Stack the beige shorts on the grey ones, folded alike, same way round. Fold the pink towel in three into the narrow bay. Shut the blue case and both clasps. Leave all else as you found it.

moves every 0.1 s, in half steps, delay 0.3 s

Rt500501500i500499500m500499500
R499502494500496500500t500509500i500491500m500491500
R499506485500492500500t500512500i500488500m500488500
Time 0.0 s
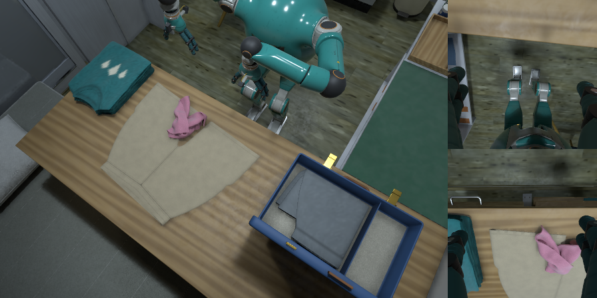C566 R440730471500600500585500448126t500425646i512574647m488574647e434683544 L510747424500600500415500552126t500575645i512426647m488426647e579706397

R499510476500488500500t500511500i500489500m500489500
R500514467500484500500t500508499i500490499m500490499
R499518465500482500500t500507500i500489500m500489500
R499520465500480500500t500506500i500489500m500489500e495506467
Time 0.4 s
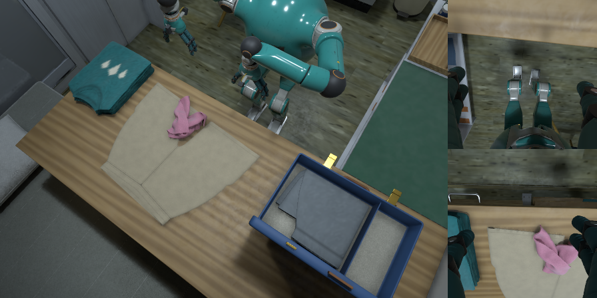C566 R440731468500600500588500453109t500436646i512562647m488562647e434682542 L510747424500600500415500552126t500575645i512426647m488426647e579706397

R500520467500480500500t500506500i500488500m500488500e493512468
R499522470500482500500t500507500i500489500m500489500e495510471
R499524470498482501500t500508500i500489500m500489500e493512472
R500526469497480499500t500508500i500488500m500488500e494512474
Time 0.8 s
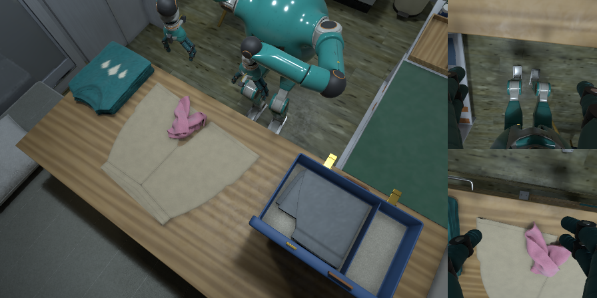C566 R440734461500600500594500465091t500443646i512551647m488551647e435682536 L511747424500600500415500552126t500575645i512426647m488426647e579706397

R500528471499480498500t500509500i500488500m500488500e499510474
R499528474500482500500t500509500i500495500m500495500e497510475
R499528476500482500500t500509500i500495500m500495500e492516475
R501528475500482500500t500510500e493518477
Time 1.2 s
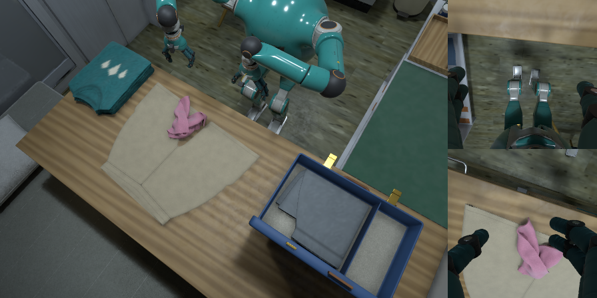C566 R439741453500600500598500481066t500453646i512536647m488536647e434685528 L510747424500600500415500552126t500575645i512426647m488426647e579707397

R500530478500480500500t500502499i500496499m500496499
R500532478498480501500t500510498i500490498m500490498
R501532479498482501500t500502500i500499500m500499500
R502532481500482500500t500510499i500495499m500495499
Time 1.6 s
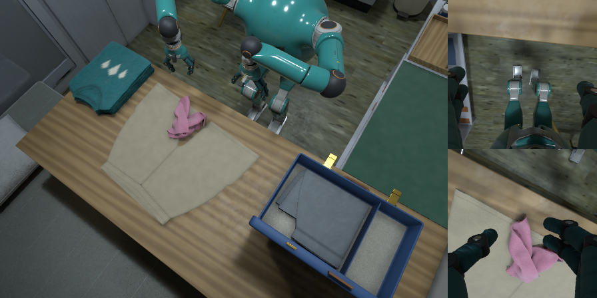C566 R440747448500600500600500495051t500463646i512532647m488532647e433688522 L510747424500600500415500552126t500575645i512426647m488426647e579707397

R500534482500482500500t500501501i500504501m500504501e493518481
R500534482500482500500e487528482
R501536484500488500500e485534483
R502538486e484538485
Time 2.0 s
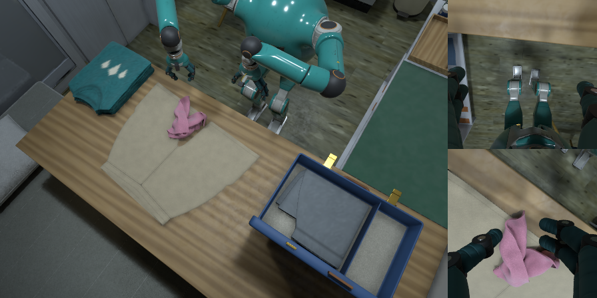C566 R440755443500600500600500509040t500470645i512527646m488527646e432691517 L511747424500600500415500552126t500575645i512426647m488426647e579706397

R503542488e482542486
R501544488e481544489
R500540491e484542490
R501530493e486540494
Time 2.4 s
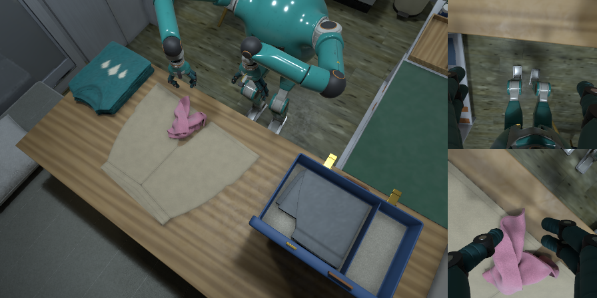C566 R440763440500600501599500515045t500468646i512530647m488530647e429699514 L510747424500600500415500552126t500575645i512426647m488426647e579706397

R501516497e489530496
R500506500e496510500
hold
hold
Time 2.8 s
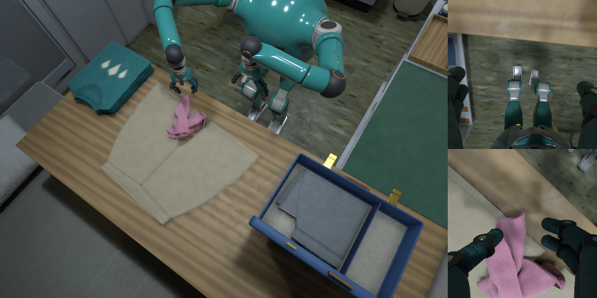C566 R440770439500600500599500514045t500468646i512530647m488530647e426707512 L510747424500600500415500552126t500575645i512426647m488426647e579706397

R502502499
R501510497e497510499
R499520498e494520501
R498526501
R498518501
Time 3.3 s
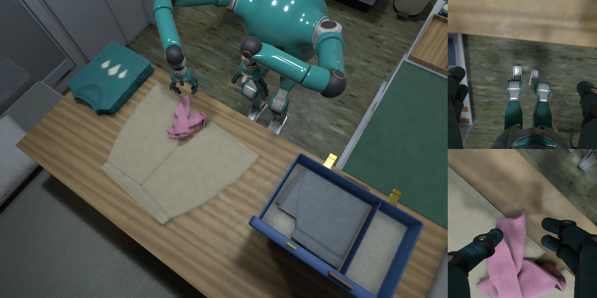C566 R440770438500600500599500514045t500468646i512530647m488530647e425708512 L510747424500600500415500552126t500575645i512426647m488426647e579706397

hold
hold
hold
R500506500496500500500
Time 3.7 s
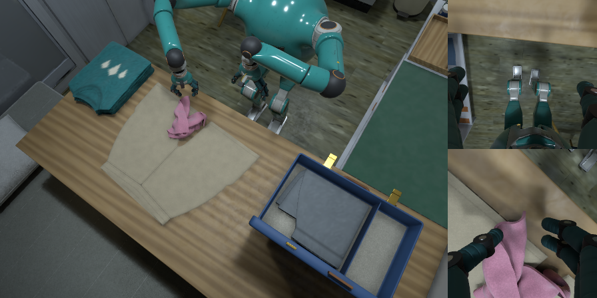C566 R440774438500600500599500514045t500468646i512530647m488530647e425710511 L510747424500600500415500552126t500575645i512426647m488426647e579706397

R502514499490500498500
R500520500488500497500
R500522500486500498500
R502524499486500498500
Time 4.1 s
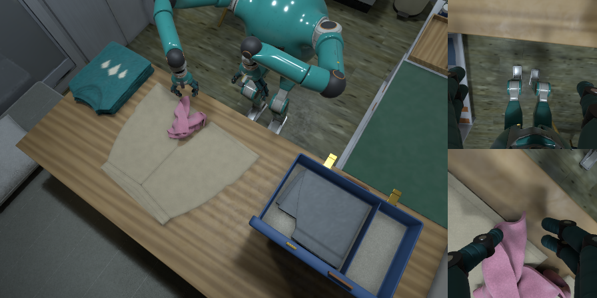C566 R440776438500600497599500514045t500468646i512530647m488530647e424711513 L510747424500600500415500552126t500575645i512426647m488426647e579706397

R502524499486500498500
R502518499488500499500e493500519
R500512500491500500500e499490512
R502506499
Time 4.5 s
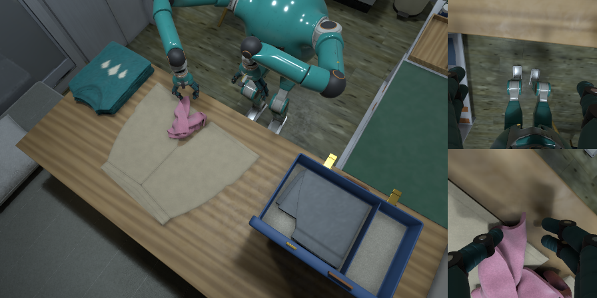C566 R441781438502599486599500515045t500468646i512530647m488530647e422712518 L510747424500600500415500552126t500575645i512426647m488426647e579706397

R500502500499500498500
R500500500
Rt500505500i500495500m500495500
hold
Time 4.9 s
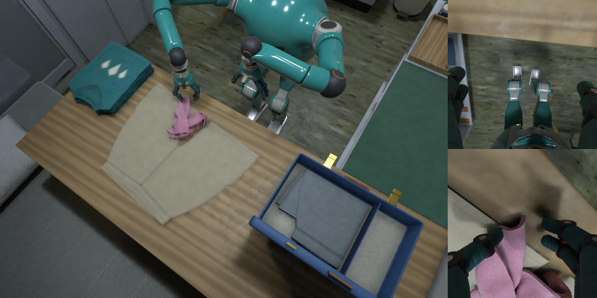C566 R441783438502598482599500515045t500468646i512530647m488530647e422711519 L511747424500600500415500552126t500575645i512426647m488426647e579706397

Rt500505500i500495500m500495500
Rt500505500i500495500m500495500
Rt500505500i500495500m500495500
Rt500505500i500495500m500495500
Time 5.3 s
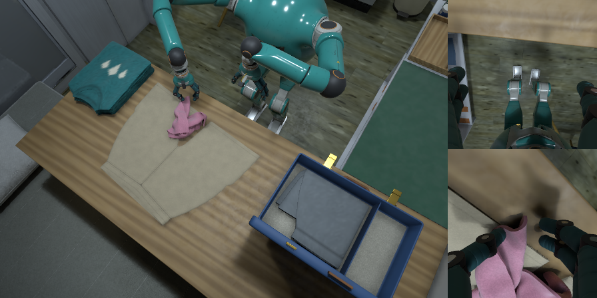C566 R441783438503598482599500515036t500473646i512526647m488526647e421711519 L510747424500600500415500552126t500575645i512426647m488426647e579706397

Rt500505500i500495500m500495500
Rt500505500i500495500m500495500
Rt500505500i500495500m500495500
Rt500505500i500495500m500495500
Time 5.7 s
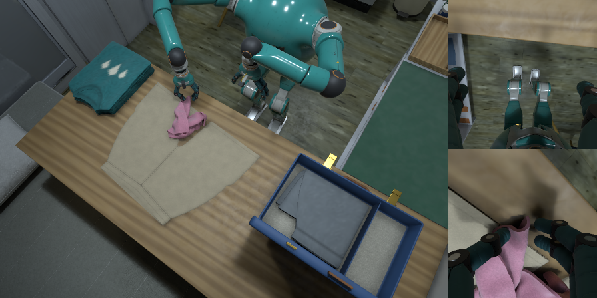C566 R441783438503598482599500515025t500479646i512521647m488521647e421711519 L510747424500600500415500552126t500575645i512426647m488426647e579706397

Rt500505500i500495500m500495500
Rt500505500i500495500m500495500
Rt500505500i500495500m500495500
Rt500505500i500495500m500495500
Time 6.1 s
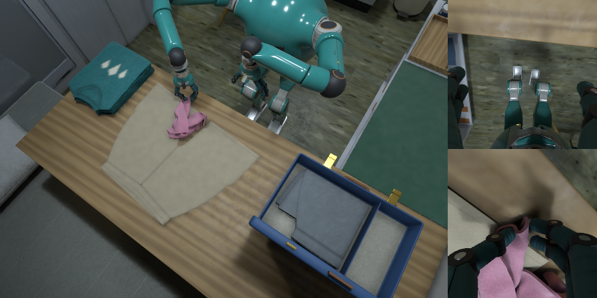C566 R441783438503598482599500515013t500484646i512515647m488515647e421711519 L510747424500600500415500552126t500575645i512426647m488426647e579706397

Rt500505500i500495500m500495500
Rt500506500i500494500m500494500
Rt500506500i500494500m500494500
Rt500507499i500493499m500493499
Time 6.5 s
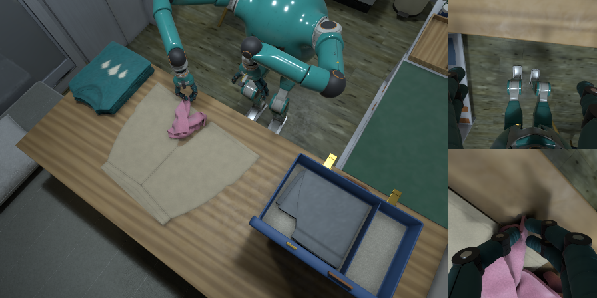C566 R441783438503598482599500515002t500490646i512509647m488510647e421711519 L510747424500600500415500552126t500575645i512426647m488426647e579706397

Rt500502499i500492499m500492499
Rt500509496i500493497m500493497
Rt500518491i500486493m500486493
Rt500527486i500481490m500480490
Rt500529484i500479489m500478489
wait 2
R499486498498500501500
R499472494496500500500
R500460491493500499500
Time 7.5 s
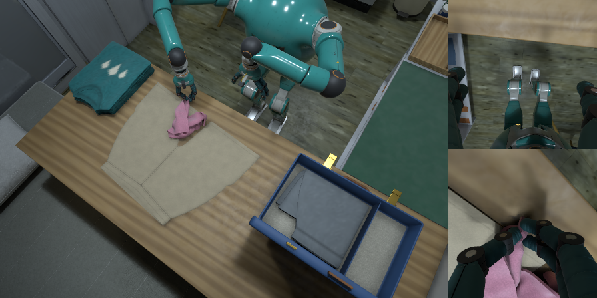C566 R441783438503598482599500515000t500491647i512506648m488507648e421711519 L510747424500600500415500552126t500575645i512426647m488426647e579706397

R499452489493500499500
R498448487492500502500
R499450485492500502500
R498452483489502501500
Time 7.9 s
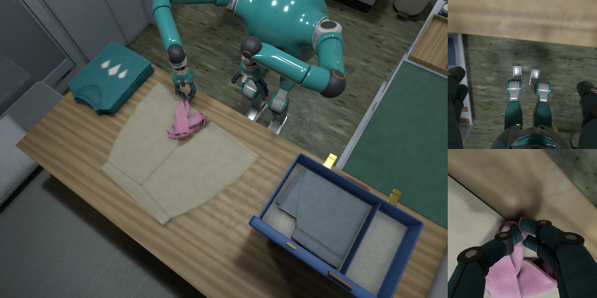C566 R441776436503598479599500515000t500491647i512506648m488507648e422709521 L510747424500600500415500552126t500575645i512426647m488426647e579706397

R500452482487504502500
R500452482487504502500e500496504
R499452480487504502500
R499454479488506503500
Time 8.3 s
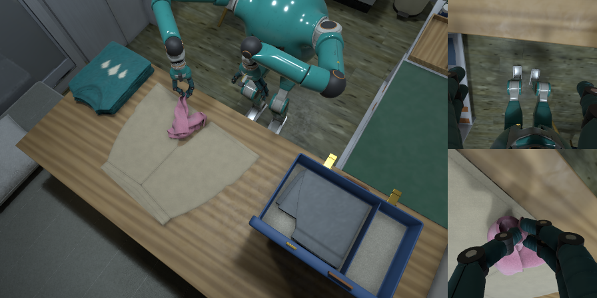C566 R440765433502596471599502513000t500492647i512506648m488507648e423706522 L510747424500600500415500552126t500575645i512426647m488426647e579706397

R499454476487506504500
R500454473486504502500
R500454473487504502500
R500454473487504502500
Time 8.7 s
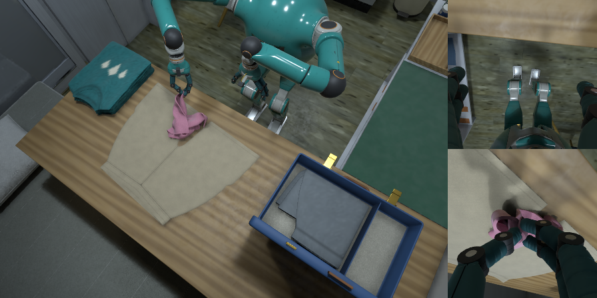C566 R440754428499593463599505509000t500492647i512506647m488507648e423704522 L510747424500600500415500552126t500575645i512426647m488426647e579706397

R500458473488504503500
R500468478490504503500
R499478485492502502500
R498488492
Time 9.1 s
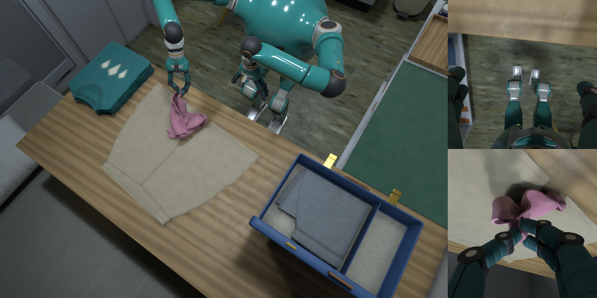C566 R440744422496589454600507506000t500492647i512505647m488507648e425701521 L510747424500600500415500552126t500575645i512426647m488426647e579706397

hold
hold
hold
hold
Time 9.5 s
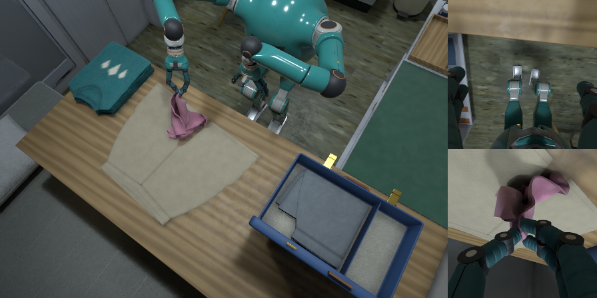C566 R440740419494586450600509504000t500492647i512505647m488507648e425700520 L510747424500600500415500552126t500575645i512426647m488426647e579706397

hold
R501486497496502500500
R499470494492504502500
R498456492489504501500
R497446490485504501500
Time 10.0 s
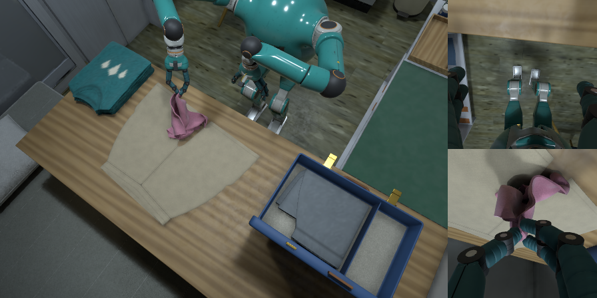C566 R440739418494586449600509503000t500492647i512505647m488507648e426700520 L510747424500600500415500552126t500575645i512426647m488426647e579706397

R496442491483504502500e501494506
R496442491485506501500e502496504
R496444491486506502500
R498444492484506503500
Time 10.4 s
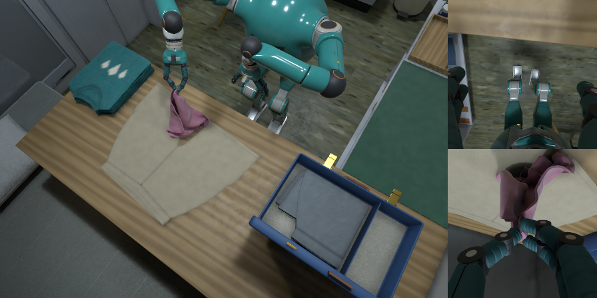C566 R440727416492580440600510499000t500492647i512505647m488507648e426698522 L510747424500600500415500552126t500575645i512426647m488426647e579706397

R497444493483506502500
R495444494485504501500
R497444495485504501500
R499442494483506502500
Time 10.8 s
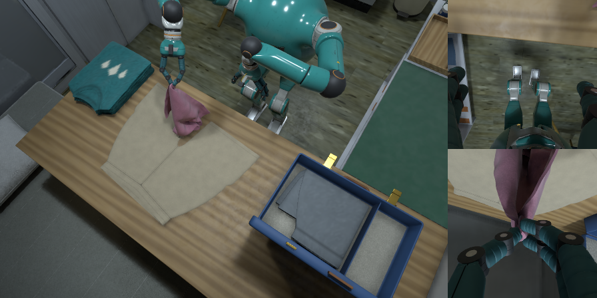C566 R439716414488573433599511494000t500492647i512505647m488507648e427696522 L510747424500600500415500552126t500575645i512426647m488426647e579706397

R497442495484506503500
R496444497486504502500
R496442497487504502500e504494498
R496444497487506502500
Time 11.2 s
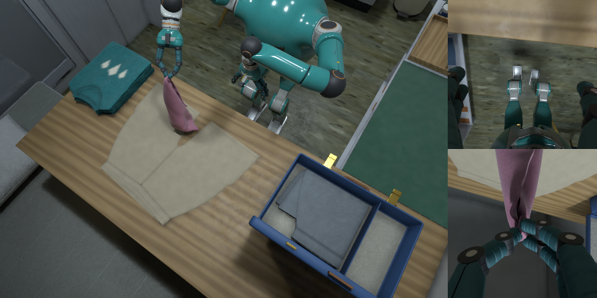C566 R438703413485565425599510489000t500492647i512505647m488508648e428694524 L510747424500600500415500552126t500575645i512426647m488426647e579706397

R498444496487506502500
R498444496486504502500
R498442496485504501500
R495442498485506501500
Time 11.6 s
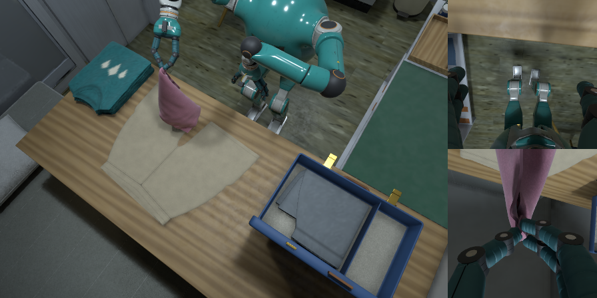C566 R437691412481557420598511484000t500492647i512505647m488508648e429692524 L510747424500600500415500552126t500575645i512426647m488426647e579706397

R496442500486506502500
R497444499487504502500
R497444499487504502500
R497446499486504502500e509492491
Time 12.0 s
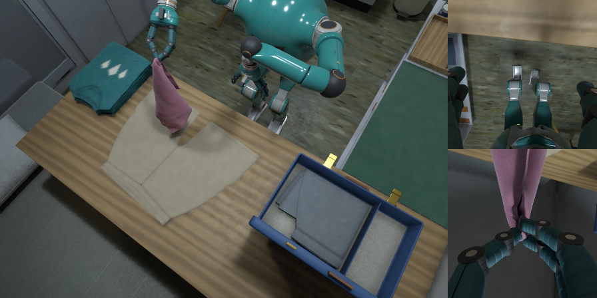C566 R436676412477547415597509479000t500492647i512505647m488508648e432688523 L510747424500600500415500552126t500575645i512426647m488426647e579706397

R498456501487504502500e505496493
R498470501494504501500
R498484501496502500500i500481490
R500496500
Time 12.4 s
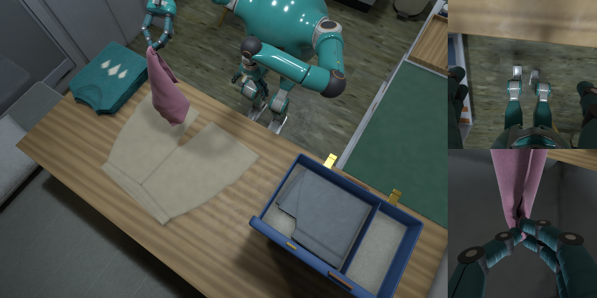C566 R436665412474538411597508476000t500492647i512505647m488508648e434686522 L510747424500600500415500552126t500575645i512426647m488426647e579706397

hold
hold
hold
hold
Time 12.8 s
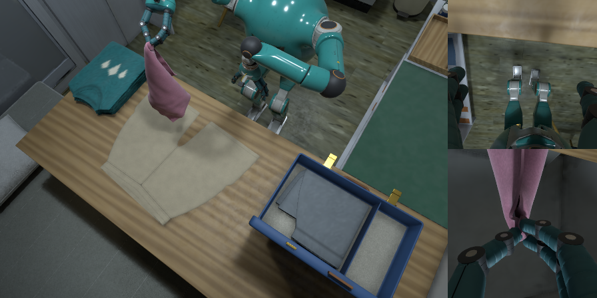C566 R436662412474537411596508475000t500492647i512505647m488508648e435686522 L510747424500600500415500552126t500575645i512426647m488426647e579706397

hold
hold
hold
hold
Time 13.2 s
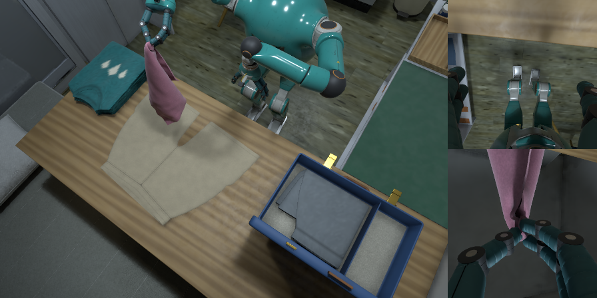C566 R436662412474537411596508475000t500492647i512505647m488508648e435685522 L510747424500600500415500552126t500575645i512426647m488426647e579706397

hold
hold
hold
hold
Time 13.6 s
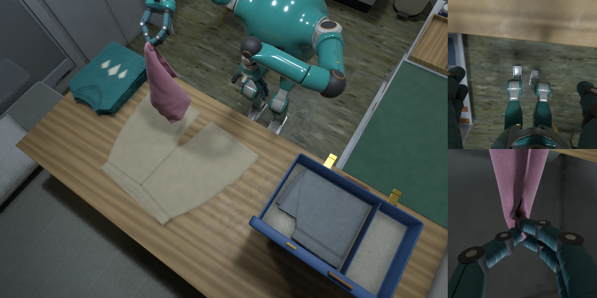C566 R436663412474537411596508475000t500492647i512505647m488508648e435686522 L510747424500600500415500552126t500575645i512426647m488426647e579706397

hold
hold
hold
hold
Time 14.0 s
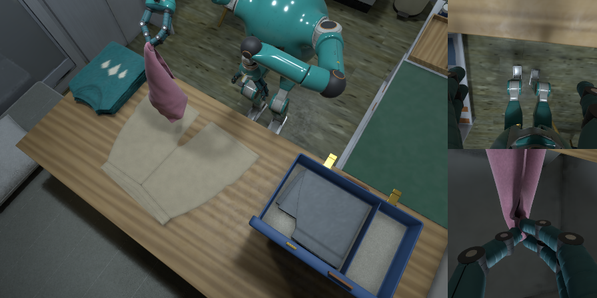C566 R436663412474537411596508475000t500492647i512505647m488508648e435686522 L510747424500600500415500552126t500575645i512426647m488426647e579706397

hold
hold
hold
hold
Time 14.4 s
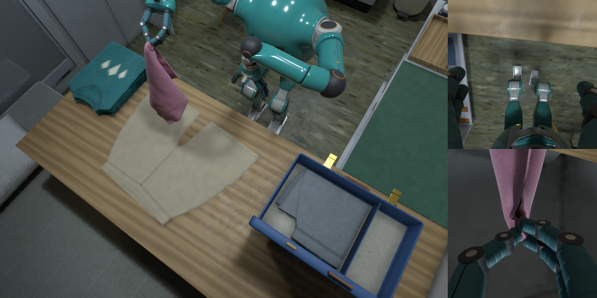C566 R436663412474537411596508475000t500492647i512505647m488508648e435686522 L510747424500600500415500552126t500575645i512426647m488426647e579706397

hold
hold
hold
hold
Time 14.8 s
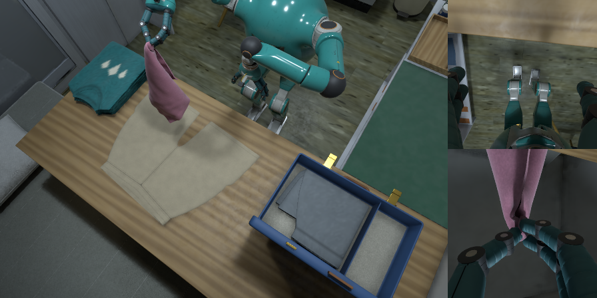C566 R436663412474537411596508475000t500492647i512505647m488508648e435686522 L510747424500600500415500552126t500575645i512426647m488426647e579706397

hold
hold
hold
hold
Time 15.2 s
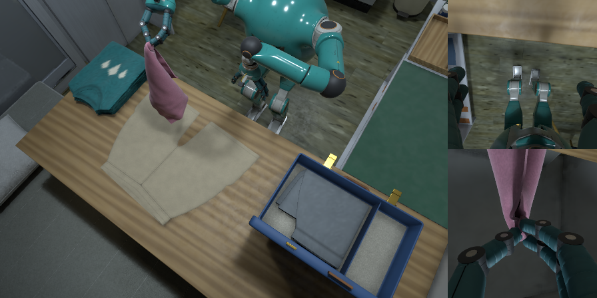C566 R436663412474537411596508475000t500492647i512505647m488508648e435686522 L510747424500600500415500552126t500575645i512426647m488426647e579706397

hold
hold
hold
hold
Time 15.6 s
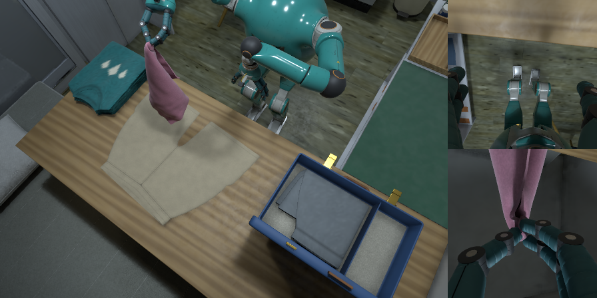C566 R436663412474537411596508475000t500492647i512505647m488508648e435686522 L510747424500600500415500552126t500575645i512426647m488426647e579706397

hold
hold
hold
hold
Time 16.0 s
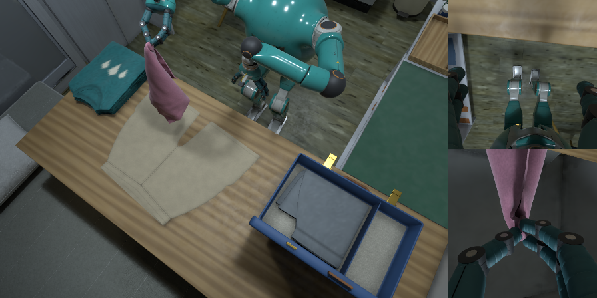C566 R436663412474537411596508475000t500492647i512505647m488508648e435686522 L510747424500600500415500552126t500575645i512426647m488426647e579706397

hold
hold
hold
hold
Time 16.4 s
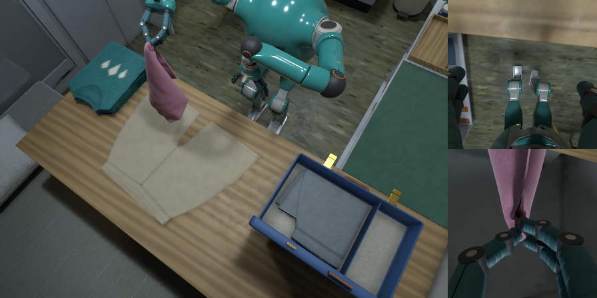C566 R436663412474537411596508475000t500492647i512505647m488508648e435686522 L510747424500600500415500552126t500575645i512426647m488426647e579706397

hold
hold
hold
B501499502
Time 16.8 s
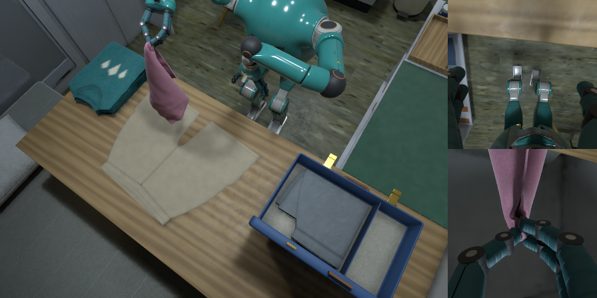C566 R436663412474537411596508475000t500492647i512505647m488508648e435686522 L510747424500600500415500552126t500575645i512426647m488426647e579706397

B505496512
B512491529
B518487545
B523483557
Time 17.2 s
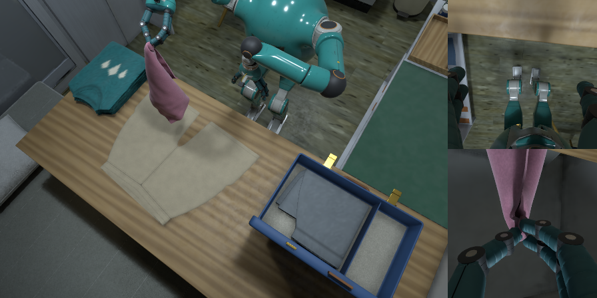C566 R437662410475537410597508476000t500492647i512505647m488508648e434686520 L511747423500600500414500551126t500575645i512426647m488426647e579706397

B526482563
B525482561
B522484554
B517487542
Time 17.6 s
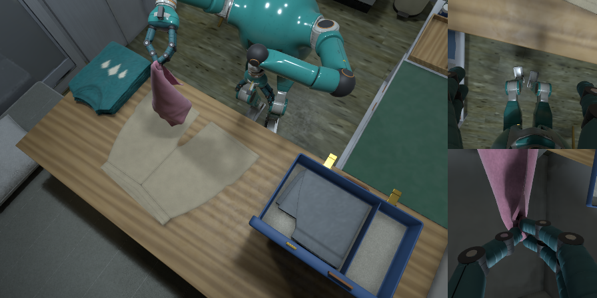C566 R446663387490537408599508492000t500492647i512505647m488508648e425685495 L517747412500600500407500536126t500575645i512426647m488426647e589706398

B511493526
hold
B500500501
B500500501
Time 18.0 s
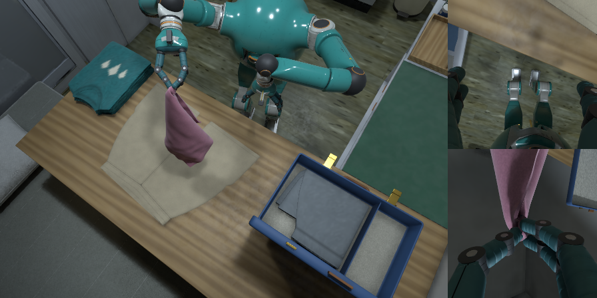C566 R455663369502537407600508505000t500493647i512505647m488508648e421685475 L523748404500600501403500524126t500575645i512426647m488426647e597706400

B501499504
B502498506
B503497507
B504497508
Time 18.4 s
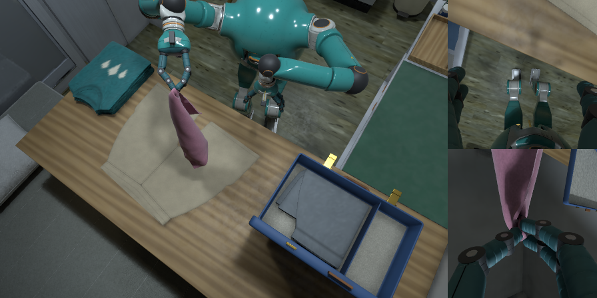C566 R457662369503537407600508506000t500493647i512505647m488508648e421685474 L524747404500600500403500523126t500575645i512426647m488426647e597706400

B504497510
B504497511
B505496512
B505496513
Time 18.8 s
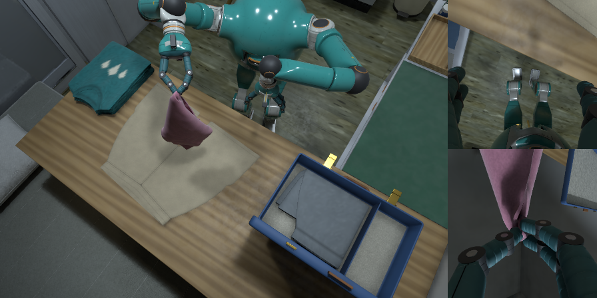C566 R459663366505537407599508508000t500493647i512505647m488508648e421686470 L525747403500600500402500521126t500575645i512426647m488426647e599706400

B506495514
B506495515
B506495516
B506495516
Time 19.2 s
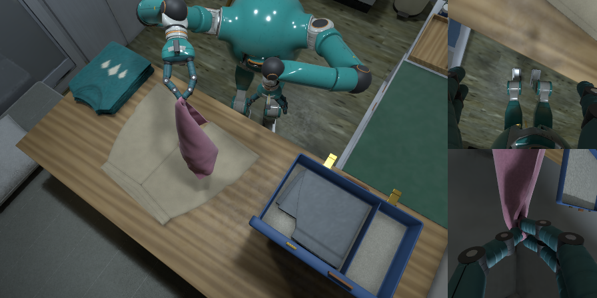C566 R463662361509537407599508512000t500493647i512505647m488508648e421686463 L528747400500600500401500517126t500575645i512426647m488426647e601706401

B507495516
B507495517
B507495517
B507495518
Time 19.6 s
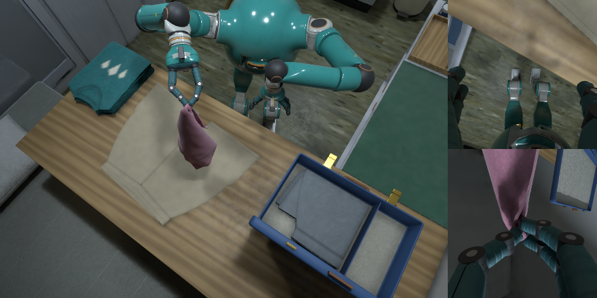C566 R467662356513537408598508517000t500493646i512505647m488508648e420685455 L530747398500600500401500512126t500575645i512426647m488426647e603706402

B507495517
B507495517
B506495517
B506495517
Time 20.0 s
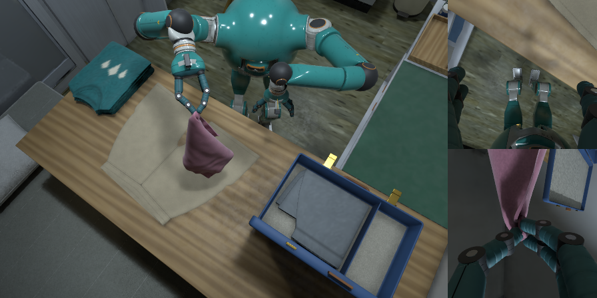C566 R473662350518537409597508522000t500493646i512505647m488508648e421685447 L534747395500600500400500507126t500575645i512426647m488426647e606706404

B506495516
B506495515
B506495514
B506496513
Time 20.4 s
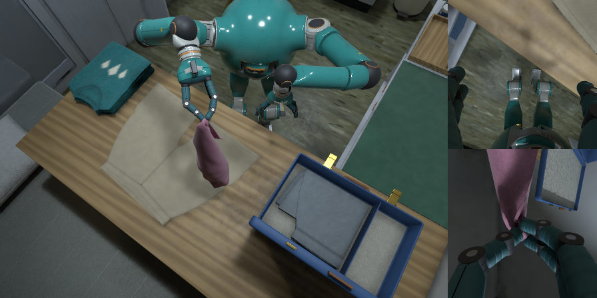C566 R479662345523537410596508527000t500493646i512505647m488508649e422685439 L537747393500600500400500501126t500575645i512426647m488426647e609706405

B505496512
B504496511
B504497510
B504498509
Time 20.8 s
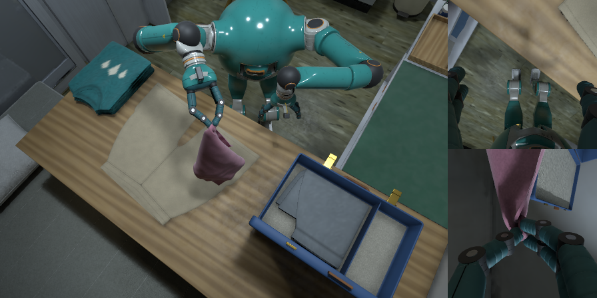C566 R483663341526537411595508531000t500493646i512505647m488508649e422685434 L539747392500600500400500498126t500575645i512426647m488426647e611706406

B503498508
B502498506
B501498504
B501499503
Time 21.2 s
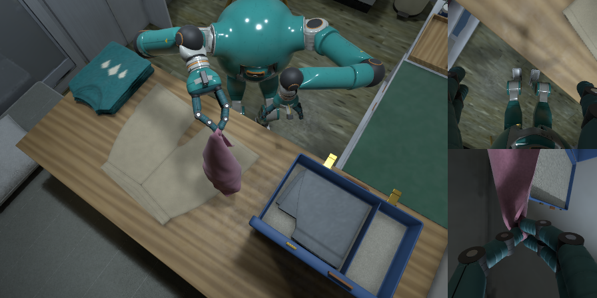C566 R487663338529537412594508534000t500493646i512505647m488508649e423685428 L541747390500600500400500494126t500575645i512426647m488426647e613706407

Rm500477488
hold
hold
hold
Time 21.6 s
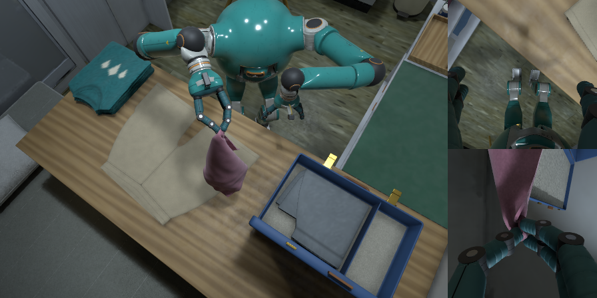C566 R488662337530537412593508535000t500493646i512505647m488508649e423685426 L542747390500600500400500493126t500575645i512426647m488426647e613706408

hold
hold
hold
hold
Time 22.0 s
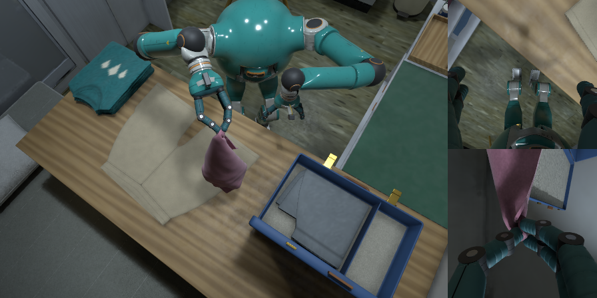C566 R488662337530537412593508535000t500493646i512505647m488508649e423686426 L542747390500600500400500493126t500575645i512426647m488426647e613706408

hold
hold
hold
hold
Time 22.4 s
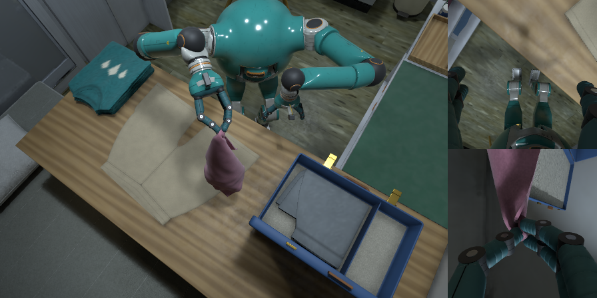C566 R488663337530537412593508535000t500493646i512505647m488508649e423686426 L542747390500600500400500493126t500575645i512426647m488426647e613706408

hold
hold
hold
hold
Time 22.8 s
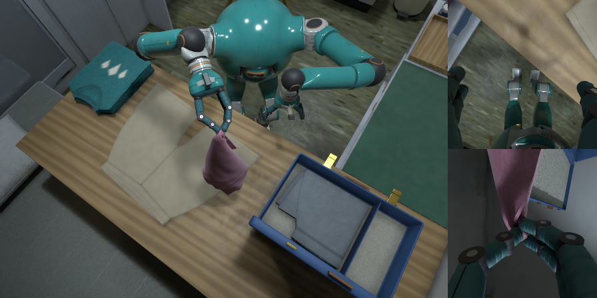C566 R488663337530537412593508535000t500493646i512505647m488508649e423686426 L542747390500600500400500493126t500575645i512426647m488426647e613706408

hold
hold
hold
hold
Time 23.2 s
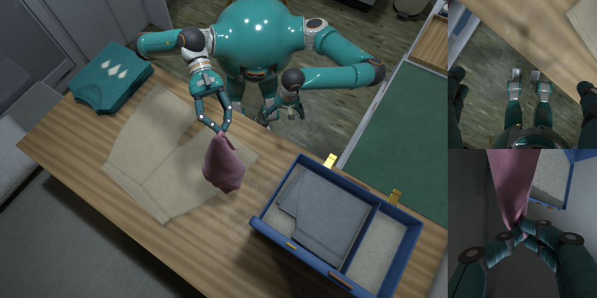C566 R488663337530537412593508535000t500493646i512505647m488508649e423686426 L542747390500600500400500493126t500575645i512426647m488426647e613706408

hold
B500501508
B501504524
B502507542
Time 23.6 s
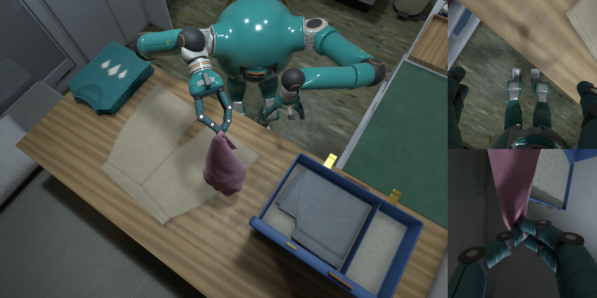C566 R488663337530537412593508535000t500493646i512505647m488508649e423686426 L542747390500600500400500493126t500575645i512426647m488426647e613706408

B502509551
B502509552
B502507542
B501504526
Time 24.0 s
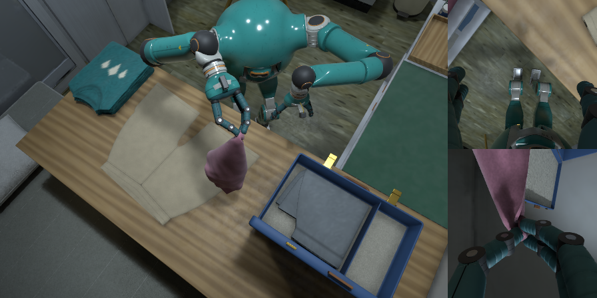C566 R509663334540537416589508545000t500493646i512505647m488508649e434686416 L556747393500600500402500482126t500575645i512426647m488426647e625706418

hold
hold
hold
hold
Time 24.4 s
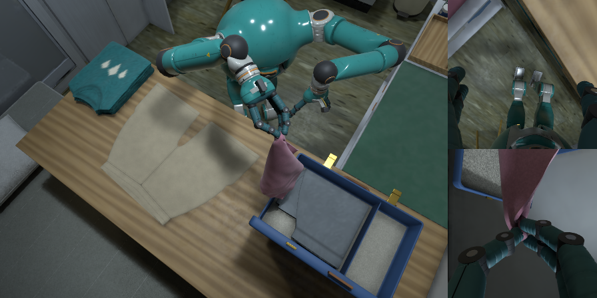C566 R525663333547537420585508553000t500493646i512505647m488508649e444685408 L568747396500600500403500474126t500575645i512426647m488426647e634706427

hold
hold
hold
hold
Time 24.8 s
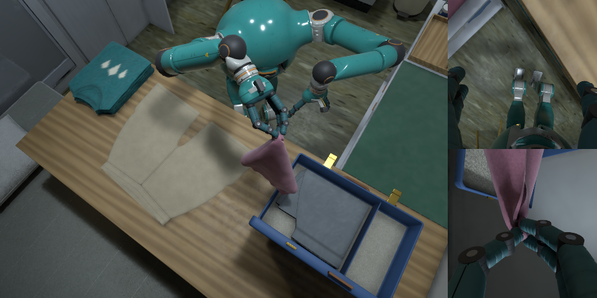C566 R524662333546537419585508552000t500493646i512505647m488508649e444686408 L567747396500600500403500474126t500575645i512426647m488426647e633706427

hold
hold
R476500487500504500500
R448502474498506501500
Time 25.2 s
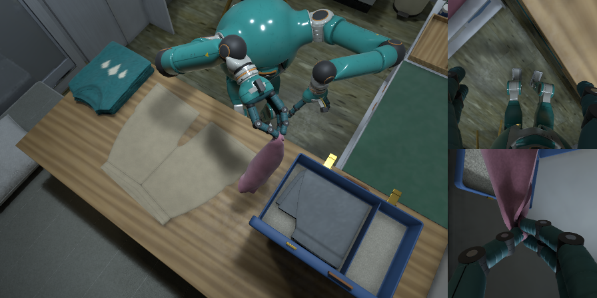C566 R524663333546537419585508552000t500493646i512505647m488508649e444686408 L567747396500600500403500474126t500575645i512426647m488426647e633706427

R427504464497510504500
R417508458499512503500
R417512458499512503500
R421518460497512504500
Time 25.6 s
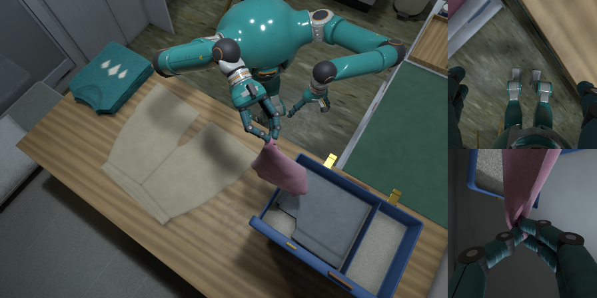C566 R514663328542537417587509548000t500493646i512505647m488508649e440687409 L567747396500600500403500474126t500575645i512426647m488426647e633706427

R426520462497514504500e473520500
R432522464497514504500
R442524468497514504500
R449528473497514504500
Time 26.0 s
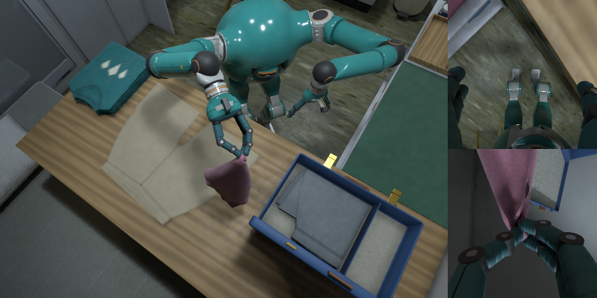C566 R497667319533536413591512539000t500493646i512505647m488508649e433691410 L567747396500600500403500474126t500575645i512426647m488426647e633706427

R457532476496514502500
R464532480498512501500
R473534484499512503500
R483536488497512504500
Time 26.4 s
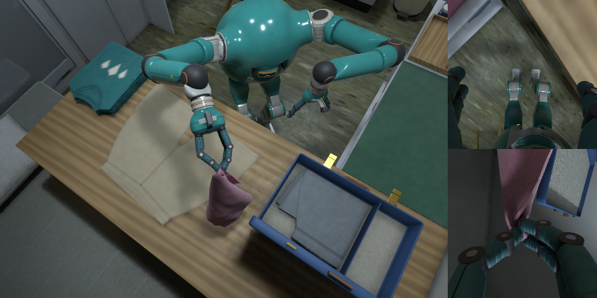C566 R485673313523535409594514530000t500493646i512505647m488508649e428694411 L567747396500600500403500474126t500575645i512426647m488426647e633706427

R489542490499510503500
R492550493503506501500
R497564495
R498572496503500501500
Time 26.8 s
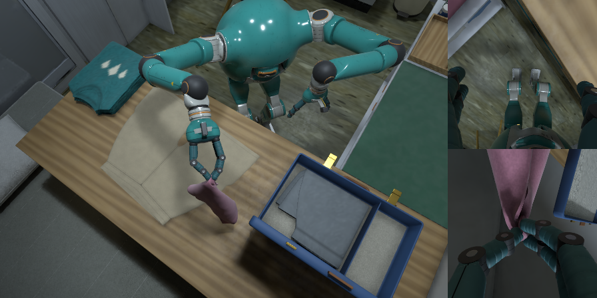C566 R480681309515534407596516521000t500493646i512505647m488508648e426696411 L567747396500600500403500474126t500575645i512426647m488426647e633706427

R498574496505498502500e481524502
R500572500506498499500e483522502
R504568505508496498500e486518502
R512562507510494497500
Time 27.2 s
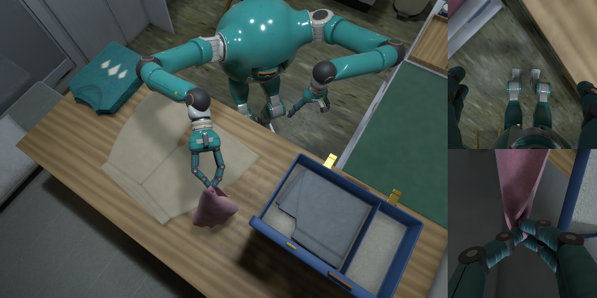C566 R480694308514536408596516521000t500493646i512505647m488508648e423699412 L567747396500600500403500474126t500575645i512426647m488426647e633706427

R519562511512492497500
R522560514512492497500
R527562518512494497500
R532560520509494496500
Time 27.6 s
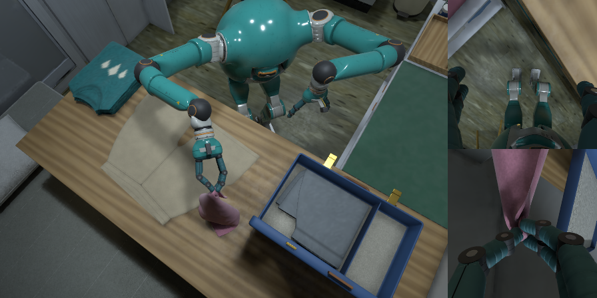C566 R482711310519543412596513526000t500493646i512505647m488508648e419703412 L567747396500600500403500474126t500575645i512426647m488426647e633706427

R535560521509492496500
R536558525512492497500
R536558525512492497500
R539558526510492497500
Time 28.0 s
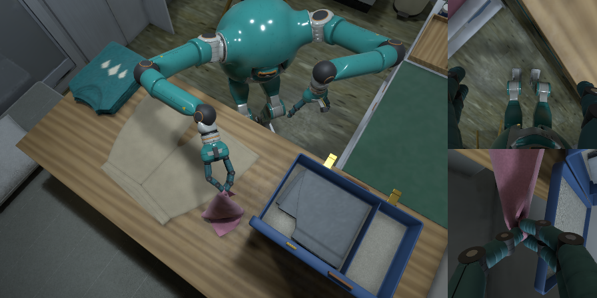C566 R489724314525549416594508532000t500493646i512505647m488508648e418705412 L567747396500600500403500474126t500575645i512426647m488426647e633706427

R539558526510494497500
R536558525512494497500e507512488
R533556522512492497500
R533558522511492499500
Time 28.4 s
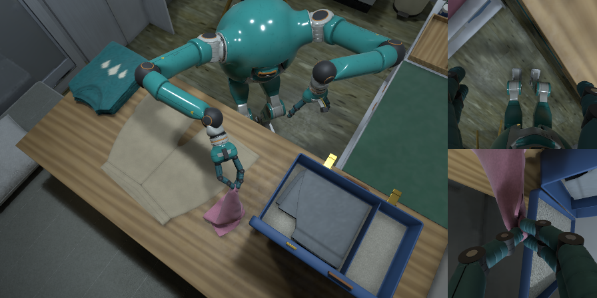C566 R497737320530555422593503537000t500493646i512505647m488508648e420706411 L567747396500600500403500474126t500575645i512426647m488426647e633706427

R534554524512494501500
R534556524512494501500
R532556525512494501500
R532554525512494503500
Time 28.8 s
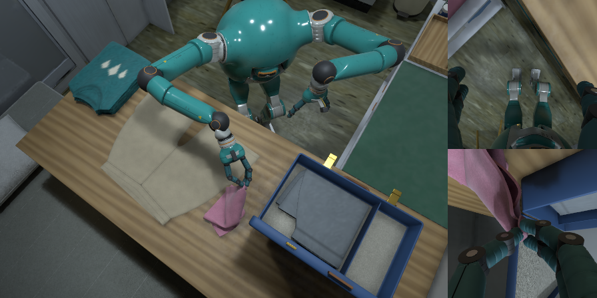C566 R505750325534561428591499542000t500493646i512505647m488508648e422708408 L567747396500600500403500474126t500575645i512426647m488426647e633707427

R534554524512494503500
R534556526512494501500e524510480
R535554527512494501500e522512481
R535552527512494501500e525516479
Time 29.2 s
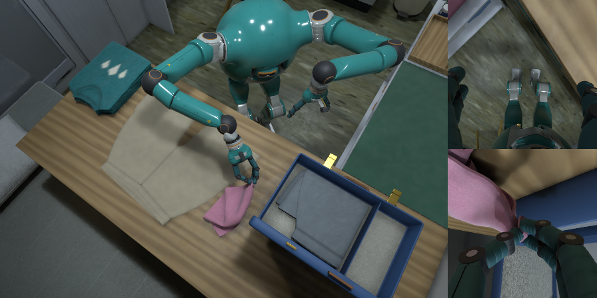C566 R512762331536568436589496546000t500493646i512505647m488508648e427708404 L567747396500600500403500474126t500575645i512426647m488426647e633707427

R535554527512494503500
R533552526512496501500
R527540520509496500500
R519526515507496501500
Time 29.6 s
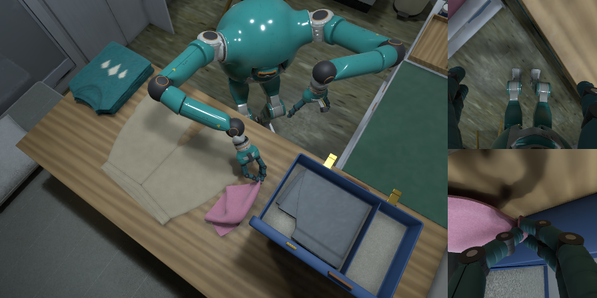C566 R519773336538573443587494549000t500493646i512505647m488508648e431711400 L567747396500600500403500474126t500575645i512426647m488426647e633706427

R509512509
hold
hold
hold
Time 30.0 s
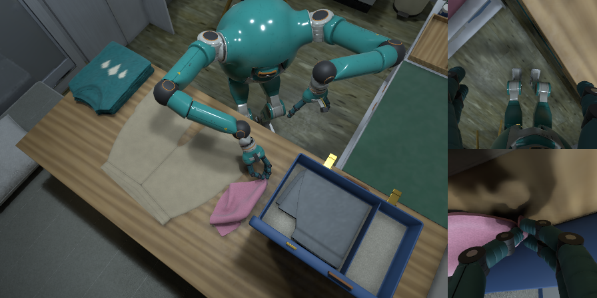C566 R524781340539577448586491551000t500493646i512505647m488508648e436713397 L567747396500600500403500474126t500575645i512426647m488426647e633706427

hold
Rt500524486i500482490m500478489
Rt500512492i500492495m500489493
Rt500494498i500508499m500505497
Rt500483499i500517499m500514498
Rt500482500i500519500m500516499
Rt500485501
Rt500495500i500506500m500505500
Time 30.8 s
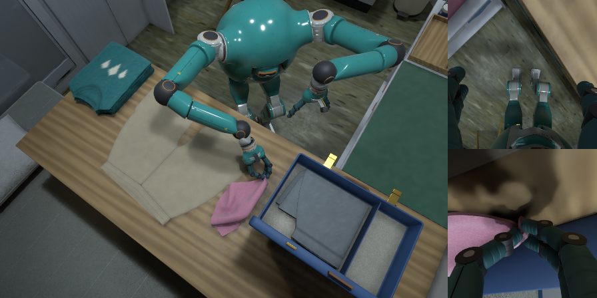C566 R524781340539577448586491551001t500491644i512508646m488510646e436713397 L567747396500600500403500474126t500575645i512426647m488426647e633706427

Ri500501500
Rt500501500
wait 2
R497482504501500502500t500493500i500507500m500507500
R495458509503498501500t500485500i500515500m500515500
R491438513504496503500
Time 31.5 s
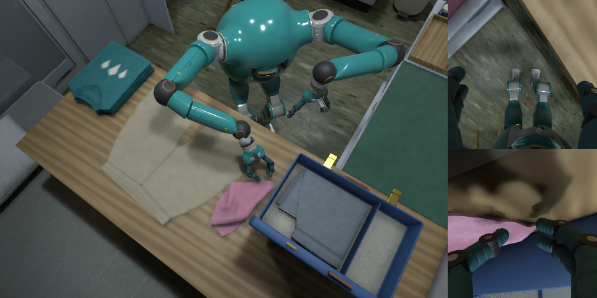C566 R524781340539576448586491551031t500476645i512523646m488523646e436713397 L567747396500600500403500474126t500575645i512426647m488426647e633706427

R487428515504494505500i500509500m500509500
R486424511505492506500e480482518
R484422508506490508500
R481422507506490508500
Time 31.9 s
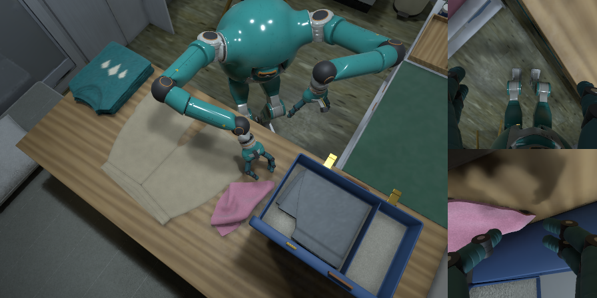C566 R523771343538578451585492552056t500463645i512536646m488536646e433707401 L567747396500600500403500474126t500575645i512426647m488426647e633706427

R482422509506490508500
R482424509506488508500
R481422507506488508500
R478422506506490508500
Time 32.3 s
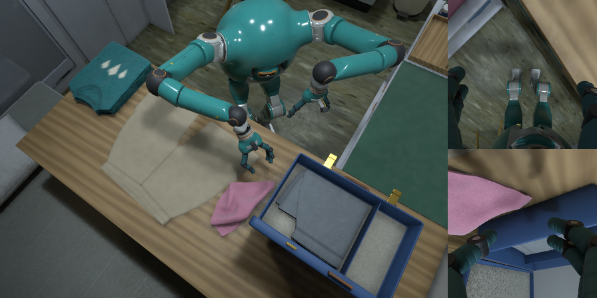C566 R519754345537582457581494558059t500461645i512537646m488537646e430703404 L567747396500600500403500474126t500575645i512426647m488426647e633707427

R478424504507490510500
R479424501507490510500e513488498
R479424501504490509500
R475426499504490509500
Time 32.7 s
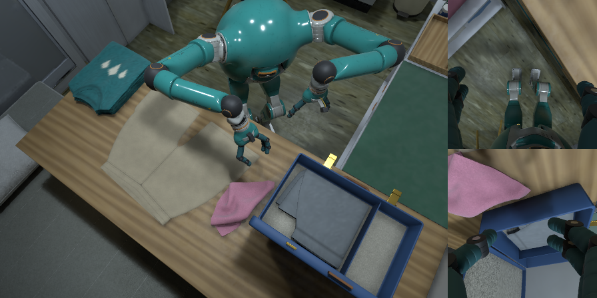C566 R514736347535586464576496565059t500461645i512537646m488538646e431699406 L567747396500600500403500474126t500575645i512426647m488426647e633707427

R476426501506490508500
R479440499505492506500
R486462498503494505500
R493482499
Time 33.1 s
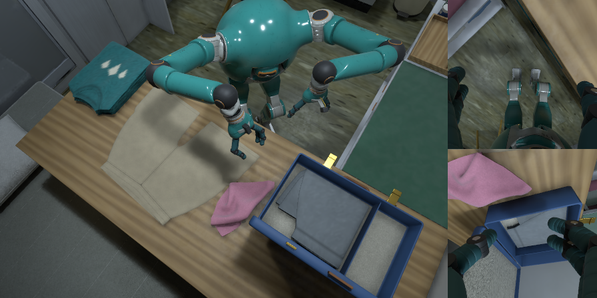C566 R509720347532590470571498571059t500461645i512537646m488538646e435695406 L567747396500600500403500474126t500575645i512426647m488426647e633706427

hold
hold
hold
B500500497
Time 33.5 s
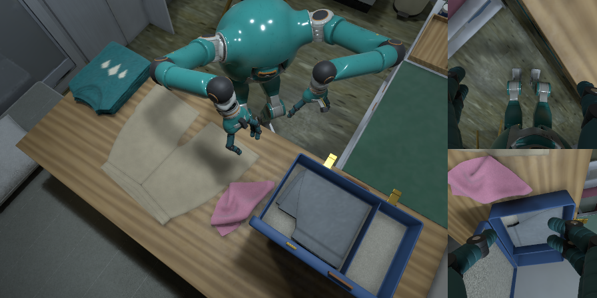C566 R506712347531591473568499573059t500461645i512537646m488538646e437693406 L567747396500600500403500474126t500575645i512426647m488426647e633706427

B500499490
B499498481
R497500499 B498497470
B498496460
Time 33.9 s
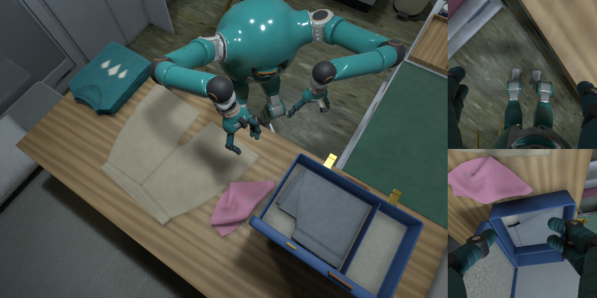C566 R504712348530591473569499572059t500461645i512537646m488538646e436693407 L566747395500600500403500476126t500575645i512426647m488426647e632706425

B498496451
B497495444
B497495437
B497494431
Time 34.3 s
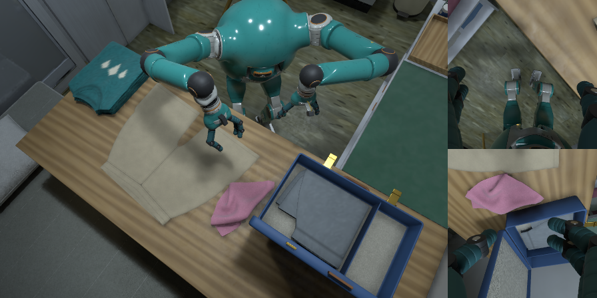C566 R485712351527591469577499564059t500461645i512537646m488538646e424693418 L552747392500600500401500487126t500575645i512426647m488426647e622706414

B496494426
B496493423
B496493421
B496493421
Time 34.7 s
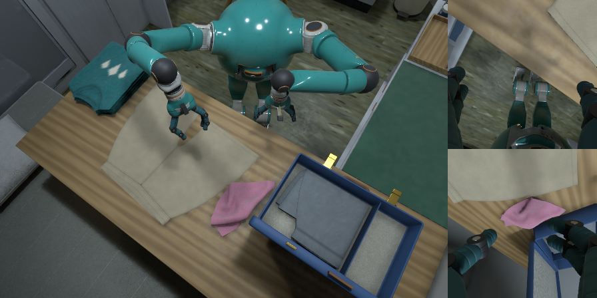C566 R453712363520591464589499546059t500461645i512537646m488538646e407693442 L527747389500600501400500508126t500575645i512426647m488426647e600706396

B496493424
B497494426
B497494430
B497494435
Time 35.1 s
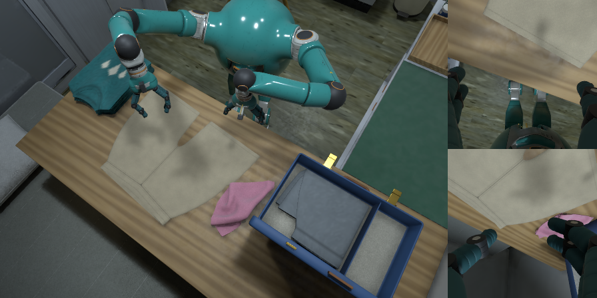C566 R420712386511591461597499524059t500461645i512537646m488538646e394693473 L497747393500600501405500532126t500575645i512426647m488426647e570706383

B497495442
B497496449
B498496458
B499497468
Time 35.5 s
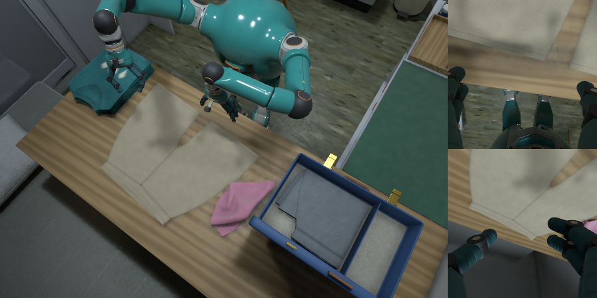C566 R397712410503591459600499504059t500461645i512537646m488538646e389693500 L474747401500600500413500550126t500575645i512426647m488426647e543706377

B499498477
B499499487
hold
hold
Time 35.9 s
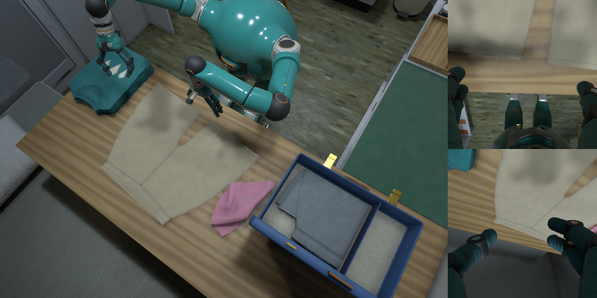C566 R387712424499591459600499493059t500461645i512537646m488538646e389693515 L463747408500600500419500559126t500575645i512426647m488426647e529706376

hold
hold
hold
hold
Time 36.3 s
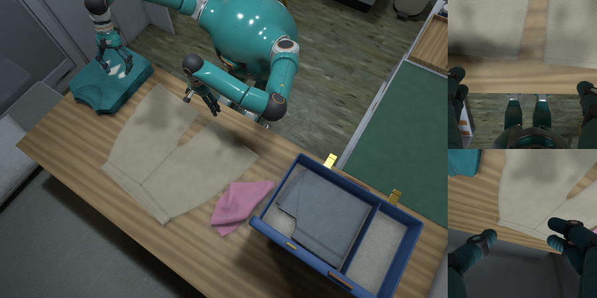C566 R386712425498591459600499492059t500461645i512537646m488538646e389693516 L462747408500600500420500559126t500575645i512426647m488426647e528706376

hold
R497500499498500501500
R492498497495502503500
R487498495494502505500
R484498494492502506500
R481496493488504508500e500496518
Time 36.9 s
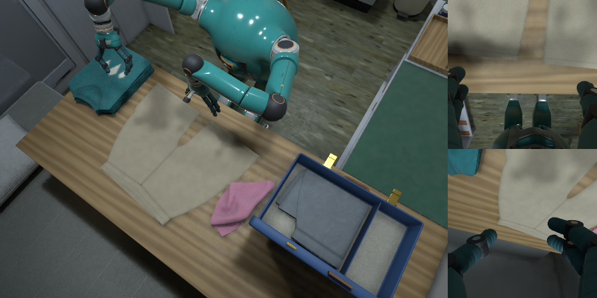C566 R385712425497591458600499492059t500461645i512537646m488538646e389693516 L462747408500600500420500559126t500575645i512426647m488426647e528706376

R477496493487504511500e501494521
R472494493486504511500e500498522
R470494492484502512500e497500526
R467492491480502514500e496500529
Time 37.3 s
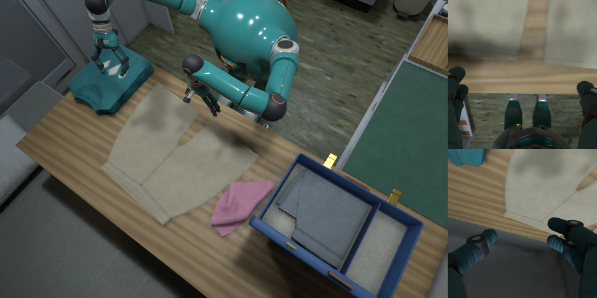C566 R381711423490587451599505489059t500461645i512537646m488538646e388693520 L462747408500600500420500559126t500575645i512426647m488426647e528706376

R467490491478502515500e497502530
R463490493477502516500e496506533
R464488495477500516500e497506535
R465490497475498517500e496508538
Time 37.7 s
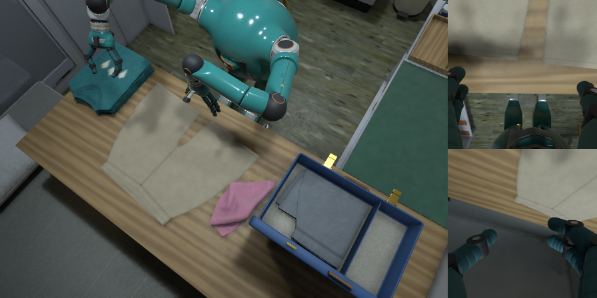C566 R375710421482579441598512487059t500461645i512537646m488538646e388693524 L462747408500600500420500559126t500575645i512426647m488426647e528706376

R467490496473496517500e495512540
R472490498471494518500e495516540
R478492500471492518500e496518542
R485492501470490517500e494524543
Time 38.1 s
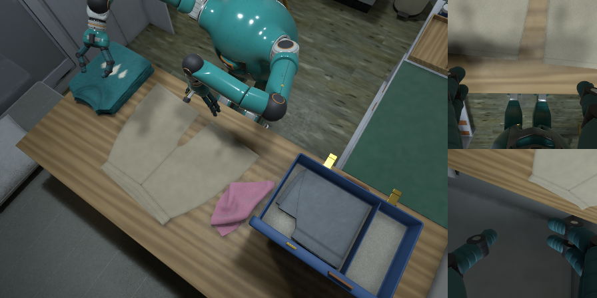C566 R367707420474564428596522484059t500461645i512538646m488538646e387694532 L462747408500600500420500559126t500575645i512426647m488426647e528706376

R492492502468488516500e493526541
R499494503466486516500e494530543
R504492505465482515500
R509488509461482512500
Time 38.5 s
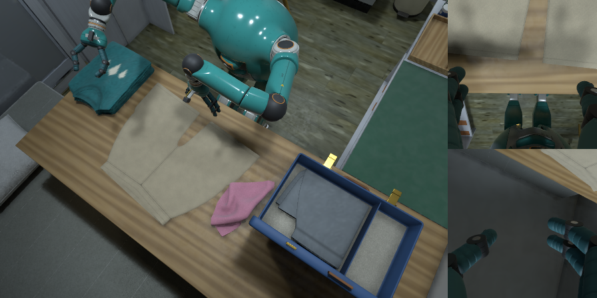C566 R362704419472542414594531484059t500461645i512538646m488538646e386698541 L462747408500600500420500559126t500575645i512426647m488426647e528706376

R511484513459482511500
R510476517458482509500
R503468521459482507500e490546525
R497466521460484504500e489548514
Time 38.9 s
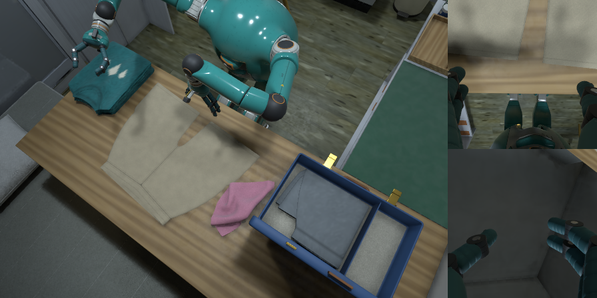C566 R364701421482509402592537487059t500461645i512537646m488538646e384709551 L462747408500600500420500559126t500575645i512426647m488426647e528706376

R490460520457482503500e485554505
R486472518465482501500e486548498
R494482514472480502500e486546494
R501492506479478503500e485544487
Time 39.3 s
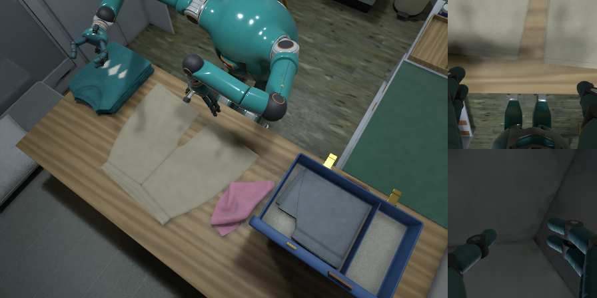C566 R364693425493480402592536486059t500461645i512537646m488538646e382718555 L462747408500600500420500559126t500575645i512426647m488426647e528706376

R511500499485476505500e484536477
R522514490489472505500e484536472
R532524483496468506500e484534466
R541532478502466508500e484526461
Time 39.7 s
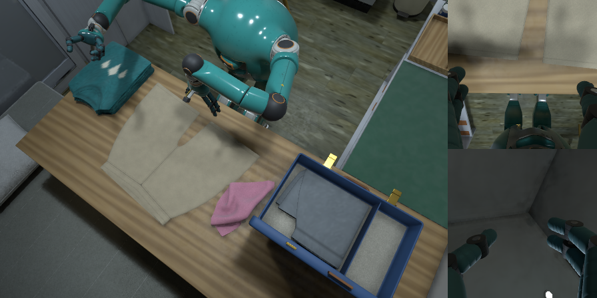C566 R364690427511464407593537496059t500461645i512538646m488538646e379727552 L462747408500600500420500559126t500575645i512426647m488426647e528706376

R549544472509464509500e485518454
R557552466514464511500e486516451
R560560464519464513500e487512451
R563566465525464515500e489506445
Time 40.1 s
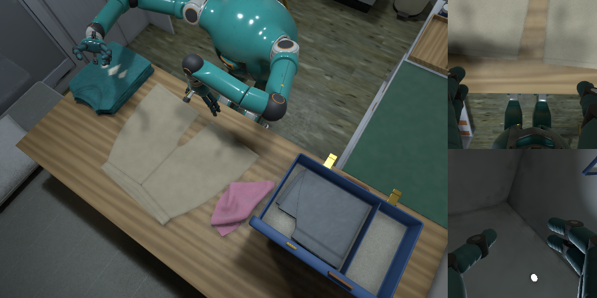C566 R374697423536466413589542520060t500461645i512538646m488538646e375733543 L462747408500600500420500559126t500575645i512426647m488426647e528706376

R564572467530466517500e490502443
R561576471535468518500e493492448
R558582472539470521500
R550576476541474525500
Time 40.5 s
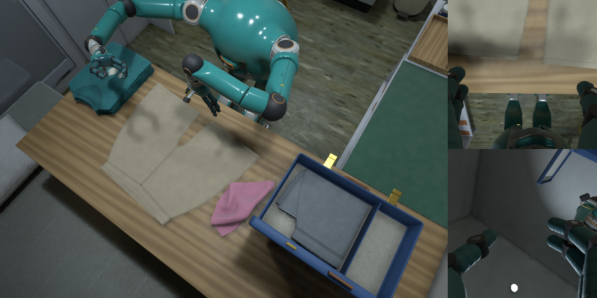C566 R388712415561486422574544550060t500461645i512538646m488538646e373735531 L462747408500600500420500559126t500575645i512426647m488426647e528706376

R542578482543478526500
R532578487545482529500
R521572492546486531500e504468449
R510568497545490534500e507460454
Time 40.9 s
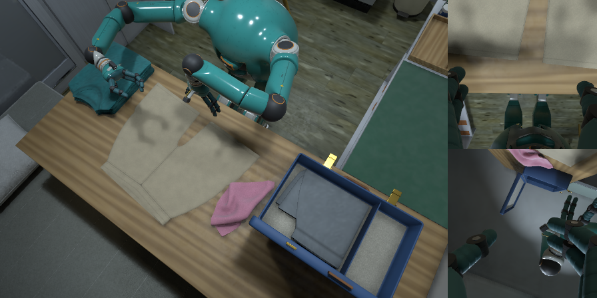C566 R400731410575521437554535576060t500461645i512538646m488538646e372732518 L462747408500600500420500559126t500575645i512426647m488426647e528707376

R498562501543494535500e508460456
R487554502543500535500e510466457
R478544506541504536500e512466461
R470532508537506535500e513464467
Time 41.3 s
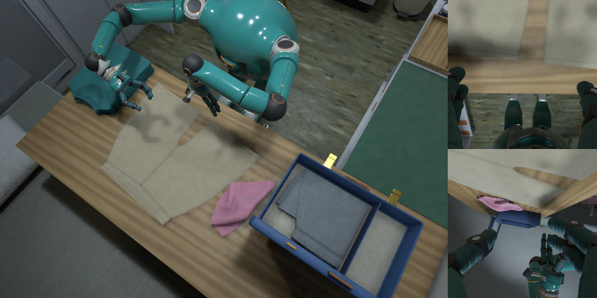C566 R402745409571553454542520588060t500461645i512538646m488538646e373727510 L462747408500600500420500559126t500575645i512426647m488426647e528706376

R467526509535508536500e515462466
R463516511531510536500e515460471
R461506512527512534500e515464480
R460500513525512533500e515468480
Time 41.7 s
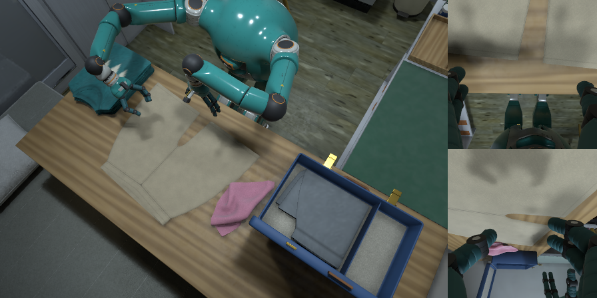C566 R395756412549583475543502590060t500461645i512538646m488538646e376717500 L462747408500600500420500559126t500575645i512426647m488426647e528706376

R460496513522512532500e515468480
R460492510518514529500
R465488510515514526500
R469488510513512523500
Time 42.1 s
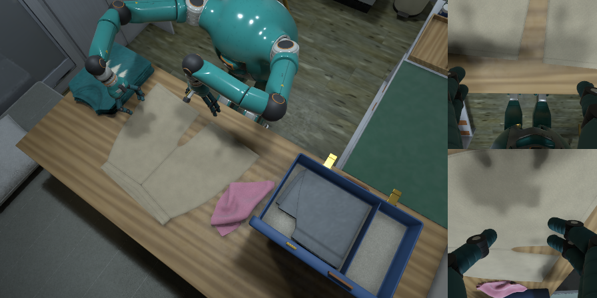C566 R387757414528595487550497587060t500461645i512538646m488538646e378712496 L462747408500600500420500559126t500575645i512426647m488426647e528706376

R473486509511510519500
R477486507508508516500
R483490506506506513500
R489494505504504509500
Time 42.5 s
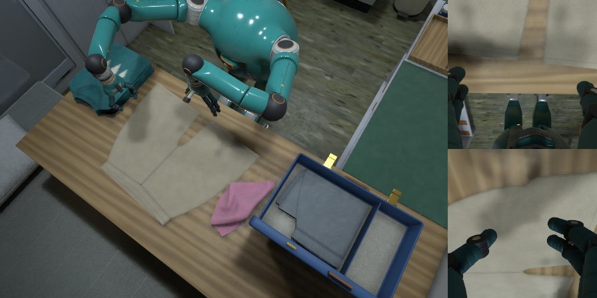C566 R379754417509599496559498581060t500461645i512538646m488538646e381706493 L462747408500600500420500559126t500575645i512426647m488426647e528706376

R495496503503502505500
hold
Re503494501
hold
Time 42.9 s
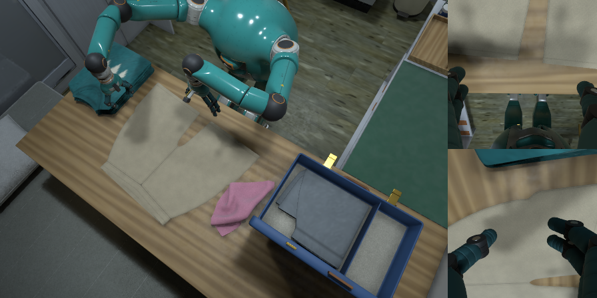C566 R375752418500600500563500578060t500461645i512538646m488538646e382704492 L462747408500600500420500559126t500575645i512426647m488426647e528706376

hold
L504500485500492500500t500496500i500504500m500504500
R500502500 L509500467500484500500t500488500i500512500m500512500
R500504500 L511500455500478500500t500488500i500512500m500512500
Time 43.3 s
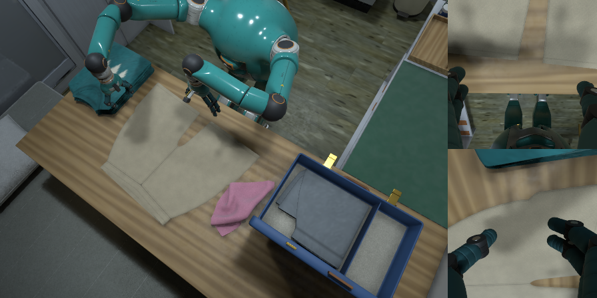C566 R375752418500600500563500578060t500461645i512538646m488538646e383703492 L462747408500600500420500559126t500575645i512426647m488426647e528706376

R500504500 L514500447500472500500t500490500i500511500m500511500
R500506500 L515502444500470500500t500493500i500511500m500511500
R500506500 L515502444500472500500t500494500i500511500m500511500
R500508500 L514502442500472500500t500494500i500511500m500511500
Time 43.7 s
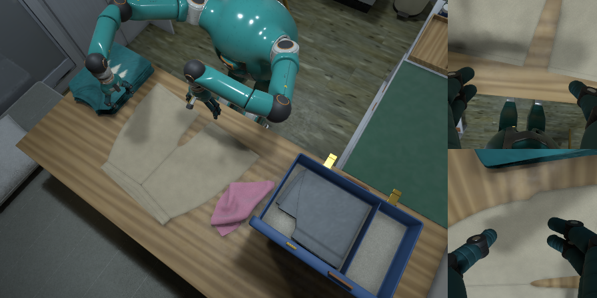C566 R375753418500600500563500578060t500461645i512538646m488538646e382704492 L465747399500600501411500545107t500563646i512439647m488439647e533707374

R500508500 L513502445500470500500t500494500i500511500m500511500
R500510500500502500500 L512504447498470501500t500493500i500511500m500511500
R500510500 L513504449498470501500t500492500i500510500m500510500
R500510500 L513502449500472500500t500491500i500505500m500505500
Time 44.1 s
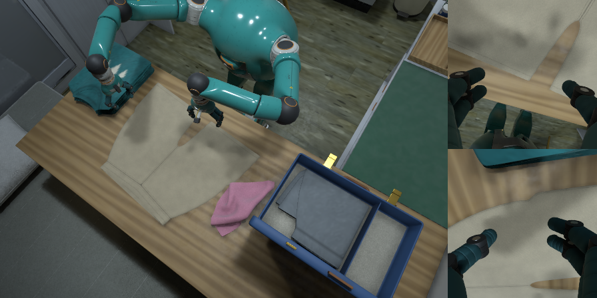C566 R375754418500600500563500578060t500461645i512538646m488538646e382704492 L468748386500600501403500525087t500555646i512452647m488452647e539708373

R500512500 L512504450500472500500t500491500i500504500m500504500
R500514500 L512506450499472498500t500491500
R500512500 L512506450499472498500t500501500i500503500m500503500
R500512500 L512506452498470501500t500493499i500509499m500509499
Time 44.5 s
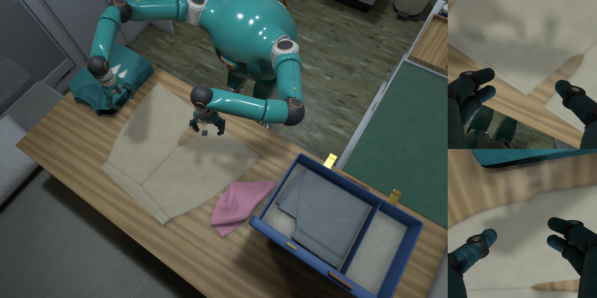C566 R375757418500600500563500577060t500461645i512538646m488538646e382705492 L470749375500600501400500502068t500546646i512460647m488460647e544709372

R500514500 L513506454498470501500t500498499i500502499m500502499e513498500
R500516500 L512506452500470500500t500490499i500505499m500505499e507494501
R500516500 L511506453500472500500t500499500i500496500m500496500e507498501
R500516500 L510508455500472500500t500501500e504508498
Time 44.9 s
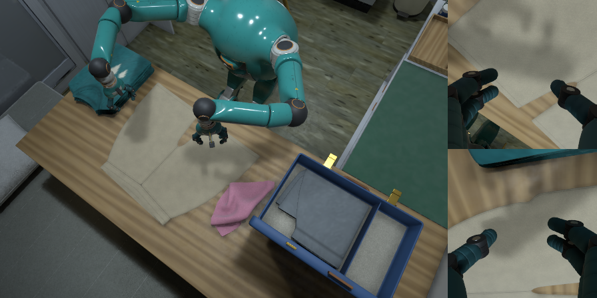C566 R375759418500600500563500577060t500461645i512538646m488538646e381706492 L473750365500600500402500483058t500541646i512465647m488465647e545710372

R500514500 L510510457498470501500e504506498
R500514500 L510510457498472501500
R500516500 L511510455500472500500
R500516500 L510512455500470500500
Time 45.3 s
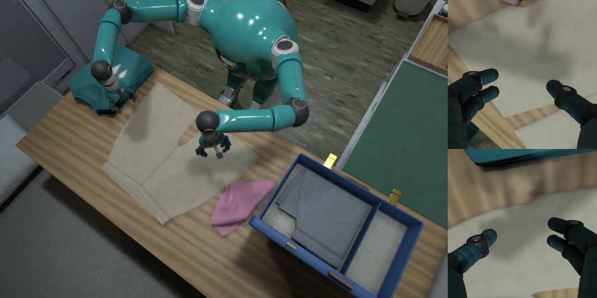C566 R375763418500600500563500577060t500461645i512538646m488538646e381708493 L476752354500600500409500458058t500539645i512463646m488463646e547711372

R500518500 L510514457500470500500
R500518500 L510526460500474500500
R500520500 L510542460498476501500
R500522500 L510562460497478499500
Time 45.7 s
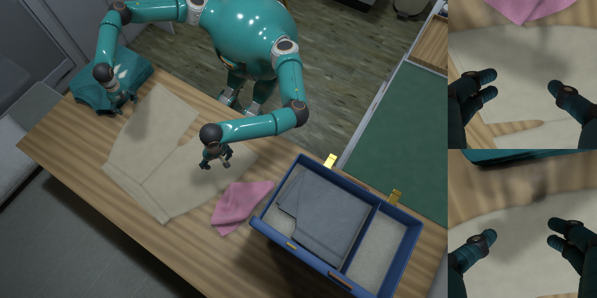C566 R375767418500600500563500577060t500461645i512538646m488538646e380709493 L478754344500600500421500439059t500539645i512463646m488463646e546712372

R501524502 L509576463500478500500
R500520500 L507566472500482500500
R500512500 L504544480500488500500
R500504500 L502520490498494501500
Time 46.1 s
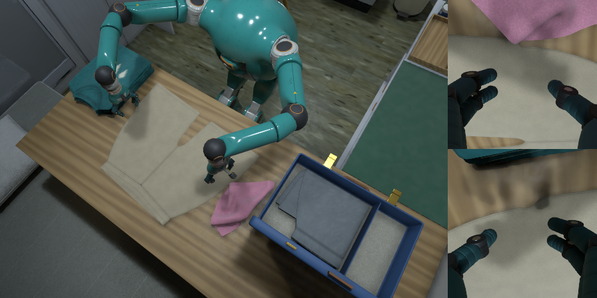C566 R376772418500600500563500577060t500461645i512538646m488538646e380711493 L480767335500600500432500426059t500539645i512463646m488463646e546717370

hold
hold
L500500500
R500502500
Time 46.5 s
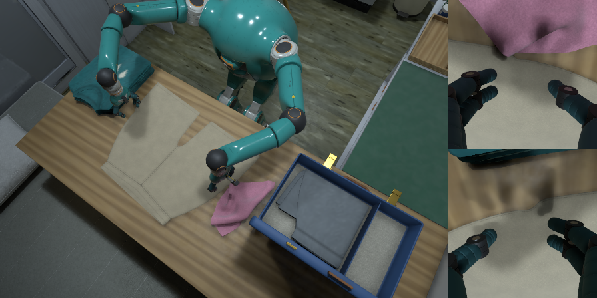C566 R375773418500600500563500577060t500461645i512538646m488538646e380712493 L481773333500600500437500422059t500539645i512463646m488463646e546720370

R500508500 L500506500
R500512500 L498512501
R500518500 L498518501
R500522500 L498522501
R500524500 L500524500
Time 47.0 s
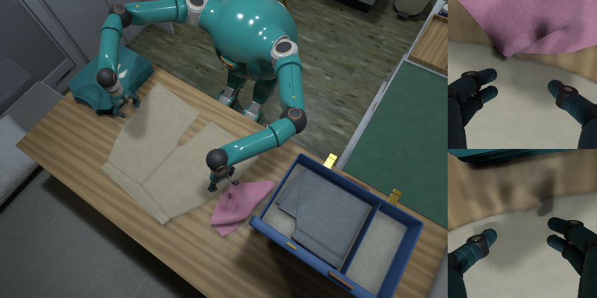C566 R375774418500600500563500577060t500461645i512538646m488538646e379712493 L481774333500600499437499422059t500539645i512463646m488463646e546721370

R500524500 L501524502
R500524500e500502500 L499524503
R498524501 L498524501
R500518500 L500520500
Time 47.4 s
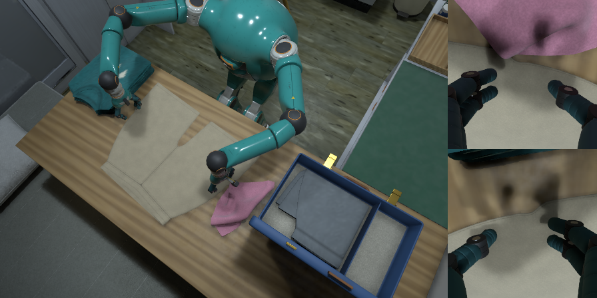C566 R375779418500600500563500577060t500461645i512538646m488538646e379715492 L480779333500600499437499422059t500539645i512463646m488463646e547723370

R501514502 L500514500
hold
hold
hold
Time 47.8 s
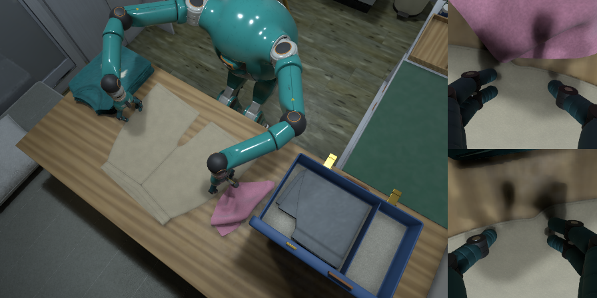C566 R375784418500600500563500577060t500461645i512538646m488538646e379715492 L480784333500600500437499422059t500539645i512463646m488463646e547725369

R499504498 L500504500
R499508498 L500506500
R500506500 L500506500
hold
hold
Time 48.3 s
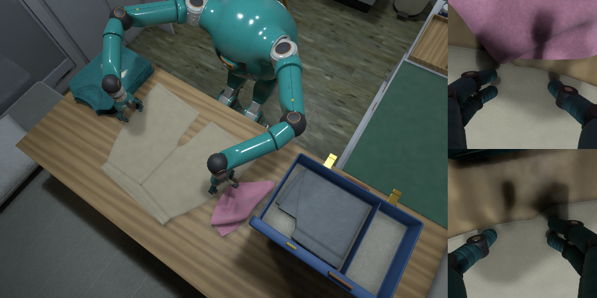C566 R375784418500600500563500577060t500461645i512538646m488538646e379716492 L480784333500600499437499422059t500539645i512463646m488463646e547725369

hold
R500504500 L500504500
R500506500 L500506500
R500506500i500501501m500501501 L499506498
hold
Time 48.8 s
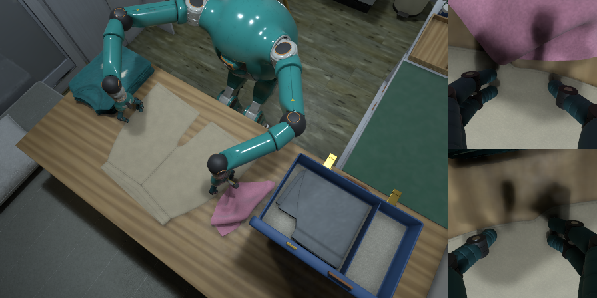C566 R375785418500600500563500577060t500461645i512538646m488538646e379716492 L480785333500600499437499422059t500539645i512463646m488463646e547725369

L500500500
hold
L500500500
L498504501
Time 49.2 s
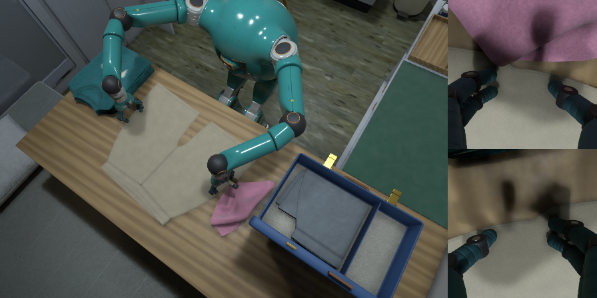C566 R375785418500600500563500577060t500461645i512538647m488538647e379716492 L480786333500600499437499422059t500539645i512463646m488463646e547726369

L496508502
R500504500
hold
Rm500502500
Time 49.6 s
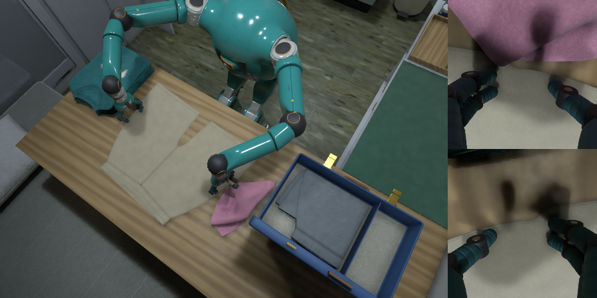C566 R375785418501600500563499577060t500461645i512538647m488538647e379716492 L480787333500600499437499422059t500539645i512463646m488463646e547726369

Li500499501m500499501
hold
Rt500505500i500495500m500495500 Lt500495500i500505500m500505500
Li500505500m500505500
Li500505500m500505500
Rt500505500i500495500m500495500 L499504498500500500500t500495500i500505500m500505500
Rt500505500i500495500m500495500 L499504498t500495500i500505500m500505500
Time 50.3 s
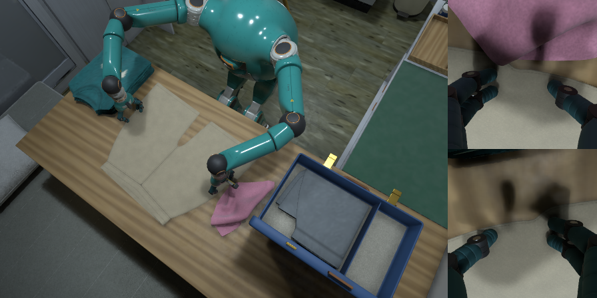C566 R375785419500600500563499577055t500464645i512536647m488536647e379716492 L480787334500600500437500422054t500536645i512465646m488465646e546726369

Ri500495500m500495500 Li500505500m500505500
Rt500505500i500495500m500495500 Lt500495500i500505500m500505500
Rt500505500i500495500m500495500 Lt500495500i500505500m500505500
Rt500505500i500495500m500495500 Lt500495500i500505500m500505500
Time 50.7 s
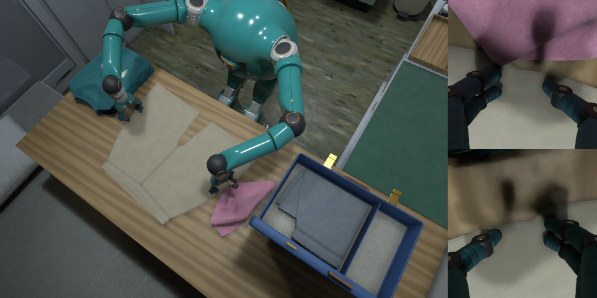C566 R376785418501600500563499577047t500468645i512532647m488532647e379716492 L480787334500600500437500422045t500531645i512469647m488468647e546726369

Rt500505500i500495500m500494500 Lt500495500i500505500m500505500
Rt500505500i500495500 Lt500495500i500505500m500505500
Rt500505500i500495500m500494500 Lt500495500i500505500m500505500
Rt500505500i500495500m500494500 Lt500495500i500505500m500505500
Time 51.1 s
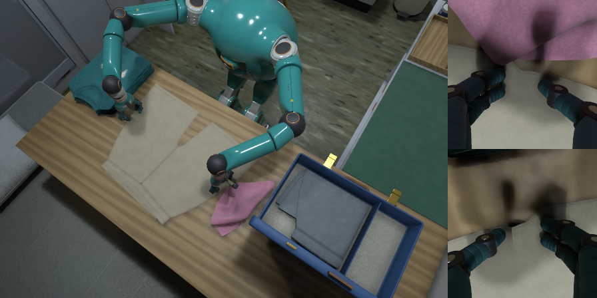C566 R376785418501600500563500577038t500472646i512528647m488528647e379716492 L480787334500600500437500422035t500526645i512474646m488473647e546726369

Rt500505500i500495500 Lt500495500i500505500m500505500
Rt500506500i500495500m500494500 Lt500495500i500505500m500505500
Rt500506500i500495500m500494500 Lt500495500i500505500m500505500
Rt500506500i500495500m500494500 Lt500495500i500505500m500505500
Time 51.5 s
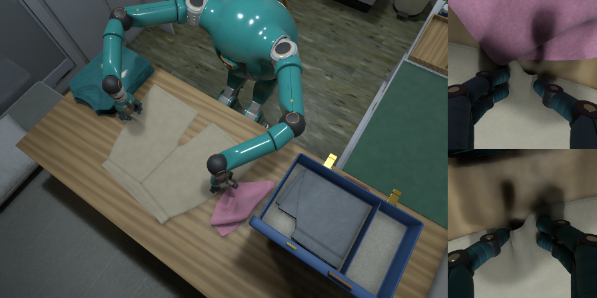C566 R375785418500600500563500577029t500477646i512523647m488523647e379716492 L480787334500600500437500422025t500521645i512479646m488477647e546726369

R498506501t500506500i500495500m500494500 Lt500495500i500505500m500505500
Rt500506499i500495500m500494500 Lt500495500i500505500m500505500
Rt500507499i500495500m500494500 Lt500494500i500505500m500505500
Rt500506499i500495500m500494499 Lt500494500i500505500m500505500
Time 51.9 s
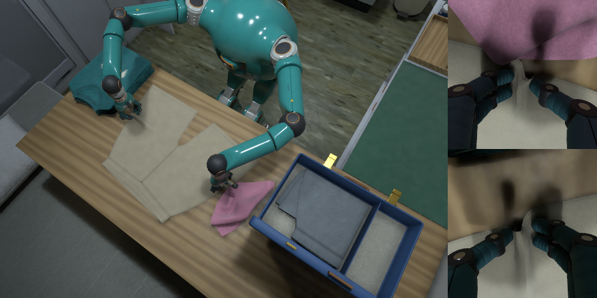C566 R375785418500600500563500577017t500483646i512517646m488518647e379716492 L480787334500600500437500422016t500516646i512484647m488482647e546726369

Rt500506500i500495500m500494500 Lt500494500i500505500m500505500
Rt500505500i500495500m500495500 Lt500493499i500505500m500506500
Rt500505500i500496500m500495500 Lt500497499i500506500m500506500
Rt500506499i500495500m500494500 Li500506500m500506500
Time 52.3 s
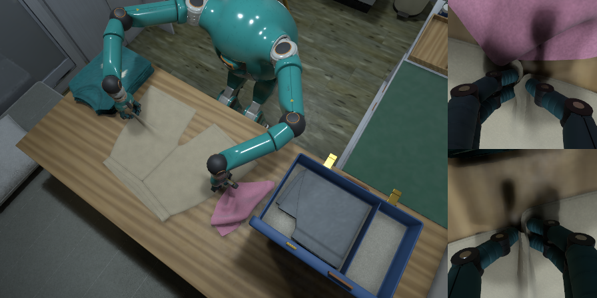C566 R375785419500600500563500577006t500489646i512512646m488512647e379716492 L480786334500600500437499422007t500511647i512488647m488486647e546726369

Rt500503499i500495500 Li500507499m500507499
R498506501501500502500t500502499i500495500m500498499 Li500503499m500507499
Ri500494500 Lm500507499
Ri500493499 Lm500507499
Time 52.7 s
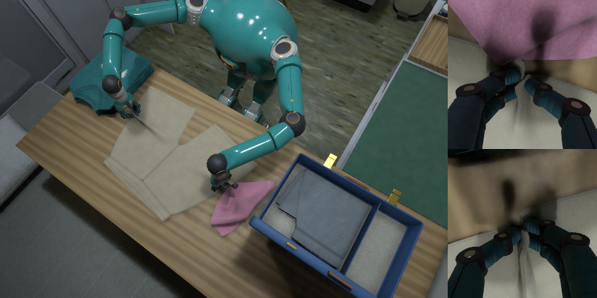C566 R375785419500600500563500577002t500491647i512508647m488510648e379716492 L480786334500600500437499422003t500511647i512491648m488491648e546726369

Rt500504498i500498499m500498499 Li500503499m500503499
Rt500512495i500493496m500492497 Lt500488495i500509496m500508496
Rt500520490i500486493m500485494 Lt500480490i500515493m500514492
Rt500526485i500481490m500480491 Lt500474485i500520490m500519490
hold
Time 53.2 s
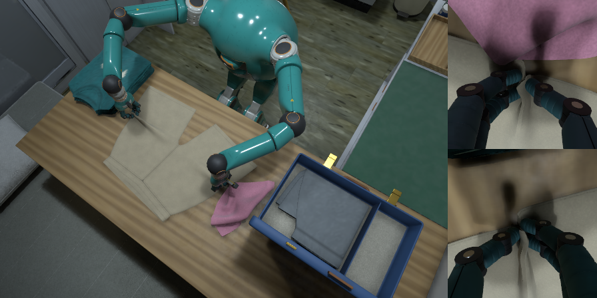C566 R375785419500600500563500577001t500490647i512506647m488510647e379716492 L480786334500600500437499422002t500512647i512492647m488494648e546726369

Li500516492
hold
hold
hold
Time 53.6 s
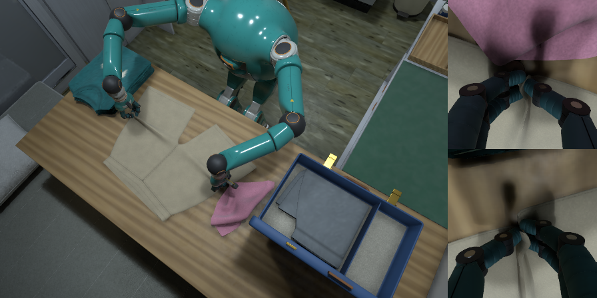C566 R375785419500600500563500578000t500492645i512505646m488508646e379716492 L480787334499600500437499422000t500509646i512496645m488496646e546726369

R499498498 L500498500
R499490498 L500490500
R502480499 L500480500
R502472499 L501472502
R500470500 L499470503
R500472500 L501470502
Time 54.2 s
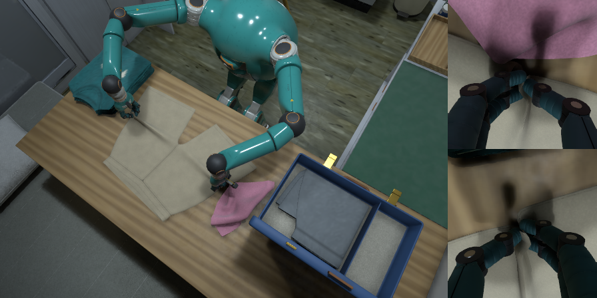C566 R376783418500600500563500577000t500492645i512505646m488507646e379715492 L480784334500600500437500422000t500509645i512497645m488496646e546725369

R500470500 L501472502
R500470500 L501470502
R501472502 L503470501
R501472502 L503472501
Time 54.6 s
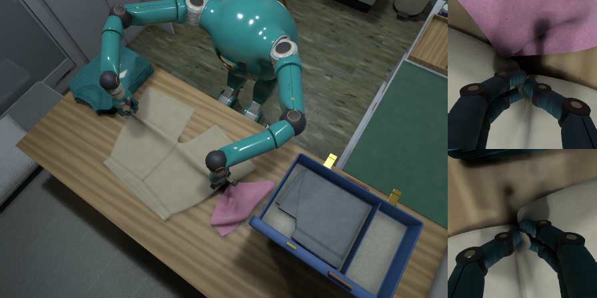C566 R376777418500600500563500577000t500492645i512505646m488507646e379713492 L480779334500600500437500422000t500509645i512497645m488496646e546723370

R501470502 L502472504
R500470504 L502470504
R500472504 L504470503
R502472504 L504474505
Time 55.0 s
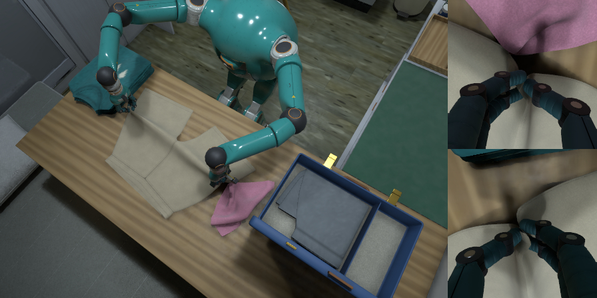C566 R376770418500600500563500577000t500492645i512505646m488507646e380710493 L480771335500600500437500422000t500509645i512497645m488496646e546720370

R501478502 L502478504
R501486502 L501484502
R501494502
hold
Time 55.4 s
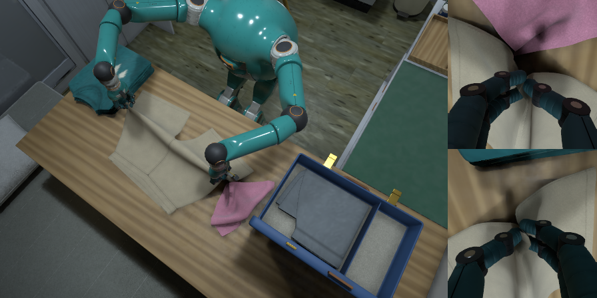C566 R376764419500600500563500577000t500492645i512505646m488507646e380708494 L480765335500600500437499422000t500509645i512497645m488496646e547717370

R500498500
hold
hold
hold
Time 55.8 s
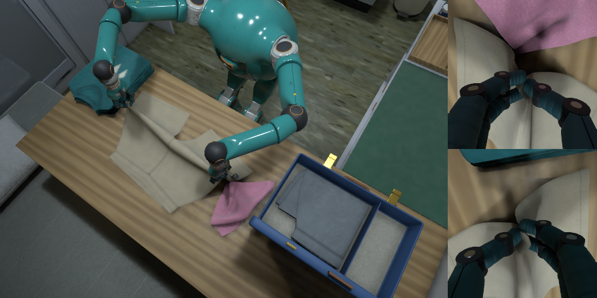C566 R376763419500600500563500577000t500492645i512505646m488507646e380708494 L480765335500600500437500422000t500509645i512497645m488496646e546717371

R500484500498500501500 L503484501498500501500
R501468502495500503500 L504466505497498504500e511480504
R504454503494498505500 L506452508494498505500e516472506
R505446506494498505500e505472515 L507446510494500505500
R506442508494500505500 L510444511494498505500
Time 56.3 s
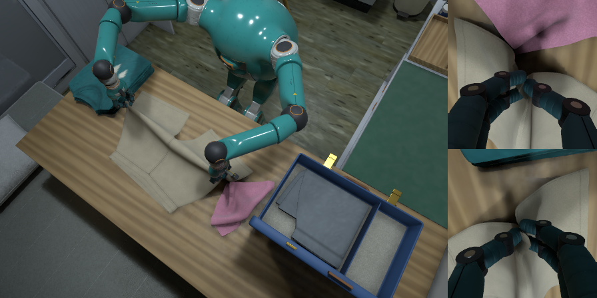C566 R376761419499600499563501577000t500492645i512505646m488507646e381706495 L481762336499600499437499422000t500509645i512497645m488496646e548715371

R506442508494500505500 L511442513492498506500
R507446510494498505500 L514446515494498505500
R508448512492498506500 L512448516494498505500
R509450514492498506500 L513450518494498505500
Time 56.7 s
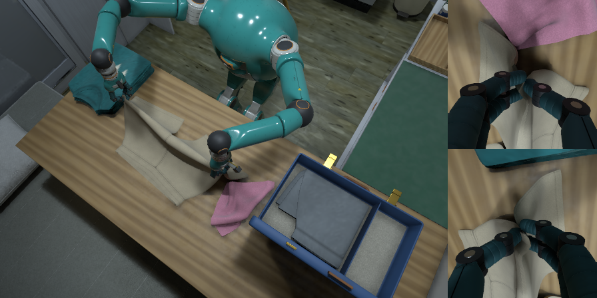C566 R377750420495600494562507578000t500492645i512505646m488507646e381702497 L482752337495600494438493422000t500509645i512497645m488496646e551711372

R509452514494498505500 L516450519494498505500
R510452515494498505500 L516452519494500505500
R510452517494500505500 L515454522494500505500
R513450518494500505500 L517452525494498505500
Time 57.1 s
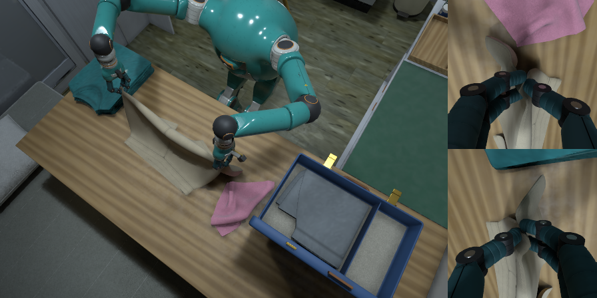C566 R379738423491599488560515578000t500492645i512505646m488507646e382697503 L485739341491599488440485421000t500509645i512497645m488496646e557706374

R515450522494498505500 L520450528494498505500
R517452525494498505500 L524452531493498503500t500477487
R518452529493498503500e508480530 L525452534493498503500
R520454533495498503500 L524456537494498505500
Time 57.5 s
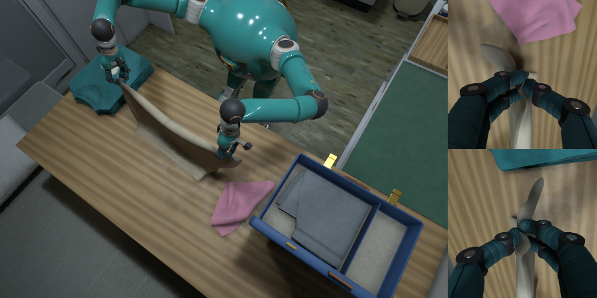C566 R382727427487598483559522578000t500492645i512505646m488507646e383694507 L488728346487598483441478422000t500509645i512497645m488496646e562702376

R523456533494498505500 L525458539495498504500
R523462533494498505500 L528462540495498504500
R521470534495498504500 L528470540495498504500e532486516
R521478534495500503500 L526478541494498505500
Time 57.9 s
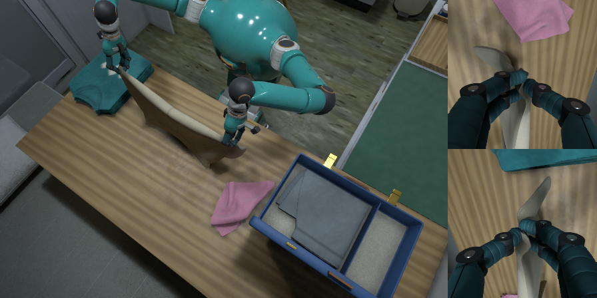C566 R386717433484596478557527577000t500493645i512505646m488507646e384690514 L494718354484596477443472423000t500509645i512497645m488496646e568700379

R524484535493500503500 L526486541493500503500
R524490535 L529492542496500502500
R524494535500498500500t500523487 L529494542
R524496537e495510518 L527496542502498499500
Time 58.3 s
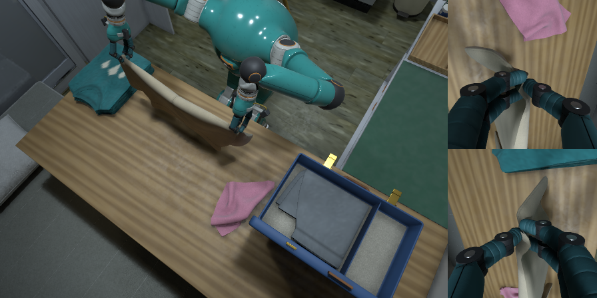C566 R391711440481594473555533576000t500493645i512505646m488507646e384690521 L499712363480594472445466423000t500509645i512497645m488496646e575698382

R524496542e496512520 L528496544
R525498543 L529498546
R527496542500498500500 L531498547
R530496543 L531496547500498500500
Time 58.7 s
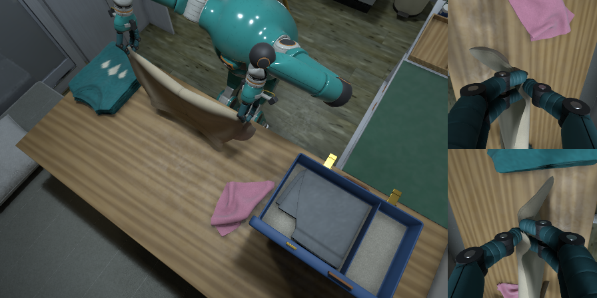C566 R396710448480594472554535577000t500493645i512505646m488507646e383691526 L506711372480594471446465423000t500509645i512497645m488496646e580698384

R528498544e498508519 L531498547
R529498546 L532498549
R529498546 L530500548
R523498538502498499500 L525500539
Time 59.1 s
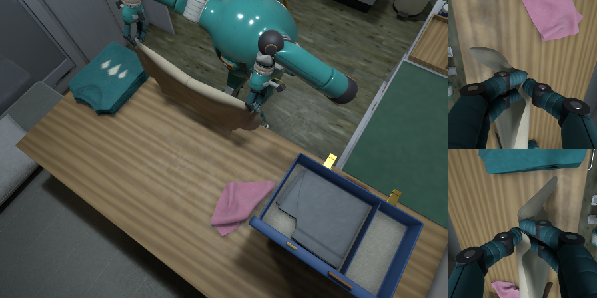C566 R403709458480594471553535577000t500493645i512505646m488507646e383693531 L512711383480594471447465423000t500509645i512497645m488496646e585698387

R515498526 L517500527
R508500512 L509500514502498499500
hold
R500500500
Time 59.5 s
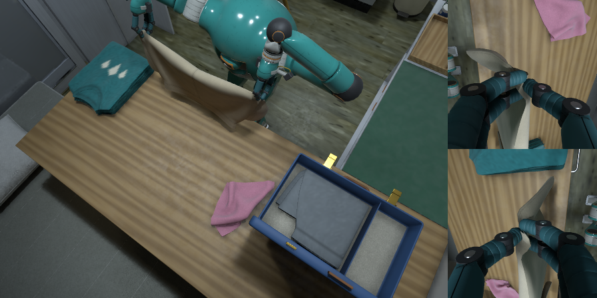C566 R408709467480594472553534578000t500493645i512505646m488507646e383694536 L518711392480594471447465423000t500509645i512497645m488496646e589698389

hold
hold
hold
hold
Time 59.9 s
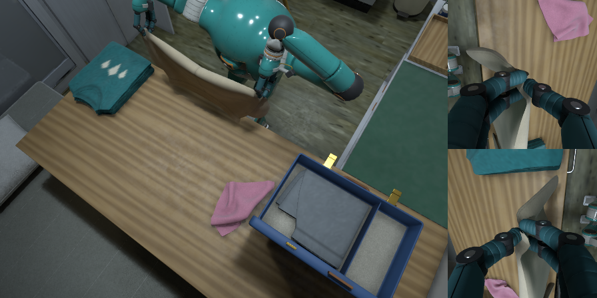C566 R409709468481594472553534578000t500493645i512505646m488507646e383694536 L519711393481594471447466422000t500509645i512497645m488496646e588698389

hold
hold
hold
hold
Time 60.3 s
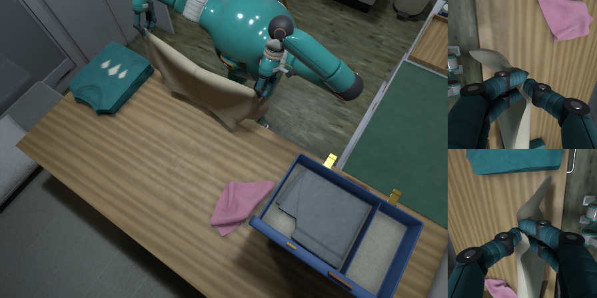C566 R409709468481594472553534578000t500493645i512505646m488507646e383694536 L519711393481594471447466422000t500509645i512497645m488496646e588698389

hold
hold
hold
hold
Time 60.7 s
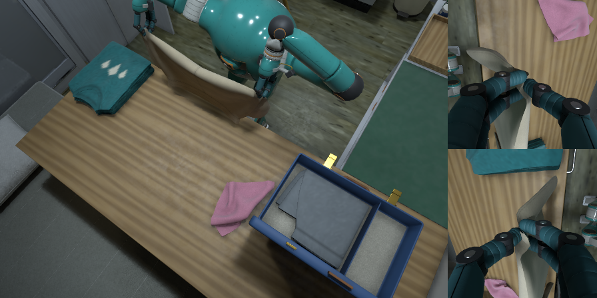C566 R409709468481594472553534578000t500493645i512505646m488507646e383694536 L519711393481594471447466422000t500509645i512497645m488496646e588698389

hold
hold
hold
hold
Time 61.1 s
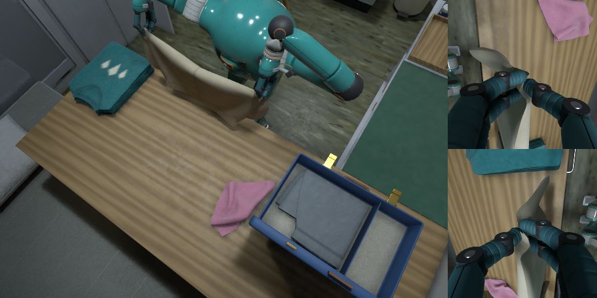C566 R409709468481594472553534578000t500493645i512505646m488507646e383694536 L519711393481594471447466422000t500509645i512497645m488496646e588698389

hold
hold
hold
hold
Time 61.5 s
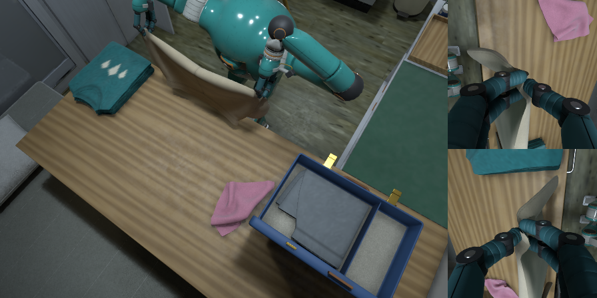C566 R409709468481594472553534578000t500493645i512505646m488507646e383694536 L519711393481594471447466422000t500509645i512497645m488496646e588698389

hold
hold
hold
hold
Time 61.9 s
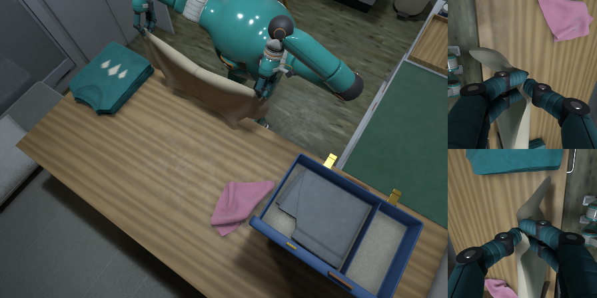C566 R409709468481594472553534578000t500493645i512505646m488507646e383694536 L519711393481594471447466422000t500509645i512497645m488496646e588698389

hold
hold
hold
hold
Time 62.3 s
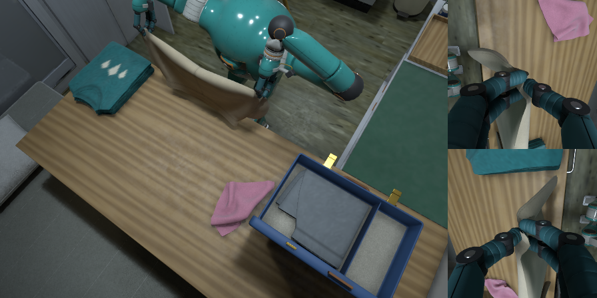C566 R409709468481594472553534578000t500493645i512505646m488507646e383694536 L519711393481594471447466422000t500509645i512497645m488496646e588698389

hold
hold
hold
hold
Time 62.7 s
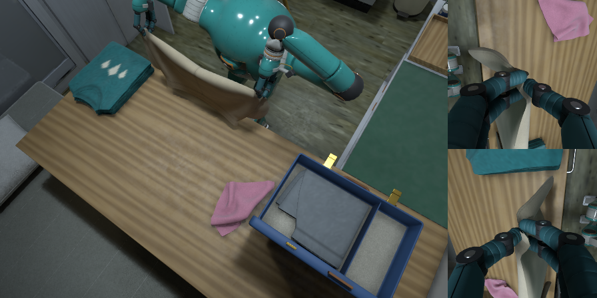C566 R409709468481594472553534578000t500493645i512505646m488507646e383694536 L519711393481594471447466422000t500509645i512497645m488496646e588698389

hold
hold
hold
hold
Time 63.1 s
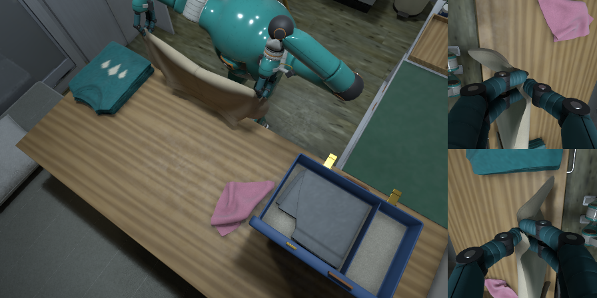C566 R409709468481594472553534578000t500493645i512505646m488507646e383694536 L519711393481594471447466422000t500509645i512497645m488496646e588698389

hold
R506502517498500501500e496510506 L508502516499500503500
R514504533496500502500e497516517 L516506532497500504500
R514510538495500503500 L517510536496500502500
R508518531 L514518529496500502500
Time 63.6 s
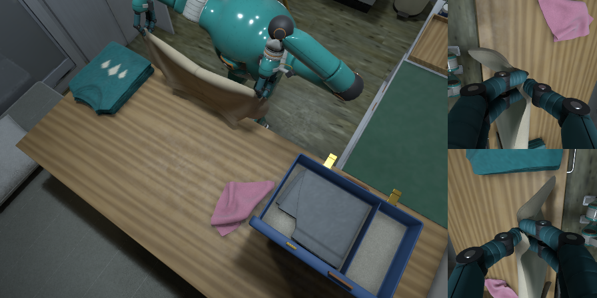C566 R409709468481594472553534578000t500493645i512505646m488507646e383695536 L519711393481594471447466422000t500509645i512497645m488496646e589698389

R501528515498500501500 L505528511
R492536497 L495536494
R484542485 L489540481
R482542480502500499500 L487542477
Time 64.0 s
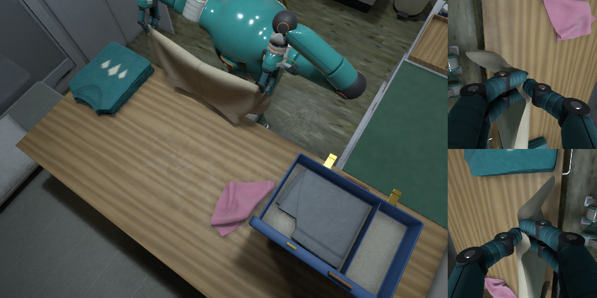C566 R411713475479593469552537577000t500493645i512505646m488507646e383698542 L522714400479593469448462423000t500509645i512497645m488496646e593700391

R482538477 L486538476502500499500
R483534475502500499500 L484534472504500498500
R482532471504500498500 L481532469504500498500
R479532470503500496500 L480532467504500498500
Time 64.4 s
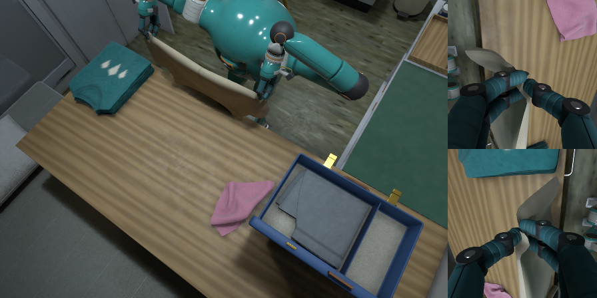C566 R408722472479593470552537577000t500493645i512505646m488507646e383701544 L520723396479593469448463423000t500509645i512497645m488496646e595703392

R478530468503500496500 L480530467
R477528467 L479528466502500499500
R479530466502500499500 L479528466503500496500
R480530467504500498500 L479530466503500496500
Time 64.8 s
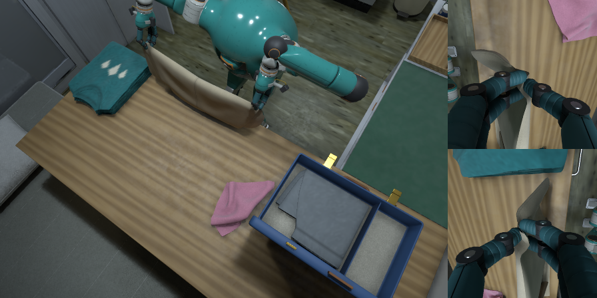C566 R405728466481594472553534578000t500493645i512505646m488507646e382702542 L516730391481594472447466422000t500509645i512497645m488496646e595704391

R478530468504500498500 L479530466504500498500e492500493
R478530468504500498500 L482530467504500498500
R481530469505500496500 L481530469504500498500
R480530467505502496500 L480530467505500497500
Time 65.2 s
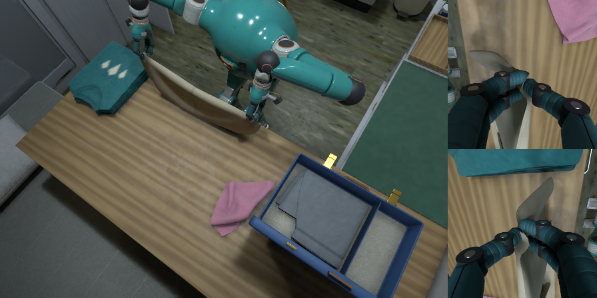C566 R400736458482595475553531579000t500493645i512505646m488507646e379703537 L511737383483595474447469421000t500509645i512497645m488496646e592705388

R478530468505502497500 L482530467505500496500
R481532469505500497500 L482530467505500496500
R481530469503500496500 L481528469505500497500
R479530470503500496500e498502477 L481530469504500498500
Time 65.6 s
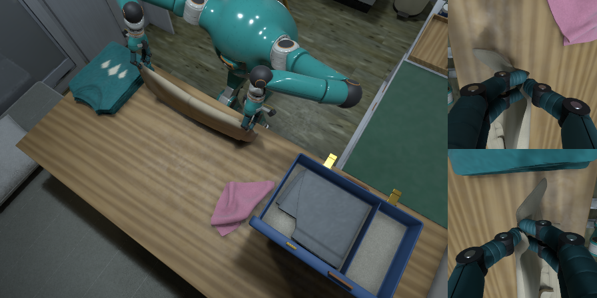C566 R395743451485596479555526580000t500493645i512505646m488507646e378705530 L507744376485596478446474420000t500509645i512497645m488496646e588706385

R479530470505500497500 L480530467504500498500
R481530469505500497500 L480530467505500497500
R480530467505500496500 L482530467505500496500
R479530470503500496500 L481530469505500496500e476504487
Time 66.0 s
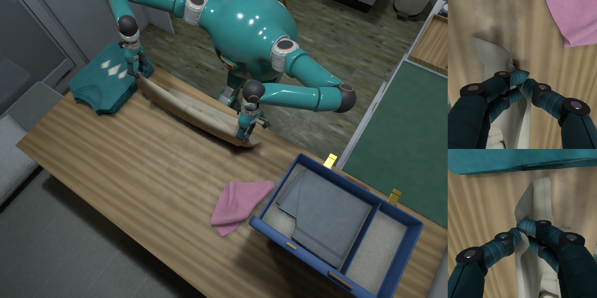C566 R391750445488598482555522580000t500493645i512505646m488507646e377706524 L502751369487598482445478419000t500509645i512497645m488496646e583708382

R479530470504500498500 L481530469504500498500e477504489
R481532469505500497500 L480528467504500498500e477504489
R481530469505500496500 L482530467505498496500e471510485
R479530470505500496500 L481530469505500496500e473512486
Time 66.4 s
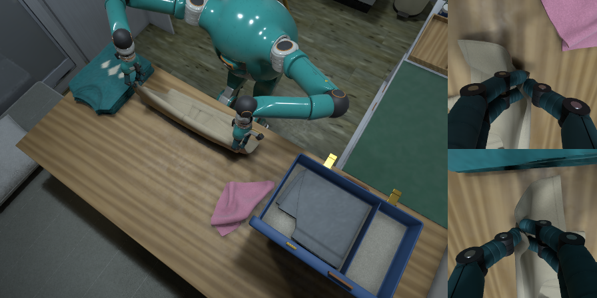C566 R387755439490598485556518581000t500493645i512505646m488507646e376708519 L499757363490598486444483419000t500509645i512497645m488496646e579709379

R479530470504500498500 L481530469505500497500
R481530469504500498500 L483528468504500498500
R481532469505500497500 L483530468504500498500
R481532469505500497500 L480532467505500496500
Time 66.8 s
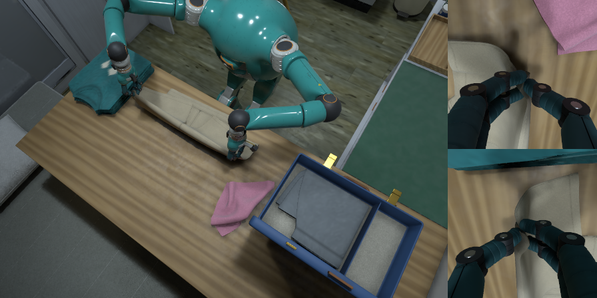C566 R382763431493599490556512582000t500493645i512505646m488507646e376711509 L494765355493599490444488418000t500509645i512497645m488496646e571712375

R479530470503500496500 L480530467505500496500
R478530468503500496500 L480530467504500498500
R481530469505500497500 L481530469504498498500
R481530469505500497500 L481530469505498497500
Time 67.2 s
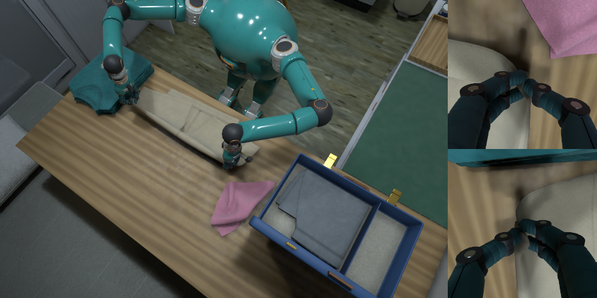C566 R378770424495600494556508582000t500493645i512505646m488507646e376715501 L489771348496600494444493418000t500509645i512497645m488496646e563715373

R480530467504500498500 L482530467505500496500
R481530469504500498500 L483528468503500496500
R485524478504500498500 L486522476504500498500
R489516486 L490516485
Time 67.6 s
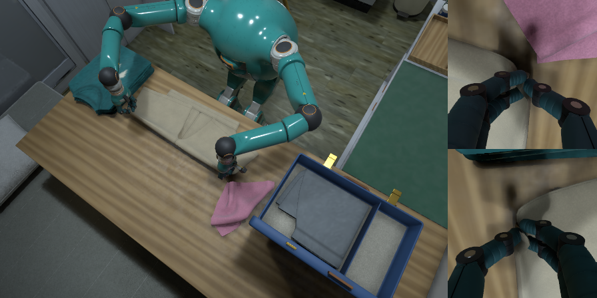C566 R374777417498600498556503583000t500493645i512505646m488507646e378719492 L485778341498600498444497417000t500509645i512497645m488496646e555719371

R494508492 L496508491
R499502498500502500500 L498502496
hold
R498500501500500500500
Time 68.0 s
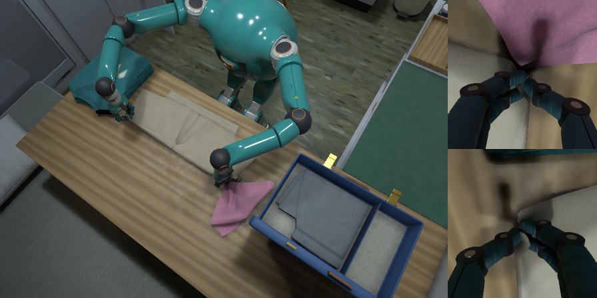C566 R371781413500600500556500583000t500493645i512505646m488507646e380722487 L482783337500600500444500417000t500509645i512497645m488496646e550721370

hold
hold
R500500500i500483491m500484492 Lm500517491
Rt500515492i500490495m500491495 Lt500485492i500507496m500509495
Rt500498498i500505499m500504499 Lt500501498i500493500m500494499
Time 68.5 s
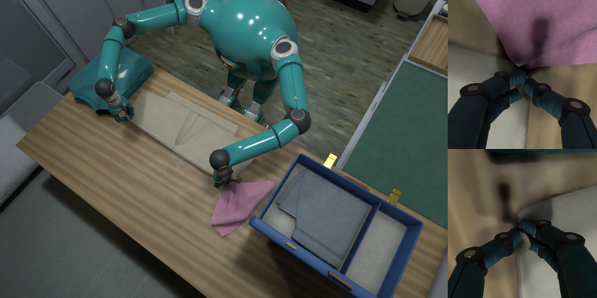C566 R371782413500600500557500583000t500492645i512505646m488507646e380722487 L482783337500600500444500417000t500509645i512497645m488496646e550722370

Rt500487500i500515500m500512500 Lt500512500i500484501m500484500
Rt500485500i500516500m500514500 Lt500514500i500482501m500483500
Rt500486501i500514501m500512501 Lt500513501m500486501
Rt500494501i500506501m500506501 Lt500506501i500494501m500494501
Rt500499500m500501500 Lt500501500
Lm500501500
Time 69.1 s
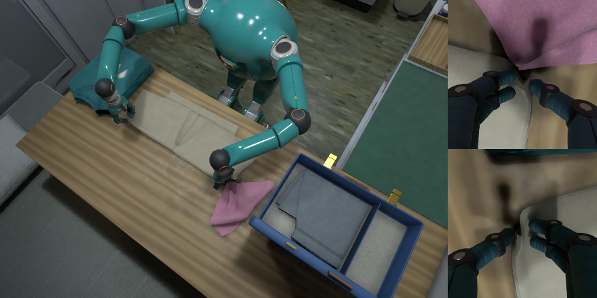C566 R371782413500600500557500582024t500479645i512520646m488520646e380722487 L482783336500600500444500417023t500521645i512480646m488480646e550721370

Ri500499500m500499500 Lm500501500
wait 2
R499484498t500491500i500509499m500509500 L500484500t500509500i500491500m500491500
R499466498t500496500i500504500m500504500 L499466498t500504500i500496500m500496500
R499450498t500489500i500512500m500512500 L499450498t500512500i500489500m500488500
R499442498t500488500i500512500m500512500 L500444500t500512500i500488500m500488500
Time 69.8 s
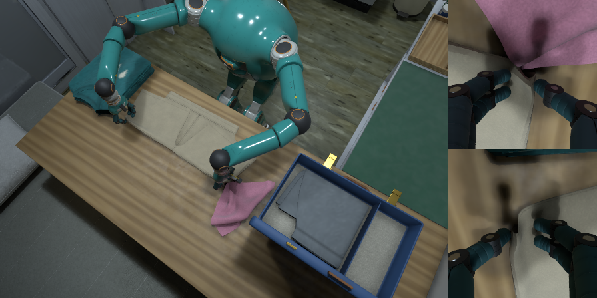C566 R371781413500600500557500582026t500478645i512521647m488521646e380721486 L482783336500600500444500417026t500522645i512479647m488479647e550721370

R503438496 L503440501e495472504
R507440497 L505440502e499466507
R510440497e512468492 L511440504e503472505
R513442496 L515440504
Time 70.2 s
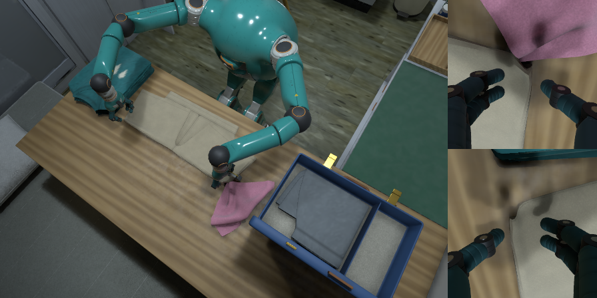C566 R370771412500600500557500582047t500467645i512531647m488531647e381718486 L482773336499600500444499417047t500533645i512469647m488469647e550718370

R519440493 L519440507
R523442493 L522444509
R527442491 L525442510
R528446493 L525446510
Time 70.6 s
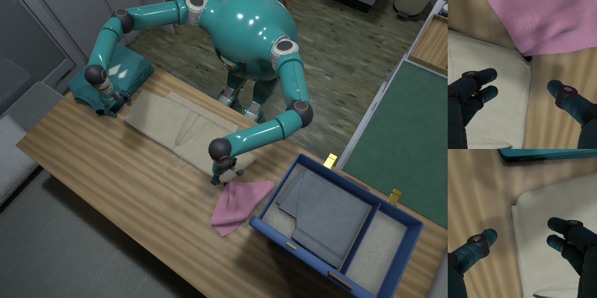C566 R373757411500600500556500583059t500461645i512537647m488537647e384710484 L485758337499600500444499417059t500539645i512463647m488463647e551711372

R524456495 L522456509
R516470497 L517470507
R509486496 L508486503
hold
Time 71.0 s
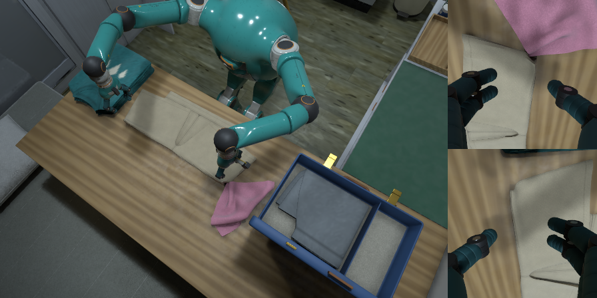C566 R379744410500600500556500583059t500461645i512538647m488537647e387705481 L490746339499600499444499417059t500539645i512462647m488463647e555706374

R500500500
L500500500
B500500501
B499502507
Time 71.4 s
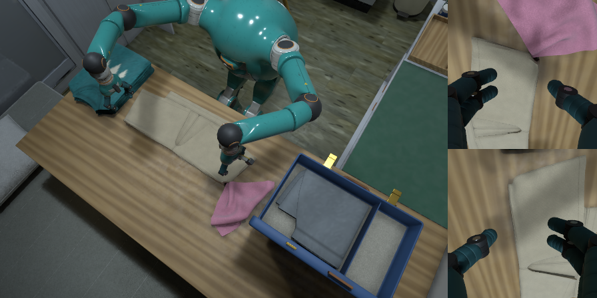C566 R381742409500600500557500582059t500461645i512538647m488537647e388704481 L492743340500600500444499417059t500539645i512462647m488463647e556706374

B498505520
B497509534
B496512546
B495515556
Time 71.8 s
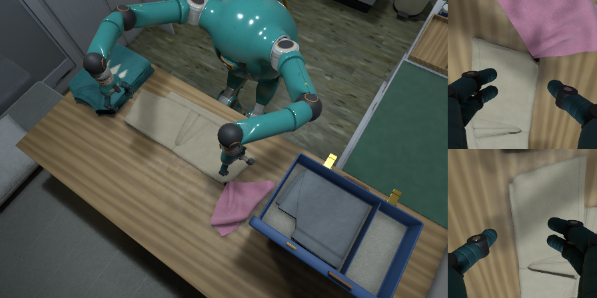C566 R382742407500600500555500583059t500461645i512538647m488537647e389704477 L494743339500600500445500416059t500539645i512462647m488463647e560706375

B494516564
B493517569
B492518572
B492519572
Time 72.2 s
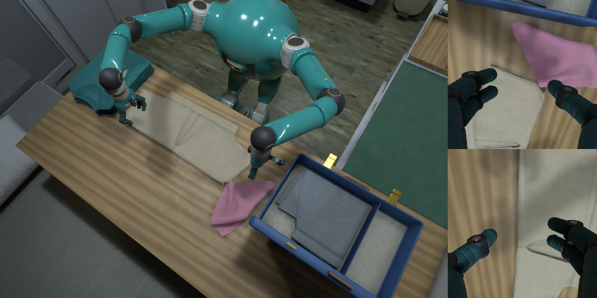C566 R401742390500600500544500590059t500461645i512538647m488537647e398704461 L521743337500600500456500410059t500539645i512462647m488463647e579706380

B493518569
B494516564
B495513555
B496511544
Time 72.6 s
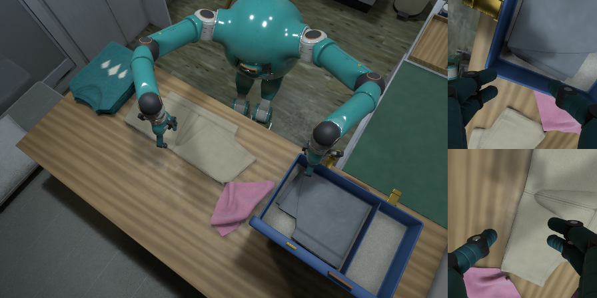C566 R442741364500600500521500598059t500461645i512538647m488537647e424704430 L571743341500600499480499402059t500539645i512462647m488463647e621706400

B497508531
B498505518
hold
hold
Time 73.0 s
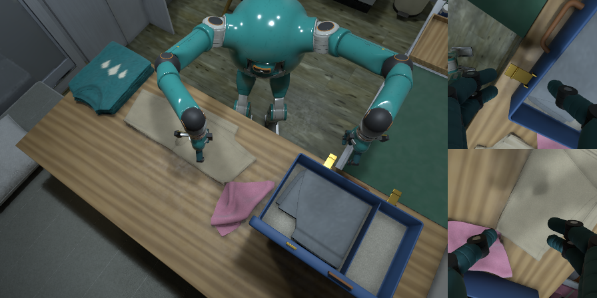C566 R471741353500600500505500600059t500461645i512538647m488537647e441704416 L602743351500600499495499400059t500539645i512462647m488463647e640706414

hold
hold
hold
hold
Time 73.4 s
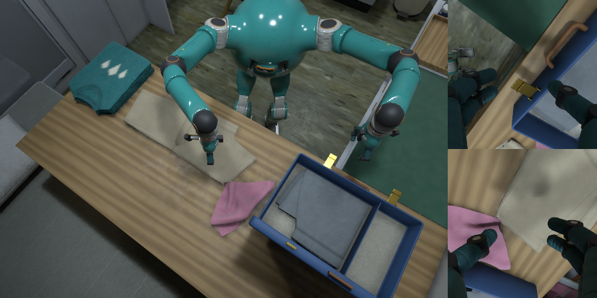C566 R474741351500600500504500600059t500461645i512538647m488537647e442704416 L605743352500600500497500400059t500539645i512462647m488463647e641706415

hold
R505502496502494499500t500503500i500498500m500498500 L478500504498496501500t500498500i500503500m500503500
R511506490501488497500t500505500i500495500m500495500 L452500507499490503500t500495500i500505500m500505500
R516510483501482497500 L431502509497484504500i500505500m500505500
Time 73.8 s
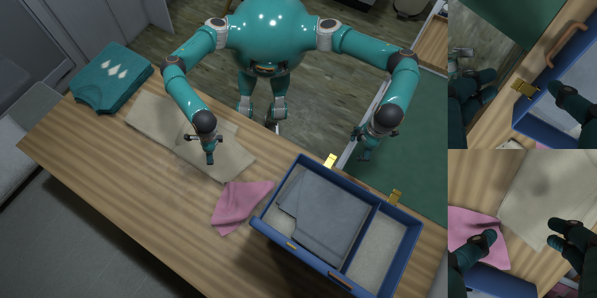C566 R474741351500600500503500600059t500461645i512538647m488537647e442704416 L605743352500600500497500400059t500539645i512462647m488463647e641706415

R517512481503480496500t500505500i500495500m500495500 L420504510497482504500t500495500i500505500m500505500
R519514484503478496500t500502500i500498500m500498500 L417506511498482505500t500495500i500505500m500505500
R519514484502476495500t500509498i500493499m500493499 L417508511496480506500t500495500i500505500m500505500
R517516485502478495500t500503500i500498500m500498500 L417510511496480506500t500497499i500503499m500503499
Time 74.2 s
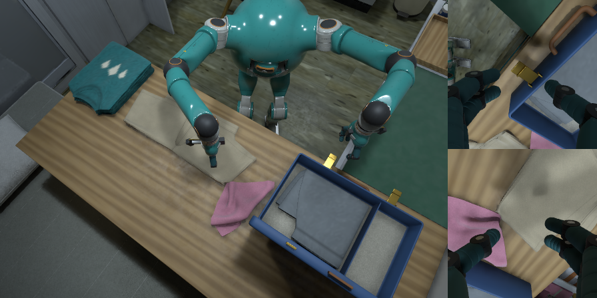C566 R477743348502600502491499600050t500466645i512533647m488533647e447705413 L591743354498600498508498400050t500534645i512467647m488467647e637705413

R518518487501478497500t500508499i500494499m500494499 L418510509498482505500t500492498i500507498m500507498
R516520488501478497500t500498501i500501500m500501500 L419512508498482505500t500498500i500502500m500502500e465494483
R514520489503478496500 L422514509496480506500t500495500i500504500m500504500e464490484
R514522489502476495500 L422516509496480506500t500503501i500498501m500498501
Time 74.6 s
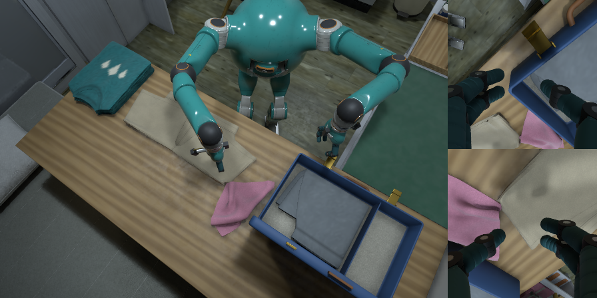C566 R482747345504600504473498596040t500472645i512529646m488529646e452708410 L573745356495600495523496403039t500529645i512472646m488472646e630705408

R514524489502476495500 L423516506496482506500
R513524489503478496500 L422516504496482506500
R512524492503478496500 L425518505498480505500
R511524495501478497500 L429520505498480505500m500499500
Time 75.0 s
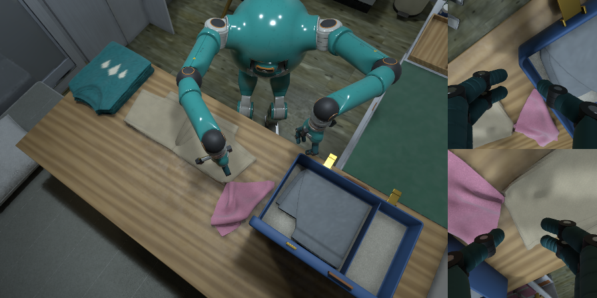C566 R485752343507600507457497590043t500470645i512530646m488530646e457711407 L555749358492599491537495407037t500528645i512474647m488474646e622704405

R509526496499480498500 L428522503500480504500
R509528496499482498500 L428530503502478504500
R509532496499484498500 L428536502502478504500
R510534497499484498500 L431542500502478504500
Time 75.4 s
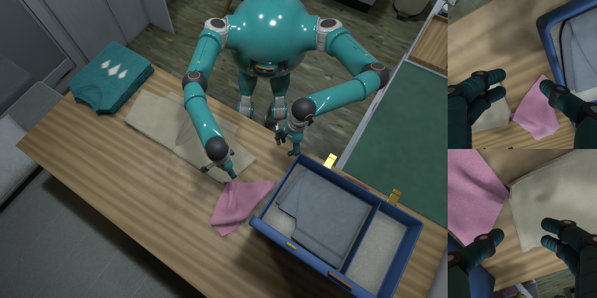C566 R487757341508599509442497582043t500470645i512530646m488530646e461714406 L539753359490599489551496414040t500529645i512473647m488472647e611705401

R509536500498482496500 L432548502502478504500
R508538503496484497500 L434554501502478504500
R506536504497484499500 L436554500501478502500
R505530502499486498500 L449544500501482502500
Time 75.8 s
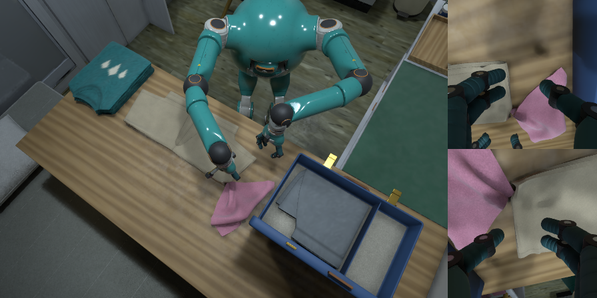C566 R489764341508599509433498575043t500470645i512530646m488530646e461717405 L525761360489599489563498423040t500529645i512473647m488472647e601708398

R505522502499492498500 L466530499501488502500
R503510501500496500500 L486514498
L496504500
R500500500
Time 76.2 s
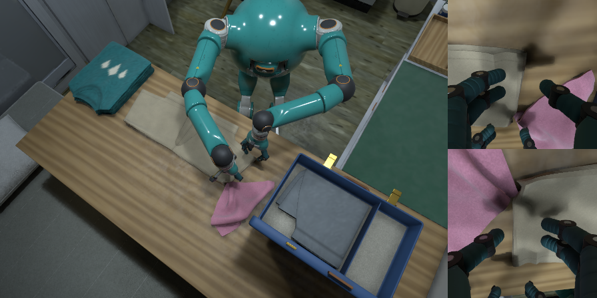C566 R491771341508599509425500566043t500469645i512530646m488530646e458721405 L512772360490599488575500434040t500529645i512473647m488472647e587714396

hold
R500502500
R501506502 L500506500501500502500
R502512504501502502500 L498514501
R502516504503502505500 L498520501503502501500
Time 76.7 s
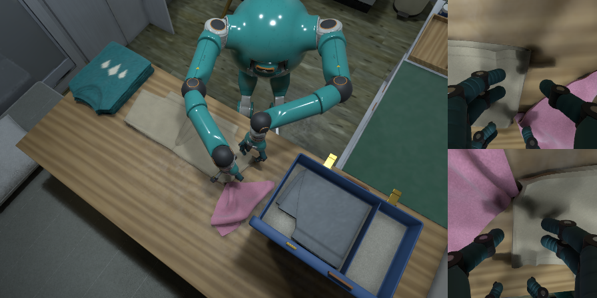C566 R491772341508599509425500566043t500469645i512530646m488530646e458722405 L511773360490599488575500434040t500529645i512473647m488472647e587714396

R504520505503502505500 L496524502505504502500
R504524505503502505500 L496524502504502505500
R504524503504502505500 L496526502504502503500
R503524501504502505500 L497524499504502503500
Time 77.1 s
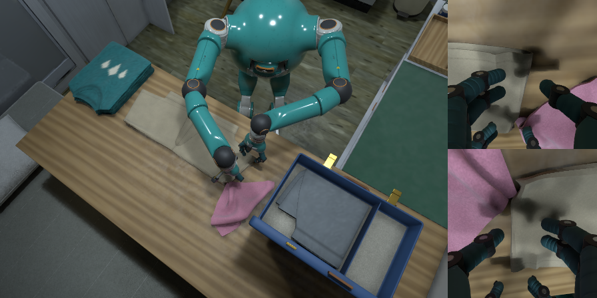C566 R491775342506599510426497567043t500469645i512530646m488530646e459723405 L511776360489599490574502433040t500529645i512473647m488472647e587716396

R501524502503502505500 L499526498504502503500
R501526502502502504500 L500526500503502501500
R500524500 L500524500
R500518500 L500520500
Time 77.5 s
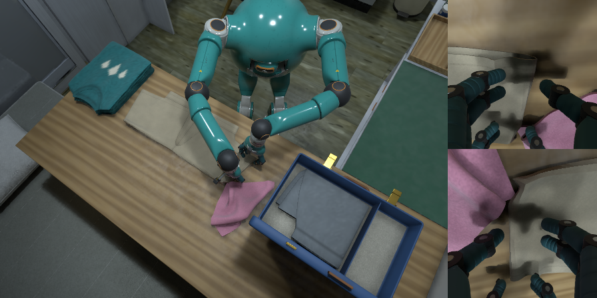C566 R492781343502599513427492568043t500469645i512530646m488530646e461726404 L510782360486599494573506432040t500529645i512473647m488472647e587721395

R500512500 L500514500501500502500
R500508500 L500506500
Rt500499500
R500506500501500502500 Li500499500
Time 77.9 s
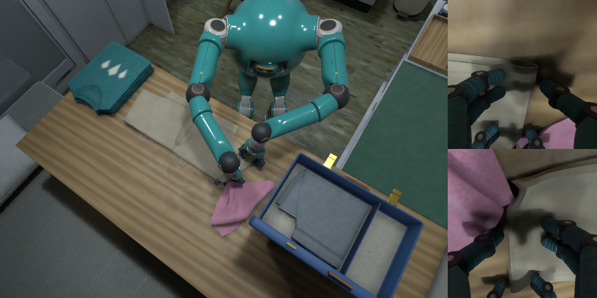C566 R492785343501599513427492568043t500470645i512530646m488530646e462728404 L510786360485599495573507432040t500529645i512473647m488472647e587723395

Ri500500501
Rt500503501i500497501m500497501 Lt500497501i500504500m500504500
R496504502t500504500i500496500m500496500 L498504501t500496500i500505500m500505500
Ri500495500m500496500 L496504502t500496500
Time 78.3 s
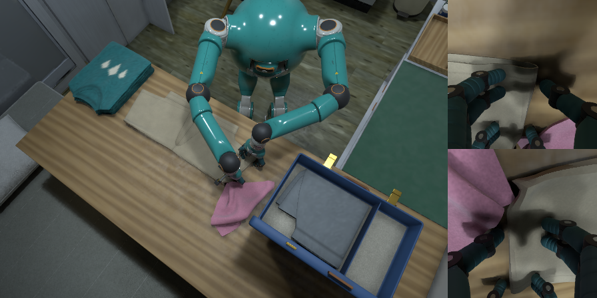C566 R492785343501599513427492568043t500470645i512530646m488530646e462728404 L510786360485599495573507432040t500529645i512472647m488472647e587723395

R495506504t500505500i500494500m500495500 L495504504t500495500i500505500m500505500
R495506504t500504500m500495500 L495504504t500495500i500505500m500505500
Rt500504500i500495500 L495504504i500505500m500505500
R497506504t500504500i500494500m500495500 Lt500495500i500505500m500505500
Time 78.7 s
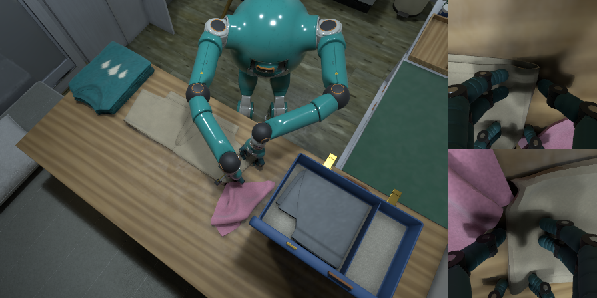C566 R492785343501599513427492568036t500473645i512526647m488526646e461728404 L510786360485599494573507432032t500526645i512477647m488477646e587723395

R495506504t500504500m500495500 L496504502t500495500i500505500m500505500
Rt500504500i500494499 L496504502t500495500i500505500m500505500
R496506502t500504500i500494500m500495500 L496506502t500495500i500505500m500505500
R496506502t500504500m500495500 L496506502t500495500i500505500m500505500
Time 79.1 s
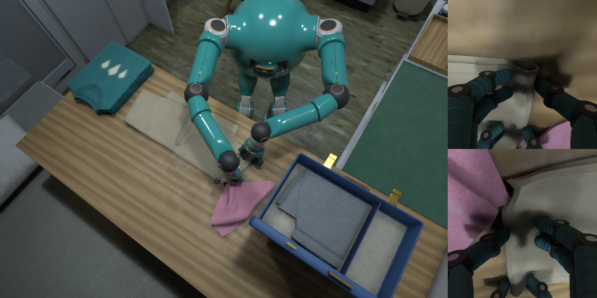C566 R491785344500599513427491568026t500478645i512522647m488520646e459727404 L509786361485599495573507432022t500521645i512482647m488483647e587723395

R496506502t500504500i500495500m500495500 L496506502t500495500i500505500m500505500
R496506502t500504500i500494500m500495500 L498506501t500495500i500505500m500505500
R497506504t500505500m500495500 L498506501t500495500i500505500m500505500
Rt500505500i500495500m500495500 L498506501t500495500m500505500
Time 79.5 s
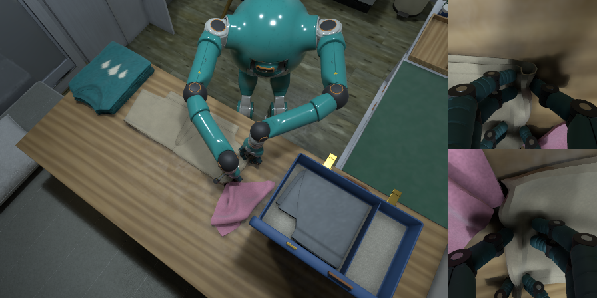C566 R490785344500599513428491568018t500482645i512518647m488515647e459727404 L508786362485599495572508432011t500516645i512486646m488488647e586723395

Rt500505500i500494500m500495500 Lt500495500i500505500m500505500
Rt500506500m500494500 Lt500494499m500506499
Rt500506500i500494500m500494500 Lt500498499i500505500m500507499
Rt500506499i500493499m500493499 Lt500497499i500501500m500503499
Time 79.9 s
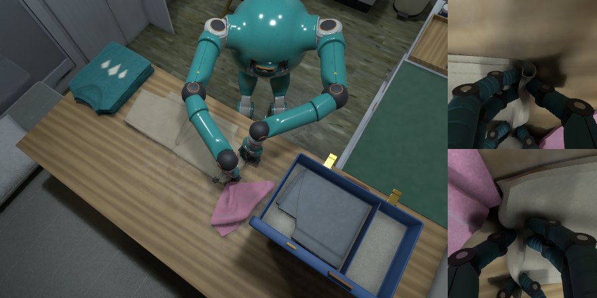C566 R489785345500599513428491568011t500485646i512514647m488512647e458727405 L508786362485599495573508432005t500513646i512489647m488492647e586723395

Rt500507499i500498499m500493499 Lt500488495i500508497m500509496
Rt500507499i500499499m500492499 Lt500479489i500514493m500515492
Rt500505498i500495499m500494498 Lt500474486i500518491m500519490
Rt500514493i500487496m500487494
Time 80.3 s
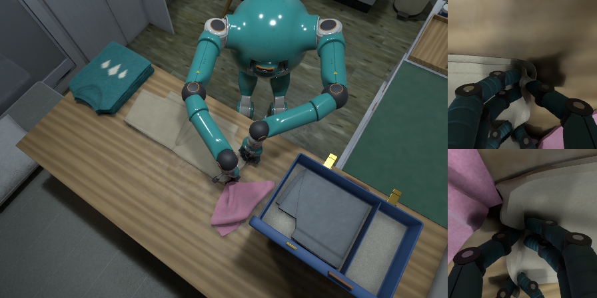C566 R489784345500599513428491568003t500490646i512511647m488508648e458727405 L508786362485599495573508432002t500512646i512491647m488495647e586723395

Rt500522488i500480492m500480490
Rt500524486i500479491m500479489
Ri500481491
R499506498 L500502500
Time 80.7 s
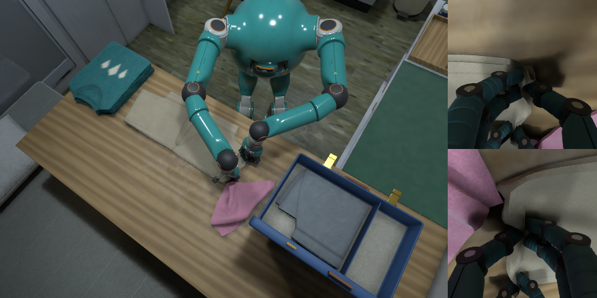C566 R490784345500599514427491568000t500493645i512509647m488507648e458727405 L508786362485599495573507432000t500510645i512494645m488495647e586723395

R499496498 L498492501
R498484501 L496480502
R497472504 L493470503
R494464505499498498500 L492464506500498500500
R492464506499494498500 L490464507499494498500
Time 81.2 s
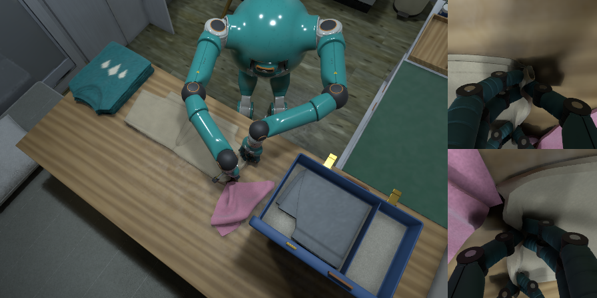C566 R489783345500599514427491568000t500493645i512507646m488506647e457726405 L508784362485599495573507432000t500509645i512493645m488495647e586722395

R492466506499490498500 L488466508497490499500
R490468507501488497500 L487466511497486499500e490472507
R488468508501486497500 L487466511497484499500e488470508
R488468508498484496500 L486468513497486499500
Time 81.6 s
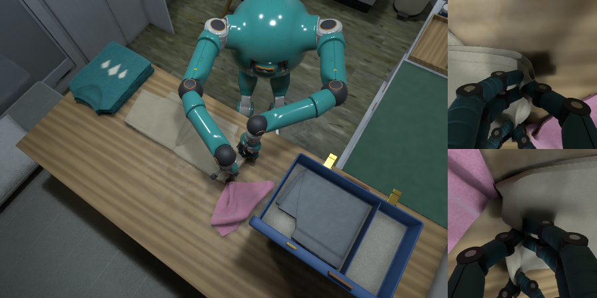C566 R488775347501599513424492565000t500493645i512507646m488506647e454722406 L505777364486599493575506435000t500509645i512493645m488495647e584718396

R486470509498486496500 L485468514497488499500
R487472511499492498500 L483468515499492498500
R485472510499496498500 L482470513499494498500
R485474510 L482472513
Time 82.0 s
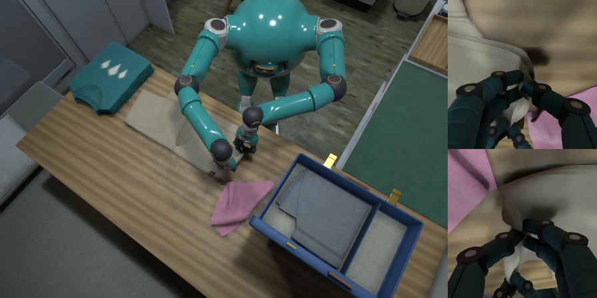C566 R485768349502599513418495556000t500493645i512507646m488506647e451719407 L502769366487599490582505443000t500509645i512493645m488495647e581712398

R485474510499500498500 L482472513499500498500
R486474511499500498500 L480472514
R484476512499500498500 L479474517499500498500
R484478512498500496500 L477474518498500496500
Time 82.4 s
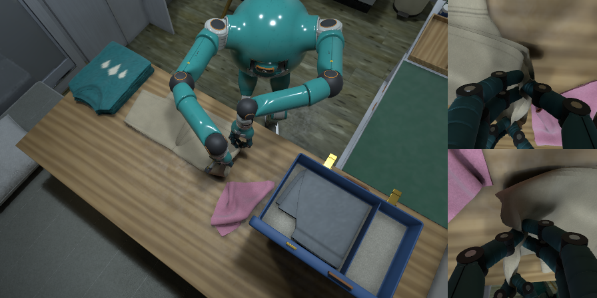C566 R482762351503599512417496555000t500494645i512507646m488506647e447716410 L498763369489599489584503445000t500509645i512493645m488495647e576708400

R482478513 L477474516
R481478511499500498500 L475474517497500499500
R483480510 L479478517497500499500
R488486508499500498500 L484486512499500498500
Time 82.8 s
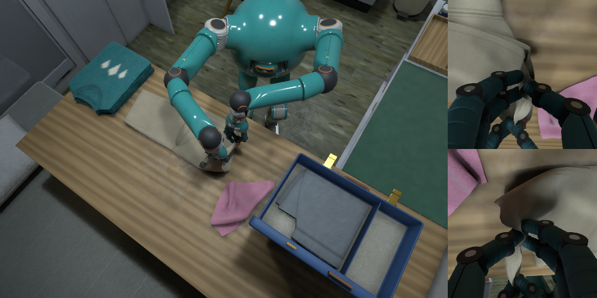C566 R478757354505599511416498555000t500494645i512507646m488506647e442714412 L493757373491599488584501445000t500508645i512493645m488496647e571705402

R494492505 L488492508
hold
hold
hold
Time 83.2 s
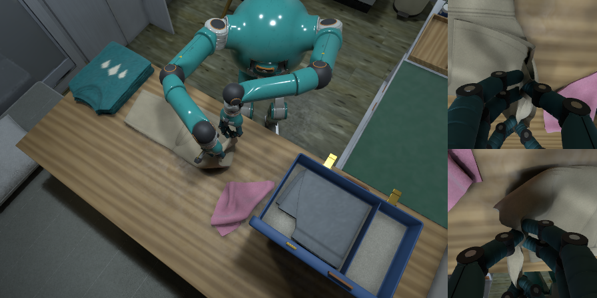C566 R476754356506599510416500555000t500494645i512507646m488506647e439713414 L489754375492599487583500445000t500508645i512493645m488496647e566703404

hold
L500500500
B499498500
B497495500
B496491500
B494488500
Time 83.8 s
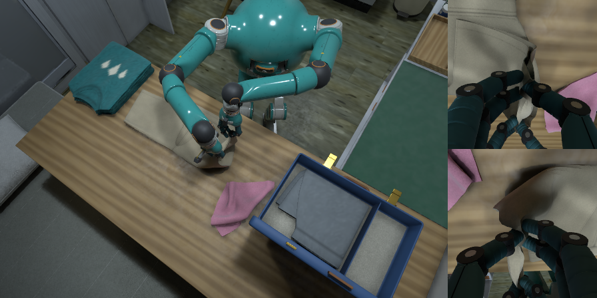C566 R476754356506599510416500555000t500494645i512507646m488506647e439713414 L489753375492599487584500445000t500508645i512493645m488496647e566703404

B492485500
R498500501 B490482500
B489478499
B487475499
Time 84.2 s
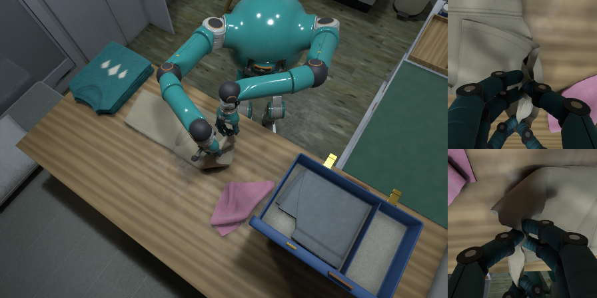C566 R472754358506599510416500555000t500494645i512507646m488506647e434713417 L485754378491599487583500445000t500508645i512493645m488496647e561703407

B486473500
B485471500
B484469500
B483466500
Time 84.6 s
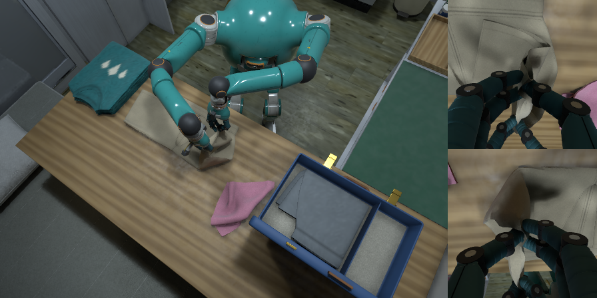C566 R461754364506599510417500555000t500494645i512507646m488506647e423713424 L475754384491599487583500445000t500508645i512493645m488496647e551703414

B482465499
B481464499
B480462500
B480462500
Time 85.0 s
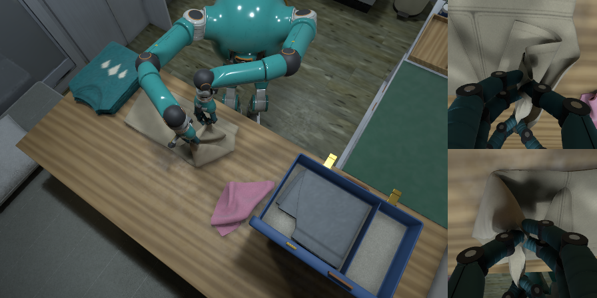C566 R450754371506599510417500555000t500494645i512507646m488506647e413713430 L464753391491599487583500445000t500508645i512493645m488496647e541703420

B480462499
B480462499
B481462500
B481463500
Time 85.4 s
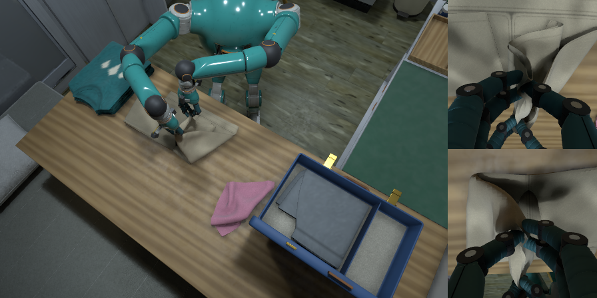C566 R432754383506599510417500555000t500494645i512507646m488506647e393713443 L445753402492599487583500445000t500508645i512493645m488496647e520703432

B481464500
B482465500
B483467500
B484468499
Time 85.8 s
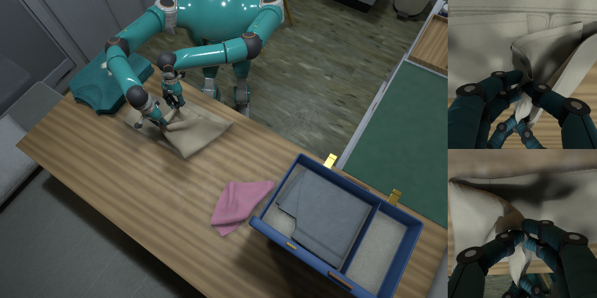C566 R417754391506599510417500555000t500494645i512507646m488506647e381713450 L431753411492599487583500445000t500508645i512493645m488496647e508703439

B485470499
B486473500
B487476500
B488479500
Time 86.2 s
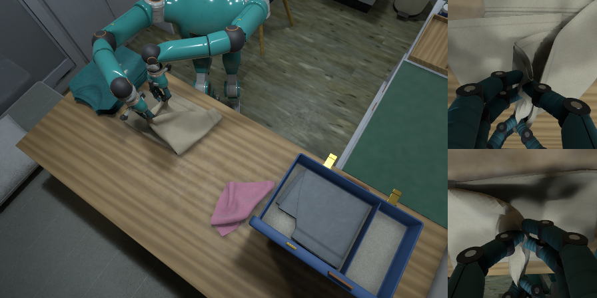C566 R401754401506599510417500555000t500494645i512507646m488506647e363713461 L415753421492599487583500444000t500508645i512493645m488496647e491703450

B490481500
B492484500
B494488500
B496491500
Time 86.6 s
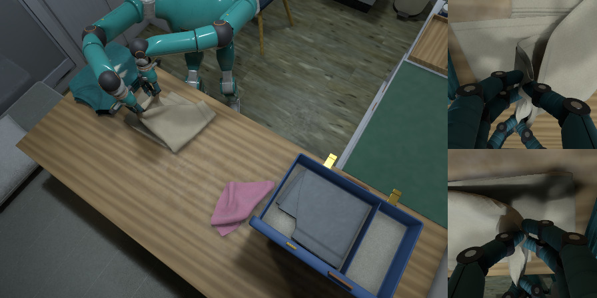C566 R391754407506599510417500555000t500494645i512507646m488506647e354713467 L405753427491599487583500444000t500508645i512493645m488496647e481703456

B497495500
hold
hold
hold
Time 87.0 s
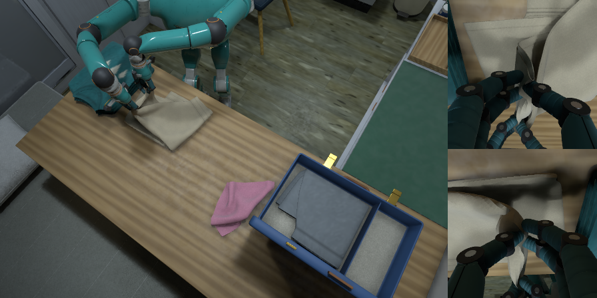C566 R386754410506599510417500555000t500494645i512507646m488506647e350713469 L400753430492599487583500444000t500508645i512493645m488496647e477703458

hold
hold
hold
hold
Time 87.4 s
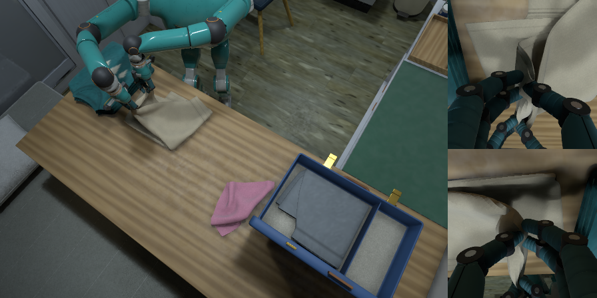C566 R387754410506599510417500555000t500494645i512507646m488506647e350713469 L400754430491599487583500444000t500508645i512493645m488496647e477703458

R495504504 L494504505
R491508509500498500500 L486510511500498500500
R487514511500496500500 L477516518500496500500
R486518513500494500500 L474518519500494500500
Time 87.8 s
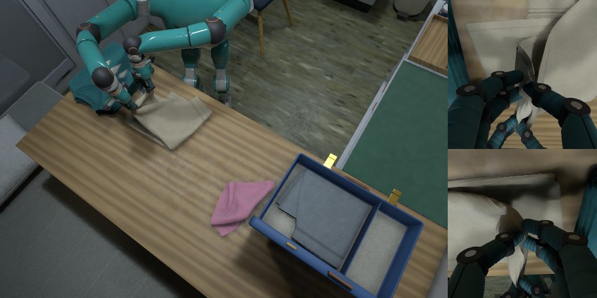C566 R386754411506599510417500555000t500494645i512507646m488506647e349713469 L400754430491599487583500444000t500508645i512493645m488496647e477703459

R485518514 L476520518
R485518514499496498500 L476522520501496502500
R486520513499494498500 L477524518501494502500
R488522512502494499500 L479524517500494500500
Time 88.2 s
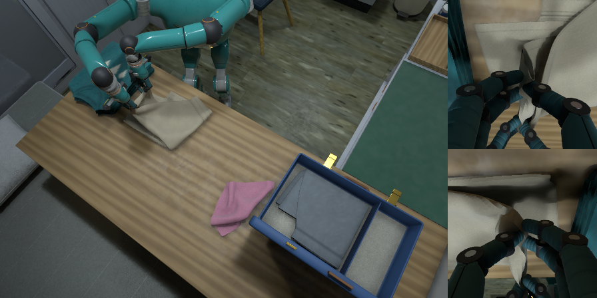C566 R383758413506599510415500553000t500494645i512507646m488506647e345715472 L395758434492599487585500447000t500508645i512493645m488496647e472705460

R488524512502496499500 L481524516500496500500
R487524511500496500500 L481524516500496500500
R489524510500496500500 L482526513500496500500
R489524510500496500500 L484528512501496502500
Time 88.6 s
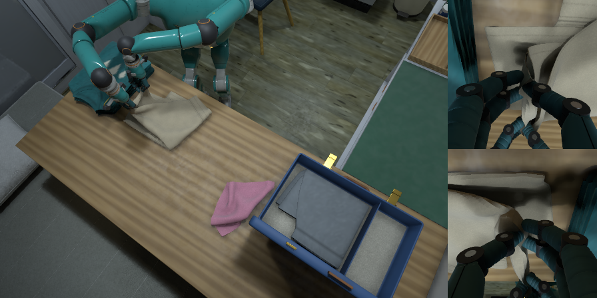C566 R380763416507599510413501549000t500494645i512507646m488506647e340717474 L390763438492599487587501451000t500508645i512493645m488496647e469707461

R491526509500496500500 L486530513501496502500
R491528509 L488530512500496500500
R491530509500498500500 L487530511
R493530508499496498500 L487532511500498500500
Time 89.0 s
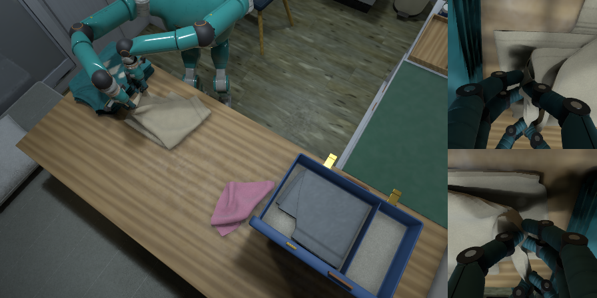C566 R378768418506599510411501547000t500494645i512507646m488506647e337719476 L387769441492599487589501454000t500508645i512493645m488496647e466710461

R495530507499496498500 L491534509501496502500
R493530508 L491534509
R494526505500498500500 L495528507500498500500
R497518504 L495520504
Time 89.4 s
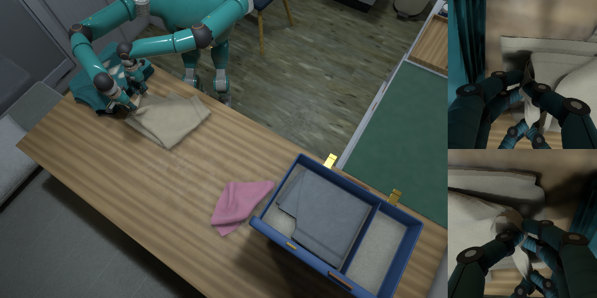C566 R376775420507599510410501544000t500494645i512507646m488506647e335722478 L384776443492599487590501456000t500508645i512493645m488496647e463714462

R501508502500498500500 L498510501500498500500
R500502500
hold
hold
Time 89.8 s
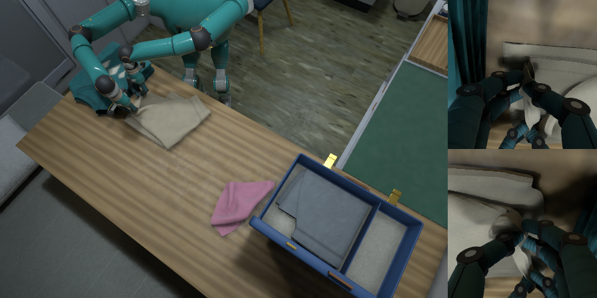C566 R376779421507599510410502543000t500494645i512507646m488506647e333724479 L383781444492599487590502457000t500508645i512493645m488496647e462716462

Lt500479488i500515493m500517491
Lt500486492i500509496m500510494
Lt500500498i500497499m500496498
Lt500511500i500489501m500486500
Lt500513501i500487501m500485500
Lt500512502i500488502m500486501
Lt500505501i500495501m500494501
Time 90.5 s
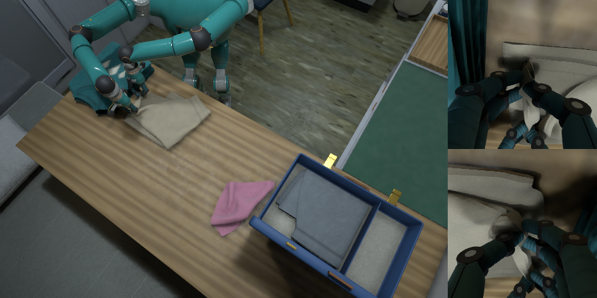C566 R376779421507599510410501543000t500494645i512507646m488506647e333724479 L383781444492599487590502457000t500509644i512492645m488494646e462716462

Lt500501500
Lm500501500
hold
hold
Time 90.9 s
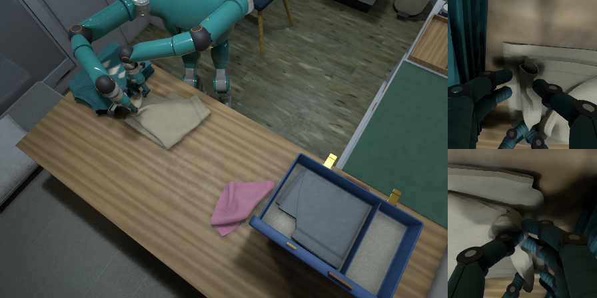C566 R376779421507599510410502543000t500494645i512507646m488506647e333724479 L383781444492599487590502457023t500520645i512481647m488481647e462716462

L501484502t500507500i500493500m500493500
L501466502m500493500
L501452502
L501450502t500503500m500497500
L504454503500502500500t500503500i500497500m500497500
L508464503500506500500t500502500i500498500
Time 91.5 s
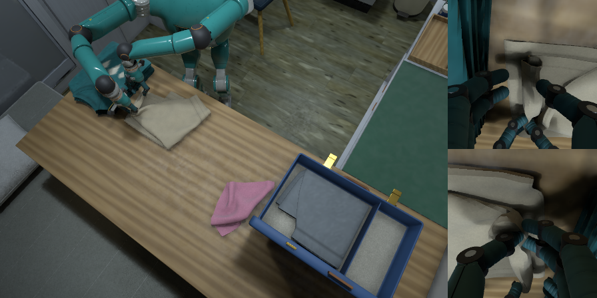C566 R376779421507599510410502543000t500494645i512507646m488506647e333724479 L383775445492599487590502457035t500527645i512475647m488475647e462713463

L514468502499506498500
L522470500499506498500
L532474498499508498500
L539476494499508498500
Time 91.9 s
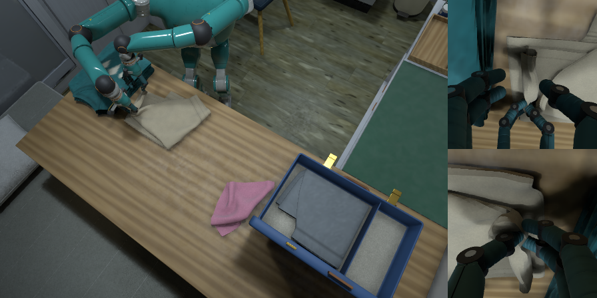C566 R376779421507599510410502543000t500494645i512507646m488506647e333724479 L385766445492599487589501454040t500529645i512472647m488472647e464708463

L548476493500508500500
L555478494500506500500
L563482492499506498500
L566486490499508498500
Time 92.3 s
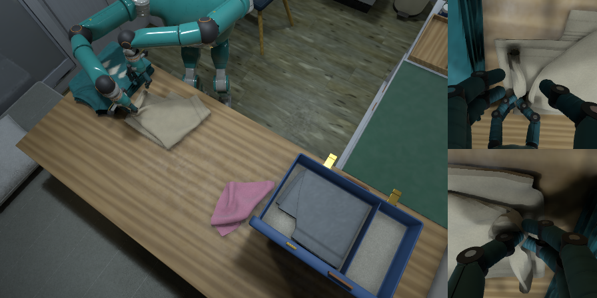C566 R376779421507599510410502543000t500494645i512507646m488506647e333724479 L393760444492599487586500449040t500529645i512472647m488472647e473704460

L573488489501508497500
L575492490501506497500
L563496492500504500500
L544498494500504500500
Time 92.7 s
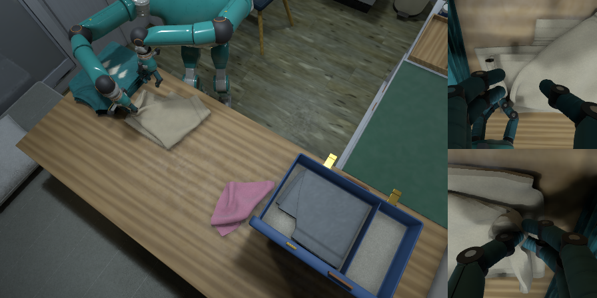C566 R376779421507599510410502543000t500494645i512507646m488505647e333724479 L408757442492599486583499444040t500529645i512472647m488472647e488701456

L522498496
hold
hold
hold
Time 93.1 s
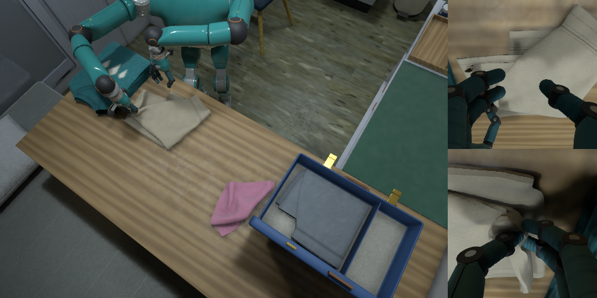C566 R376779421507599510410502543000t500494645i512507646m488505647e333724479 L418756441491599486581499442040t500529645i512472647m488472647e498701455

L513508500501506497500i500501500
L527514500503512496500t500496499i500503499m500503499
L538520500505516496500t500498500i500502500m500502500
L546522498506518495500t500497499i500503499m500503499
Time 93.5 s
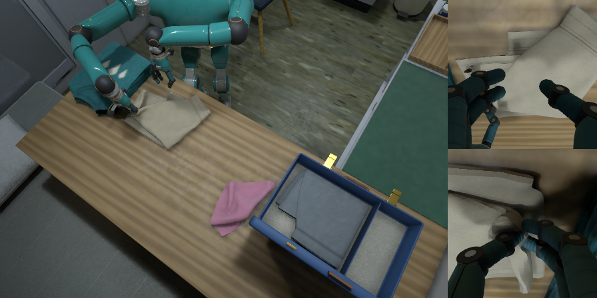C566 R376779421507599510410502543000t500494645i512507646m488505647e333724479 L419756441492599487581499441040t500529645i512472647m488472647e499701454

L548526499506520495500t500501500i500500501m500499500
L549526501506520495500i500499500m500500501
L549526501505520493500t500501501i500499501m500500501
L548524499505520493500
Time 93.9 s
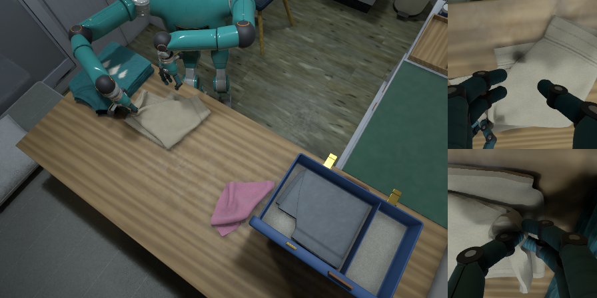C566 R376779421507599510410502543000t500494645i512507646m488505647e333724479 L429761440494599492572499430035t500526645i512475646m488474646e508705453

L548526499508520494500
L547524500506520495500
L538520500505516496500
L524512499503510496500
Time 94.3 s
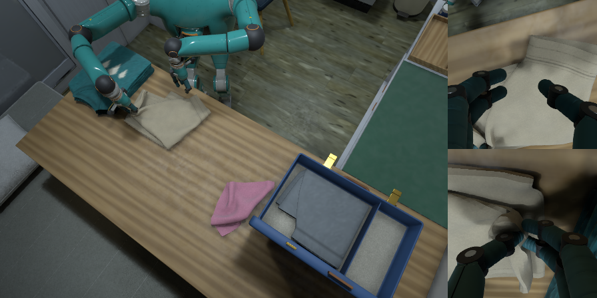C566 R376779421507599510410502543000t500494645i512507646m488505647e333724479 L440767441497600497560499420036t500527646i512473647m488474647e516709452

L512506501503506496500
L504502500
hold
hold
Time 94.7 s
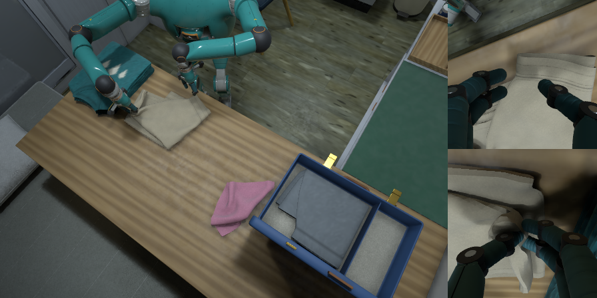C566 R376779421507599510410502543000t500494645i512507646m488505647e333724479 L446770441500600500552500415036t500527646i512474647m488474647e520711453

L500508500e501494502
L498516501
L500522500
L501528502
L501530502
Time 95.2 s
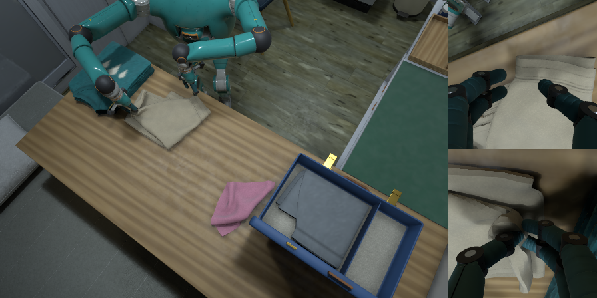C566 R376779421507599510410501543000t500494645i512507646m488505647e333724479 L446771441500600500552500415036t500527646i512474647m488474647e520710453

L499530503
L498530501
L500530500
L500530500
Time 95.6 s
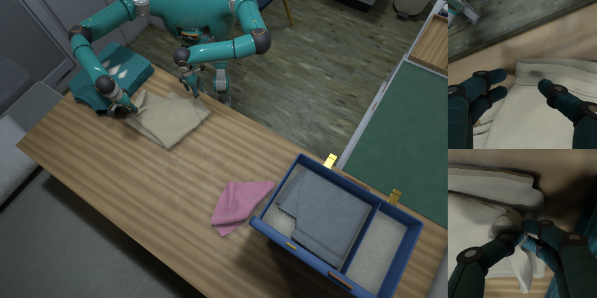C566 R376779421507599510410502543000t500494645i512507646m488505647e333724479 L446777441500600500552500415036t500527646i512474647m488474647e520714452

L500530500
L500522500
L500514500
L501508502
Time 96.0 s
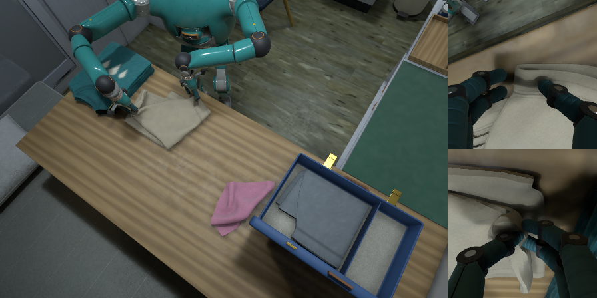C566 R376779421507599510410501543000t500494645i512507646m488505647e333724479 L446784441500600501552500415036t500527646i512474647m488474647e520717451

hold
L500504500i500500499
hold
Lt500496500i500506500m500505500
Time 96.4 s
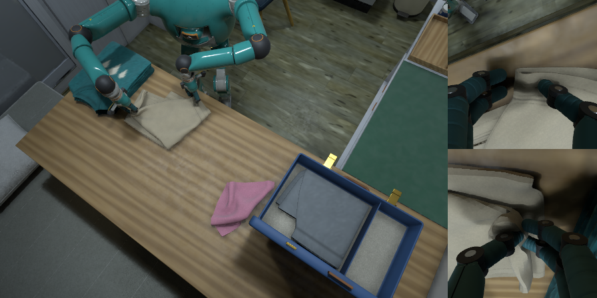C566 R376779421507599510410502543000t500494645i512507646m488505647e333724479 L446786441500600500552500415036t500527646i512474647m488474647e520718451

L502504499t500495500i500505500m500506500
Lt500495500i500505500
L502504499t500495500i500506500m500506500
L502504499t500495500m500506500
L501504497t500495500i500505500m500506500
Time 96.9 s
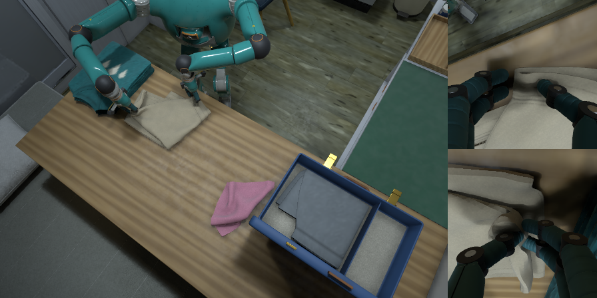C566 R376779421507599510410502543000t500494645i512507646m488505647e333724479 L446786441500600500552500415029t500524645i512478647m488478647e520718451

L501504497t500495500i500506500m500506500
L502504499t500495500i500506500m500506500
L502504499t500495500i500506500m500506500
L502504499t500495500i500506500m500506500
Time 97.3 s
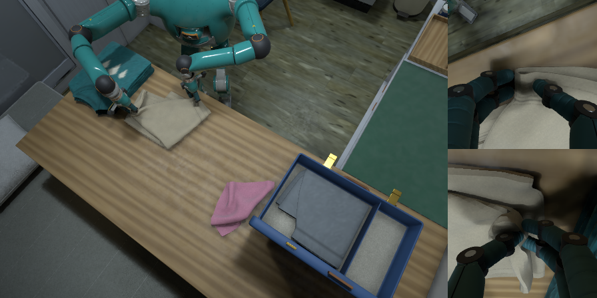C566 R376779421507599510410502543000t500494645i512507646m488505647e333724479 L446786440500600500552500415019t500520645i512483647m488484647e520718451

L504504498t500495500i500506500m500507500
Lt500494500i500506500m500507499
L502506499t500499500i500507500m500508499
L502506499t500500499i500507499m500509498
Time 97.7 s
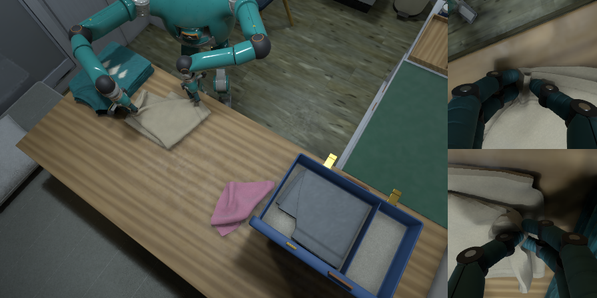C566 R376779421507599510410502543000t500494645i512507646m488505647e333724479 L447786440500600500552500415010t500516646i512489647m488490648e521718451

Li500508499m500504498
Lt500488496i500509496m500510495
Lt500480492i500512493m500514493
Lt500474488i500516490m500518490
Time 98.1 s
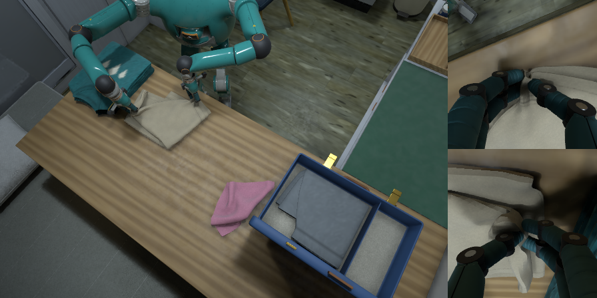C566 R376779421507599510410502543000t500494645i512507646m488505647e333724479 L447786440500600500552500415004t500516646i512494648m488494648e521718451

hold
hold
hold
L500492500500498500500
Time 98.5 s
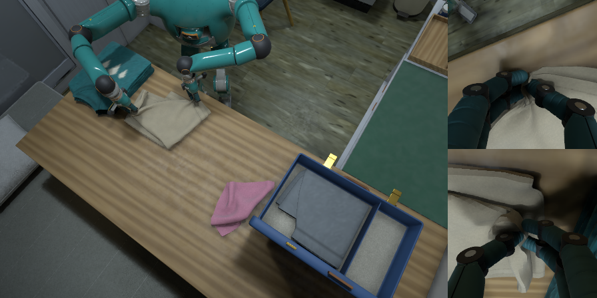C566 R376779421507599510410502543000t500494645i512507646m488505647e333724479 L447786439500600500552500415000t500511645i512498646m488497646e521718451

L500480500
L498470501500496500500
L496464500500494500500
L493466499500494500500
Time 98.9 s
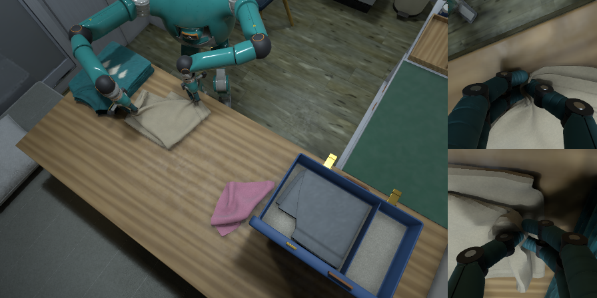C566 R376779421507599510410501543000t500494645i512507646m488505647e333724479 L447785439500600500553500415000t500510645i512498646m488497646e521717451

R499500498 L492474502500494500500
L487486502500492500500
R499500498 L483492502500488500500
L476496505500486500500
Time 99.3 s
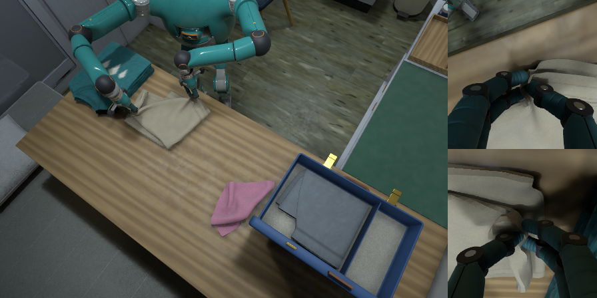C566 R376779421507599510410502543000t500494645i512507646m488505647e333724479 L446778439500600500556500417000t500510645i512498646m488497646e520714452

R496500497 L470496508500484500500
L466496508500484500500
R498502496 L464498508501486502500
R498502496 L460498510501486502500
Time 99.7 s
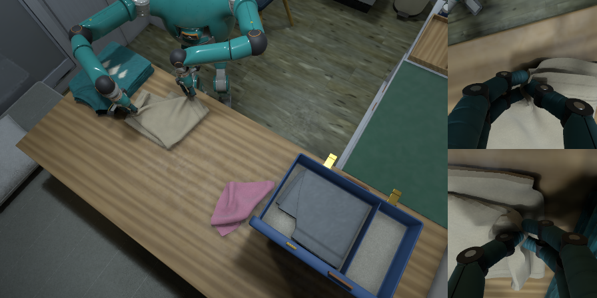C566 R376779420507599510410501543000t500494645i512507646m488505647e334724478 L442776440500600500564500423000t500510645i512498646m488497646e517713451

R496500497 L460498508500486500500
R496500497 L463498507500484500500
R498500496 L468500507500484500500
R498500496 L472506507500486500500
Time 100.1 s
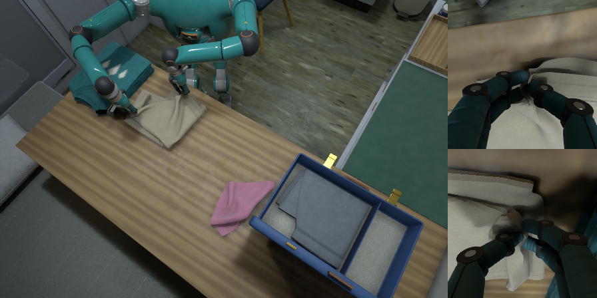C566 R375779420507599510410501543000t500494645i512507646m488505647e334724478 L433776442500600500572500430000t500510645i512498646m488497646e509713451

L474512506500486500500
R498500496 L476520505498486501500
R498500496 L478524504498486501500
L484522503501488502500
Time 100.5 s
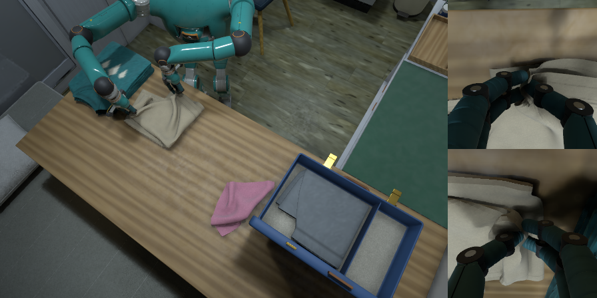C566 R374779419507599510410501543000t500494645i512507646m488505647e334724478 L426777444501600500580500441000t500510645i512498646m488497646e500713450

R499500498 L488516503501492502500
L495510503
hold
hold
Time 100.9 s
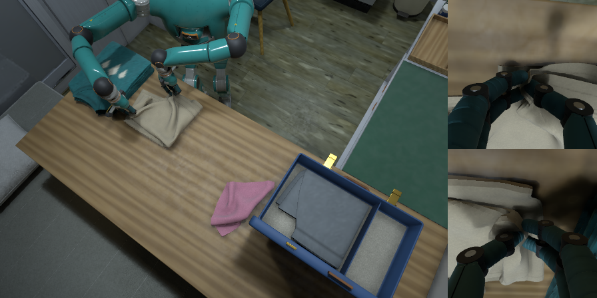C566 R374779418507599510410501543000t500494645i512507646m488505647e334724478 L422781444500600500585500447000t500510645i512498646m488497646e497715450

hold
R496500500t500519489i500485492m500484491
R489500501t500506495i500496497m500496496
R487498500t500491500i500508500m500510499
R488498499t500486501i500513501m500514500
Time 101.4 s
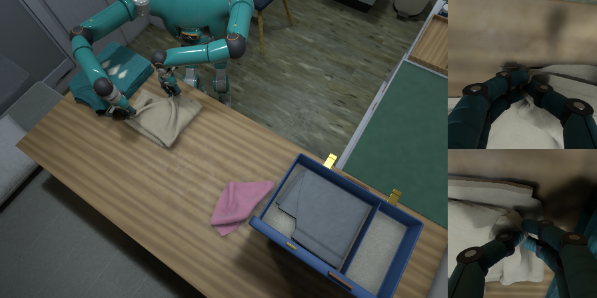C566 R374779418507599510410501543000t500494645i512507646m488505647e334724478 L422782445500600500585500448000t500510645i512498646m488497646e497715450

Rt500484502i500514501m500515501
Rt500490501i500509501m500509501
Rt500497500i500503500
hold
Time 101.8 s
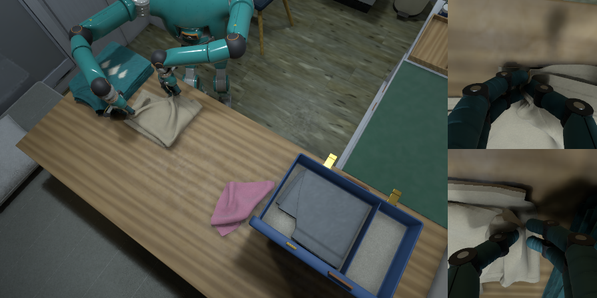C566 R372779418507599510410502543018t500482645i512517647m488517646e334724478 L422782445500600500585500448000t500510645i512498646m488497646e497715450

Rm500499500
hold
R500498500t500496500i500504500m500504500
R500488500t500495500m500505500
R499476498i500504500
R497466499
R498460496500502500500t500497500i500504500m500504500
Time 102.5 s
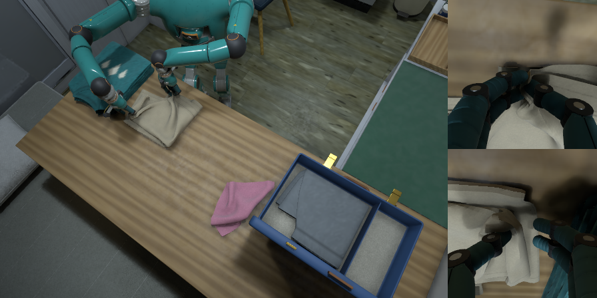C566 R372778418507599510410501543027t500477646i512522647m488522647e334724478 L422782445500600500585500448000t500510645i512498646m488497646e497715450

R499458494499508503500t500497500
R503460488499514503500
R504462480499520503500
R506466475497520504500
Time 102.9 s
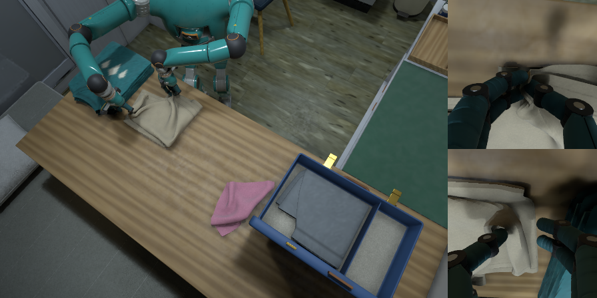C566 R371772418507599510410501544035t500474646i512525647m488525647e334721478 L422782445500600500585500448000t500510645i512498646m488497646e497715450

R507474477498516505500
R505484482499510503500
R502492490500506500500
hold
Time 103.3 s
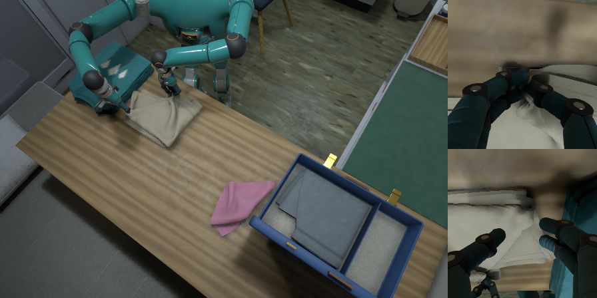C566 R372762413505600508417500556040t500471646i512528647m488528647e339717475 L422782445500600500585500448000t500510645i512498646m488497646e497715450

hold
hold
R505502506499508503500t500502500i500498500m500498500e495494507
R509502514497516504500t500503499i500497499m500497499e488490512
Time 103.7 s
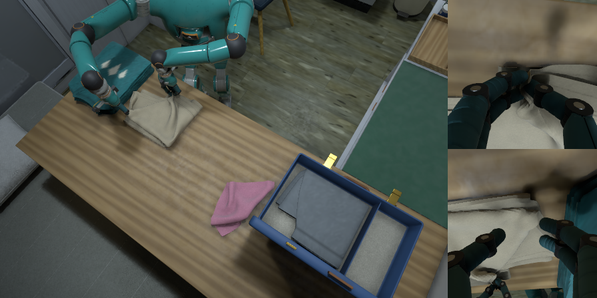C566 R373761411505600508420500560040t500471646i512528647m488528647e341717474 L422782445500600500585500448000t500510645i512498646m488497646e497715450

R511504519496522502500t500507499i500494499m500494499 Le496492502
R512506521498528501500t500502500i500498500m500498500
R512510521499530503500t500505499i500496499m500496499
R511514519497530504500t500498501i500501501m500501501
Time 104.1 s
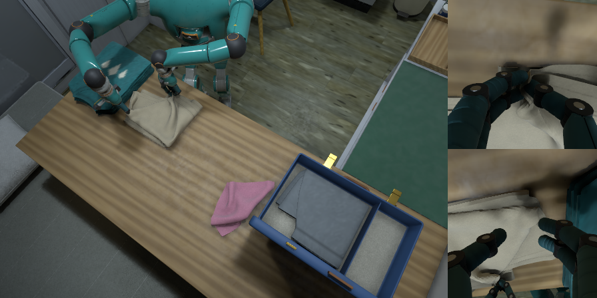C566 R374761414504600505427499568034t500474645i512525646m488525646e338716476 L422782445500600500585500448000t500510645i512498646m488497646e497715450

R510516517497530504500i500501500
R510516515497530504500
R508518512499530503500i500501500m500501500
R507520510499530503500
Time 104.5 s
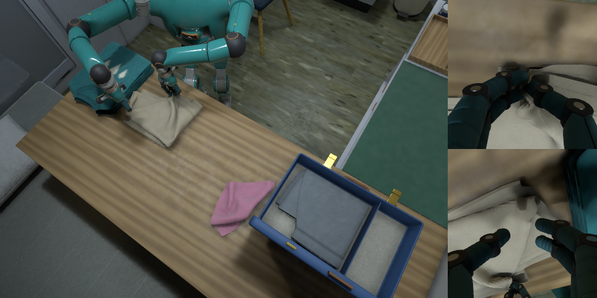C566 R377764418503600503444499583032t500475645i512524647m488524647e335716479 L422782445500600500585500448000t500510645i512498646m488497646e497714450

R505520506497528504500
R503522505497526504500
R501526502498518501500
R500530500
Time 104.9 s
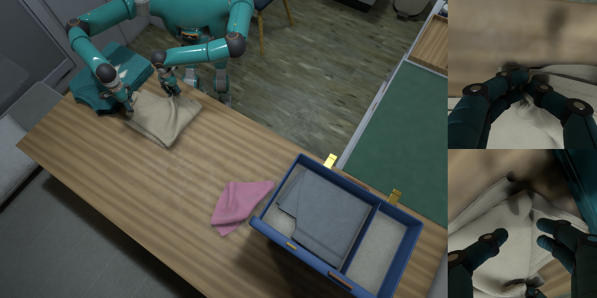C566 R378768420501600501462499592033t500474646i512525646m488525647e334716479 L422782445500600500585500448000t500510645i512498646m488497646e497714450

R500534500
R500536500
R500530500
R500522500
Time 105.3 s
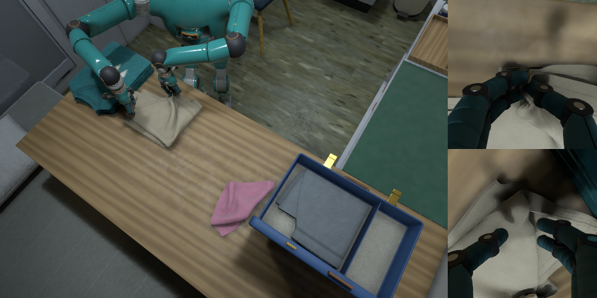C566 R379775420500600500472500596033t500474646i512525646m488525647e333719480 L422782445500600500585500448000t500510645i512498646m488497646e497714450

R501512502
hold
hold
hold
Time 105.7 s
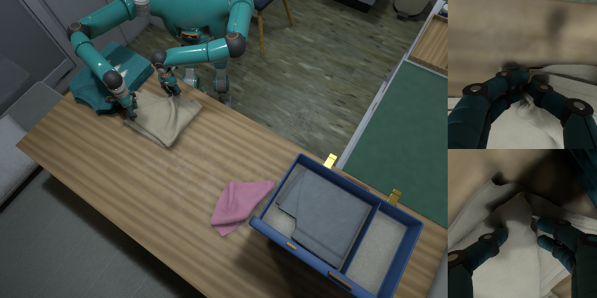C566 R379780420500600500472500596033t500474646i512525646m488525647e333721480 L422782445500600500585500448000t500510645i512498646m488497646e497714450

hold
R499500498t500506500i500495500m500495500
hold
R501502497t500506500m500495500
Rt500506500i500495500m500495500
Rt500506500i500495500m500495500
R502502499t500506500m500495500
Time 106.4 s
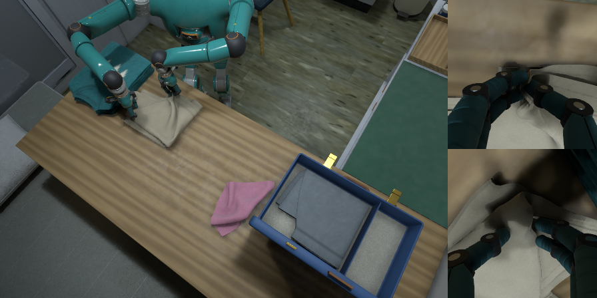C566 R379780420500600500472500596025t500479646i512521646m488521647e333721479 L422782445500600500585500448000t500510645i512498646m488497646e497714450

R501502497t500506500i500495500m500495500
Rt500506500i500495500m500495500
Rt500506500i500495500m500494500
R501502497t500506500i500495500m500494500
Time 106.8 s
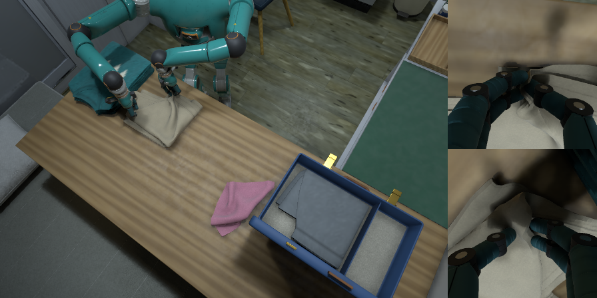C566 R379780420500600500472500596013t500486646i512516646m488516647e333722479 L422782445500600500585500448000t500510645i512498646m488497646e497714450

Rt500506500i500495500m500494500
R500500500t500507500i500495500m500494500
Rt500507499i500494500m500494500
Ri500494499m500493499
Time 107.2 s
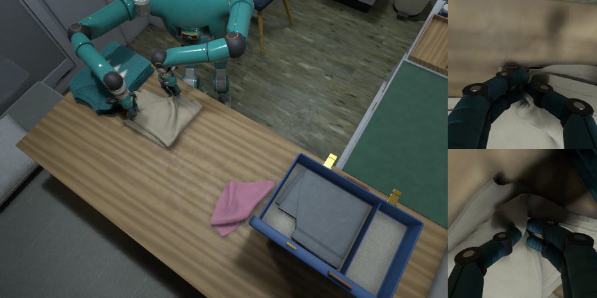C566 R379781419500600500472500596002t500492646i512511647m488511647e334722479 L422782445500600500585500448000t500510645i512498646m488497646e497714450

Rt500503498i500492499m500492499
Ri500492499
Ri500492499m500497499
Rt500515493i500491495m500491495
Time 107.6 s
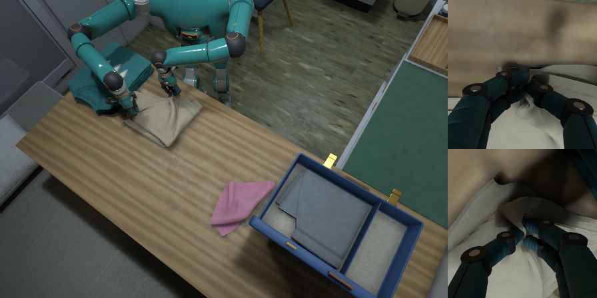C566 R379781419500600500472500596000t500493648i512509648m488507648e334722479 L422782445500600500585500448000t500510645i512498646m488497646e497714450

Rt500524488i500486492m500484492
Rt500530483i500481489m500479489
Rm500479489
hold
R499494498500498500500
R499486498500494500500
R496480497500490500500
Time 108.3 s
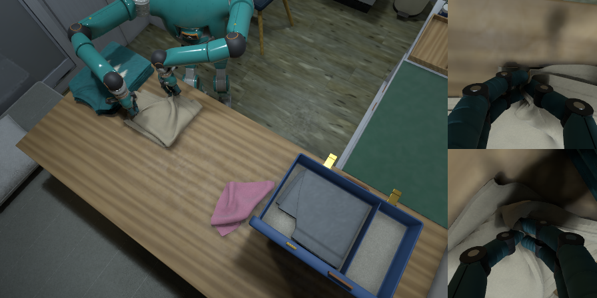C566 R379781419500600500472500596000t500493647i512506647m488505648e334722479 L422782445500600500585500448000t500510645i512498646m488497646e497714450

R495478494500488500500
R493484490500486500500 L501500502
R492492488500484500500
R489498487500482500500 L501500502
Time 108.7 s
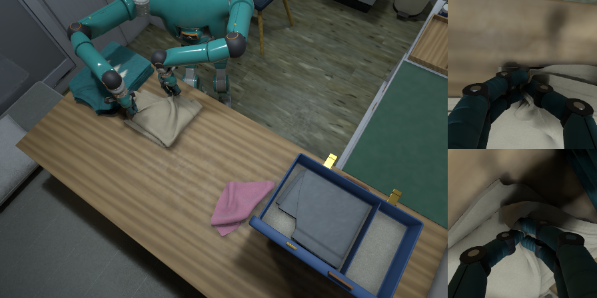C566 R378777419500600500466500594000t500493647i512506647m488505648e334721479 L422782445500600500585500448000t500510645i512498646m488497646e497714450

R489500486500480500500 L501500502
R487502482500478500500 L501500502
R486502480500478500500 L504500503
R482502477500480500500
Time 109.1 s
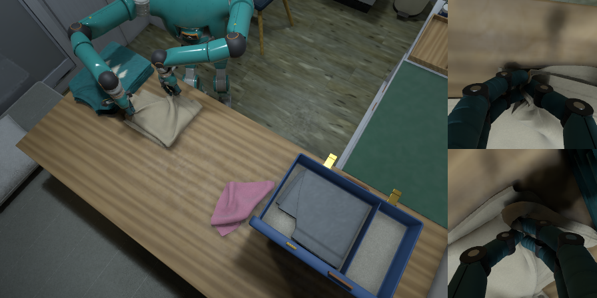C566 R376776416500600500455500589000t500493647i512506647m488505648e335721478 L422782445500600500585500448000t500510645i512498646m488497646e497714450

R482504476498480501500e512498492 L504500503
R483504479498484501500
R489502486500488500500 L503498501
R494500492
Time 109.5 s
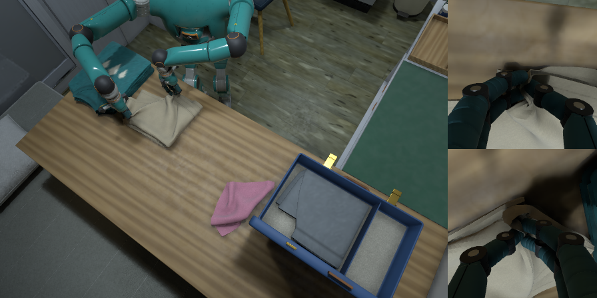C566 R372776411500600500439500580000t500493647i512506647m488505648e337721476 L423782446500600500585500448000t500510645i512498646m488497646e498714450

hold
hold
hold
hold
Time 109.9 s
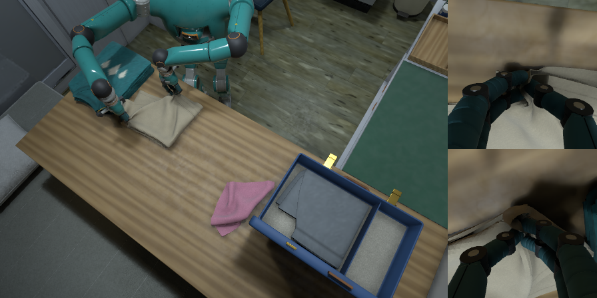C566 R371777409500600500435500576000t500493647i512506647m488505648e338721475 L423782446500600500585500448000t500510645i512498646m488497646e498714450

Rt500521487i500486492m500485491 Lt500484492i500510494m500511494
Rt500504495i500500497m500499497 Lt500497497i500496498m500498498
Rt500490498i500511499m500511499 Lt500508501i500485501m500486501
Rt500486499i500513500m500514500 Lt500510501i500484501m500484501
Rt500485500i500514501m500515500 Lt500512502i500485502m500484501
Rt500492500i500507500m500508500 Lt500505501i500493501m500493501
Rt500498500i500502500m500502500 Lm500498500
Lm500501500
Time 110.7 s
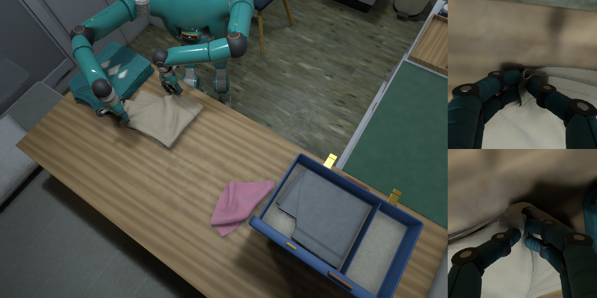C566 R371777409500600500435500576014t500484645i512515646m488515646e337721476 L423782446500600500585500448015t500517645i512485646m488485646e498714450

hold
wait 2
R500484500t500497500i500503500m500503500 L500484500t500502500i500498500m500498500
R498468501t500495500i500505500m500505500 L500468500t500504500i500496500m500496500
R498456501t500487500i500513500m500513500 L500456500t500512500i500488500m500488500
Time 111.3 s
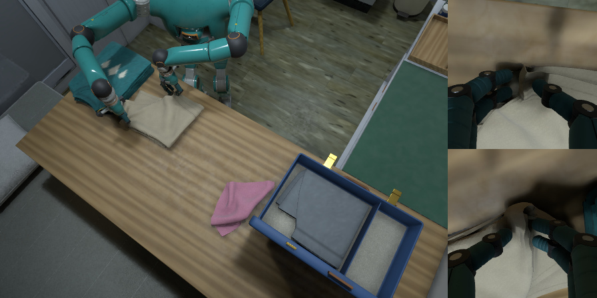C566 R371777409500600500435500576023t500479645i512519646m488519646e337721476 L423782446500600500585500448023t500520646i512480647m488481647e498714450

R498452501t500484500i500517500m500517500 L500450500499502498500t500517500i500483500m500483500
R497452499500506500500 L503450496500512500500
R497458499501514502500 L504454494502520499500
R501462497501518502500t500497500 L508458485502524499500
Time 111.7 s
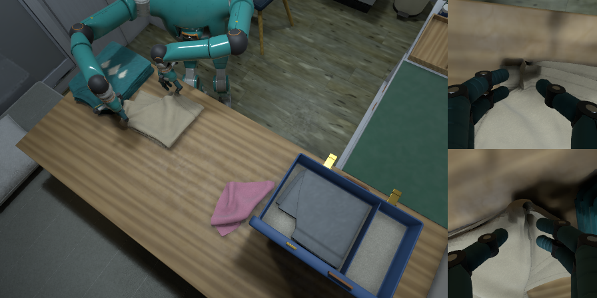C566 R371768409501600500435500576044t500469645i512530647m488530647e338718476 L423773446500600500585500447043t500531646i512471647m488471647e498710452

R501464497500520500500 L509456478500526500500
R498466496500518500500 L515458471500524500500
R497468495500518500500 L518460463500524500500
R499472494500518500500 L519464456500524500500
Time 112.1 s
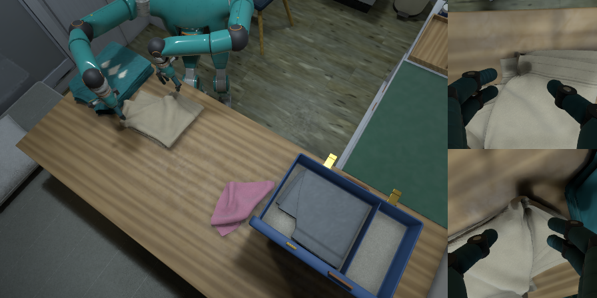C566 R370759409500600500446500584059t500462645i512538646m488538646e340714475 L424763443500600500575500433059t500539646i512463647m488463647e499706452

R499476494500518500500 L521466452500526500500
R497478493500518500500 L525468446499526498500
R497482493500518500500 L528472442497524499500
R499490494500514500500 L521480452498518501500
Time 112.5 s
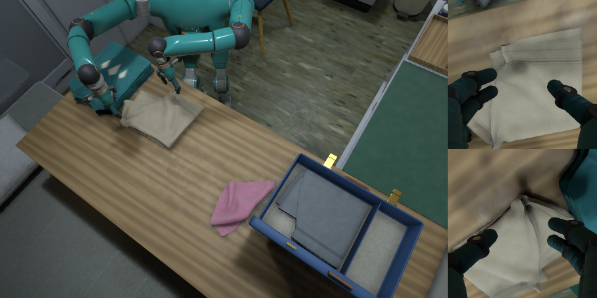C566 R370753407500600500458500591059t500461645i512538646m488538646e342712474 L429755433500600501561501420059t500539646i512462647m488463647e501705453

R500496496500510500500 L515488466500512500500
R499498498 L507494483
hold
L500500500
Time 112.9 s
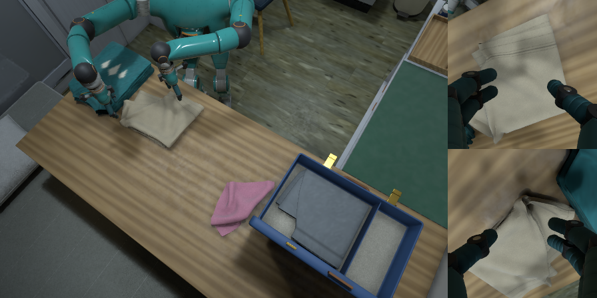C566 R370750406501600500468500595059t500461645i512538646m488538646e344711474 L433750423500600500549501413059t500539646i512462647m488463647e501705453

hold
R500500500500498500500t500504500i500496500m500496500
R500502504500492500500t500511500i500488500m500488500 L500500500500502500500
R500502509500482500500t500506500i500496500m500496500
R500504513500474500500t500502500i500498500m500498500 L500500500500500500500
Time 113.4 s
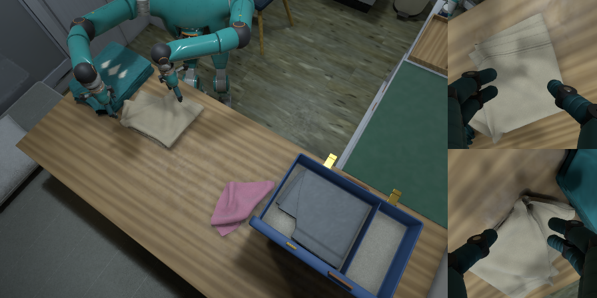C566 R369750406501600500468500595059t500461645i512538646m488538646e344711474 L434750422500600500548500412059t500539646i512462647m488463647e501705453

R502506517500468500500t500502500i500498500m500498500
R502506517500466500500t500510498i500491499m500491499
R500506518500466500500t500503500i500497500m500497500
R500508518500464500500t500503500i500498500m500497500
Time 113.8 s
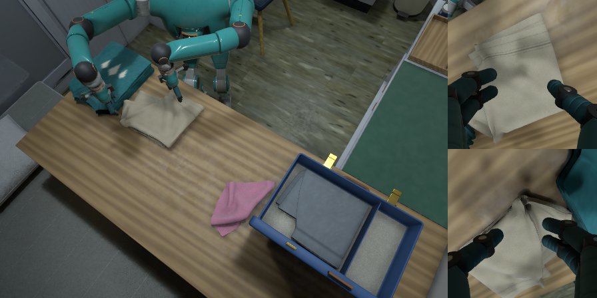C566 R369750408500600500457500590046t500468645i512532647m488532647e342711475 L434750422500600500547500412059t500539646i512462647m488463647e501705453

R501508515500464500500t500510498i500492498m500492498e487498511
R501506515500466500500t500503500i500498500m500497500
R502506517500466500500t500498501i500500501m500500501
R500508518502466499500i500503501m500504501
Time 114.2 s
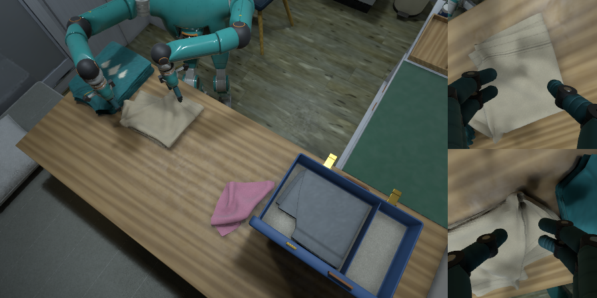C566 R370752412500600500434500575037t500473645i512527646m488527646e339712477 L434750422500600500548500412059t500539646i512462647m488463647e501705453

R499510516502466499500
R499510516500466500500
R501508515500466500500
R501508515500466500500
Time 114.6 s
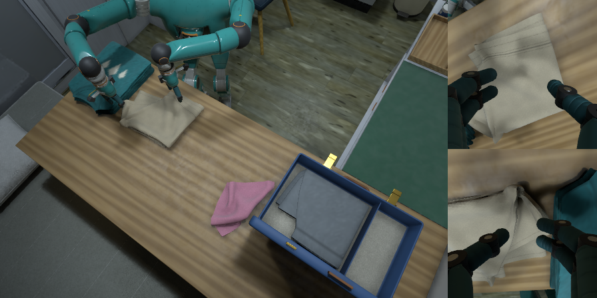C566 R370754416500600500415500553034t500474645i512525647m488525647e335713480 L434750422500600500548500412059t500539646i512462647m488463647e501704453

R500510513500466500500
R500510513500466500500
R501508515500466500500
R501508515502466499500
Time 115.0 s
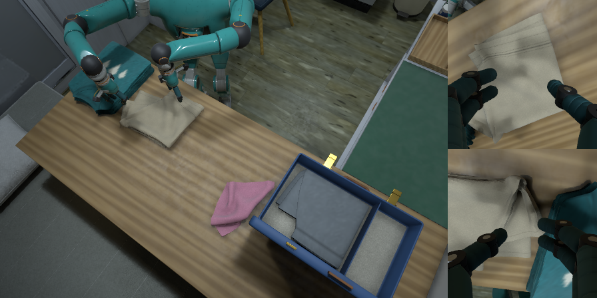C566 R370756419500600500404500529036t500473646i512526646m488526646e332714482 L434750422500600500548500412059t500539646i512462647m488463647e501704453

R500510513502466499500
R500510513502466499500
R502510513503466501500e495498507
R502512513503466501500
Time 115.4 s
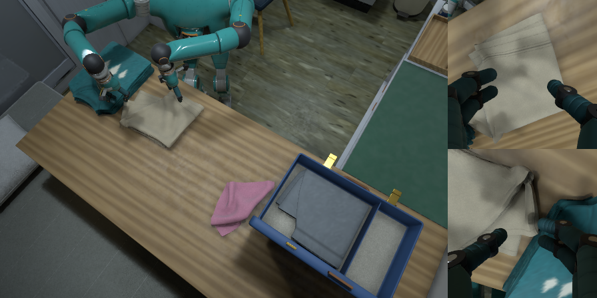C566 R370758422500600500400500503036t500473646i512526646m488526646e330715484 L434750422500600500548500412059t500539646i512462647m488463647e501704453

R502512513503466501500
R500512513504466503500
R500512513504466503500
R500512513503466501500
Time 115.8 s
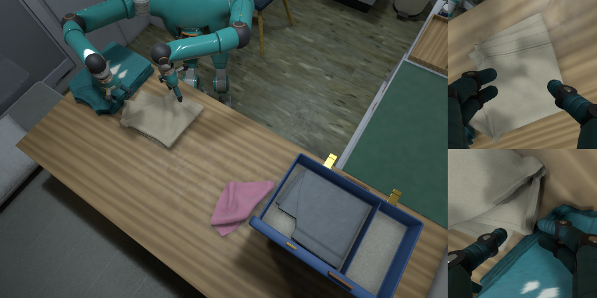C566 R370760425499600502403499476036t500473646i512526646m488526646e329715485 L434750422500600500548500412059t500539646i512462647m488463647e501704453

R500512513501466502500
R501514511502466504500
R501514511504466503500
R501514511504466503500
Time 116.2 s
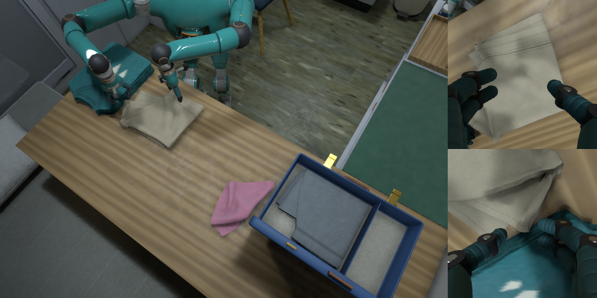C566 R370763428497600503413499451036t500473646i512526646m488526646e328716486 L434750422500600500548500412059t500539646i512462647m488463647e501704453

R501514511503466501500
R502514513503466501500
R501516511504466503500
R501516511504466503500
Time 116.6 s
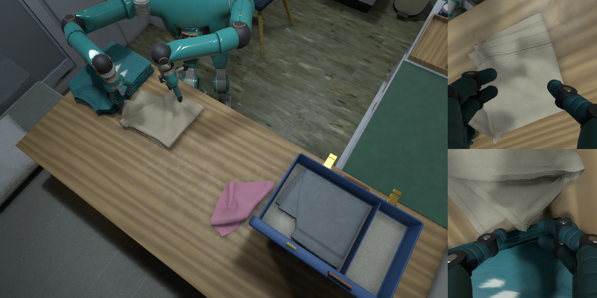C566 R370766431493600503428498430036t500473646i512526646m488526646e327718486 L434750422500600500548500412059t500539646i512462647m488463647e501704453

R501516511504466503500e497500504
R501516511503466501500e497500504
R501514511503468501500e495502504
R500512509503474501500e495504504
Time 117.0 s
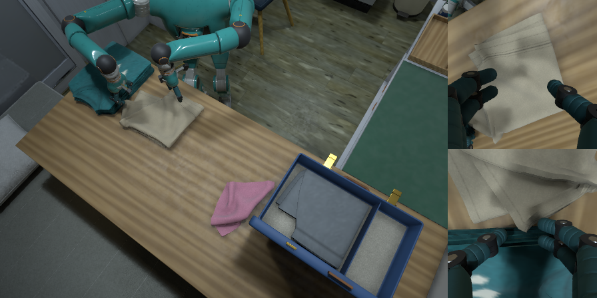C566 R370769433491600504449499414036t500473646i512526646m488526646e327719487 L434750422500600500548500412059t500539646i512462647m488463647e501705453

R500508504503482501500e500500500
R501506502
R502500499500498500500
hold
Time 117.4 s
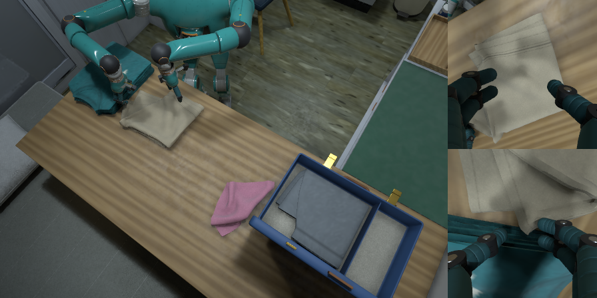C566 R370773435489599504469500405036t500473646i512526646m488526646e326719488 L434750422500600500548500412059t500539646i512462647m488463647e501705453

R500500500
hold
R498506501
R498514501
R499522498
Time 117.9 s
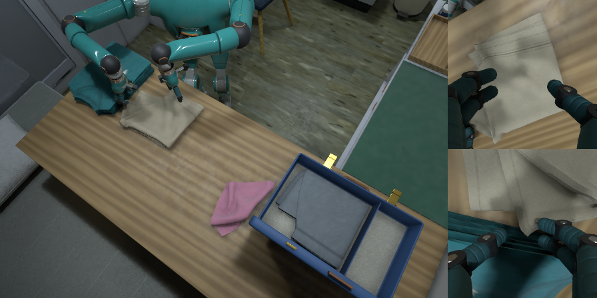C566 R370773435489599504472500404036t500473646i512526646m488526646e326719487 L434750422500600500548500412059t500539646i512462647m488463647e501704453

R499524498
R499526498
R498526501
R498526501
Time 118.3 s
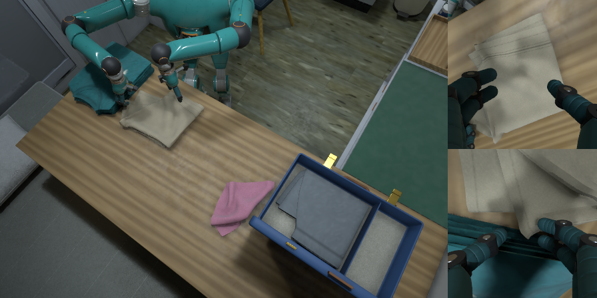C566 R370776435489599504471500404036t500473646i512526646m488526646e326721487 L434750422500600500548500412059t500539646i512462647m488463647e501704453

R498524501
R498520501
R500514500
hold
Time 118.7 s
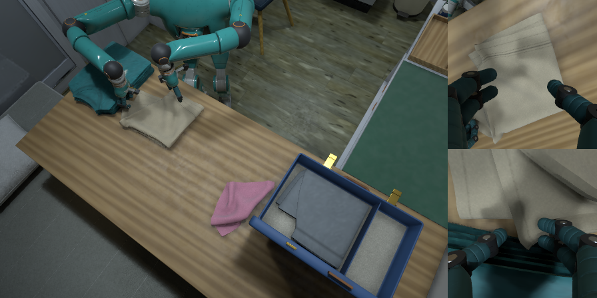C566 R370781435489599504472500404036t500473646i512526646m488526646e325722487 L434750422500600500548500412059t500539646i512462647m488463647e501704453

R500502500
hold
hold
Rt500505500i500496500m500495500
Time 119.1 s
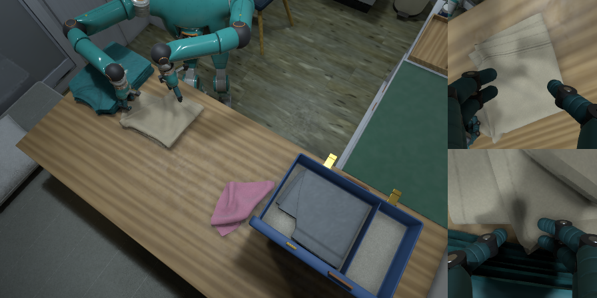C566 R370784435489599504472500404036t500473646i512526646m488526646e325724487 L434750422500600500548500412059t500539646i512462647m488463647e501704453

R499500498
R498500496t500505500i500496500
R498502496t500505500i500496500m500495500
Rt500505500i500496500m500495500
R499500498t500505500i500496500m500495500
R499500498t500505500i500496500m500495500
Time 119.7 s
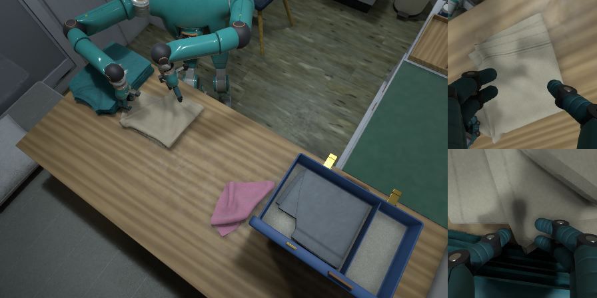C566 R369784435489599504471500404025t500479646i512522646m488521646e325724487 L434750422500600500548500412059t500539646i512462647m488463647e501704453

R501500497t500505500i500496500m500495500
R500502496t500505500i500496500m500495500
Rt500505500i500496500m500495500
R499500498t500505500i500496500m500495500
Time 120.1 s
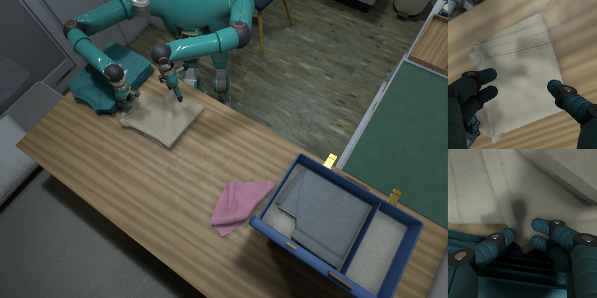C566 R369784434489599504471500404015t500485646i512518646m488516647e326724487 L434750422500600500548500412059t500539646i512462647m488463647e501704453

R499500498t500505500i500496500m500495500
Rt500506500i500496500m500495500
Rt500506500i500496500m500495500
Rt500506500i500495500m500495500
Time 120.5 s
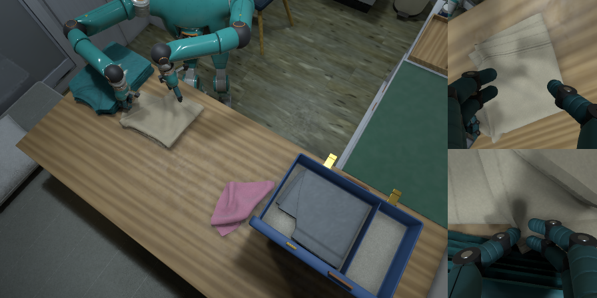C566 R369784433489599504472500404004t500490646i512514646m488510647e326724487 L434750422500600500548500412059t500539646i512462647m488463647e501704453

Rt500505500i500495500m500494500
Ri500495500m500494500
Rt500503499i500494500
Ri500494500
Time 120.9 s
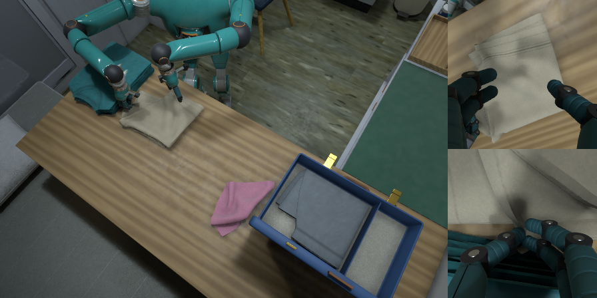C566 R369784433489599504471500404000t500496646i512511647m488506647e326724487 L434750422500600500548500412059t500539646i512462647m488463647e501704453

Ri500493499
Ri500497499
R500500500t500512494i500491495m500489495
R500494500t500520488i500484492m500483491
R503488501t500525484i500480489m500479488
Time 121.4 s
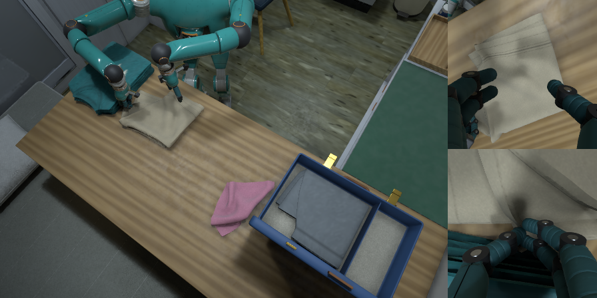C566 R369784433489599503471500404000t500496647i512507648m488504648e326724487 L434750422500600500548500412059t500539646i512462647m488463647e501704453

R505482502i500481490
R508482503t500520487i500488493
R510488506497506499500t500519488
R513492509498508496500
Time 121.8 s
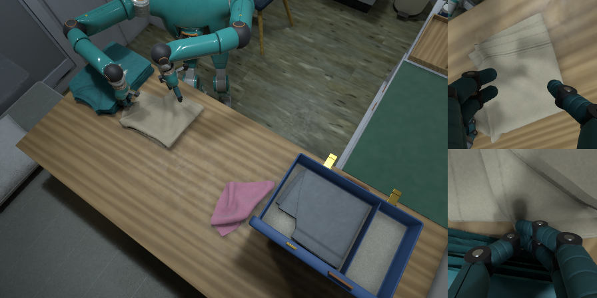C566 R370782434489599504471500404000t500501644i512500644m488501647e326724487 L434750422500600500548500412059t500539646i512462647m488463647e501704453

R517494512498508496500
R518496514499508498500
R514496511499508498500
R508498507
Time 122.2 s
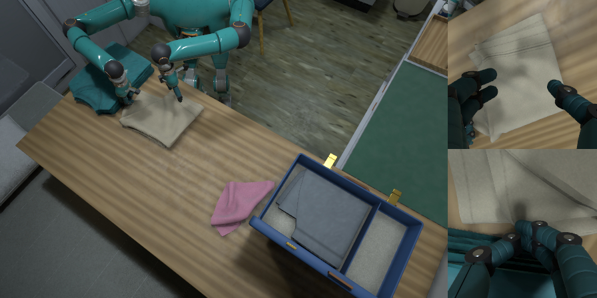C566 R373780435491600503467499406000t500502644i512500644m488501647e326722487 L434750422500600500548500412059t500539646i512462647m488463647e501704453

R504500505499502498500
hold
R500500500
hold
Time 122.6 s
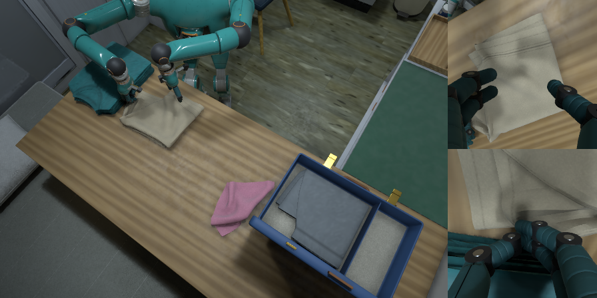C566 R375779437492600502463499407000t500502644i512500644m488501647e326722487 L434750422500600500548500412059t500539646i512462647m488463647e501704453

R501500502
R504500505499504498500
R509500509498506496500
R512500512499508494500
R513502514499510494500
R515502513497510493500
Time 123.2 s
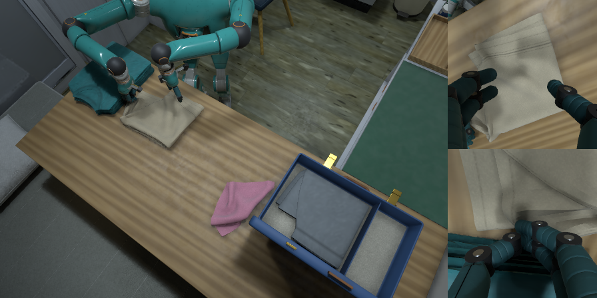C566 R376779438493600502461499408000t500502644i512500644m488501647e325722488 L434750422500600500548500412059t500539646i512462647m488463647e501704453

R515502513497510493500
R513502514499508494500
R513504514500508496500
R513506514499508498500
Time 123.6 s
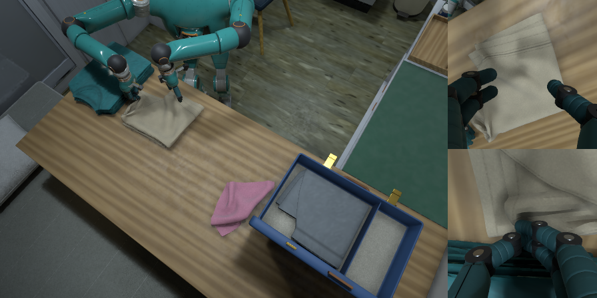C566 R379780441498600500455500411000t500502643i512500644m488501647e324722490 L434750422500600500548500412059t500539646i512462647m488463647e501704453

R512506512500506500500
R509506509500504500500
R507504505500504500500
hold
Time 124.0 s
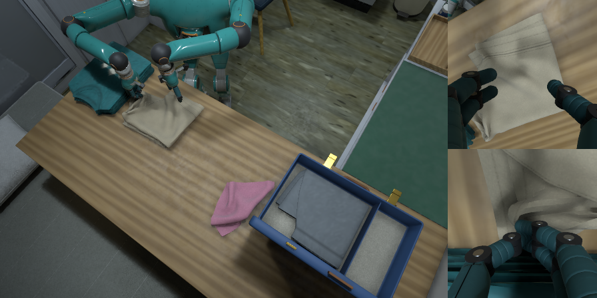C566 R382781444500600500450500414000t500502643i512500644m488501647e323723490 L434750422500600500548500412059t500539646i512462647m488463647e501704453

hold
R490502494
R482502486i500489494m500482490
Rt500509493i500496497m500490494
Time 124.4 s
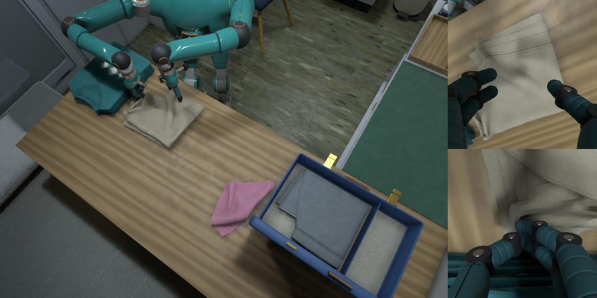C566 R383781445500600500448500415000t500502643i512500644m488501647e323723490 L434750422500600500548500412059t500539646i512462647m488463647e501704453

R496500497t500491500i500510501m500507499
Rt500480502i500514502m500519501
Rt500482502i500515503m500516500
Rt500481504i500517504m500515501
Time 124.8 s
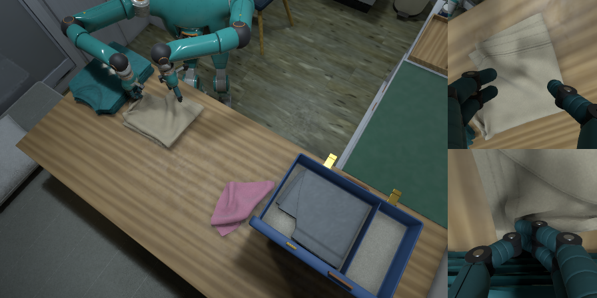C566 R381781443500600500448500415000t500501643i512500644m488501646e323723491 L434750422500600500548500412059t500539646i512462647m488463647e501704453

Rt500490501i500511502
hold
Rm500501500
hold
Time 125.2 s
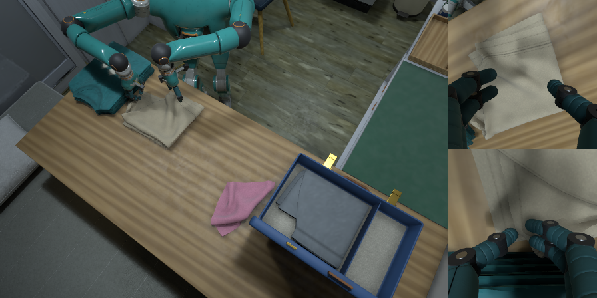C566 R381781443500600500448500415014t500484645i512513646m488517646e323723491 L434750422500600500548500412059t500539646i512462647m488463647e501704453

hold
hold
R502484499t500492500i500508500m500508500e501486502
R501466497
R503454496
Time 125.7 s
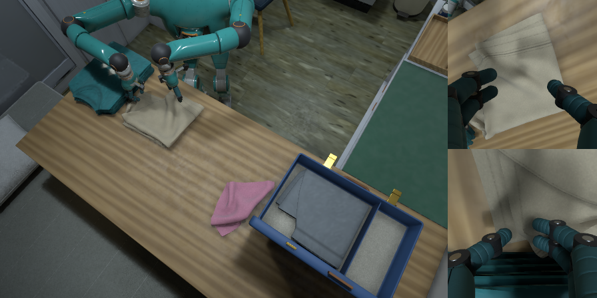C566 R381781443500600500448500415024t500479645i512520647m488520647e323723491 L434750422500600500548500412059t500539646i512462647m488463647e501704453

R505450496
R505452493t500491500i500510500m500509500
R504456489t500485500i500516500m500515500
R502460481m500514500
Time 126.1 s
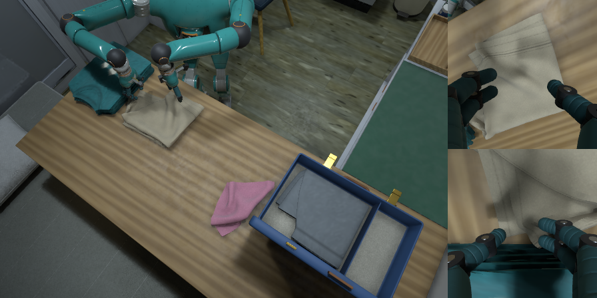C566 R381772442501600500448500415039t500471645i512527647m488528647e324719490 L434750422500600500548500412059t500539646i512462647m488463647e501704453

R500462471
R497464461
R494466456
R493468448
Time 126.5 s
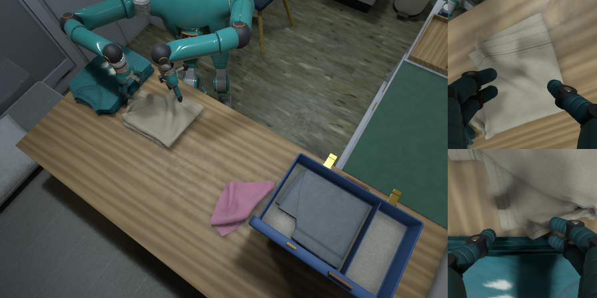C566 R382763438501600500448500415067t500457645i512542647m488541647e327717487 L434750422500600500548500412059t500539646i512462647m488463647e501704453

R492472442
R489476436e534486470
R488480433e538488468
R491484444
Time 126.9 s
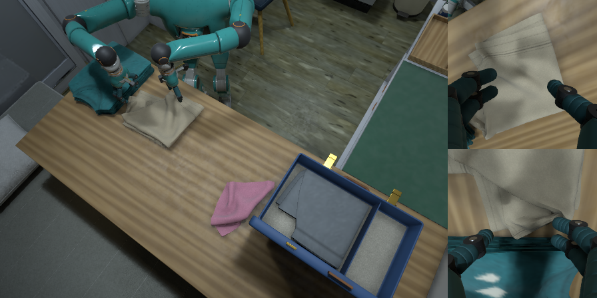C566 R380756429501600500448501415069t500456645i512543647m488542647e331716483 L434750422500600500548500412059t500539646i512462647m488463647e501704453

R494492461
R497498479
R499500494
hold
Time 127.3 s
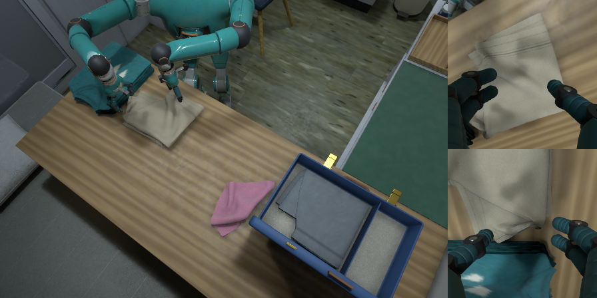C566 R378752416501600500448501415069t500456645i512543647m488543647e339714477 L434750422500600500548500412059t500539646i512462647m488463647e501704453

hold
B501502497
B504507489
B509514477
B513521466
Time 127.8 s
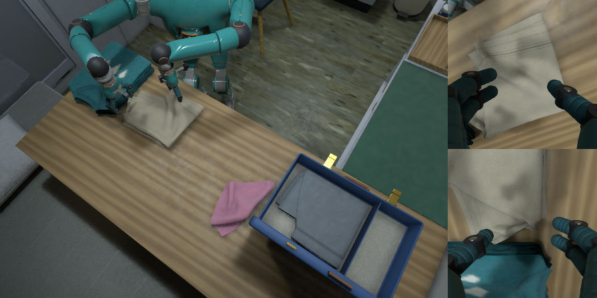C566 R378752414501600500448500415069t500456645i512543647m488543647e340714475 L434750422500600500548500412059t500539646i512462647m488463647e501704453

B516526457
B519529451
B520531448
B520531447
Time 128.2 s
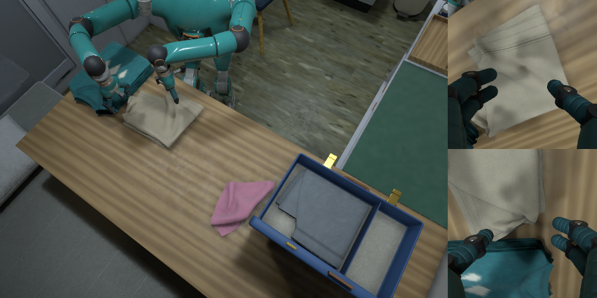C566 R373752415501600500441500419069t500456645i512543647m488543647e341714481 L429750419500600500540500408059t500539646i512462647m488463647e498704442

B519529451
B517526456
B513521465
B509514476
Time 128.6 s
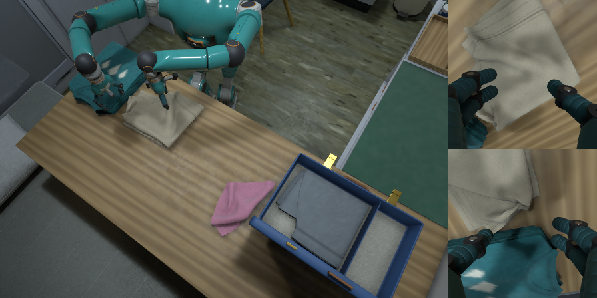C566 R365752418500600500430500428069t500456645i512543647m488543647e342714487 L421750414500600500527500404059t500539646i512462647m488463647e494704429

B504507487
hold
hold
hold
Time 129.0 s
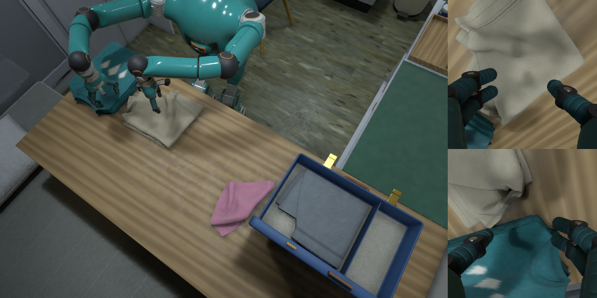C566 R359752421500600500423500437069t500456645i512543647m488543647e343714492 L414750411500600500516500401059t500539646i512462647m488463647e488704418

hold
R501502497t500501500i500499500m500499500 L501502497500502500500t500499500i500501500m500501500
R505504493502496499500t500510500i500491500m500491500 L501506488500508500500t500495500i500505500m500505500
R510510489502492499500t500503500i500498500m500498500 L499514476500514500500
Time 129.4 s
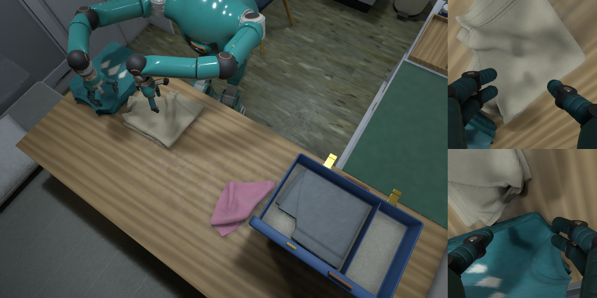C566 R359752422500600500422500437069t500456645i512543647m488543647e343714492 L414750411500600500516500401059t500539646i512462647m488463647e488704418

R515516481504488498500t500511499i500492499m500492499 L501522464500522500500t500495500i500505500m500505500
R519520475503486496500t500505500i500495500m500495500 L502526457502528499500t500497499
R521520474503486496500 L502526453502530499500t500492498i500506499m500506499
R521518474503486496500t500502500i500495500m500496500 L502526453500532500500t500497500i500502500m500502500
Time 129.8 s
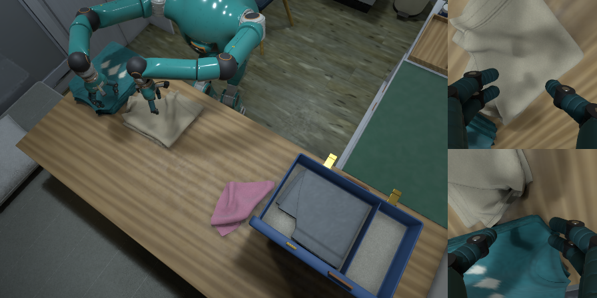C566 R360754420501600501425501434059t500462645i512538647m488538647e345715489 L414752408500600500508500400051t500535646i512466647m488466647e487707417

R519518475504486498500t500508499i500494499m500494499 L501526455500532500500t500500501
R519520475504486498500t500501500i500498500m500498500 L500526453500530500500t500503501i500499500m500499500
R521520474503486496500t500506499i500496499m500496499 L500526453501530502500m500499500
R521520474503486496500t500497501i500501501m500501501 L501526455499530503500
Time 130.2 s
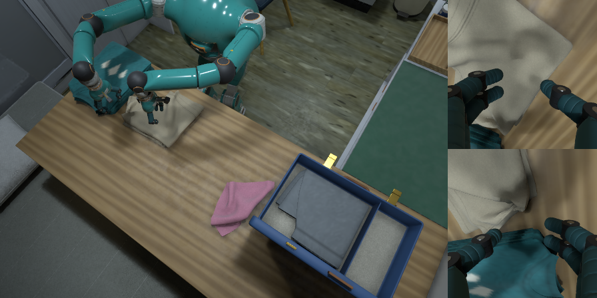C566 R365758414504600504433505426048t500467645i512533647m488533646e350717483 L414758397501600501484501401042t500529645i512470647m488470646e485711417

R521520474504486498500 L502526454498530501500
R519518475504486498500 L501526455500530500500
R515514480503488496500 L499520465500522500500
R509510487501492497500 L499514476500516500500
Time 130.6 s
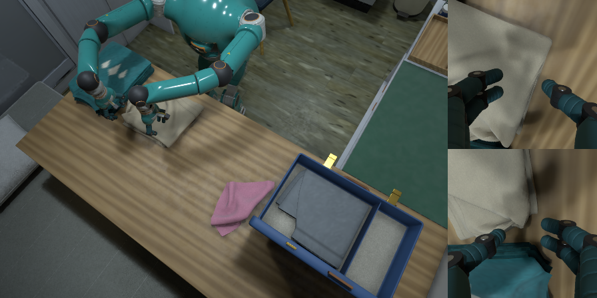C566 R369762409505600507442509419042t500471645i512530646m488530646e356719476 L415763387500600501462502408045t500532646i512469647m488469646e482715417

R506504495 L500506487
hold
hold
hold
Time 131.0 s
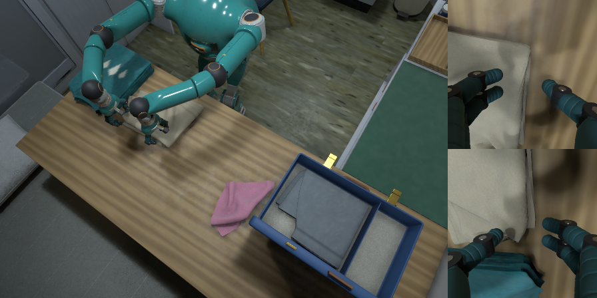C566 R372765405506599510448511415046t500468646i512531647m488531647e360720472 L415767380501600502448502415046t500532646i512469646m488469646e477718419

R500508500 L501506502
R500516500 L501514502
R498524501 L501522502502500499500
R498528501 L503526501504500498500
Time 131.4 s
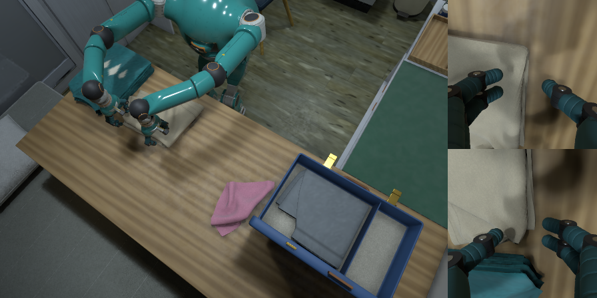C566 R373765405506599509448511415046t500468646i512531647m488531647e359721472 L415767380501600502448502415046t500532646i512469646m488469646e477718419

R498528501 L501528502
R501528502 L501528502502500499500
R501530502 L503528501504500498500
R500530500 L500528500
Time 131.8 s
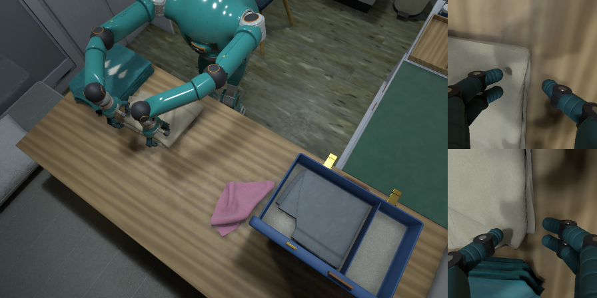C566 R372771405506599509448511415046t500468646i512531647m488531647e358724473 L415772381502600503448504415046t500532646i512469646m488469646e478721418

R500528500 L500528500502500499500
R500530500 L500530500501500497500
R500528500 L500530500
R500528500 L498528501
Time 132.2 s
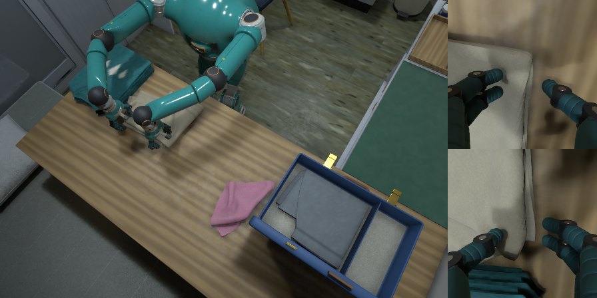C566 R372777405506599509448511415046t500468646i512531647m488531647e357727473 L415779381502600505448506415046t500532646i512469646m488469646e477724418

R500522500 L500522500
R500516500 L500516500
hold
hold
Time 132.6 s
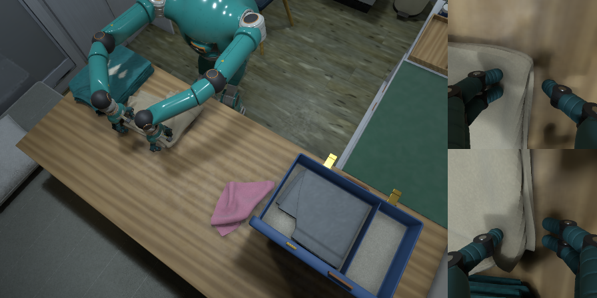C566 R372783405506599509448511415046t500468646i512531647m488531647e357730473 L415785381504600506448507415046t500532646i512469646m488469646e476727418

R501504502t500504500i500495500m500495500 L501506502t500495500i500503501m500503501
R502504504t500505500i500494500 L502506504i500504501m500504501
R503502505t500505500m500494500 L504504503t500495500i500504501m500504501
R502502504t500505500i500494500m500494500 L504506503t500495500i500505500m500505500
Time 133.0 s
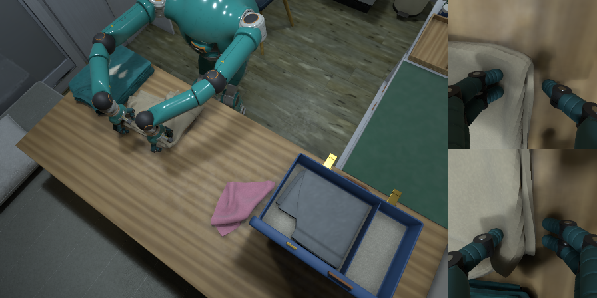C566 R373784405506599509448511415045t500469646i512531647m488531647e357730474 L415786381504600506448507415045t500532646i512470646m488470646e477728418

R502502504t500505500i500494500m500494500 L502506504t500495500i500505500m500505500
R502502504t500505500i500494500m500494500 Lt500495500i500505500m500505500
R502504504t500505500i500494500m500494500 L503506501t500495500i500505500m500505500
R502504504t500505500i500494500m500494500 L504506503t500494500i500505500m500505500
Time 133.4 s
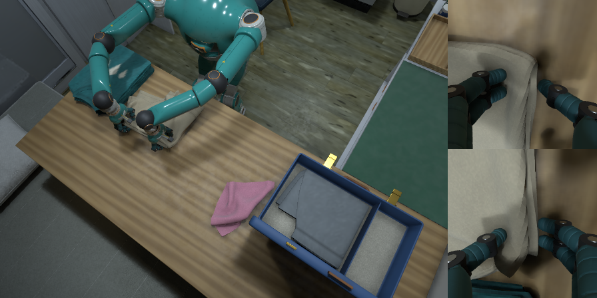C566 R373784406506599509448511415033t500474646i512524647m488524647e356730474 L416786382504600506448507415033t500526646i512475647m488475646e478727417

R502504504t500506500i500494500m500494500 L504506503t500494500i500505500m500505500
R502504504i500493499m500493499 Lt500494500i500505500m500505500
R503504505t500506499i500493499m500493499 L501506502t500494500i500505500m500505500
R503504505t500507499i500493499m500493499 L504506503t500494500i500505500m500505500
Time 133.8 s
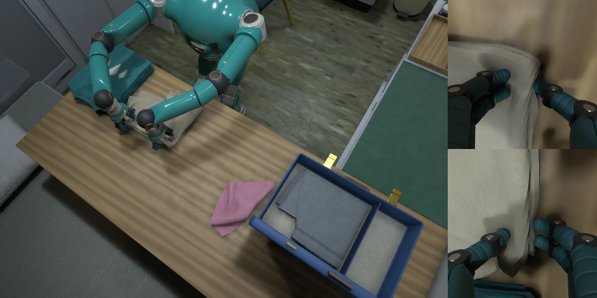C566 R374784407506599509448511415024t500478646i512519647m488520647e355730475 L416785383504600506448507415024t500520646i512479647m488479646e480727416

R503504505i500493499m500493499 L504506503t500494499i500505500m500505500
R503506505t500506499i500493499m500493499 L504508503t500493499i500505500m500505500
R503506505t500506499i500493499m500493499 L504508503t500493499i500505500m500505500
R503506505t500501499i500493499m500498499 Lt500496499i500505500m500505500
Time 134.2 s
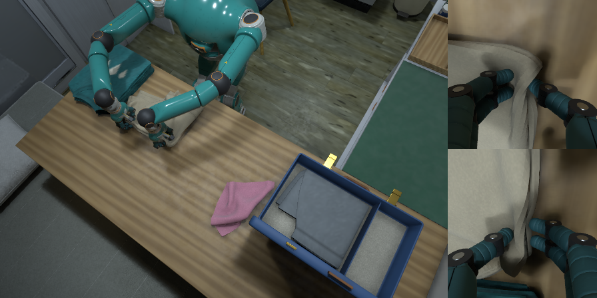C566 R374784408506599509448511415016t500482646i512515647m488516647e355730476 L417785384504600506448507415015t500515646i512483647m488483647e481727415

Rt500506498i500494498m500494498 L503508501t500499499i500506500m500506500
Rt500515494i500488495m500487495
Rt500523489i500482491m500481492 Li500506500m500507500
Rt500522489i500481491m500482492 L499508498t500496498i500502499m500502499
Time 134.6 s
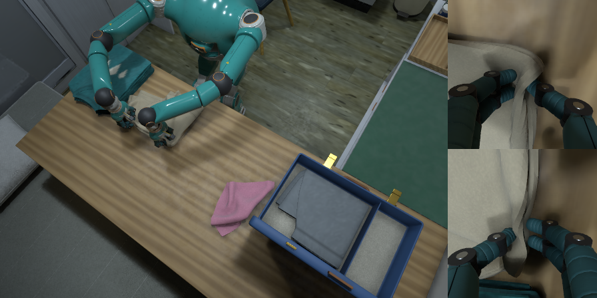C566 R375784409506599509448511415012t500484646i512512648m488514647e354730476 L417785384503600506448507415010t500513647i512486647m488486647e483727415

Lt500487495i500508497m500508497
Lt500478490i500515493m500515493
Lt500473486i500520491m500520491
Lt500476487
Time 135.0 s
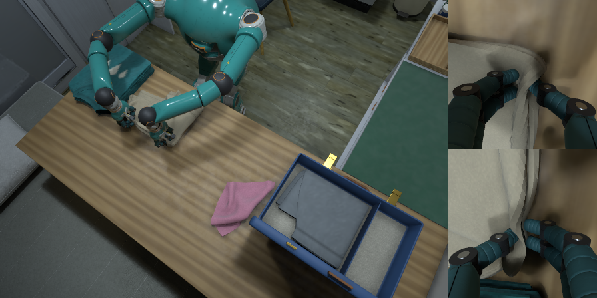C566 R375783409506599509448511415004t500488644i512509646m488510646e354730476 L418785385503600506448507415010t500515646i512488647m488488647e482727415

Lm500517492
Li500517492
R498506501 L501508497
R498500501 L501502497
R500494500 L502492499
R500484500 L503484501t500478488
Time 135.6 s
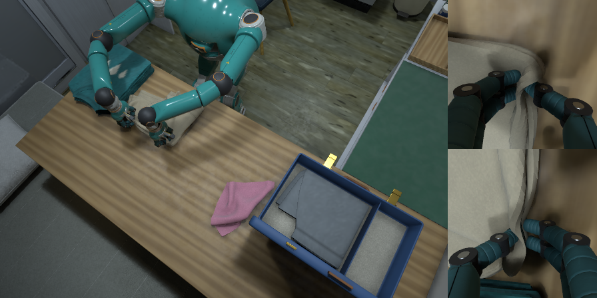C566 R375783409506599509448511415004t500488644i512509646m488510646e354730476 L417785385503600506448507415003t500510645i512490646m488491646e482727415

R501474502 L503476501
R502470504496500502500 L504470503496500502500
R502470504495500504500 L504470505495500504500
R502472504494500505500 L504470505494500505500
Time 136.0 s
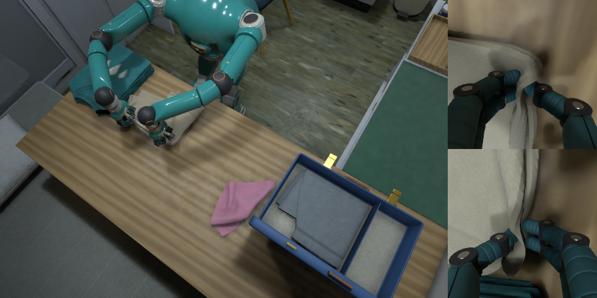C566 R375781409506599509448511415003t500488644i512508646m488510646e354728476 L418783385504600506448507415002t500509645i512490646m488491646e483725415

R502472504493500503500 L504470505493500503500
R503470505493500503500 L504470505493500503500
R503470507491500504500 L505472506494500505500
R504472509492500506500 L505472506494500505500
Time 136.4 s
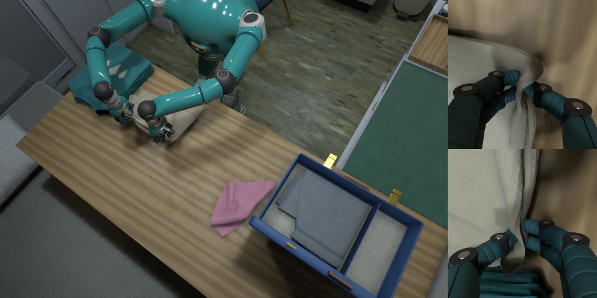C566 R375775410503600505448506415003t500489644i512508646m488510646e352725478 L418776386501600501448502415001t500509645i512491646m488491646e488721413

R504472509494500505500 L505470506493500503500
R504472509493500503500 L506472508493500503500
R504472509493500503500 L506474508494500505500
R503478507495500503500e494482512 L505480506495500504500
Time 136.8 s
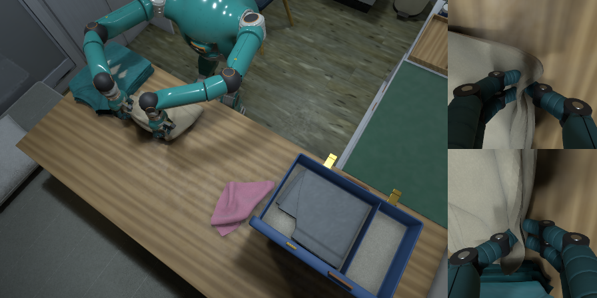C566 R376769411500600500448500415003t500489644i512508646m488510646e351722481 L419771387498600497448496415001t500509645i512491646m488491646e492718413

R504486505 L504486505496500502500
R502492504498500501500 L503492501
hold
hold
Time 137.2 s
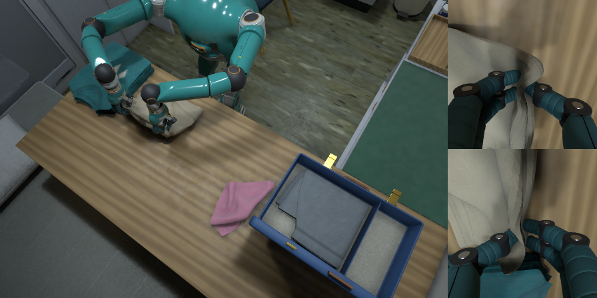C566 R377763413497600494448494415003t500489644i512508646m488510646e349718483 L420765389494599492448490415001t500509645i512491646m488491646e496714412

hold
hold
R502488504499500503500 L504486503498500501500
R506472508495500504500 L506470508495500503500
R509456514491500504500 L508458512492500506500
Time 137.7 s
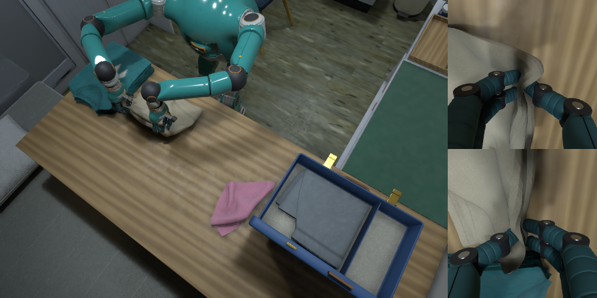C566 R377762413497600494448493415003t500489644i512508646m488510646e349718484 L420764389494599491448489415001t500509645i512491646m488491646e496714412

R510448517487500506500m500483492 L511452513492500506500
R512446516488500508500 L512446512490500507500
R513448514490500507500 L512446512489500505500
R512448512490500507500 L511446510491498504500
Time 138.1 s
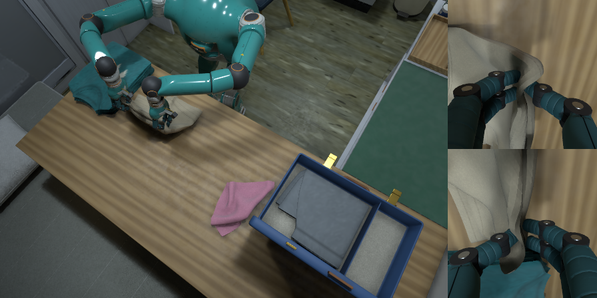C566 R379755415494599489448487415003t500489644i512508646m488510646e348714486 L422757390491599487448484416001t500509645i512491646m488491646e500710412

R510446511488500508500 L511446508492500506500
R511446510488500508500 L511448508492500506500
R512446507490500507500 L512448506491500504500
R510448506490500507500 L511446504489500505500
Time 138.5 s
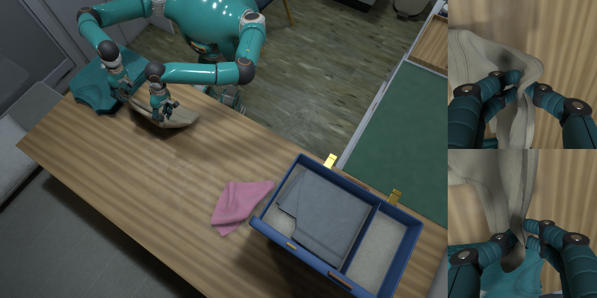C566 R381743418488597480449477417003t500489644i512508646m488510646e348708488 L424745393487597479450476417001t500509645i512491646m488491646e505704413

R510448506489500505500e510470506 L511448504490500507500e519470511
R512446506491500504500e513460509 L512448503492500506500
R514446502492500506500e516456510 L512446501492502506500
R515448499492500506500e518462505 L514446498491502504500
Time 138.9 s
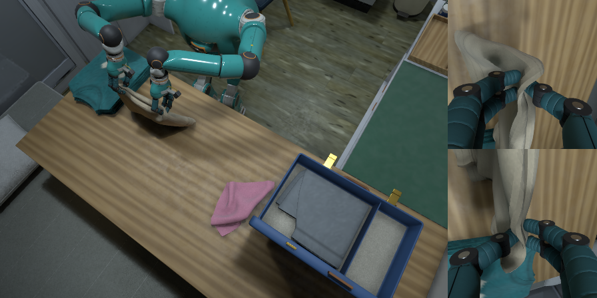C566 R384732419483595472451467419003t500489644i512508646m488510646e350702490 L426733393483594472451467419001t500509645i512491646m488491646e509698415

R515448499492502506500 L517448498491500504500
R515446499492502506500 L517448498492500506500
R518446500490500507500 L518446496490502507500
R519448498489500505500 L518448496489502505500
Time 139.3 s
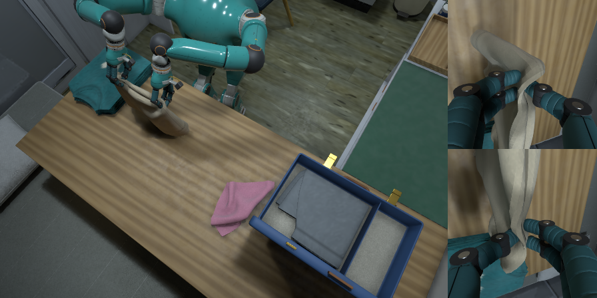C566 R386721420479592467452461422003t500489644i512508646m488510646e352696491 L428723393479592467451461422001t500509645i512491646m488491646e512694417

R518448496491502504500 L518448496491500504500
R520448495492502506500 L519446493492500506500
R521448492490500507500 L521448492492500506500
R522448491490500507500 L522448491489502505500
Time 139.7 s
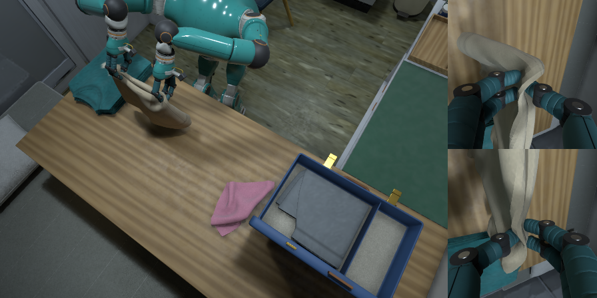C566 R390708419475588460453453426002t500489644i512508646m488510646e358689489 L432710393474588460453452426001t500509645i512491646m488491646e516689419

R521450492492502506500 L520450490489502505500
R516460492493500503500 L516460492494500505500
R511472495495500503500 L513472494497500504500
R504486498 L505486497498500501500
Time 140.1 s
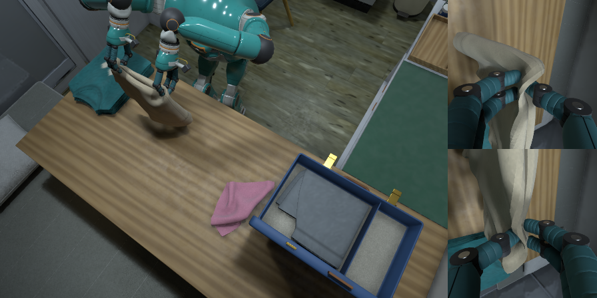C566 R394698418471585455454447429002t500489644i512508646m488510646e363684488 L436700391471584455454446429001t500509645i512491646m488491646e519687421

L502496499
hold
hold
hold
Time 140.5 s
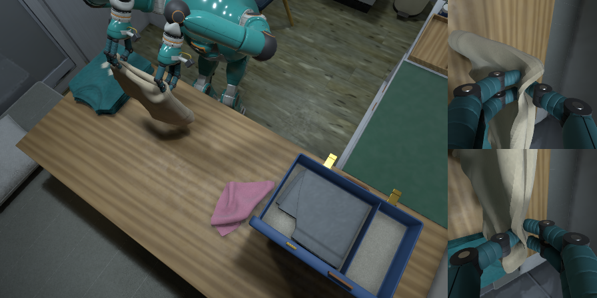C566 R397692416469582452455443431002t500490644i512508646m488510646e367681487 L439693389469582452455443431001t500509645i512491646m488492646e521685422

hold
B500501500
B500503500
B501506500
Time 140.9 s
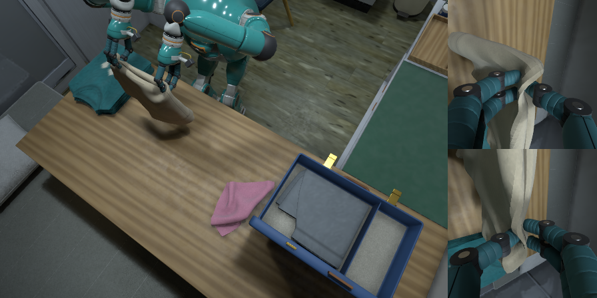C566 R397692416469582452455443431002t500490644i512508646m488510646e367681487 L439693389469582452455443431001t500509645i512491646m488492646e521685422

B501509500
B502511499
B502513499
B502515499
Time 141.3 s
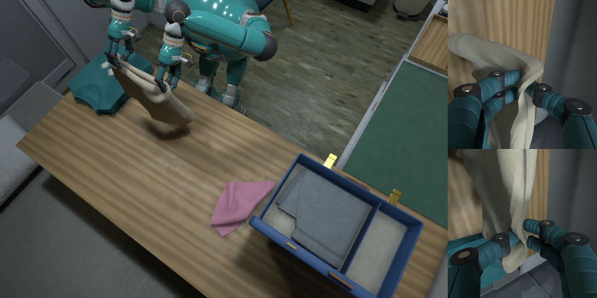C566 R398692416469582452455443431002t500490644i512508646m488510646e369681486 L440693389469582452455443431001t500509645i512491646m488492646e523685421

B502517499
B503519499
B503520499
B504522499
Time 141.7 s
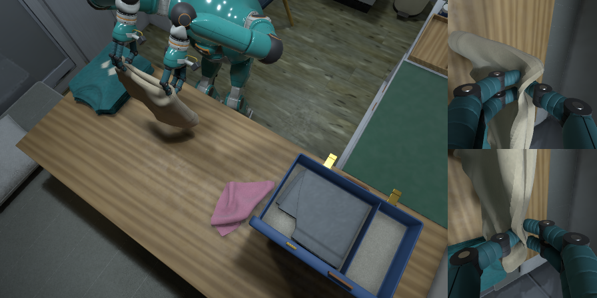C566 R403692412469582452455443431002t500490644i512508646m488510646e375681483 L445694385469582452455443431001t500509645i512491646m488492646e528686417

B504524499
B504526499
B504528498
B504530498
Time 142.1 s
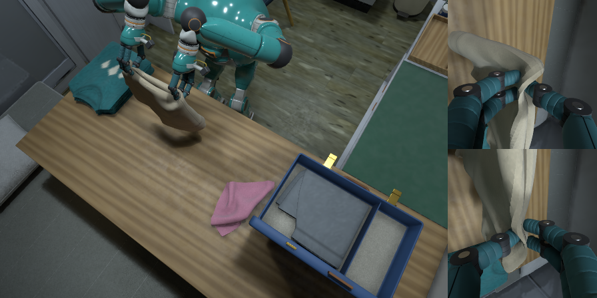C566 R411692408469582452455443431002t500490644i512508646m488510646e383681478 L452693380469582453455443431001t500509645i512491646m488492646e536685411

B504531499
B505532499
B505533498
B505534498
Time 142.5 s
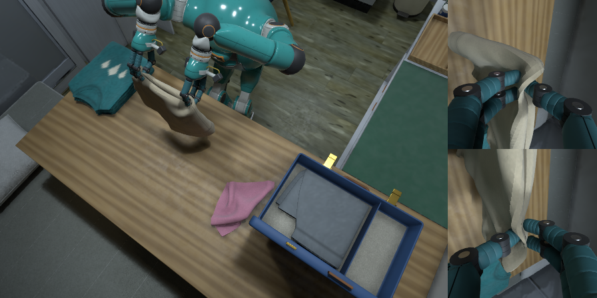C566 R421692401469582453454443432002t500490644i512508646m488510646e394681472 L463694374468582453455443432001t500509645i512491646m488492646e546685404

B506536498
B506537498
B505537498
L500498500 B505538498
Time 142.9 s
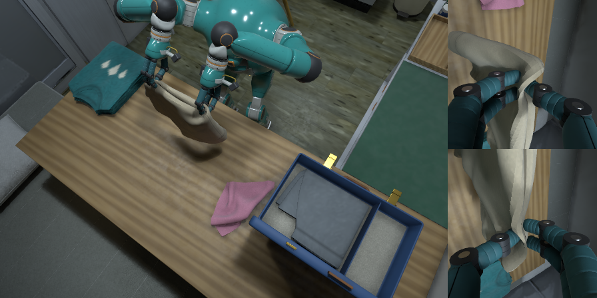C566 R433692393468582453454443432002t500490644i512508646m488510646e407681464 L475694366468582453454443432001t500509645i512491646m488492646e559685396

B506538498
B506539498
R499500498 B506540498
B506540498
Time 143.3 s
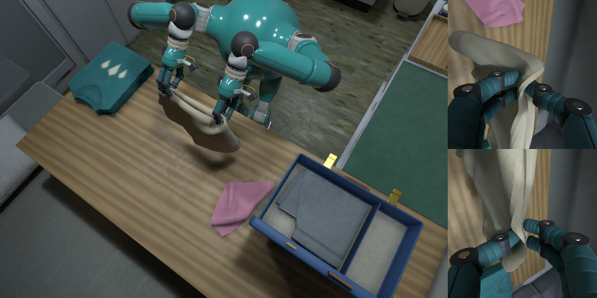C566 R447692385468582453454443432002t500490644i512508646m488510646e421681455 L488693357468582453454443432001t500509645i512491646m488492646e572685386

B506540498
B506539498
B506539498
B506539498
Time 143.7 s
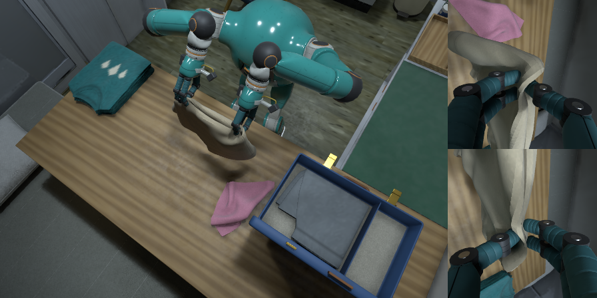C566 R461692375468582453453443432002t500490644i512508646m488510646e435681446 L502693347467582453453443432001t500509645i512491646m488492646e586685376

B506539498
B506538498
B506538498
B505538498
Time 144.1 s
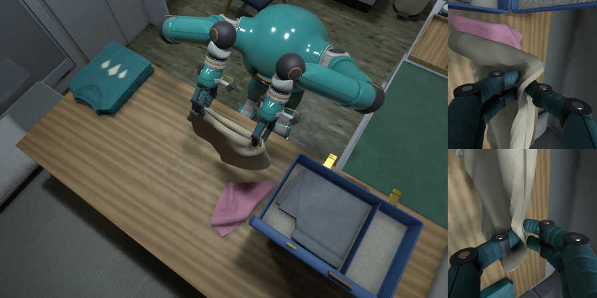C566 R475692366467582453453443433002t500490644i512508646m488510646e449681437 L516693337467582453453443433001t500509645i512491646m488492646e600685366

B505536498
B505535498
B505534498
B505532498
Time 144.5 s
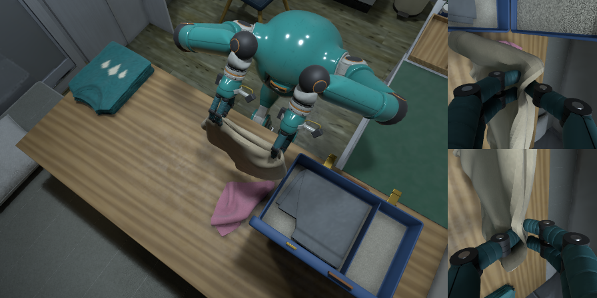C566 R488692356467582454452443433002t500490644i512508646m488510646e463681428 L529693328467582454453443433001t500509645i512491646m488492646e613685356

B505531499
B505530499
B504529498
B504526498
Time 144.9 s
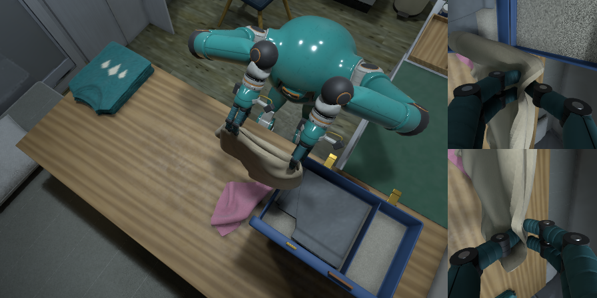C566 R498692349467582454452443433002t500490644i512508646m488510646e472681422 L539693321467582454452443433001t500509645i512491646m488492646e622685349

B504525499
B503524499
B503522499
B503519499
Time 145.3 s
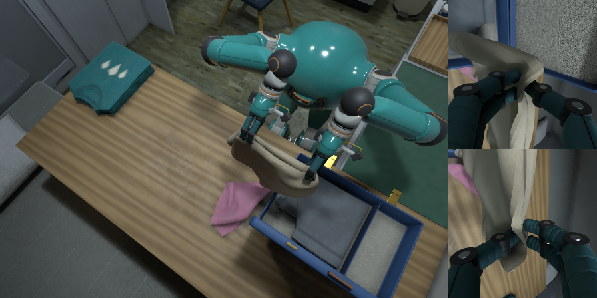C566 R510692342467582454452443433002t500490644i512508646m488510646e485681414 L550693313466582454452443433001t500509645i512491646m488492646e634685340

B503517499
B502516499
B502514499
B502511500
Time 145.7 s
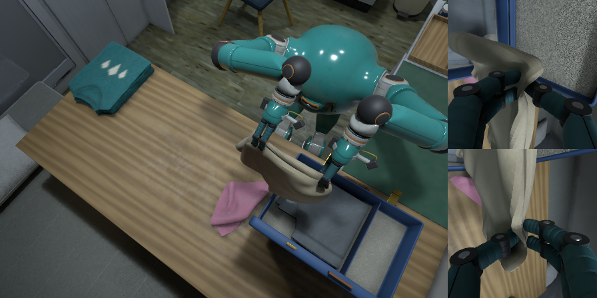C566 R516692337466582454452443434002t500490644i512508646m488510646e490681410 L557693308466582454452443434001t500509645i512491646m488492646e640685336

B501509500
B501507499
B501504499
B500502500
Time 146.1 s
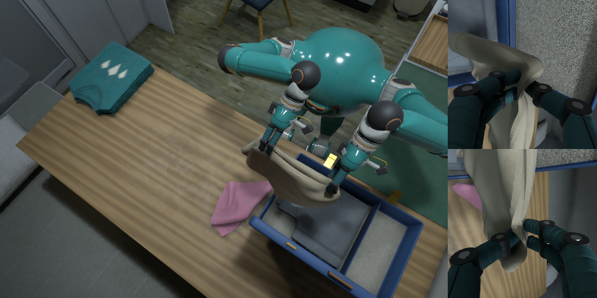C566 R522692333466582454451443434002t500490644i512508646m488510646e496681406 L562693304466582454452443434001t500509645i512491646m488492646e645685332

hold
hold
hold
hold
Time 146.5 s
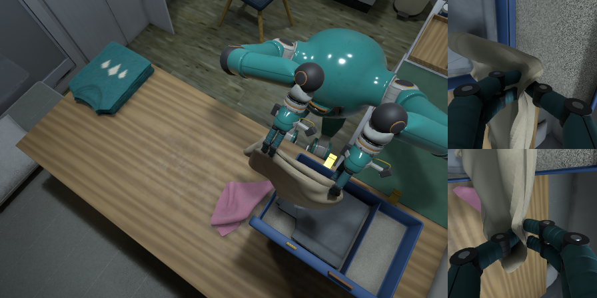C566 R523692332466582454451443434002t500490644i512508646m488510646e497681405 L563693303466582454451443434001t500509645i512491646m488492646e646685331

R500500500 L500500500
hold
hold
hold
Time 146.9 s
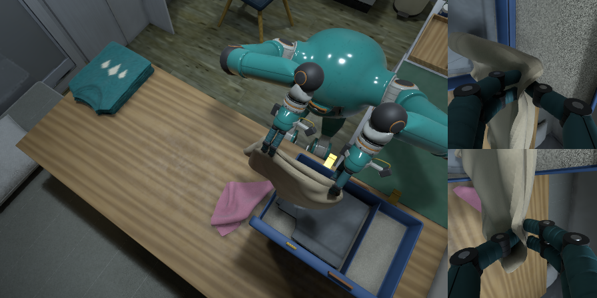C566 R523692333466582454451443434002t500490644i512508646m488510646e497681405 L563693303466582454451443434001t500509645i512491646m488492646e646685331

hold
hold
hold
hold
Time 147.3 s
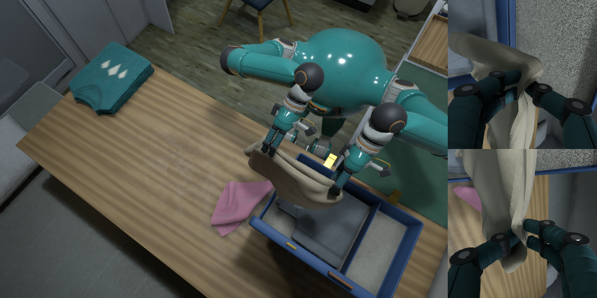C566 R523692333466582454451443434002t500490644i512508646m488510646e497681405 L563693303466582454451443434001t500509645i512491646m488492646e646685331

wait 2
R511500490 L511500490
R521500479498500501500 L523500478498500501500
R530500470497500504500 L532500469497500504500
R535500466495502504500 L534498464495502504500
R533500462495502503500 L535498461495502503500
R532500460495500503500 L534500459495500503500
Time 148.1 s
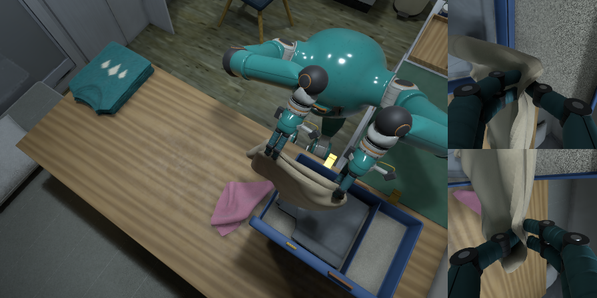C566 R527692329466582454452442434002t500490644i512508646m488510646e501681402 L567694299465581453452442434001t500509645i512491646m488492646e650687330

R529500459495500503500 L529500459495500504500
R527500460495500503500 L527500458
R524500462495500504500 L525500459496500502500
R522500463495500504500 L521500461495500503500
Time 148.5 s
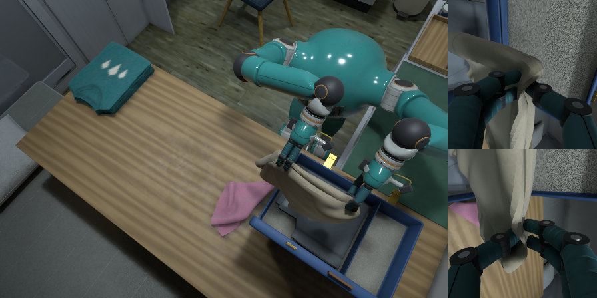C566 R534692320463579451452439437002t500490644i512508646m488510646e510681396 L573694290463579451453438437001t500509645i512491646m488492646e657690329

R520500464495500503500 L520500459495500503500
R518500463495502503500 L519500460495502503500
R515500462495502504500 L514500460495502504500
R514502464495500504500 L512500461495500504500
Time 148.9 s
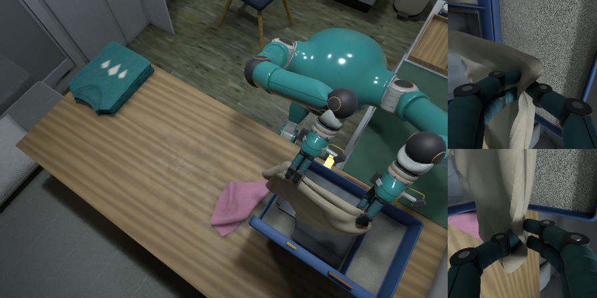C566 R538692312462577449454436438002t500490644i512508646m488510646e516681393 L578694282462577449454436438001t500509645i512491645m488492646e659692329

R511504463494500505500 L510504462494502505500
R509508463494502505500 L506506462494502505500
R507512463494504505500 L504510458494502505500
R504514462491502504500 L502514457494502505500
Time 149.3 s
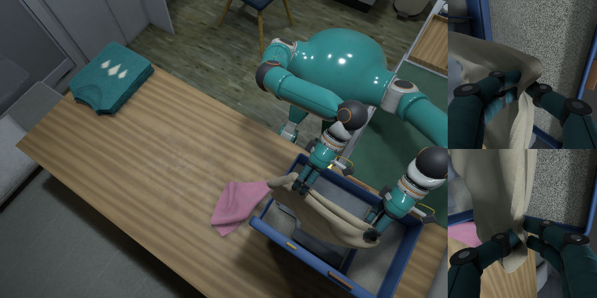C566 R542692303459574447455433441002t500490644i512508646m488510646e526682388 L581694272458574447455432442001t500509645i512491645m488492646e662695328

R503518461491502504500 L500516458494504505500
R501520460494504505500 L499518456492504506500
R498522459494502505500 L496522455492502506500
R497522461494502505500 L494524456494502505500
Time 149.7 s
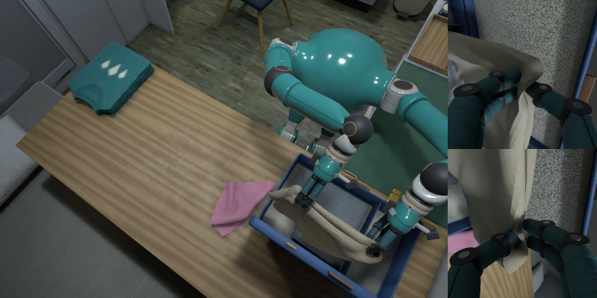C566 R543696294455570444456428446002t500490644i512508646m488510646e533685384 L581697263454570445456428446001t500509645i512491645m488492646e662698326

R494520469494502505500 L492518466495502503500
R497512479 L495512476496502502500e497502499
R497504490496500502500 L497506488
R499500498 L501498497498500501500
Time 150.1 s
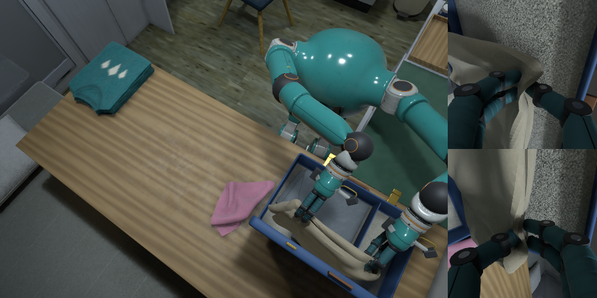C566 R542700286451565442458424450002t500490644i512508646m488510646e539690381 L580702254451565442458424450001t500509645i512491645m488492646e662702324

L501498502
hold
hold
hold
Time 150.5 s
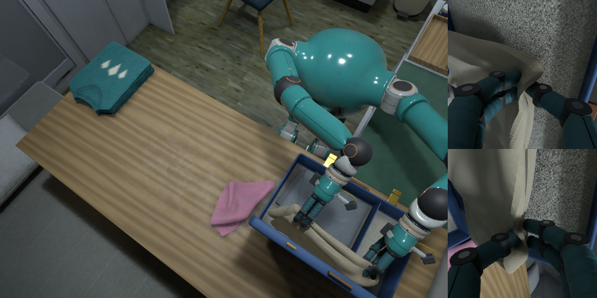C566 R542701284451564441458423451002t500490644i512508646m488510646e539691381 L580703252450565442458424451001t500509645i512491645m488492646e662702325

hold
hold
hold
hold
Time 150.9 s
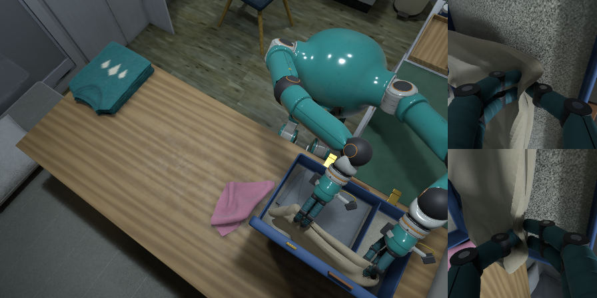C566 R542701284451564441458423451002t500490644i512508646m488510646e539691381 L580703252450564442458424451001t500509645i512491645m488492646e662702325

hold
hold
hold
hold
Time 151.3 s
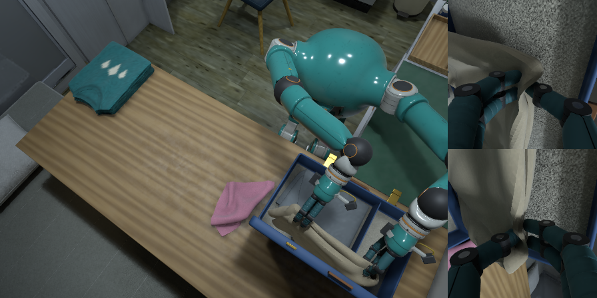C566 R542701284451564441458423451002t500490644i512508646m488510646e539691381 L580703252450565442458424451001t500509645i512491645m488492646e662702325

hold
hold
hold
hold
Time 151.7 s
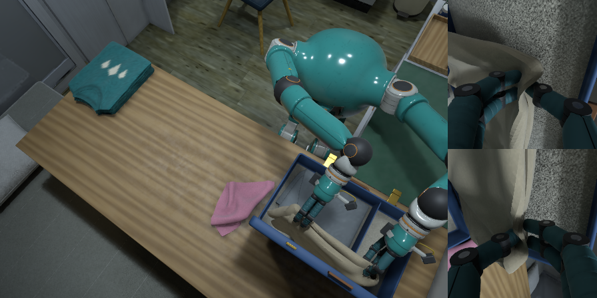C566 R542701284451564441458423451002t500490644i512508646m488510646e539691381 L580703252450565442458424451001t500509645i512491645m488492646e662702325

hold
hold
hold
hold
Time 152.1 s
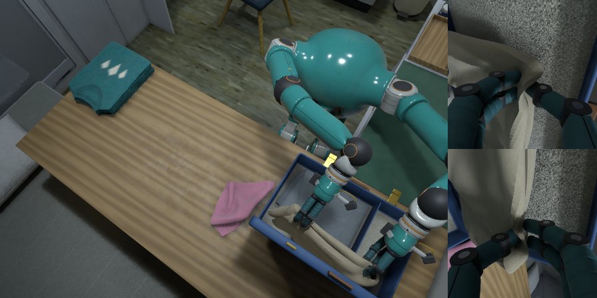C566 R542701284451564441458423451002t500490644i512508646m488510646e539691381 L580703252450565442458424451001t500509645i512491645m488492646e662702325

hold
hold
hold
hold
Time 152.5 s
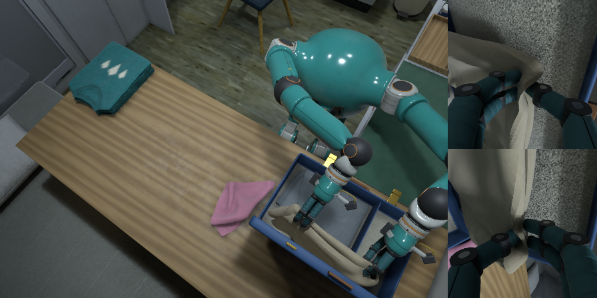C566 R542701284451564441458423451002t500490644i512508646m488510646e539691381 L580703252450565442458424451001t500509645i512491645m488492646e662702325

hold
hold
R501508502502500499500 L501508502
R502518504 L502518504
R503528505502500499500 L504528503502500499500
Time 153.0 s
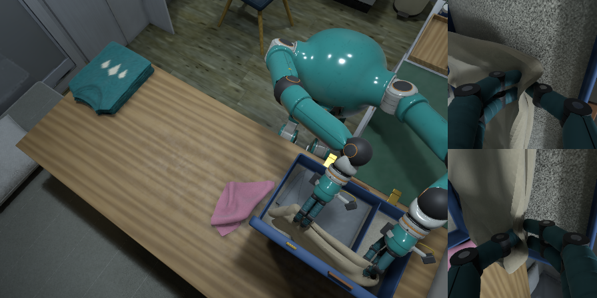C566 R542701284451564441458423451002t500490644i512508646m488510646e539691381 L580703252450565442458424451001t500509645i512491645m488492646e662702325

R504532509 L505532506504500498500
R507534510504500498500 L506532508504500498500
R507530510503500496500 L507530510503500496500
R507530510503500496500 L510530511503498496500
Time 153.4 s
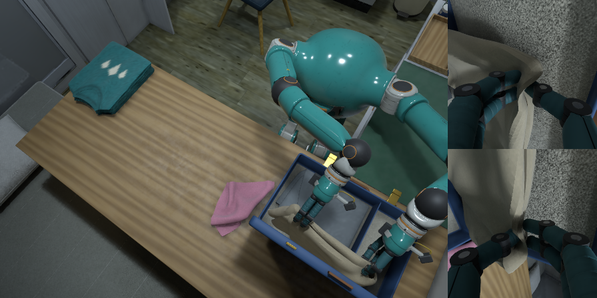C566 R542706285451565442458424450002t500490644i512508646m488510646e535692380 L580707253451565442458424450001t500509645i512491645m488492646e665704324

R506530513505500496500 L511530513503498496500
R507528514505498496500 L510528517505498497500
R510528515505496496500 L511526519505498497500
R510526517505498496500 L513526518505498496500
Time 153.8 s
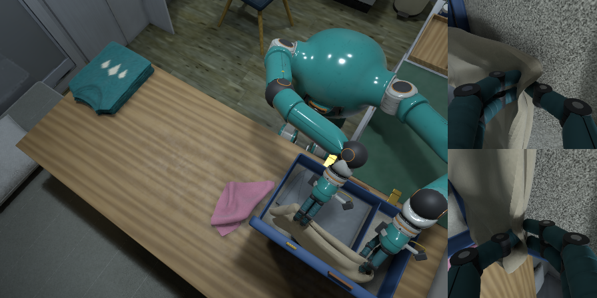C566 R544712287452567443457426449002t500490644i512508646m488510646e532693380 L581714255452567443456426449001t500509645i512491645m488492646e667706324

R510524517505498497500 L514526520506498495500
R511524519507498497500 L514524520506498495500
R511522519506498495500 L514524520506498495500
R511522519506498495500 L515522522506498495500
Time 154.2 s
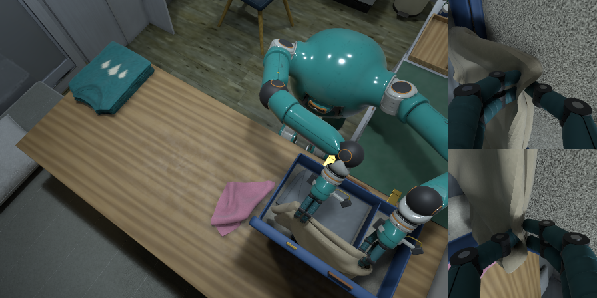C566 R546719291456571445455430445002t500490644i512508646m488510646e527695380 L584721259456571445455429445001t500509645i512491645m488492646e672707325

R512522521508498494500 L516522523506500495500
R513520523508500494500 L516520523506500495500
R513518523506500495500 L516520523508498494500
R513518523506498495500 L516520523508498494500
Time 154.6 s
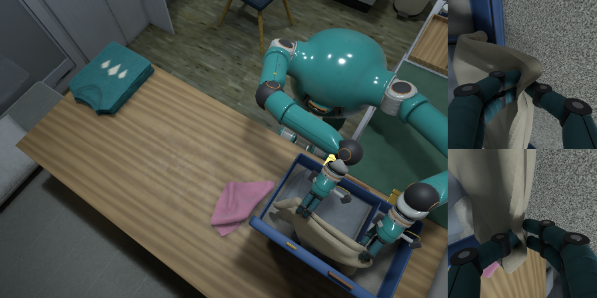C566 R549725295459575448454434441002t500490644i512508646m488510646e524696380 L588726264459575448453434441001t500509645i512491645m488492646e675708326

R513520523506498495500 L515520522507498497500
R512522521508498494500 L515520522508498494500
R514522520508498494500 L515520522508500494500
R512522521508500494500 L515522522508500494500
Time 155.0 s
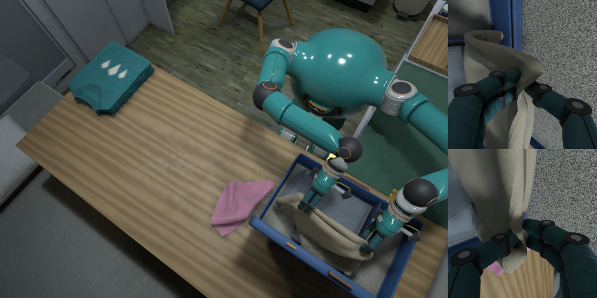C566 R552729300463579452452439437002t500490644i512508646m488510646e522697380 L591731269463579452451439437001t500509645i512491645m488492646e678709327

R512522521508500494500 L515524522508498494500
R512522521510500493500 L515524522508498494500
R512522521510500493500 L514522520510500493500
R514522520508500494500 L514522520510500493500
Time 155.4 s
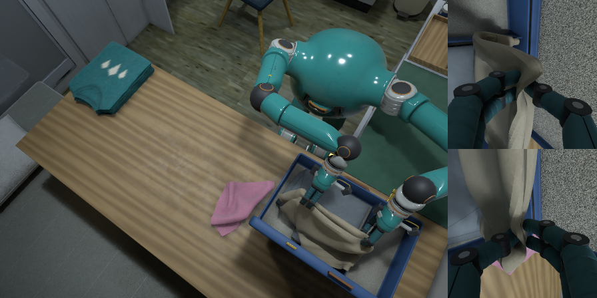C566 R555734304467584456449445434002t500490644i512508646m488510646e520699380 L594735274467583456449445434001t500509645i512491646m488492646e680709328

R512522521508498494500 L514524520508500494500e507494505
R512524521508498494500 L515524522508500494500
R512522521508500494500 L513522523508500494500
R514524520510500493500 L514524520510498493500
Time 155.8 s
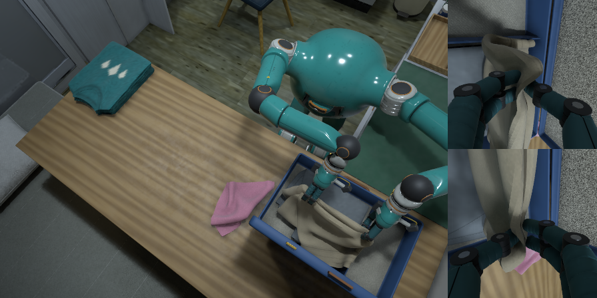C566 R558739309471588462447452430002t500489644i512508646m488509646e519701379 L598741279471588462447452430001t500509645i512491646m488492646e682709329

R513522518508500494500 L513524518510498493500
R510518515506498495500 L510520515506500495500
R505512511505498497500 L507512510505500496500
R503506505504500498500 L504506505
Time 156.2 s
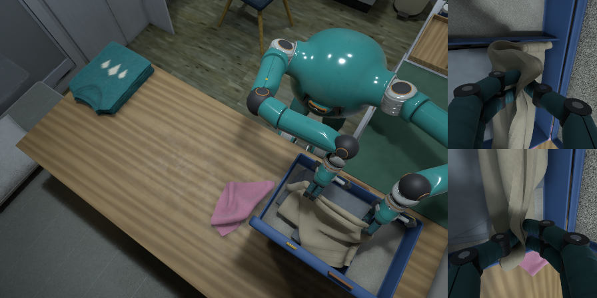C566 R561745313476591467445459427002t500489644i512508646m488509646e518704379 L601746284476591467446459427001t500509645i512491646m488492646e684710330

hold
L500500500
hold
hold
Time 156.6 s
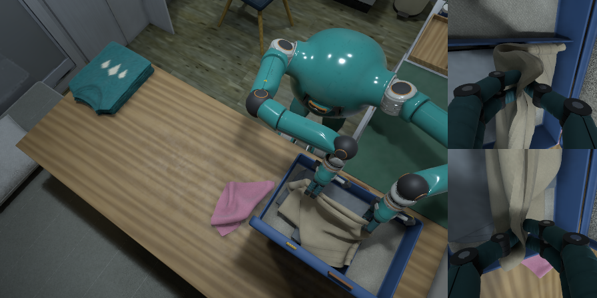C566 R562747315478593470445463425002t500489644i512508646m488509646e517705378 L602749286478593470445463425001t500509645i512491646m488492646e684710330

R496492495498500501500 L497492495499500503500
R493484490495500504500 L492484488495500504500
R489476486494500505500 L488476484494500505500
R487472482492500506500 L489472481492500506500
R486470480492500506500 L486470480492500506500
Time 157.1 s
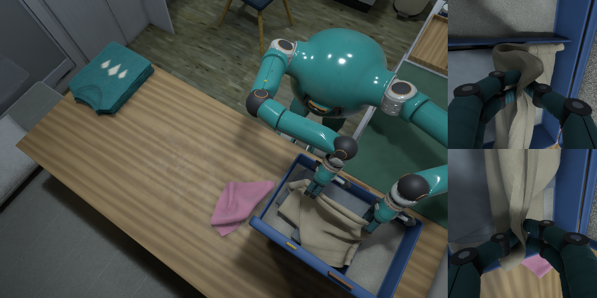C566 R562746315477592469445462426002t500489644i512508646m488509646e517705378 L602748285477592469445461426001t500509645i512491646m488492646e684710330

R486472480492500506500 L486470480491502504500
R484472481492500506500 L486472480491502504500
R485472483492500506500 L485472483492500506500
R485470483492502506500 L485470483492500506500
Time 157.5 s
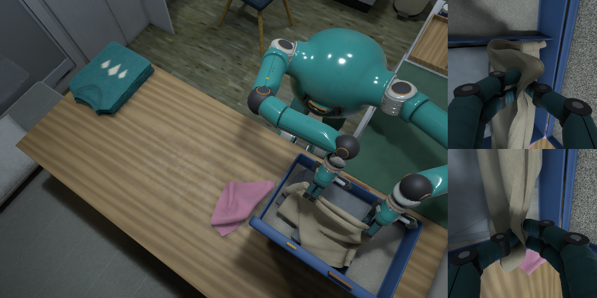C566 R558739310473589463447454429002t500489644i512508646m488509646e519701379 L598741280472589463447454429001t500509645i512491646m488492646e681709329

R485470483492502506500 L485470483492500506500
R485472483492500506500 L484470481492500506500
R483472484492500506500 L485470483492500506500
R481470485492500506500 L483472484492500506500
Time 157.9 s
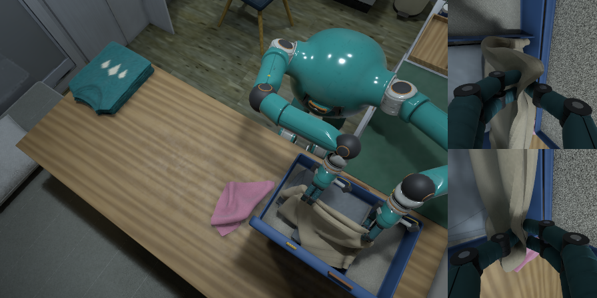C566 R555733306468585458449448432002t500489644i512508646m488509646e520698380 L595734276469585458449448432001t500509645i512491646m488492646e679708328

R484470485492500506500 L483472484492500506500
R482470486492500506500 L483470484492500506500
R481472487492500506500 L482470486492500506500
R479472488491500504500 L481470487492500506500
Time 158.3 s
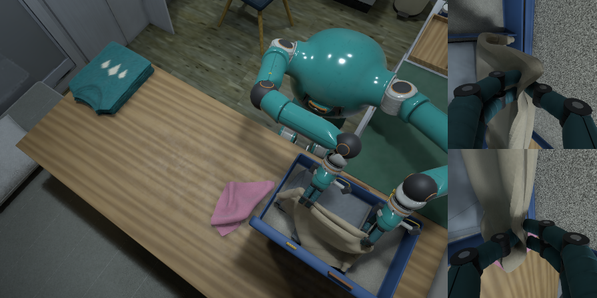C566 R551726302465581454451442435002t500489644i512508646m488509646e521696381 L591728272465581453451442435001t500509645i512491646m488492646e676707327

R479470488494500505500 L481470487494500505500
R479470488494500505500 L479472488494500505500
R480472490492500506500 L479472488492500506500e487488500
R477472489492500506500 L477470489492502506500
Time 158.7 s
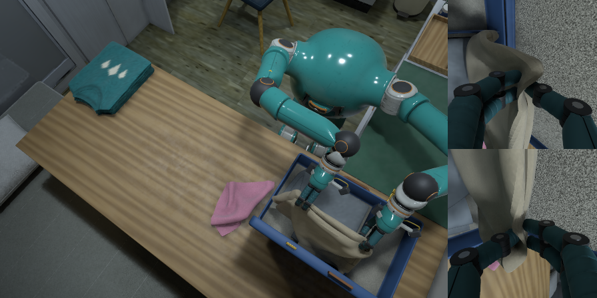C566 R547720299461577449454436439002t500490644i512508646m488509646e521693382 L586721269461577449454436439001t500509645i512491646m488492646e673706326

R478472491494502505500 L480470490492500506500
R483478493495502504500 L483478493
R488484494495500503500 L488486494496500502500
R493492499 L495492498
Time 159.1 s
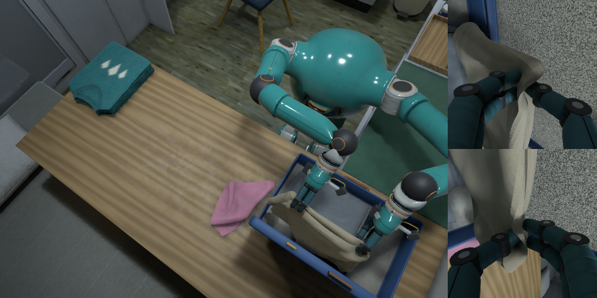C566 R542714296458573446456431442002t500490644i512508646m488510646e520692384 L581715266458572445456431443000t500509645i512491645m488492646e669704326

hold
L500498500499500503500
hold
R500500500 L502500499500500500500
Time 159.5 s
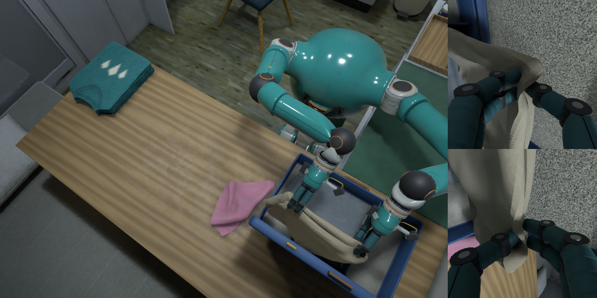C566 R540711296457571444457430444002t500490644i512508646m488510646e520691384 L579713266457571444457430444000t500509645i512491645m488492646e667703325

hold
hold
hold
hold
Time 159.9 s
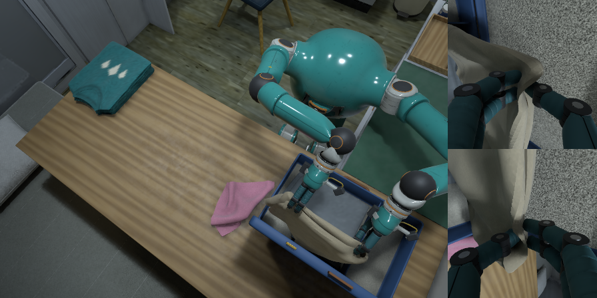C566 R540711296457571444457430444002t500490644i512508646m488510646e520691384 L579713265457571444457429444000t500509645i512491645m488492646e668703325

hold
hold
hold
hold
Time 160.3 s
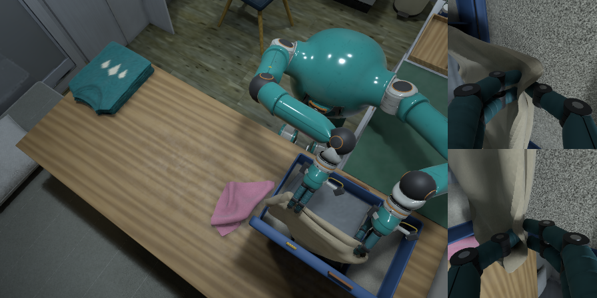C566 R540712296457571444457430444002t500490644i512508646m488510646e520691384 L579713266457571444457429444000t500509645i512491645m488492646e667703325

hold
hold
hold
hold
hold
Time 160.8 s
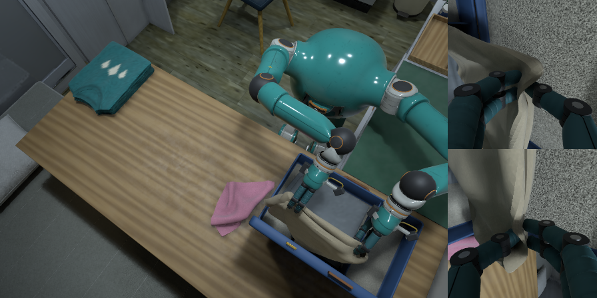C566 R540712296457571444457430444002t500490644i512508646m488510646e520691384 L579713266457571444457429444000t500509645i512491645m488492646e667703325

hold
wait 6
R499498498499504503500 L494500492498504501500
R498500496499508503500 L487500482498508501500
R500500496496512502500 L482500477497512504500
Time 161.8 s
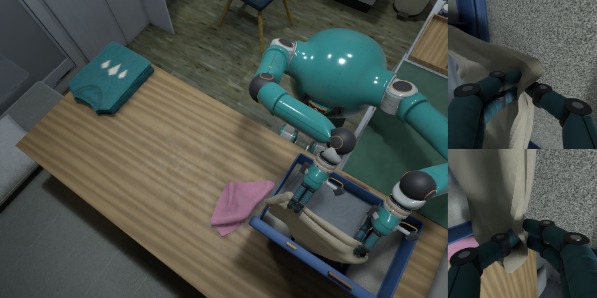C566 R540712296457571444457430444002t500490644i512508646m488510646e520691384 L579713266457571444457429444000t500509645i512491645m488492646e667703325

R499500498496514502500 L482498477497514504500
R500502500497510504500 L489502486496512502500
R500506500499508503500 L495508494498508501500
R503520501500504500500 L502520499
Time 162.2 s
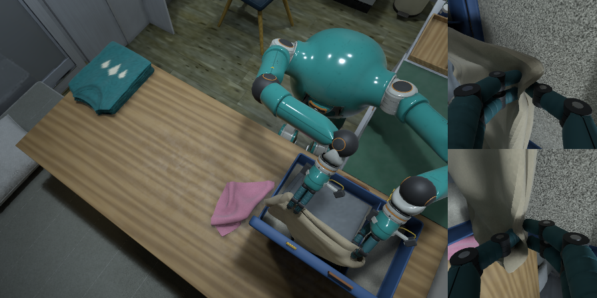C566 R540712295453570446454428448002t500490644i512508646m488510646e524691383 L576713262452569446454428448000t500509645i512491645m488492646e665705324

R504532503501500497500 L504528503502500499500
R502530504503498496500 L505530506503498496500
R505524506503496496500 L509526509503496496500
R509520509505496496500 L515522513503496496500
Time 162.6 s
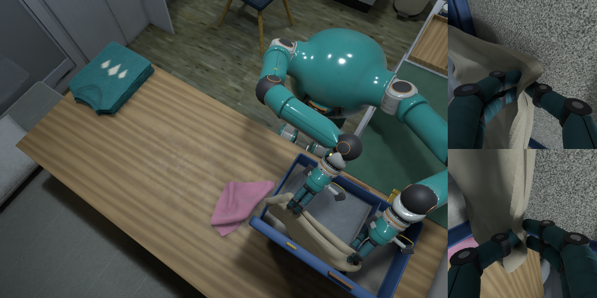C566 R540715295450569448452428450002t500490644i512508646m488510646e524693382 L575716260449569448452428451000t500509645i512491645m488492646e666707324

R511518513505496496500 L517518516505496496500
R513518514505496496500 L518518518506496495500
R513518514505496496500 L520516519505496496500
R513518514505496497500 L520516519505496496500
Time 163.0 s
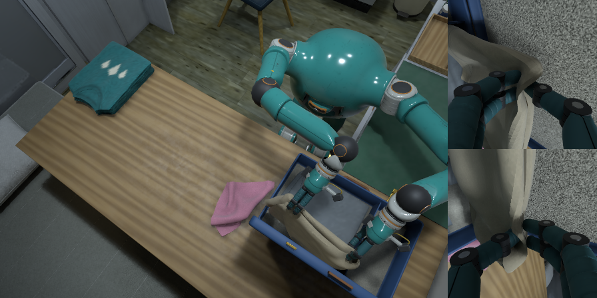C566 R541720296453571449451430448002t500490644i512508646m488510646e522694382 L577722262452571448451430448000t500509645i512491645m488492646e668708324

R513516514507498497500 L518518518505496497500
R513516514506498495500 L517518516507498497500
R515518513505498496500 L519518515506498495500
R513518514505496496500 L519516517505498496500
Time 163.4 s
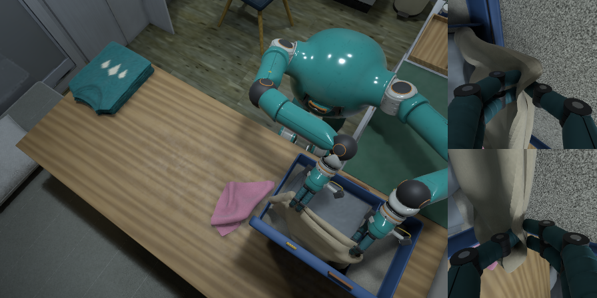C566 R545724299456575450451434443002t500490644i512508646m488510646e520695382 L582726267457575450451434444000t500509645i512491645m488492646e672708325

R515516513506496495500 L519516517505498496500
R513516514506498495500 L517516516506498495500
R513518514505498496500 L517518516506496495500
R513518514505498496500 L517518516505496496500
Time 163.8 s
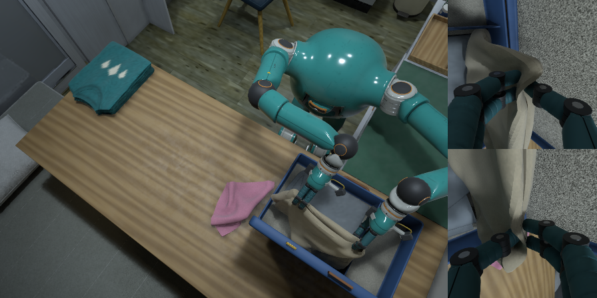C566 R547728302460578452450437440002t500490644i512508646m488510646e519696382 L586730270459578452450437440000t500509645i512491645m488492646e675709326

R514516515506498495500 L517518516505498496500
R514518515506498495500 L515518517506498495500e510494506
R512518516506498495500 L515518517508498494500
R511518514506500495500 L515518517508500494500
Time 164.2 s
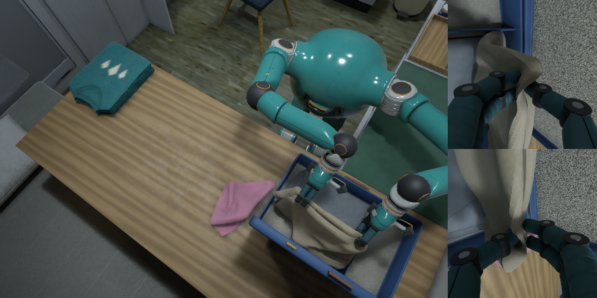C566 R551732305464582455449442436002t500490644i512508646m488509646e518698381 L590734274464581454449442437000t500509645i512491645m488492646e678709327

R514518515508500494500 L515518517508500494500
R514520515508498494500 L515518517506500495500
R512520516506498495500 L515520517506500495500
R512520516506500495500 L514520515508500494500
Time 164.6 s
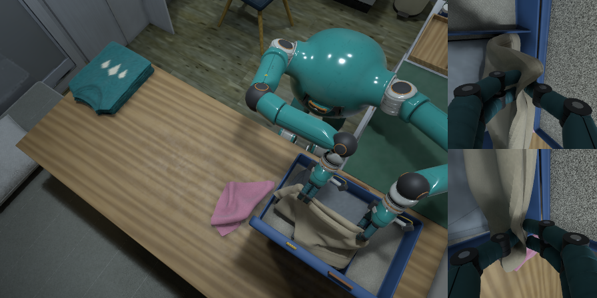C566 R553736308467585458447447434002t500490644i512508646m488509646e517699381 L593738278467585458448447433000t500509645i512491646m488492646e680709328

R514518515508500494500 L514520515508498494500
R514518515508500494500 L515520517508498494500
R513520518506500495500 L513520518508500494500
R511520519506498495500 L512520516506500495500
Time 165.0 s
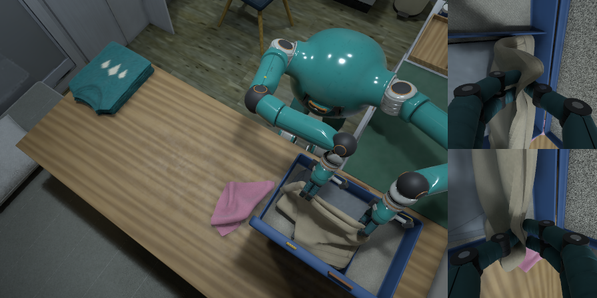C566 R557741312472589463446454430002t500489644i512508646m488509646e516702380 L596743282471589463445453430000t500509645i512491646m488492646e682710329

R510520517509498496500 L511520514506500495500
R509516514507500497500 L511516513507500497500
R507510510 L507512510
R503504505501500497500 L503506505502500499500
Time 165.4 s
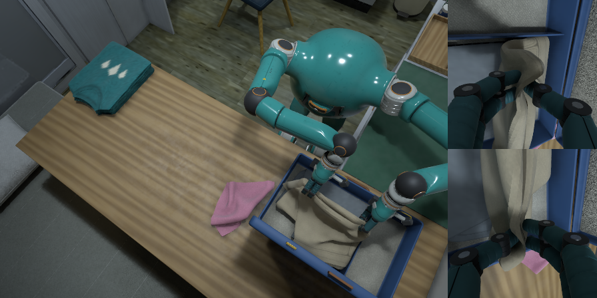C566 R560746316476591468444460427002t500489644i512508646m488509646e516704379 L599747286475591468444459428000t500509645i512491646m488492646e683710329

hold
hold
R500500500
hold
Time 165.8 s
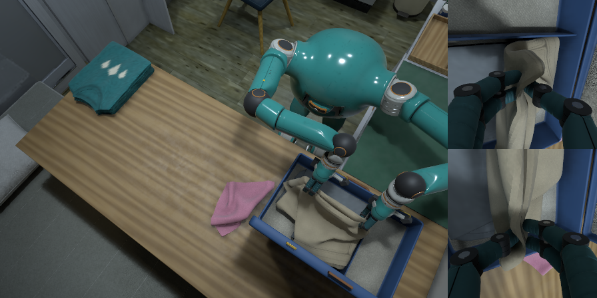C566 R561748318477593470444462427002t500489644i512508646m488509646e515705379 L601750288477593470444462427000t500509645i512491646m488492646e684711330

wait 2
R503504505504500498500 L504504505501500497500
R508508512505500497500 L509508509505498496500
R510514515506500495500 L511514514506498495500
R512516516508500494500 L513518518508500494500
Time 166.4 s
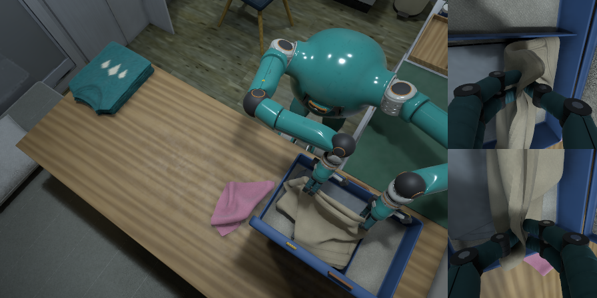C566 R562748318478593471443464426002t500489644i512508646m488509646e515705379 L601750288477593471443463427000t500509645i512491646m488492646e684711330

R513518518508500494500 L513518518508500494500
R513518518508498494500 L512518516508500494500
R510520517508498494500 L513520518510500493500
R510520517508500494500 L513520518510500493500
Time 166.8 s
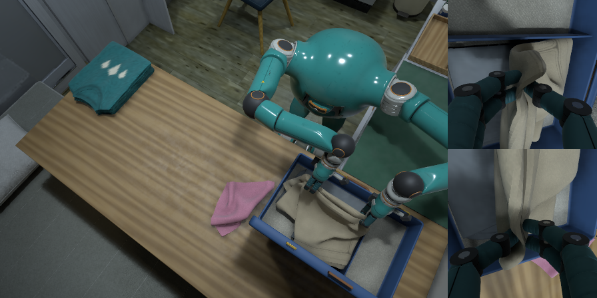C566 R564752322482595476442470424002t500489644i512508646m488509646e515707378 L604753292481595476442469424000t500509645i512491646m488492646e685711330

R510520517508500494500 L512520516508498494500
R510520517508500494500 L511522514508498494500
R511520514510500493500 L511522514508500494500
R511522514510498493500 L511522514508500494500
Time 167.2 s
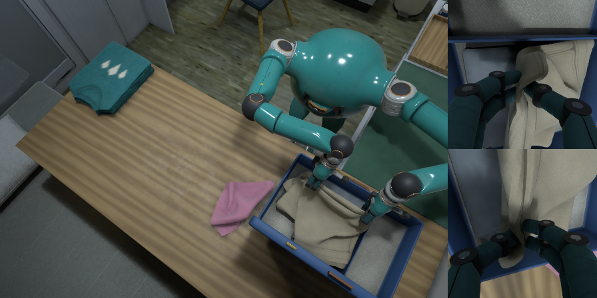C566 R567756326486597482441477422002t500489644i512508646m488509646e514710378 L606758296486597482441477422000t500509644i512491646m488492646e685712330

R510522515508498494500 L511522514508500494500
R510522515508500494500 L510522515508500494500
R509522514508500494500 L509522514508500494500
R508524512508500494500 L509524514508498494500
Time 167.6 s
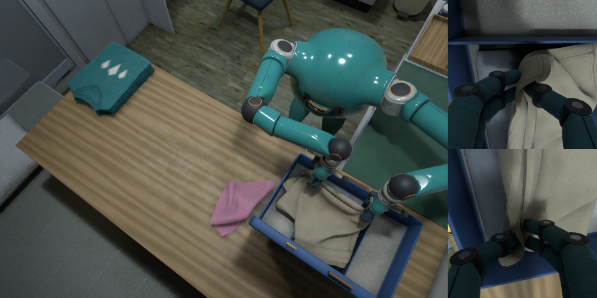C566 R569761329491599488441485421002t500489644i512508646m488509646e513714377 L609763299491599488440485421000t500509644i512491646m488492646e686713330

R508524512508500494500 L509526514508498494500
R508524512506498495500 L510524511508500494500e500498500
R505520511505498496500 L507518510507500497500
R503514507505500497500 L503512507504500498500
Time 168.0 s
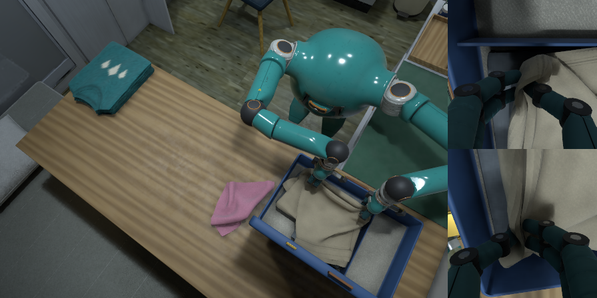C566 R571766331495600493440492420002t500489644i512508646m488509646e513717377 L611767302495600493441491420000t500509644i512491646m488492646e685714330

L504508503
hold
hold
hold
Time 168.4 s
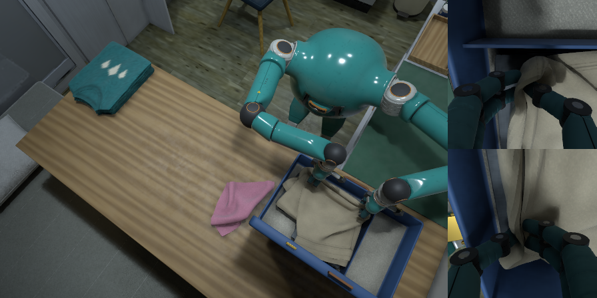C566 R573770333498600498441497420002t500489644i512508646m488509646e512720376 L612771304497600497440496420000t500509644i512491646m488491646e685714330

hold
R498502501t500517491i500487493m500487494 L501502502t500482490i500514493m500514493
R497504499t500506496i500497497m500497497 L502504504t500494496i500504497m500503497
R499504498t500494500i500509500m500508500 L502504504t500508500i500492500m500492500
R499502498t500489501i500513501m500512501 L502504504t500513501i500489501m500488501
Rt500488502i500513501m500513502 Lt500514502i500488501m500488501
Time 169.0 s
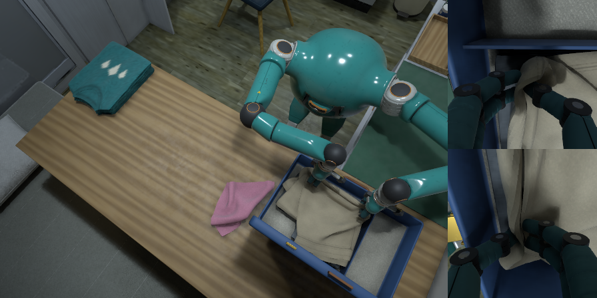C566 R572770333498600498441497420002t500489644i512508646m488509646e512720376 L612772304497600497440496420001t500509644i512491646m488491646e686714330

Rt500490502m500508501 Lt500512502i500492501m500492501
Rt500494501i500503500 Lt500506501i500497500m500497500
Rm500501500
Rt500500499 Lm500501500
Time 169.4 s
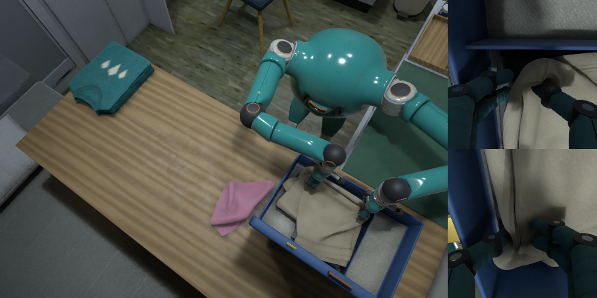C566 R572770333498600498441497420027t500477646i512521646m488521646e512720376 L613772305497600497440496420026t500522645i512479647m488479647e686714330

Rt500506498i500498499m500497499 Lt500497499i500502500m500502500
R500498500t500508498i500496499m500496499 L499498498t500495498i500503499m500503499
R500486500t500505499i500498499m500498499 L500486500t500497499i500501500m500501500
R499472498t500499501i500502501m500502501 L500472500t500501500i500498500m500498500
R499458498t500495501i500505501m500505501 L500458500t500504501i500496501m500496501
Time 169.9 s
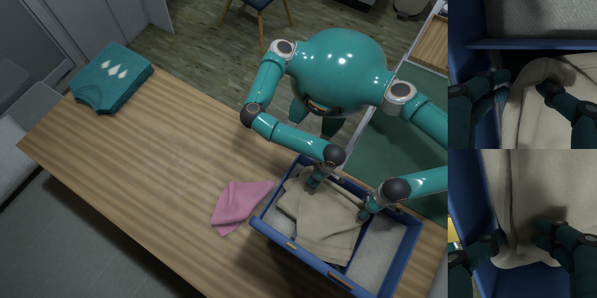C566 R572770333498600498441497420029t500475645i512521646m488521646e512720376 L613772305497600497440496420028t500524646i512479646m488479647e686714330

R500450500t500493501i500506501m500507501 L499450498t500506501i500494500m500495500
R499450498t500486500i500513500m500513500 L498450496t500513500i500487500m500488500
R496452497500502500500t500485500i500515500m500515500 L498452496t500515500i500485500m500485500
R495452498497506499500 L498452496
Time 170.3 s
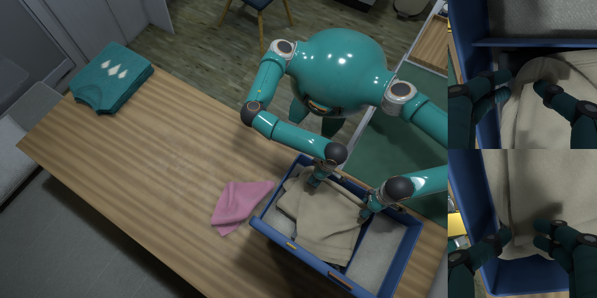C566 R572763333498600498441497420028t500477645i512522646m488522646e513716377 L613765305497600497440496420028t500523645i512478646m488478647e685712330

R492454497496508502500e501464511 L496452495498498501500
R488456497496510502500e501450515 L492454493496498502500
R483456497496510502500 L491456491496498502500
R476458496496510502500 L489456490496498502500
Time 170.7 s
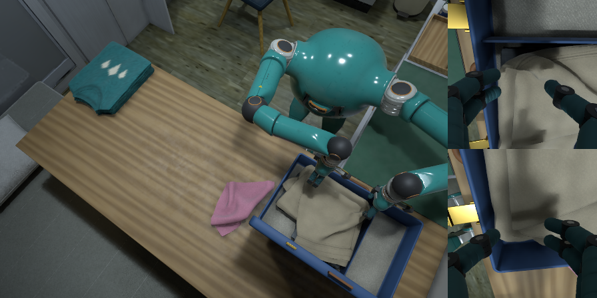C566 R571752332498600496438496421057t500462645i512536646m488536647e514709378 L612754304497600497440496420057t500538645i512464647m488464647e683710330

R471460496496510502500 L486458489496498502500
R467460496496510500500e485468520 L485458487496500502500
R462460496495510503500e484460526 L484458485496500502500e479482497
R455460495495512503500e483468524 L481458483495498503500
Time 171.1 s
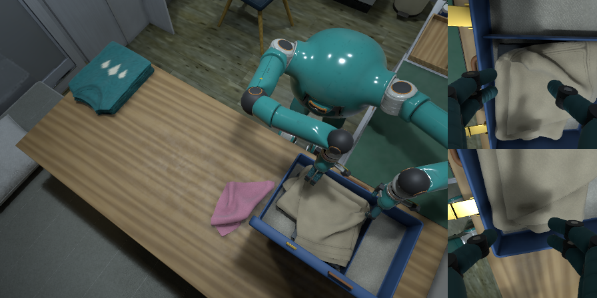C566 R567743332496600494433493426059t500461645i512538646m488538646e512702381 L610744302496600494442492419059t500539645i512463647m488462647e680707329

R455464495496510502500 L482462482
R451466495496510502500 L480464481496498502500
R450466493496510502500 L479464479496498502500
R458474496496508502500 L481472485496500502500
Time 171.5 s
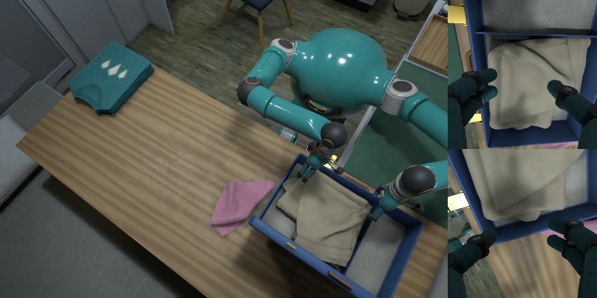C566 R558734331495599490427490433059t500461645i512538646m488538646e509696386 L606735298494599491443489419059t500539645i512463647m488462647e674704328

R470484497498506501500 L486482489
R486492498 L495492494
hold
hold
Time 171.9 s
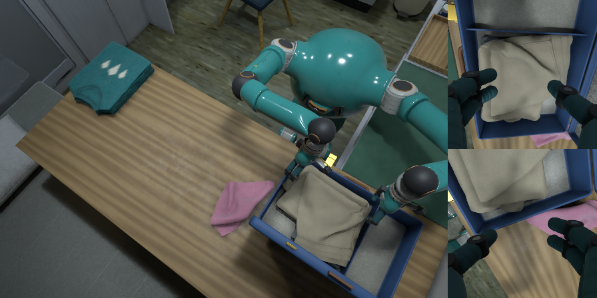C566 R548728330493599488423487438059t500461645i512538646m488538646e505694389 L602728294493599489443487419059t500539645i512463647m488462647e669702326

L500500500
R503502501t500504500i500496500m500496500 Lt500496500i500504500m500504500
R504506500500506500500t500512500i500488500m500488500 L503504501500506500500t500488500i500511500m500512500
R507510501502512499500 L504508503500516500500t500494500i500505500m500505500
R510516502504518498500t500503500i500498500m500498500 L506514504499522498500t500498500
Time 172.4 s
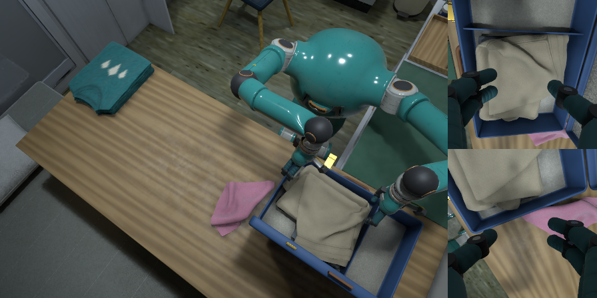C566 R547727329493599489422487438059t500461645i512538646m488538646e505694389 L601727294493599488443487419059t500539645i512463647m488462647e669701326

R512520503503522496500t500510497i500492498m500492498 L509516505501526497500t500498500i500502500m500501500
R514520502503524496500t500502500i500498500m500498500 L510516506501530497500t500490498i500508498m500509498
R514520502504524498500t500510498i500492499m500492499 L510516506501530497500t500497500i500503500m500504500
R514520502504522498500t500499502i500500501m500500501 L509518505501530497500t500495499i500504499m500504499
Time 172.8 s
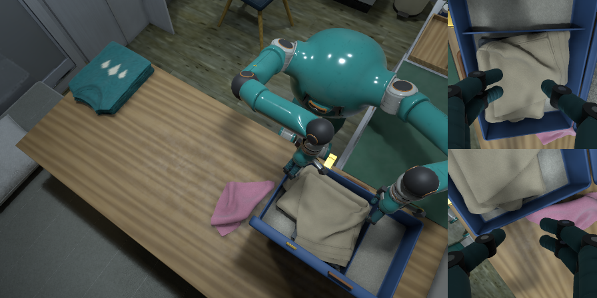C566 R549730330493599491416489447041t500471645i512529646m488529647e506695388 L602730294493599489433487427046t500532645i512469647m488468647e671703326

R514520502504522498500t500503500i500497500m500497500 L507518505501530497500t500489497i500509498m500509498
R514520502504524498500t500496502i500502501m500502501 L507516505501530497500t500498500i500501500m500502500
R514520502503524496500 L509516505501528497500t500503501i500499501m500499501
R514520502501522497500 L510516506501528497500
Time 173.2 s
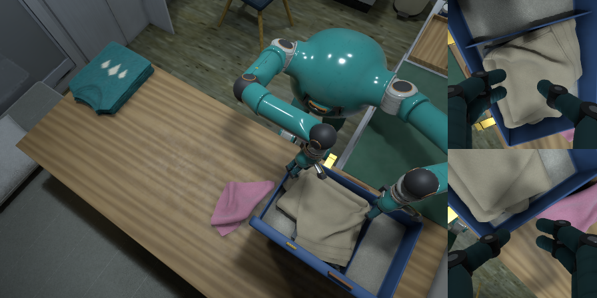C566 R552734330493600494408492462030t500477645i512524646m488524646e508696387 L604733296492599492418489444035t500526645i512474646m488474646e673705327

R512520503502522499500t500499500 L508516507501530497500e511502504
R512520503504524498500 L507516505501530497500e509498505
R513520500503524496500 L509516505501528497500e511504504
R513520500503522496500e505500497 L509518505501528497500
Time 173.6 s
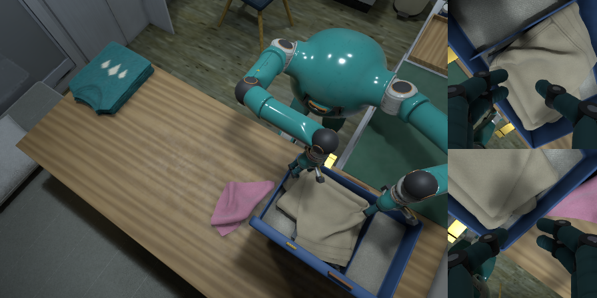C566 R555739331494600497402494479033t500474646i512525647m488525647e509698385 L606737297493600494407491464034t500526645i512475646m488475646e676707327

R514520502504522498500e507500497 L509518505501530497500
R515518504504524498500 L510516506500530496500
R514520502503524496500 L510516506500530496500
R512520501503522496500 L507518505501530497500
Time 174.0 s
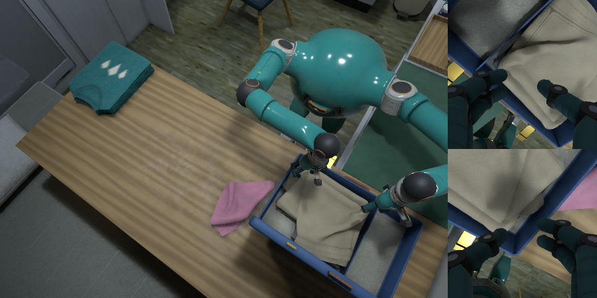C566 R558743331496600500400496495034t500474646i512525647m488525647e510698384 L608740298494600496402493482035t500526645i512475646m488475647e677707328

R512520503504522498500 L507518505501528497500
R514520502504522498500 L509516505501528497500
R514520502504524498500 L510516506501530497500
R512520503503524496500 L508516507501530497500
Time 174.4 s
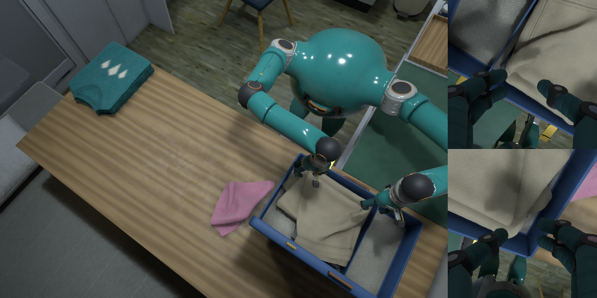C566 R561748332498600504401498515034t500474646i512525647m488525647e511700383 L610745300496600498400496509035t500526645i512475646m488475647e680709328

R512520503503524496500 L507516505501530497500
R513520500504522498500 L507516505499530498500
R514520502504522498500 L509516505499528498500
R514520502504524498500 L510518506501528497500
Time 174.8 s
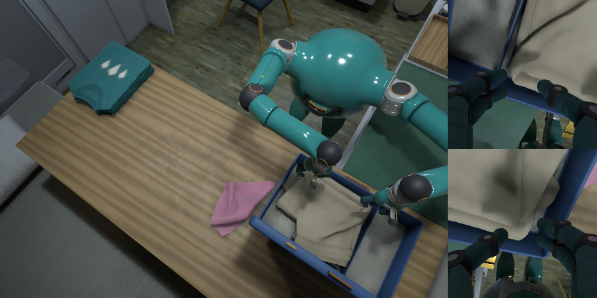C566 R564752333501600506405499532034t500474646i512525647m488525647e512702382 L612748301497600499405498531035t500526645i512475646m488475647e681711328

R512518503503522496500 L507516505501528497500
R510516502503518496500 L506512504501524497500
R505510502502512499500 L505508502501516497500
R504504500500506500500 L504504503
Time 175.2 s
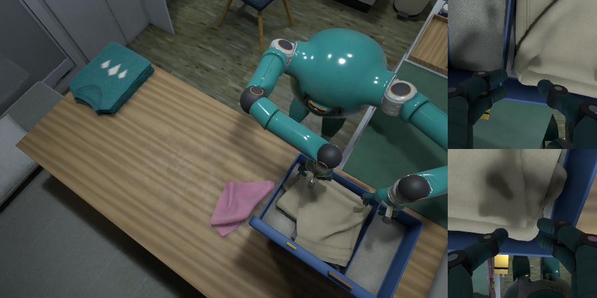C566 R568757333504600508413499549034t500474646i512525647m488525647e513704380 L614752302499600500414499551035t500526645i512475646m488475647e683712329

L501502502
R500500500
hold
hold
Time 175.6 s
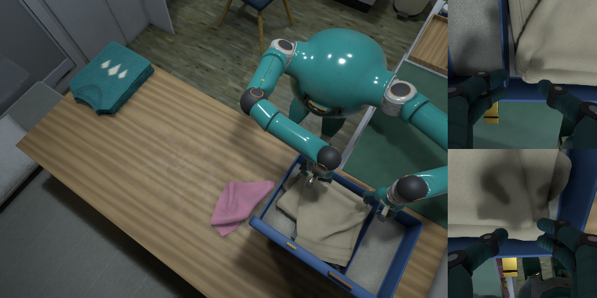C566 R569758333506599509417500555034t500474646i512525647m488525647e513705380 L615754303500600500420500560035t500526645i512475646m488475647e683713329

R498508501 L500506500t500497500i500502500m500503500
R498514501 L500514500t500499500m500501500
R499522503 L500520500t500497500i500503500m500503500
R499526503 L500524500t500501500i500499500m500501500
R499526503 L501526502t500500501i500500501m500499500
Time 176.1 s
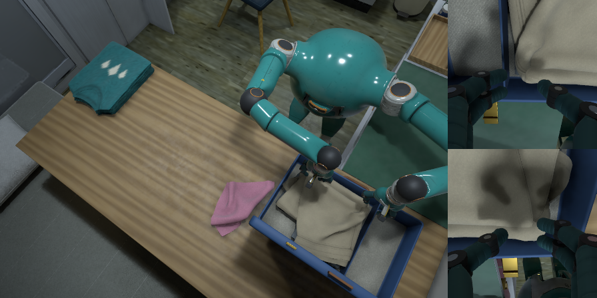C566 R569760333506599509417500555034t500474646i512525647m488525647e512706380 L615755303500600500420500559033t500525645i512475646m488476647e684713329

R499526503 L501526502i500499500m500499500
R496528502 L498526501
R496528502 L498526501
R499528503 L498526501e503502501
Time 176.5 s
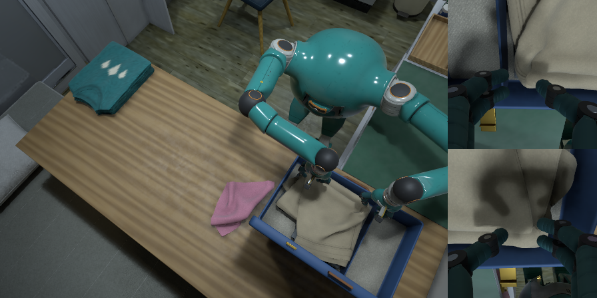C566 R569765334506599509417500555034t500474646i512525647m488525647e511708380 L615760303500600500420500559032t500525645i512476647m488476647e685715329

R499526503 L501526502e504498503
R499520503 L501518502e505504502
R498514501 L500512500e503502501
R500506500 L500508500
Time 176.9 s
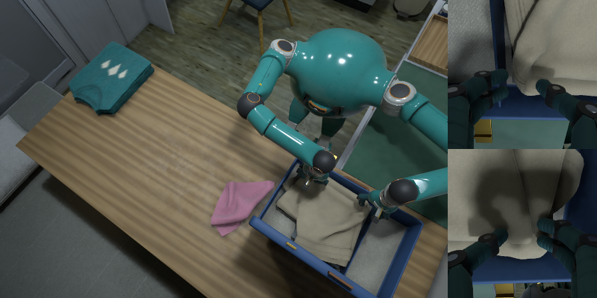C566 R568771334506599509417500555034t500474646i512525647m488525647e510711379 L615766303500600500419500559032t500525646i512476646m488476647e685715329

hold
L500500500
hold
R500502500t500505500i500496500m500495500 Lt500495500i500504500m500504500
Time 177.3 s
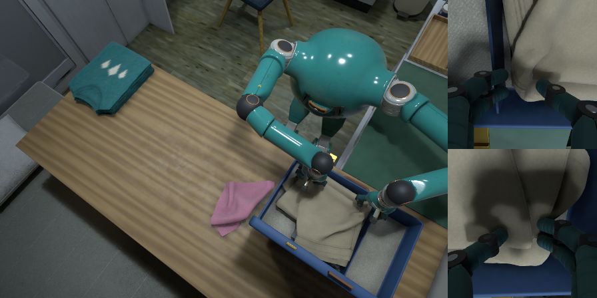C566 R568774334506599509417500555034t500474646i512525647m488525647e509712379 L615768304500600500420500559032t500525646i512476646m488476647e685716329

Ri500495500 Lt500494500m500505500
R502502499t500505500i500495500m500494500 Lt500494499i500504500m500505500
Rt500506500i500495500m500494500 Lt500494499i500504500m500505500
R502502499t500506500i500495500m500494500 Lt500494500i500504500m500505500
R502500499t500506500i500495500m500494500 Li500504500m500505500
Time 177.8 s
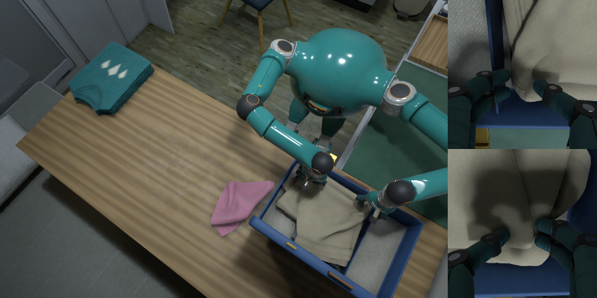C566 R568774334506599509417500555026t500478646i512521647m488521647e510712379 L615768304500600500420500559023t500520646i512479646m488480647e685716329

R502500499t500506500i500495500m500494500 Lt500496500i500504500m500505500
R504502498t500506500i500495500m500494500 Lt500495500i500505500m500505500
Rt500507499i500495500m500494499 Lt500495500i500505500m500505500
R501502497t500507499i500495500m500494499 Lt500495500i500505500m500505500
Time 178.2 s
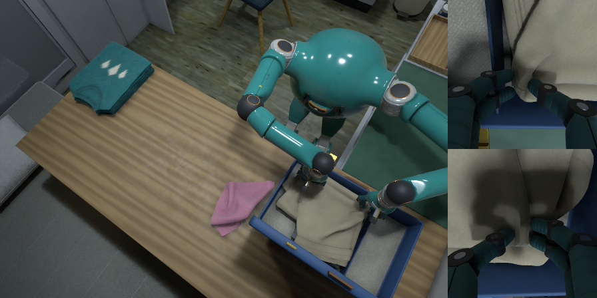C566 R568774334506599509417500555016t500483646i512517647m488515647e510712379 L615768304500600500420500559014t500514646i512483646m488485647e685716329

Rt500507499i500494499m500494499 Lt500494500i500505500m500505500
Rt500506500i500494500m500494500 Lt500494500i500506500m500506500
Rt500506500i500494500m500494500 Lt500494499i500506499m500506499
Rt500501499i500495500m500493499 Lt500498499i500507499m500508499
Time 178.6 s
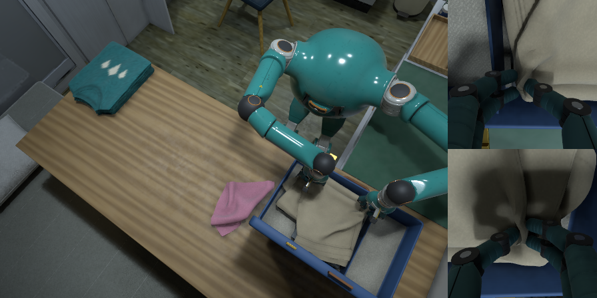C566 R569774334506599509417500555004t500489646i512511647m488510647e511712379 L615768304500600500420500559004t500509646i512487647m488490647e685716329

R500502500i500493499m500491498 Li500508499m500509499
Ri500492499m500496498 Lm500504498
Rt500508497i500495498m500493497 Li500508498
Rt500517493i500490495m500488494 Lt500495498m500504498
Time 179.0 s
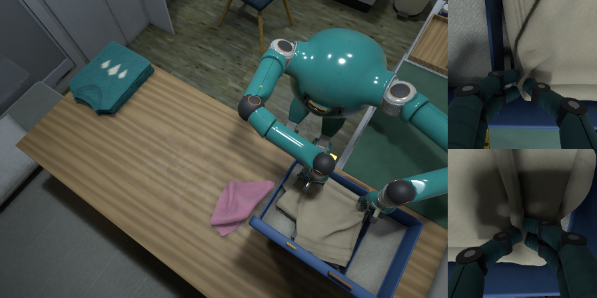C566 R569774334506599509417500555002t500489647i512507648m488508648e511712379 L615768304500600500420500559002t500510647i512490648m488492649e685716329

Rt500525487i500484490m500481490 Lt500487494i500510495m500513495
Rt500526485i500482489m500479489 Lt500479489i500516492m500519492
Rt500525486i500482490 Lt500473485i500521489m500524489
hold
Lm500523488
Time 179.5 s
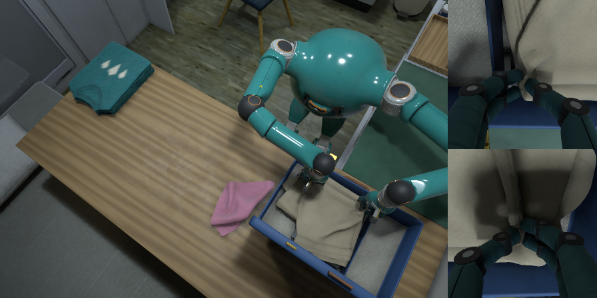C566 R569774334506599509417500555000t500491646i512505647m488507647e511712379 L615768304500600500420500559000t500510647i512493648m488493648e685716329

R500500500
R500494500 L503498501
R501490502 L504498503
R502486504e504484503 L505498502
R500484504 L506500504
R500488504 L507500505
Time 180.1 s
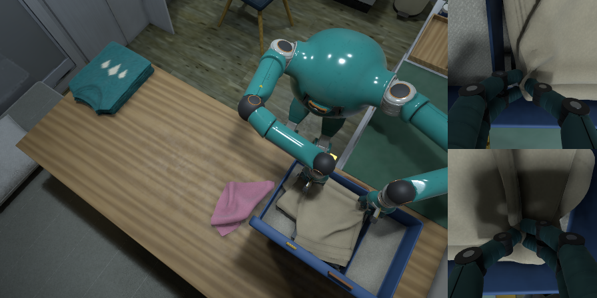C566 R569772334506599509417500555000t500492645i512505647m488506647e511712379 L615768304500600500420500559000t500510647i512493648m488494648e686716329

R501494506502500499500 L507500505
R500498509504500498500 L509502505
R501500511504500498500 L509502505
R500500513504500498500 L511504504
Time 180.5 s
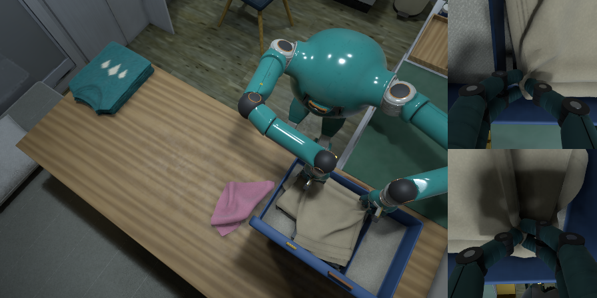C566 R569770335506599509417500555000t500493645i512505647m488505647e511710379 L616768305500600500419500559000t500510647i512493648m488494648e687716330

R500500518 L511504504
R500502518504500498500 L512506506
R499502516 L512506506
R500500513504500498500 L508504503
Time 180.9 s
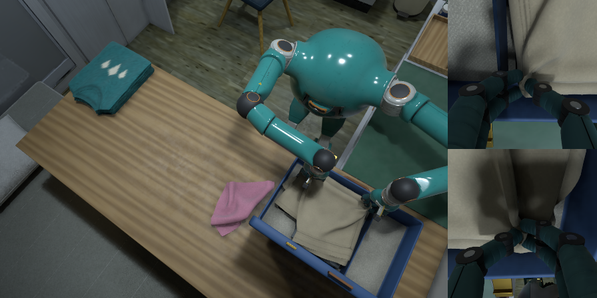C566 R569770337507599511417500555000t500492645i512505647m488505647e510710380 L619769305500600500419500559000t500510647i512493648m488494648e689715331

R501500511 L507502501
hold
R497502504
hold
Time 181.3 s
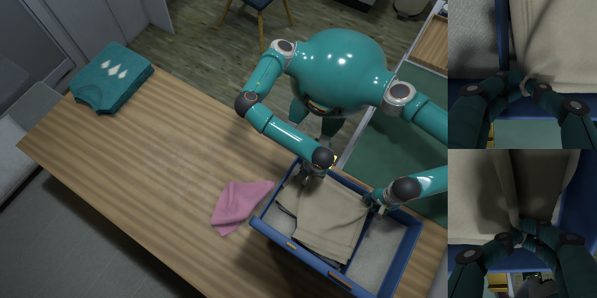C566 R569770340509599513417500555000t500492645i512505647m488505647e508710381 L620770307500600500420500559000t500511647i512493647m488494648e691715333

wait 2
Rt500521488i500484491m500484491 L500500500t500475486i500518490m500520489
Rt500509494i500495496m500495496 L498500501t500487492i500507495m500508494
Rt500494499i500508499m500508499 L496500502t500503497i500493498m500494497
R498502501t500488500i500514500m500514500 L495500503t500509499i500488500m500487499
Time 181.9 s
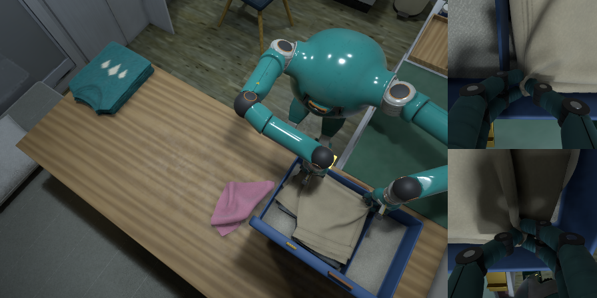C566 R569770341509599513417500555000t500492645i512505647m488505647e507710381 L620770307499600500420499559000t500511647i512493647m488494648e691715333

Rt500487501i500515501m500515501 L495500503t500510500i500487501m500486500
Rt500490501i500510501m500510501 Lt500509501i500490501m500490501
Rt500496500i500504500m500504500 L498498501t500503500i500496500m500496500
Rt500500501
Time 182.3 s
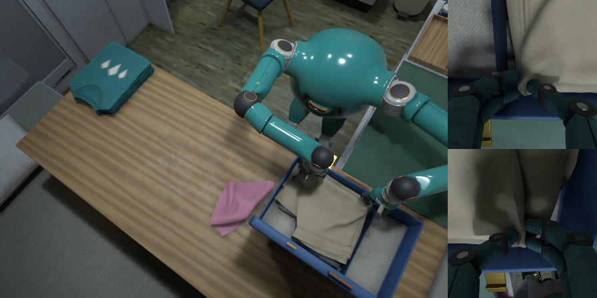C566 R569770341508599514417499555016t500483645i512516646m488516646e507710381 L619770307500600500419500559016t500518645i512484646m488484646e690716332

Rt500501500m500499500 Lt500499500i500501500
Rt500504499i500497499m500497499 Lm500501500
R500498500t500505498i500496499m500495499 L500498500t500503500i500497500m500497500
R500482500t500502499i500498500m500498499 L500486500
R499462498t500497500i500503500m500503500 L500468500
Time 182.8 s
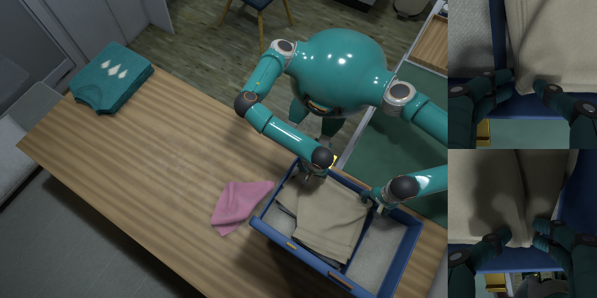C566 R569770341508599514417499555023t500479646i512520646m488519646e507710381 L619770307500600500419500559023t500521646i512480647m488480646e690716332

R498446496t500493501i500506501m500507501 L500454500m500498500
R496440497i500506501 L499448498t500504500i500496500m500496500
R496450495500506500500t500487501i500512501m500513501 L498452496500496500500t500510500i500489500m500489500
R493460495499514503500t500488500i500511500m500512500 L496456497500488500500t500510500i500490500m500490500
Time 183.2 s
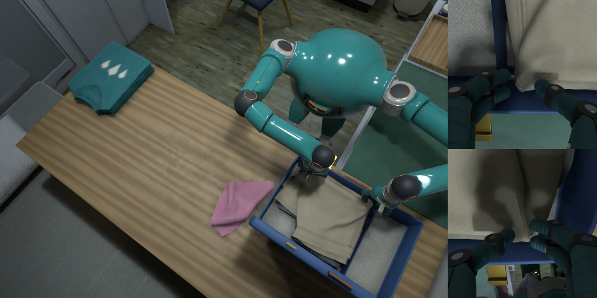C566 R569766341508599513417500555018t500482644i512518646m488517646e508708381 L619766307500600500420500559028t500523646i512478647m488478646e690715332

R489468496499522503500t500491500i500509500 L495462498500482500500
R485472496497526504500t500496500 L494464496500480500500
R479476497498528505500 L493464495500478500500
R475476499500528504500 L491464495500478500500
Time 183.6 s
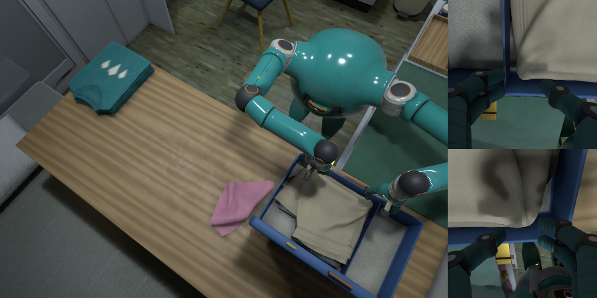C566 R568755340508599513419499559041t500470645i512528647m488529647e509703383 L619755307500600500417500556044t500531646i512470647m488470647e688713332

R469476500499528503500 L488466494500478500500
R462478500499528503500 L486466494500476500500
R458480500497528504500 L483468493500478500500
R454480502498526505500e477480526 L481470493500478500500e474484492
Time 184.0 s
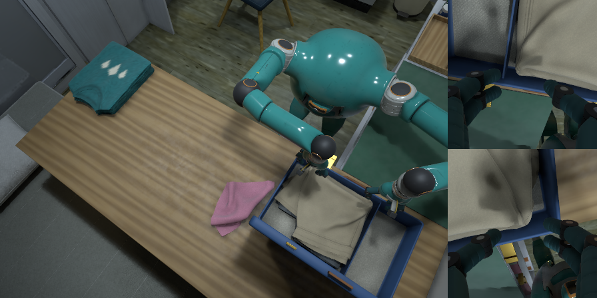C566 R563749339508599509436498576050t500466645i512532647m488533646e505698387 L617746306499600500408500540050t500534646i512467647m488467647e684710330

R448482503500526504500e475480527 L480470492500478500500e472482493
R444484503499528503500 L480472492500478500500e473478495
R437484504497528504500 L476474492500478500500e472474498
R434484505498528505500 L473476491500478500500e471472499
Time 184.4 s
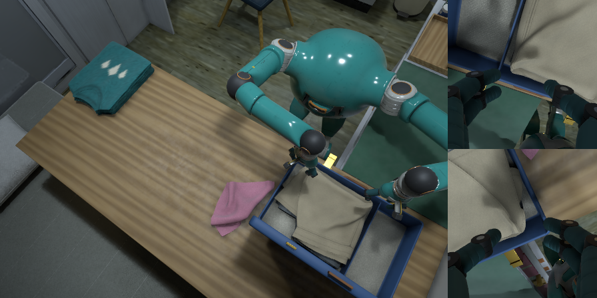C566 R553744339507600507453497588050t500466645i512532647m488533646e500694392 L613739304500600500403500523050t500534646i512467647m488467647e678707328

R427484506500528504500 L472476489500478500500e469470500
R423488506500528504500 L472478489500478500500
R419492506498528505500 L470482488500476500500e468480498
R417492507497528504500 L468484489500476500500e467476500
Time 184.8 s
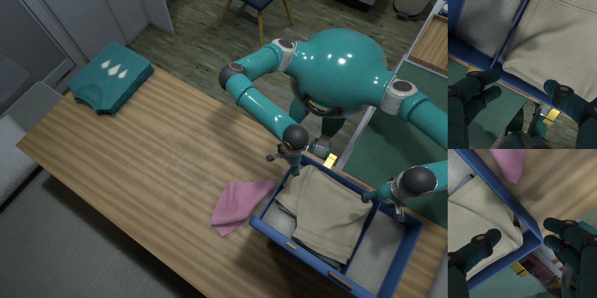C566 R539740340506600504473498596050t500466645i512532647m488533646e493693400 L607733302500600500400500506050t500534646i512467647m488467647e672701328

R411492509499528503500 L465484488500478500500e464480499
R406494507500528504500 L464488486500478500500
R403496507498526505500 L464492486500478500500
R404498508498526505500 L464494486498478501500
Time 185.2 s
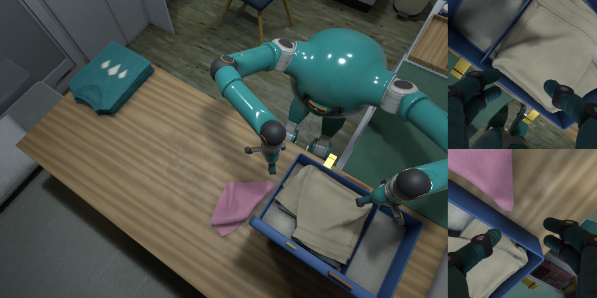C566 R521738342504600502495499600050t500466645i512532647m488533646e485693408 L601729299500600500401500488050t500534646i512467647m488467647e664697327

R421498507499522503500 L471496490498484501500
R446498504499514503500 L479498493500488500500
R472498502
R494500501501502502500 L499500498
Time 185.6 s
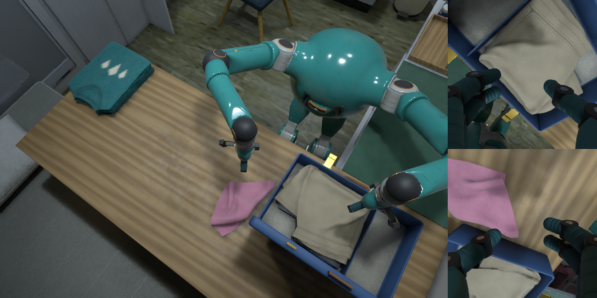C566 R500738344501600500515499599050t500466645i512532647m488533646e480695414 L593728297500600500404500472050t500534646i512467647m488467647e656695326

hold
R502500499500500500500
R500500500
B500497499
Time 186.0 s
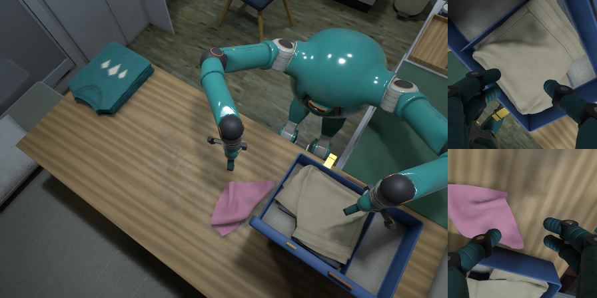C566 R495737344500600500520500598050t500466645i512532647m488533646e479695415 L591727296500600500405500468050t500534646i512467647m488467647e655695326

B500492498
B499486497
B499480495
B499476493
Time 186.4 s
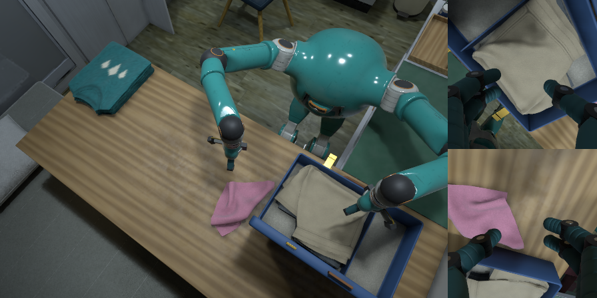C566 R494737344500600500520500598050t500466645i512532647m488533646e479695415 L591727296500600500405500468050t500534646i512467647m488467647e654695326

B499472492
B498469492
B498467492
B498465491
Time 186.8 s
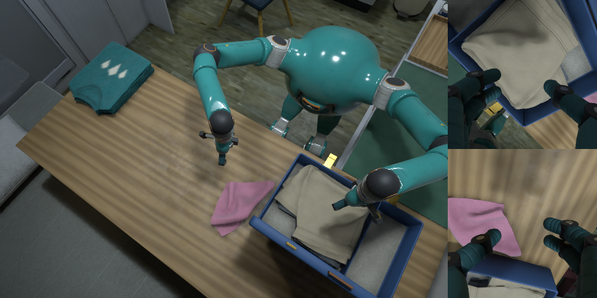C566 R484737351500600500522500598050t500466645i512532647m488533646e468695424 L579727301500600500405500470050t500534646i512467647m488467647e642695331

B498465491
B498465491
B499467491
L500500500 B499469492
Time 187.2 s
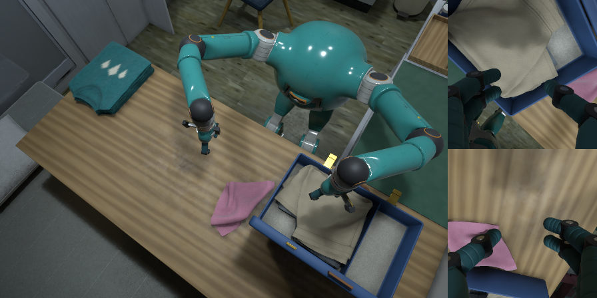C566 R469737362500600500524500597050t500466645i512532647m488533646e455695435 L563727309500600500404500473050t500534646i512467647m488467647e626695338

B499472493
B499477494
B499482495
B499487496
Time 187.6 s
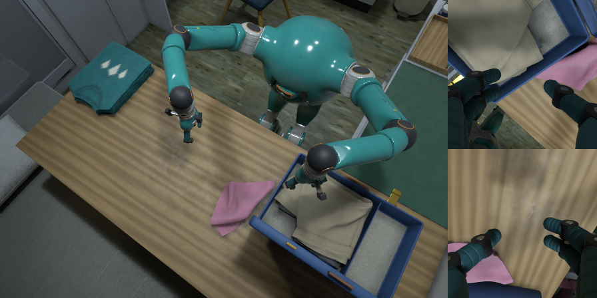C566 R454737373500600500527500596050t500466645i512532647m488533646e442695446 L546727318500600500403500475050t500534646i512467647m488467647e611695344

B499492498
hold
hold
hold
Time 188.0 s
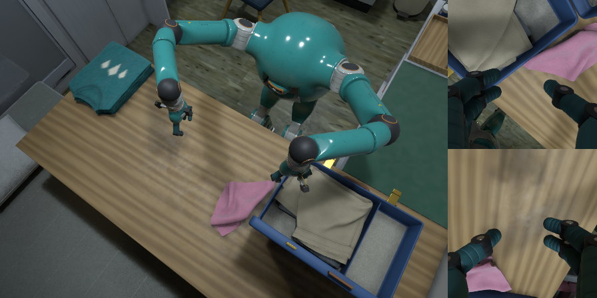C566 R446737379500600500528500596050t500466645i512532647m488533646e437695451 L538727322500600500403500477050t500534646i512467647m488467647e604695347

hold
hold
R503500496t500505500i500495500m500495500 L498504501500508500500t500495500i500505500m500505500
R506500490500502500500 L498508501499516498500
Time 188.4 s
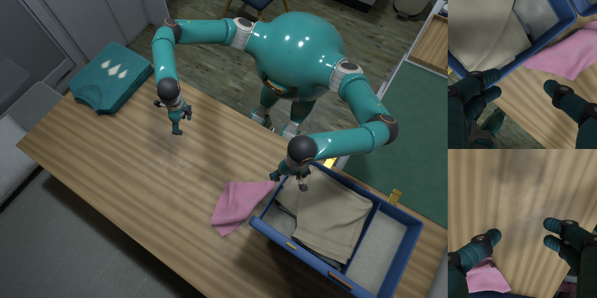C566 R447737379500600500528500596050t500466645i512532647m488533646e437695451 L538727322500600500403500477050t500534646i512467647m488467647e604695347

R509502487500504500500t500505500i500495500 L496512502501522497500t500495500i500505500m500505500
R510502484500504500500t500505500i500495500m500495500 L495514504501526497500t500495500i500505500m500505500
R510502484500504500500t500505500i500496500m500495500 L494516505499530498500t500498500i500501500m500501500e498498501
R510502484500504500500t500501500i500499500m500499500 L494516505499530498500t500494498i500505499m500504499e500492504
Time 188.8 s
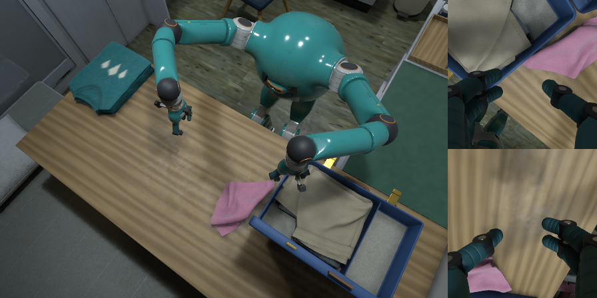C566 R447737377500600500529500596042t500470645i512529647m488530646e438695449 L538729322501600500401501484043t500530646i512471647m488471647e604696347

R510502484500504500500t500505499i500496499m500496499 L496516506501528497500t500498500i500503500m500503500e498496501
R510502484500504500500t500501500i500499500m500498500 L495518504501528497500t500495499i500504499m500504499
R512504483500504500500t500504499i500497499 L495520504499530498500t500491498i500507499m500507499
R512504483500504500500t500499501i500500501 L494520505499530498500t500499500i500501500m500501500
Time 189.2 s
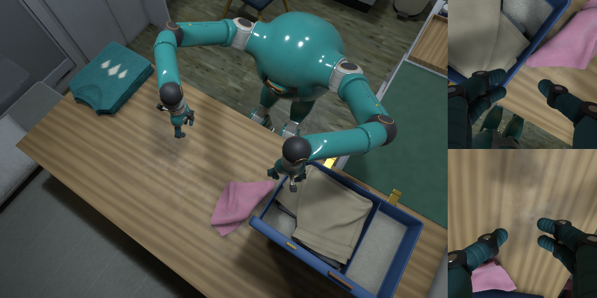C566 R449738374500600500532500595034t500474645i512525647m488526646e440695445 L537732324503600500400503507034t500526645i512475646m488474646e603695347

R511502486500504500500 L496520506501528497500t500503501i500499501m500499501
R510504484500506500500 L495522507500528496500i500497501
R510506484 L494520505499528498500
R510506484498504501500 L494520505501530497500
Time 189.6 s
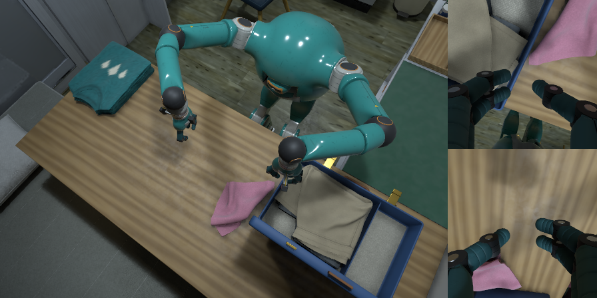C566 R452738370500600500535499594030t500476645i512523646m488524646e442695442 L536736325504600499404505529025t500521644i512479646m488479646e603697346

R511504486498504501500 L496522506501528497500i500499500
R513504485500504500500 L495522507499528498500
R512506483500504500500 L495522507499528498500
R510506484500504500500 L494524505501528497500
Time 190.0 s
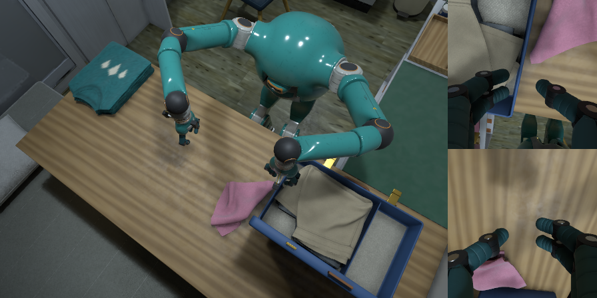C566 R454739367500600500538500592032t500475646i512524647m488524646e444695439 L535741326507600498413507549031t500525645i512477647m488477647e602700345

R511506486500504500500 L494524505501530497500
R511506486500504500500 L495524507501530497500
R511506486500504500500 L495524507499528498500e497502499
R512506483500506500500 L493524508499528498500
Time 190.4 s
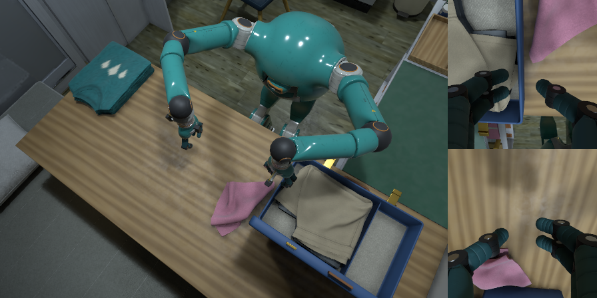C566 R457741363500600500541500591032t500475646i512524647m488524646e446696435 L533746328508600497426508567031t500525645i512476647m488477647e601702344

R512508483 L493524508500528496500
R511510486500504500500 L493526508502530495500
R511512486500504500500 L495528507502530495500
R511512486498504501500 L495528509502528495500
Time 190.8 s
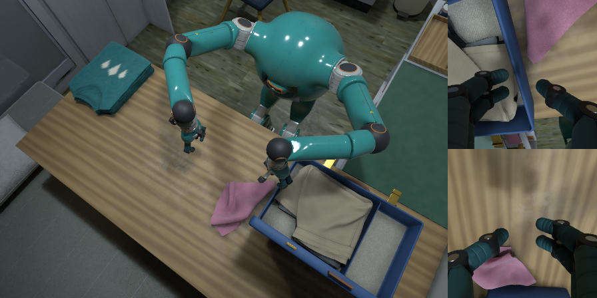C566 R459742360500600500544500590032t500475646i512524647m488524646e449697432 L532752329509599495443510582031t500525645i512476647m488477647e600703344

R511516486500504500500 L494528510501528497500
R511518486500504500500 L491530509501528497500
R513520485500506500500 L493532508502528495500
R513520485 L494532510502528495500
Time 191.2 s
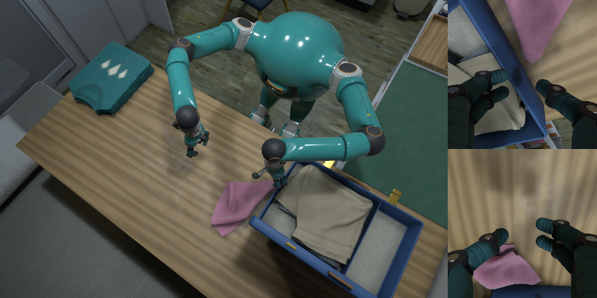C566 R462745357500600500547500588032t500475646i512524647m488524646e450698429 L531758331512599494463510592031t500525645i512476647m488477647e599706343

R511520486500504500500 L494532510502528495500
R511520486500504500500 L494532510502528495500
R508516489500504500500 L493524508501522497500
R505512493 L496518506501514497500
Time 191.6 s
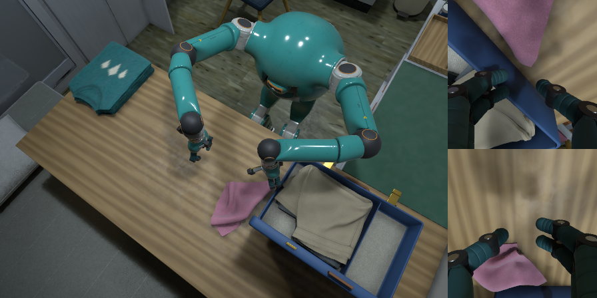C566 R465749353500600500550500587032t500475646i512524647m488524646e452700426 L529765333514599492485510598031t500525645i512476647m488477647e596709342

R503506496 L499508503
L500502500500502500500
hold
hold
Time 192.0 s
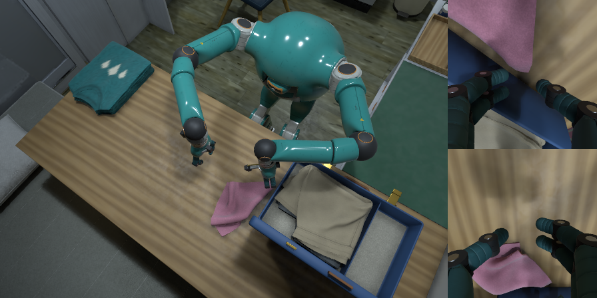C566 R466752351500600500552499585032t500475646i512524647m488524646e453702424 L528770335515598491499509600031t500525645i512476647m488477647e595711341

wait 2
L500508500
L500516500
L500524500
L500528500e497504499
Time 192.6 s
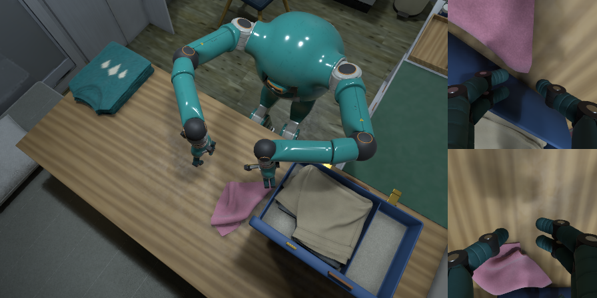C566 R466752351500600500552500585032t500475646i512524647m488524646e453702424 L528770335515598491500509600031t500525645i512476647m488477647e595712341

L502530499
L502528499
L502530499
L502530499
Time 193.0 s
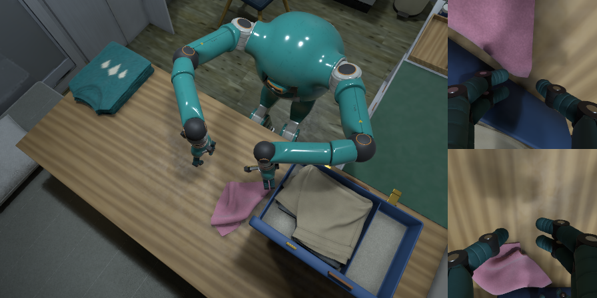C566 R466752351500600500552500585032t500475646i512524647m488524646e453702424 L528775335515598491500509600031t500525645i512476647m488477647e595713341

L502530499
L500530500
L499522498
L502516499
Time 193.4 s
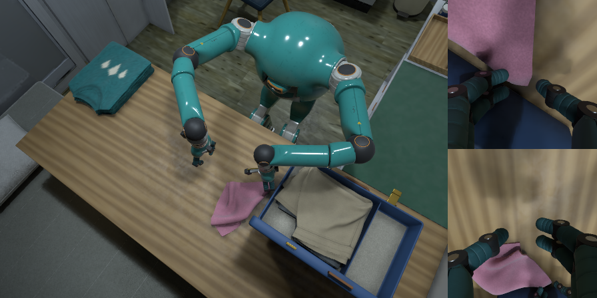C566 R466752351500600500552500585032t500475646i512524647m488524646e453702424 L529782334515598491500509600031t500525645i512476647m488477647e595716340

L500508500
hold
hold
Lt500496500i500504500m500504500
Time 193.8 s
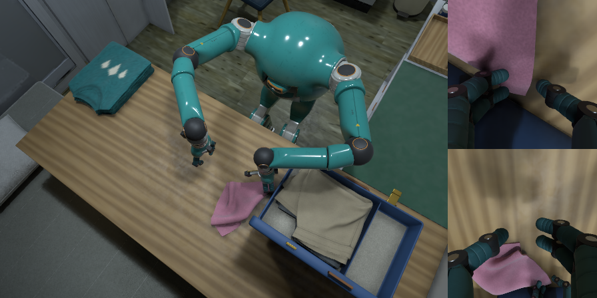C566 R466752351500600500552500585032t500475646i512524647m488524646e453702424 L529786334515598491500510600031t500525645i512476646m488477647e595718340

L501504497t500495500m500505500
Li500504500m500505500
L501504497t500495500i500504500m500505500
Lt500495500i500504500m500505500
L501504497t500495500m500505500
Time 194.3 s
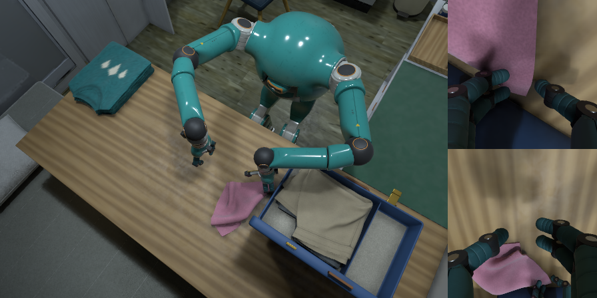C566 R466752351500600500552500585032t500475646i512524647m488524646e453702424 L529786334515598490500510600025t500521645i512478646m488480647e595718340

Lt500495500i500504501m500505500
L501504497t500495500m500505500
Lt500495500i500504501m500506500
L501504497t500495500i500505500m500506500
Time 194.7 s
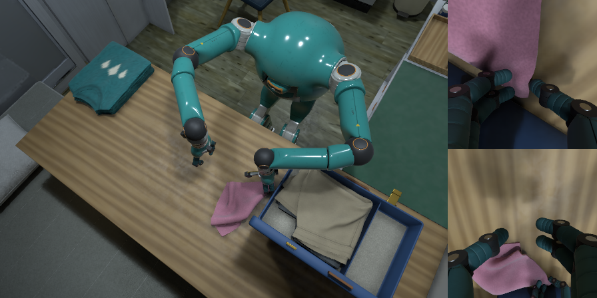C566 R466752351500600500552500585032t500475646i512524647m488524646e453702424 L529786333514598490500510600017t500517645i512480646m488484647e595718340

Lt500495500i500505500m500506500
Lt500495500i500505500m500506499
Lt500495500i500505500m500507499
Lt500495500i500505500m500507499
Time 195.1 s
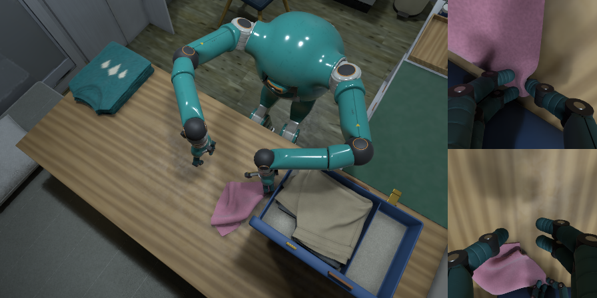C566 R466752351500600500552500585032t500475646i512524647m488524646e453702424 L529786332514598490500510600006t500510645i512485646m488491647e595718340

Lt500494499i500501500m500507499
Lt500493497i500504499m500507497
Lt500484492i500511496m500515493
Lt500476486i500518493m500521489
Lt500475485i500518492m500523488
hold
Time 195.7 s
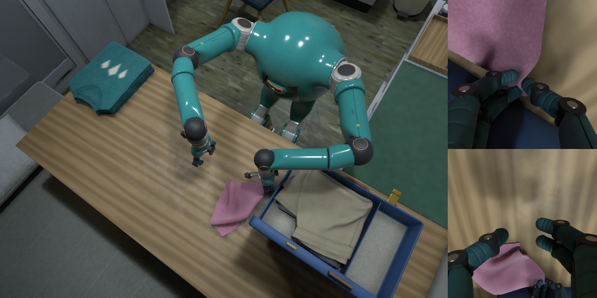C566 R466752351500600500552500585032t500475646i512524647m488524646e453702424 L529786332514598490500510600000t500507647i512488646m488492649e595718340

L500500504
L500492504
L499480507
L497470508
L498464510
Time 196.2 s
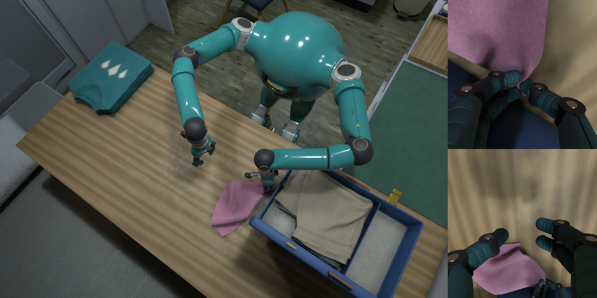C566 R466752351500600500552500585032t500475646i512524647m488524646e453702424 L529785333515598491500509600000t500505646i512491645m488493648e595718340

L500464509
L502464508501502502500
L503466510504504503500
L504466509504506505500
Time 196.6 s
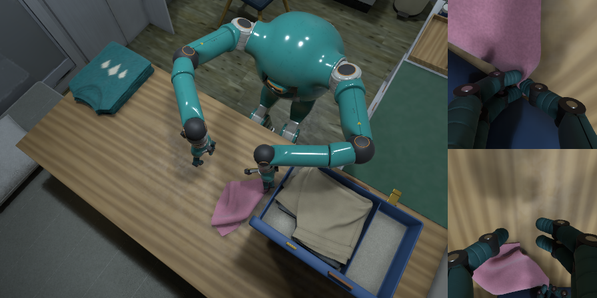C566 R466752351500600500552500585032t500475646i512524647m488524646e453702424 L528778335515598491500509600000t500505646i512491645m488493648e595715341

L504466509504506505500
L503466510504506503500
L503466512504506503500
L505466511503506505500e518482505
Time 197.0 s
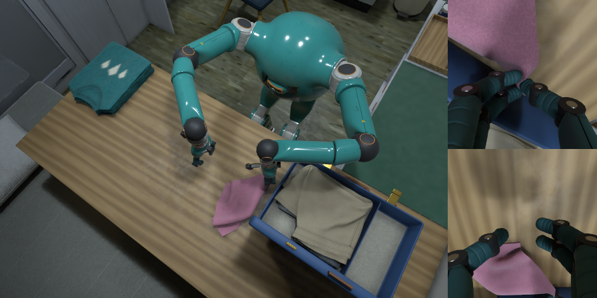C566 R466752351500600500552500585032t500475646i512524647m488524646e453702424 L529770337511599493503507600000t500505646i512491645m488493648e598712341

L505466511503506505500e516480506
L506466513504506505500
L506466513504506505500
L508468512504506505500
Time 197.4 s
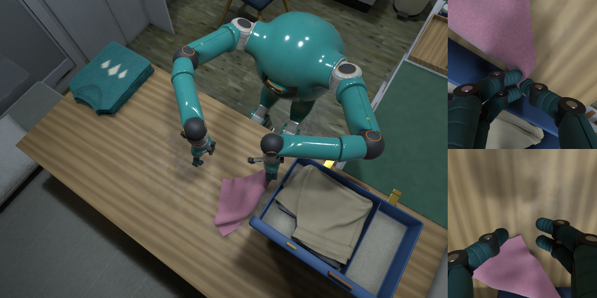C566 R466752351500600500552499585032t500475646i512524647m488524646e453702424 L530763339508600494508505600000t500505646i512491645m488493648e601708342

L509466514504506505500
L509468514504506505500
L507468514504506505500
L506470513502506504500
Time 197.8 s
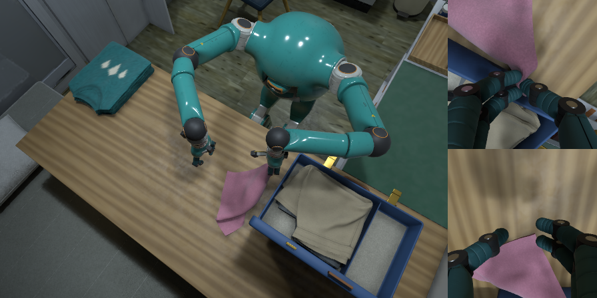C566 R466752351500600500552500585032t500475646i512524647m488524646e453702424 L531756342504600497512502599000t500505646i512491645m488493648e603706343

L507478510502504504500
L505488506
L502494504
L500498500
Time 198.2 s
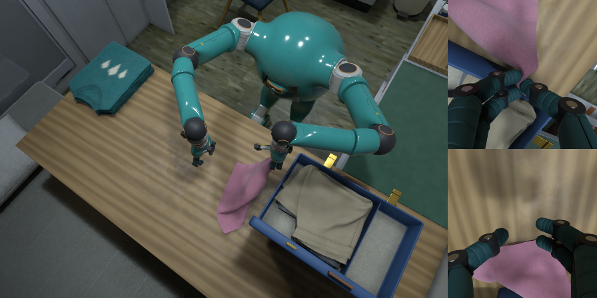C566 R466752351500600500552500585032t500475646i512524647m488524646e453702424 L533749345500600499516501599000t500505646i512491645m488493648e607704344

hold
hold
hold
hold
hold
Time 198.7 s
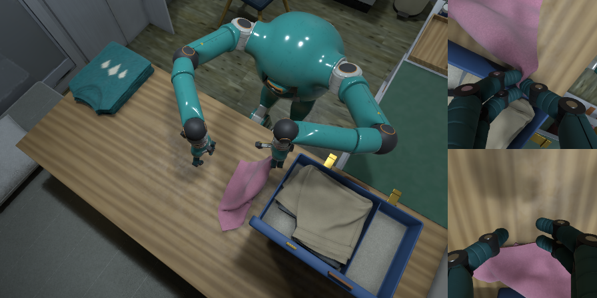C566 R466752351500600500552500585032t500475646i512524647m488524646e453702424 L533748345500600500516500599000t500505646i512491645m488493648e607704344

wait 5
R511504504498500501500 L500500500502502504500
R524510508497500499500 L500500500503504507500
R536514514497500499500 L503500501504506509500
R539518517495500498500 L502500499505506511500
R541520516495500498500e491492513 L502500499508506512500
R542522513495500498500 L502500499508506512500
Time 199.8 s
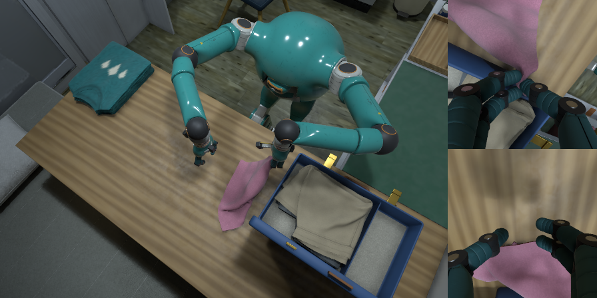C566 R470754352501600499552501585032t500475646i512524647m488524646e452702426 L533748345497600501518499598000t500505646i512491645m488493648e610705344

R542522513 L502500499506506513500
R539524512497502499500 L502500499506506513500
R540526510495502498500 L502500499506506513500
R541526507495500498500 L502500499506506513500
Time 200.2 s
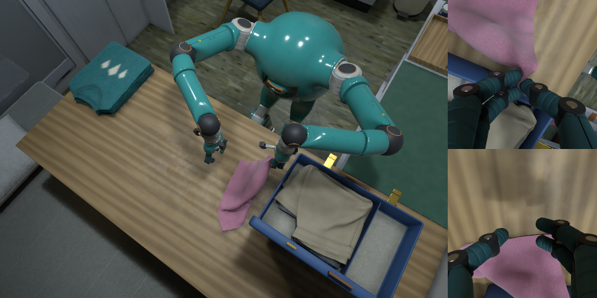C566 R479758356501600495552504585032t500475646i512524647m488524646e450700428 L533749345488599507523496597000t500505646i512491645m488493648e615707344

R539526508 L500500500505506511500
R539526508497500499500 L500500500506504508500
R538526504 L500500500e508496503
R538528501
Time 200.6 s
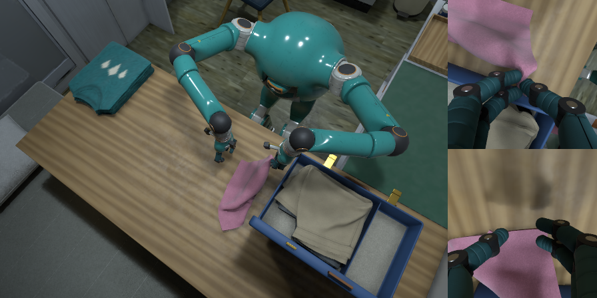C566 R487763357502600492553506585032t500475646i512524647m488524646e450701427 L533748345480597511527494596000t500505646i512491645m488493648e618709344

R538530501
R536530501
R529524500
R520516499
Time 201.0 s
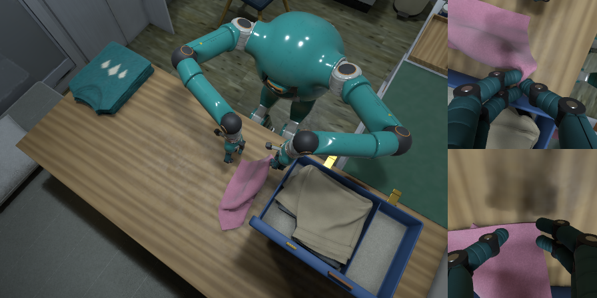C566 R496770358502600491553507585032t500475646i512524647m488524646e453703424 L533748345477596514529493595000t500505646i512491645m488493648e620708344

R511508499 L500500500
hold
hold
hold
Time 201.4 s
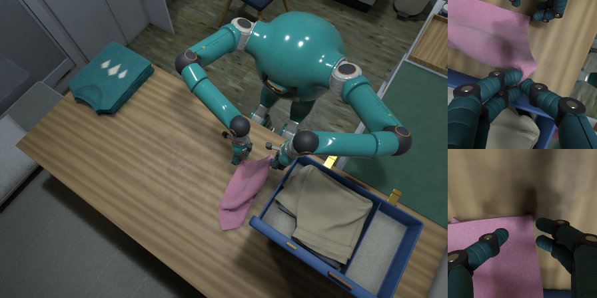C566 R502775358502600491553507585032t500475646i512524647m488524646e455704421 L533748345477596514529493595000t500505646i512491645m488493648e620708344

R502508499
R506516499
R510522497
R509526496
R507530497
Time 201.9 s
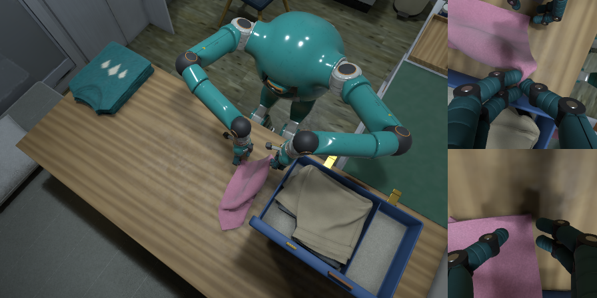C566 R503777358502600491553507585032t500475646i512524647m488524646e456705421 L533748345477596514529493595000t500505646i512491645m488493648e620709344

R504530498
R502522499
R502516499
hold
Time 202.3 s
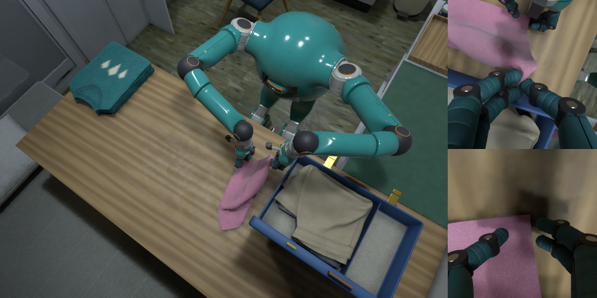C566 R504782357502600491553507585032t500475646i512524647m488524646e456708419 L533748345477596514529493595000t500505646i512491645m488493648e620709344

hold
Ri500501500
hold
Rt500505500i500495500m500496501
Rt500506500m500496500
R499502498t500506500i500495500m500495500
Rt500506500i500494500m500494500
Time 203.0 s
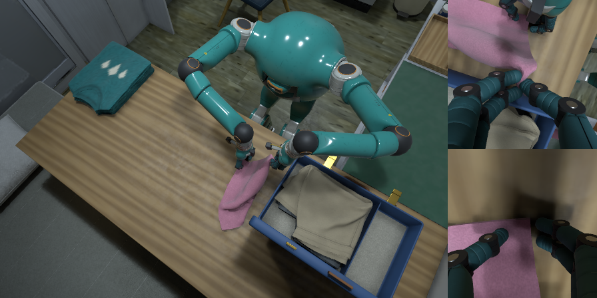C566 R505785357502600491553507585032t500475646i512524647m488524646e457709418 L533748345477596514529493595000t500505646i512491645m488493648e620709344

R499502498t500506500i500495500
R496502497t500506500i500495500m500495500
Rt500506500i500494500m500494500
R499502498t500506500i500495500m500494500
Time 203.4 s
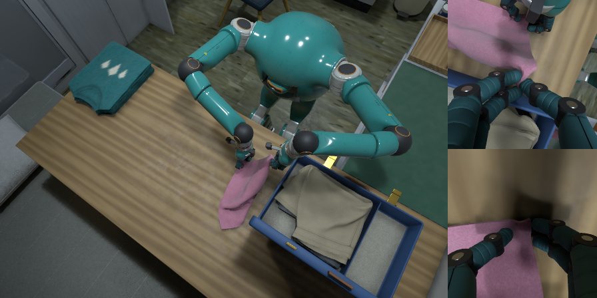C566 R504785357502600491553507585019t500482646i512517647m488518647e457710418 L533748345477596514529493595000t500505646i512491645m488493648e620708344

R499502498t500506500i500494500m500494500
R498502496t500506500i500494500m500494500
Rt500506500i500494500m500494500
Rt500507499i500493499m500493499
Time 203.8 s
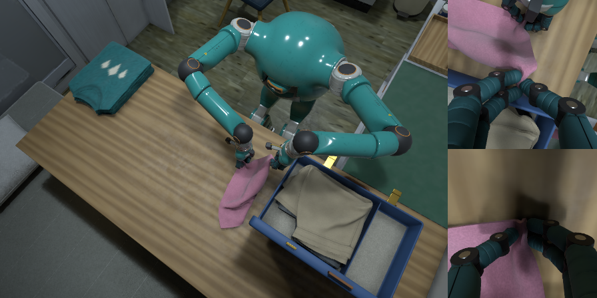C566 R504785356502600491553507585006t500488646i512512647m488512647e457710418 L533748345477596514529493595000t500505646i512491645m488493648e620709344

Rt500502499i500492499m500492499
Ri500491498m500491498
Rt500509496i500493497m500493497
Rt500519491i500488493m500488493
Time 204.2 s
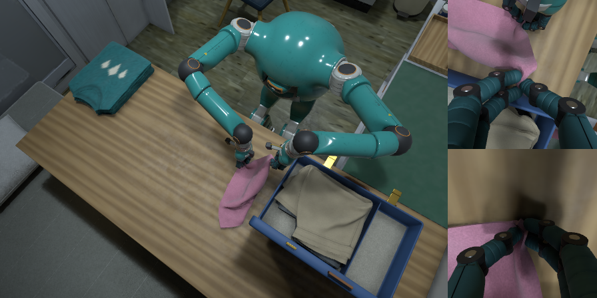C566 R504785356502600491553507585001t500490647i512508648m488508648e457710418 L533748345477596514529493595000t500505646i512491645m488493648e620708344

Rt500527486i500482490m500482490
Rt500529484i500480489m500480489
hold
R498500501t500527485
R494490505 L496496502497502499500
R489476510 L493492503497506499500
R482460513 L492486506496508497500
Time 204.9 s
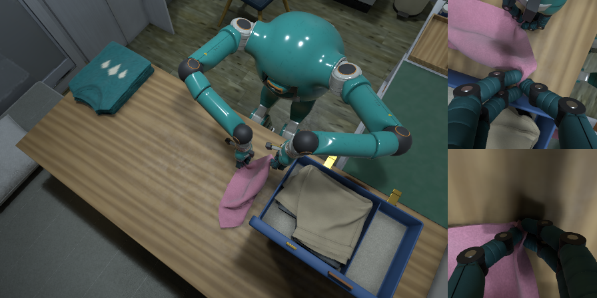C566 R504785356502600490553507585000t500492647i512507647m488507647e457710418 L533748345477596514529493595000t500505646i512491645m488493648e620709344

R477452518 L490484507494508496500
R474450519499500503500e483466530 L488484508492506497500
R475452521 L490486507490506498500
R474454524500500504500 L492486506488506497500
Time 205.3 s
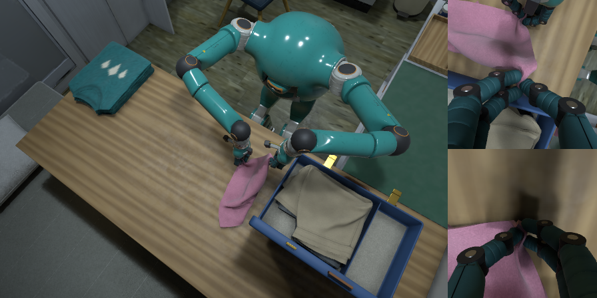C566 R500778359502600491553507585000t500492647i512507647m488507647e453706422 L532746346479597513533495594000t500505646i512491645m488494648e617707344

R472456525498500505500 L492486506488506497500
R470454525498500505500 L490488507490506498500
R470454525500500504500 L490488507490506498500
R472454525500500504500 L492486506490506498500
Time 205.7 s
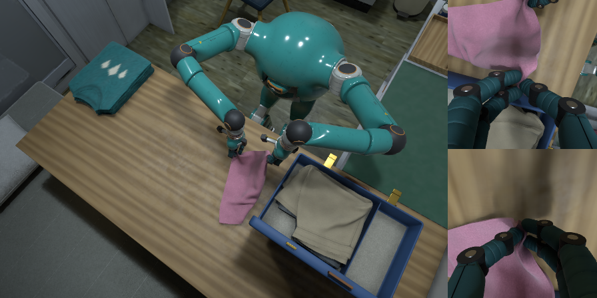C566 R495768363499599490552509585000t500492647i512507647m488507647e450699429 L530743348481598506537502593000t500505646i512491645m488494648e613705344

R475454526500500504500 L492486506490504498500
R478454524501500506500 L492484506490504498500
R480452523499500507500 L492482506490506498500
R485450519496500506500 L492480506488506499500
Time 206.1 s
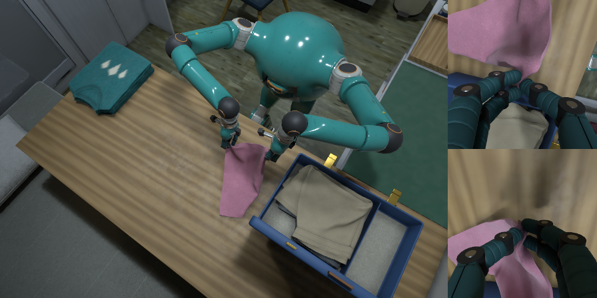C566 R488758369496599488552512585000t500492647i512507647m488507647e446695437 L528740349483599499541508591000t500505646i512491645m488494648e610703344

R485448516494500505500e497472530 L492478506487504500500
R486446518494500505500e498472532 L491476509488502499500
R488444517491500504500e498476532 L492472511488502499500
R490444516491500504500e497484526 L494470512487504502500
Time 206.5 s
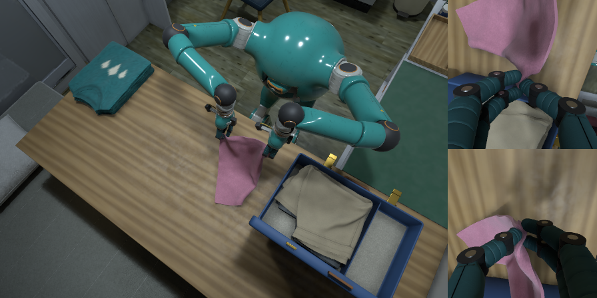C566 R484747374492599486551516584000t500492647i512507647m488507647e445689443 L526736350484598491545515588000t500505645i512491645m488494648e607699345

R490442516492500506500e493496519 L494468512487504502500
R492444515492500506500 L497468512488502499500
R494444514492502506500 L495464513488502499500
R496442515492502506500 L497462512489502501500e494472514
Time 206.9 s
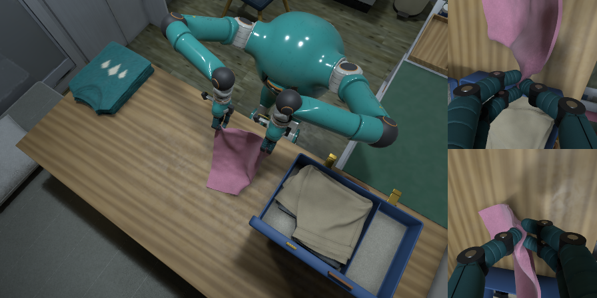C566 R482734377488597480550523583000t500492647i512507647m488507647e444686449 L524730352483597483547523585000t500505645i512491645m488494648e604695347

R499444516491500504500 L500462513489502501500
R502448517491500504500e502490513 L502464514487502502500
R503450516492500506500e501496506 L504464513488502503500
R505450520492500506500e503492510 L508462516491502504500
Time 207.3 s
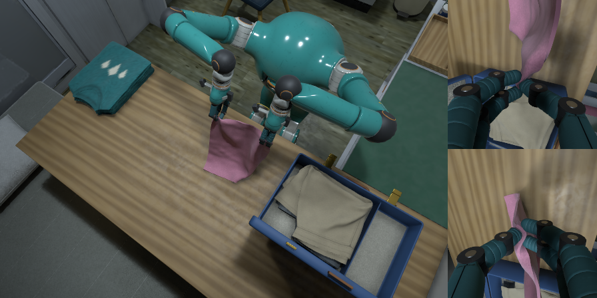C566 R480722381484595474550531581000t500492647i512506647m488507647e444682454 L524722355483595475548531582000t500505645i512491645m488493648e602690350

R509452524492500506500 L510460522491500504500
R513454527492500506500 L513456527489500505500
R515454531490500507500 L517456532490500507500
R516454534490500507500 L521456534492500506500
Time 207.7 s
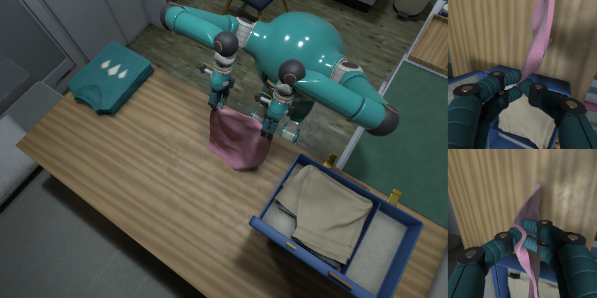C566 R481710385480592467548538579000t500492647i512506647m488507647e445680456 L525713358480592467548538579000t500505645i512491645m488493648e602686353

R520454537491500504500e505490511 L522454536491500504500
R521458539491500504500e505490506 L522454541491500504500
R521462539492500506500 L524454540491500504500
R518468533494500505500 L520462533493500503500
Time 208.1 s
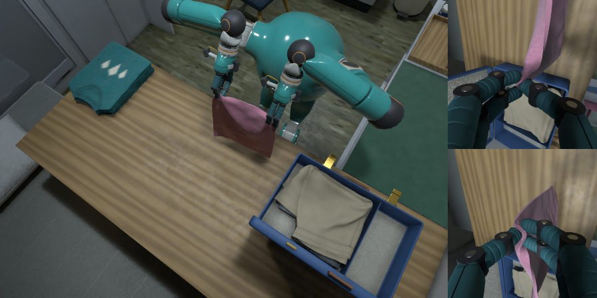C566 R484701391476589461546546576000t500491647i512506647m488507647e446677460 L528704364476589461546546576000t500505645i512491645m488493648e604682355

R515480522495500503500 L513476523495500503500
R507490510 L505488511
L501496502
hold
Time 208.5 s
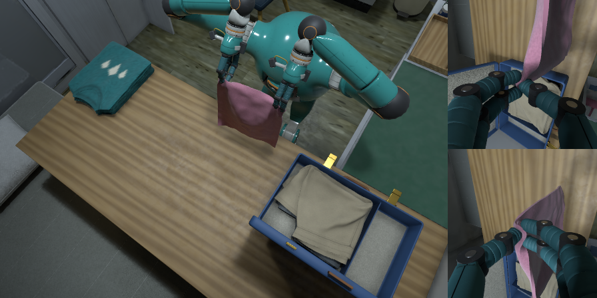C566 R489692400473585455544552573000t500491647i512506647m488507647e448674463 L533694373473585455545552572000t500505645i512491646m488493648e605676360

hold
hold
hold
hold
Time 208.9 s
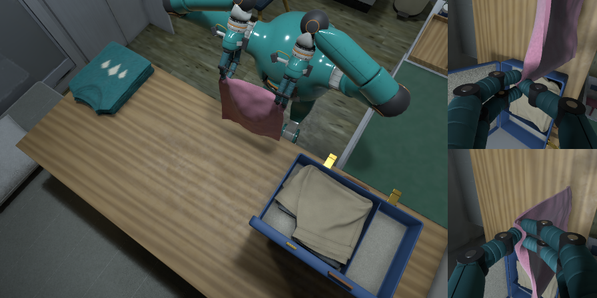C566 R489692400473585455544553572000t500491647i512506647m488507647e448674463 L534693373473585454544553572000t500505645i512491646m488493648e605675361

hold
hold
hold
hold
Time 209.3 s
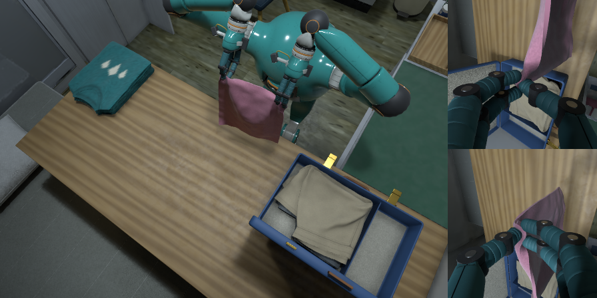C566 R489692400473585455544553572000t500491647i512506647m488507647e448674463 L534693373473585454544553572000t500505645i512491646m488493648e605675361

hold
hold
hold
hold
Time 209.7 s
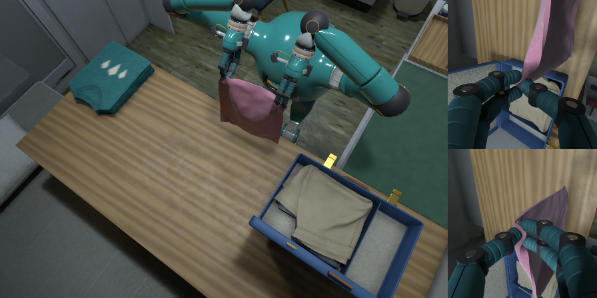C566 R489692400473585455544553572000t500491647i512506647m488507647e448674463 L534693373473585454544553572000t500505645i512491646m488493648e605675361

hold
hold
hold
hold
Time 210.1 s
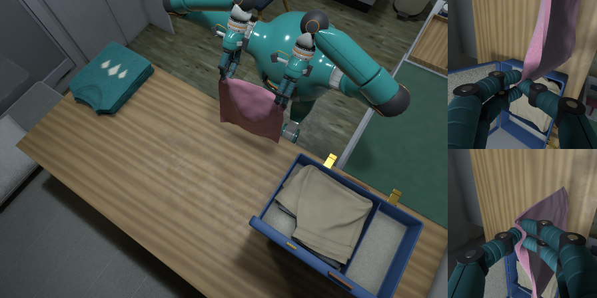C566 R489692400473585455544553572000t500491647i512506647m488507647e448674463 L534693373473585454544553572000t500505645i512491646m488493648e605675361

hold
hold
hold
hold
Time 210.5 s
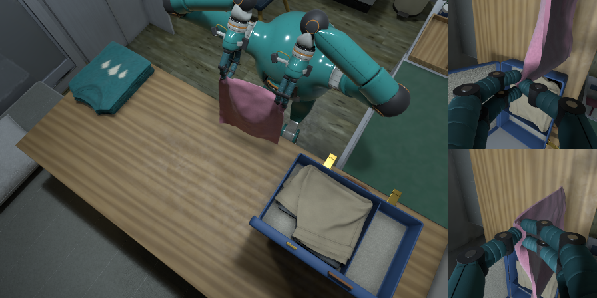C566 R489692400473585455544553572000t500491647i512506647m488507647e448674463 L534693373473585454544553572000t500505645i512491646m488493648e605675361

hold
hold
hold
hold
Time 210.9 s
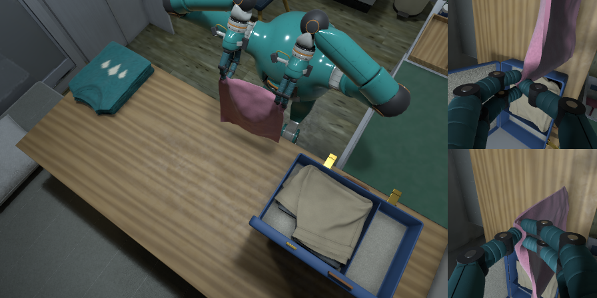C566 R489692400473585455544553572000t500491647i512506647m488507647e448674463 L534693373473585454544553572000t500505645i512491646m488493648e605675361

hold
hold
hold
hold
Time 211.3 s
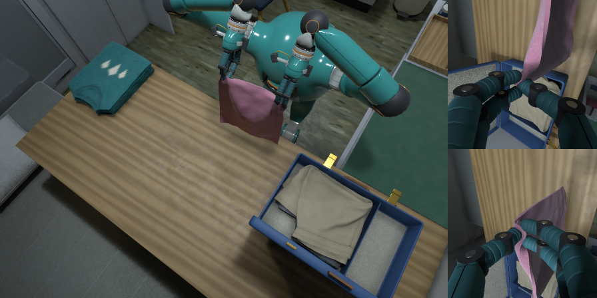C566 R489692400473585455544553572000t500491647i512506647m488507647e448674463 L534693373473585454544553572000t500505645i512491646m488493648e605675361

hold
hold
hold
hold
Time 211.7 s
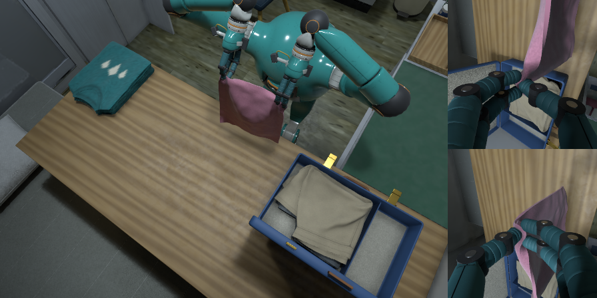C566 R489692400473585455544553572000t500491647i512506647m488507647e448674463 L534693373473585454544553572000t500505645i512491646m488493648e605675361

hold
hold
hold
hold
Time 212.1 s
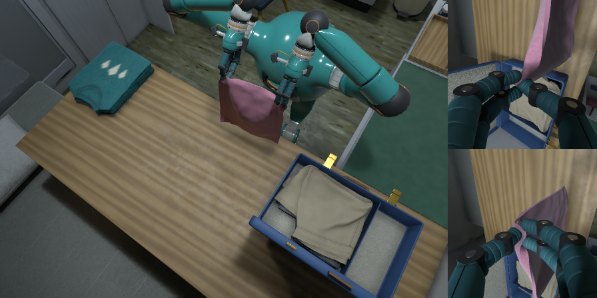C566 R489692400473585455544553572000t500491647i512506647m488507647e448674463 L534693373473585454544553572000t500505645i512491645m488493648e605675361

R508514516504502498500 L510514515502500499500
R517530530505502497500 L519530531505500497500
R521542534507500497500e489514496 L521542534507500497500e513504498
R517550532508500494500e484522490 L517552530509500496500e512506497
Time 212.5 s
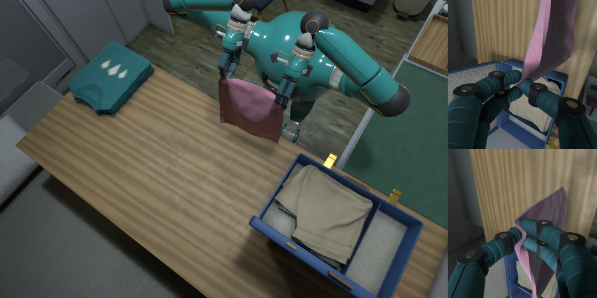C566 R489692401473585455544553572000t500491647i512506647m488507647e448674463 L534694374473585455544553572000t500505645i512491645m488493648e605675361

R510554520510500493500e483522493 L509556518510500493500
R503556505510500493500e485518496 L503556505510500493500
R492554488509500496500 L492554488511500495500
R484550472509500496500 L482548471509500496500
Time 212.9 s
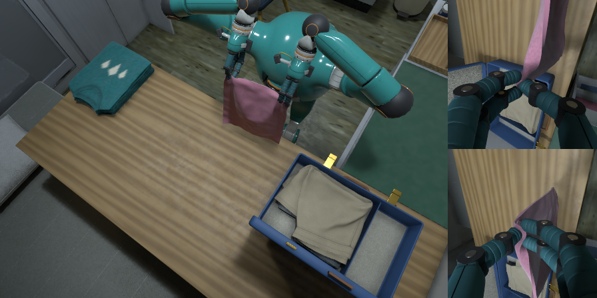C566 R494703408476589461546546576000t500491647i512506647m488507647e445677462 L538705381476588460546547575000t500505645i512491645m488493648e608677359

R475540457506500495500 L475538457507500497500
R469530449505500496500 L469528449505500497500
R466526448505500497500 L468526447505500497500
R469528449505500497500 L469528449505500496500e489522486
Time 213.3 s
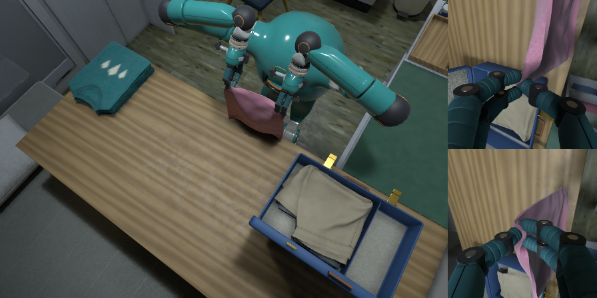C566 R491714403479592466548540578000t500492647i512506647m488507647e442683459 L535716376479592466548540578000t500505645i512491645m488493648e607683355

R469532450504500498500e494516487 L470532452503502496500e490520489
R471536454504500498500e496512491 L471534454504502498500e491522486
R472538456505500496500e497516484 L474538455505500497500
R475542457505500496500 L474542455505500497500
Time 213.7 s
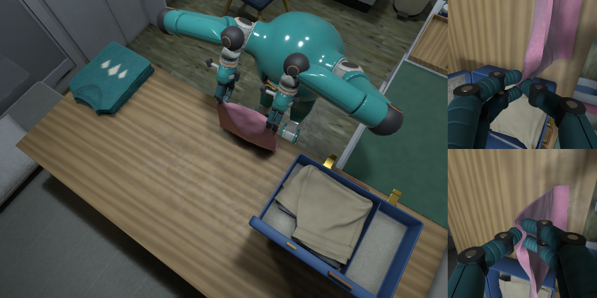C566 R483721391481594470549535580000t500492647i512506647m488507647e440687455 L528722364482594470549535580000t500505645i512491645m488493648e604688351

R475544457505500497500 L473544458505500497500
R476542458505500497500 L473542458505500497500
R474544459505500496500 L476542458505500497500
R474546459505500496500 L476544458505500497500
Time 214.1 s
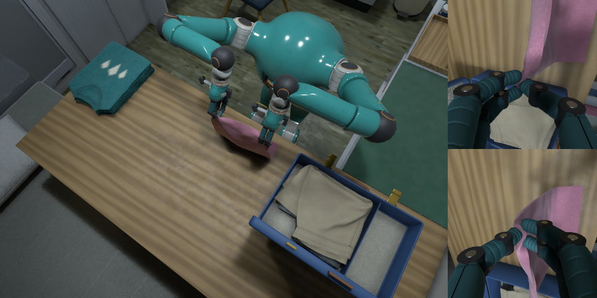C566 R478730381484595474550530581000t500492647i512506647m488507647e439692451 L522732355484595474550531581000t500505645i512491645m488493648e601694348

R476546460505500497500 L474546459505500497500
R476546460505500497500 L475546461505500497500
R476548460505500496500 L476546460505500496500
R475546461505500496500 L476546460505500496500
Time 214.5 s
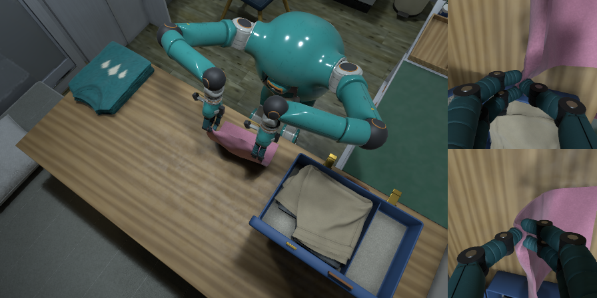C566 R472740373487597479551525582000t500492647i512506647m488507647e438698445 L516742345487597478551525582000t500505645i512491645m488493648e597700345

R476548463505500497500 L476548460505500497500
R477550462505500497500 L477548462505500497500e476520496
R479548461505500496500 L477548462507500497500
R477548462506500495500 L476548463507500497500
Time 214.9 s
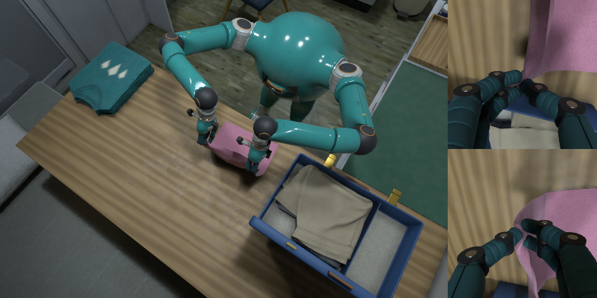C566 R466751364490598483551520584000t500492647i512506647m488507647e439704439 L511752337490598483551520583000t500505645i512491645m488493648e591706343

R476550465507500497500 L477550462507500497500
R479548466507500497500 L478548464507500497500
R484540472 L484540472505500497500
R489526481502500499500 L490526483
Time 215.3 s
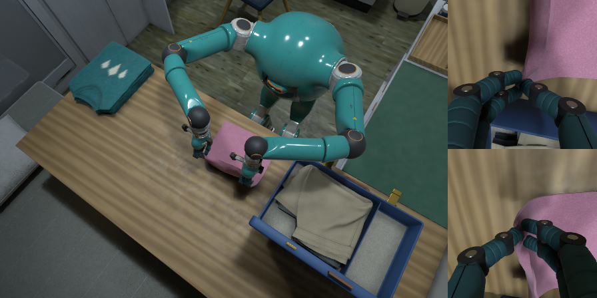C566 R462761356493599489552514584000t500492647i512507647m488507647e441710433 L506763328493599488552514584000t500505645i512491645m488493648e585712343

R494512492 L494512492500500500500
R499504498500500500500
R500500500
hold
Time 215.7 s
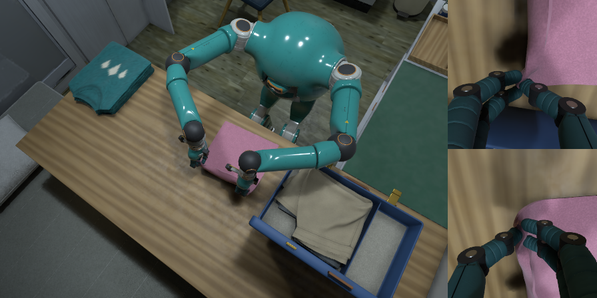C566 R459768351494599491552511585000t500492647i512507647m488507647e443714429 L503769324494599491552510585000t500505645i512492645m488493648e581716343

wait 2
R504498509496500502500 L510496511496498502500
R510494522493498503500 L519494522493498503500
R516494532489496505500 L528494531487498506500
R518496538486496507500 L533496537486496507500
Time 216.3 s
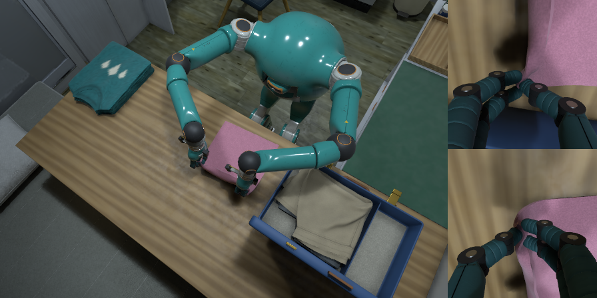C566 R459768351494599491552511585000t500492647i512507647m488507647e443714429 L504769324494599491552511585000t500505645i512492645m488493648e582715343

R519498540486496507500 L532500540488496508500
R521502539487496506500 L531504541488496508500
R520510541488498508500 L530512539487498506500
R520518541488498508500 L528518540487498506500e529494500
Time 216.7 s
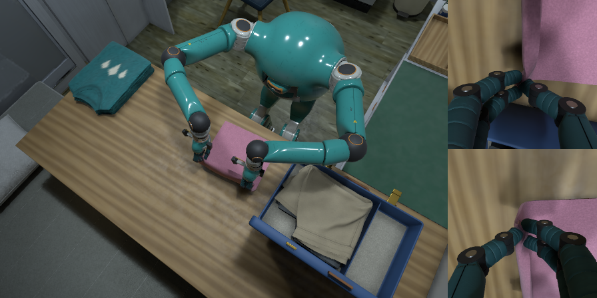C566 R462767358490598481549521585000t500492647i512507647m488507647e437712438 L510768331490598481549522585000t500505645i512491645m488493648e592713341

R519526540487498506500 L528524540488498508500e529496500
R518528538489500505500 L527528538490498507500
R518528538492500506500 L525530534491498504500
R518530538494500505500 L525530533492498502500
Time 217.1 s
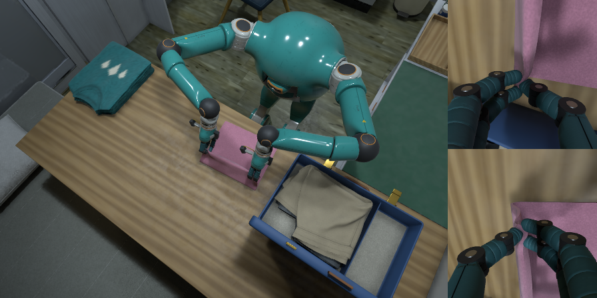C566 R467769367485595471545533583000t500492647i512506647m488507647e433712445 L516771340484595471546533583000t500505645i512491645m488493648e600712341

R517532536495500503500 L525534533494500501500
R516534532496500502500 L523536529496500502500
R512528525 L518528523496500502500
R506520517498502501500 L511520514
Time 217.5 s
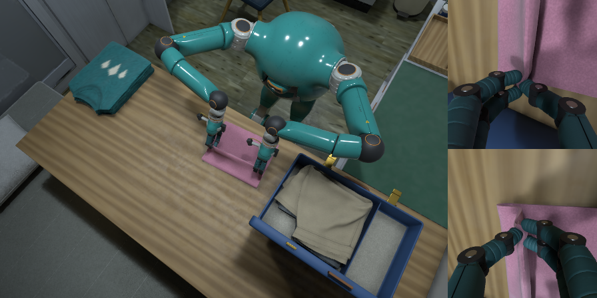C566 R472776375481592465543540581000t500492647i512506647m488507647e430715449 L521777348481592465544540581000t500505645i512491645m488493648e602714340

R501512511 L507512505
hold
hold
hold
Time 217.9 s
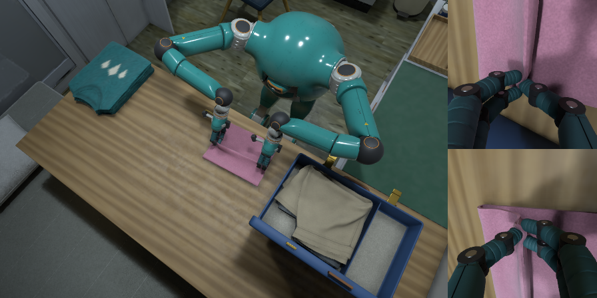C566 R475781380481591462543542580000t500492647i512506647m488507647e430717449 L524782353479591463543542580000t500505645i512491645m488493648e602717340

R493500495 L499500494
R490498489 L495498489
R489496487e505494496 L493496486
R491496486501500502500e505488496 L495496485
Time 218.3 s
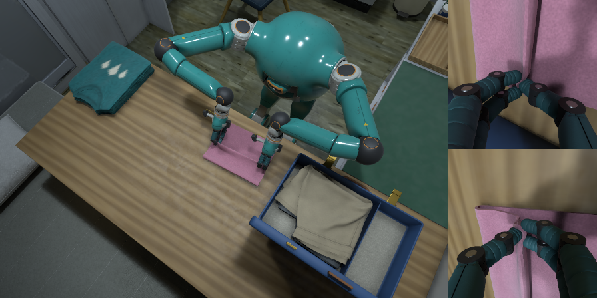C566 R474781380481591462543542579000t500492647i512506647m488507647e430717449 L524783353479591463543542580000t500505645i512491645m488493648e602717340

Re503494496 L497496490
hold
R496500500
hold
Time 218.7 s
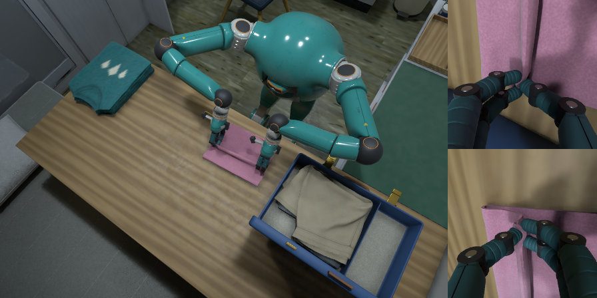C566 R473780377480591462543542580000t500492647i512506647m488507647e430715449 L523782351479591463543542580000t500505645i512491645m488493648e602717340

Rt500526485m500480490 Lt500478487m500522489
Rt500518490i500488494m500488494 Lt500486491i500509496m500514492
Rt500501496i500503498m500502498 Lt500503498i500498500m500499497
Rt500489499i500512500m500512500 Lt500515500i500490501m500488498
Rt500486499i500514500m500513500 Lt500516501i500488502m500486499
Rt500486500i500513501m500513500 Lt500516501i500489501m500486500
Rt500494500i500506500m500506500 Lt500506500i500495500m500494500
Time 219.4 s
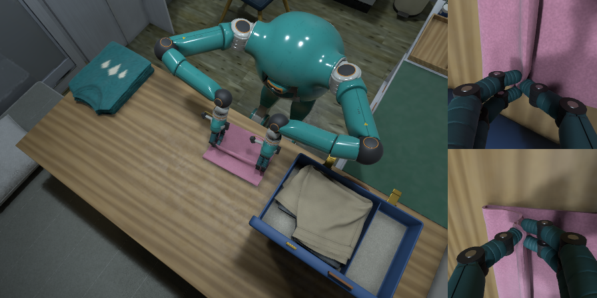C566 R473780377480591462543542580000t500491645i512508646m488508646e430715449 L523782351479591463543542580000t500507644i512490645m488492647e602716340

Rt500499500m500502500 Lt500501500i500499500m500499500
Ri500499500m500499500
hold
hold
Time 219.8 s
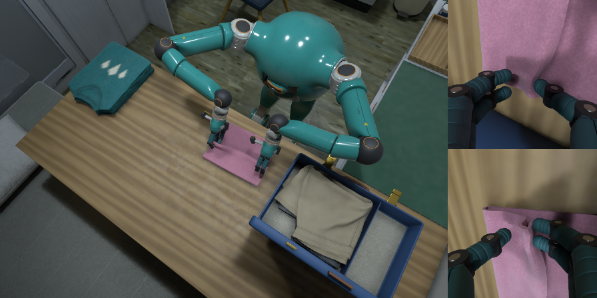C566 R473780377480591463543542580026t500478645i512521647m488521646e430715449 L523782350480591463543542580027t500523645i512479646m488479646e602716340

hold
R505484506504500498500 L503486507502500499500
R510468517507500497500t500495500i500505500m500505500 L510470517507500497500t500504500i500495500m500495500
R516462528514500493500t500494500i500506500m500506500 L516462528512500492500t500506500i500494500m500494500
R523460538519500489500 L521462539519500489500t500505500e505472506
R526466545523500487500 L525466548523500487500e505474506
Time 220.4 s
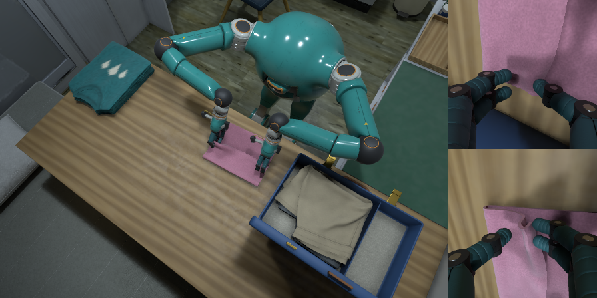C566 R474777379481592465544540581026t500478645i512520647m488521646e430714449 L524779352481592465544540581026t500522646i512479647m488479646e602715340

R527474551525500488500 L527474551524500486500e504482505
R530486552525500488500 L526488554525500488500e502490504
R529500551521500488500 L525500552522498490500
R528514549519500489500 L525514552519498489500
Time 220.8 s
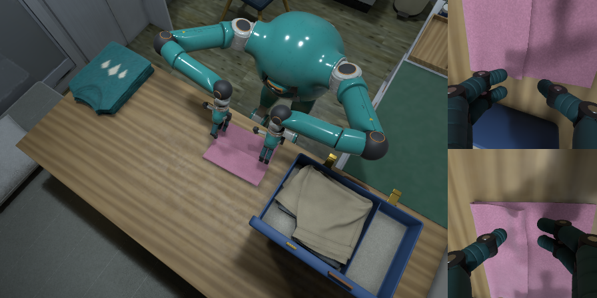C566 R479770388488597478546525585036t500473645i512526647m488526647e431710451 L529772361488597478546525585035t500527646i512474647m488474646e603710341

R527524547520498490500 L524524550519500489500
R522526536514498493500 L519526540516500492500
R517522525509500496500 L513522527511500495500
R509512514505500497500 L507514514
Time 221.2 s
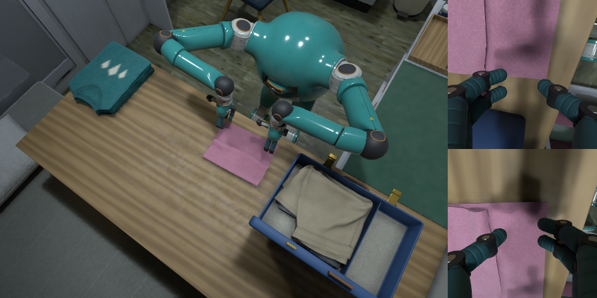C566 R486772401498600496547505588036t500473645i512526647m488526647e431710451 L535774375498600495547505588036t500527646i512474647m488474646e603711341

R502504504
L500500500
hold
R500502500 L500500500
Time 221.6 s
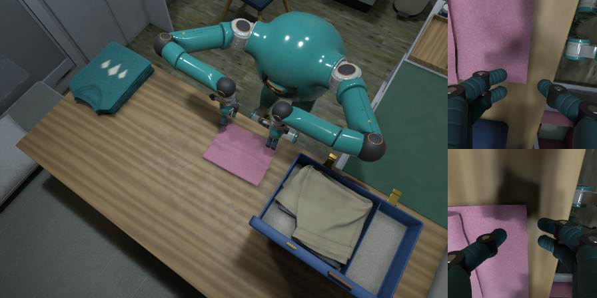C566 R488775404500600500547500588036t500473645i512526647m488526647e430712451 L537777378500600500547500588036t500527646i512474647m488474646e602712341

R497508499 L495508498
R496514500 L492516497
R495520498500502500500e498504501 L490522498
R495526498e496506502 L489526496
R497530499 L494528496
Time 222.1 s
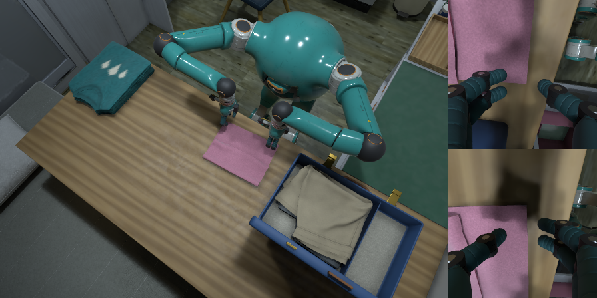C566 R488776404500600500547500588036t500473645i512526647m488526647e430713451 L536778378500600500547500588036t500527646i512474647m488474646e601714341

R500530500 L497528499
R500522500 L500522500500502500500
R500516500 L500514500
R500508500 L501508502
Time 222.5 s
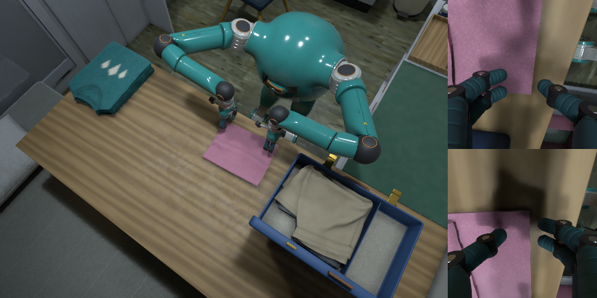C566 R487781404500600500547500588036t500473645i512526647m488526647e430714450 L535783378500600500547500588036t500527646i512474647m488474646e599716340

hold
hold
hold
R500502500 Lm500500501
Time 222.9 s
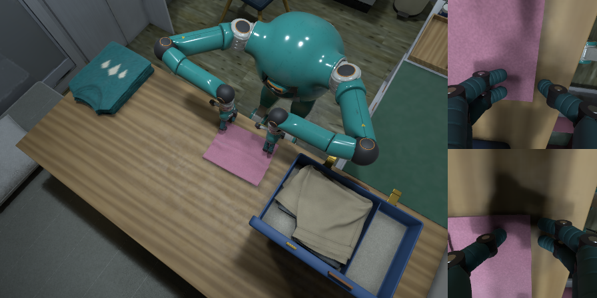C566 R487785404500600500547500588036t500473645i512526647m488526647e430716450 L535786378500600500548500588036t500527646i512474646m488474646e599718340

R500504500t500500501
hold
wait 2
R499504498t500505500i500496500m500496500 L499504498t500496500i500504500m500505500
Rt500506500i500495500m500495500 Lt500495500i500505500
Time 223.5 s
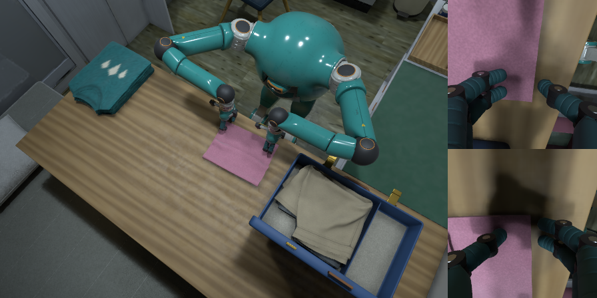C566 R487785404500600500547501588036t500473646i512526647m488526647e430716450 L535786378500600499548501588036t500527646i512474646m488474647e599718340

R498502496i500495500 L499504498t500495500m500505500
Rt500506500i500495500m500495500 L499504498t500495500i500504500m500505500
R499504498t500506500i500495500m500495500 L501504497t500495500i500504500m500505500
R499504498t500506500i500495500m500495500 L501504497t500495500i500504500m500505500
Rt500506500i500495500m500495500 L499504498t500495500i500504500m500505500
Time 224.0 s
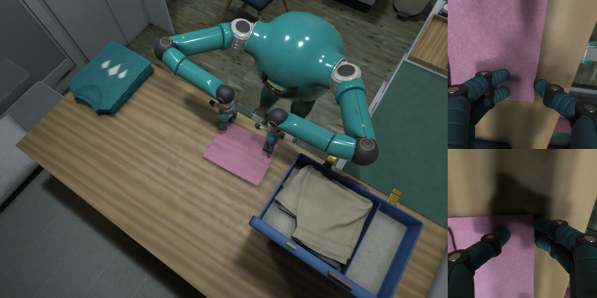C566 R487785403500600500548501588025t500478646i512521647m488521647e430716450 L534786377500600499548501588026t500522646i512478646m488479647e599718340

R497504499t500506500i500495500m500495500 L499504498t500495500i500504500m500505500
Rt500506500i500495500m500495500 L499504498t500495500i500504500m500505500
R499504498t500506500i500495500m500495500 L501504497t500494500i500504501m500505500e503492501
R499504498t500506500i500495500m500495500 L501504497t500494500i500504501m500505500e503492501
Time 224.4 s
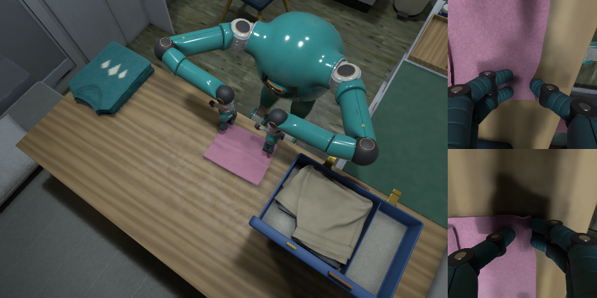C566 R487785403500600499547501588015t500484646i512516647m488516647e430716449 L534786377500600499548501588018t500517646i512481646m488483647e599718340

R499504498t500505500i500495500m500495500 L499504498t500494499i500504500m500505500e502500499
R497504499t500506500i500495500m500495500 L499504498t500494500i500505500m500505500
R497504499t500501500i500494500m500494500 L499504498t500494500i500505500m500505500
Ri500493499m500493499 Lt500495500i500505500m500505500
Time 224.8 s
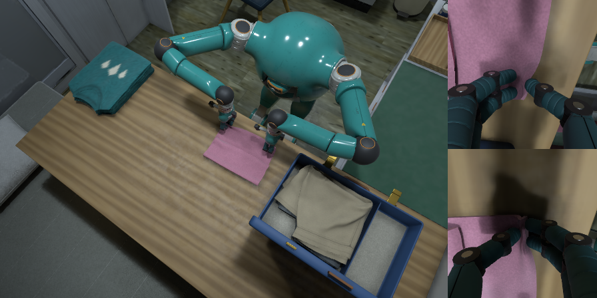C566 R486785402500600499547501588003t500490646i512510647m488511647e430717449 L534786376500600499548501588006t500510646i512486647m488488647e599717340

Rt500500499i500492499m500492499 Lt500493499i500505500m500506500
Ri500492499m500491499 Lt500497499i500506500
Rt500508497i500494497m500494497 Li500506499m500502499
Rt500518492i500488493m500487493 Li500507499
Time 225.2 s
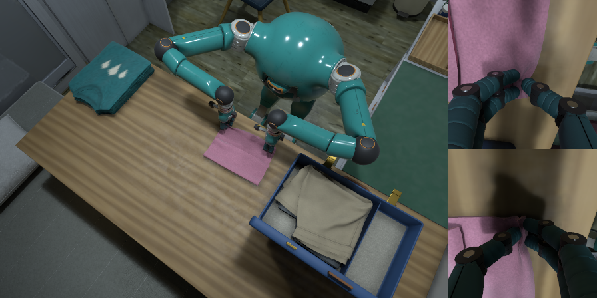C566 R486785402500600500547500588001t500489647i512508648m488508648e430717449 L533786376500600499548501588000t500507647i512489647m488490648e599717340

Rt500526487i500482490m500482490 Lt500491496i500506497m500507497
Rt500527485i500479489m500479489 Lt500482491i500512494m500514494
Lt500475486i500517491m500519491
L502506499t500475485i500518491m500520491
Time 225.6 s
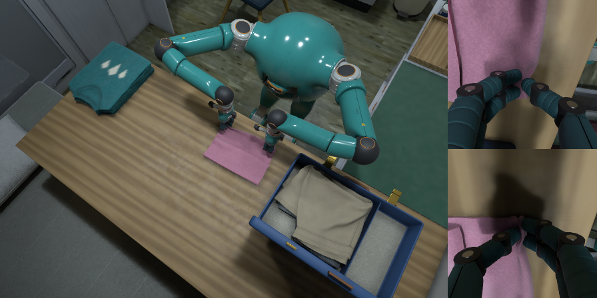C566 R486785402500600500547500588000t500490646i512507647m488507648e430717449 L533786375500600499548501588000t500507647i512492648m488491647e599717340

Lt500481488i500516492m500516492
Li500512494
hold
R499498498 L499498498
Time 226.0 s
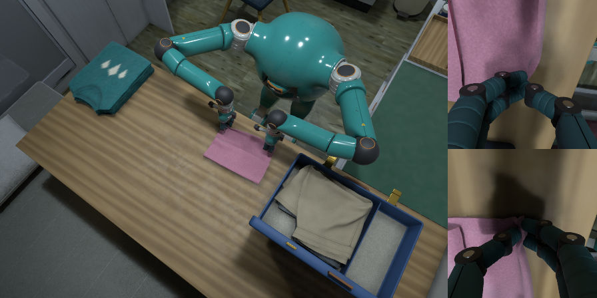C566 R486785402500600500547500588000t500490646i512506647m488507648e430717449 L534786376500600500548500588000t500500644i512498644m488497645e599717340

R498486496 L498486496
R494472492e504480503 L496474491
R492462488500502500500 L494464487
R490458483502502499500 L490460483
R487460477504500498500 L488462479504500498500
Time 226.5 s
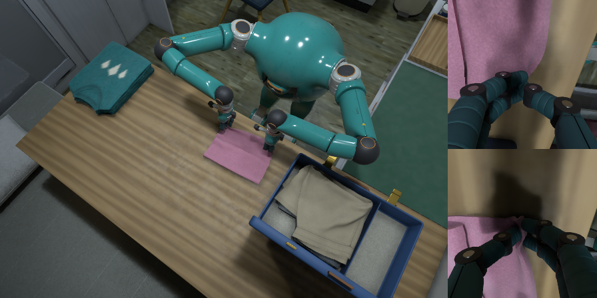C566 R486783401500600500547500588000t500491646i512506647m488507648e430716449 L533784375500600500548500588000t500498643i512498644m488498645e599717340

R486464471505500497500 L484464472507500497500
R484468468509500496500 L482468467507502497500t500495496i500504498m500506497
R480474463509500496500 L480474463509502496500
R477484462508500494500 L477482462509500496500t500493496i500505498m500507497
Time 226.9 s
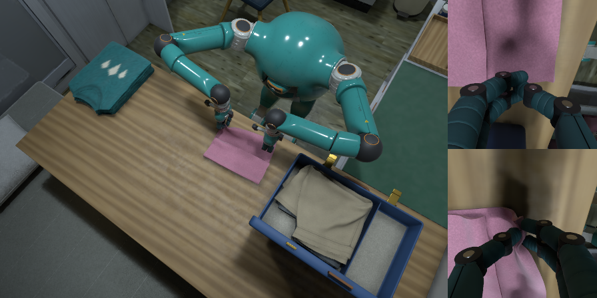C566 R483773396501600502548497588000t500491646i512506647m488507648e431712449 L530775370501600503548497588000t500498643i512498644m488498645e600713341

R476494460508502494500 L476492460508500494500t500490494i500507497m500509496
R476502458509502496500 L477500458508500494500t500495497i500503499m500505498
R476506458509500496500 L477506456511502495500t500502500i500497501m500499500
R478510459509500496500 L477510456511502495500t500505501i500495502m500497501
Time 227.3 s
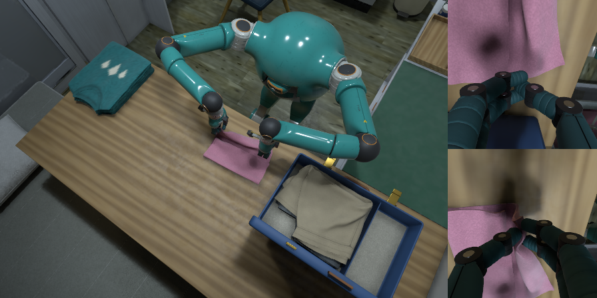C566 R478769388506599509548489587000t500491646i512506647m488507648e433712444 L526771362505599509548489587000t500499643i512498644m488498645e596713341

R479512461509502496500 L476512460508500494500
R480516463507502497500 L478516464506500495500e470506503
R479524466507500497500 L479522466505502497500i500496502m500497501
R483532468505500497500 L482530467505502497500t500503501i500495502
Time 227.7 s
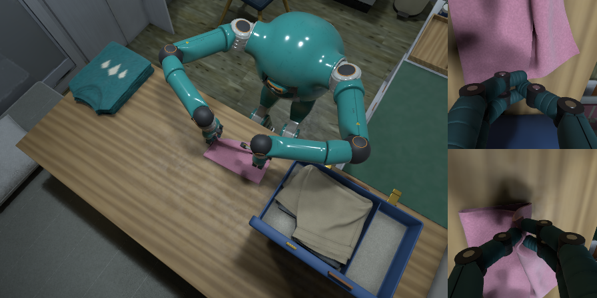C566 R474770380509598516548482586000t500491646i512506647m488507648e436714439 L521772353509598516548481586000t500501643i512497645m488497645e592716341

R485534474505502497500t500525486 L486534471505500497500
R489526481 L488526479504500498500t500504501m500497501
R495516489502500499500 L492516488i500495502
L497506495
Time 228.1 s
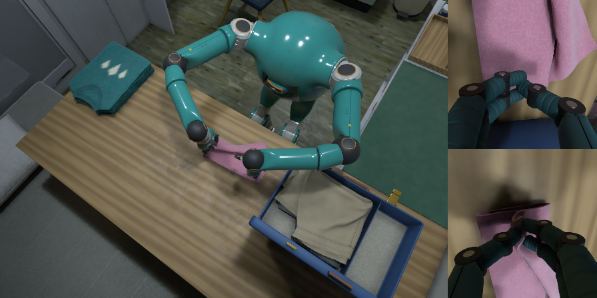C566 R469777372513597522548475584000t500491646i512506647m488507648e440720431 L517778345513597522548475584000t500502643i512497645m488497645e584720341

R500502500 Lt500504501i500494502m500496501
hold
hold
L503486510496494500500t500504500m500496501
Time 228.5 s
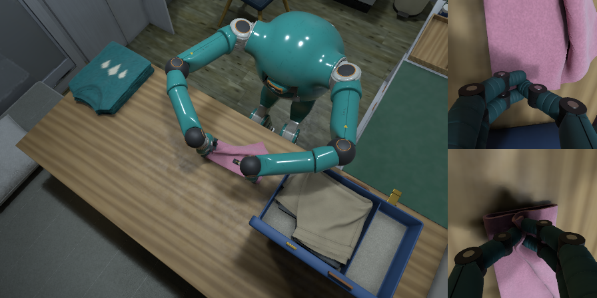C566 R469779371513596523548474584000t500491646i512506647m488507648e441721429 L516781344513597522548474584000t500502643i512495645m488497645e583722341

L503472521490488503500t500511502i500492501m500490502
L505464529485484505500t500520502i500485501m500482501
L508466534482478504500t500521501i500483500m500481500
L506476539487474504500t500514500
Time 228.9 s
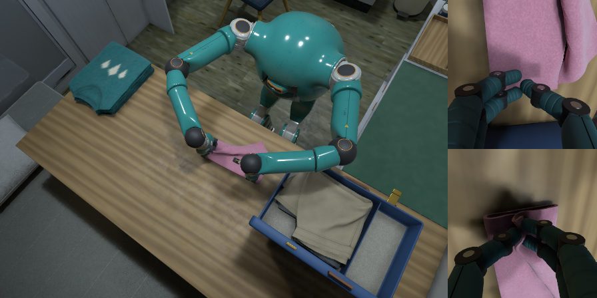C566 R469779371513597523548474584000t500491646i512506647m488507648e441721429 L516778346511597519545478587001t500509644i512490647m488491647e584720341

L505486542490474503500m500493500
L505492542492472502500m500498500
L504494545493472503500
L503496547491472504500t500499501
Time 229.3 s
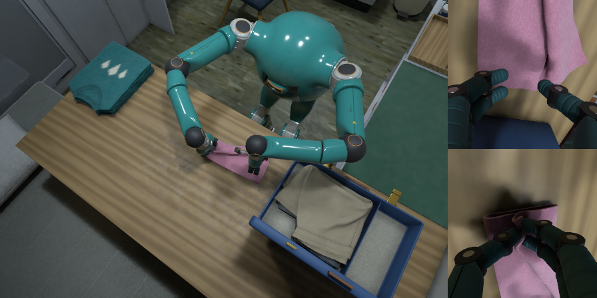C566 R469779371513597523548474584000t500491646i512506647m488507648e441721429 L517772354506599510529489595037t500528645i512474647m488473647e589714341

L503496547492472502500e501476506
L503498547493472503500i500501500m500501500
L502500550493472503500t500499500
L502512550495472503500
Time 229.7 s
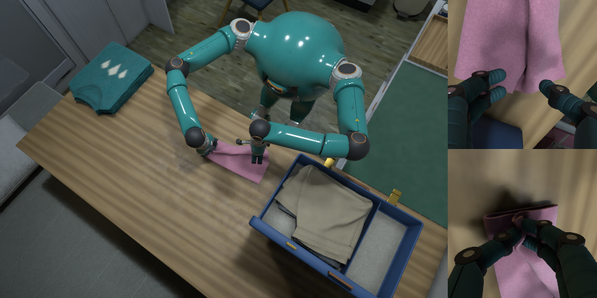C566 R469779371513597523548474584000t500491646i512506647m488507648e441721429 L518771363502600504510496599038t500528645i512473647m488473647e590712342

L503526547498474501500
L503530539500480500500
L502526528502486499500
L502516514502492499500
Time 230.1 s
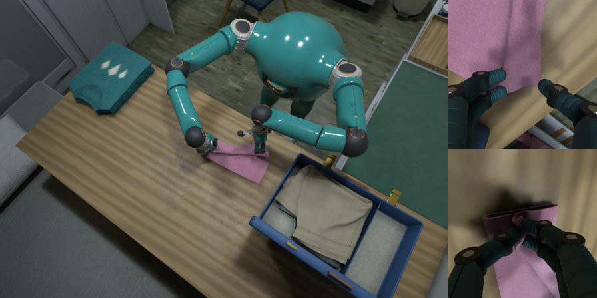C566 R469779371513597523548474584000t500491646i512506647m488507648e441721429 L518773374500600500489500599036t500527646i512474647m488474647e588708343

hold
L500500500
hold
hold
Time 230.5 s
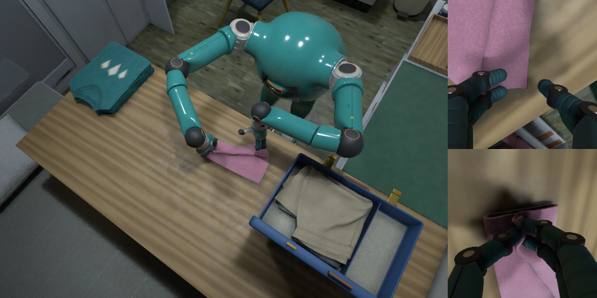C566 R469779371513597523548474584000t500491646i512506647m488507648e441721429 L519777379500600500480500598036t500527646i512474647m488474647e585710343

L499508498497500499500
L501516497493500499500
L501522497490500498500
L501524497490500498500
L500526500493500499500
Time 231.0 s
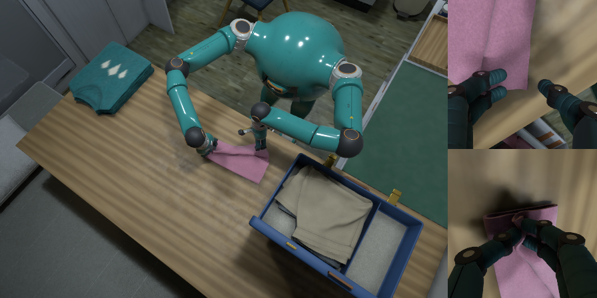C566 R469779371513597523548474584000t500491646i512506647m488507648e441721429 L519779378501600498480502598036t500527646i512474647m488474647e584710344

L500528500495500498500
L500522500
L500514500
L500506500
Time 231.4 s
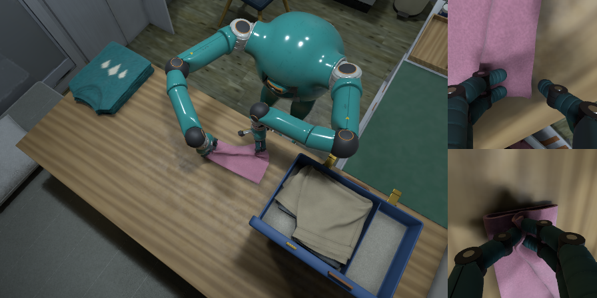C566 R469779371513597523548474584000t500491646i512506647m488507648e441721429 L519785378502600492480508598036t500527646i512474647m488474647e581712344

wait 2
L501504497t500495500i500505500m500506500
L500504496
L501504493i500505500m500506500
Lt500495500i500506500m500506500
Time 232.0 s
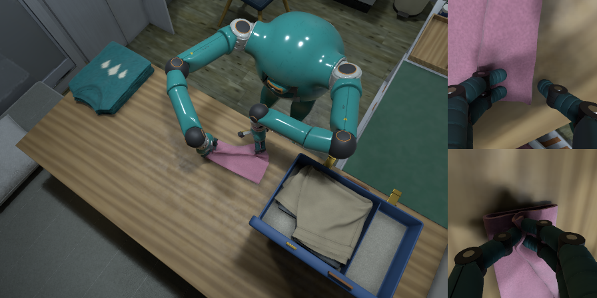C566 R469779371513597523548474584000t500491646i512506647m488507648e441721429 L519786378502600492480508598035t500527645i512474647m488475647e581713344

L502504495t500495500i500505500m500506500
L502504495i500505500m500506500
L502504495t500495500i500506500m500506500
L502504495t500495500m500506500
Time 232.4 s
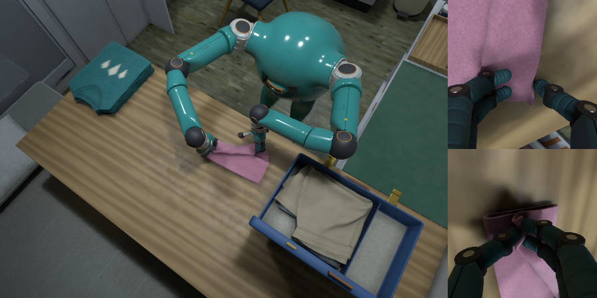C566 R469779371513597523548474584000t500491646i512506647m488507648e441721429 L519786377502600492480509598022t500521645i512481647m488482647e581713343

Lt500495500i500506500m500506500
L501504497500500500500t500495500i500506500m500507500
L501504497t500495500i500506500m500507499
L503504496t500495500i500506500m500507499
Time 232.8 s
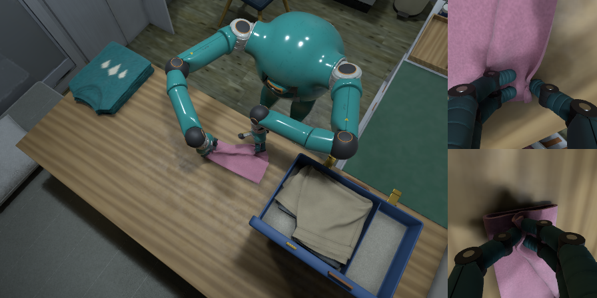C566 R469779371513597523548474584000t500491646i512506647m488507648e441721429 L519786376502600491480509598012t500515645i512486647m488487647e582713343

L503506496t500494499i500506499m500507499
L501506497t500494499i500507499e501494502
Re500492500 Lt500493499i500507499m500506499e500498500
Lt500498499i500504499m500501499
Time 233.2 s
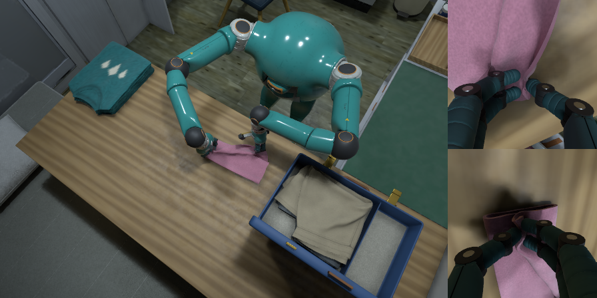C566 R469779371513597523548474584000t500491646i512506647m488507648e441721429 L520786375502600491480509598003t500512646i512491647m488493647e582713343

Lt500489495i500508496m500509496
Lt500480490i500515493m500516493
Lt500474486i500519490m500521490
hold
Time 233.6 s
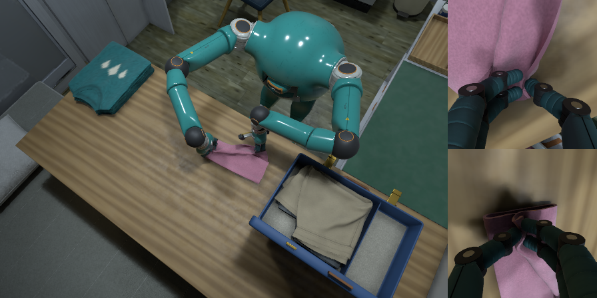C566 R469779371513597523548474584000t500491646i512506647m488507648e441720429 L520786375502600491480509598001t500511646i512493647m488493647e582712343

hold
L503494496502504499500
L504482494504508500500
L501470488505512502500
L502462486506516499500
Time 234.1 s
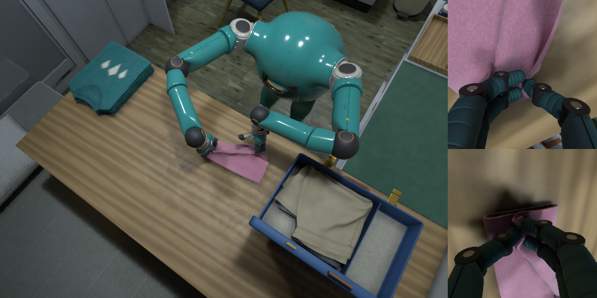C566 R469779371513597523548474584000t500491646i512506647m488507648e441720429 L520786375502600491481509598000t500509646i512495646m488495647e583712343

L502464481506518499500
L500468478506518499500
L499472474508520498500
L499474470510524497500i500516492
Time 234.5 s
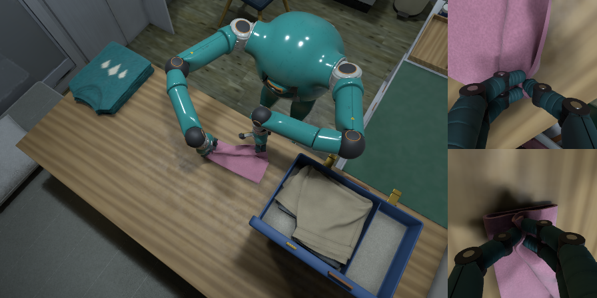C566 R469779371513597523548474584000t500491646i512506647m488507648e441720429 L520779372501600496492504600000t500509646i512496646m488495647e587710343

L499478465510524497500
L498482463508524498500
L496488469506520499500e503496501
L498492477504512498500e501494502
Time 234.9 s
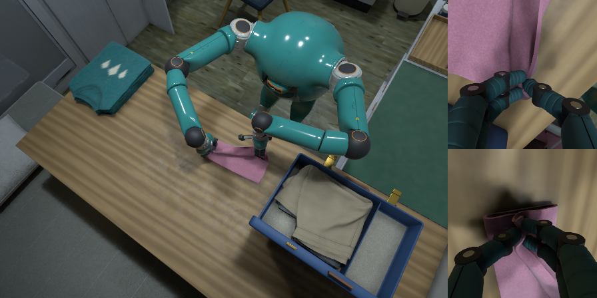C566 R469779371513597523548474584000t500491646i512506647m488507648e441720429 L520773365502600502509497600000t500507645i512501644m488495647e591710342

L498496487502506499500
hold
L500500500
hold
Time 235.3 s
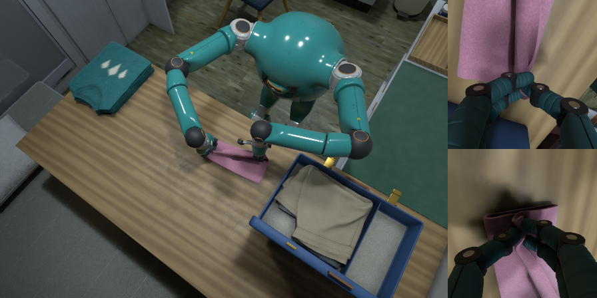C566 R469779371513597523548474584000t500491646i512506647m488507648e441720429 L519771360504600506519494598000t500506645i512505642m488495647e591710342

L499500498
L497502490504504498500
L498504481507510497500
L496506473510516497500
L493508468510520497500
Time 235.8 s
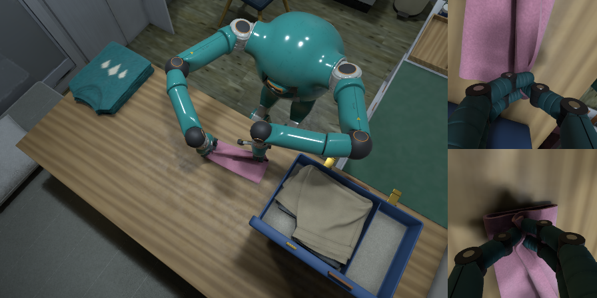C566 R469779371513597523548474584000t500491646i512506647m488507648e441720429 L519771359504600507521493597000t500506645i512505642m488495647e591711342

L491512467512520497500
L492514469512520497500
L492516470510518497500m500520490
L491518473508514498500
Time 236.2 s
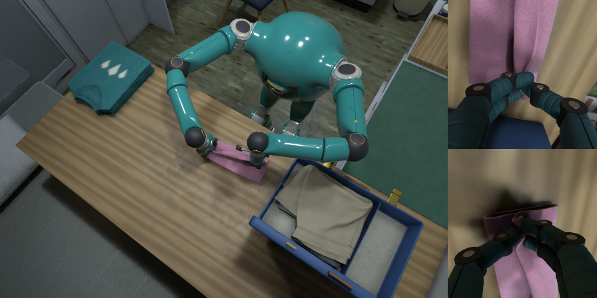C566 R469779371513597523548474584000t500491646i512506647m488507648e441720429 L518773353508599514534484593000t500506645i512505642m488495647e588714342

L492522475508512498500
L493524477506510499500
L494522483504508500500
L495516489502506499500
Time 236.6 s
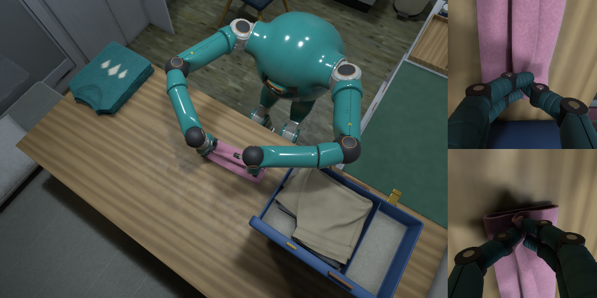C566 R469779371513597523548474584000t500491646i512506647m488507648e441721429 L516776347511597519543478587000t500506645i512505642m488495647e585718341

L497508495502504499500
hold
hold
R503498505 L505498506
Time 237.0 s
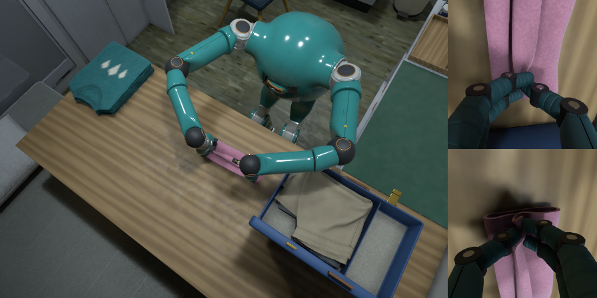C566 R469779371513597523548474584000t500491646i512506647m488507648e441721429 L515780344513597522548474584000t500506645i512505642m488495647e582721342

R505494511 L508496512
R506492513 L510496515
R506494513 L510496515
R507496514 L510496515
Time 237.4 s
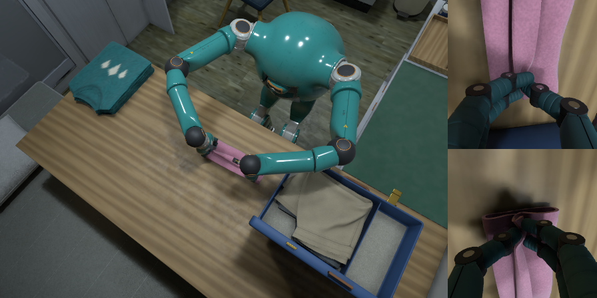C566 R469779372513597523548474584000t500491646i512506647m488507648e441720430 L516780345513597522548474584000t500506645i512505642m488495647e583721341

R506496513 L510496515
R503498507
hold
R500500500
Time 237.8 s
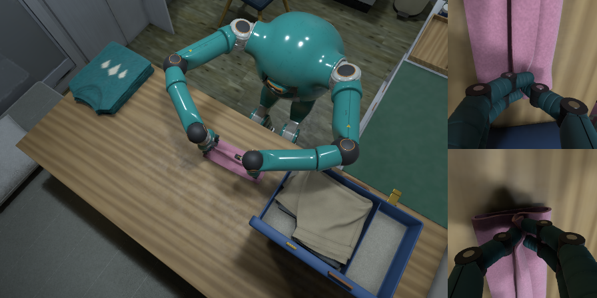C566 R471778375513597523548474584000t500491646i512506647m488507648e439719432 L518779348513597522548474584000t500506645i512505642m488495647e585721341

hold
Ri500480489m500480489 Li500506497
R499502498t500517491i500488493m500487493 L500502500t500488492i500499499m500512493
R498504496t500500497i500503497m500502497 L498504496t500503498i500486503m500496498
R497504495t500489500i500513499m500512499 L497504495t500515501i500482504m500486500
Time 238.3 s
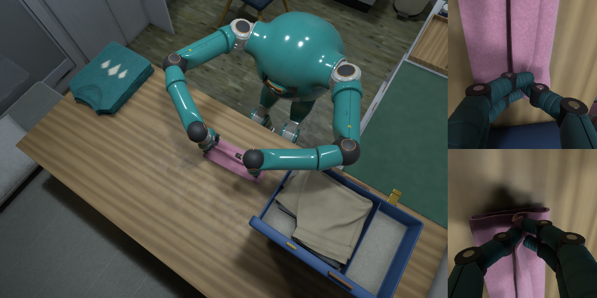C566 R471777375513597523548474584000t500491646i512506647m488507648e439719432 L518779349513597522548474584000t500506645i512505642m488495647e586720341

R496504495t500486500i500514500m500514499 L496504495t500517501i500477505m500484500
R496502495t500486501i500513501m500513500 L496502495t500516502i500482504m500486501
R495500494t500494500i500506500m500506500 L497500493t500506500m500493500
R490498485t500499500i500502500 L490498485t500501500m500498500
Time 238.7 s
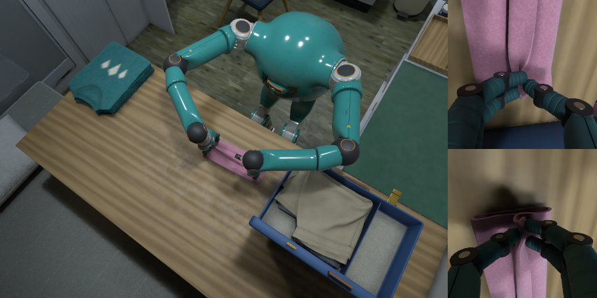C566 R470778374513597523548474584015t500483645i512516646m488516646e439720432 L518780348513597522548474584012t500517645i512490645m488485646e585721341

R486496476m500499500 L484498477t500499500m500501500
R483494468 L481494469
R481490469t500495500i500505500m500505500 L481488469500498500500t500504500i500494500m500496500
R486484480497492499500t500490500i500509500m500510500 L488482479497492499500t500510500i500489500m500490500
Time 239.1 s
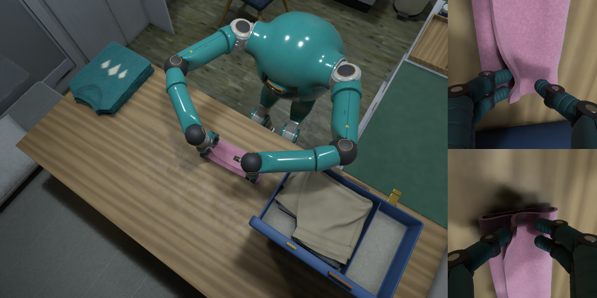C566 R469778372513597523548474584027t500477645i512521646m488522646e440720431 L516780346513597522548474584027t500523645i512480647m488478646e584721341

R494478492493482499500t500491500 L496478491493484499500t500509500m500491500e501480502
R497472499490474498500 L501472497490476498500e511470504
R496470500488470499500 L501470497488470499500e510472502
R496474500488468499500 L501476497488468499500
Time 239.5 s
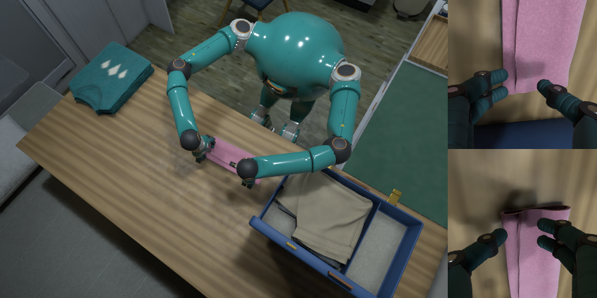C566 R465775366513597522544475586038t500471645i512527647m488527646e444720427 L513777340513597522544475586038t500528645i512473647m488473647e579721342

R496480500488468497500 L503482496490466498500
R499490503489468496500 L504488498493466499500
R499496503490468498500 L503494501498466501500
R499498503490466498500 L504496500501466502500
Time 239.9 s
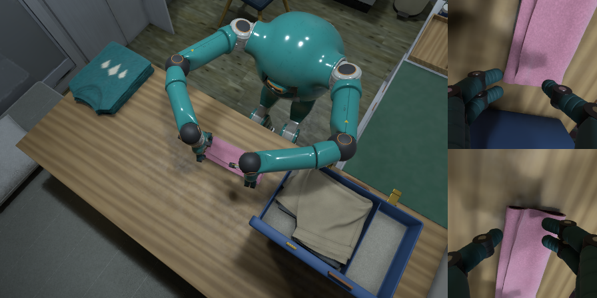C566 R464769366509598516523482596046t500468645i512530647m488531646e442717429 L513771339509598516523482596046t500532645i512469647m488469647e581715343

R500498504490466498500 L504498500501466502500
R499498507489468496500 L505498502499468503500
R499498507491468495500 L506498504499468503500
R502498508492466497500 L504498505499466503500
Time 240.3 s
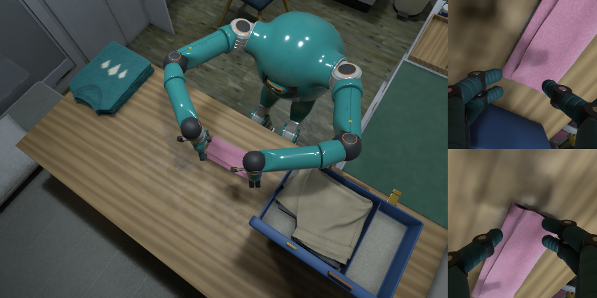C566 R464768367507599510494491599046t500468645i512531647m488531646e439717433 L514770339504599516494484599046t500532645i512469647m488469647e586714342

R503498507490466498500 L506498504500466500500
R502498508490468498500 L506498504500466500500
R501498511490468498500 L507498505499466503500
R503498512489466496500 L508498507499466503500e527488500
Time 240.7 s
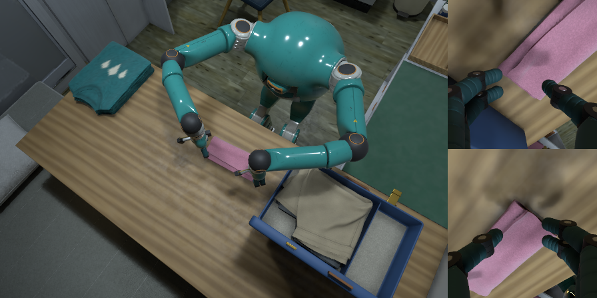C566 R465767368508600504469498595046t500468645i512531647m488531646e437717436 L515769340499599516469484594046t500532645i512469647m488469647e590713342

R505498511491466495500 L509498509501466502500e523484502
R506500513492468497500e489498519 L509498509501466502500e525490501
R506500513490468498500e490494520 L509500509501468502500
R507498514490468498500e489502519 L510500511499468503500
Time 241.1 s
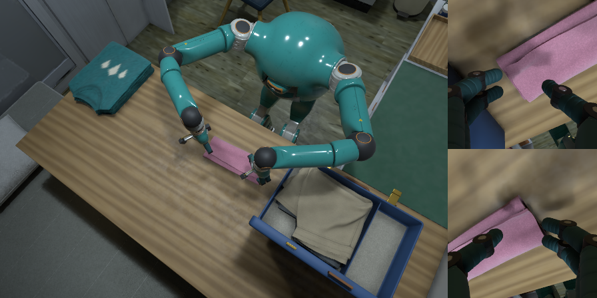C566 R465767371509600499446506584046t500468645i512531647m488531646e434718441 L516769342493599514446484583046t500532645i512469647m488469647e595711342

R505500515492468497500e489506519 L511500513499466503500
R507500514489468496500 L511498513501466502500
R508502516491468495500 L511500513500468500500
R507498514492474497500 L507498510498476501500
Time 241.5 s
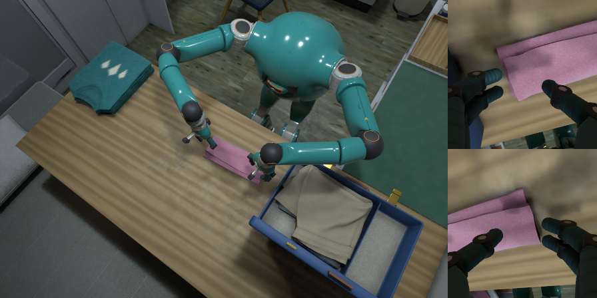C566 R467767374512599495427512567046t500468645i512531647m488531646e431718445 L518768344488599512427483566046t500532645i512469647m488469647e601709342

R504500509495482498500 L506502508500482500500
R503500505 L504502505
hold
L500500500500500500500
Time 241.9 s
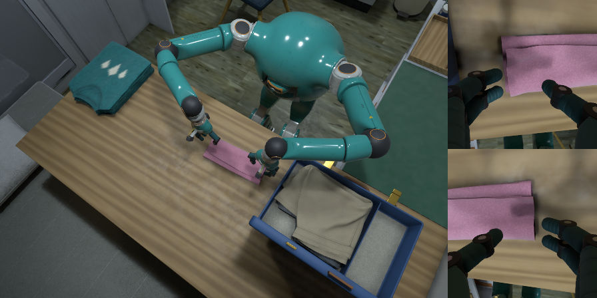C566 R468767376515598491415517551046t500468645i512531647m488531646e429719449 L520769346485599509416483551046t500532645i512469647m488469647e604708342

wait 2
R501510497 L502510499501500502500
R501522497499500498500 L504520498
R501532497 L505530497501500502500
R500536496499500498500 L504534498
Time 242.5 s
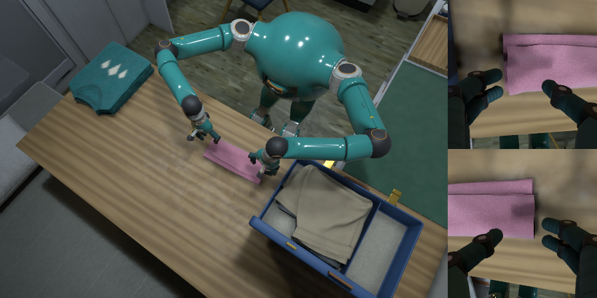C566 R468767377515598491415518550046t500468645i512531647m488531646e429719449 L520769346485599509415483550046t500532645i512469647m488469647e604708342

R503540496498500496500 L504538498502498504500
R501538497 L502538499
R500538500497500499500 L502538499501500502500
R500538500 L500536500
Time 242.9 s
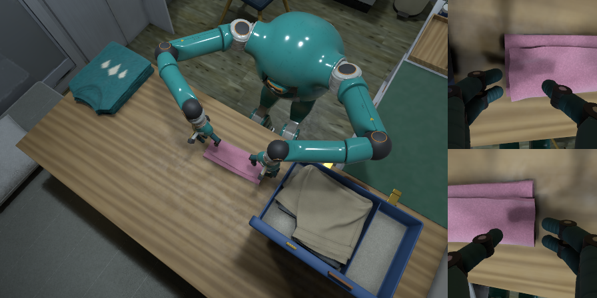C566 R468773376516598491415519550046t500468645i512531647m488531646e429723449 L521775346484598509415482550046t500532645i512469647m488469647e606711341

R500532500 L500530500e499506498
R502520499 L500520500
R500510500 L500510500
hold
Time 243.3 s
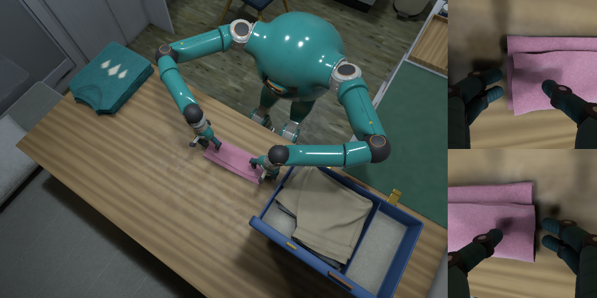C566 R468783376518598490416521550046t500468645i512531647m488531646e428727450 L522784346482598510415480549046t500532645i512469647m488469647e606715340

Rm500500501
Ri500501501
Rt500504500i500497501m500497501 Lt500496500i500504500m500504500
R502504499t500505500i500496500m500496500 Lt500495500i500505500m500505500
Ri500495500m500495500 L498504501
R504506498t500505500i500495500m500495500 Lt500495500i500505500m500505500
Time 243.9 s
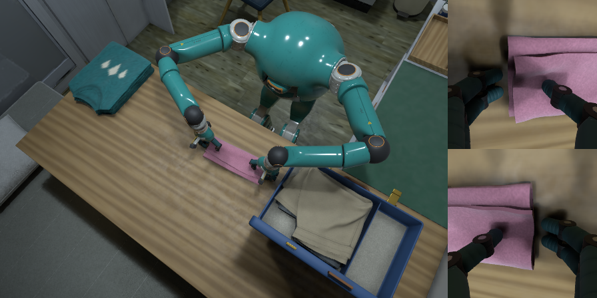C566 R469784376517598489416520550044t500468645i512530647m488530646e428728450 L522785346482598510415480549045t500532645i512469647m488470646e606715340

R504504498t500505500i500495500m500496500 L498502501t500495500i500505500m500505500
R504504498t500505500i500496500m500496500 L496504502t500495500i500505500
R502504499t500505500i500496500m500496500 Lt500495500i500505500m500505500
R502504499t500505500i500496500m500496500 L497502499t500495500i500504500m500504500
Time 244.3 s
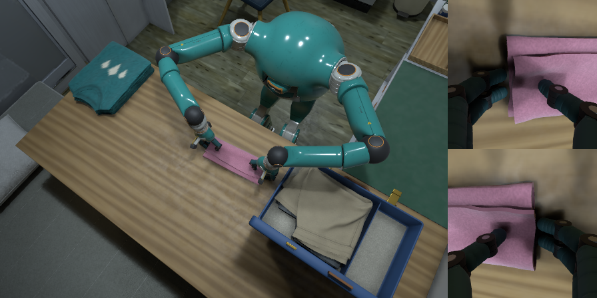C566 R469784375517598489416520550034t500474646i512524646m488525646e428728449 L521786346482598510415480549033t500526645i512475646m488476646e606715340

R502504499t500506500i500496501m500496501 L497504499t500495500i500505500m500504500
R502506499t500506499i500496500m500496500 L498504501t500494499i500505500m500504500
R502506499t500507499i500495500m500496500 L498504501t500494499m500504500
Rt500502499i500495500m500495500 L498504501t500494499i500505500m500504500
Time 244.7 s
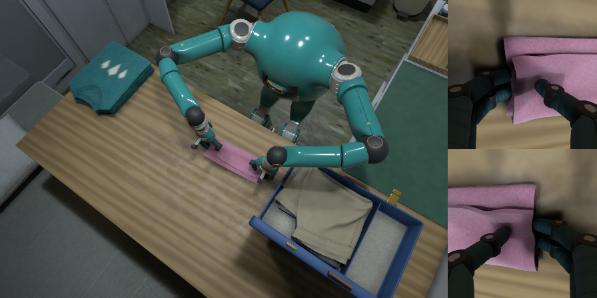C566 R470785375518598489416521550026t500477646i512520646m488521646e428728449 L520786347482598510415479549025t500523646i512481646m488481646e605716340

R500506500i500495500 L498504501t500499499i500505500m500504500
R502506499i500495500m500496500 L498504501i500505500m500505500
Ri500495500m500495500 Li500505500
Ri500495500 L498504501i500505500m500505500
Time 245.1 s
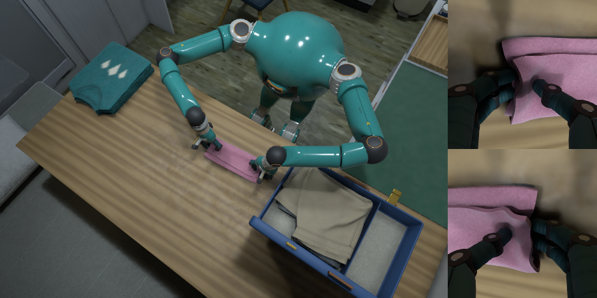C566 R470785375518598489416521550020t500479646i512515647m488516646e428728449 L520786347482598510415479549018t500520646i512485647m488485646e605716340

R500506500t500499500i500495500m500496500 Lt500501500i500505500m500505500
Ri500495500m500495500 Li500506500m500505500
Ri500494500m500495500 Li500506500m500505500
Ri500494499m500495500 Lt500501501i500506500m500505500
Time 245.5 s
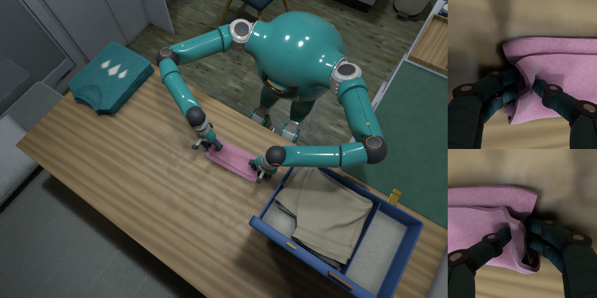C566 R471785374518598489416521550015t500479645i512510647m488512646e428728448 L520786347482598510415479549014t500521645i512490647m488490647e604716340

Ri500494500m500495500 Li500507499m500506499
Rt500499500i500493499m500494499 Li500507499m500506499
Rm500494499 Lt500499500i500503499m500502500
Rm500494499 L500504500t500489497i500509496m500507497
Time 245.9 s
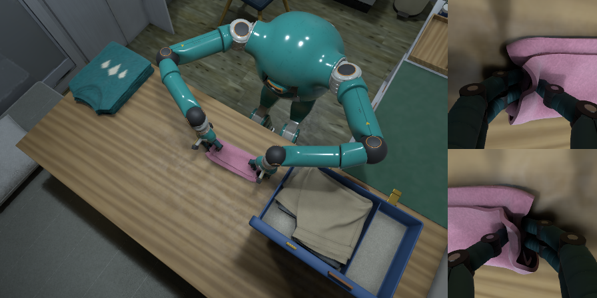C566 R471785375518598489416521550012t500478645i512506647m488508647e428728448 L520786347482598510415479549011t500523646i512494648m488494647e604716340

Rt500500501m500494500 Lt500480493i500515492m500513493
Rt500509498i500491496m500493497 Lt500474489i500520489m500518490
Rt500519494i500485492m500487493
Rt500526489i500480489m500482489
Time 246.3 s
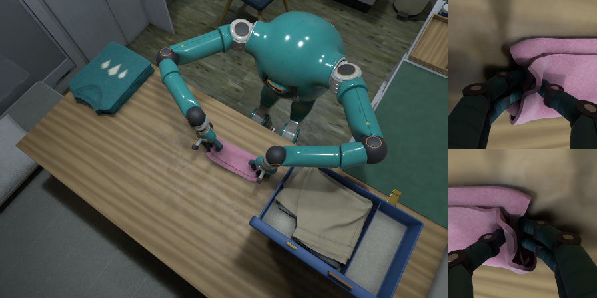C566 R470785375518598489416521550012t500475646i512503648m488505647e428728448 L520786347482598510415479549007t500521645i512497647m488498646e605716340

hold
hold
Rt500522491
hold
R500502500 L500502500
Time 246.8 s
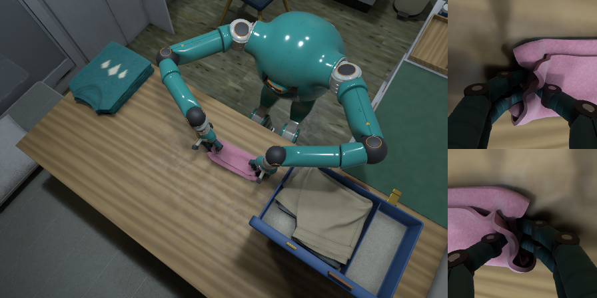C566 R471785374518598489416521550006t500479644i512501647m488503647e428728448 L520786347482598510415479549004t500520645i512498646m488499645e605716340

R500494500 L500492500
R500482500503498501500 L498482501
R500470500 L498470501499498498500
R503464501501498502500 L498464501
R503460501 L496460502499500498500
R502460499499498503500 L499462503499498498500
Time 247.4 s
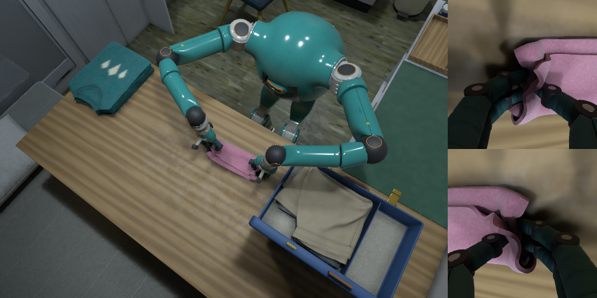C566 R471782374518598490415520549005t500480644i512501647m488502646e429727448 L520784347482598510415480549004t500519645i512499646m488499645e604714340

R499462498499498503500 L499462503497498499500
R499460498499498503500e505474497 L499462503496498500500e499490503
R499460498499498503500 L501462502e503476507
R499464498499498503500 L501466502497498499500
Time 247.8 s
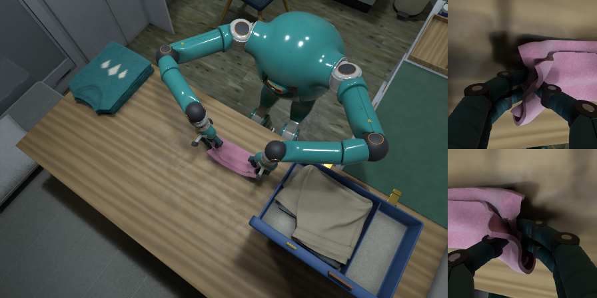C566 R471775374516598490415519548005t500480644i512501647m488502646e429724447 L519776347483598509414481548004t500519645i512499646m488499645e604712341

R500472500499498503500 L501472502
R501480497 L501480502
L500490500498500501500
R500498500
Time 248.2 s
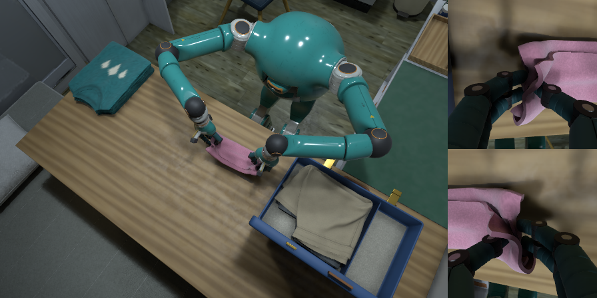C566 R471767374515598489414518547005t500480644i512501647m488502646e430719447 L519768348483598506414482547003t500519645i512499646m488499645e604707342

hold
hold
R497484499496496502500 L501484502498496501500
R496466500495494504500 L503466505496492500500
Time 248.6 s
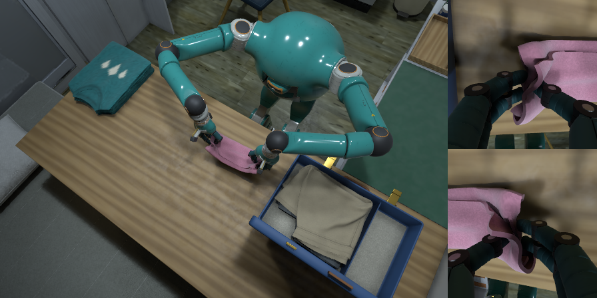C566 R471764374514598489413517546005t500480644i512501647m488502646e431718447 L519766348483598505414483548003t500519645i512499646m488499645e604706343

R496452500496492506500 L504452513494490501500
R495446498495488507500 L504446518492490502500
R494446496492486506500 L505444520492488502500
R491448495493486508500 L505448524492486502500
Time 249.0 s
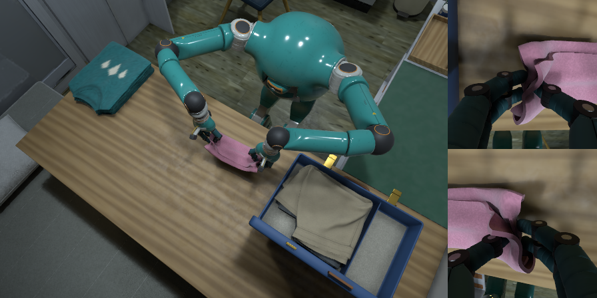C566 R470757374512598487411516543005t500480644i512501647m488502646e431715447 L520759349482598501412484544003t500519645i512499646m488499645e605703344

R491452495495482507500 L503452530492482502500e500462518
R493454495493478508500 L503454534489476501500e493460519
R490458494493476508500 L503458539491474500500e489464519
R490462494493476508500 L502462541491474500500
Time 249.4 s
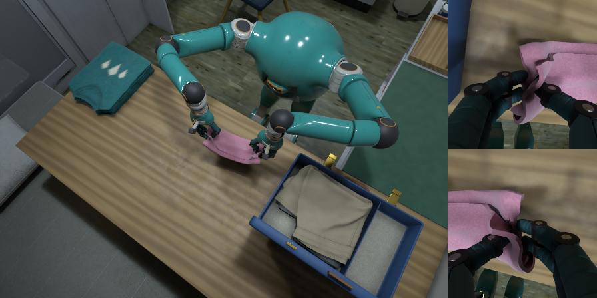C566 R469746373508598483406513531004t500480644i512501647m488502646e432711447 L520747354481598493408485535003t500519645i512499646m488499645e606696347

R493472495494480505500 L503472534493480499500
R496480495495486504500 L501482526496486500500
L500492513
R499498498m500484491
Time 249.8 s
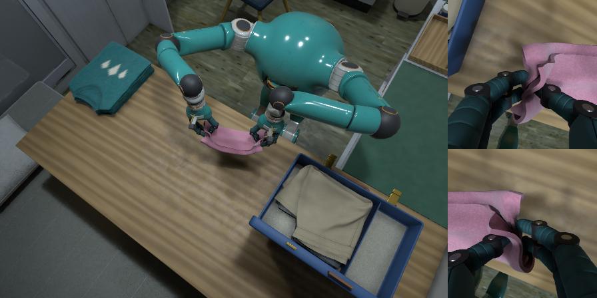C566 R467738372506598480402510516004t500480644i512501647m488502646e433709447 L521740362483597483403487520003t500519645i512499646m488499645e604690350

L500500500
hold
hold
B501503506
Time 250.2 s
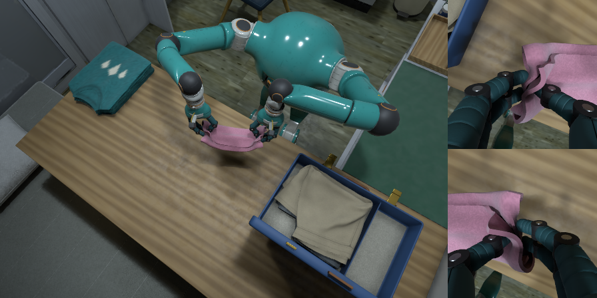C566 R466736371506597479401508511004t500481644i512501647m488502646e434708446 L521738364484597481402487516003t500519644i512499646m488499645e602687352

B502507516
B504511527
B505515538
B506519548
B507523557
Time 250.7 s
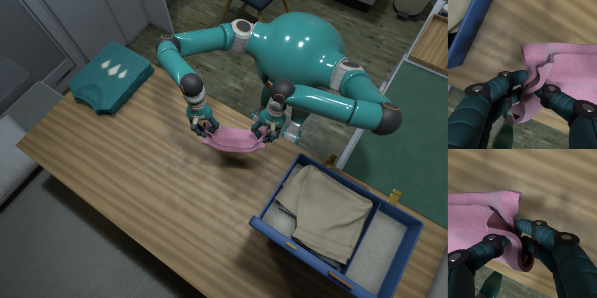C566 R469736368506597478401509509004t500481644i512501647m488502646e435708442 L524738362485597481402487514003t500519644i512499646m488499645e606687352

B508525563
B509528569
B509530574
B509531577
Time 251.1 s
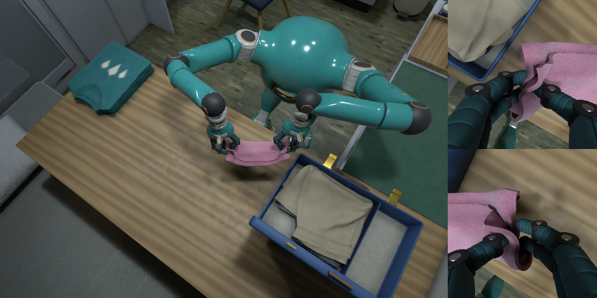C566 R490737349509597480400509495004t500481644i512501647m488502646e446708418 L546738351487597479401487500002t500518644i512499646m488499645e628687352

B509531577
B509530576
B509529573
B509528570
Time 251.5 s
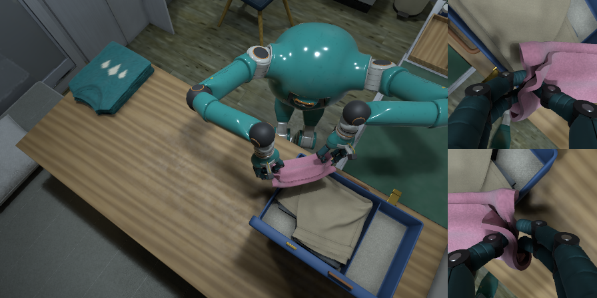C566 R535737323514598483405508470003t500481644i512501647m488502646e478708375 L588738339493597477404487475002t500518644i512500646m488499646e671687363

L500498500500498500500 B508526564
B507523557
B506519549
B505515539
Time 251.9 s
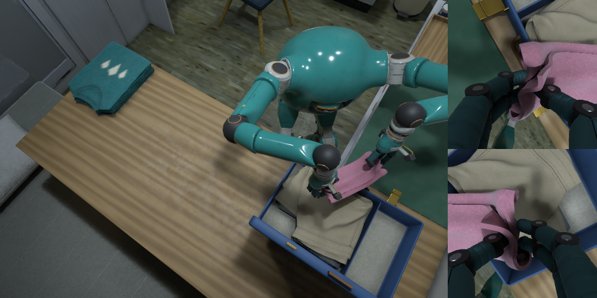C566 R577737310517598486414508450003t500481644i512501647m488501646e510708349 L625738338498597476412487454002t500518644i512500646m488498646e701687378

L496500502 B504511529
L498500501 B503507519
R498500501
hold
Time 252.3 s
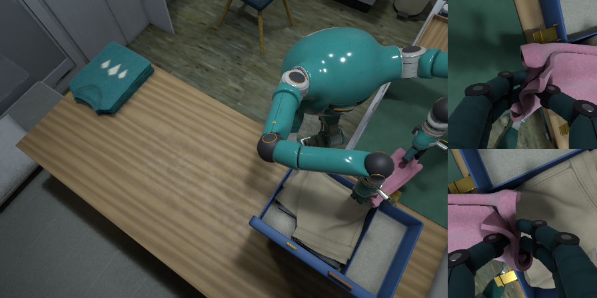C566 R603737308519598489421508439003t500481644i512501647m488501646e527708339 L647738341501597475419486443002t500518644i512500646m488498646e714687388

hold
hold
hold
R503500483497498499500 L498500486499496498500
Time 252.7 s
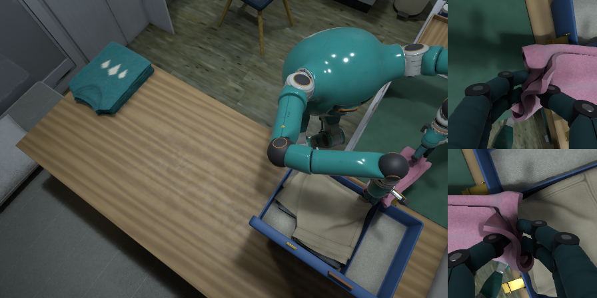C566 R609737307519598489423508437003t500481644i512501647m488501646e533708336 L653738342502597476421487440002t500518644i512500646m488498646e718687392

R502500463494496501500 L495500471498494496500
R503502445491492500500 L493500457496492495500
R506502435490490498500 L491500449495488494500
R506502433488492499500 L491502444495488494500
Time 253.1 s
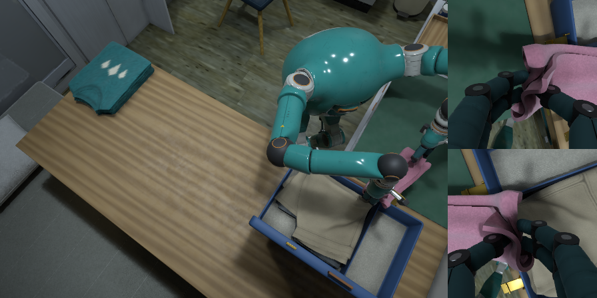C566 R610736305520597488424508436003t500481644i512501647m488501646e534708336 L652738340503597475422487439002t500518644i512500646m488498646e716687390

R506500433488492499500 L490502443495488494500
R506500433488490499500 L488500443494488492500
R503502432488492499500 L487500444494488492500
R501502433488492499500 L487502444495488494500e453496476
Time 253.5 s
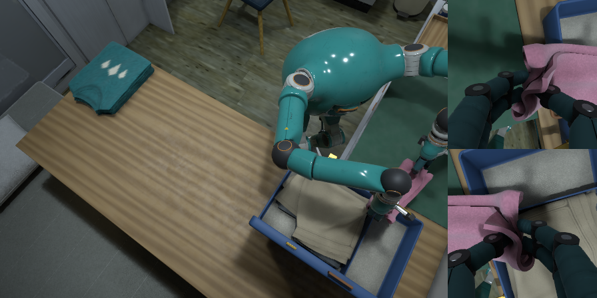C566 R611737291521596482428503431003t500481644i512501647m488501646e539709334 L650738328510596472426489434002t500518644i512500646m488498646e708687383

R503502432487492500500 L486502443495488494500
R503504432486492498500 L485502441496490491500
R501508433488492497500 L485506441497490490500
R498510432489494496500 L485510441496488491500
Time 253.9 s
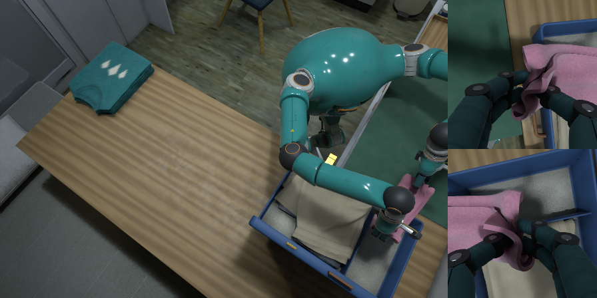C566 R611737275523594476432498426002t500481644i512501647m488501646e545710332 L648739316518594470431490428002t500518644i512499646m488498646e697687377

R499512434488494497500 L483512442496488491500
R501514433488494497500 L482512440496488491500t500480491
R499514434488494497500 L482512440496490491500
R499510447490496498500 L486512451497492493500
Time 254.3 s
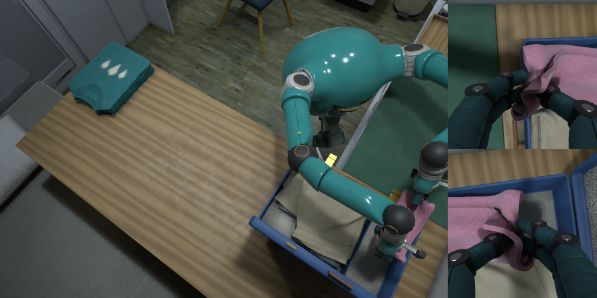C566 R612739260526592470436493423002t500482644i512501647m488501646e552712331 L644740302527592470437493423002t500518644i512499646m488498646e683690370

R499506465493496499500 L489510468497494495500
R501502484 L495502485
R500500496
L500500500
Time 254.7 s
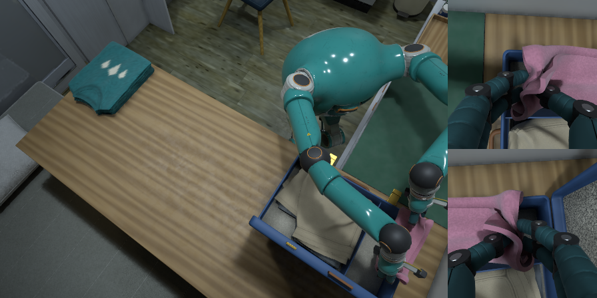C566 R611742248529589465439489421002t500482644i512501647m488501645e562713331 L641743291534589471442496419002t500517644i512499646m488498646e668696365

hold
hold
hold
hold
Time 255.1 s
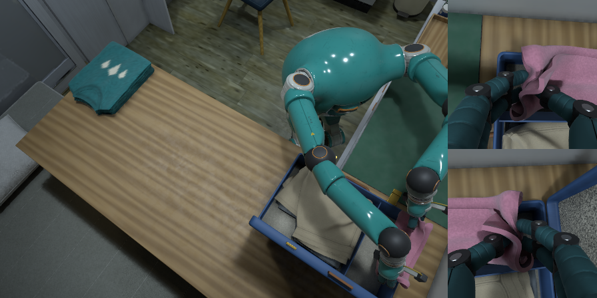C566 R611742246530588464440488421002t500482644i512501647m488501645e563713331 L641743290535589470442495419002t500517644i512499646m488498646e668696365

R499500498
hold
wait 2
R497510504 L495510498500498500500
R494520505 L489520496
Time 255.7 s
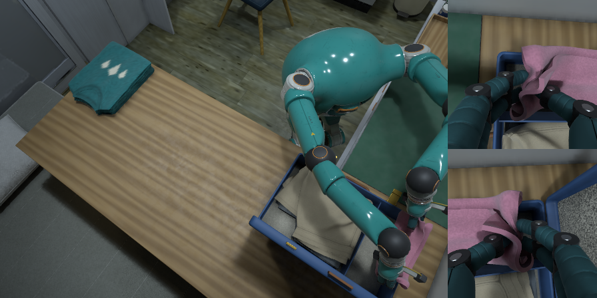C566 R611742246529588464440488421002t500482644i512501647m488501645e563713331 L641743290535589470442495419002t500517644i512499646m488498646e668696365

R489532505 L483532493502498499500
R489538505 L481538493504498498500
R491540504 L484540494
R494540505 L488540494501498497500
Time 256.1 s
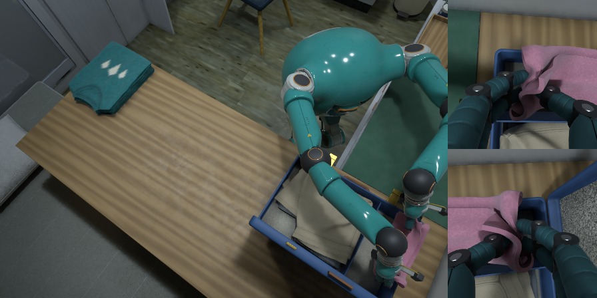C566 R610745247529588464440488421002t500482644i512501647m488501645e560715331 L639746289535589471443496418002t500517644i512499646m488498646e667698365

R495540504 L494542496
R498540501 L496540497
R500542500 L498542496
R500544500 L499544498502498499500
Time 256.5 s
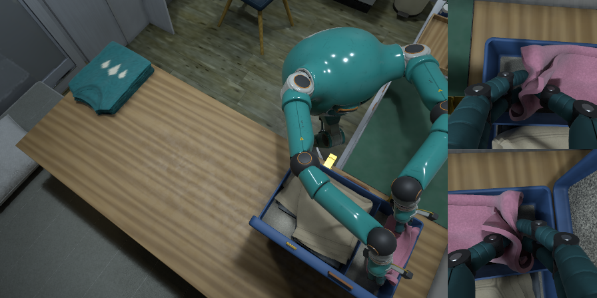C566 R609754248529588464440488421002t500482644i512501647m488501645e552720330 L636755288537589473443498418002t500517644i512499646m488498646e662703363

R500544500 L499544498
R501542502 L499542498
R501542502 L499542498
R501544502 L500542500
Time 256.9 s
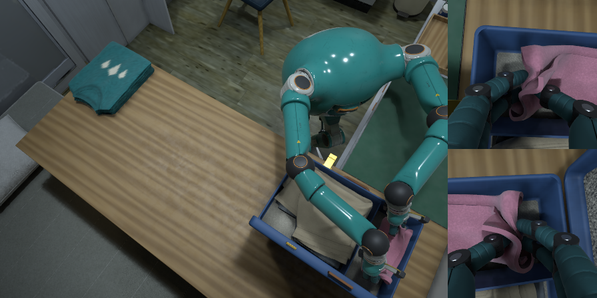C566 R608764248529588464440488421002t500482644i512501647m488501645e549726329 L636766287537589474444499417002t500517644i512499647m488498646e661709361

R500536500 L498534501
R500524500 L500524500
L500512500
R501502502
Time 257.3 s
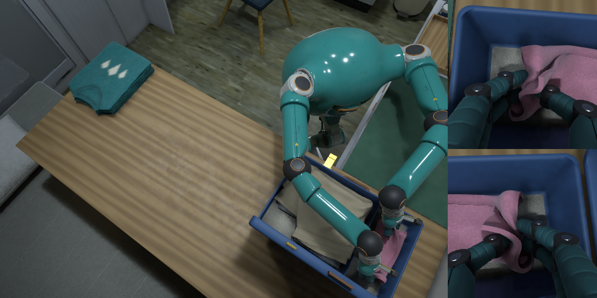C566 R609773248529588464440488421002t500482644i512501647m488501645e547730329 L636774287537589474444499417002t500517644i512499647m488498646e662713360

hold
hold
R499500498500502500500t500519492 L499500498502500499500i500517490
Rt500514495i500490494m500493495 L498500496t500486495i500509494m500508495
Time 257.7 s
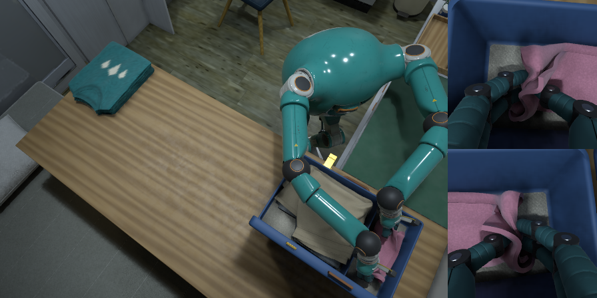C566 R609774248529588464440488421002t500482644i512501647m488501645e547731329 L636776287537589474444499417002t500517644i512499647m488498646e662714359

R500500500t500505499i500507498m500508499 L496500497t500496499i500493498m500493499
Rt500498501i500516499m500518501 L498500496t500503502i500483500m500484501
Rt500496502i500518500m500518501 Lt500505502i500482500m500483501
Rt500495502i500517500m500515501 Lt500506502i500485500m500485501
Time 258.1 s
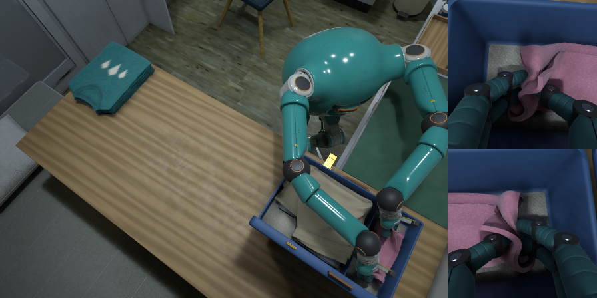C566 R609775248529588463439488422004t500482644i512503647m488504645e547731329 L635776287538589475444500417004t500517644i512496647m488495646e660715359

Rt500497501i500508500m500507500 Lt500503501i500493500m500493500
Rt500499500i500502500m500501500 L498498501t500501500i500499500m500499500
R498490501 L498490501t500499500
R497480499t500501500 L499480503
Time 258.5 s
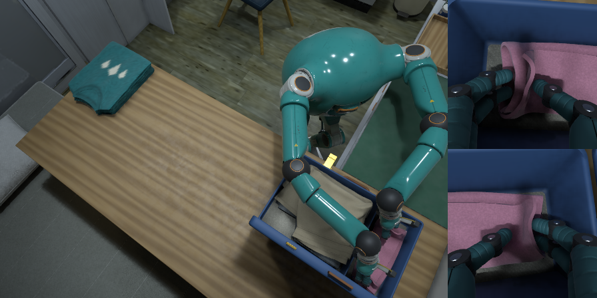C566 R609775248529588463439488422026t500478646i512522646m488522646e547731329 L635776286538589475444500417026t500522646i512478646m488478647e660715359

R497472499 L500472504
R495470498 L499468507
R491464500i500499500 L498464510
R489460501 L496462511
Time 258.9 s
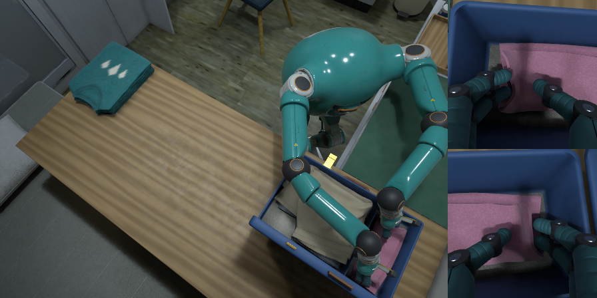C566 R608771248529588463439488422025t500479646i512521646m488521646e547729329 L635772287538589475444500417024t500521646i512480646m488479647e660713360

R491452504 L494454514
R488448508 L493448517
R488444512 L490442516
R490444516 L488444512
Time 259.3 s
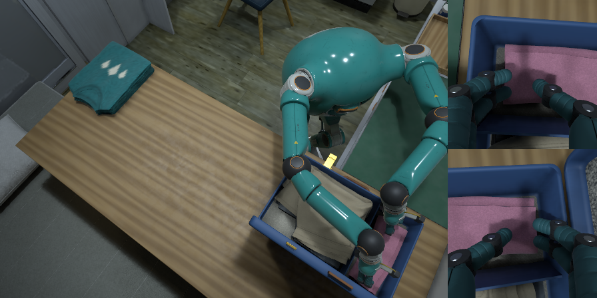C566 R606764248529588463439488422024t500479646i512520646m488521646e547726329 L634765289538589474444500417024t500521646i512480646m488480647e661709361

R492454515 L491456509
R496468511 L493468508
R497484504 L495484504
hold
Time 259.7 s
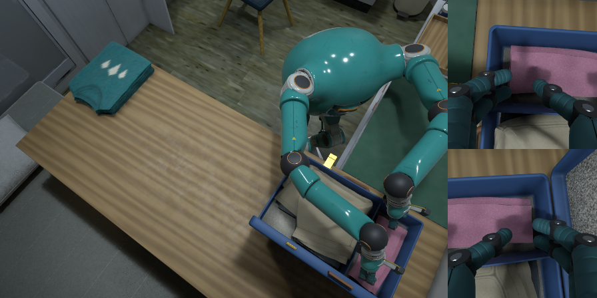C566 R604750251529588463439488422024t500479646i512520646m488521646e544719330 L632752292538589474444500417024t500521646i512480646m488480647e660702363

L500500500
hold
B499499500
B493496498
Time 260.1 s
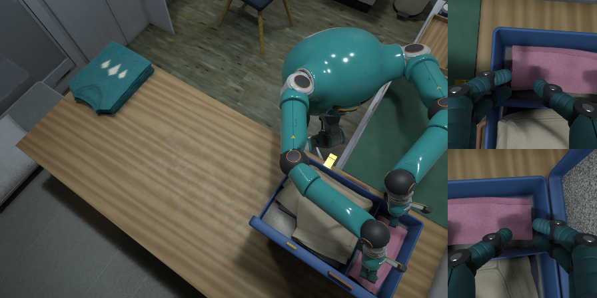C566 R603748252529588463439488422024t500479646i512520646m488521646e544718331 L631750293538589475444500417024t500521646i512480646m488480647e659701364

B481490496
B468482495
B459477493
R495496504 B452473492
B450473492
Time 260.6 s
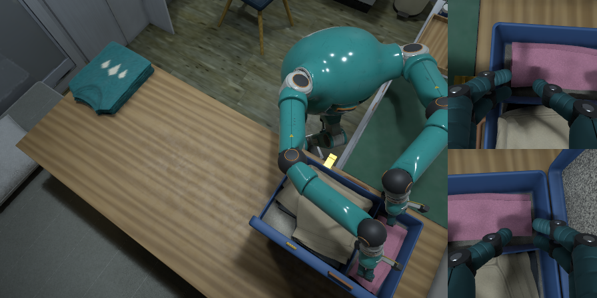C566 R598749256529589464438488422024t500479646i512520646m488521646e537718338 L627750297537589475443500418024t500521646i512480646m488480647e652701370

B452474492
B458477492
B469482494
B481489497
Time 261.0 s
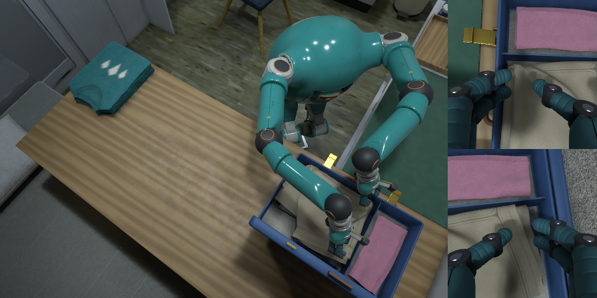C566 R577748274528588463437488424024t500479646i512520646m488521646e517718357 L606750314537589473441500419024t500521646i512480646m488480647e634701387

B493496499
hold
hold
hold
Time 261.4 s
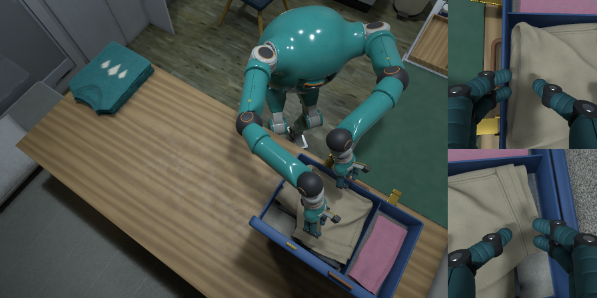C566 R564748286528588462435488425024t500479646i512520646m488521646e508718367 L594749325537589473440500420024t500521646i512480646m488480647e625701394

hold
hold
hold
R500500500t500499500i500501500m500501500 Lt500501500
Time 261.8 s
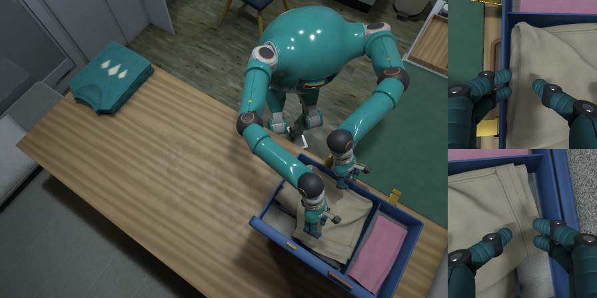C566 R565748285527588462435488425024t500479646i512520646m488521646e509718366 L595750324537589473440500420024t500521646i512480646m488480647e626701394

R493496503502506495500t500490500i500510500m500509500 L502500504499502503500t500509500i500491500m500492500
R485490510505512487500t500487500i500513500m500512500 L502498508498502505500t500517500i500483500m500483500
R478486515508518480500m500511500 L503496512495502509500t500521500i500478500m500479500
R472482516508522476500 L502496514494504510500i500484500
R472482516510524475500 L505496515495504509500
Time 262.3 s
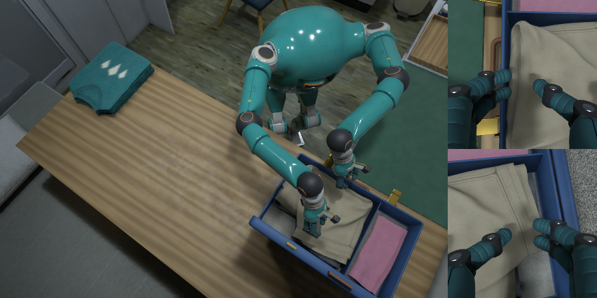C566 R564748285529588462433490427033t500474646i512524646m488524646e506719367 L595750325535589472440499420032t500525646i512476647m488476647e628700394

R470482517510524475500 L504498513496504511500
R473482517510522475500 L502500514496504511500
R473484517510522475500 L503500516496504511500m500499500
R472482516510524475500 L505498515494504512500
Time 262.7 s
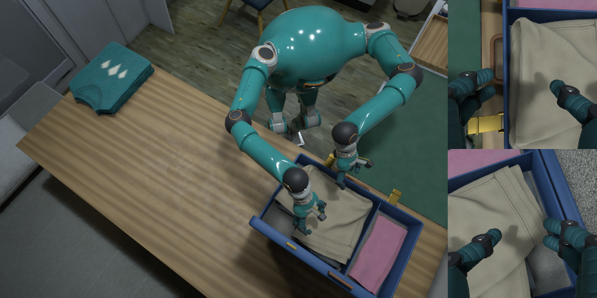C566 R558744289538585462421508439049t500466646i512533646m488533646e495720370 L595749328528590468438492422068t500543646i512458647m488458647e638696395

R472484516510524475500 L504498513494504512500
R474484515510522475500 L502498514495504509500
R472484516510522475500 L502500514495504509500
R472484516510524475500 L504500513496504511500
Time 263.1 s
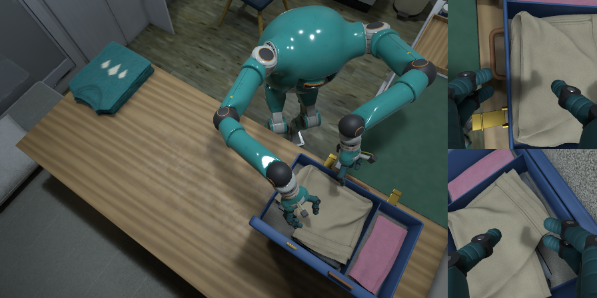C566 R552740293547579461415528455050t500466646i512533646m488533646e485721374 L596749331519591463436483425069t500543646i512457647m488458647e647695396

R475484517510524475500 L504500513496504511500
R477484516508522476500 L504500513495504509500
R477484516508522476500 L502500514494504510500
R476484514510524475500 L504500513494506512500
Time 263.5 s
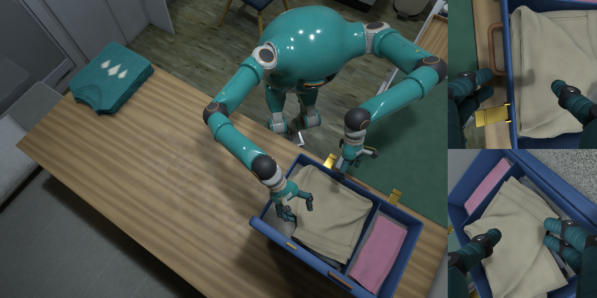C566 R547737296553573458415545471050t500466646i512533646m488533646e478721379 L596749334512591460436476427069t500543646i512457647m488458647e653694398

R474486515510524475500 L504500513496506511500
R477484516510522475500 L504500513496504511500
R477484516510522475500 L502500514496504511500
R477486516510522475500 L502500513496504511500
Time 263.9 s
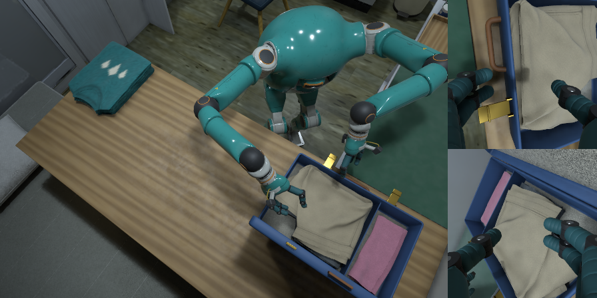C566 R541733299559565452423564492050t500466646i512533646m488533646e468721387 L597749337502589455435467431069t500543646i512457647m488458647e662694400

R476486514512520474500 L503500512494504510500
R475484512513516472500 L503502512494504512500
R475486512515512471500 L502502513497504512500
R475486512515512471500 L502502513496502511500
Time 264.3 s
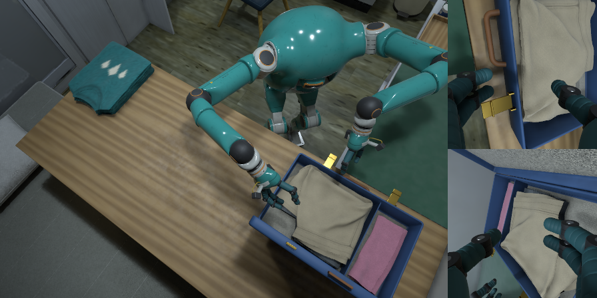C566 R536729303562557446437577510050t500466646i512533646m488533646e462720395 L597749340494588452436460434069t500543646i512457647m488458647e669695402

R475486512513512472500 L503502512496502511500
R484492508507506483500 L502500508
hold
hold
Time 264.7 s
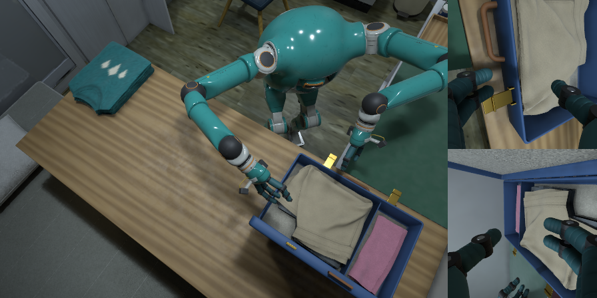C566 R531726305568549446455586523050t500466646i512533646m488533646e458719400 L597749342486585450438453437069t500543646i512457647m488458647e674696404

hold
hold
hold
R502502499
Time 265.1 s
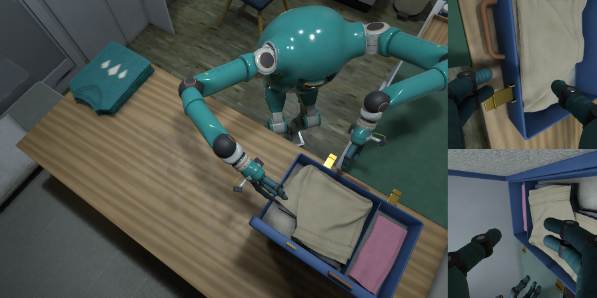C566 R529725306570546445463589527050t500466646i512533646m488533646e456718402 L598749343483585449439451438069t500543646i512457647m488458647e676697405

R503502501
hold
hold
hold
R488494503506506486500 L502502504498502505500
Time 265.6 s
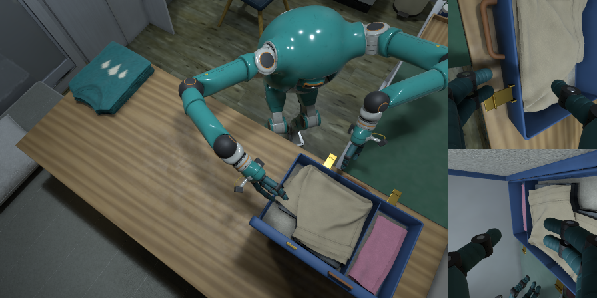C566 R530725306570546445462589527050t500466646i512533646m488533646e456718402 L598749343483585449439451438069t500543646i512457647m488458647e676697405

R476488509512510474500 L503504510496504511500
R470486512515510471500 L504502513494504512500e527504516
R471488509515512471500 L502502514494502512500
R470488508514512469500 L502504513497502512500
R473488509514512469500 L503504510497504512500
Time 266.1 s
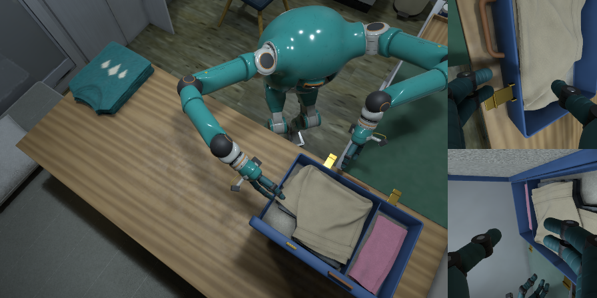C566 R526723308573540444475591534050t500466646i512533646m488533646e454716407 L598749345478583448441447440069t500543646i512457647m488458647e680698407

R472488507515512471500 L503504510496504511500
R474488506515512471500 L502504513496504511500
R473488504514512469500 L502506513495502513500
R475486503514512469500 L503506512495502513500
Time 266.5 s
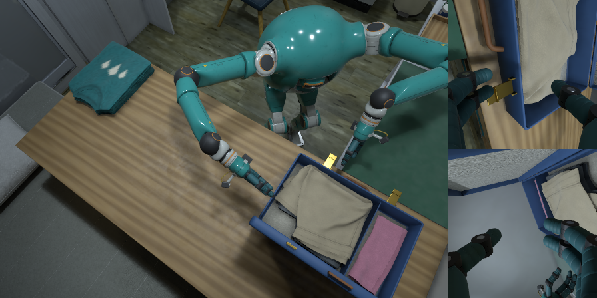C566 R521720309575530442497590544050t500466646i512533646m488533646e452713413 L598750347471579446444440442069t500543646i512457647m488458647e684700409

R477486502515512471500 L503506512496504511500
R476488501515512471500 L503504510496504511500
R478488500514512469500 L501504511496504511500
R481486498514512469500 L502506513497504512500
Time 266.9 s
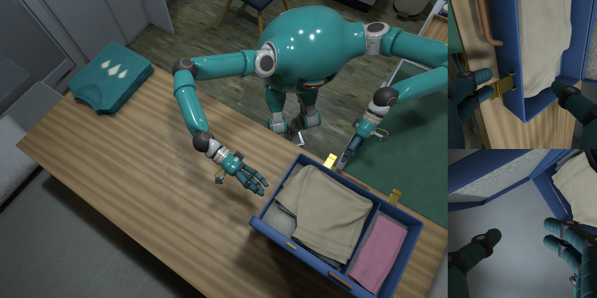C566 R514717310575518437525581553050t500466646i512533646m488533646e451708420 L598751350462574444449433446069t500543646i512457647m488458647e691704413

R482486495514512469500 L502506513495502513500
R484486494515510471500 L503506510494502512500
R487486491517508472500 L501506511495502509500
R488484488520506473500 L502508513495502509500
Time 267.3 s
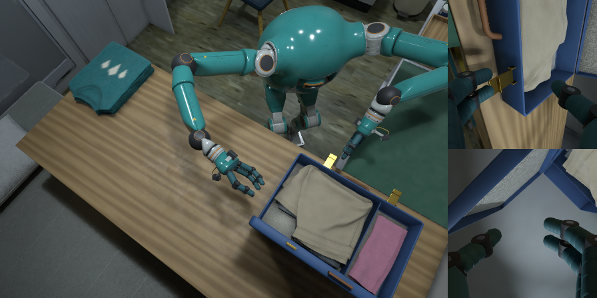C566 R510714310573508432547566558050t500466646i512533646m488533646e451707423 L599752353454568443454427449069t500543646i512457647m488458647e695707416

R486486485521502474500 L501510511495502507500
R482486480524500475500 L501508511492500506500
R482484476525498474500 L501510511494500505500
R480484472525498474500 L502512513494500505500e511508510
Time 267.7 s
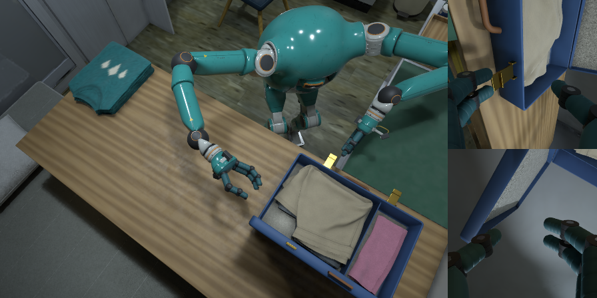C566 R506710308570502428563546563050t500466646i512533646m488533646e451707422 L599753355448562442459422453069t500543646i512457647m488458647e699710418

R478484468524500475500 L501514511494500505500
R475484467525500474500 L501514511492500506500
R477484467525500474500 L501514511492500506500
R479484466525500477500 L501512511494500505500
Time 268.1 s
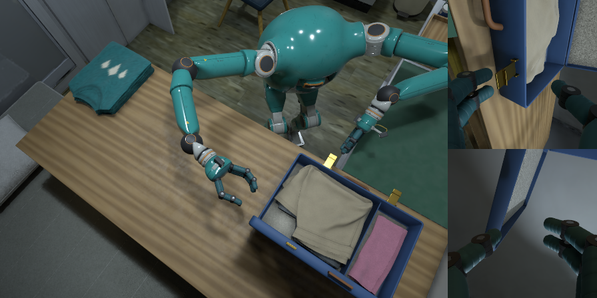C566 R502707302571502430568520570050t500466646i512533646m488533646e452711416 L599755358446557438462418457069t500543646i512457647m488458647e701713420

R482488471520500482500 L500510509495500504500
R488492479514500487500 L501508506497500504500
R496496491507500492500
hold
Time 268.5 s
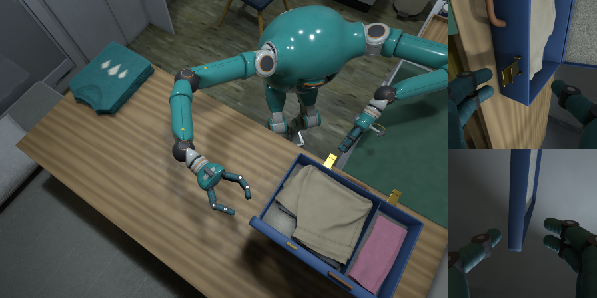C566 R497703295572503431569495572050t500466646i512533646m488533646e454717408 L599758360443551436466414461069t500543646i512457647m488458647e703718421

R498500501
hold
hold
hold
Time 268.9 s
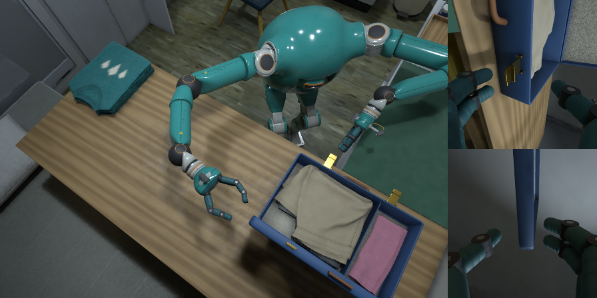C566 R496703293572502431569488571050t500466646i512533646m488533646e454718406 L599759361443550435467414462069t500543646i512457647m488458647e703719421

R507500492500496500500e507502488
R517500485499492498500
R525500479497488499500
R530502475497486499500
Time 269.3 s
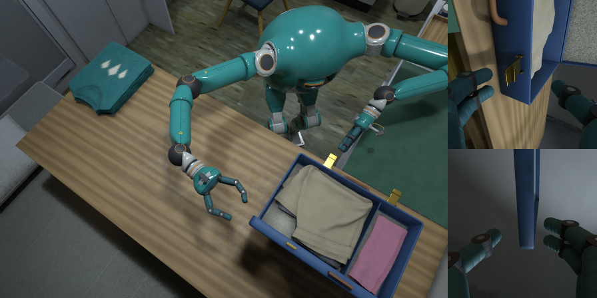C566 R496703292573502432568488572050t500466646i512533646m488533646e455718405 L599759361443550435467414462069t500543646i512457647m488458647e703719421

R532500474499486498500
R533500475500490500500
R533500475500492500500
R533502477499494498500
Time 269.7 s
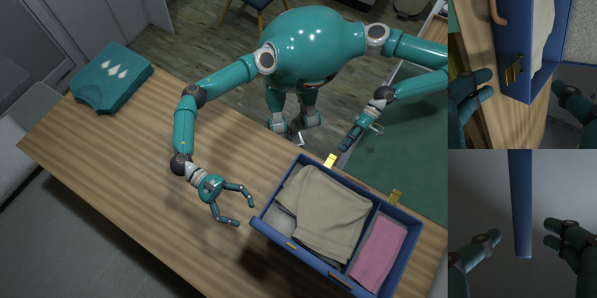C566 R503703287579501439560488579050t500466646i512533646m488533646e461723395 L599759360443550435467414462069t500543646i512457647m488458647e703719421

R526502481499496498500
R516500488500496500500
R508498494
hold
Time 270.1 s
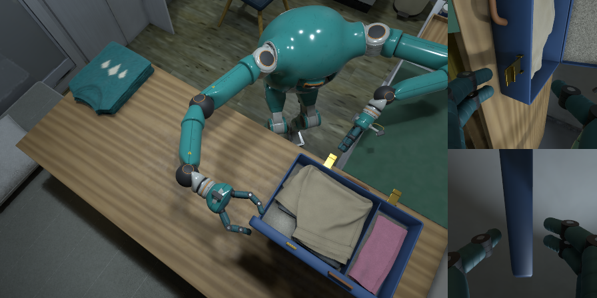C566 R509703283582500443556488582050t500466646i512533646m488533646e467724387 L599759360443550435467414462069t500543646i512457647m488458647e703719421

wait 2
Rt500505500i500495500m500495500
hold
Rt500505500
Rt500501500i500500501m500499500
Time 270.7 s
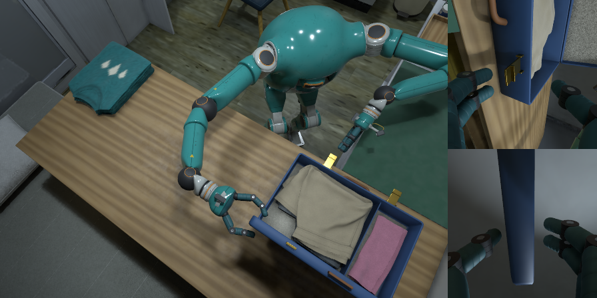C566 R510703282583500444555488582050t500466646i512533646m488533646e469724386 L599759361443550435467414462069t500543646i512457647m488458647e703719421

Rt500505499i500497500m500496500
Rt500502500m500497500
Rt500505499
Rt500499500
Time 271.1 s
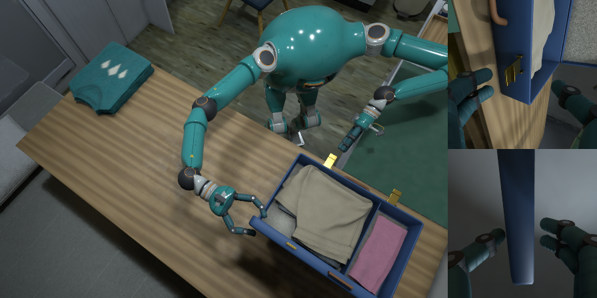C566 R510703282583500444555488582040t500471646i512529647m488528646e469724386 L599759361443550435467414462069t500543646i512457647m488458647e703719421

R503500505498500501500t500499500
R510498515493498503500
R516496523487498506500
R522494532483496506500
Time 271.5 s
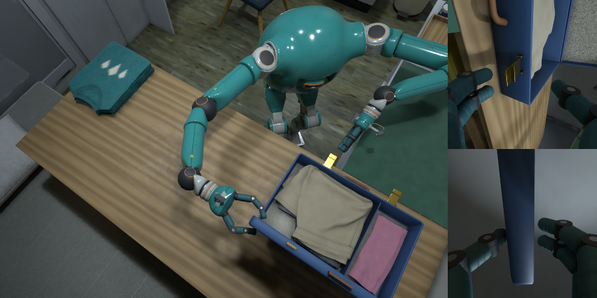C566 R511703282583500444555488582035t500474645i512526646m488526646e469724386 L599759361443550435467414462069t500543646i512457647m488458647e703719421

R526496536481494507500t500501500
R526498536480494510500
R524500537480496510500t500502500
R525502539480494510500
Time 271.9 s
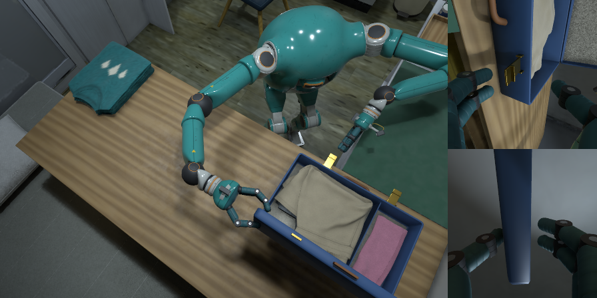C566 R514702288584498446554499584037t500472645i512526646m488526646e464725390 L599759361443550435467414462069t500543646i512457647m488458647e703719421

R526504536482494509500
R525504534482494509500
R524506535481494511500
R524508535481494511500
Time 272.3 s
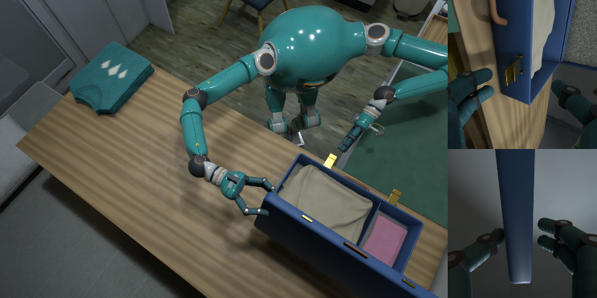C566 R521702297587496450550518585036t500473645i512526646m488526646e459725397 L599759361443550435467414462069t500543646i512457647m488458647e703719421

R524512535482494509500t500499500
R524512535482494509500
R525514534483494510500e491490518
R525514533481494511500e492486520
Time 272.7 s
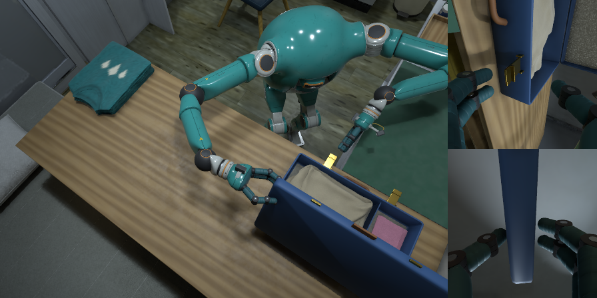C566 R526704305589496454544533583035t500473645i512526646m488526646e456724402 L599759361443550435467414462069t500543646i512457647m488458647e703719421

R518514529485494510500
R513512523488496508500
R508508512493498503500
R503502505
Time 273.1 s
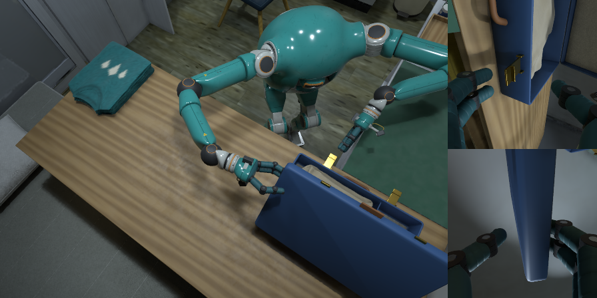C566 R531707311591497458538546580037t500473646i512526646m488527647e454722405 L599759361443550435467414462069t500543646i512457647m488458647e703719421

hold
Rm500498500
hold
R502502504497498504500
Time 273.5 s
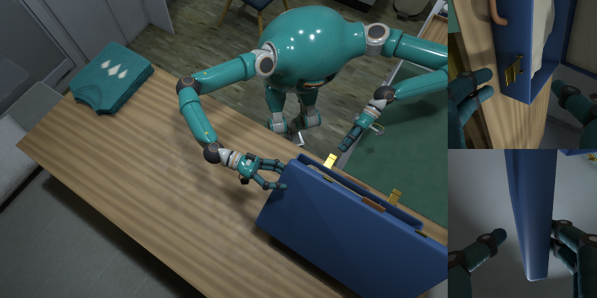C566 R533708314591498459536551578037t500473646i512526646m488527647e453721407 L599759361443550435467414462069t500543646i512457647m488458647e703719421

R508508512492496506500
R515516522488496508500m500498499
R518522529485496510500
R522524532481494511500m500497499
R522526532482494513500
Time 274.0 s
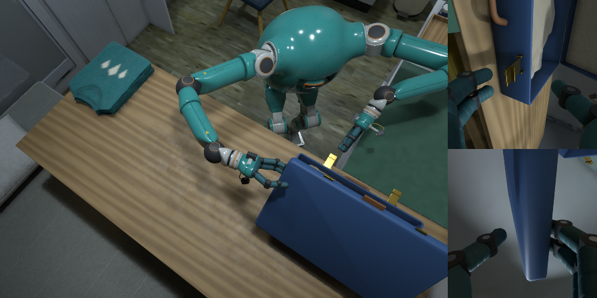C566 R535710316592499461533556576037t500472646i512526646m488527647e453720408 L599759360443550435467414462069t500543646i512457647m488458647e703719421

R519528531482494513500
R519530531482492513500
R518532529480492514500
R517532527482494513500
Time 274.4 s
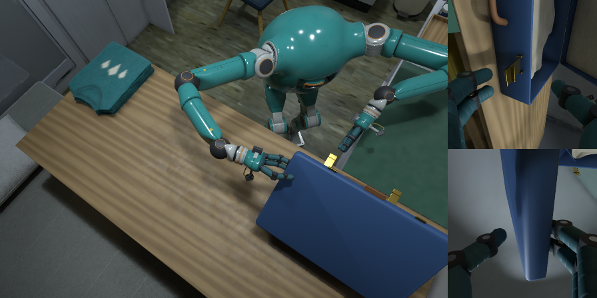C566 R539715323593502464525567569037t500472646i512526646m488526647e452719410 L599759361443550435467414462069t500543646i512457647m488458647e703719421

R517532525483494515500 L498500501
R517534525483494515500
R514536524483494515500
R513538523483494515500
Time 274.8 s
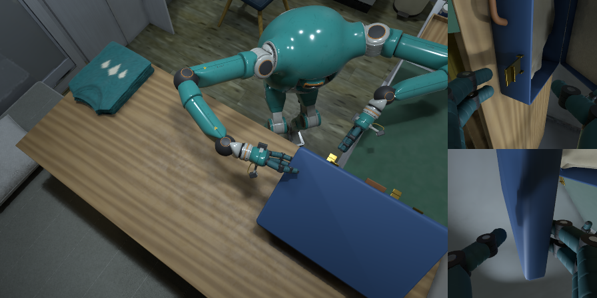C566 R544723330594508468513580559037t500472646i512526646m488526647e452716413 L599759361443550435467414462069t500543646i512457647m488458647e703719421

R512538521481494516500
R511538519483494515500
R510540517483494515500
R510542517484494517500
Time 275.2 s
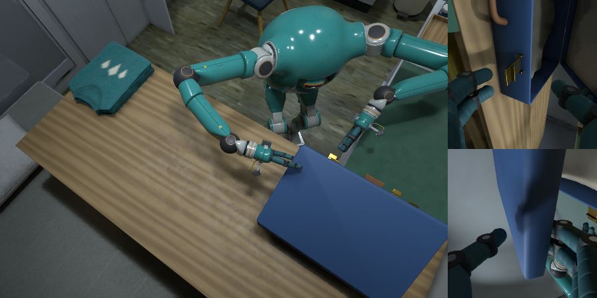C566 R548732335594514471501588547037t500472646i512526646m488527647e452715414 L599759361443550435467414462069t500543646i512457647m488458647e703719421

R510542515484494517500m500496499
R509540514483494515500
R506542513483494515500
R505542511484496517500
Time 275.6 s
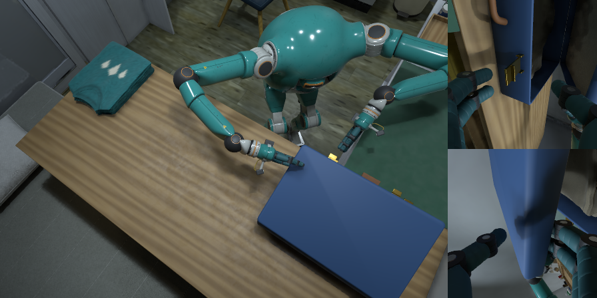C566 R551741339594522472489593535037t500472646i512526646m488527647e451716413 L599759361443550435467414462069t500543646i512457647m488458647e703719421

R503538507485496516500
R503528505488496512500 L500500500
R501516502495498507500
hold
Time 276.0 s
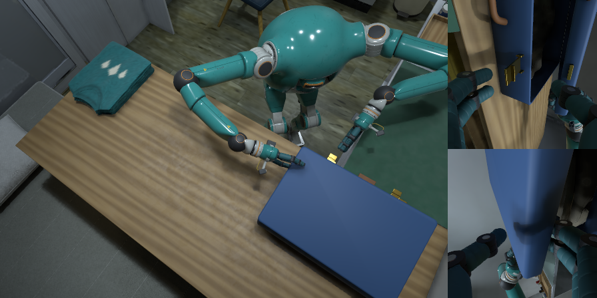C566 R553749341592528472478595524037t500472646i512526646m488527647e451718413 L599759361443550435467414462069t500543646i512457647m488458647e703719421

hold
hold
R493500503
R487504506m500495498
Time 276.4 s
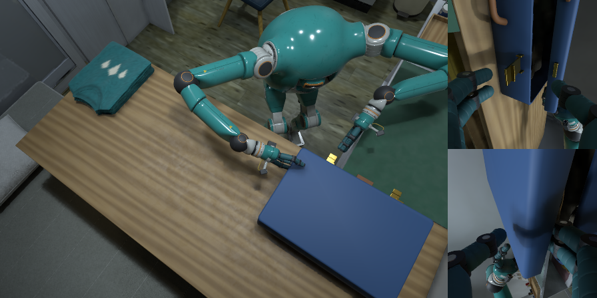C566 R553753341591531472474594520037t500472646i512526646m488527647e451720412 L599759361443550435467414462069t500543646i512457647m488458647e703719421

R486506507
R486506509500500500500
R488504508
R490502507
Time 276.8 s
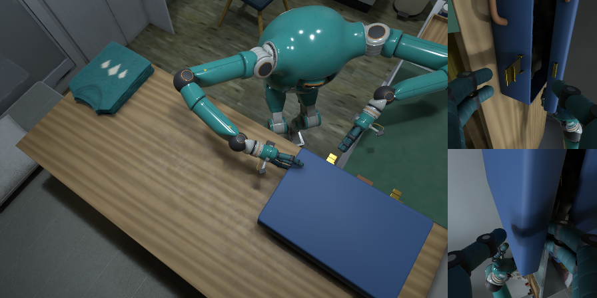C566 R551754342591531472474594520037t500472646i512526646m488526646e451717413 L599759361443550435467414462069t500543646i512457647m488458647e703719421

R488502508m500496499
R486504509
R486504509i500499500
R485500510m500500501
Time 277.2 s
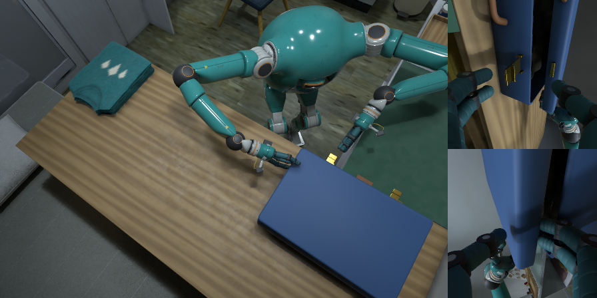C566 R549755344591531472474594520036t500472646i512527647m488525646e452713415 L599759361443550435467414462069t500543646i512457647m488458647e703719421

R482494513i500495499m500502501
R480494514m500503501
R487496511i500499500
hold
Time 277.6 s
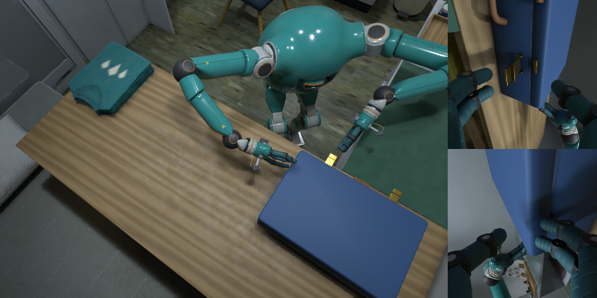C566 R546755346591531472474595520036t500472646i512528647m488523646e452709417 L599759361443550435467414462069t500543646i512457647m488458647e703719421

Rm500501500
hold
R500498500
R496490500501500506500 L495504498
R492480502500500513500 L491510495500498500500
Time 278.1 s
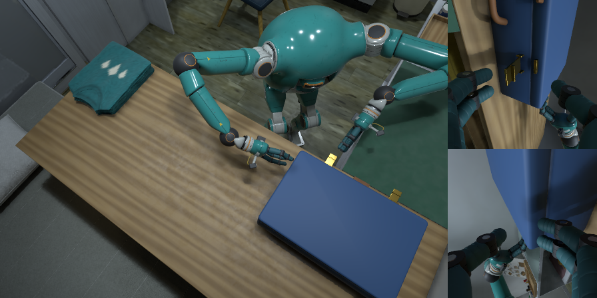C566 R544755347591531472474594520036t500472646i512526647m488525646e454704420 L599759361443550435467414462069t500543646i512457647m488458647e703719421

R494472501501500520500 L488514494500496500500
R495468498501500524500 L487516495500496500500
R498474496503500525500 L488514494498494501500
R504482494503500525500 L488512494
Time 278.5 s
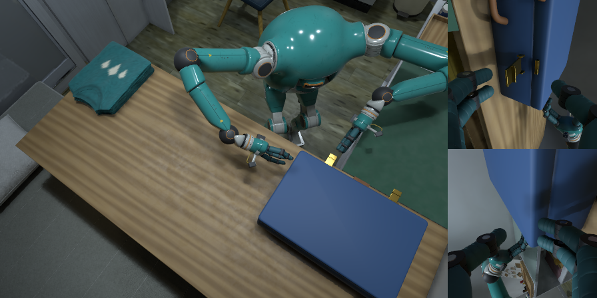C566 R542751348588539472466592520036t500472646i512526647m488526646e456697422 L597761360444550435467414462069t500543646i512457647m488458647e702721419

R512488488503502525500e546452494 L489510496500496500500
R523490482505502524500e549456483 L492508497500494500500
R533490477505502524500e559460474 L492506497500494500500
R538494473505502524500e566462471 L493506495500494500500
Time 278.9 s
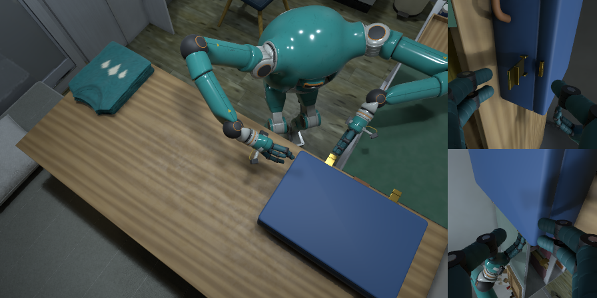C566 R543747347580554473451584522036t500472646i512526647m488526646e463687423 L595763359445550433469413461069t500543646i512457647m488458647e700724416

R540496472505502524500e567468468 L492506493500494500500
R540498472506502522500e555480467 L489504492500496500500
R535506472503502512500e534498464 L486506485
R529514473e517512465 L481506478
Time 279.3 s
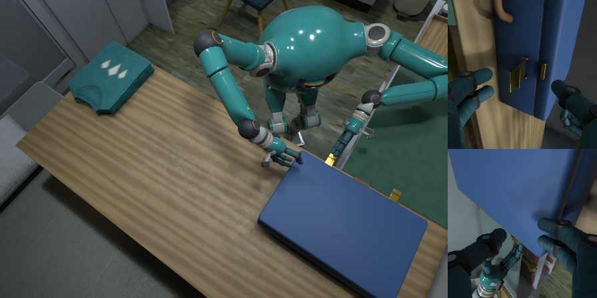C566 R551746341566571474435571526036t500472646i512526647m488526646e480677416 L593765358449550430471413460069t500543646i512457647m488458647e696727411

R523516478e510514471 L481504478
R517512485e506512480 L488502484
R509504491 L494500492
R502502499
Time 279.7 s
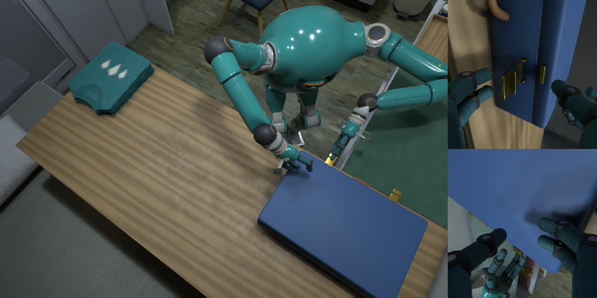C566 R558748335562575475431567528036t500472646i512526647m488526646e485678409 L589766353450550430471413459069t500543646i512457647m488458647e692728407

hold
hold
R500506500 L500494500
R500512500e493508495 L500490500
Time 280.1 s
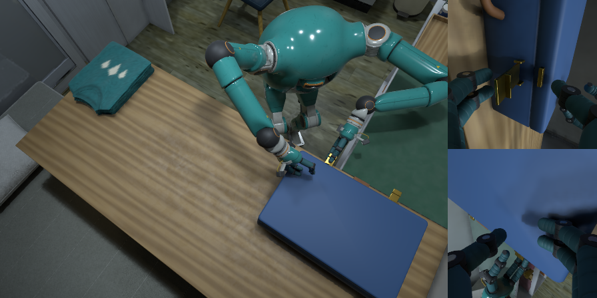C566 R559749334562574475431567528036t500472646i512526647m488526646e486678408 L588766352450550430471413459069t500543646i512457647m488458647e692728407

R500514500e489512492 L499490498
R500512500e492510493 L499492498
R500508500e496506497 L499494498
Re499504498
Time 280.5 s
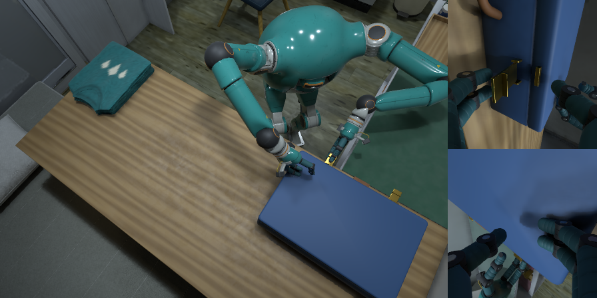C566 R559751334562574475431567528036t500472646i512526647m488526646e484680406 L588765352450550430471413459069t500543646i512457647m488458647e692727407

Rm500502501
Ri500503501
Rm500503501
Ri500504501
hold
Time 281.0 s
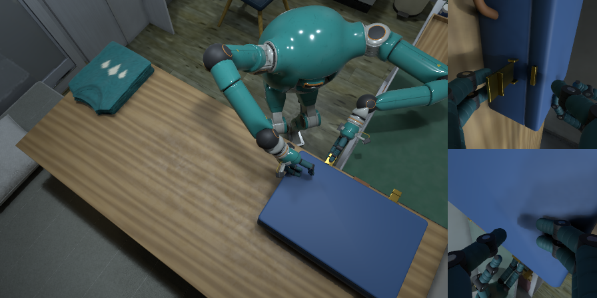C566 R559751334562574475431567528035t500472646i512524646m488524646e484681406 L588764352450550430471413460069t500543646i512457647m488458647e691726407

R500504500i500505501m500504501 L502502499
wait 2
Ri500505501m500504501
Ri500506501
Rm500505501 L500496500
L500490500
Ri500506501 L499484498
Ri500506501 L497480499e498478501
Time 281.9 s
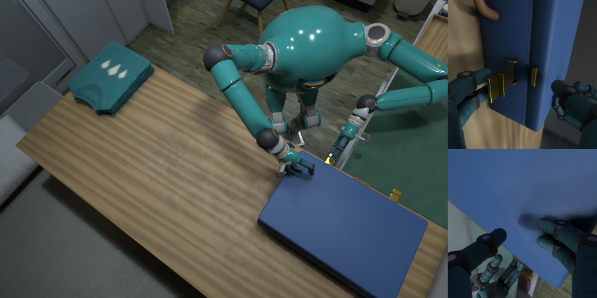C566 R559751334562574475431567528035t500472646i512525646m488525646e484681406 L589764352450550430471413459069t500543646i512457647m488458647e692726407

Rm500505502 L496478497
Ri500506501 L496478495
L496476491
Ri500506501 L495478489
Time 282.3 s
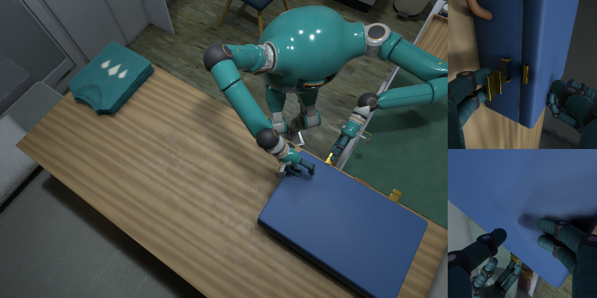C566 R559751334562574475431567528036t500472646i512525646m488525646e484681406 L588760352450550429471413460069t500543646i512457647m488457647e691724407

L492480488
L489484487
L490486483
Rm500506501 L490486483
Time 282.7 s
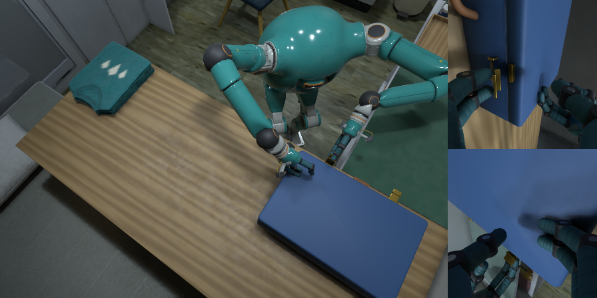C566 R559751334562574475431567528036t500472646i512526646m488525647e484681406 L587755350450550430471413459069t500543646i512457647m488457647e690720407

L490488483
Ri500506502 L491494486
L496498491
hold
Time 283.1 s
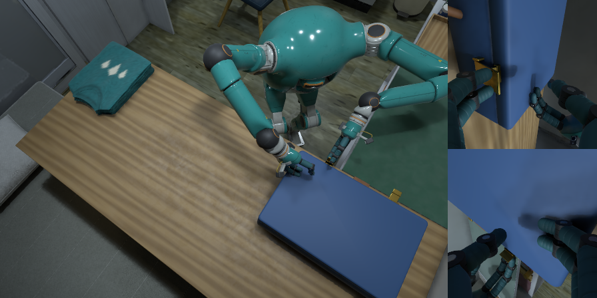C566 R559751334562574475431567528036t500472646i512526646m488526647e484681406 L585752346450550430471413459069t500543646i512457647m488457647e687718405

Rm500506500
Ri500506501
hold
L499500498e498490501
Rm500505501 L498500496e496490500
Rm500504501 L495500494e496496497
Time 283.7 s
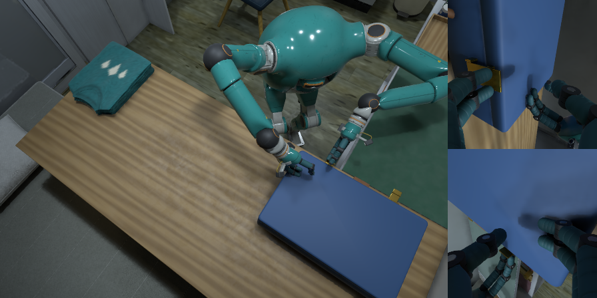C566 R559751334562574475431567528037t500472646i512526647m488527646e484681406 L584751345450550429471413460069t500543646i512457647m488457647e687718404

L497502493e496506495
Le496504497
L497502495
Li500502500
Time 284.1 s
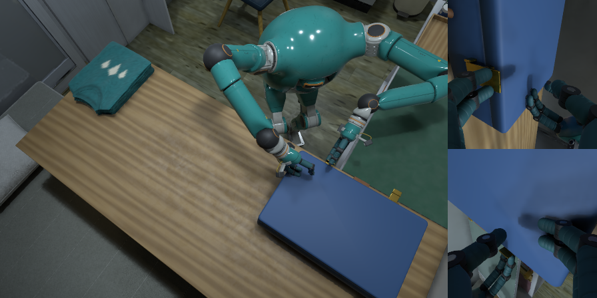C566 R559751334562574475431567528037t500472646i512526647m488527646e484680406 L584751345450550430471413459070t500543646i512456647m488456647e686717404

Lm500502500
Rm500503501
L506504504
Ri500505501 L522506518i500503501m500503500
L538510528m500501500
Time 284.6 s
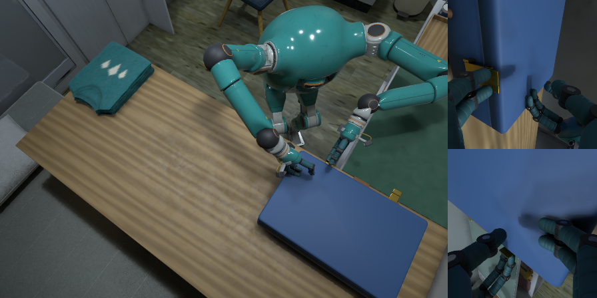C566 R559751334562574475431567528037t500472646i512526647m488527646e484681406 L583751345450551430470414459071t500543646i512456646m488456647e686717404

L551512527i500500501e546502540
L561514515i500499500m500499500e553498550
Ri500506501 L569514500e550502554
L575516486e550498558
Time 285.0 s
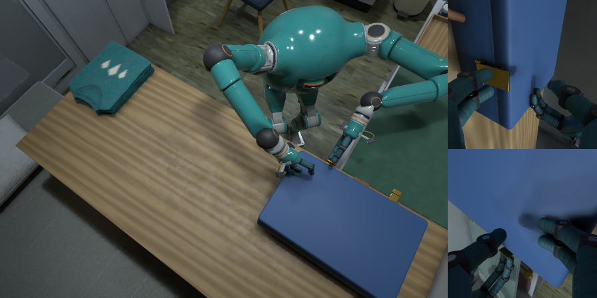C566 R559751334562574475431567528036t500472646i512526647m488526646e484681406 L589753349450550429471413459068t500544646i512458647m488458647e693718410

Rm500503502 L578514478
L576514470
L572514465
L570516462
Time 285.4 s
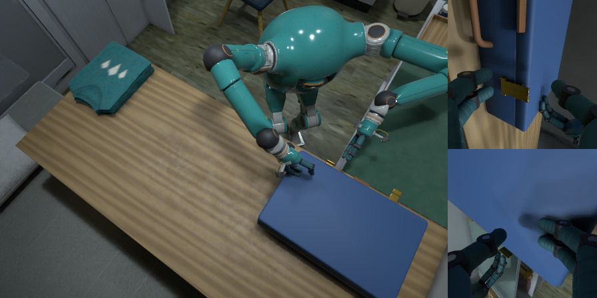C566 R559751334562574475431567528036t500472646i512526647m488526646e484681406 L605756348450550429471413460069t500544646i512457647m488457647e704718422

L567516459
L564516458e505488515
Rm500504500 L565516460
L565514460502500499500
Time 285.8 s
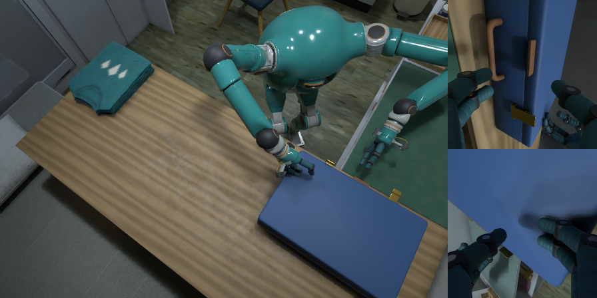C566 R559751334562574475431567528036t500472646i512526647m488526647e484681406 L621759341450550429471413460069t500544646i512457647m488457647e708718430

L562516459
L561514455500500500500
L557514453
L547512455
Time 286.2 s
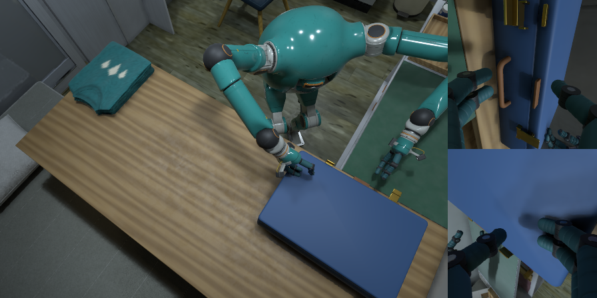C566 R559751334562574475431567528036t500472646i512526647m488526647e484681406 L633762333450550430471414459069t500544646i512457647m488457647e709716431

L534508464
L520504477
L508502489
hold
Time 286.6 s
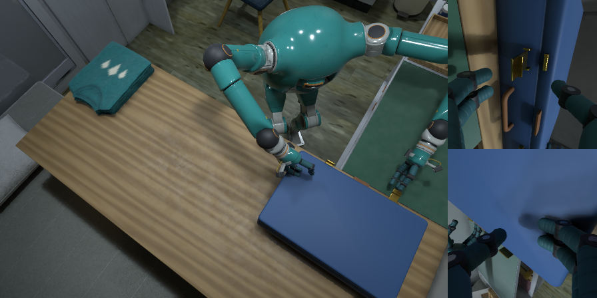C566 R559751334562574475431567528036t500472646i512526646m488526647e484681406 L647765322450550430471413459069t500544646i512457647m488457647e709721429

hold
L493502495
L488500488
L483500484
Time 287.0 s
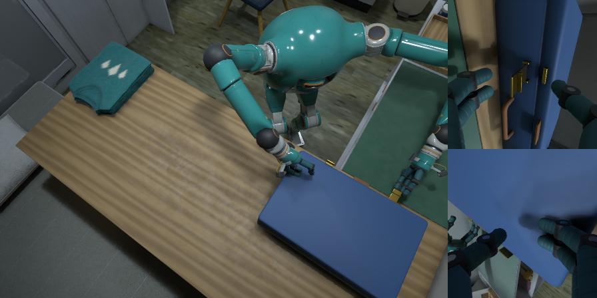C566 R559751334562574475431567528036t500472646i512526646m488526647e484681406 L649766320450550430471413459069t500544646i512457647m488457647e708722428

L482498482
L486498485
L492496488
Rm500504500 L495488494
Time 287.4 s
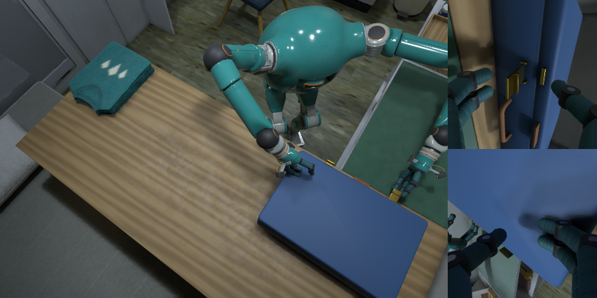C566 R559751334562574475431567528036t500472646i512526646m488526647e484681406 L646766318450550430471413459069t500544646i512457647m488457647e707722426

L496478495
L498474496
Rm500504501 L497476495
L497476495
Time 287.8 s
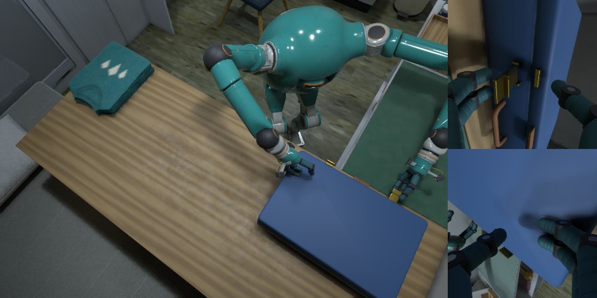C566 R559751334562574475431567528036t500472646i512526646m488526646e484681406 L644763315450550430471413459069t500544646i512457647m488457647e705720423

L495476494
L496478491
L495480489
L491482486
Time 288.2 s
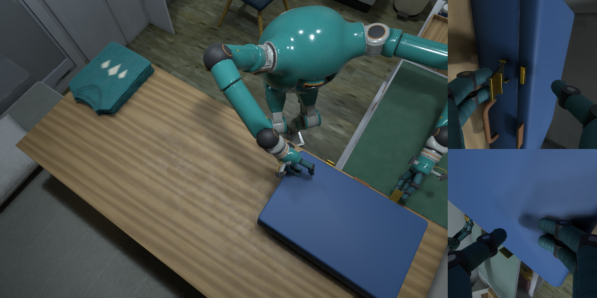C566 R559751334562574475431567528037t500472646i512526646m488526646e484681406 L643758314450550430471414459070t500544646i512457647m488457647e705719423

L489484486e486486485
L488486484e486488485
Ri500506502 L490488483
Rm500503502 L490494485
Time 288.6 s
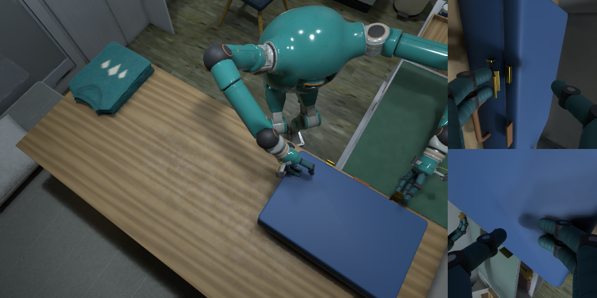C566 R559751334562574475431567528037t500472646i512526646m488526646e484681406 L642753312450550430471413459070t500544646i512457647m488457647e702717421

L494498487
L496498491
Rm500503501 L497500493
L497500495
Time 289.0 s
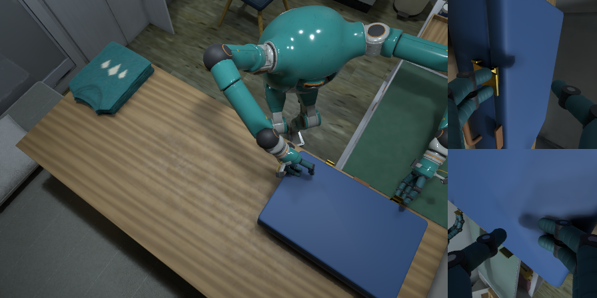C566 R559751334562574475431567528037t500472646i512526647m488526647e484680406 L639751309450550430471414459070t500544646i512457647m488457647e700716418

Ri500506501 L497502495
hold
hold
Rm500504500
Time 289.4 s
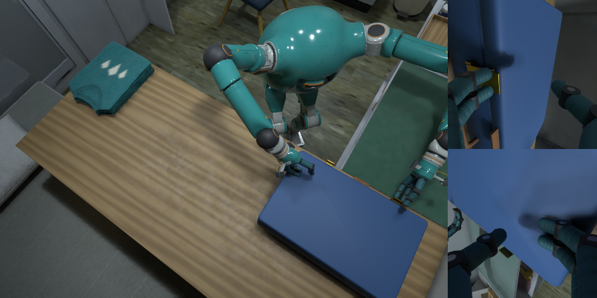C566 R559751334562574475431567528036t500472646i512526647m488526647e484680406 L639751307450550430471414459070t500544646i512457647m488457647e699717417

hold
hold
L498500496
Ri500507500m500503500 L497500495
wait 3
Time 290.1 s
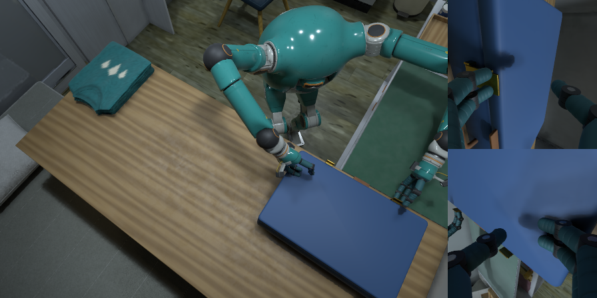C566 R559751334562574475431567528037t500472646i512526647m488526647e484681406 L638751307450550430471414459070t500544646i512456647m488457647e699717416

R497500499m500503501 L503502505i500502500m500501500
R496492497i500506502e492504502 L508500512
R494482496e486508502 L514500520
R491476495t500495500i500507501m500504500e484508503 L517498525t500505500i500496500m500496500
R488474494t500486500i500510499m500512500e484508503 L517498527t500513500i500487500m500487500
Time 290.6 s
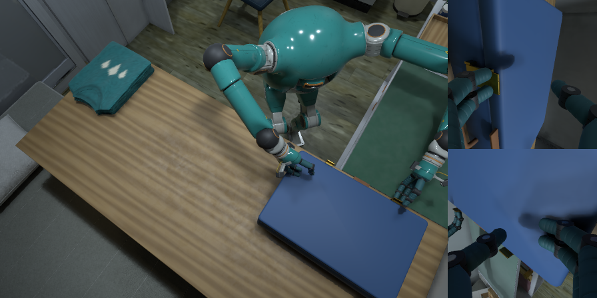C566 R559750334562574475431567528039t500472646i512530647m488528647e483681406 L639751308450550429471414459069t500544646i512457647m488457647e700716418

R488474494499500498500t500479500i500516499m500519500e482510504 L517496525t500520500i500479500m500480500
R484478494501500493500t500474500i500521499m500525500e472518502 L516496523t500525500i500475500m500474500
R480480494502500490500t500474500i500525500m500527500e468524502 L513494523t500520499i500484500m500484500
R478480495503500488500t500472499i500527499m500528499 L510492522t500510500i500489499m500490500
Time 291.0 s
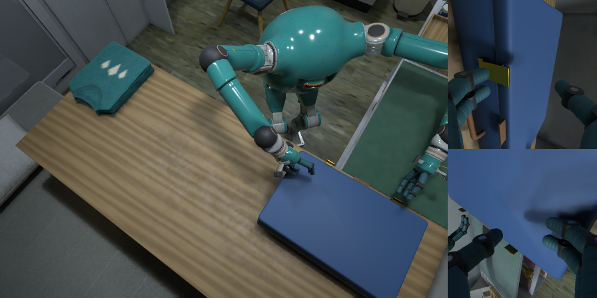C566 R556745333563574475432567528061t500461646i512540647m488538647e479683407 L643750313450550429471413459091t500555646i512446647m488446647e704716423

R476480496503500488500t500483500i500519499m500519499 L510492522t500505499i500495499m500495499
R471480496502500486500t500490500m500511499 L512488521t500503499
R470484497502502486500t500496500i500504500 L511488519t500501500m500498500
R470484497503502488500 L510488517
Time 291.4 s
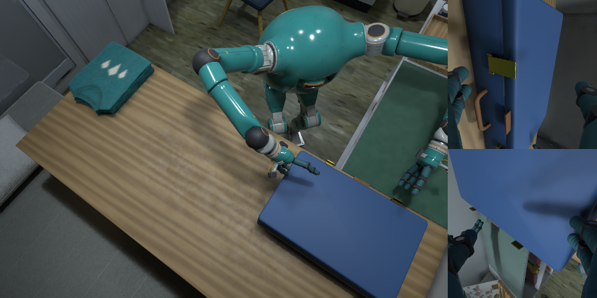C566 R552740332569569476438573529125t500429646i512570647m488571647e472688408 L646749318450550429471413459126t500574646i512428647m488428647e707714428

R470484497503500488500 L511488519
R471486499503500488500 L510488522
R471486499503500488500 L510488520
R471486499502502490500 L511488519
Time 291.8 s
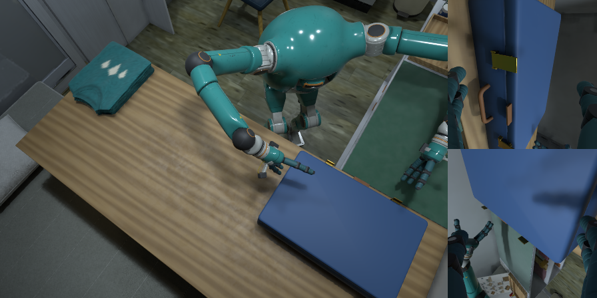C566 R545736331575562477446578531126t500425646i512574647m488575647e466694410 L648746323450550429471413459126t500575646i512427646m488425647e709714432

R473486500500502491500 L512488521
R471486500500500491500 L510488522
R470490501500500491500 L512486521
R470490501500502491500 L510486520
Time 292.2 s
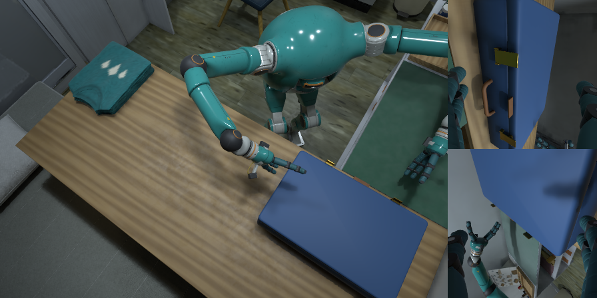C566 R539733331580555477453582532126t500425646i512574647m488574647e460700412 L651743327450550429471413459126t500575646i512427646m488426647e711713437

R472488502502502490500 L510486520
R470488503500500491500 L510484522
R470490503500500491500 L512486521
R477492502501502493500 L508490516
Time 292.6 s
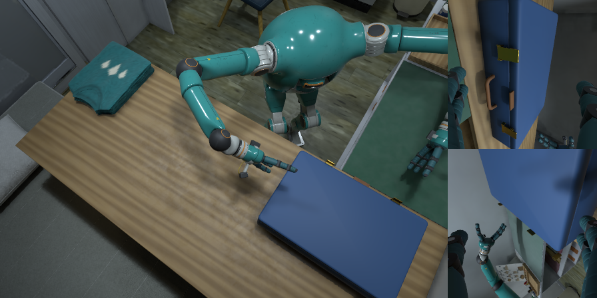C566 R533731331583550476458585533126t500425646i512574647m488574647e456705414 L653741331450550429471413459126t500575646i512427646m488426647e712712441

R485494501 L505492511
R492498502
hold
hold
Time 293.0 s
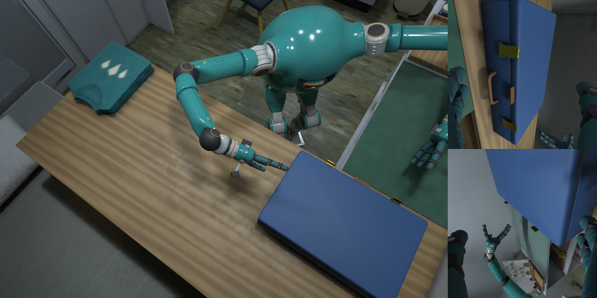C566 R527728332586546476464587534126t500425646i512574647m488574647e452714415 L655737335450550429471413459126t500575646i512427646m488426647e714711446

R502500499
hold
hold
hold
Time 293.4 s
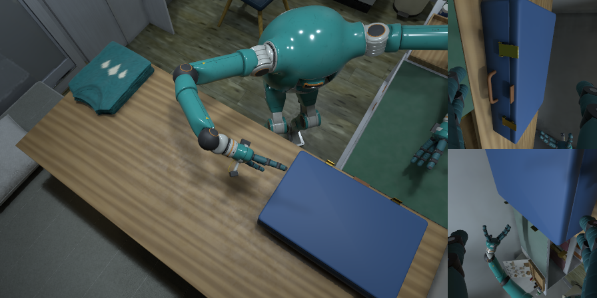C566 R527728332586546476463587534126t500425646i512574647m488574647e451714415 L655737335450550429471413459126t500575646i512427646m488426647e714711446

hold
hold
hold
hold
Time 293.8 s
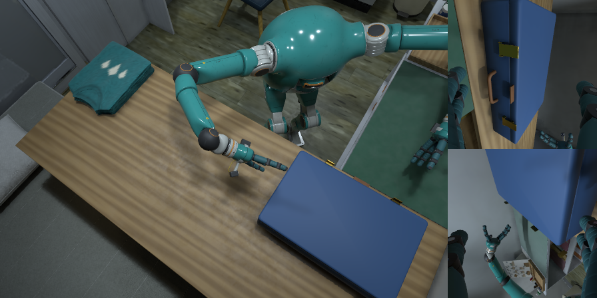C566 R527728332586546476463587534126t500425646i512574647m488574647e452714415 L655737335450550430471414459126t500575646i512427646m488426647e714711446

hold
hold
hold
hold
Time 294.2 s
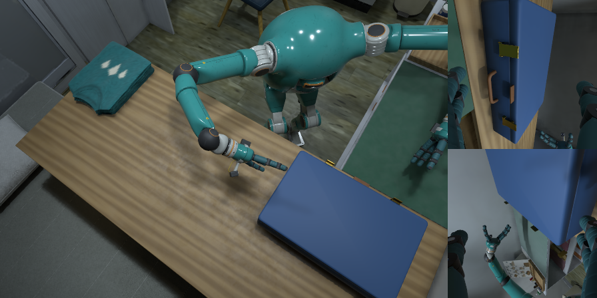C566 R527728332586546476463587534126t500425646i512574647m488574647e452714415 L655737335450550430471414459126t500575646i512427646m488426647e714711446

done
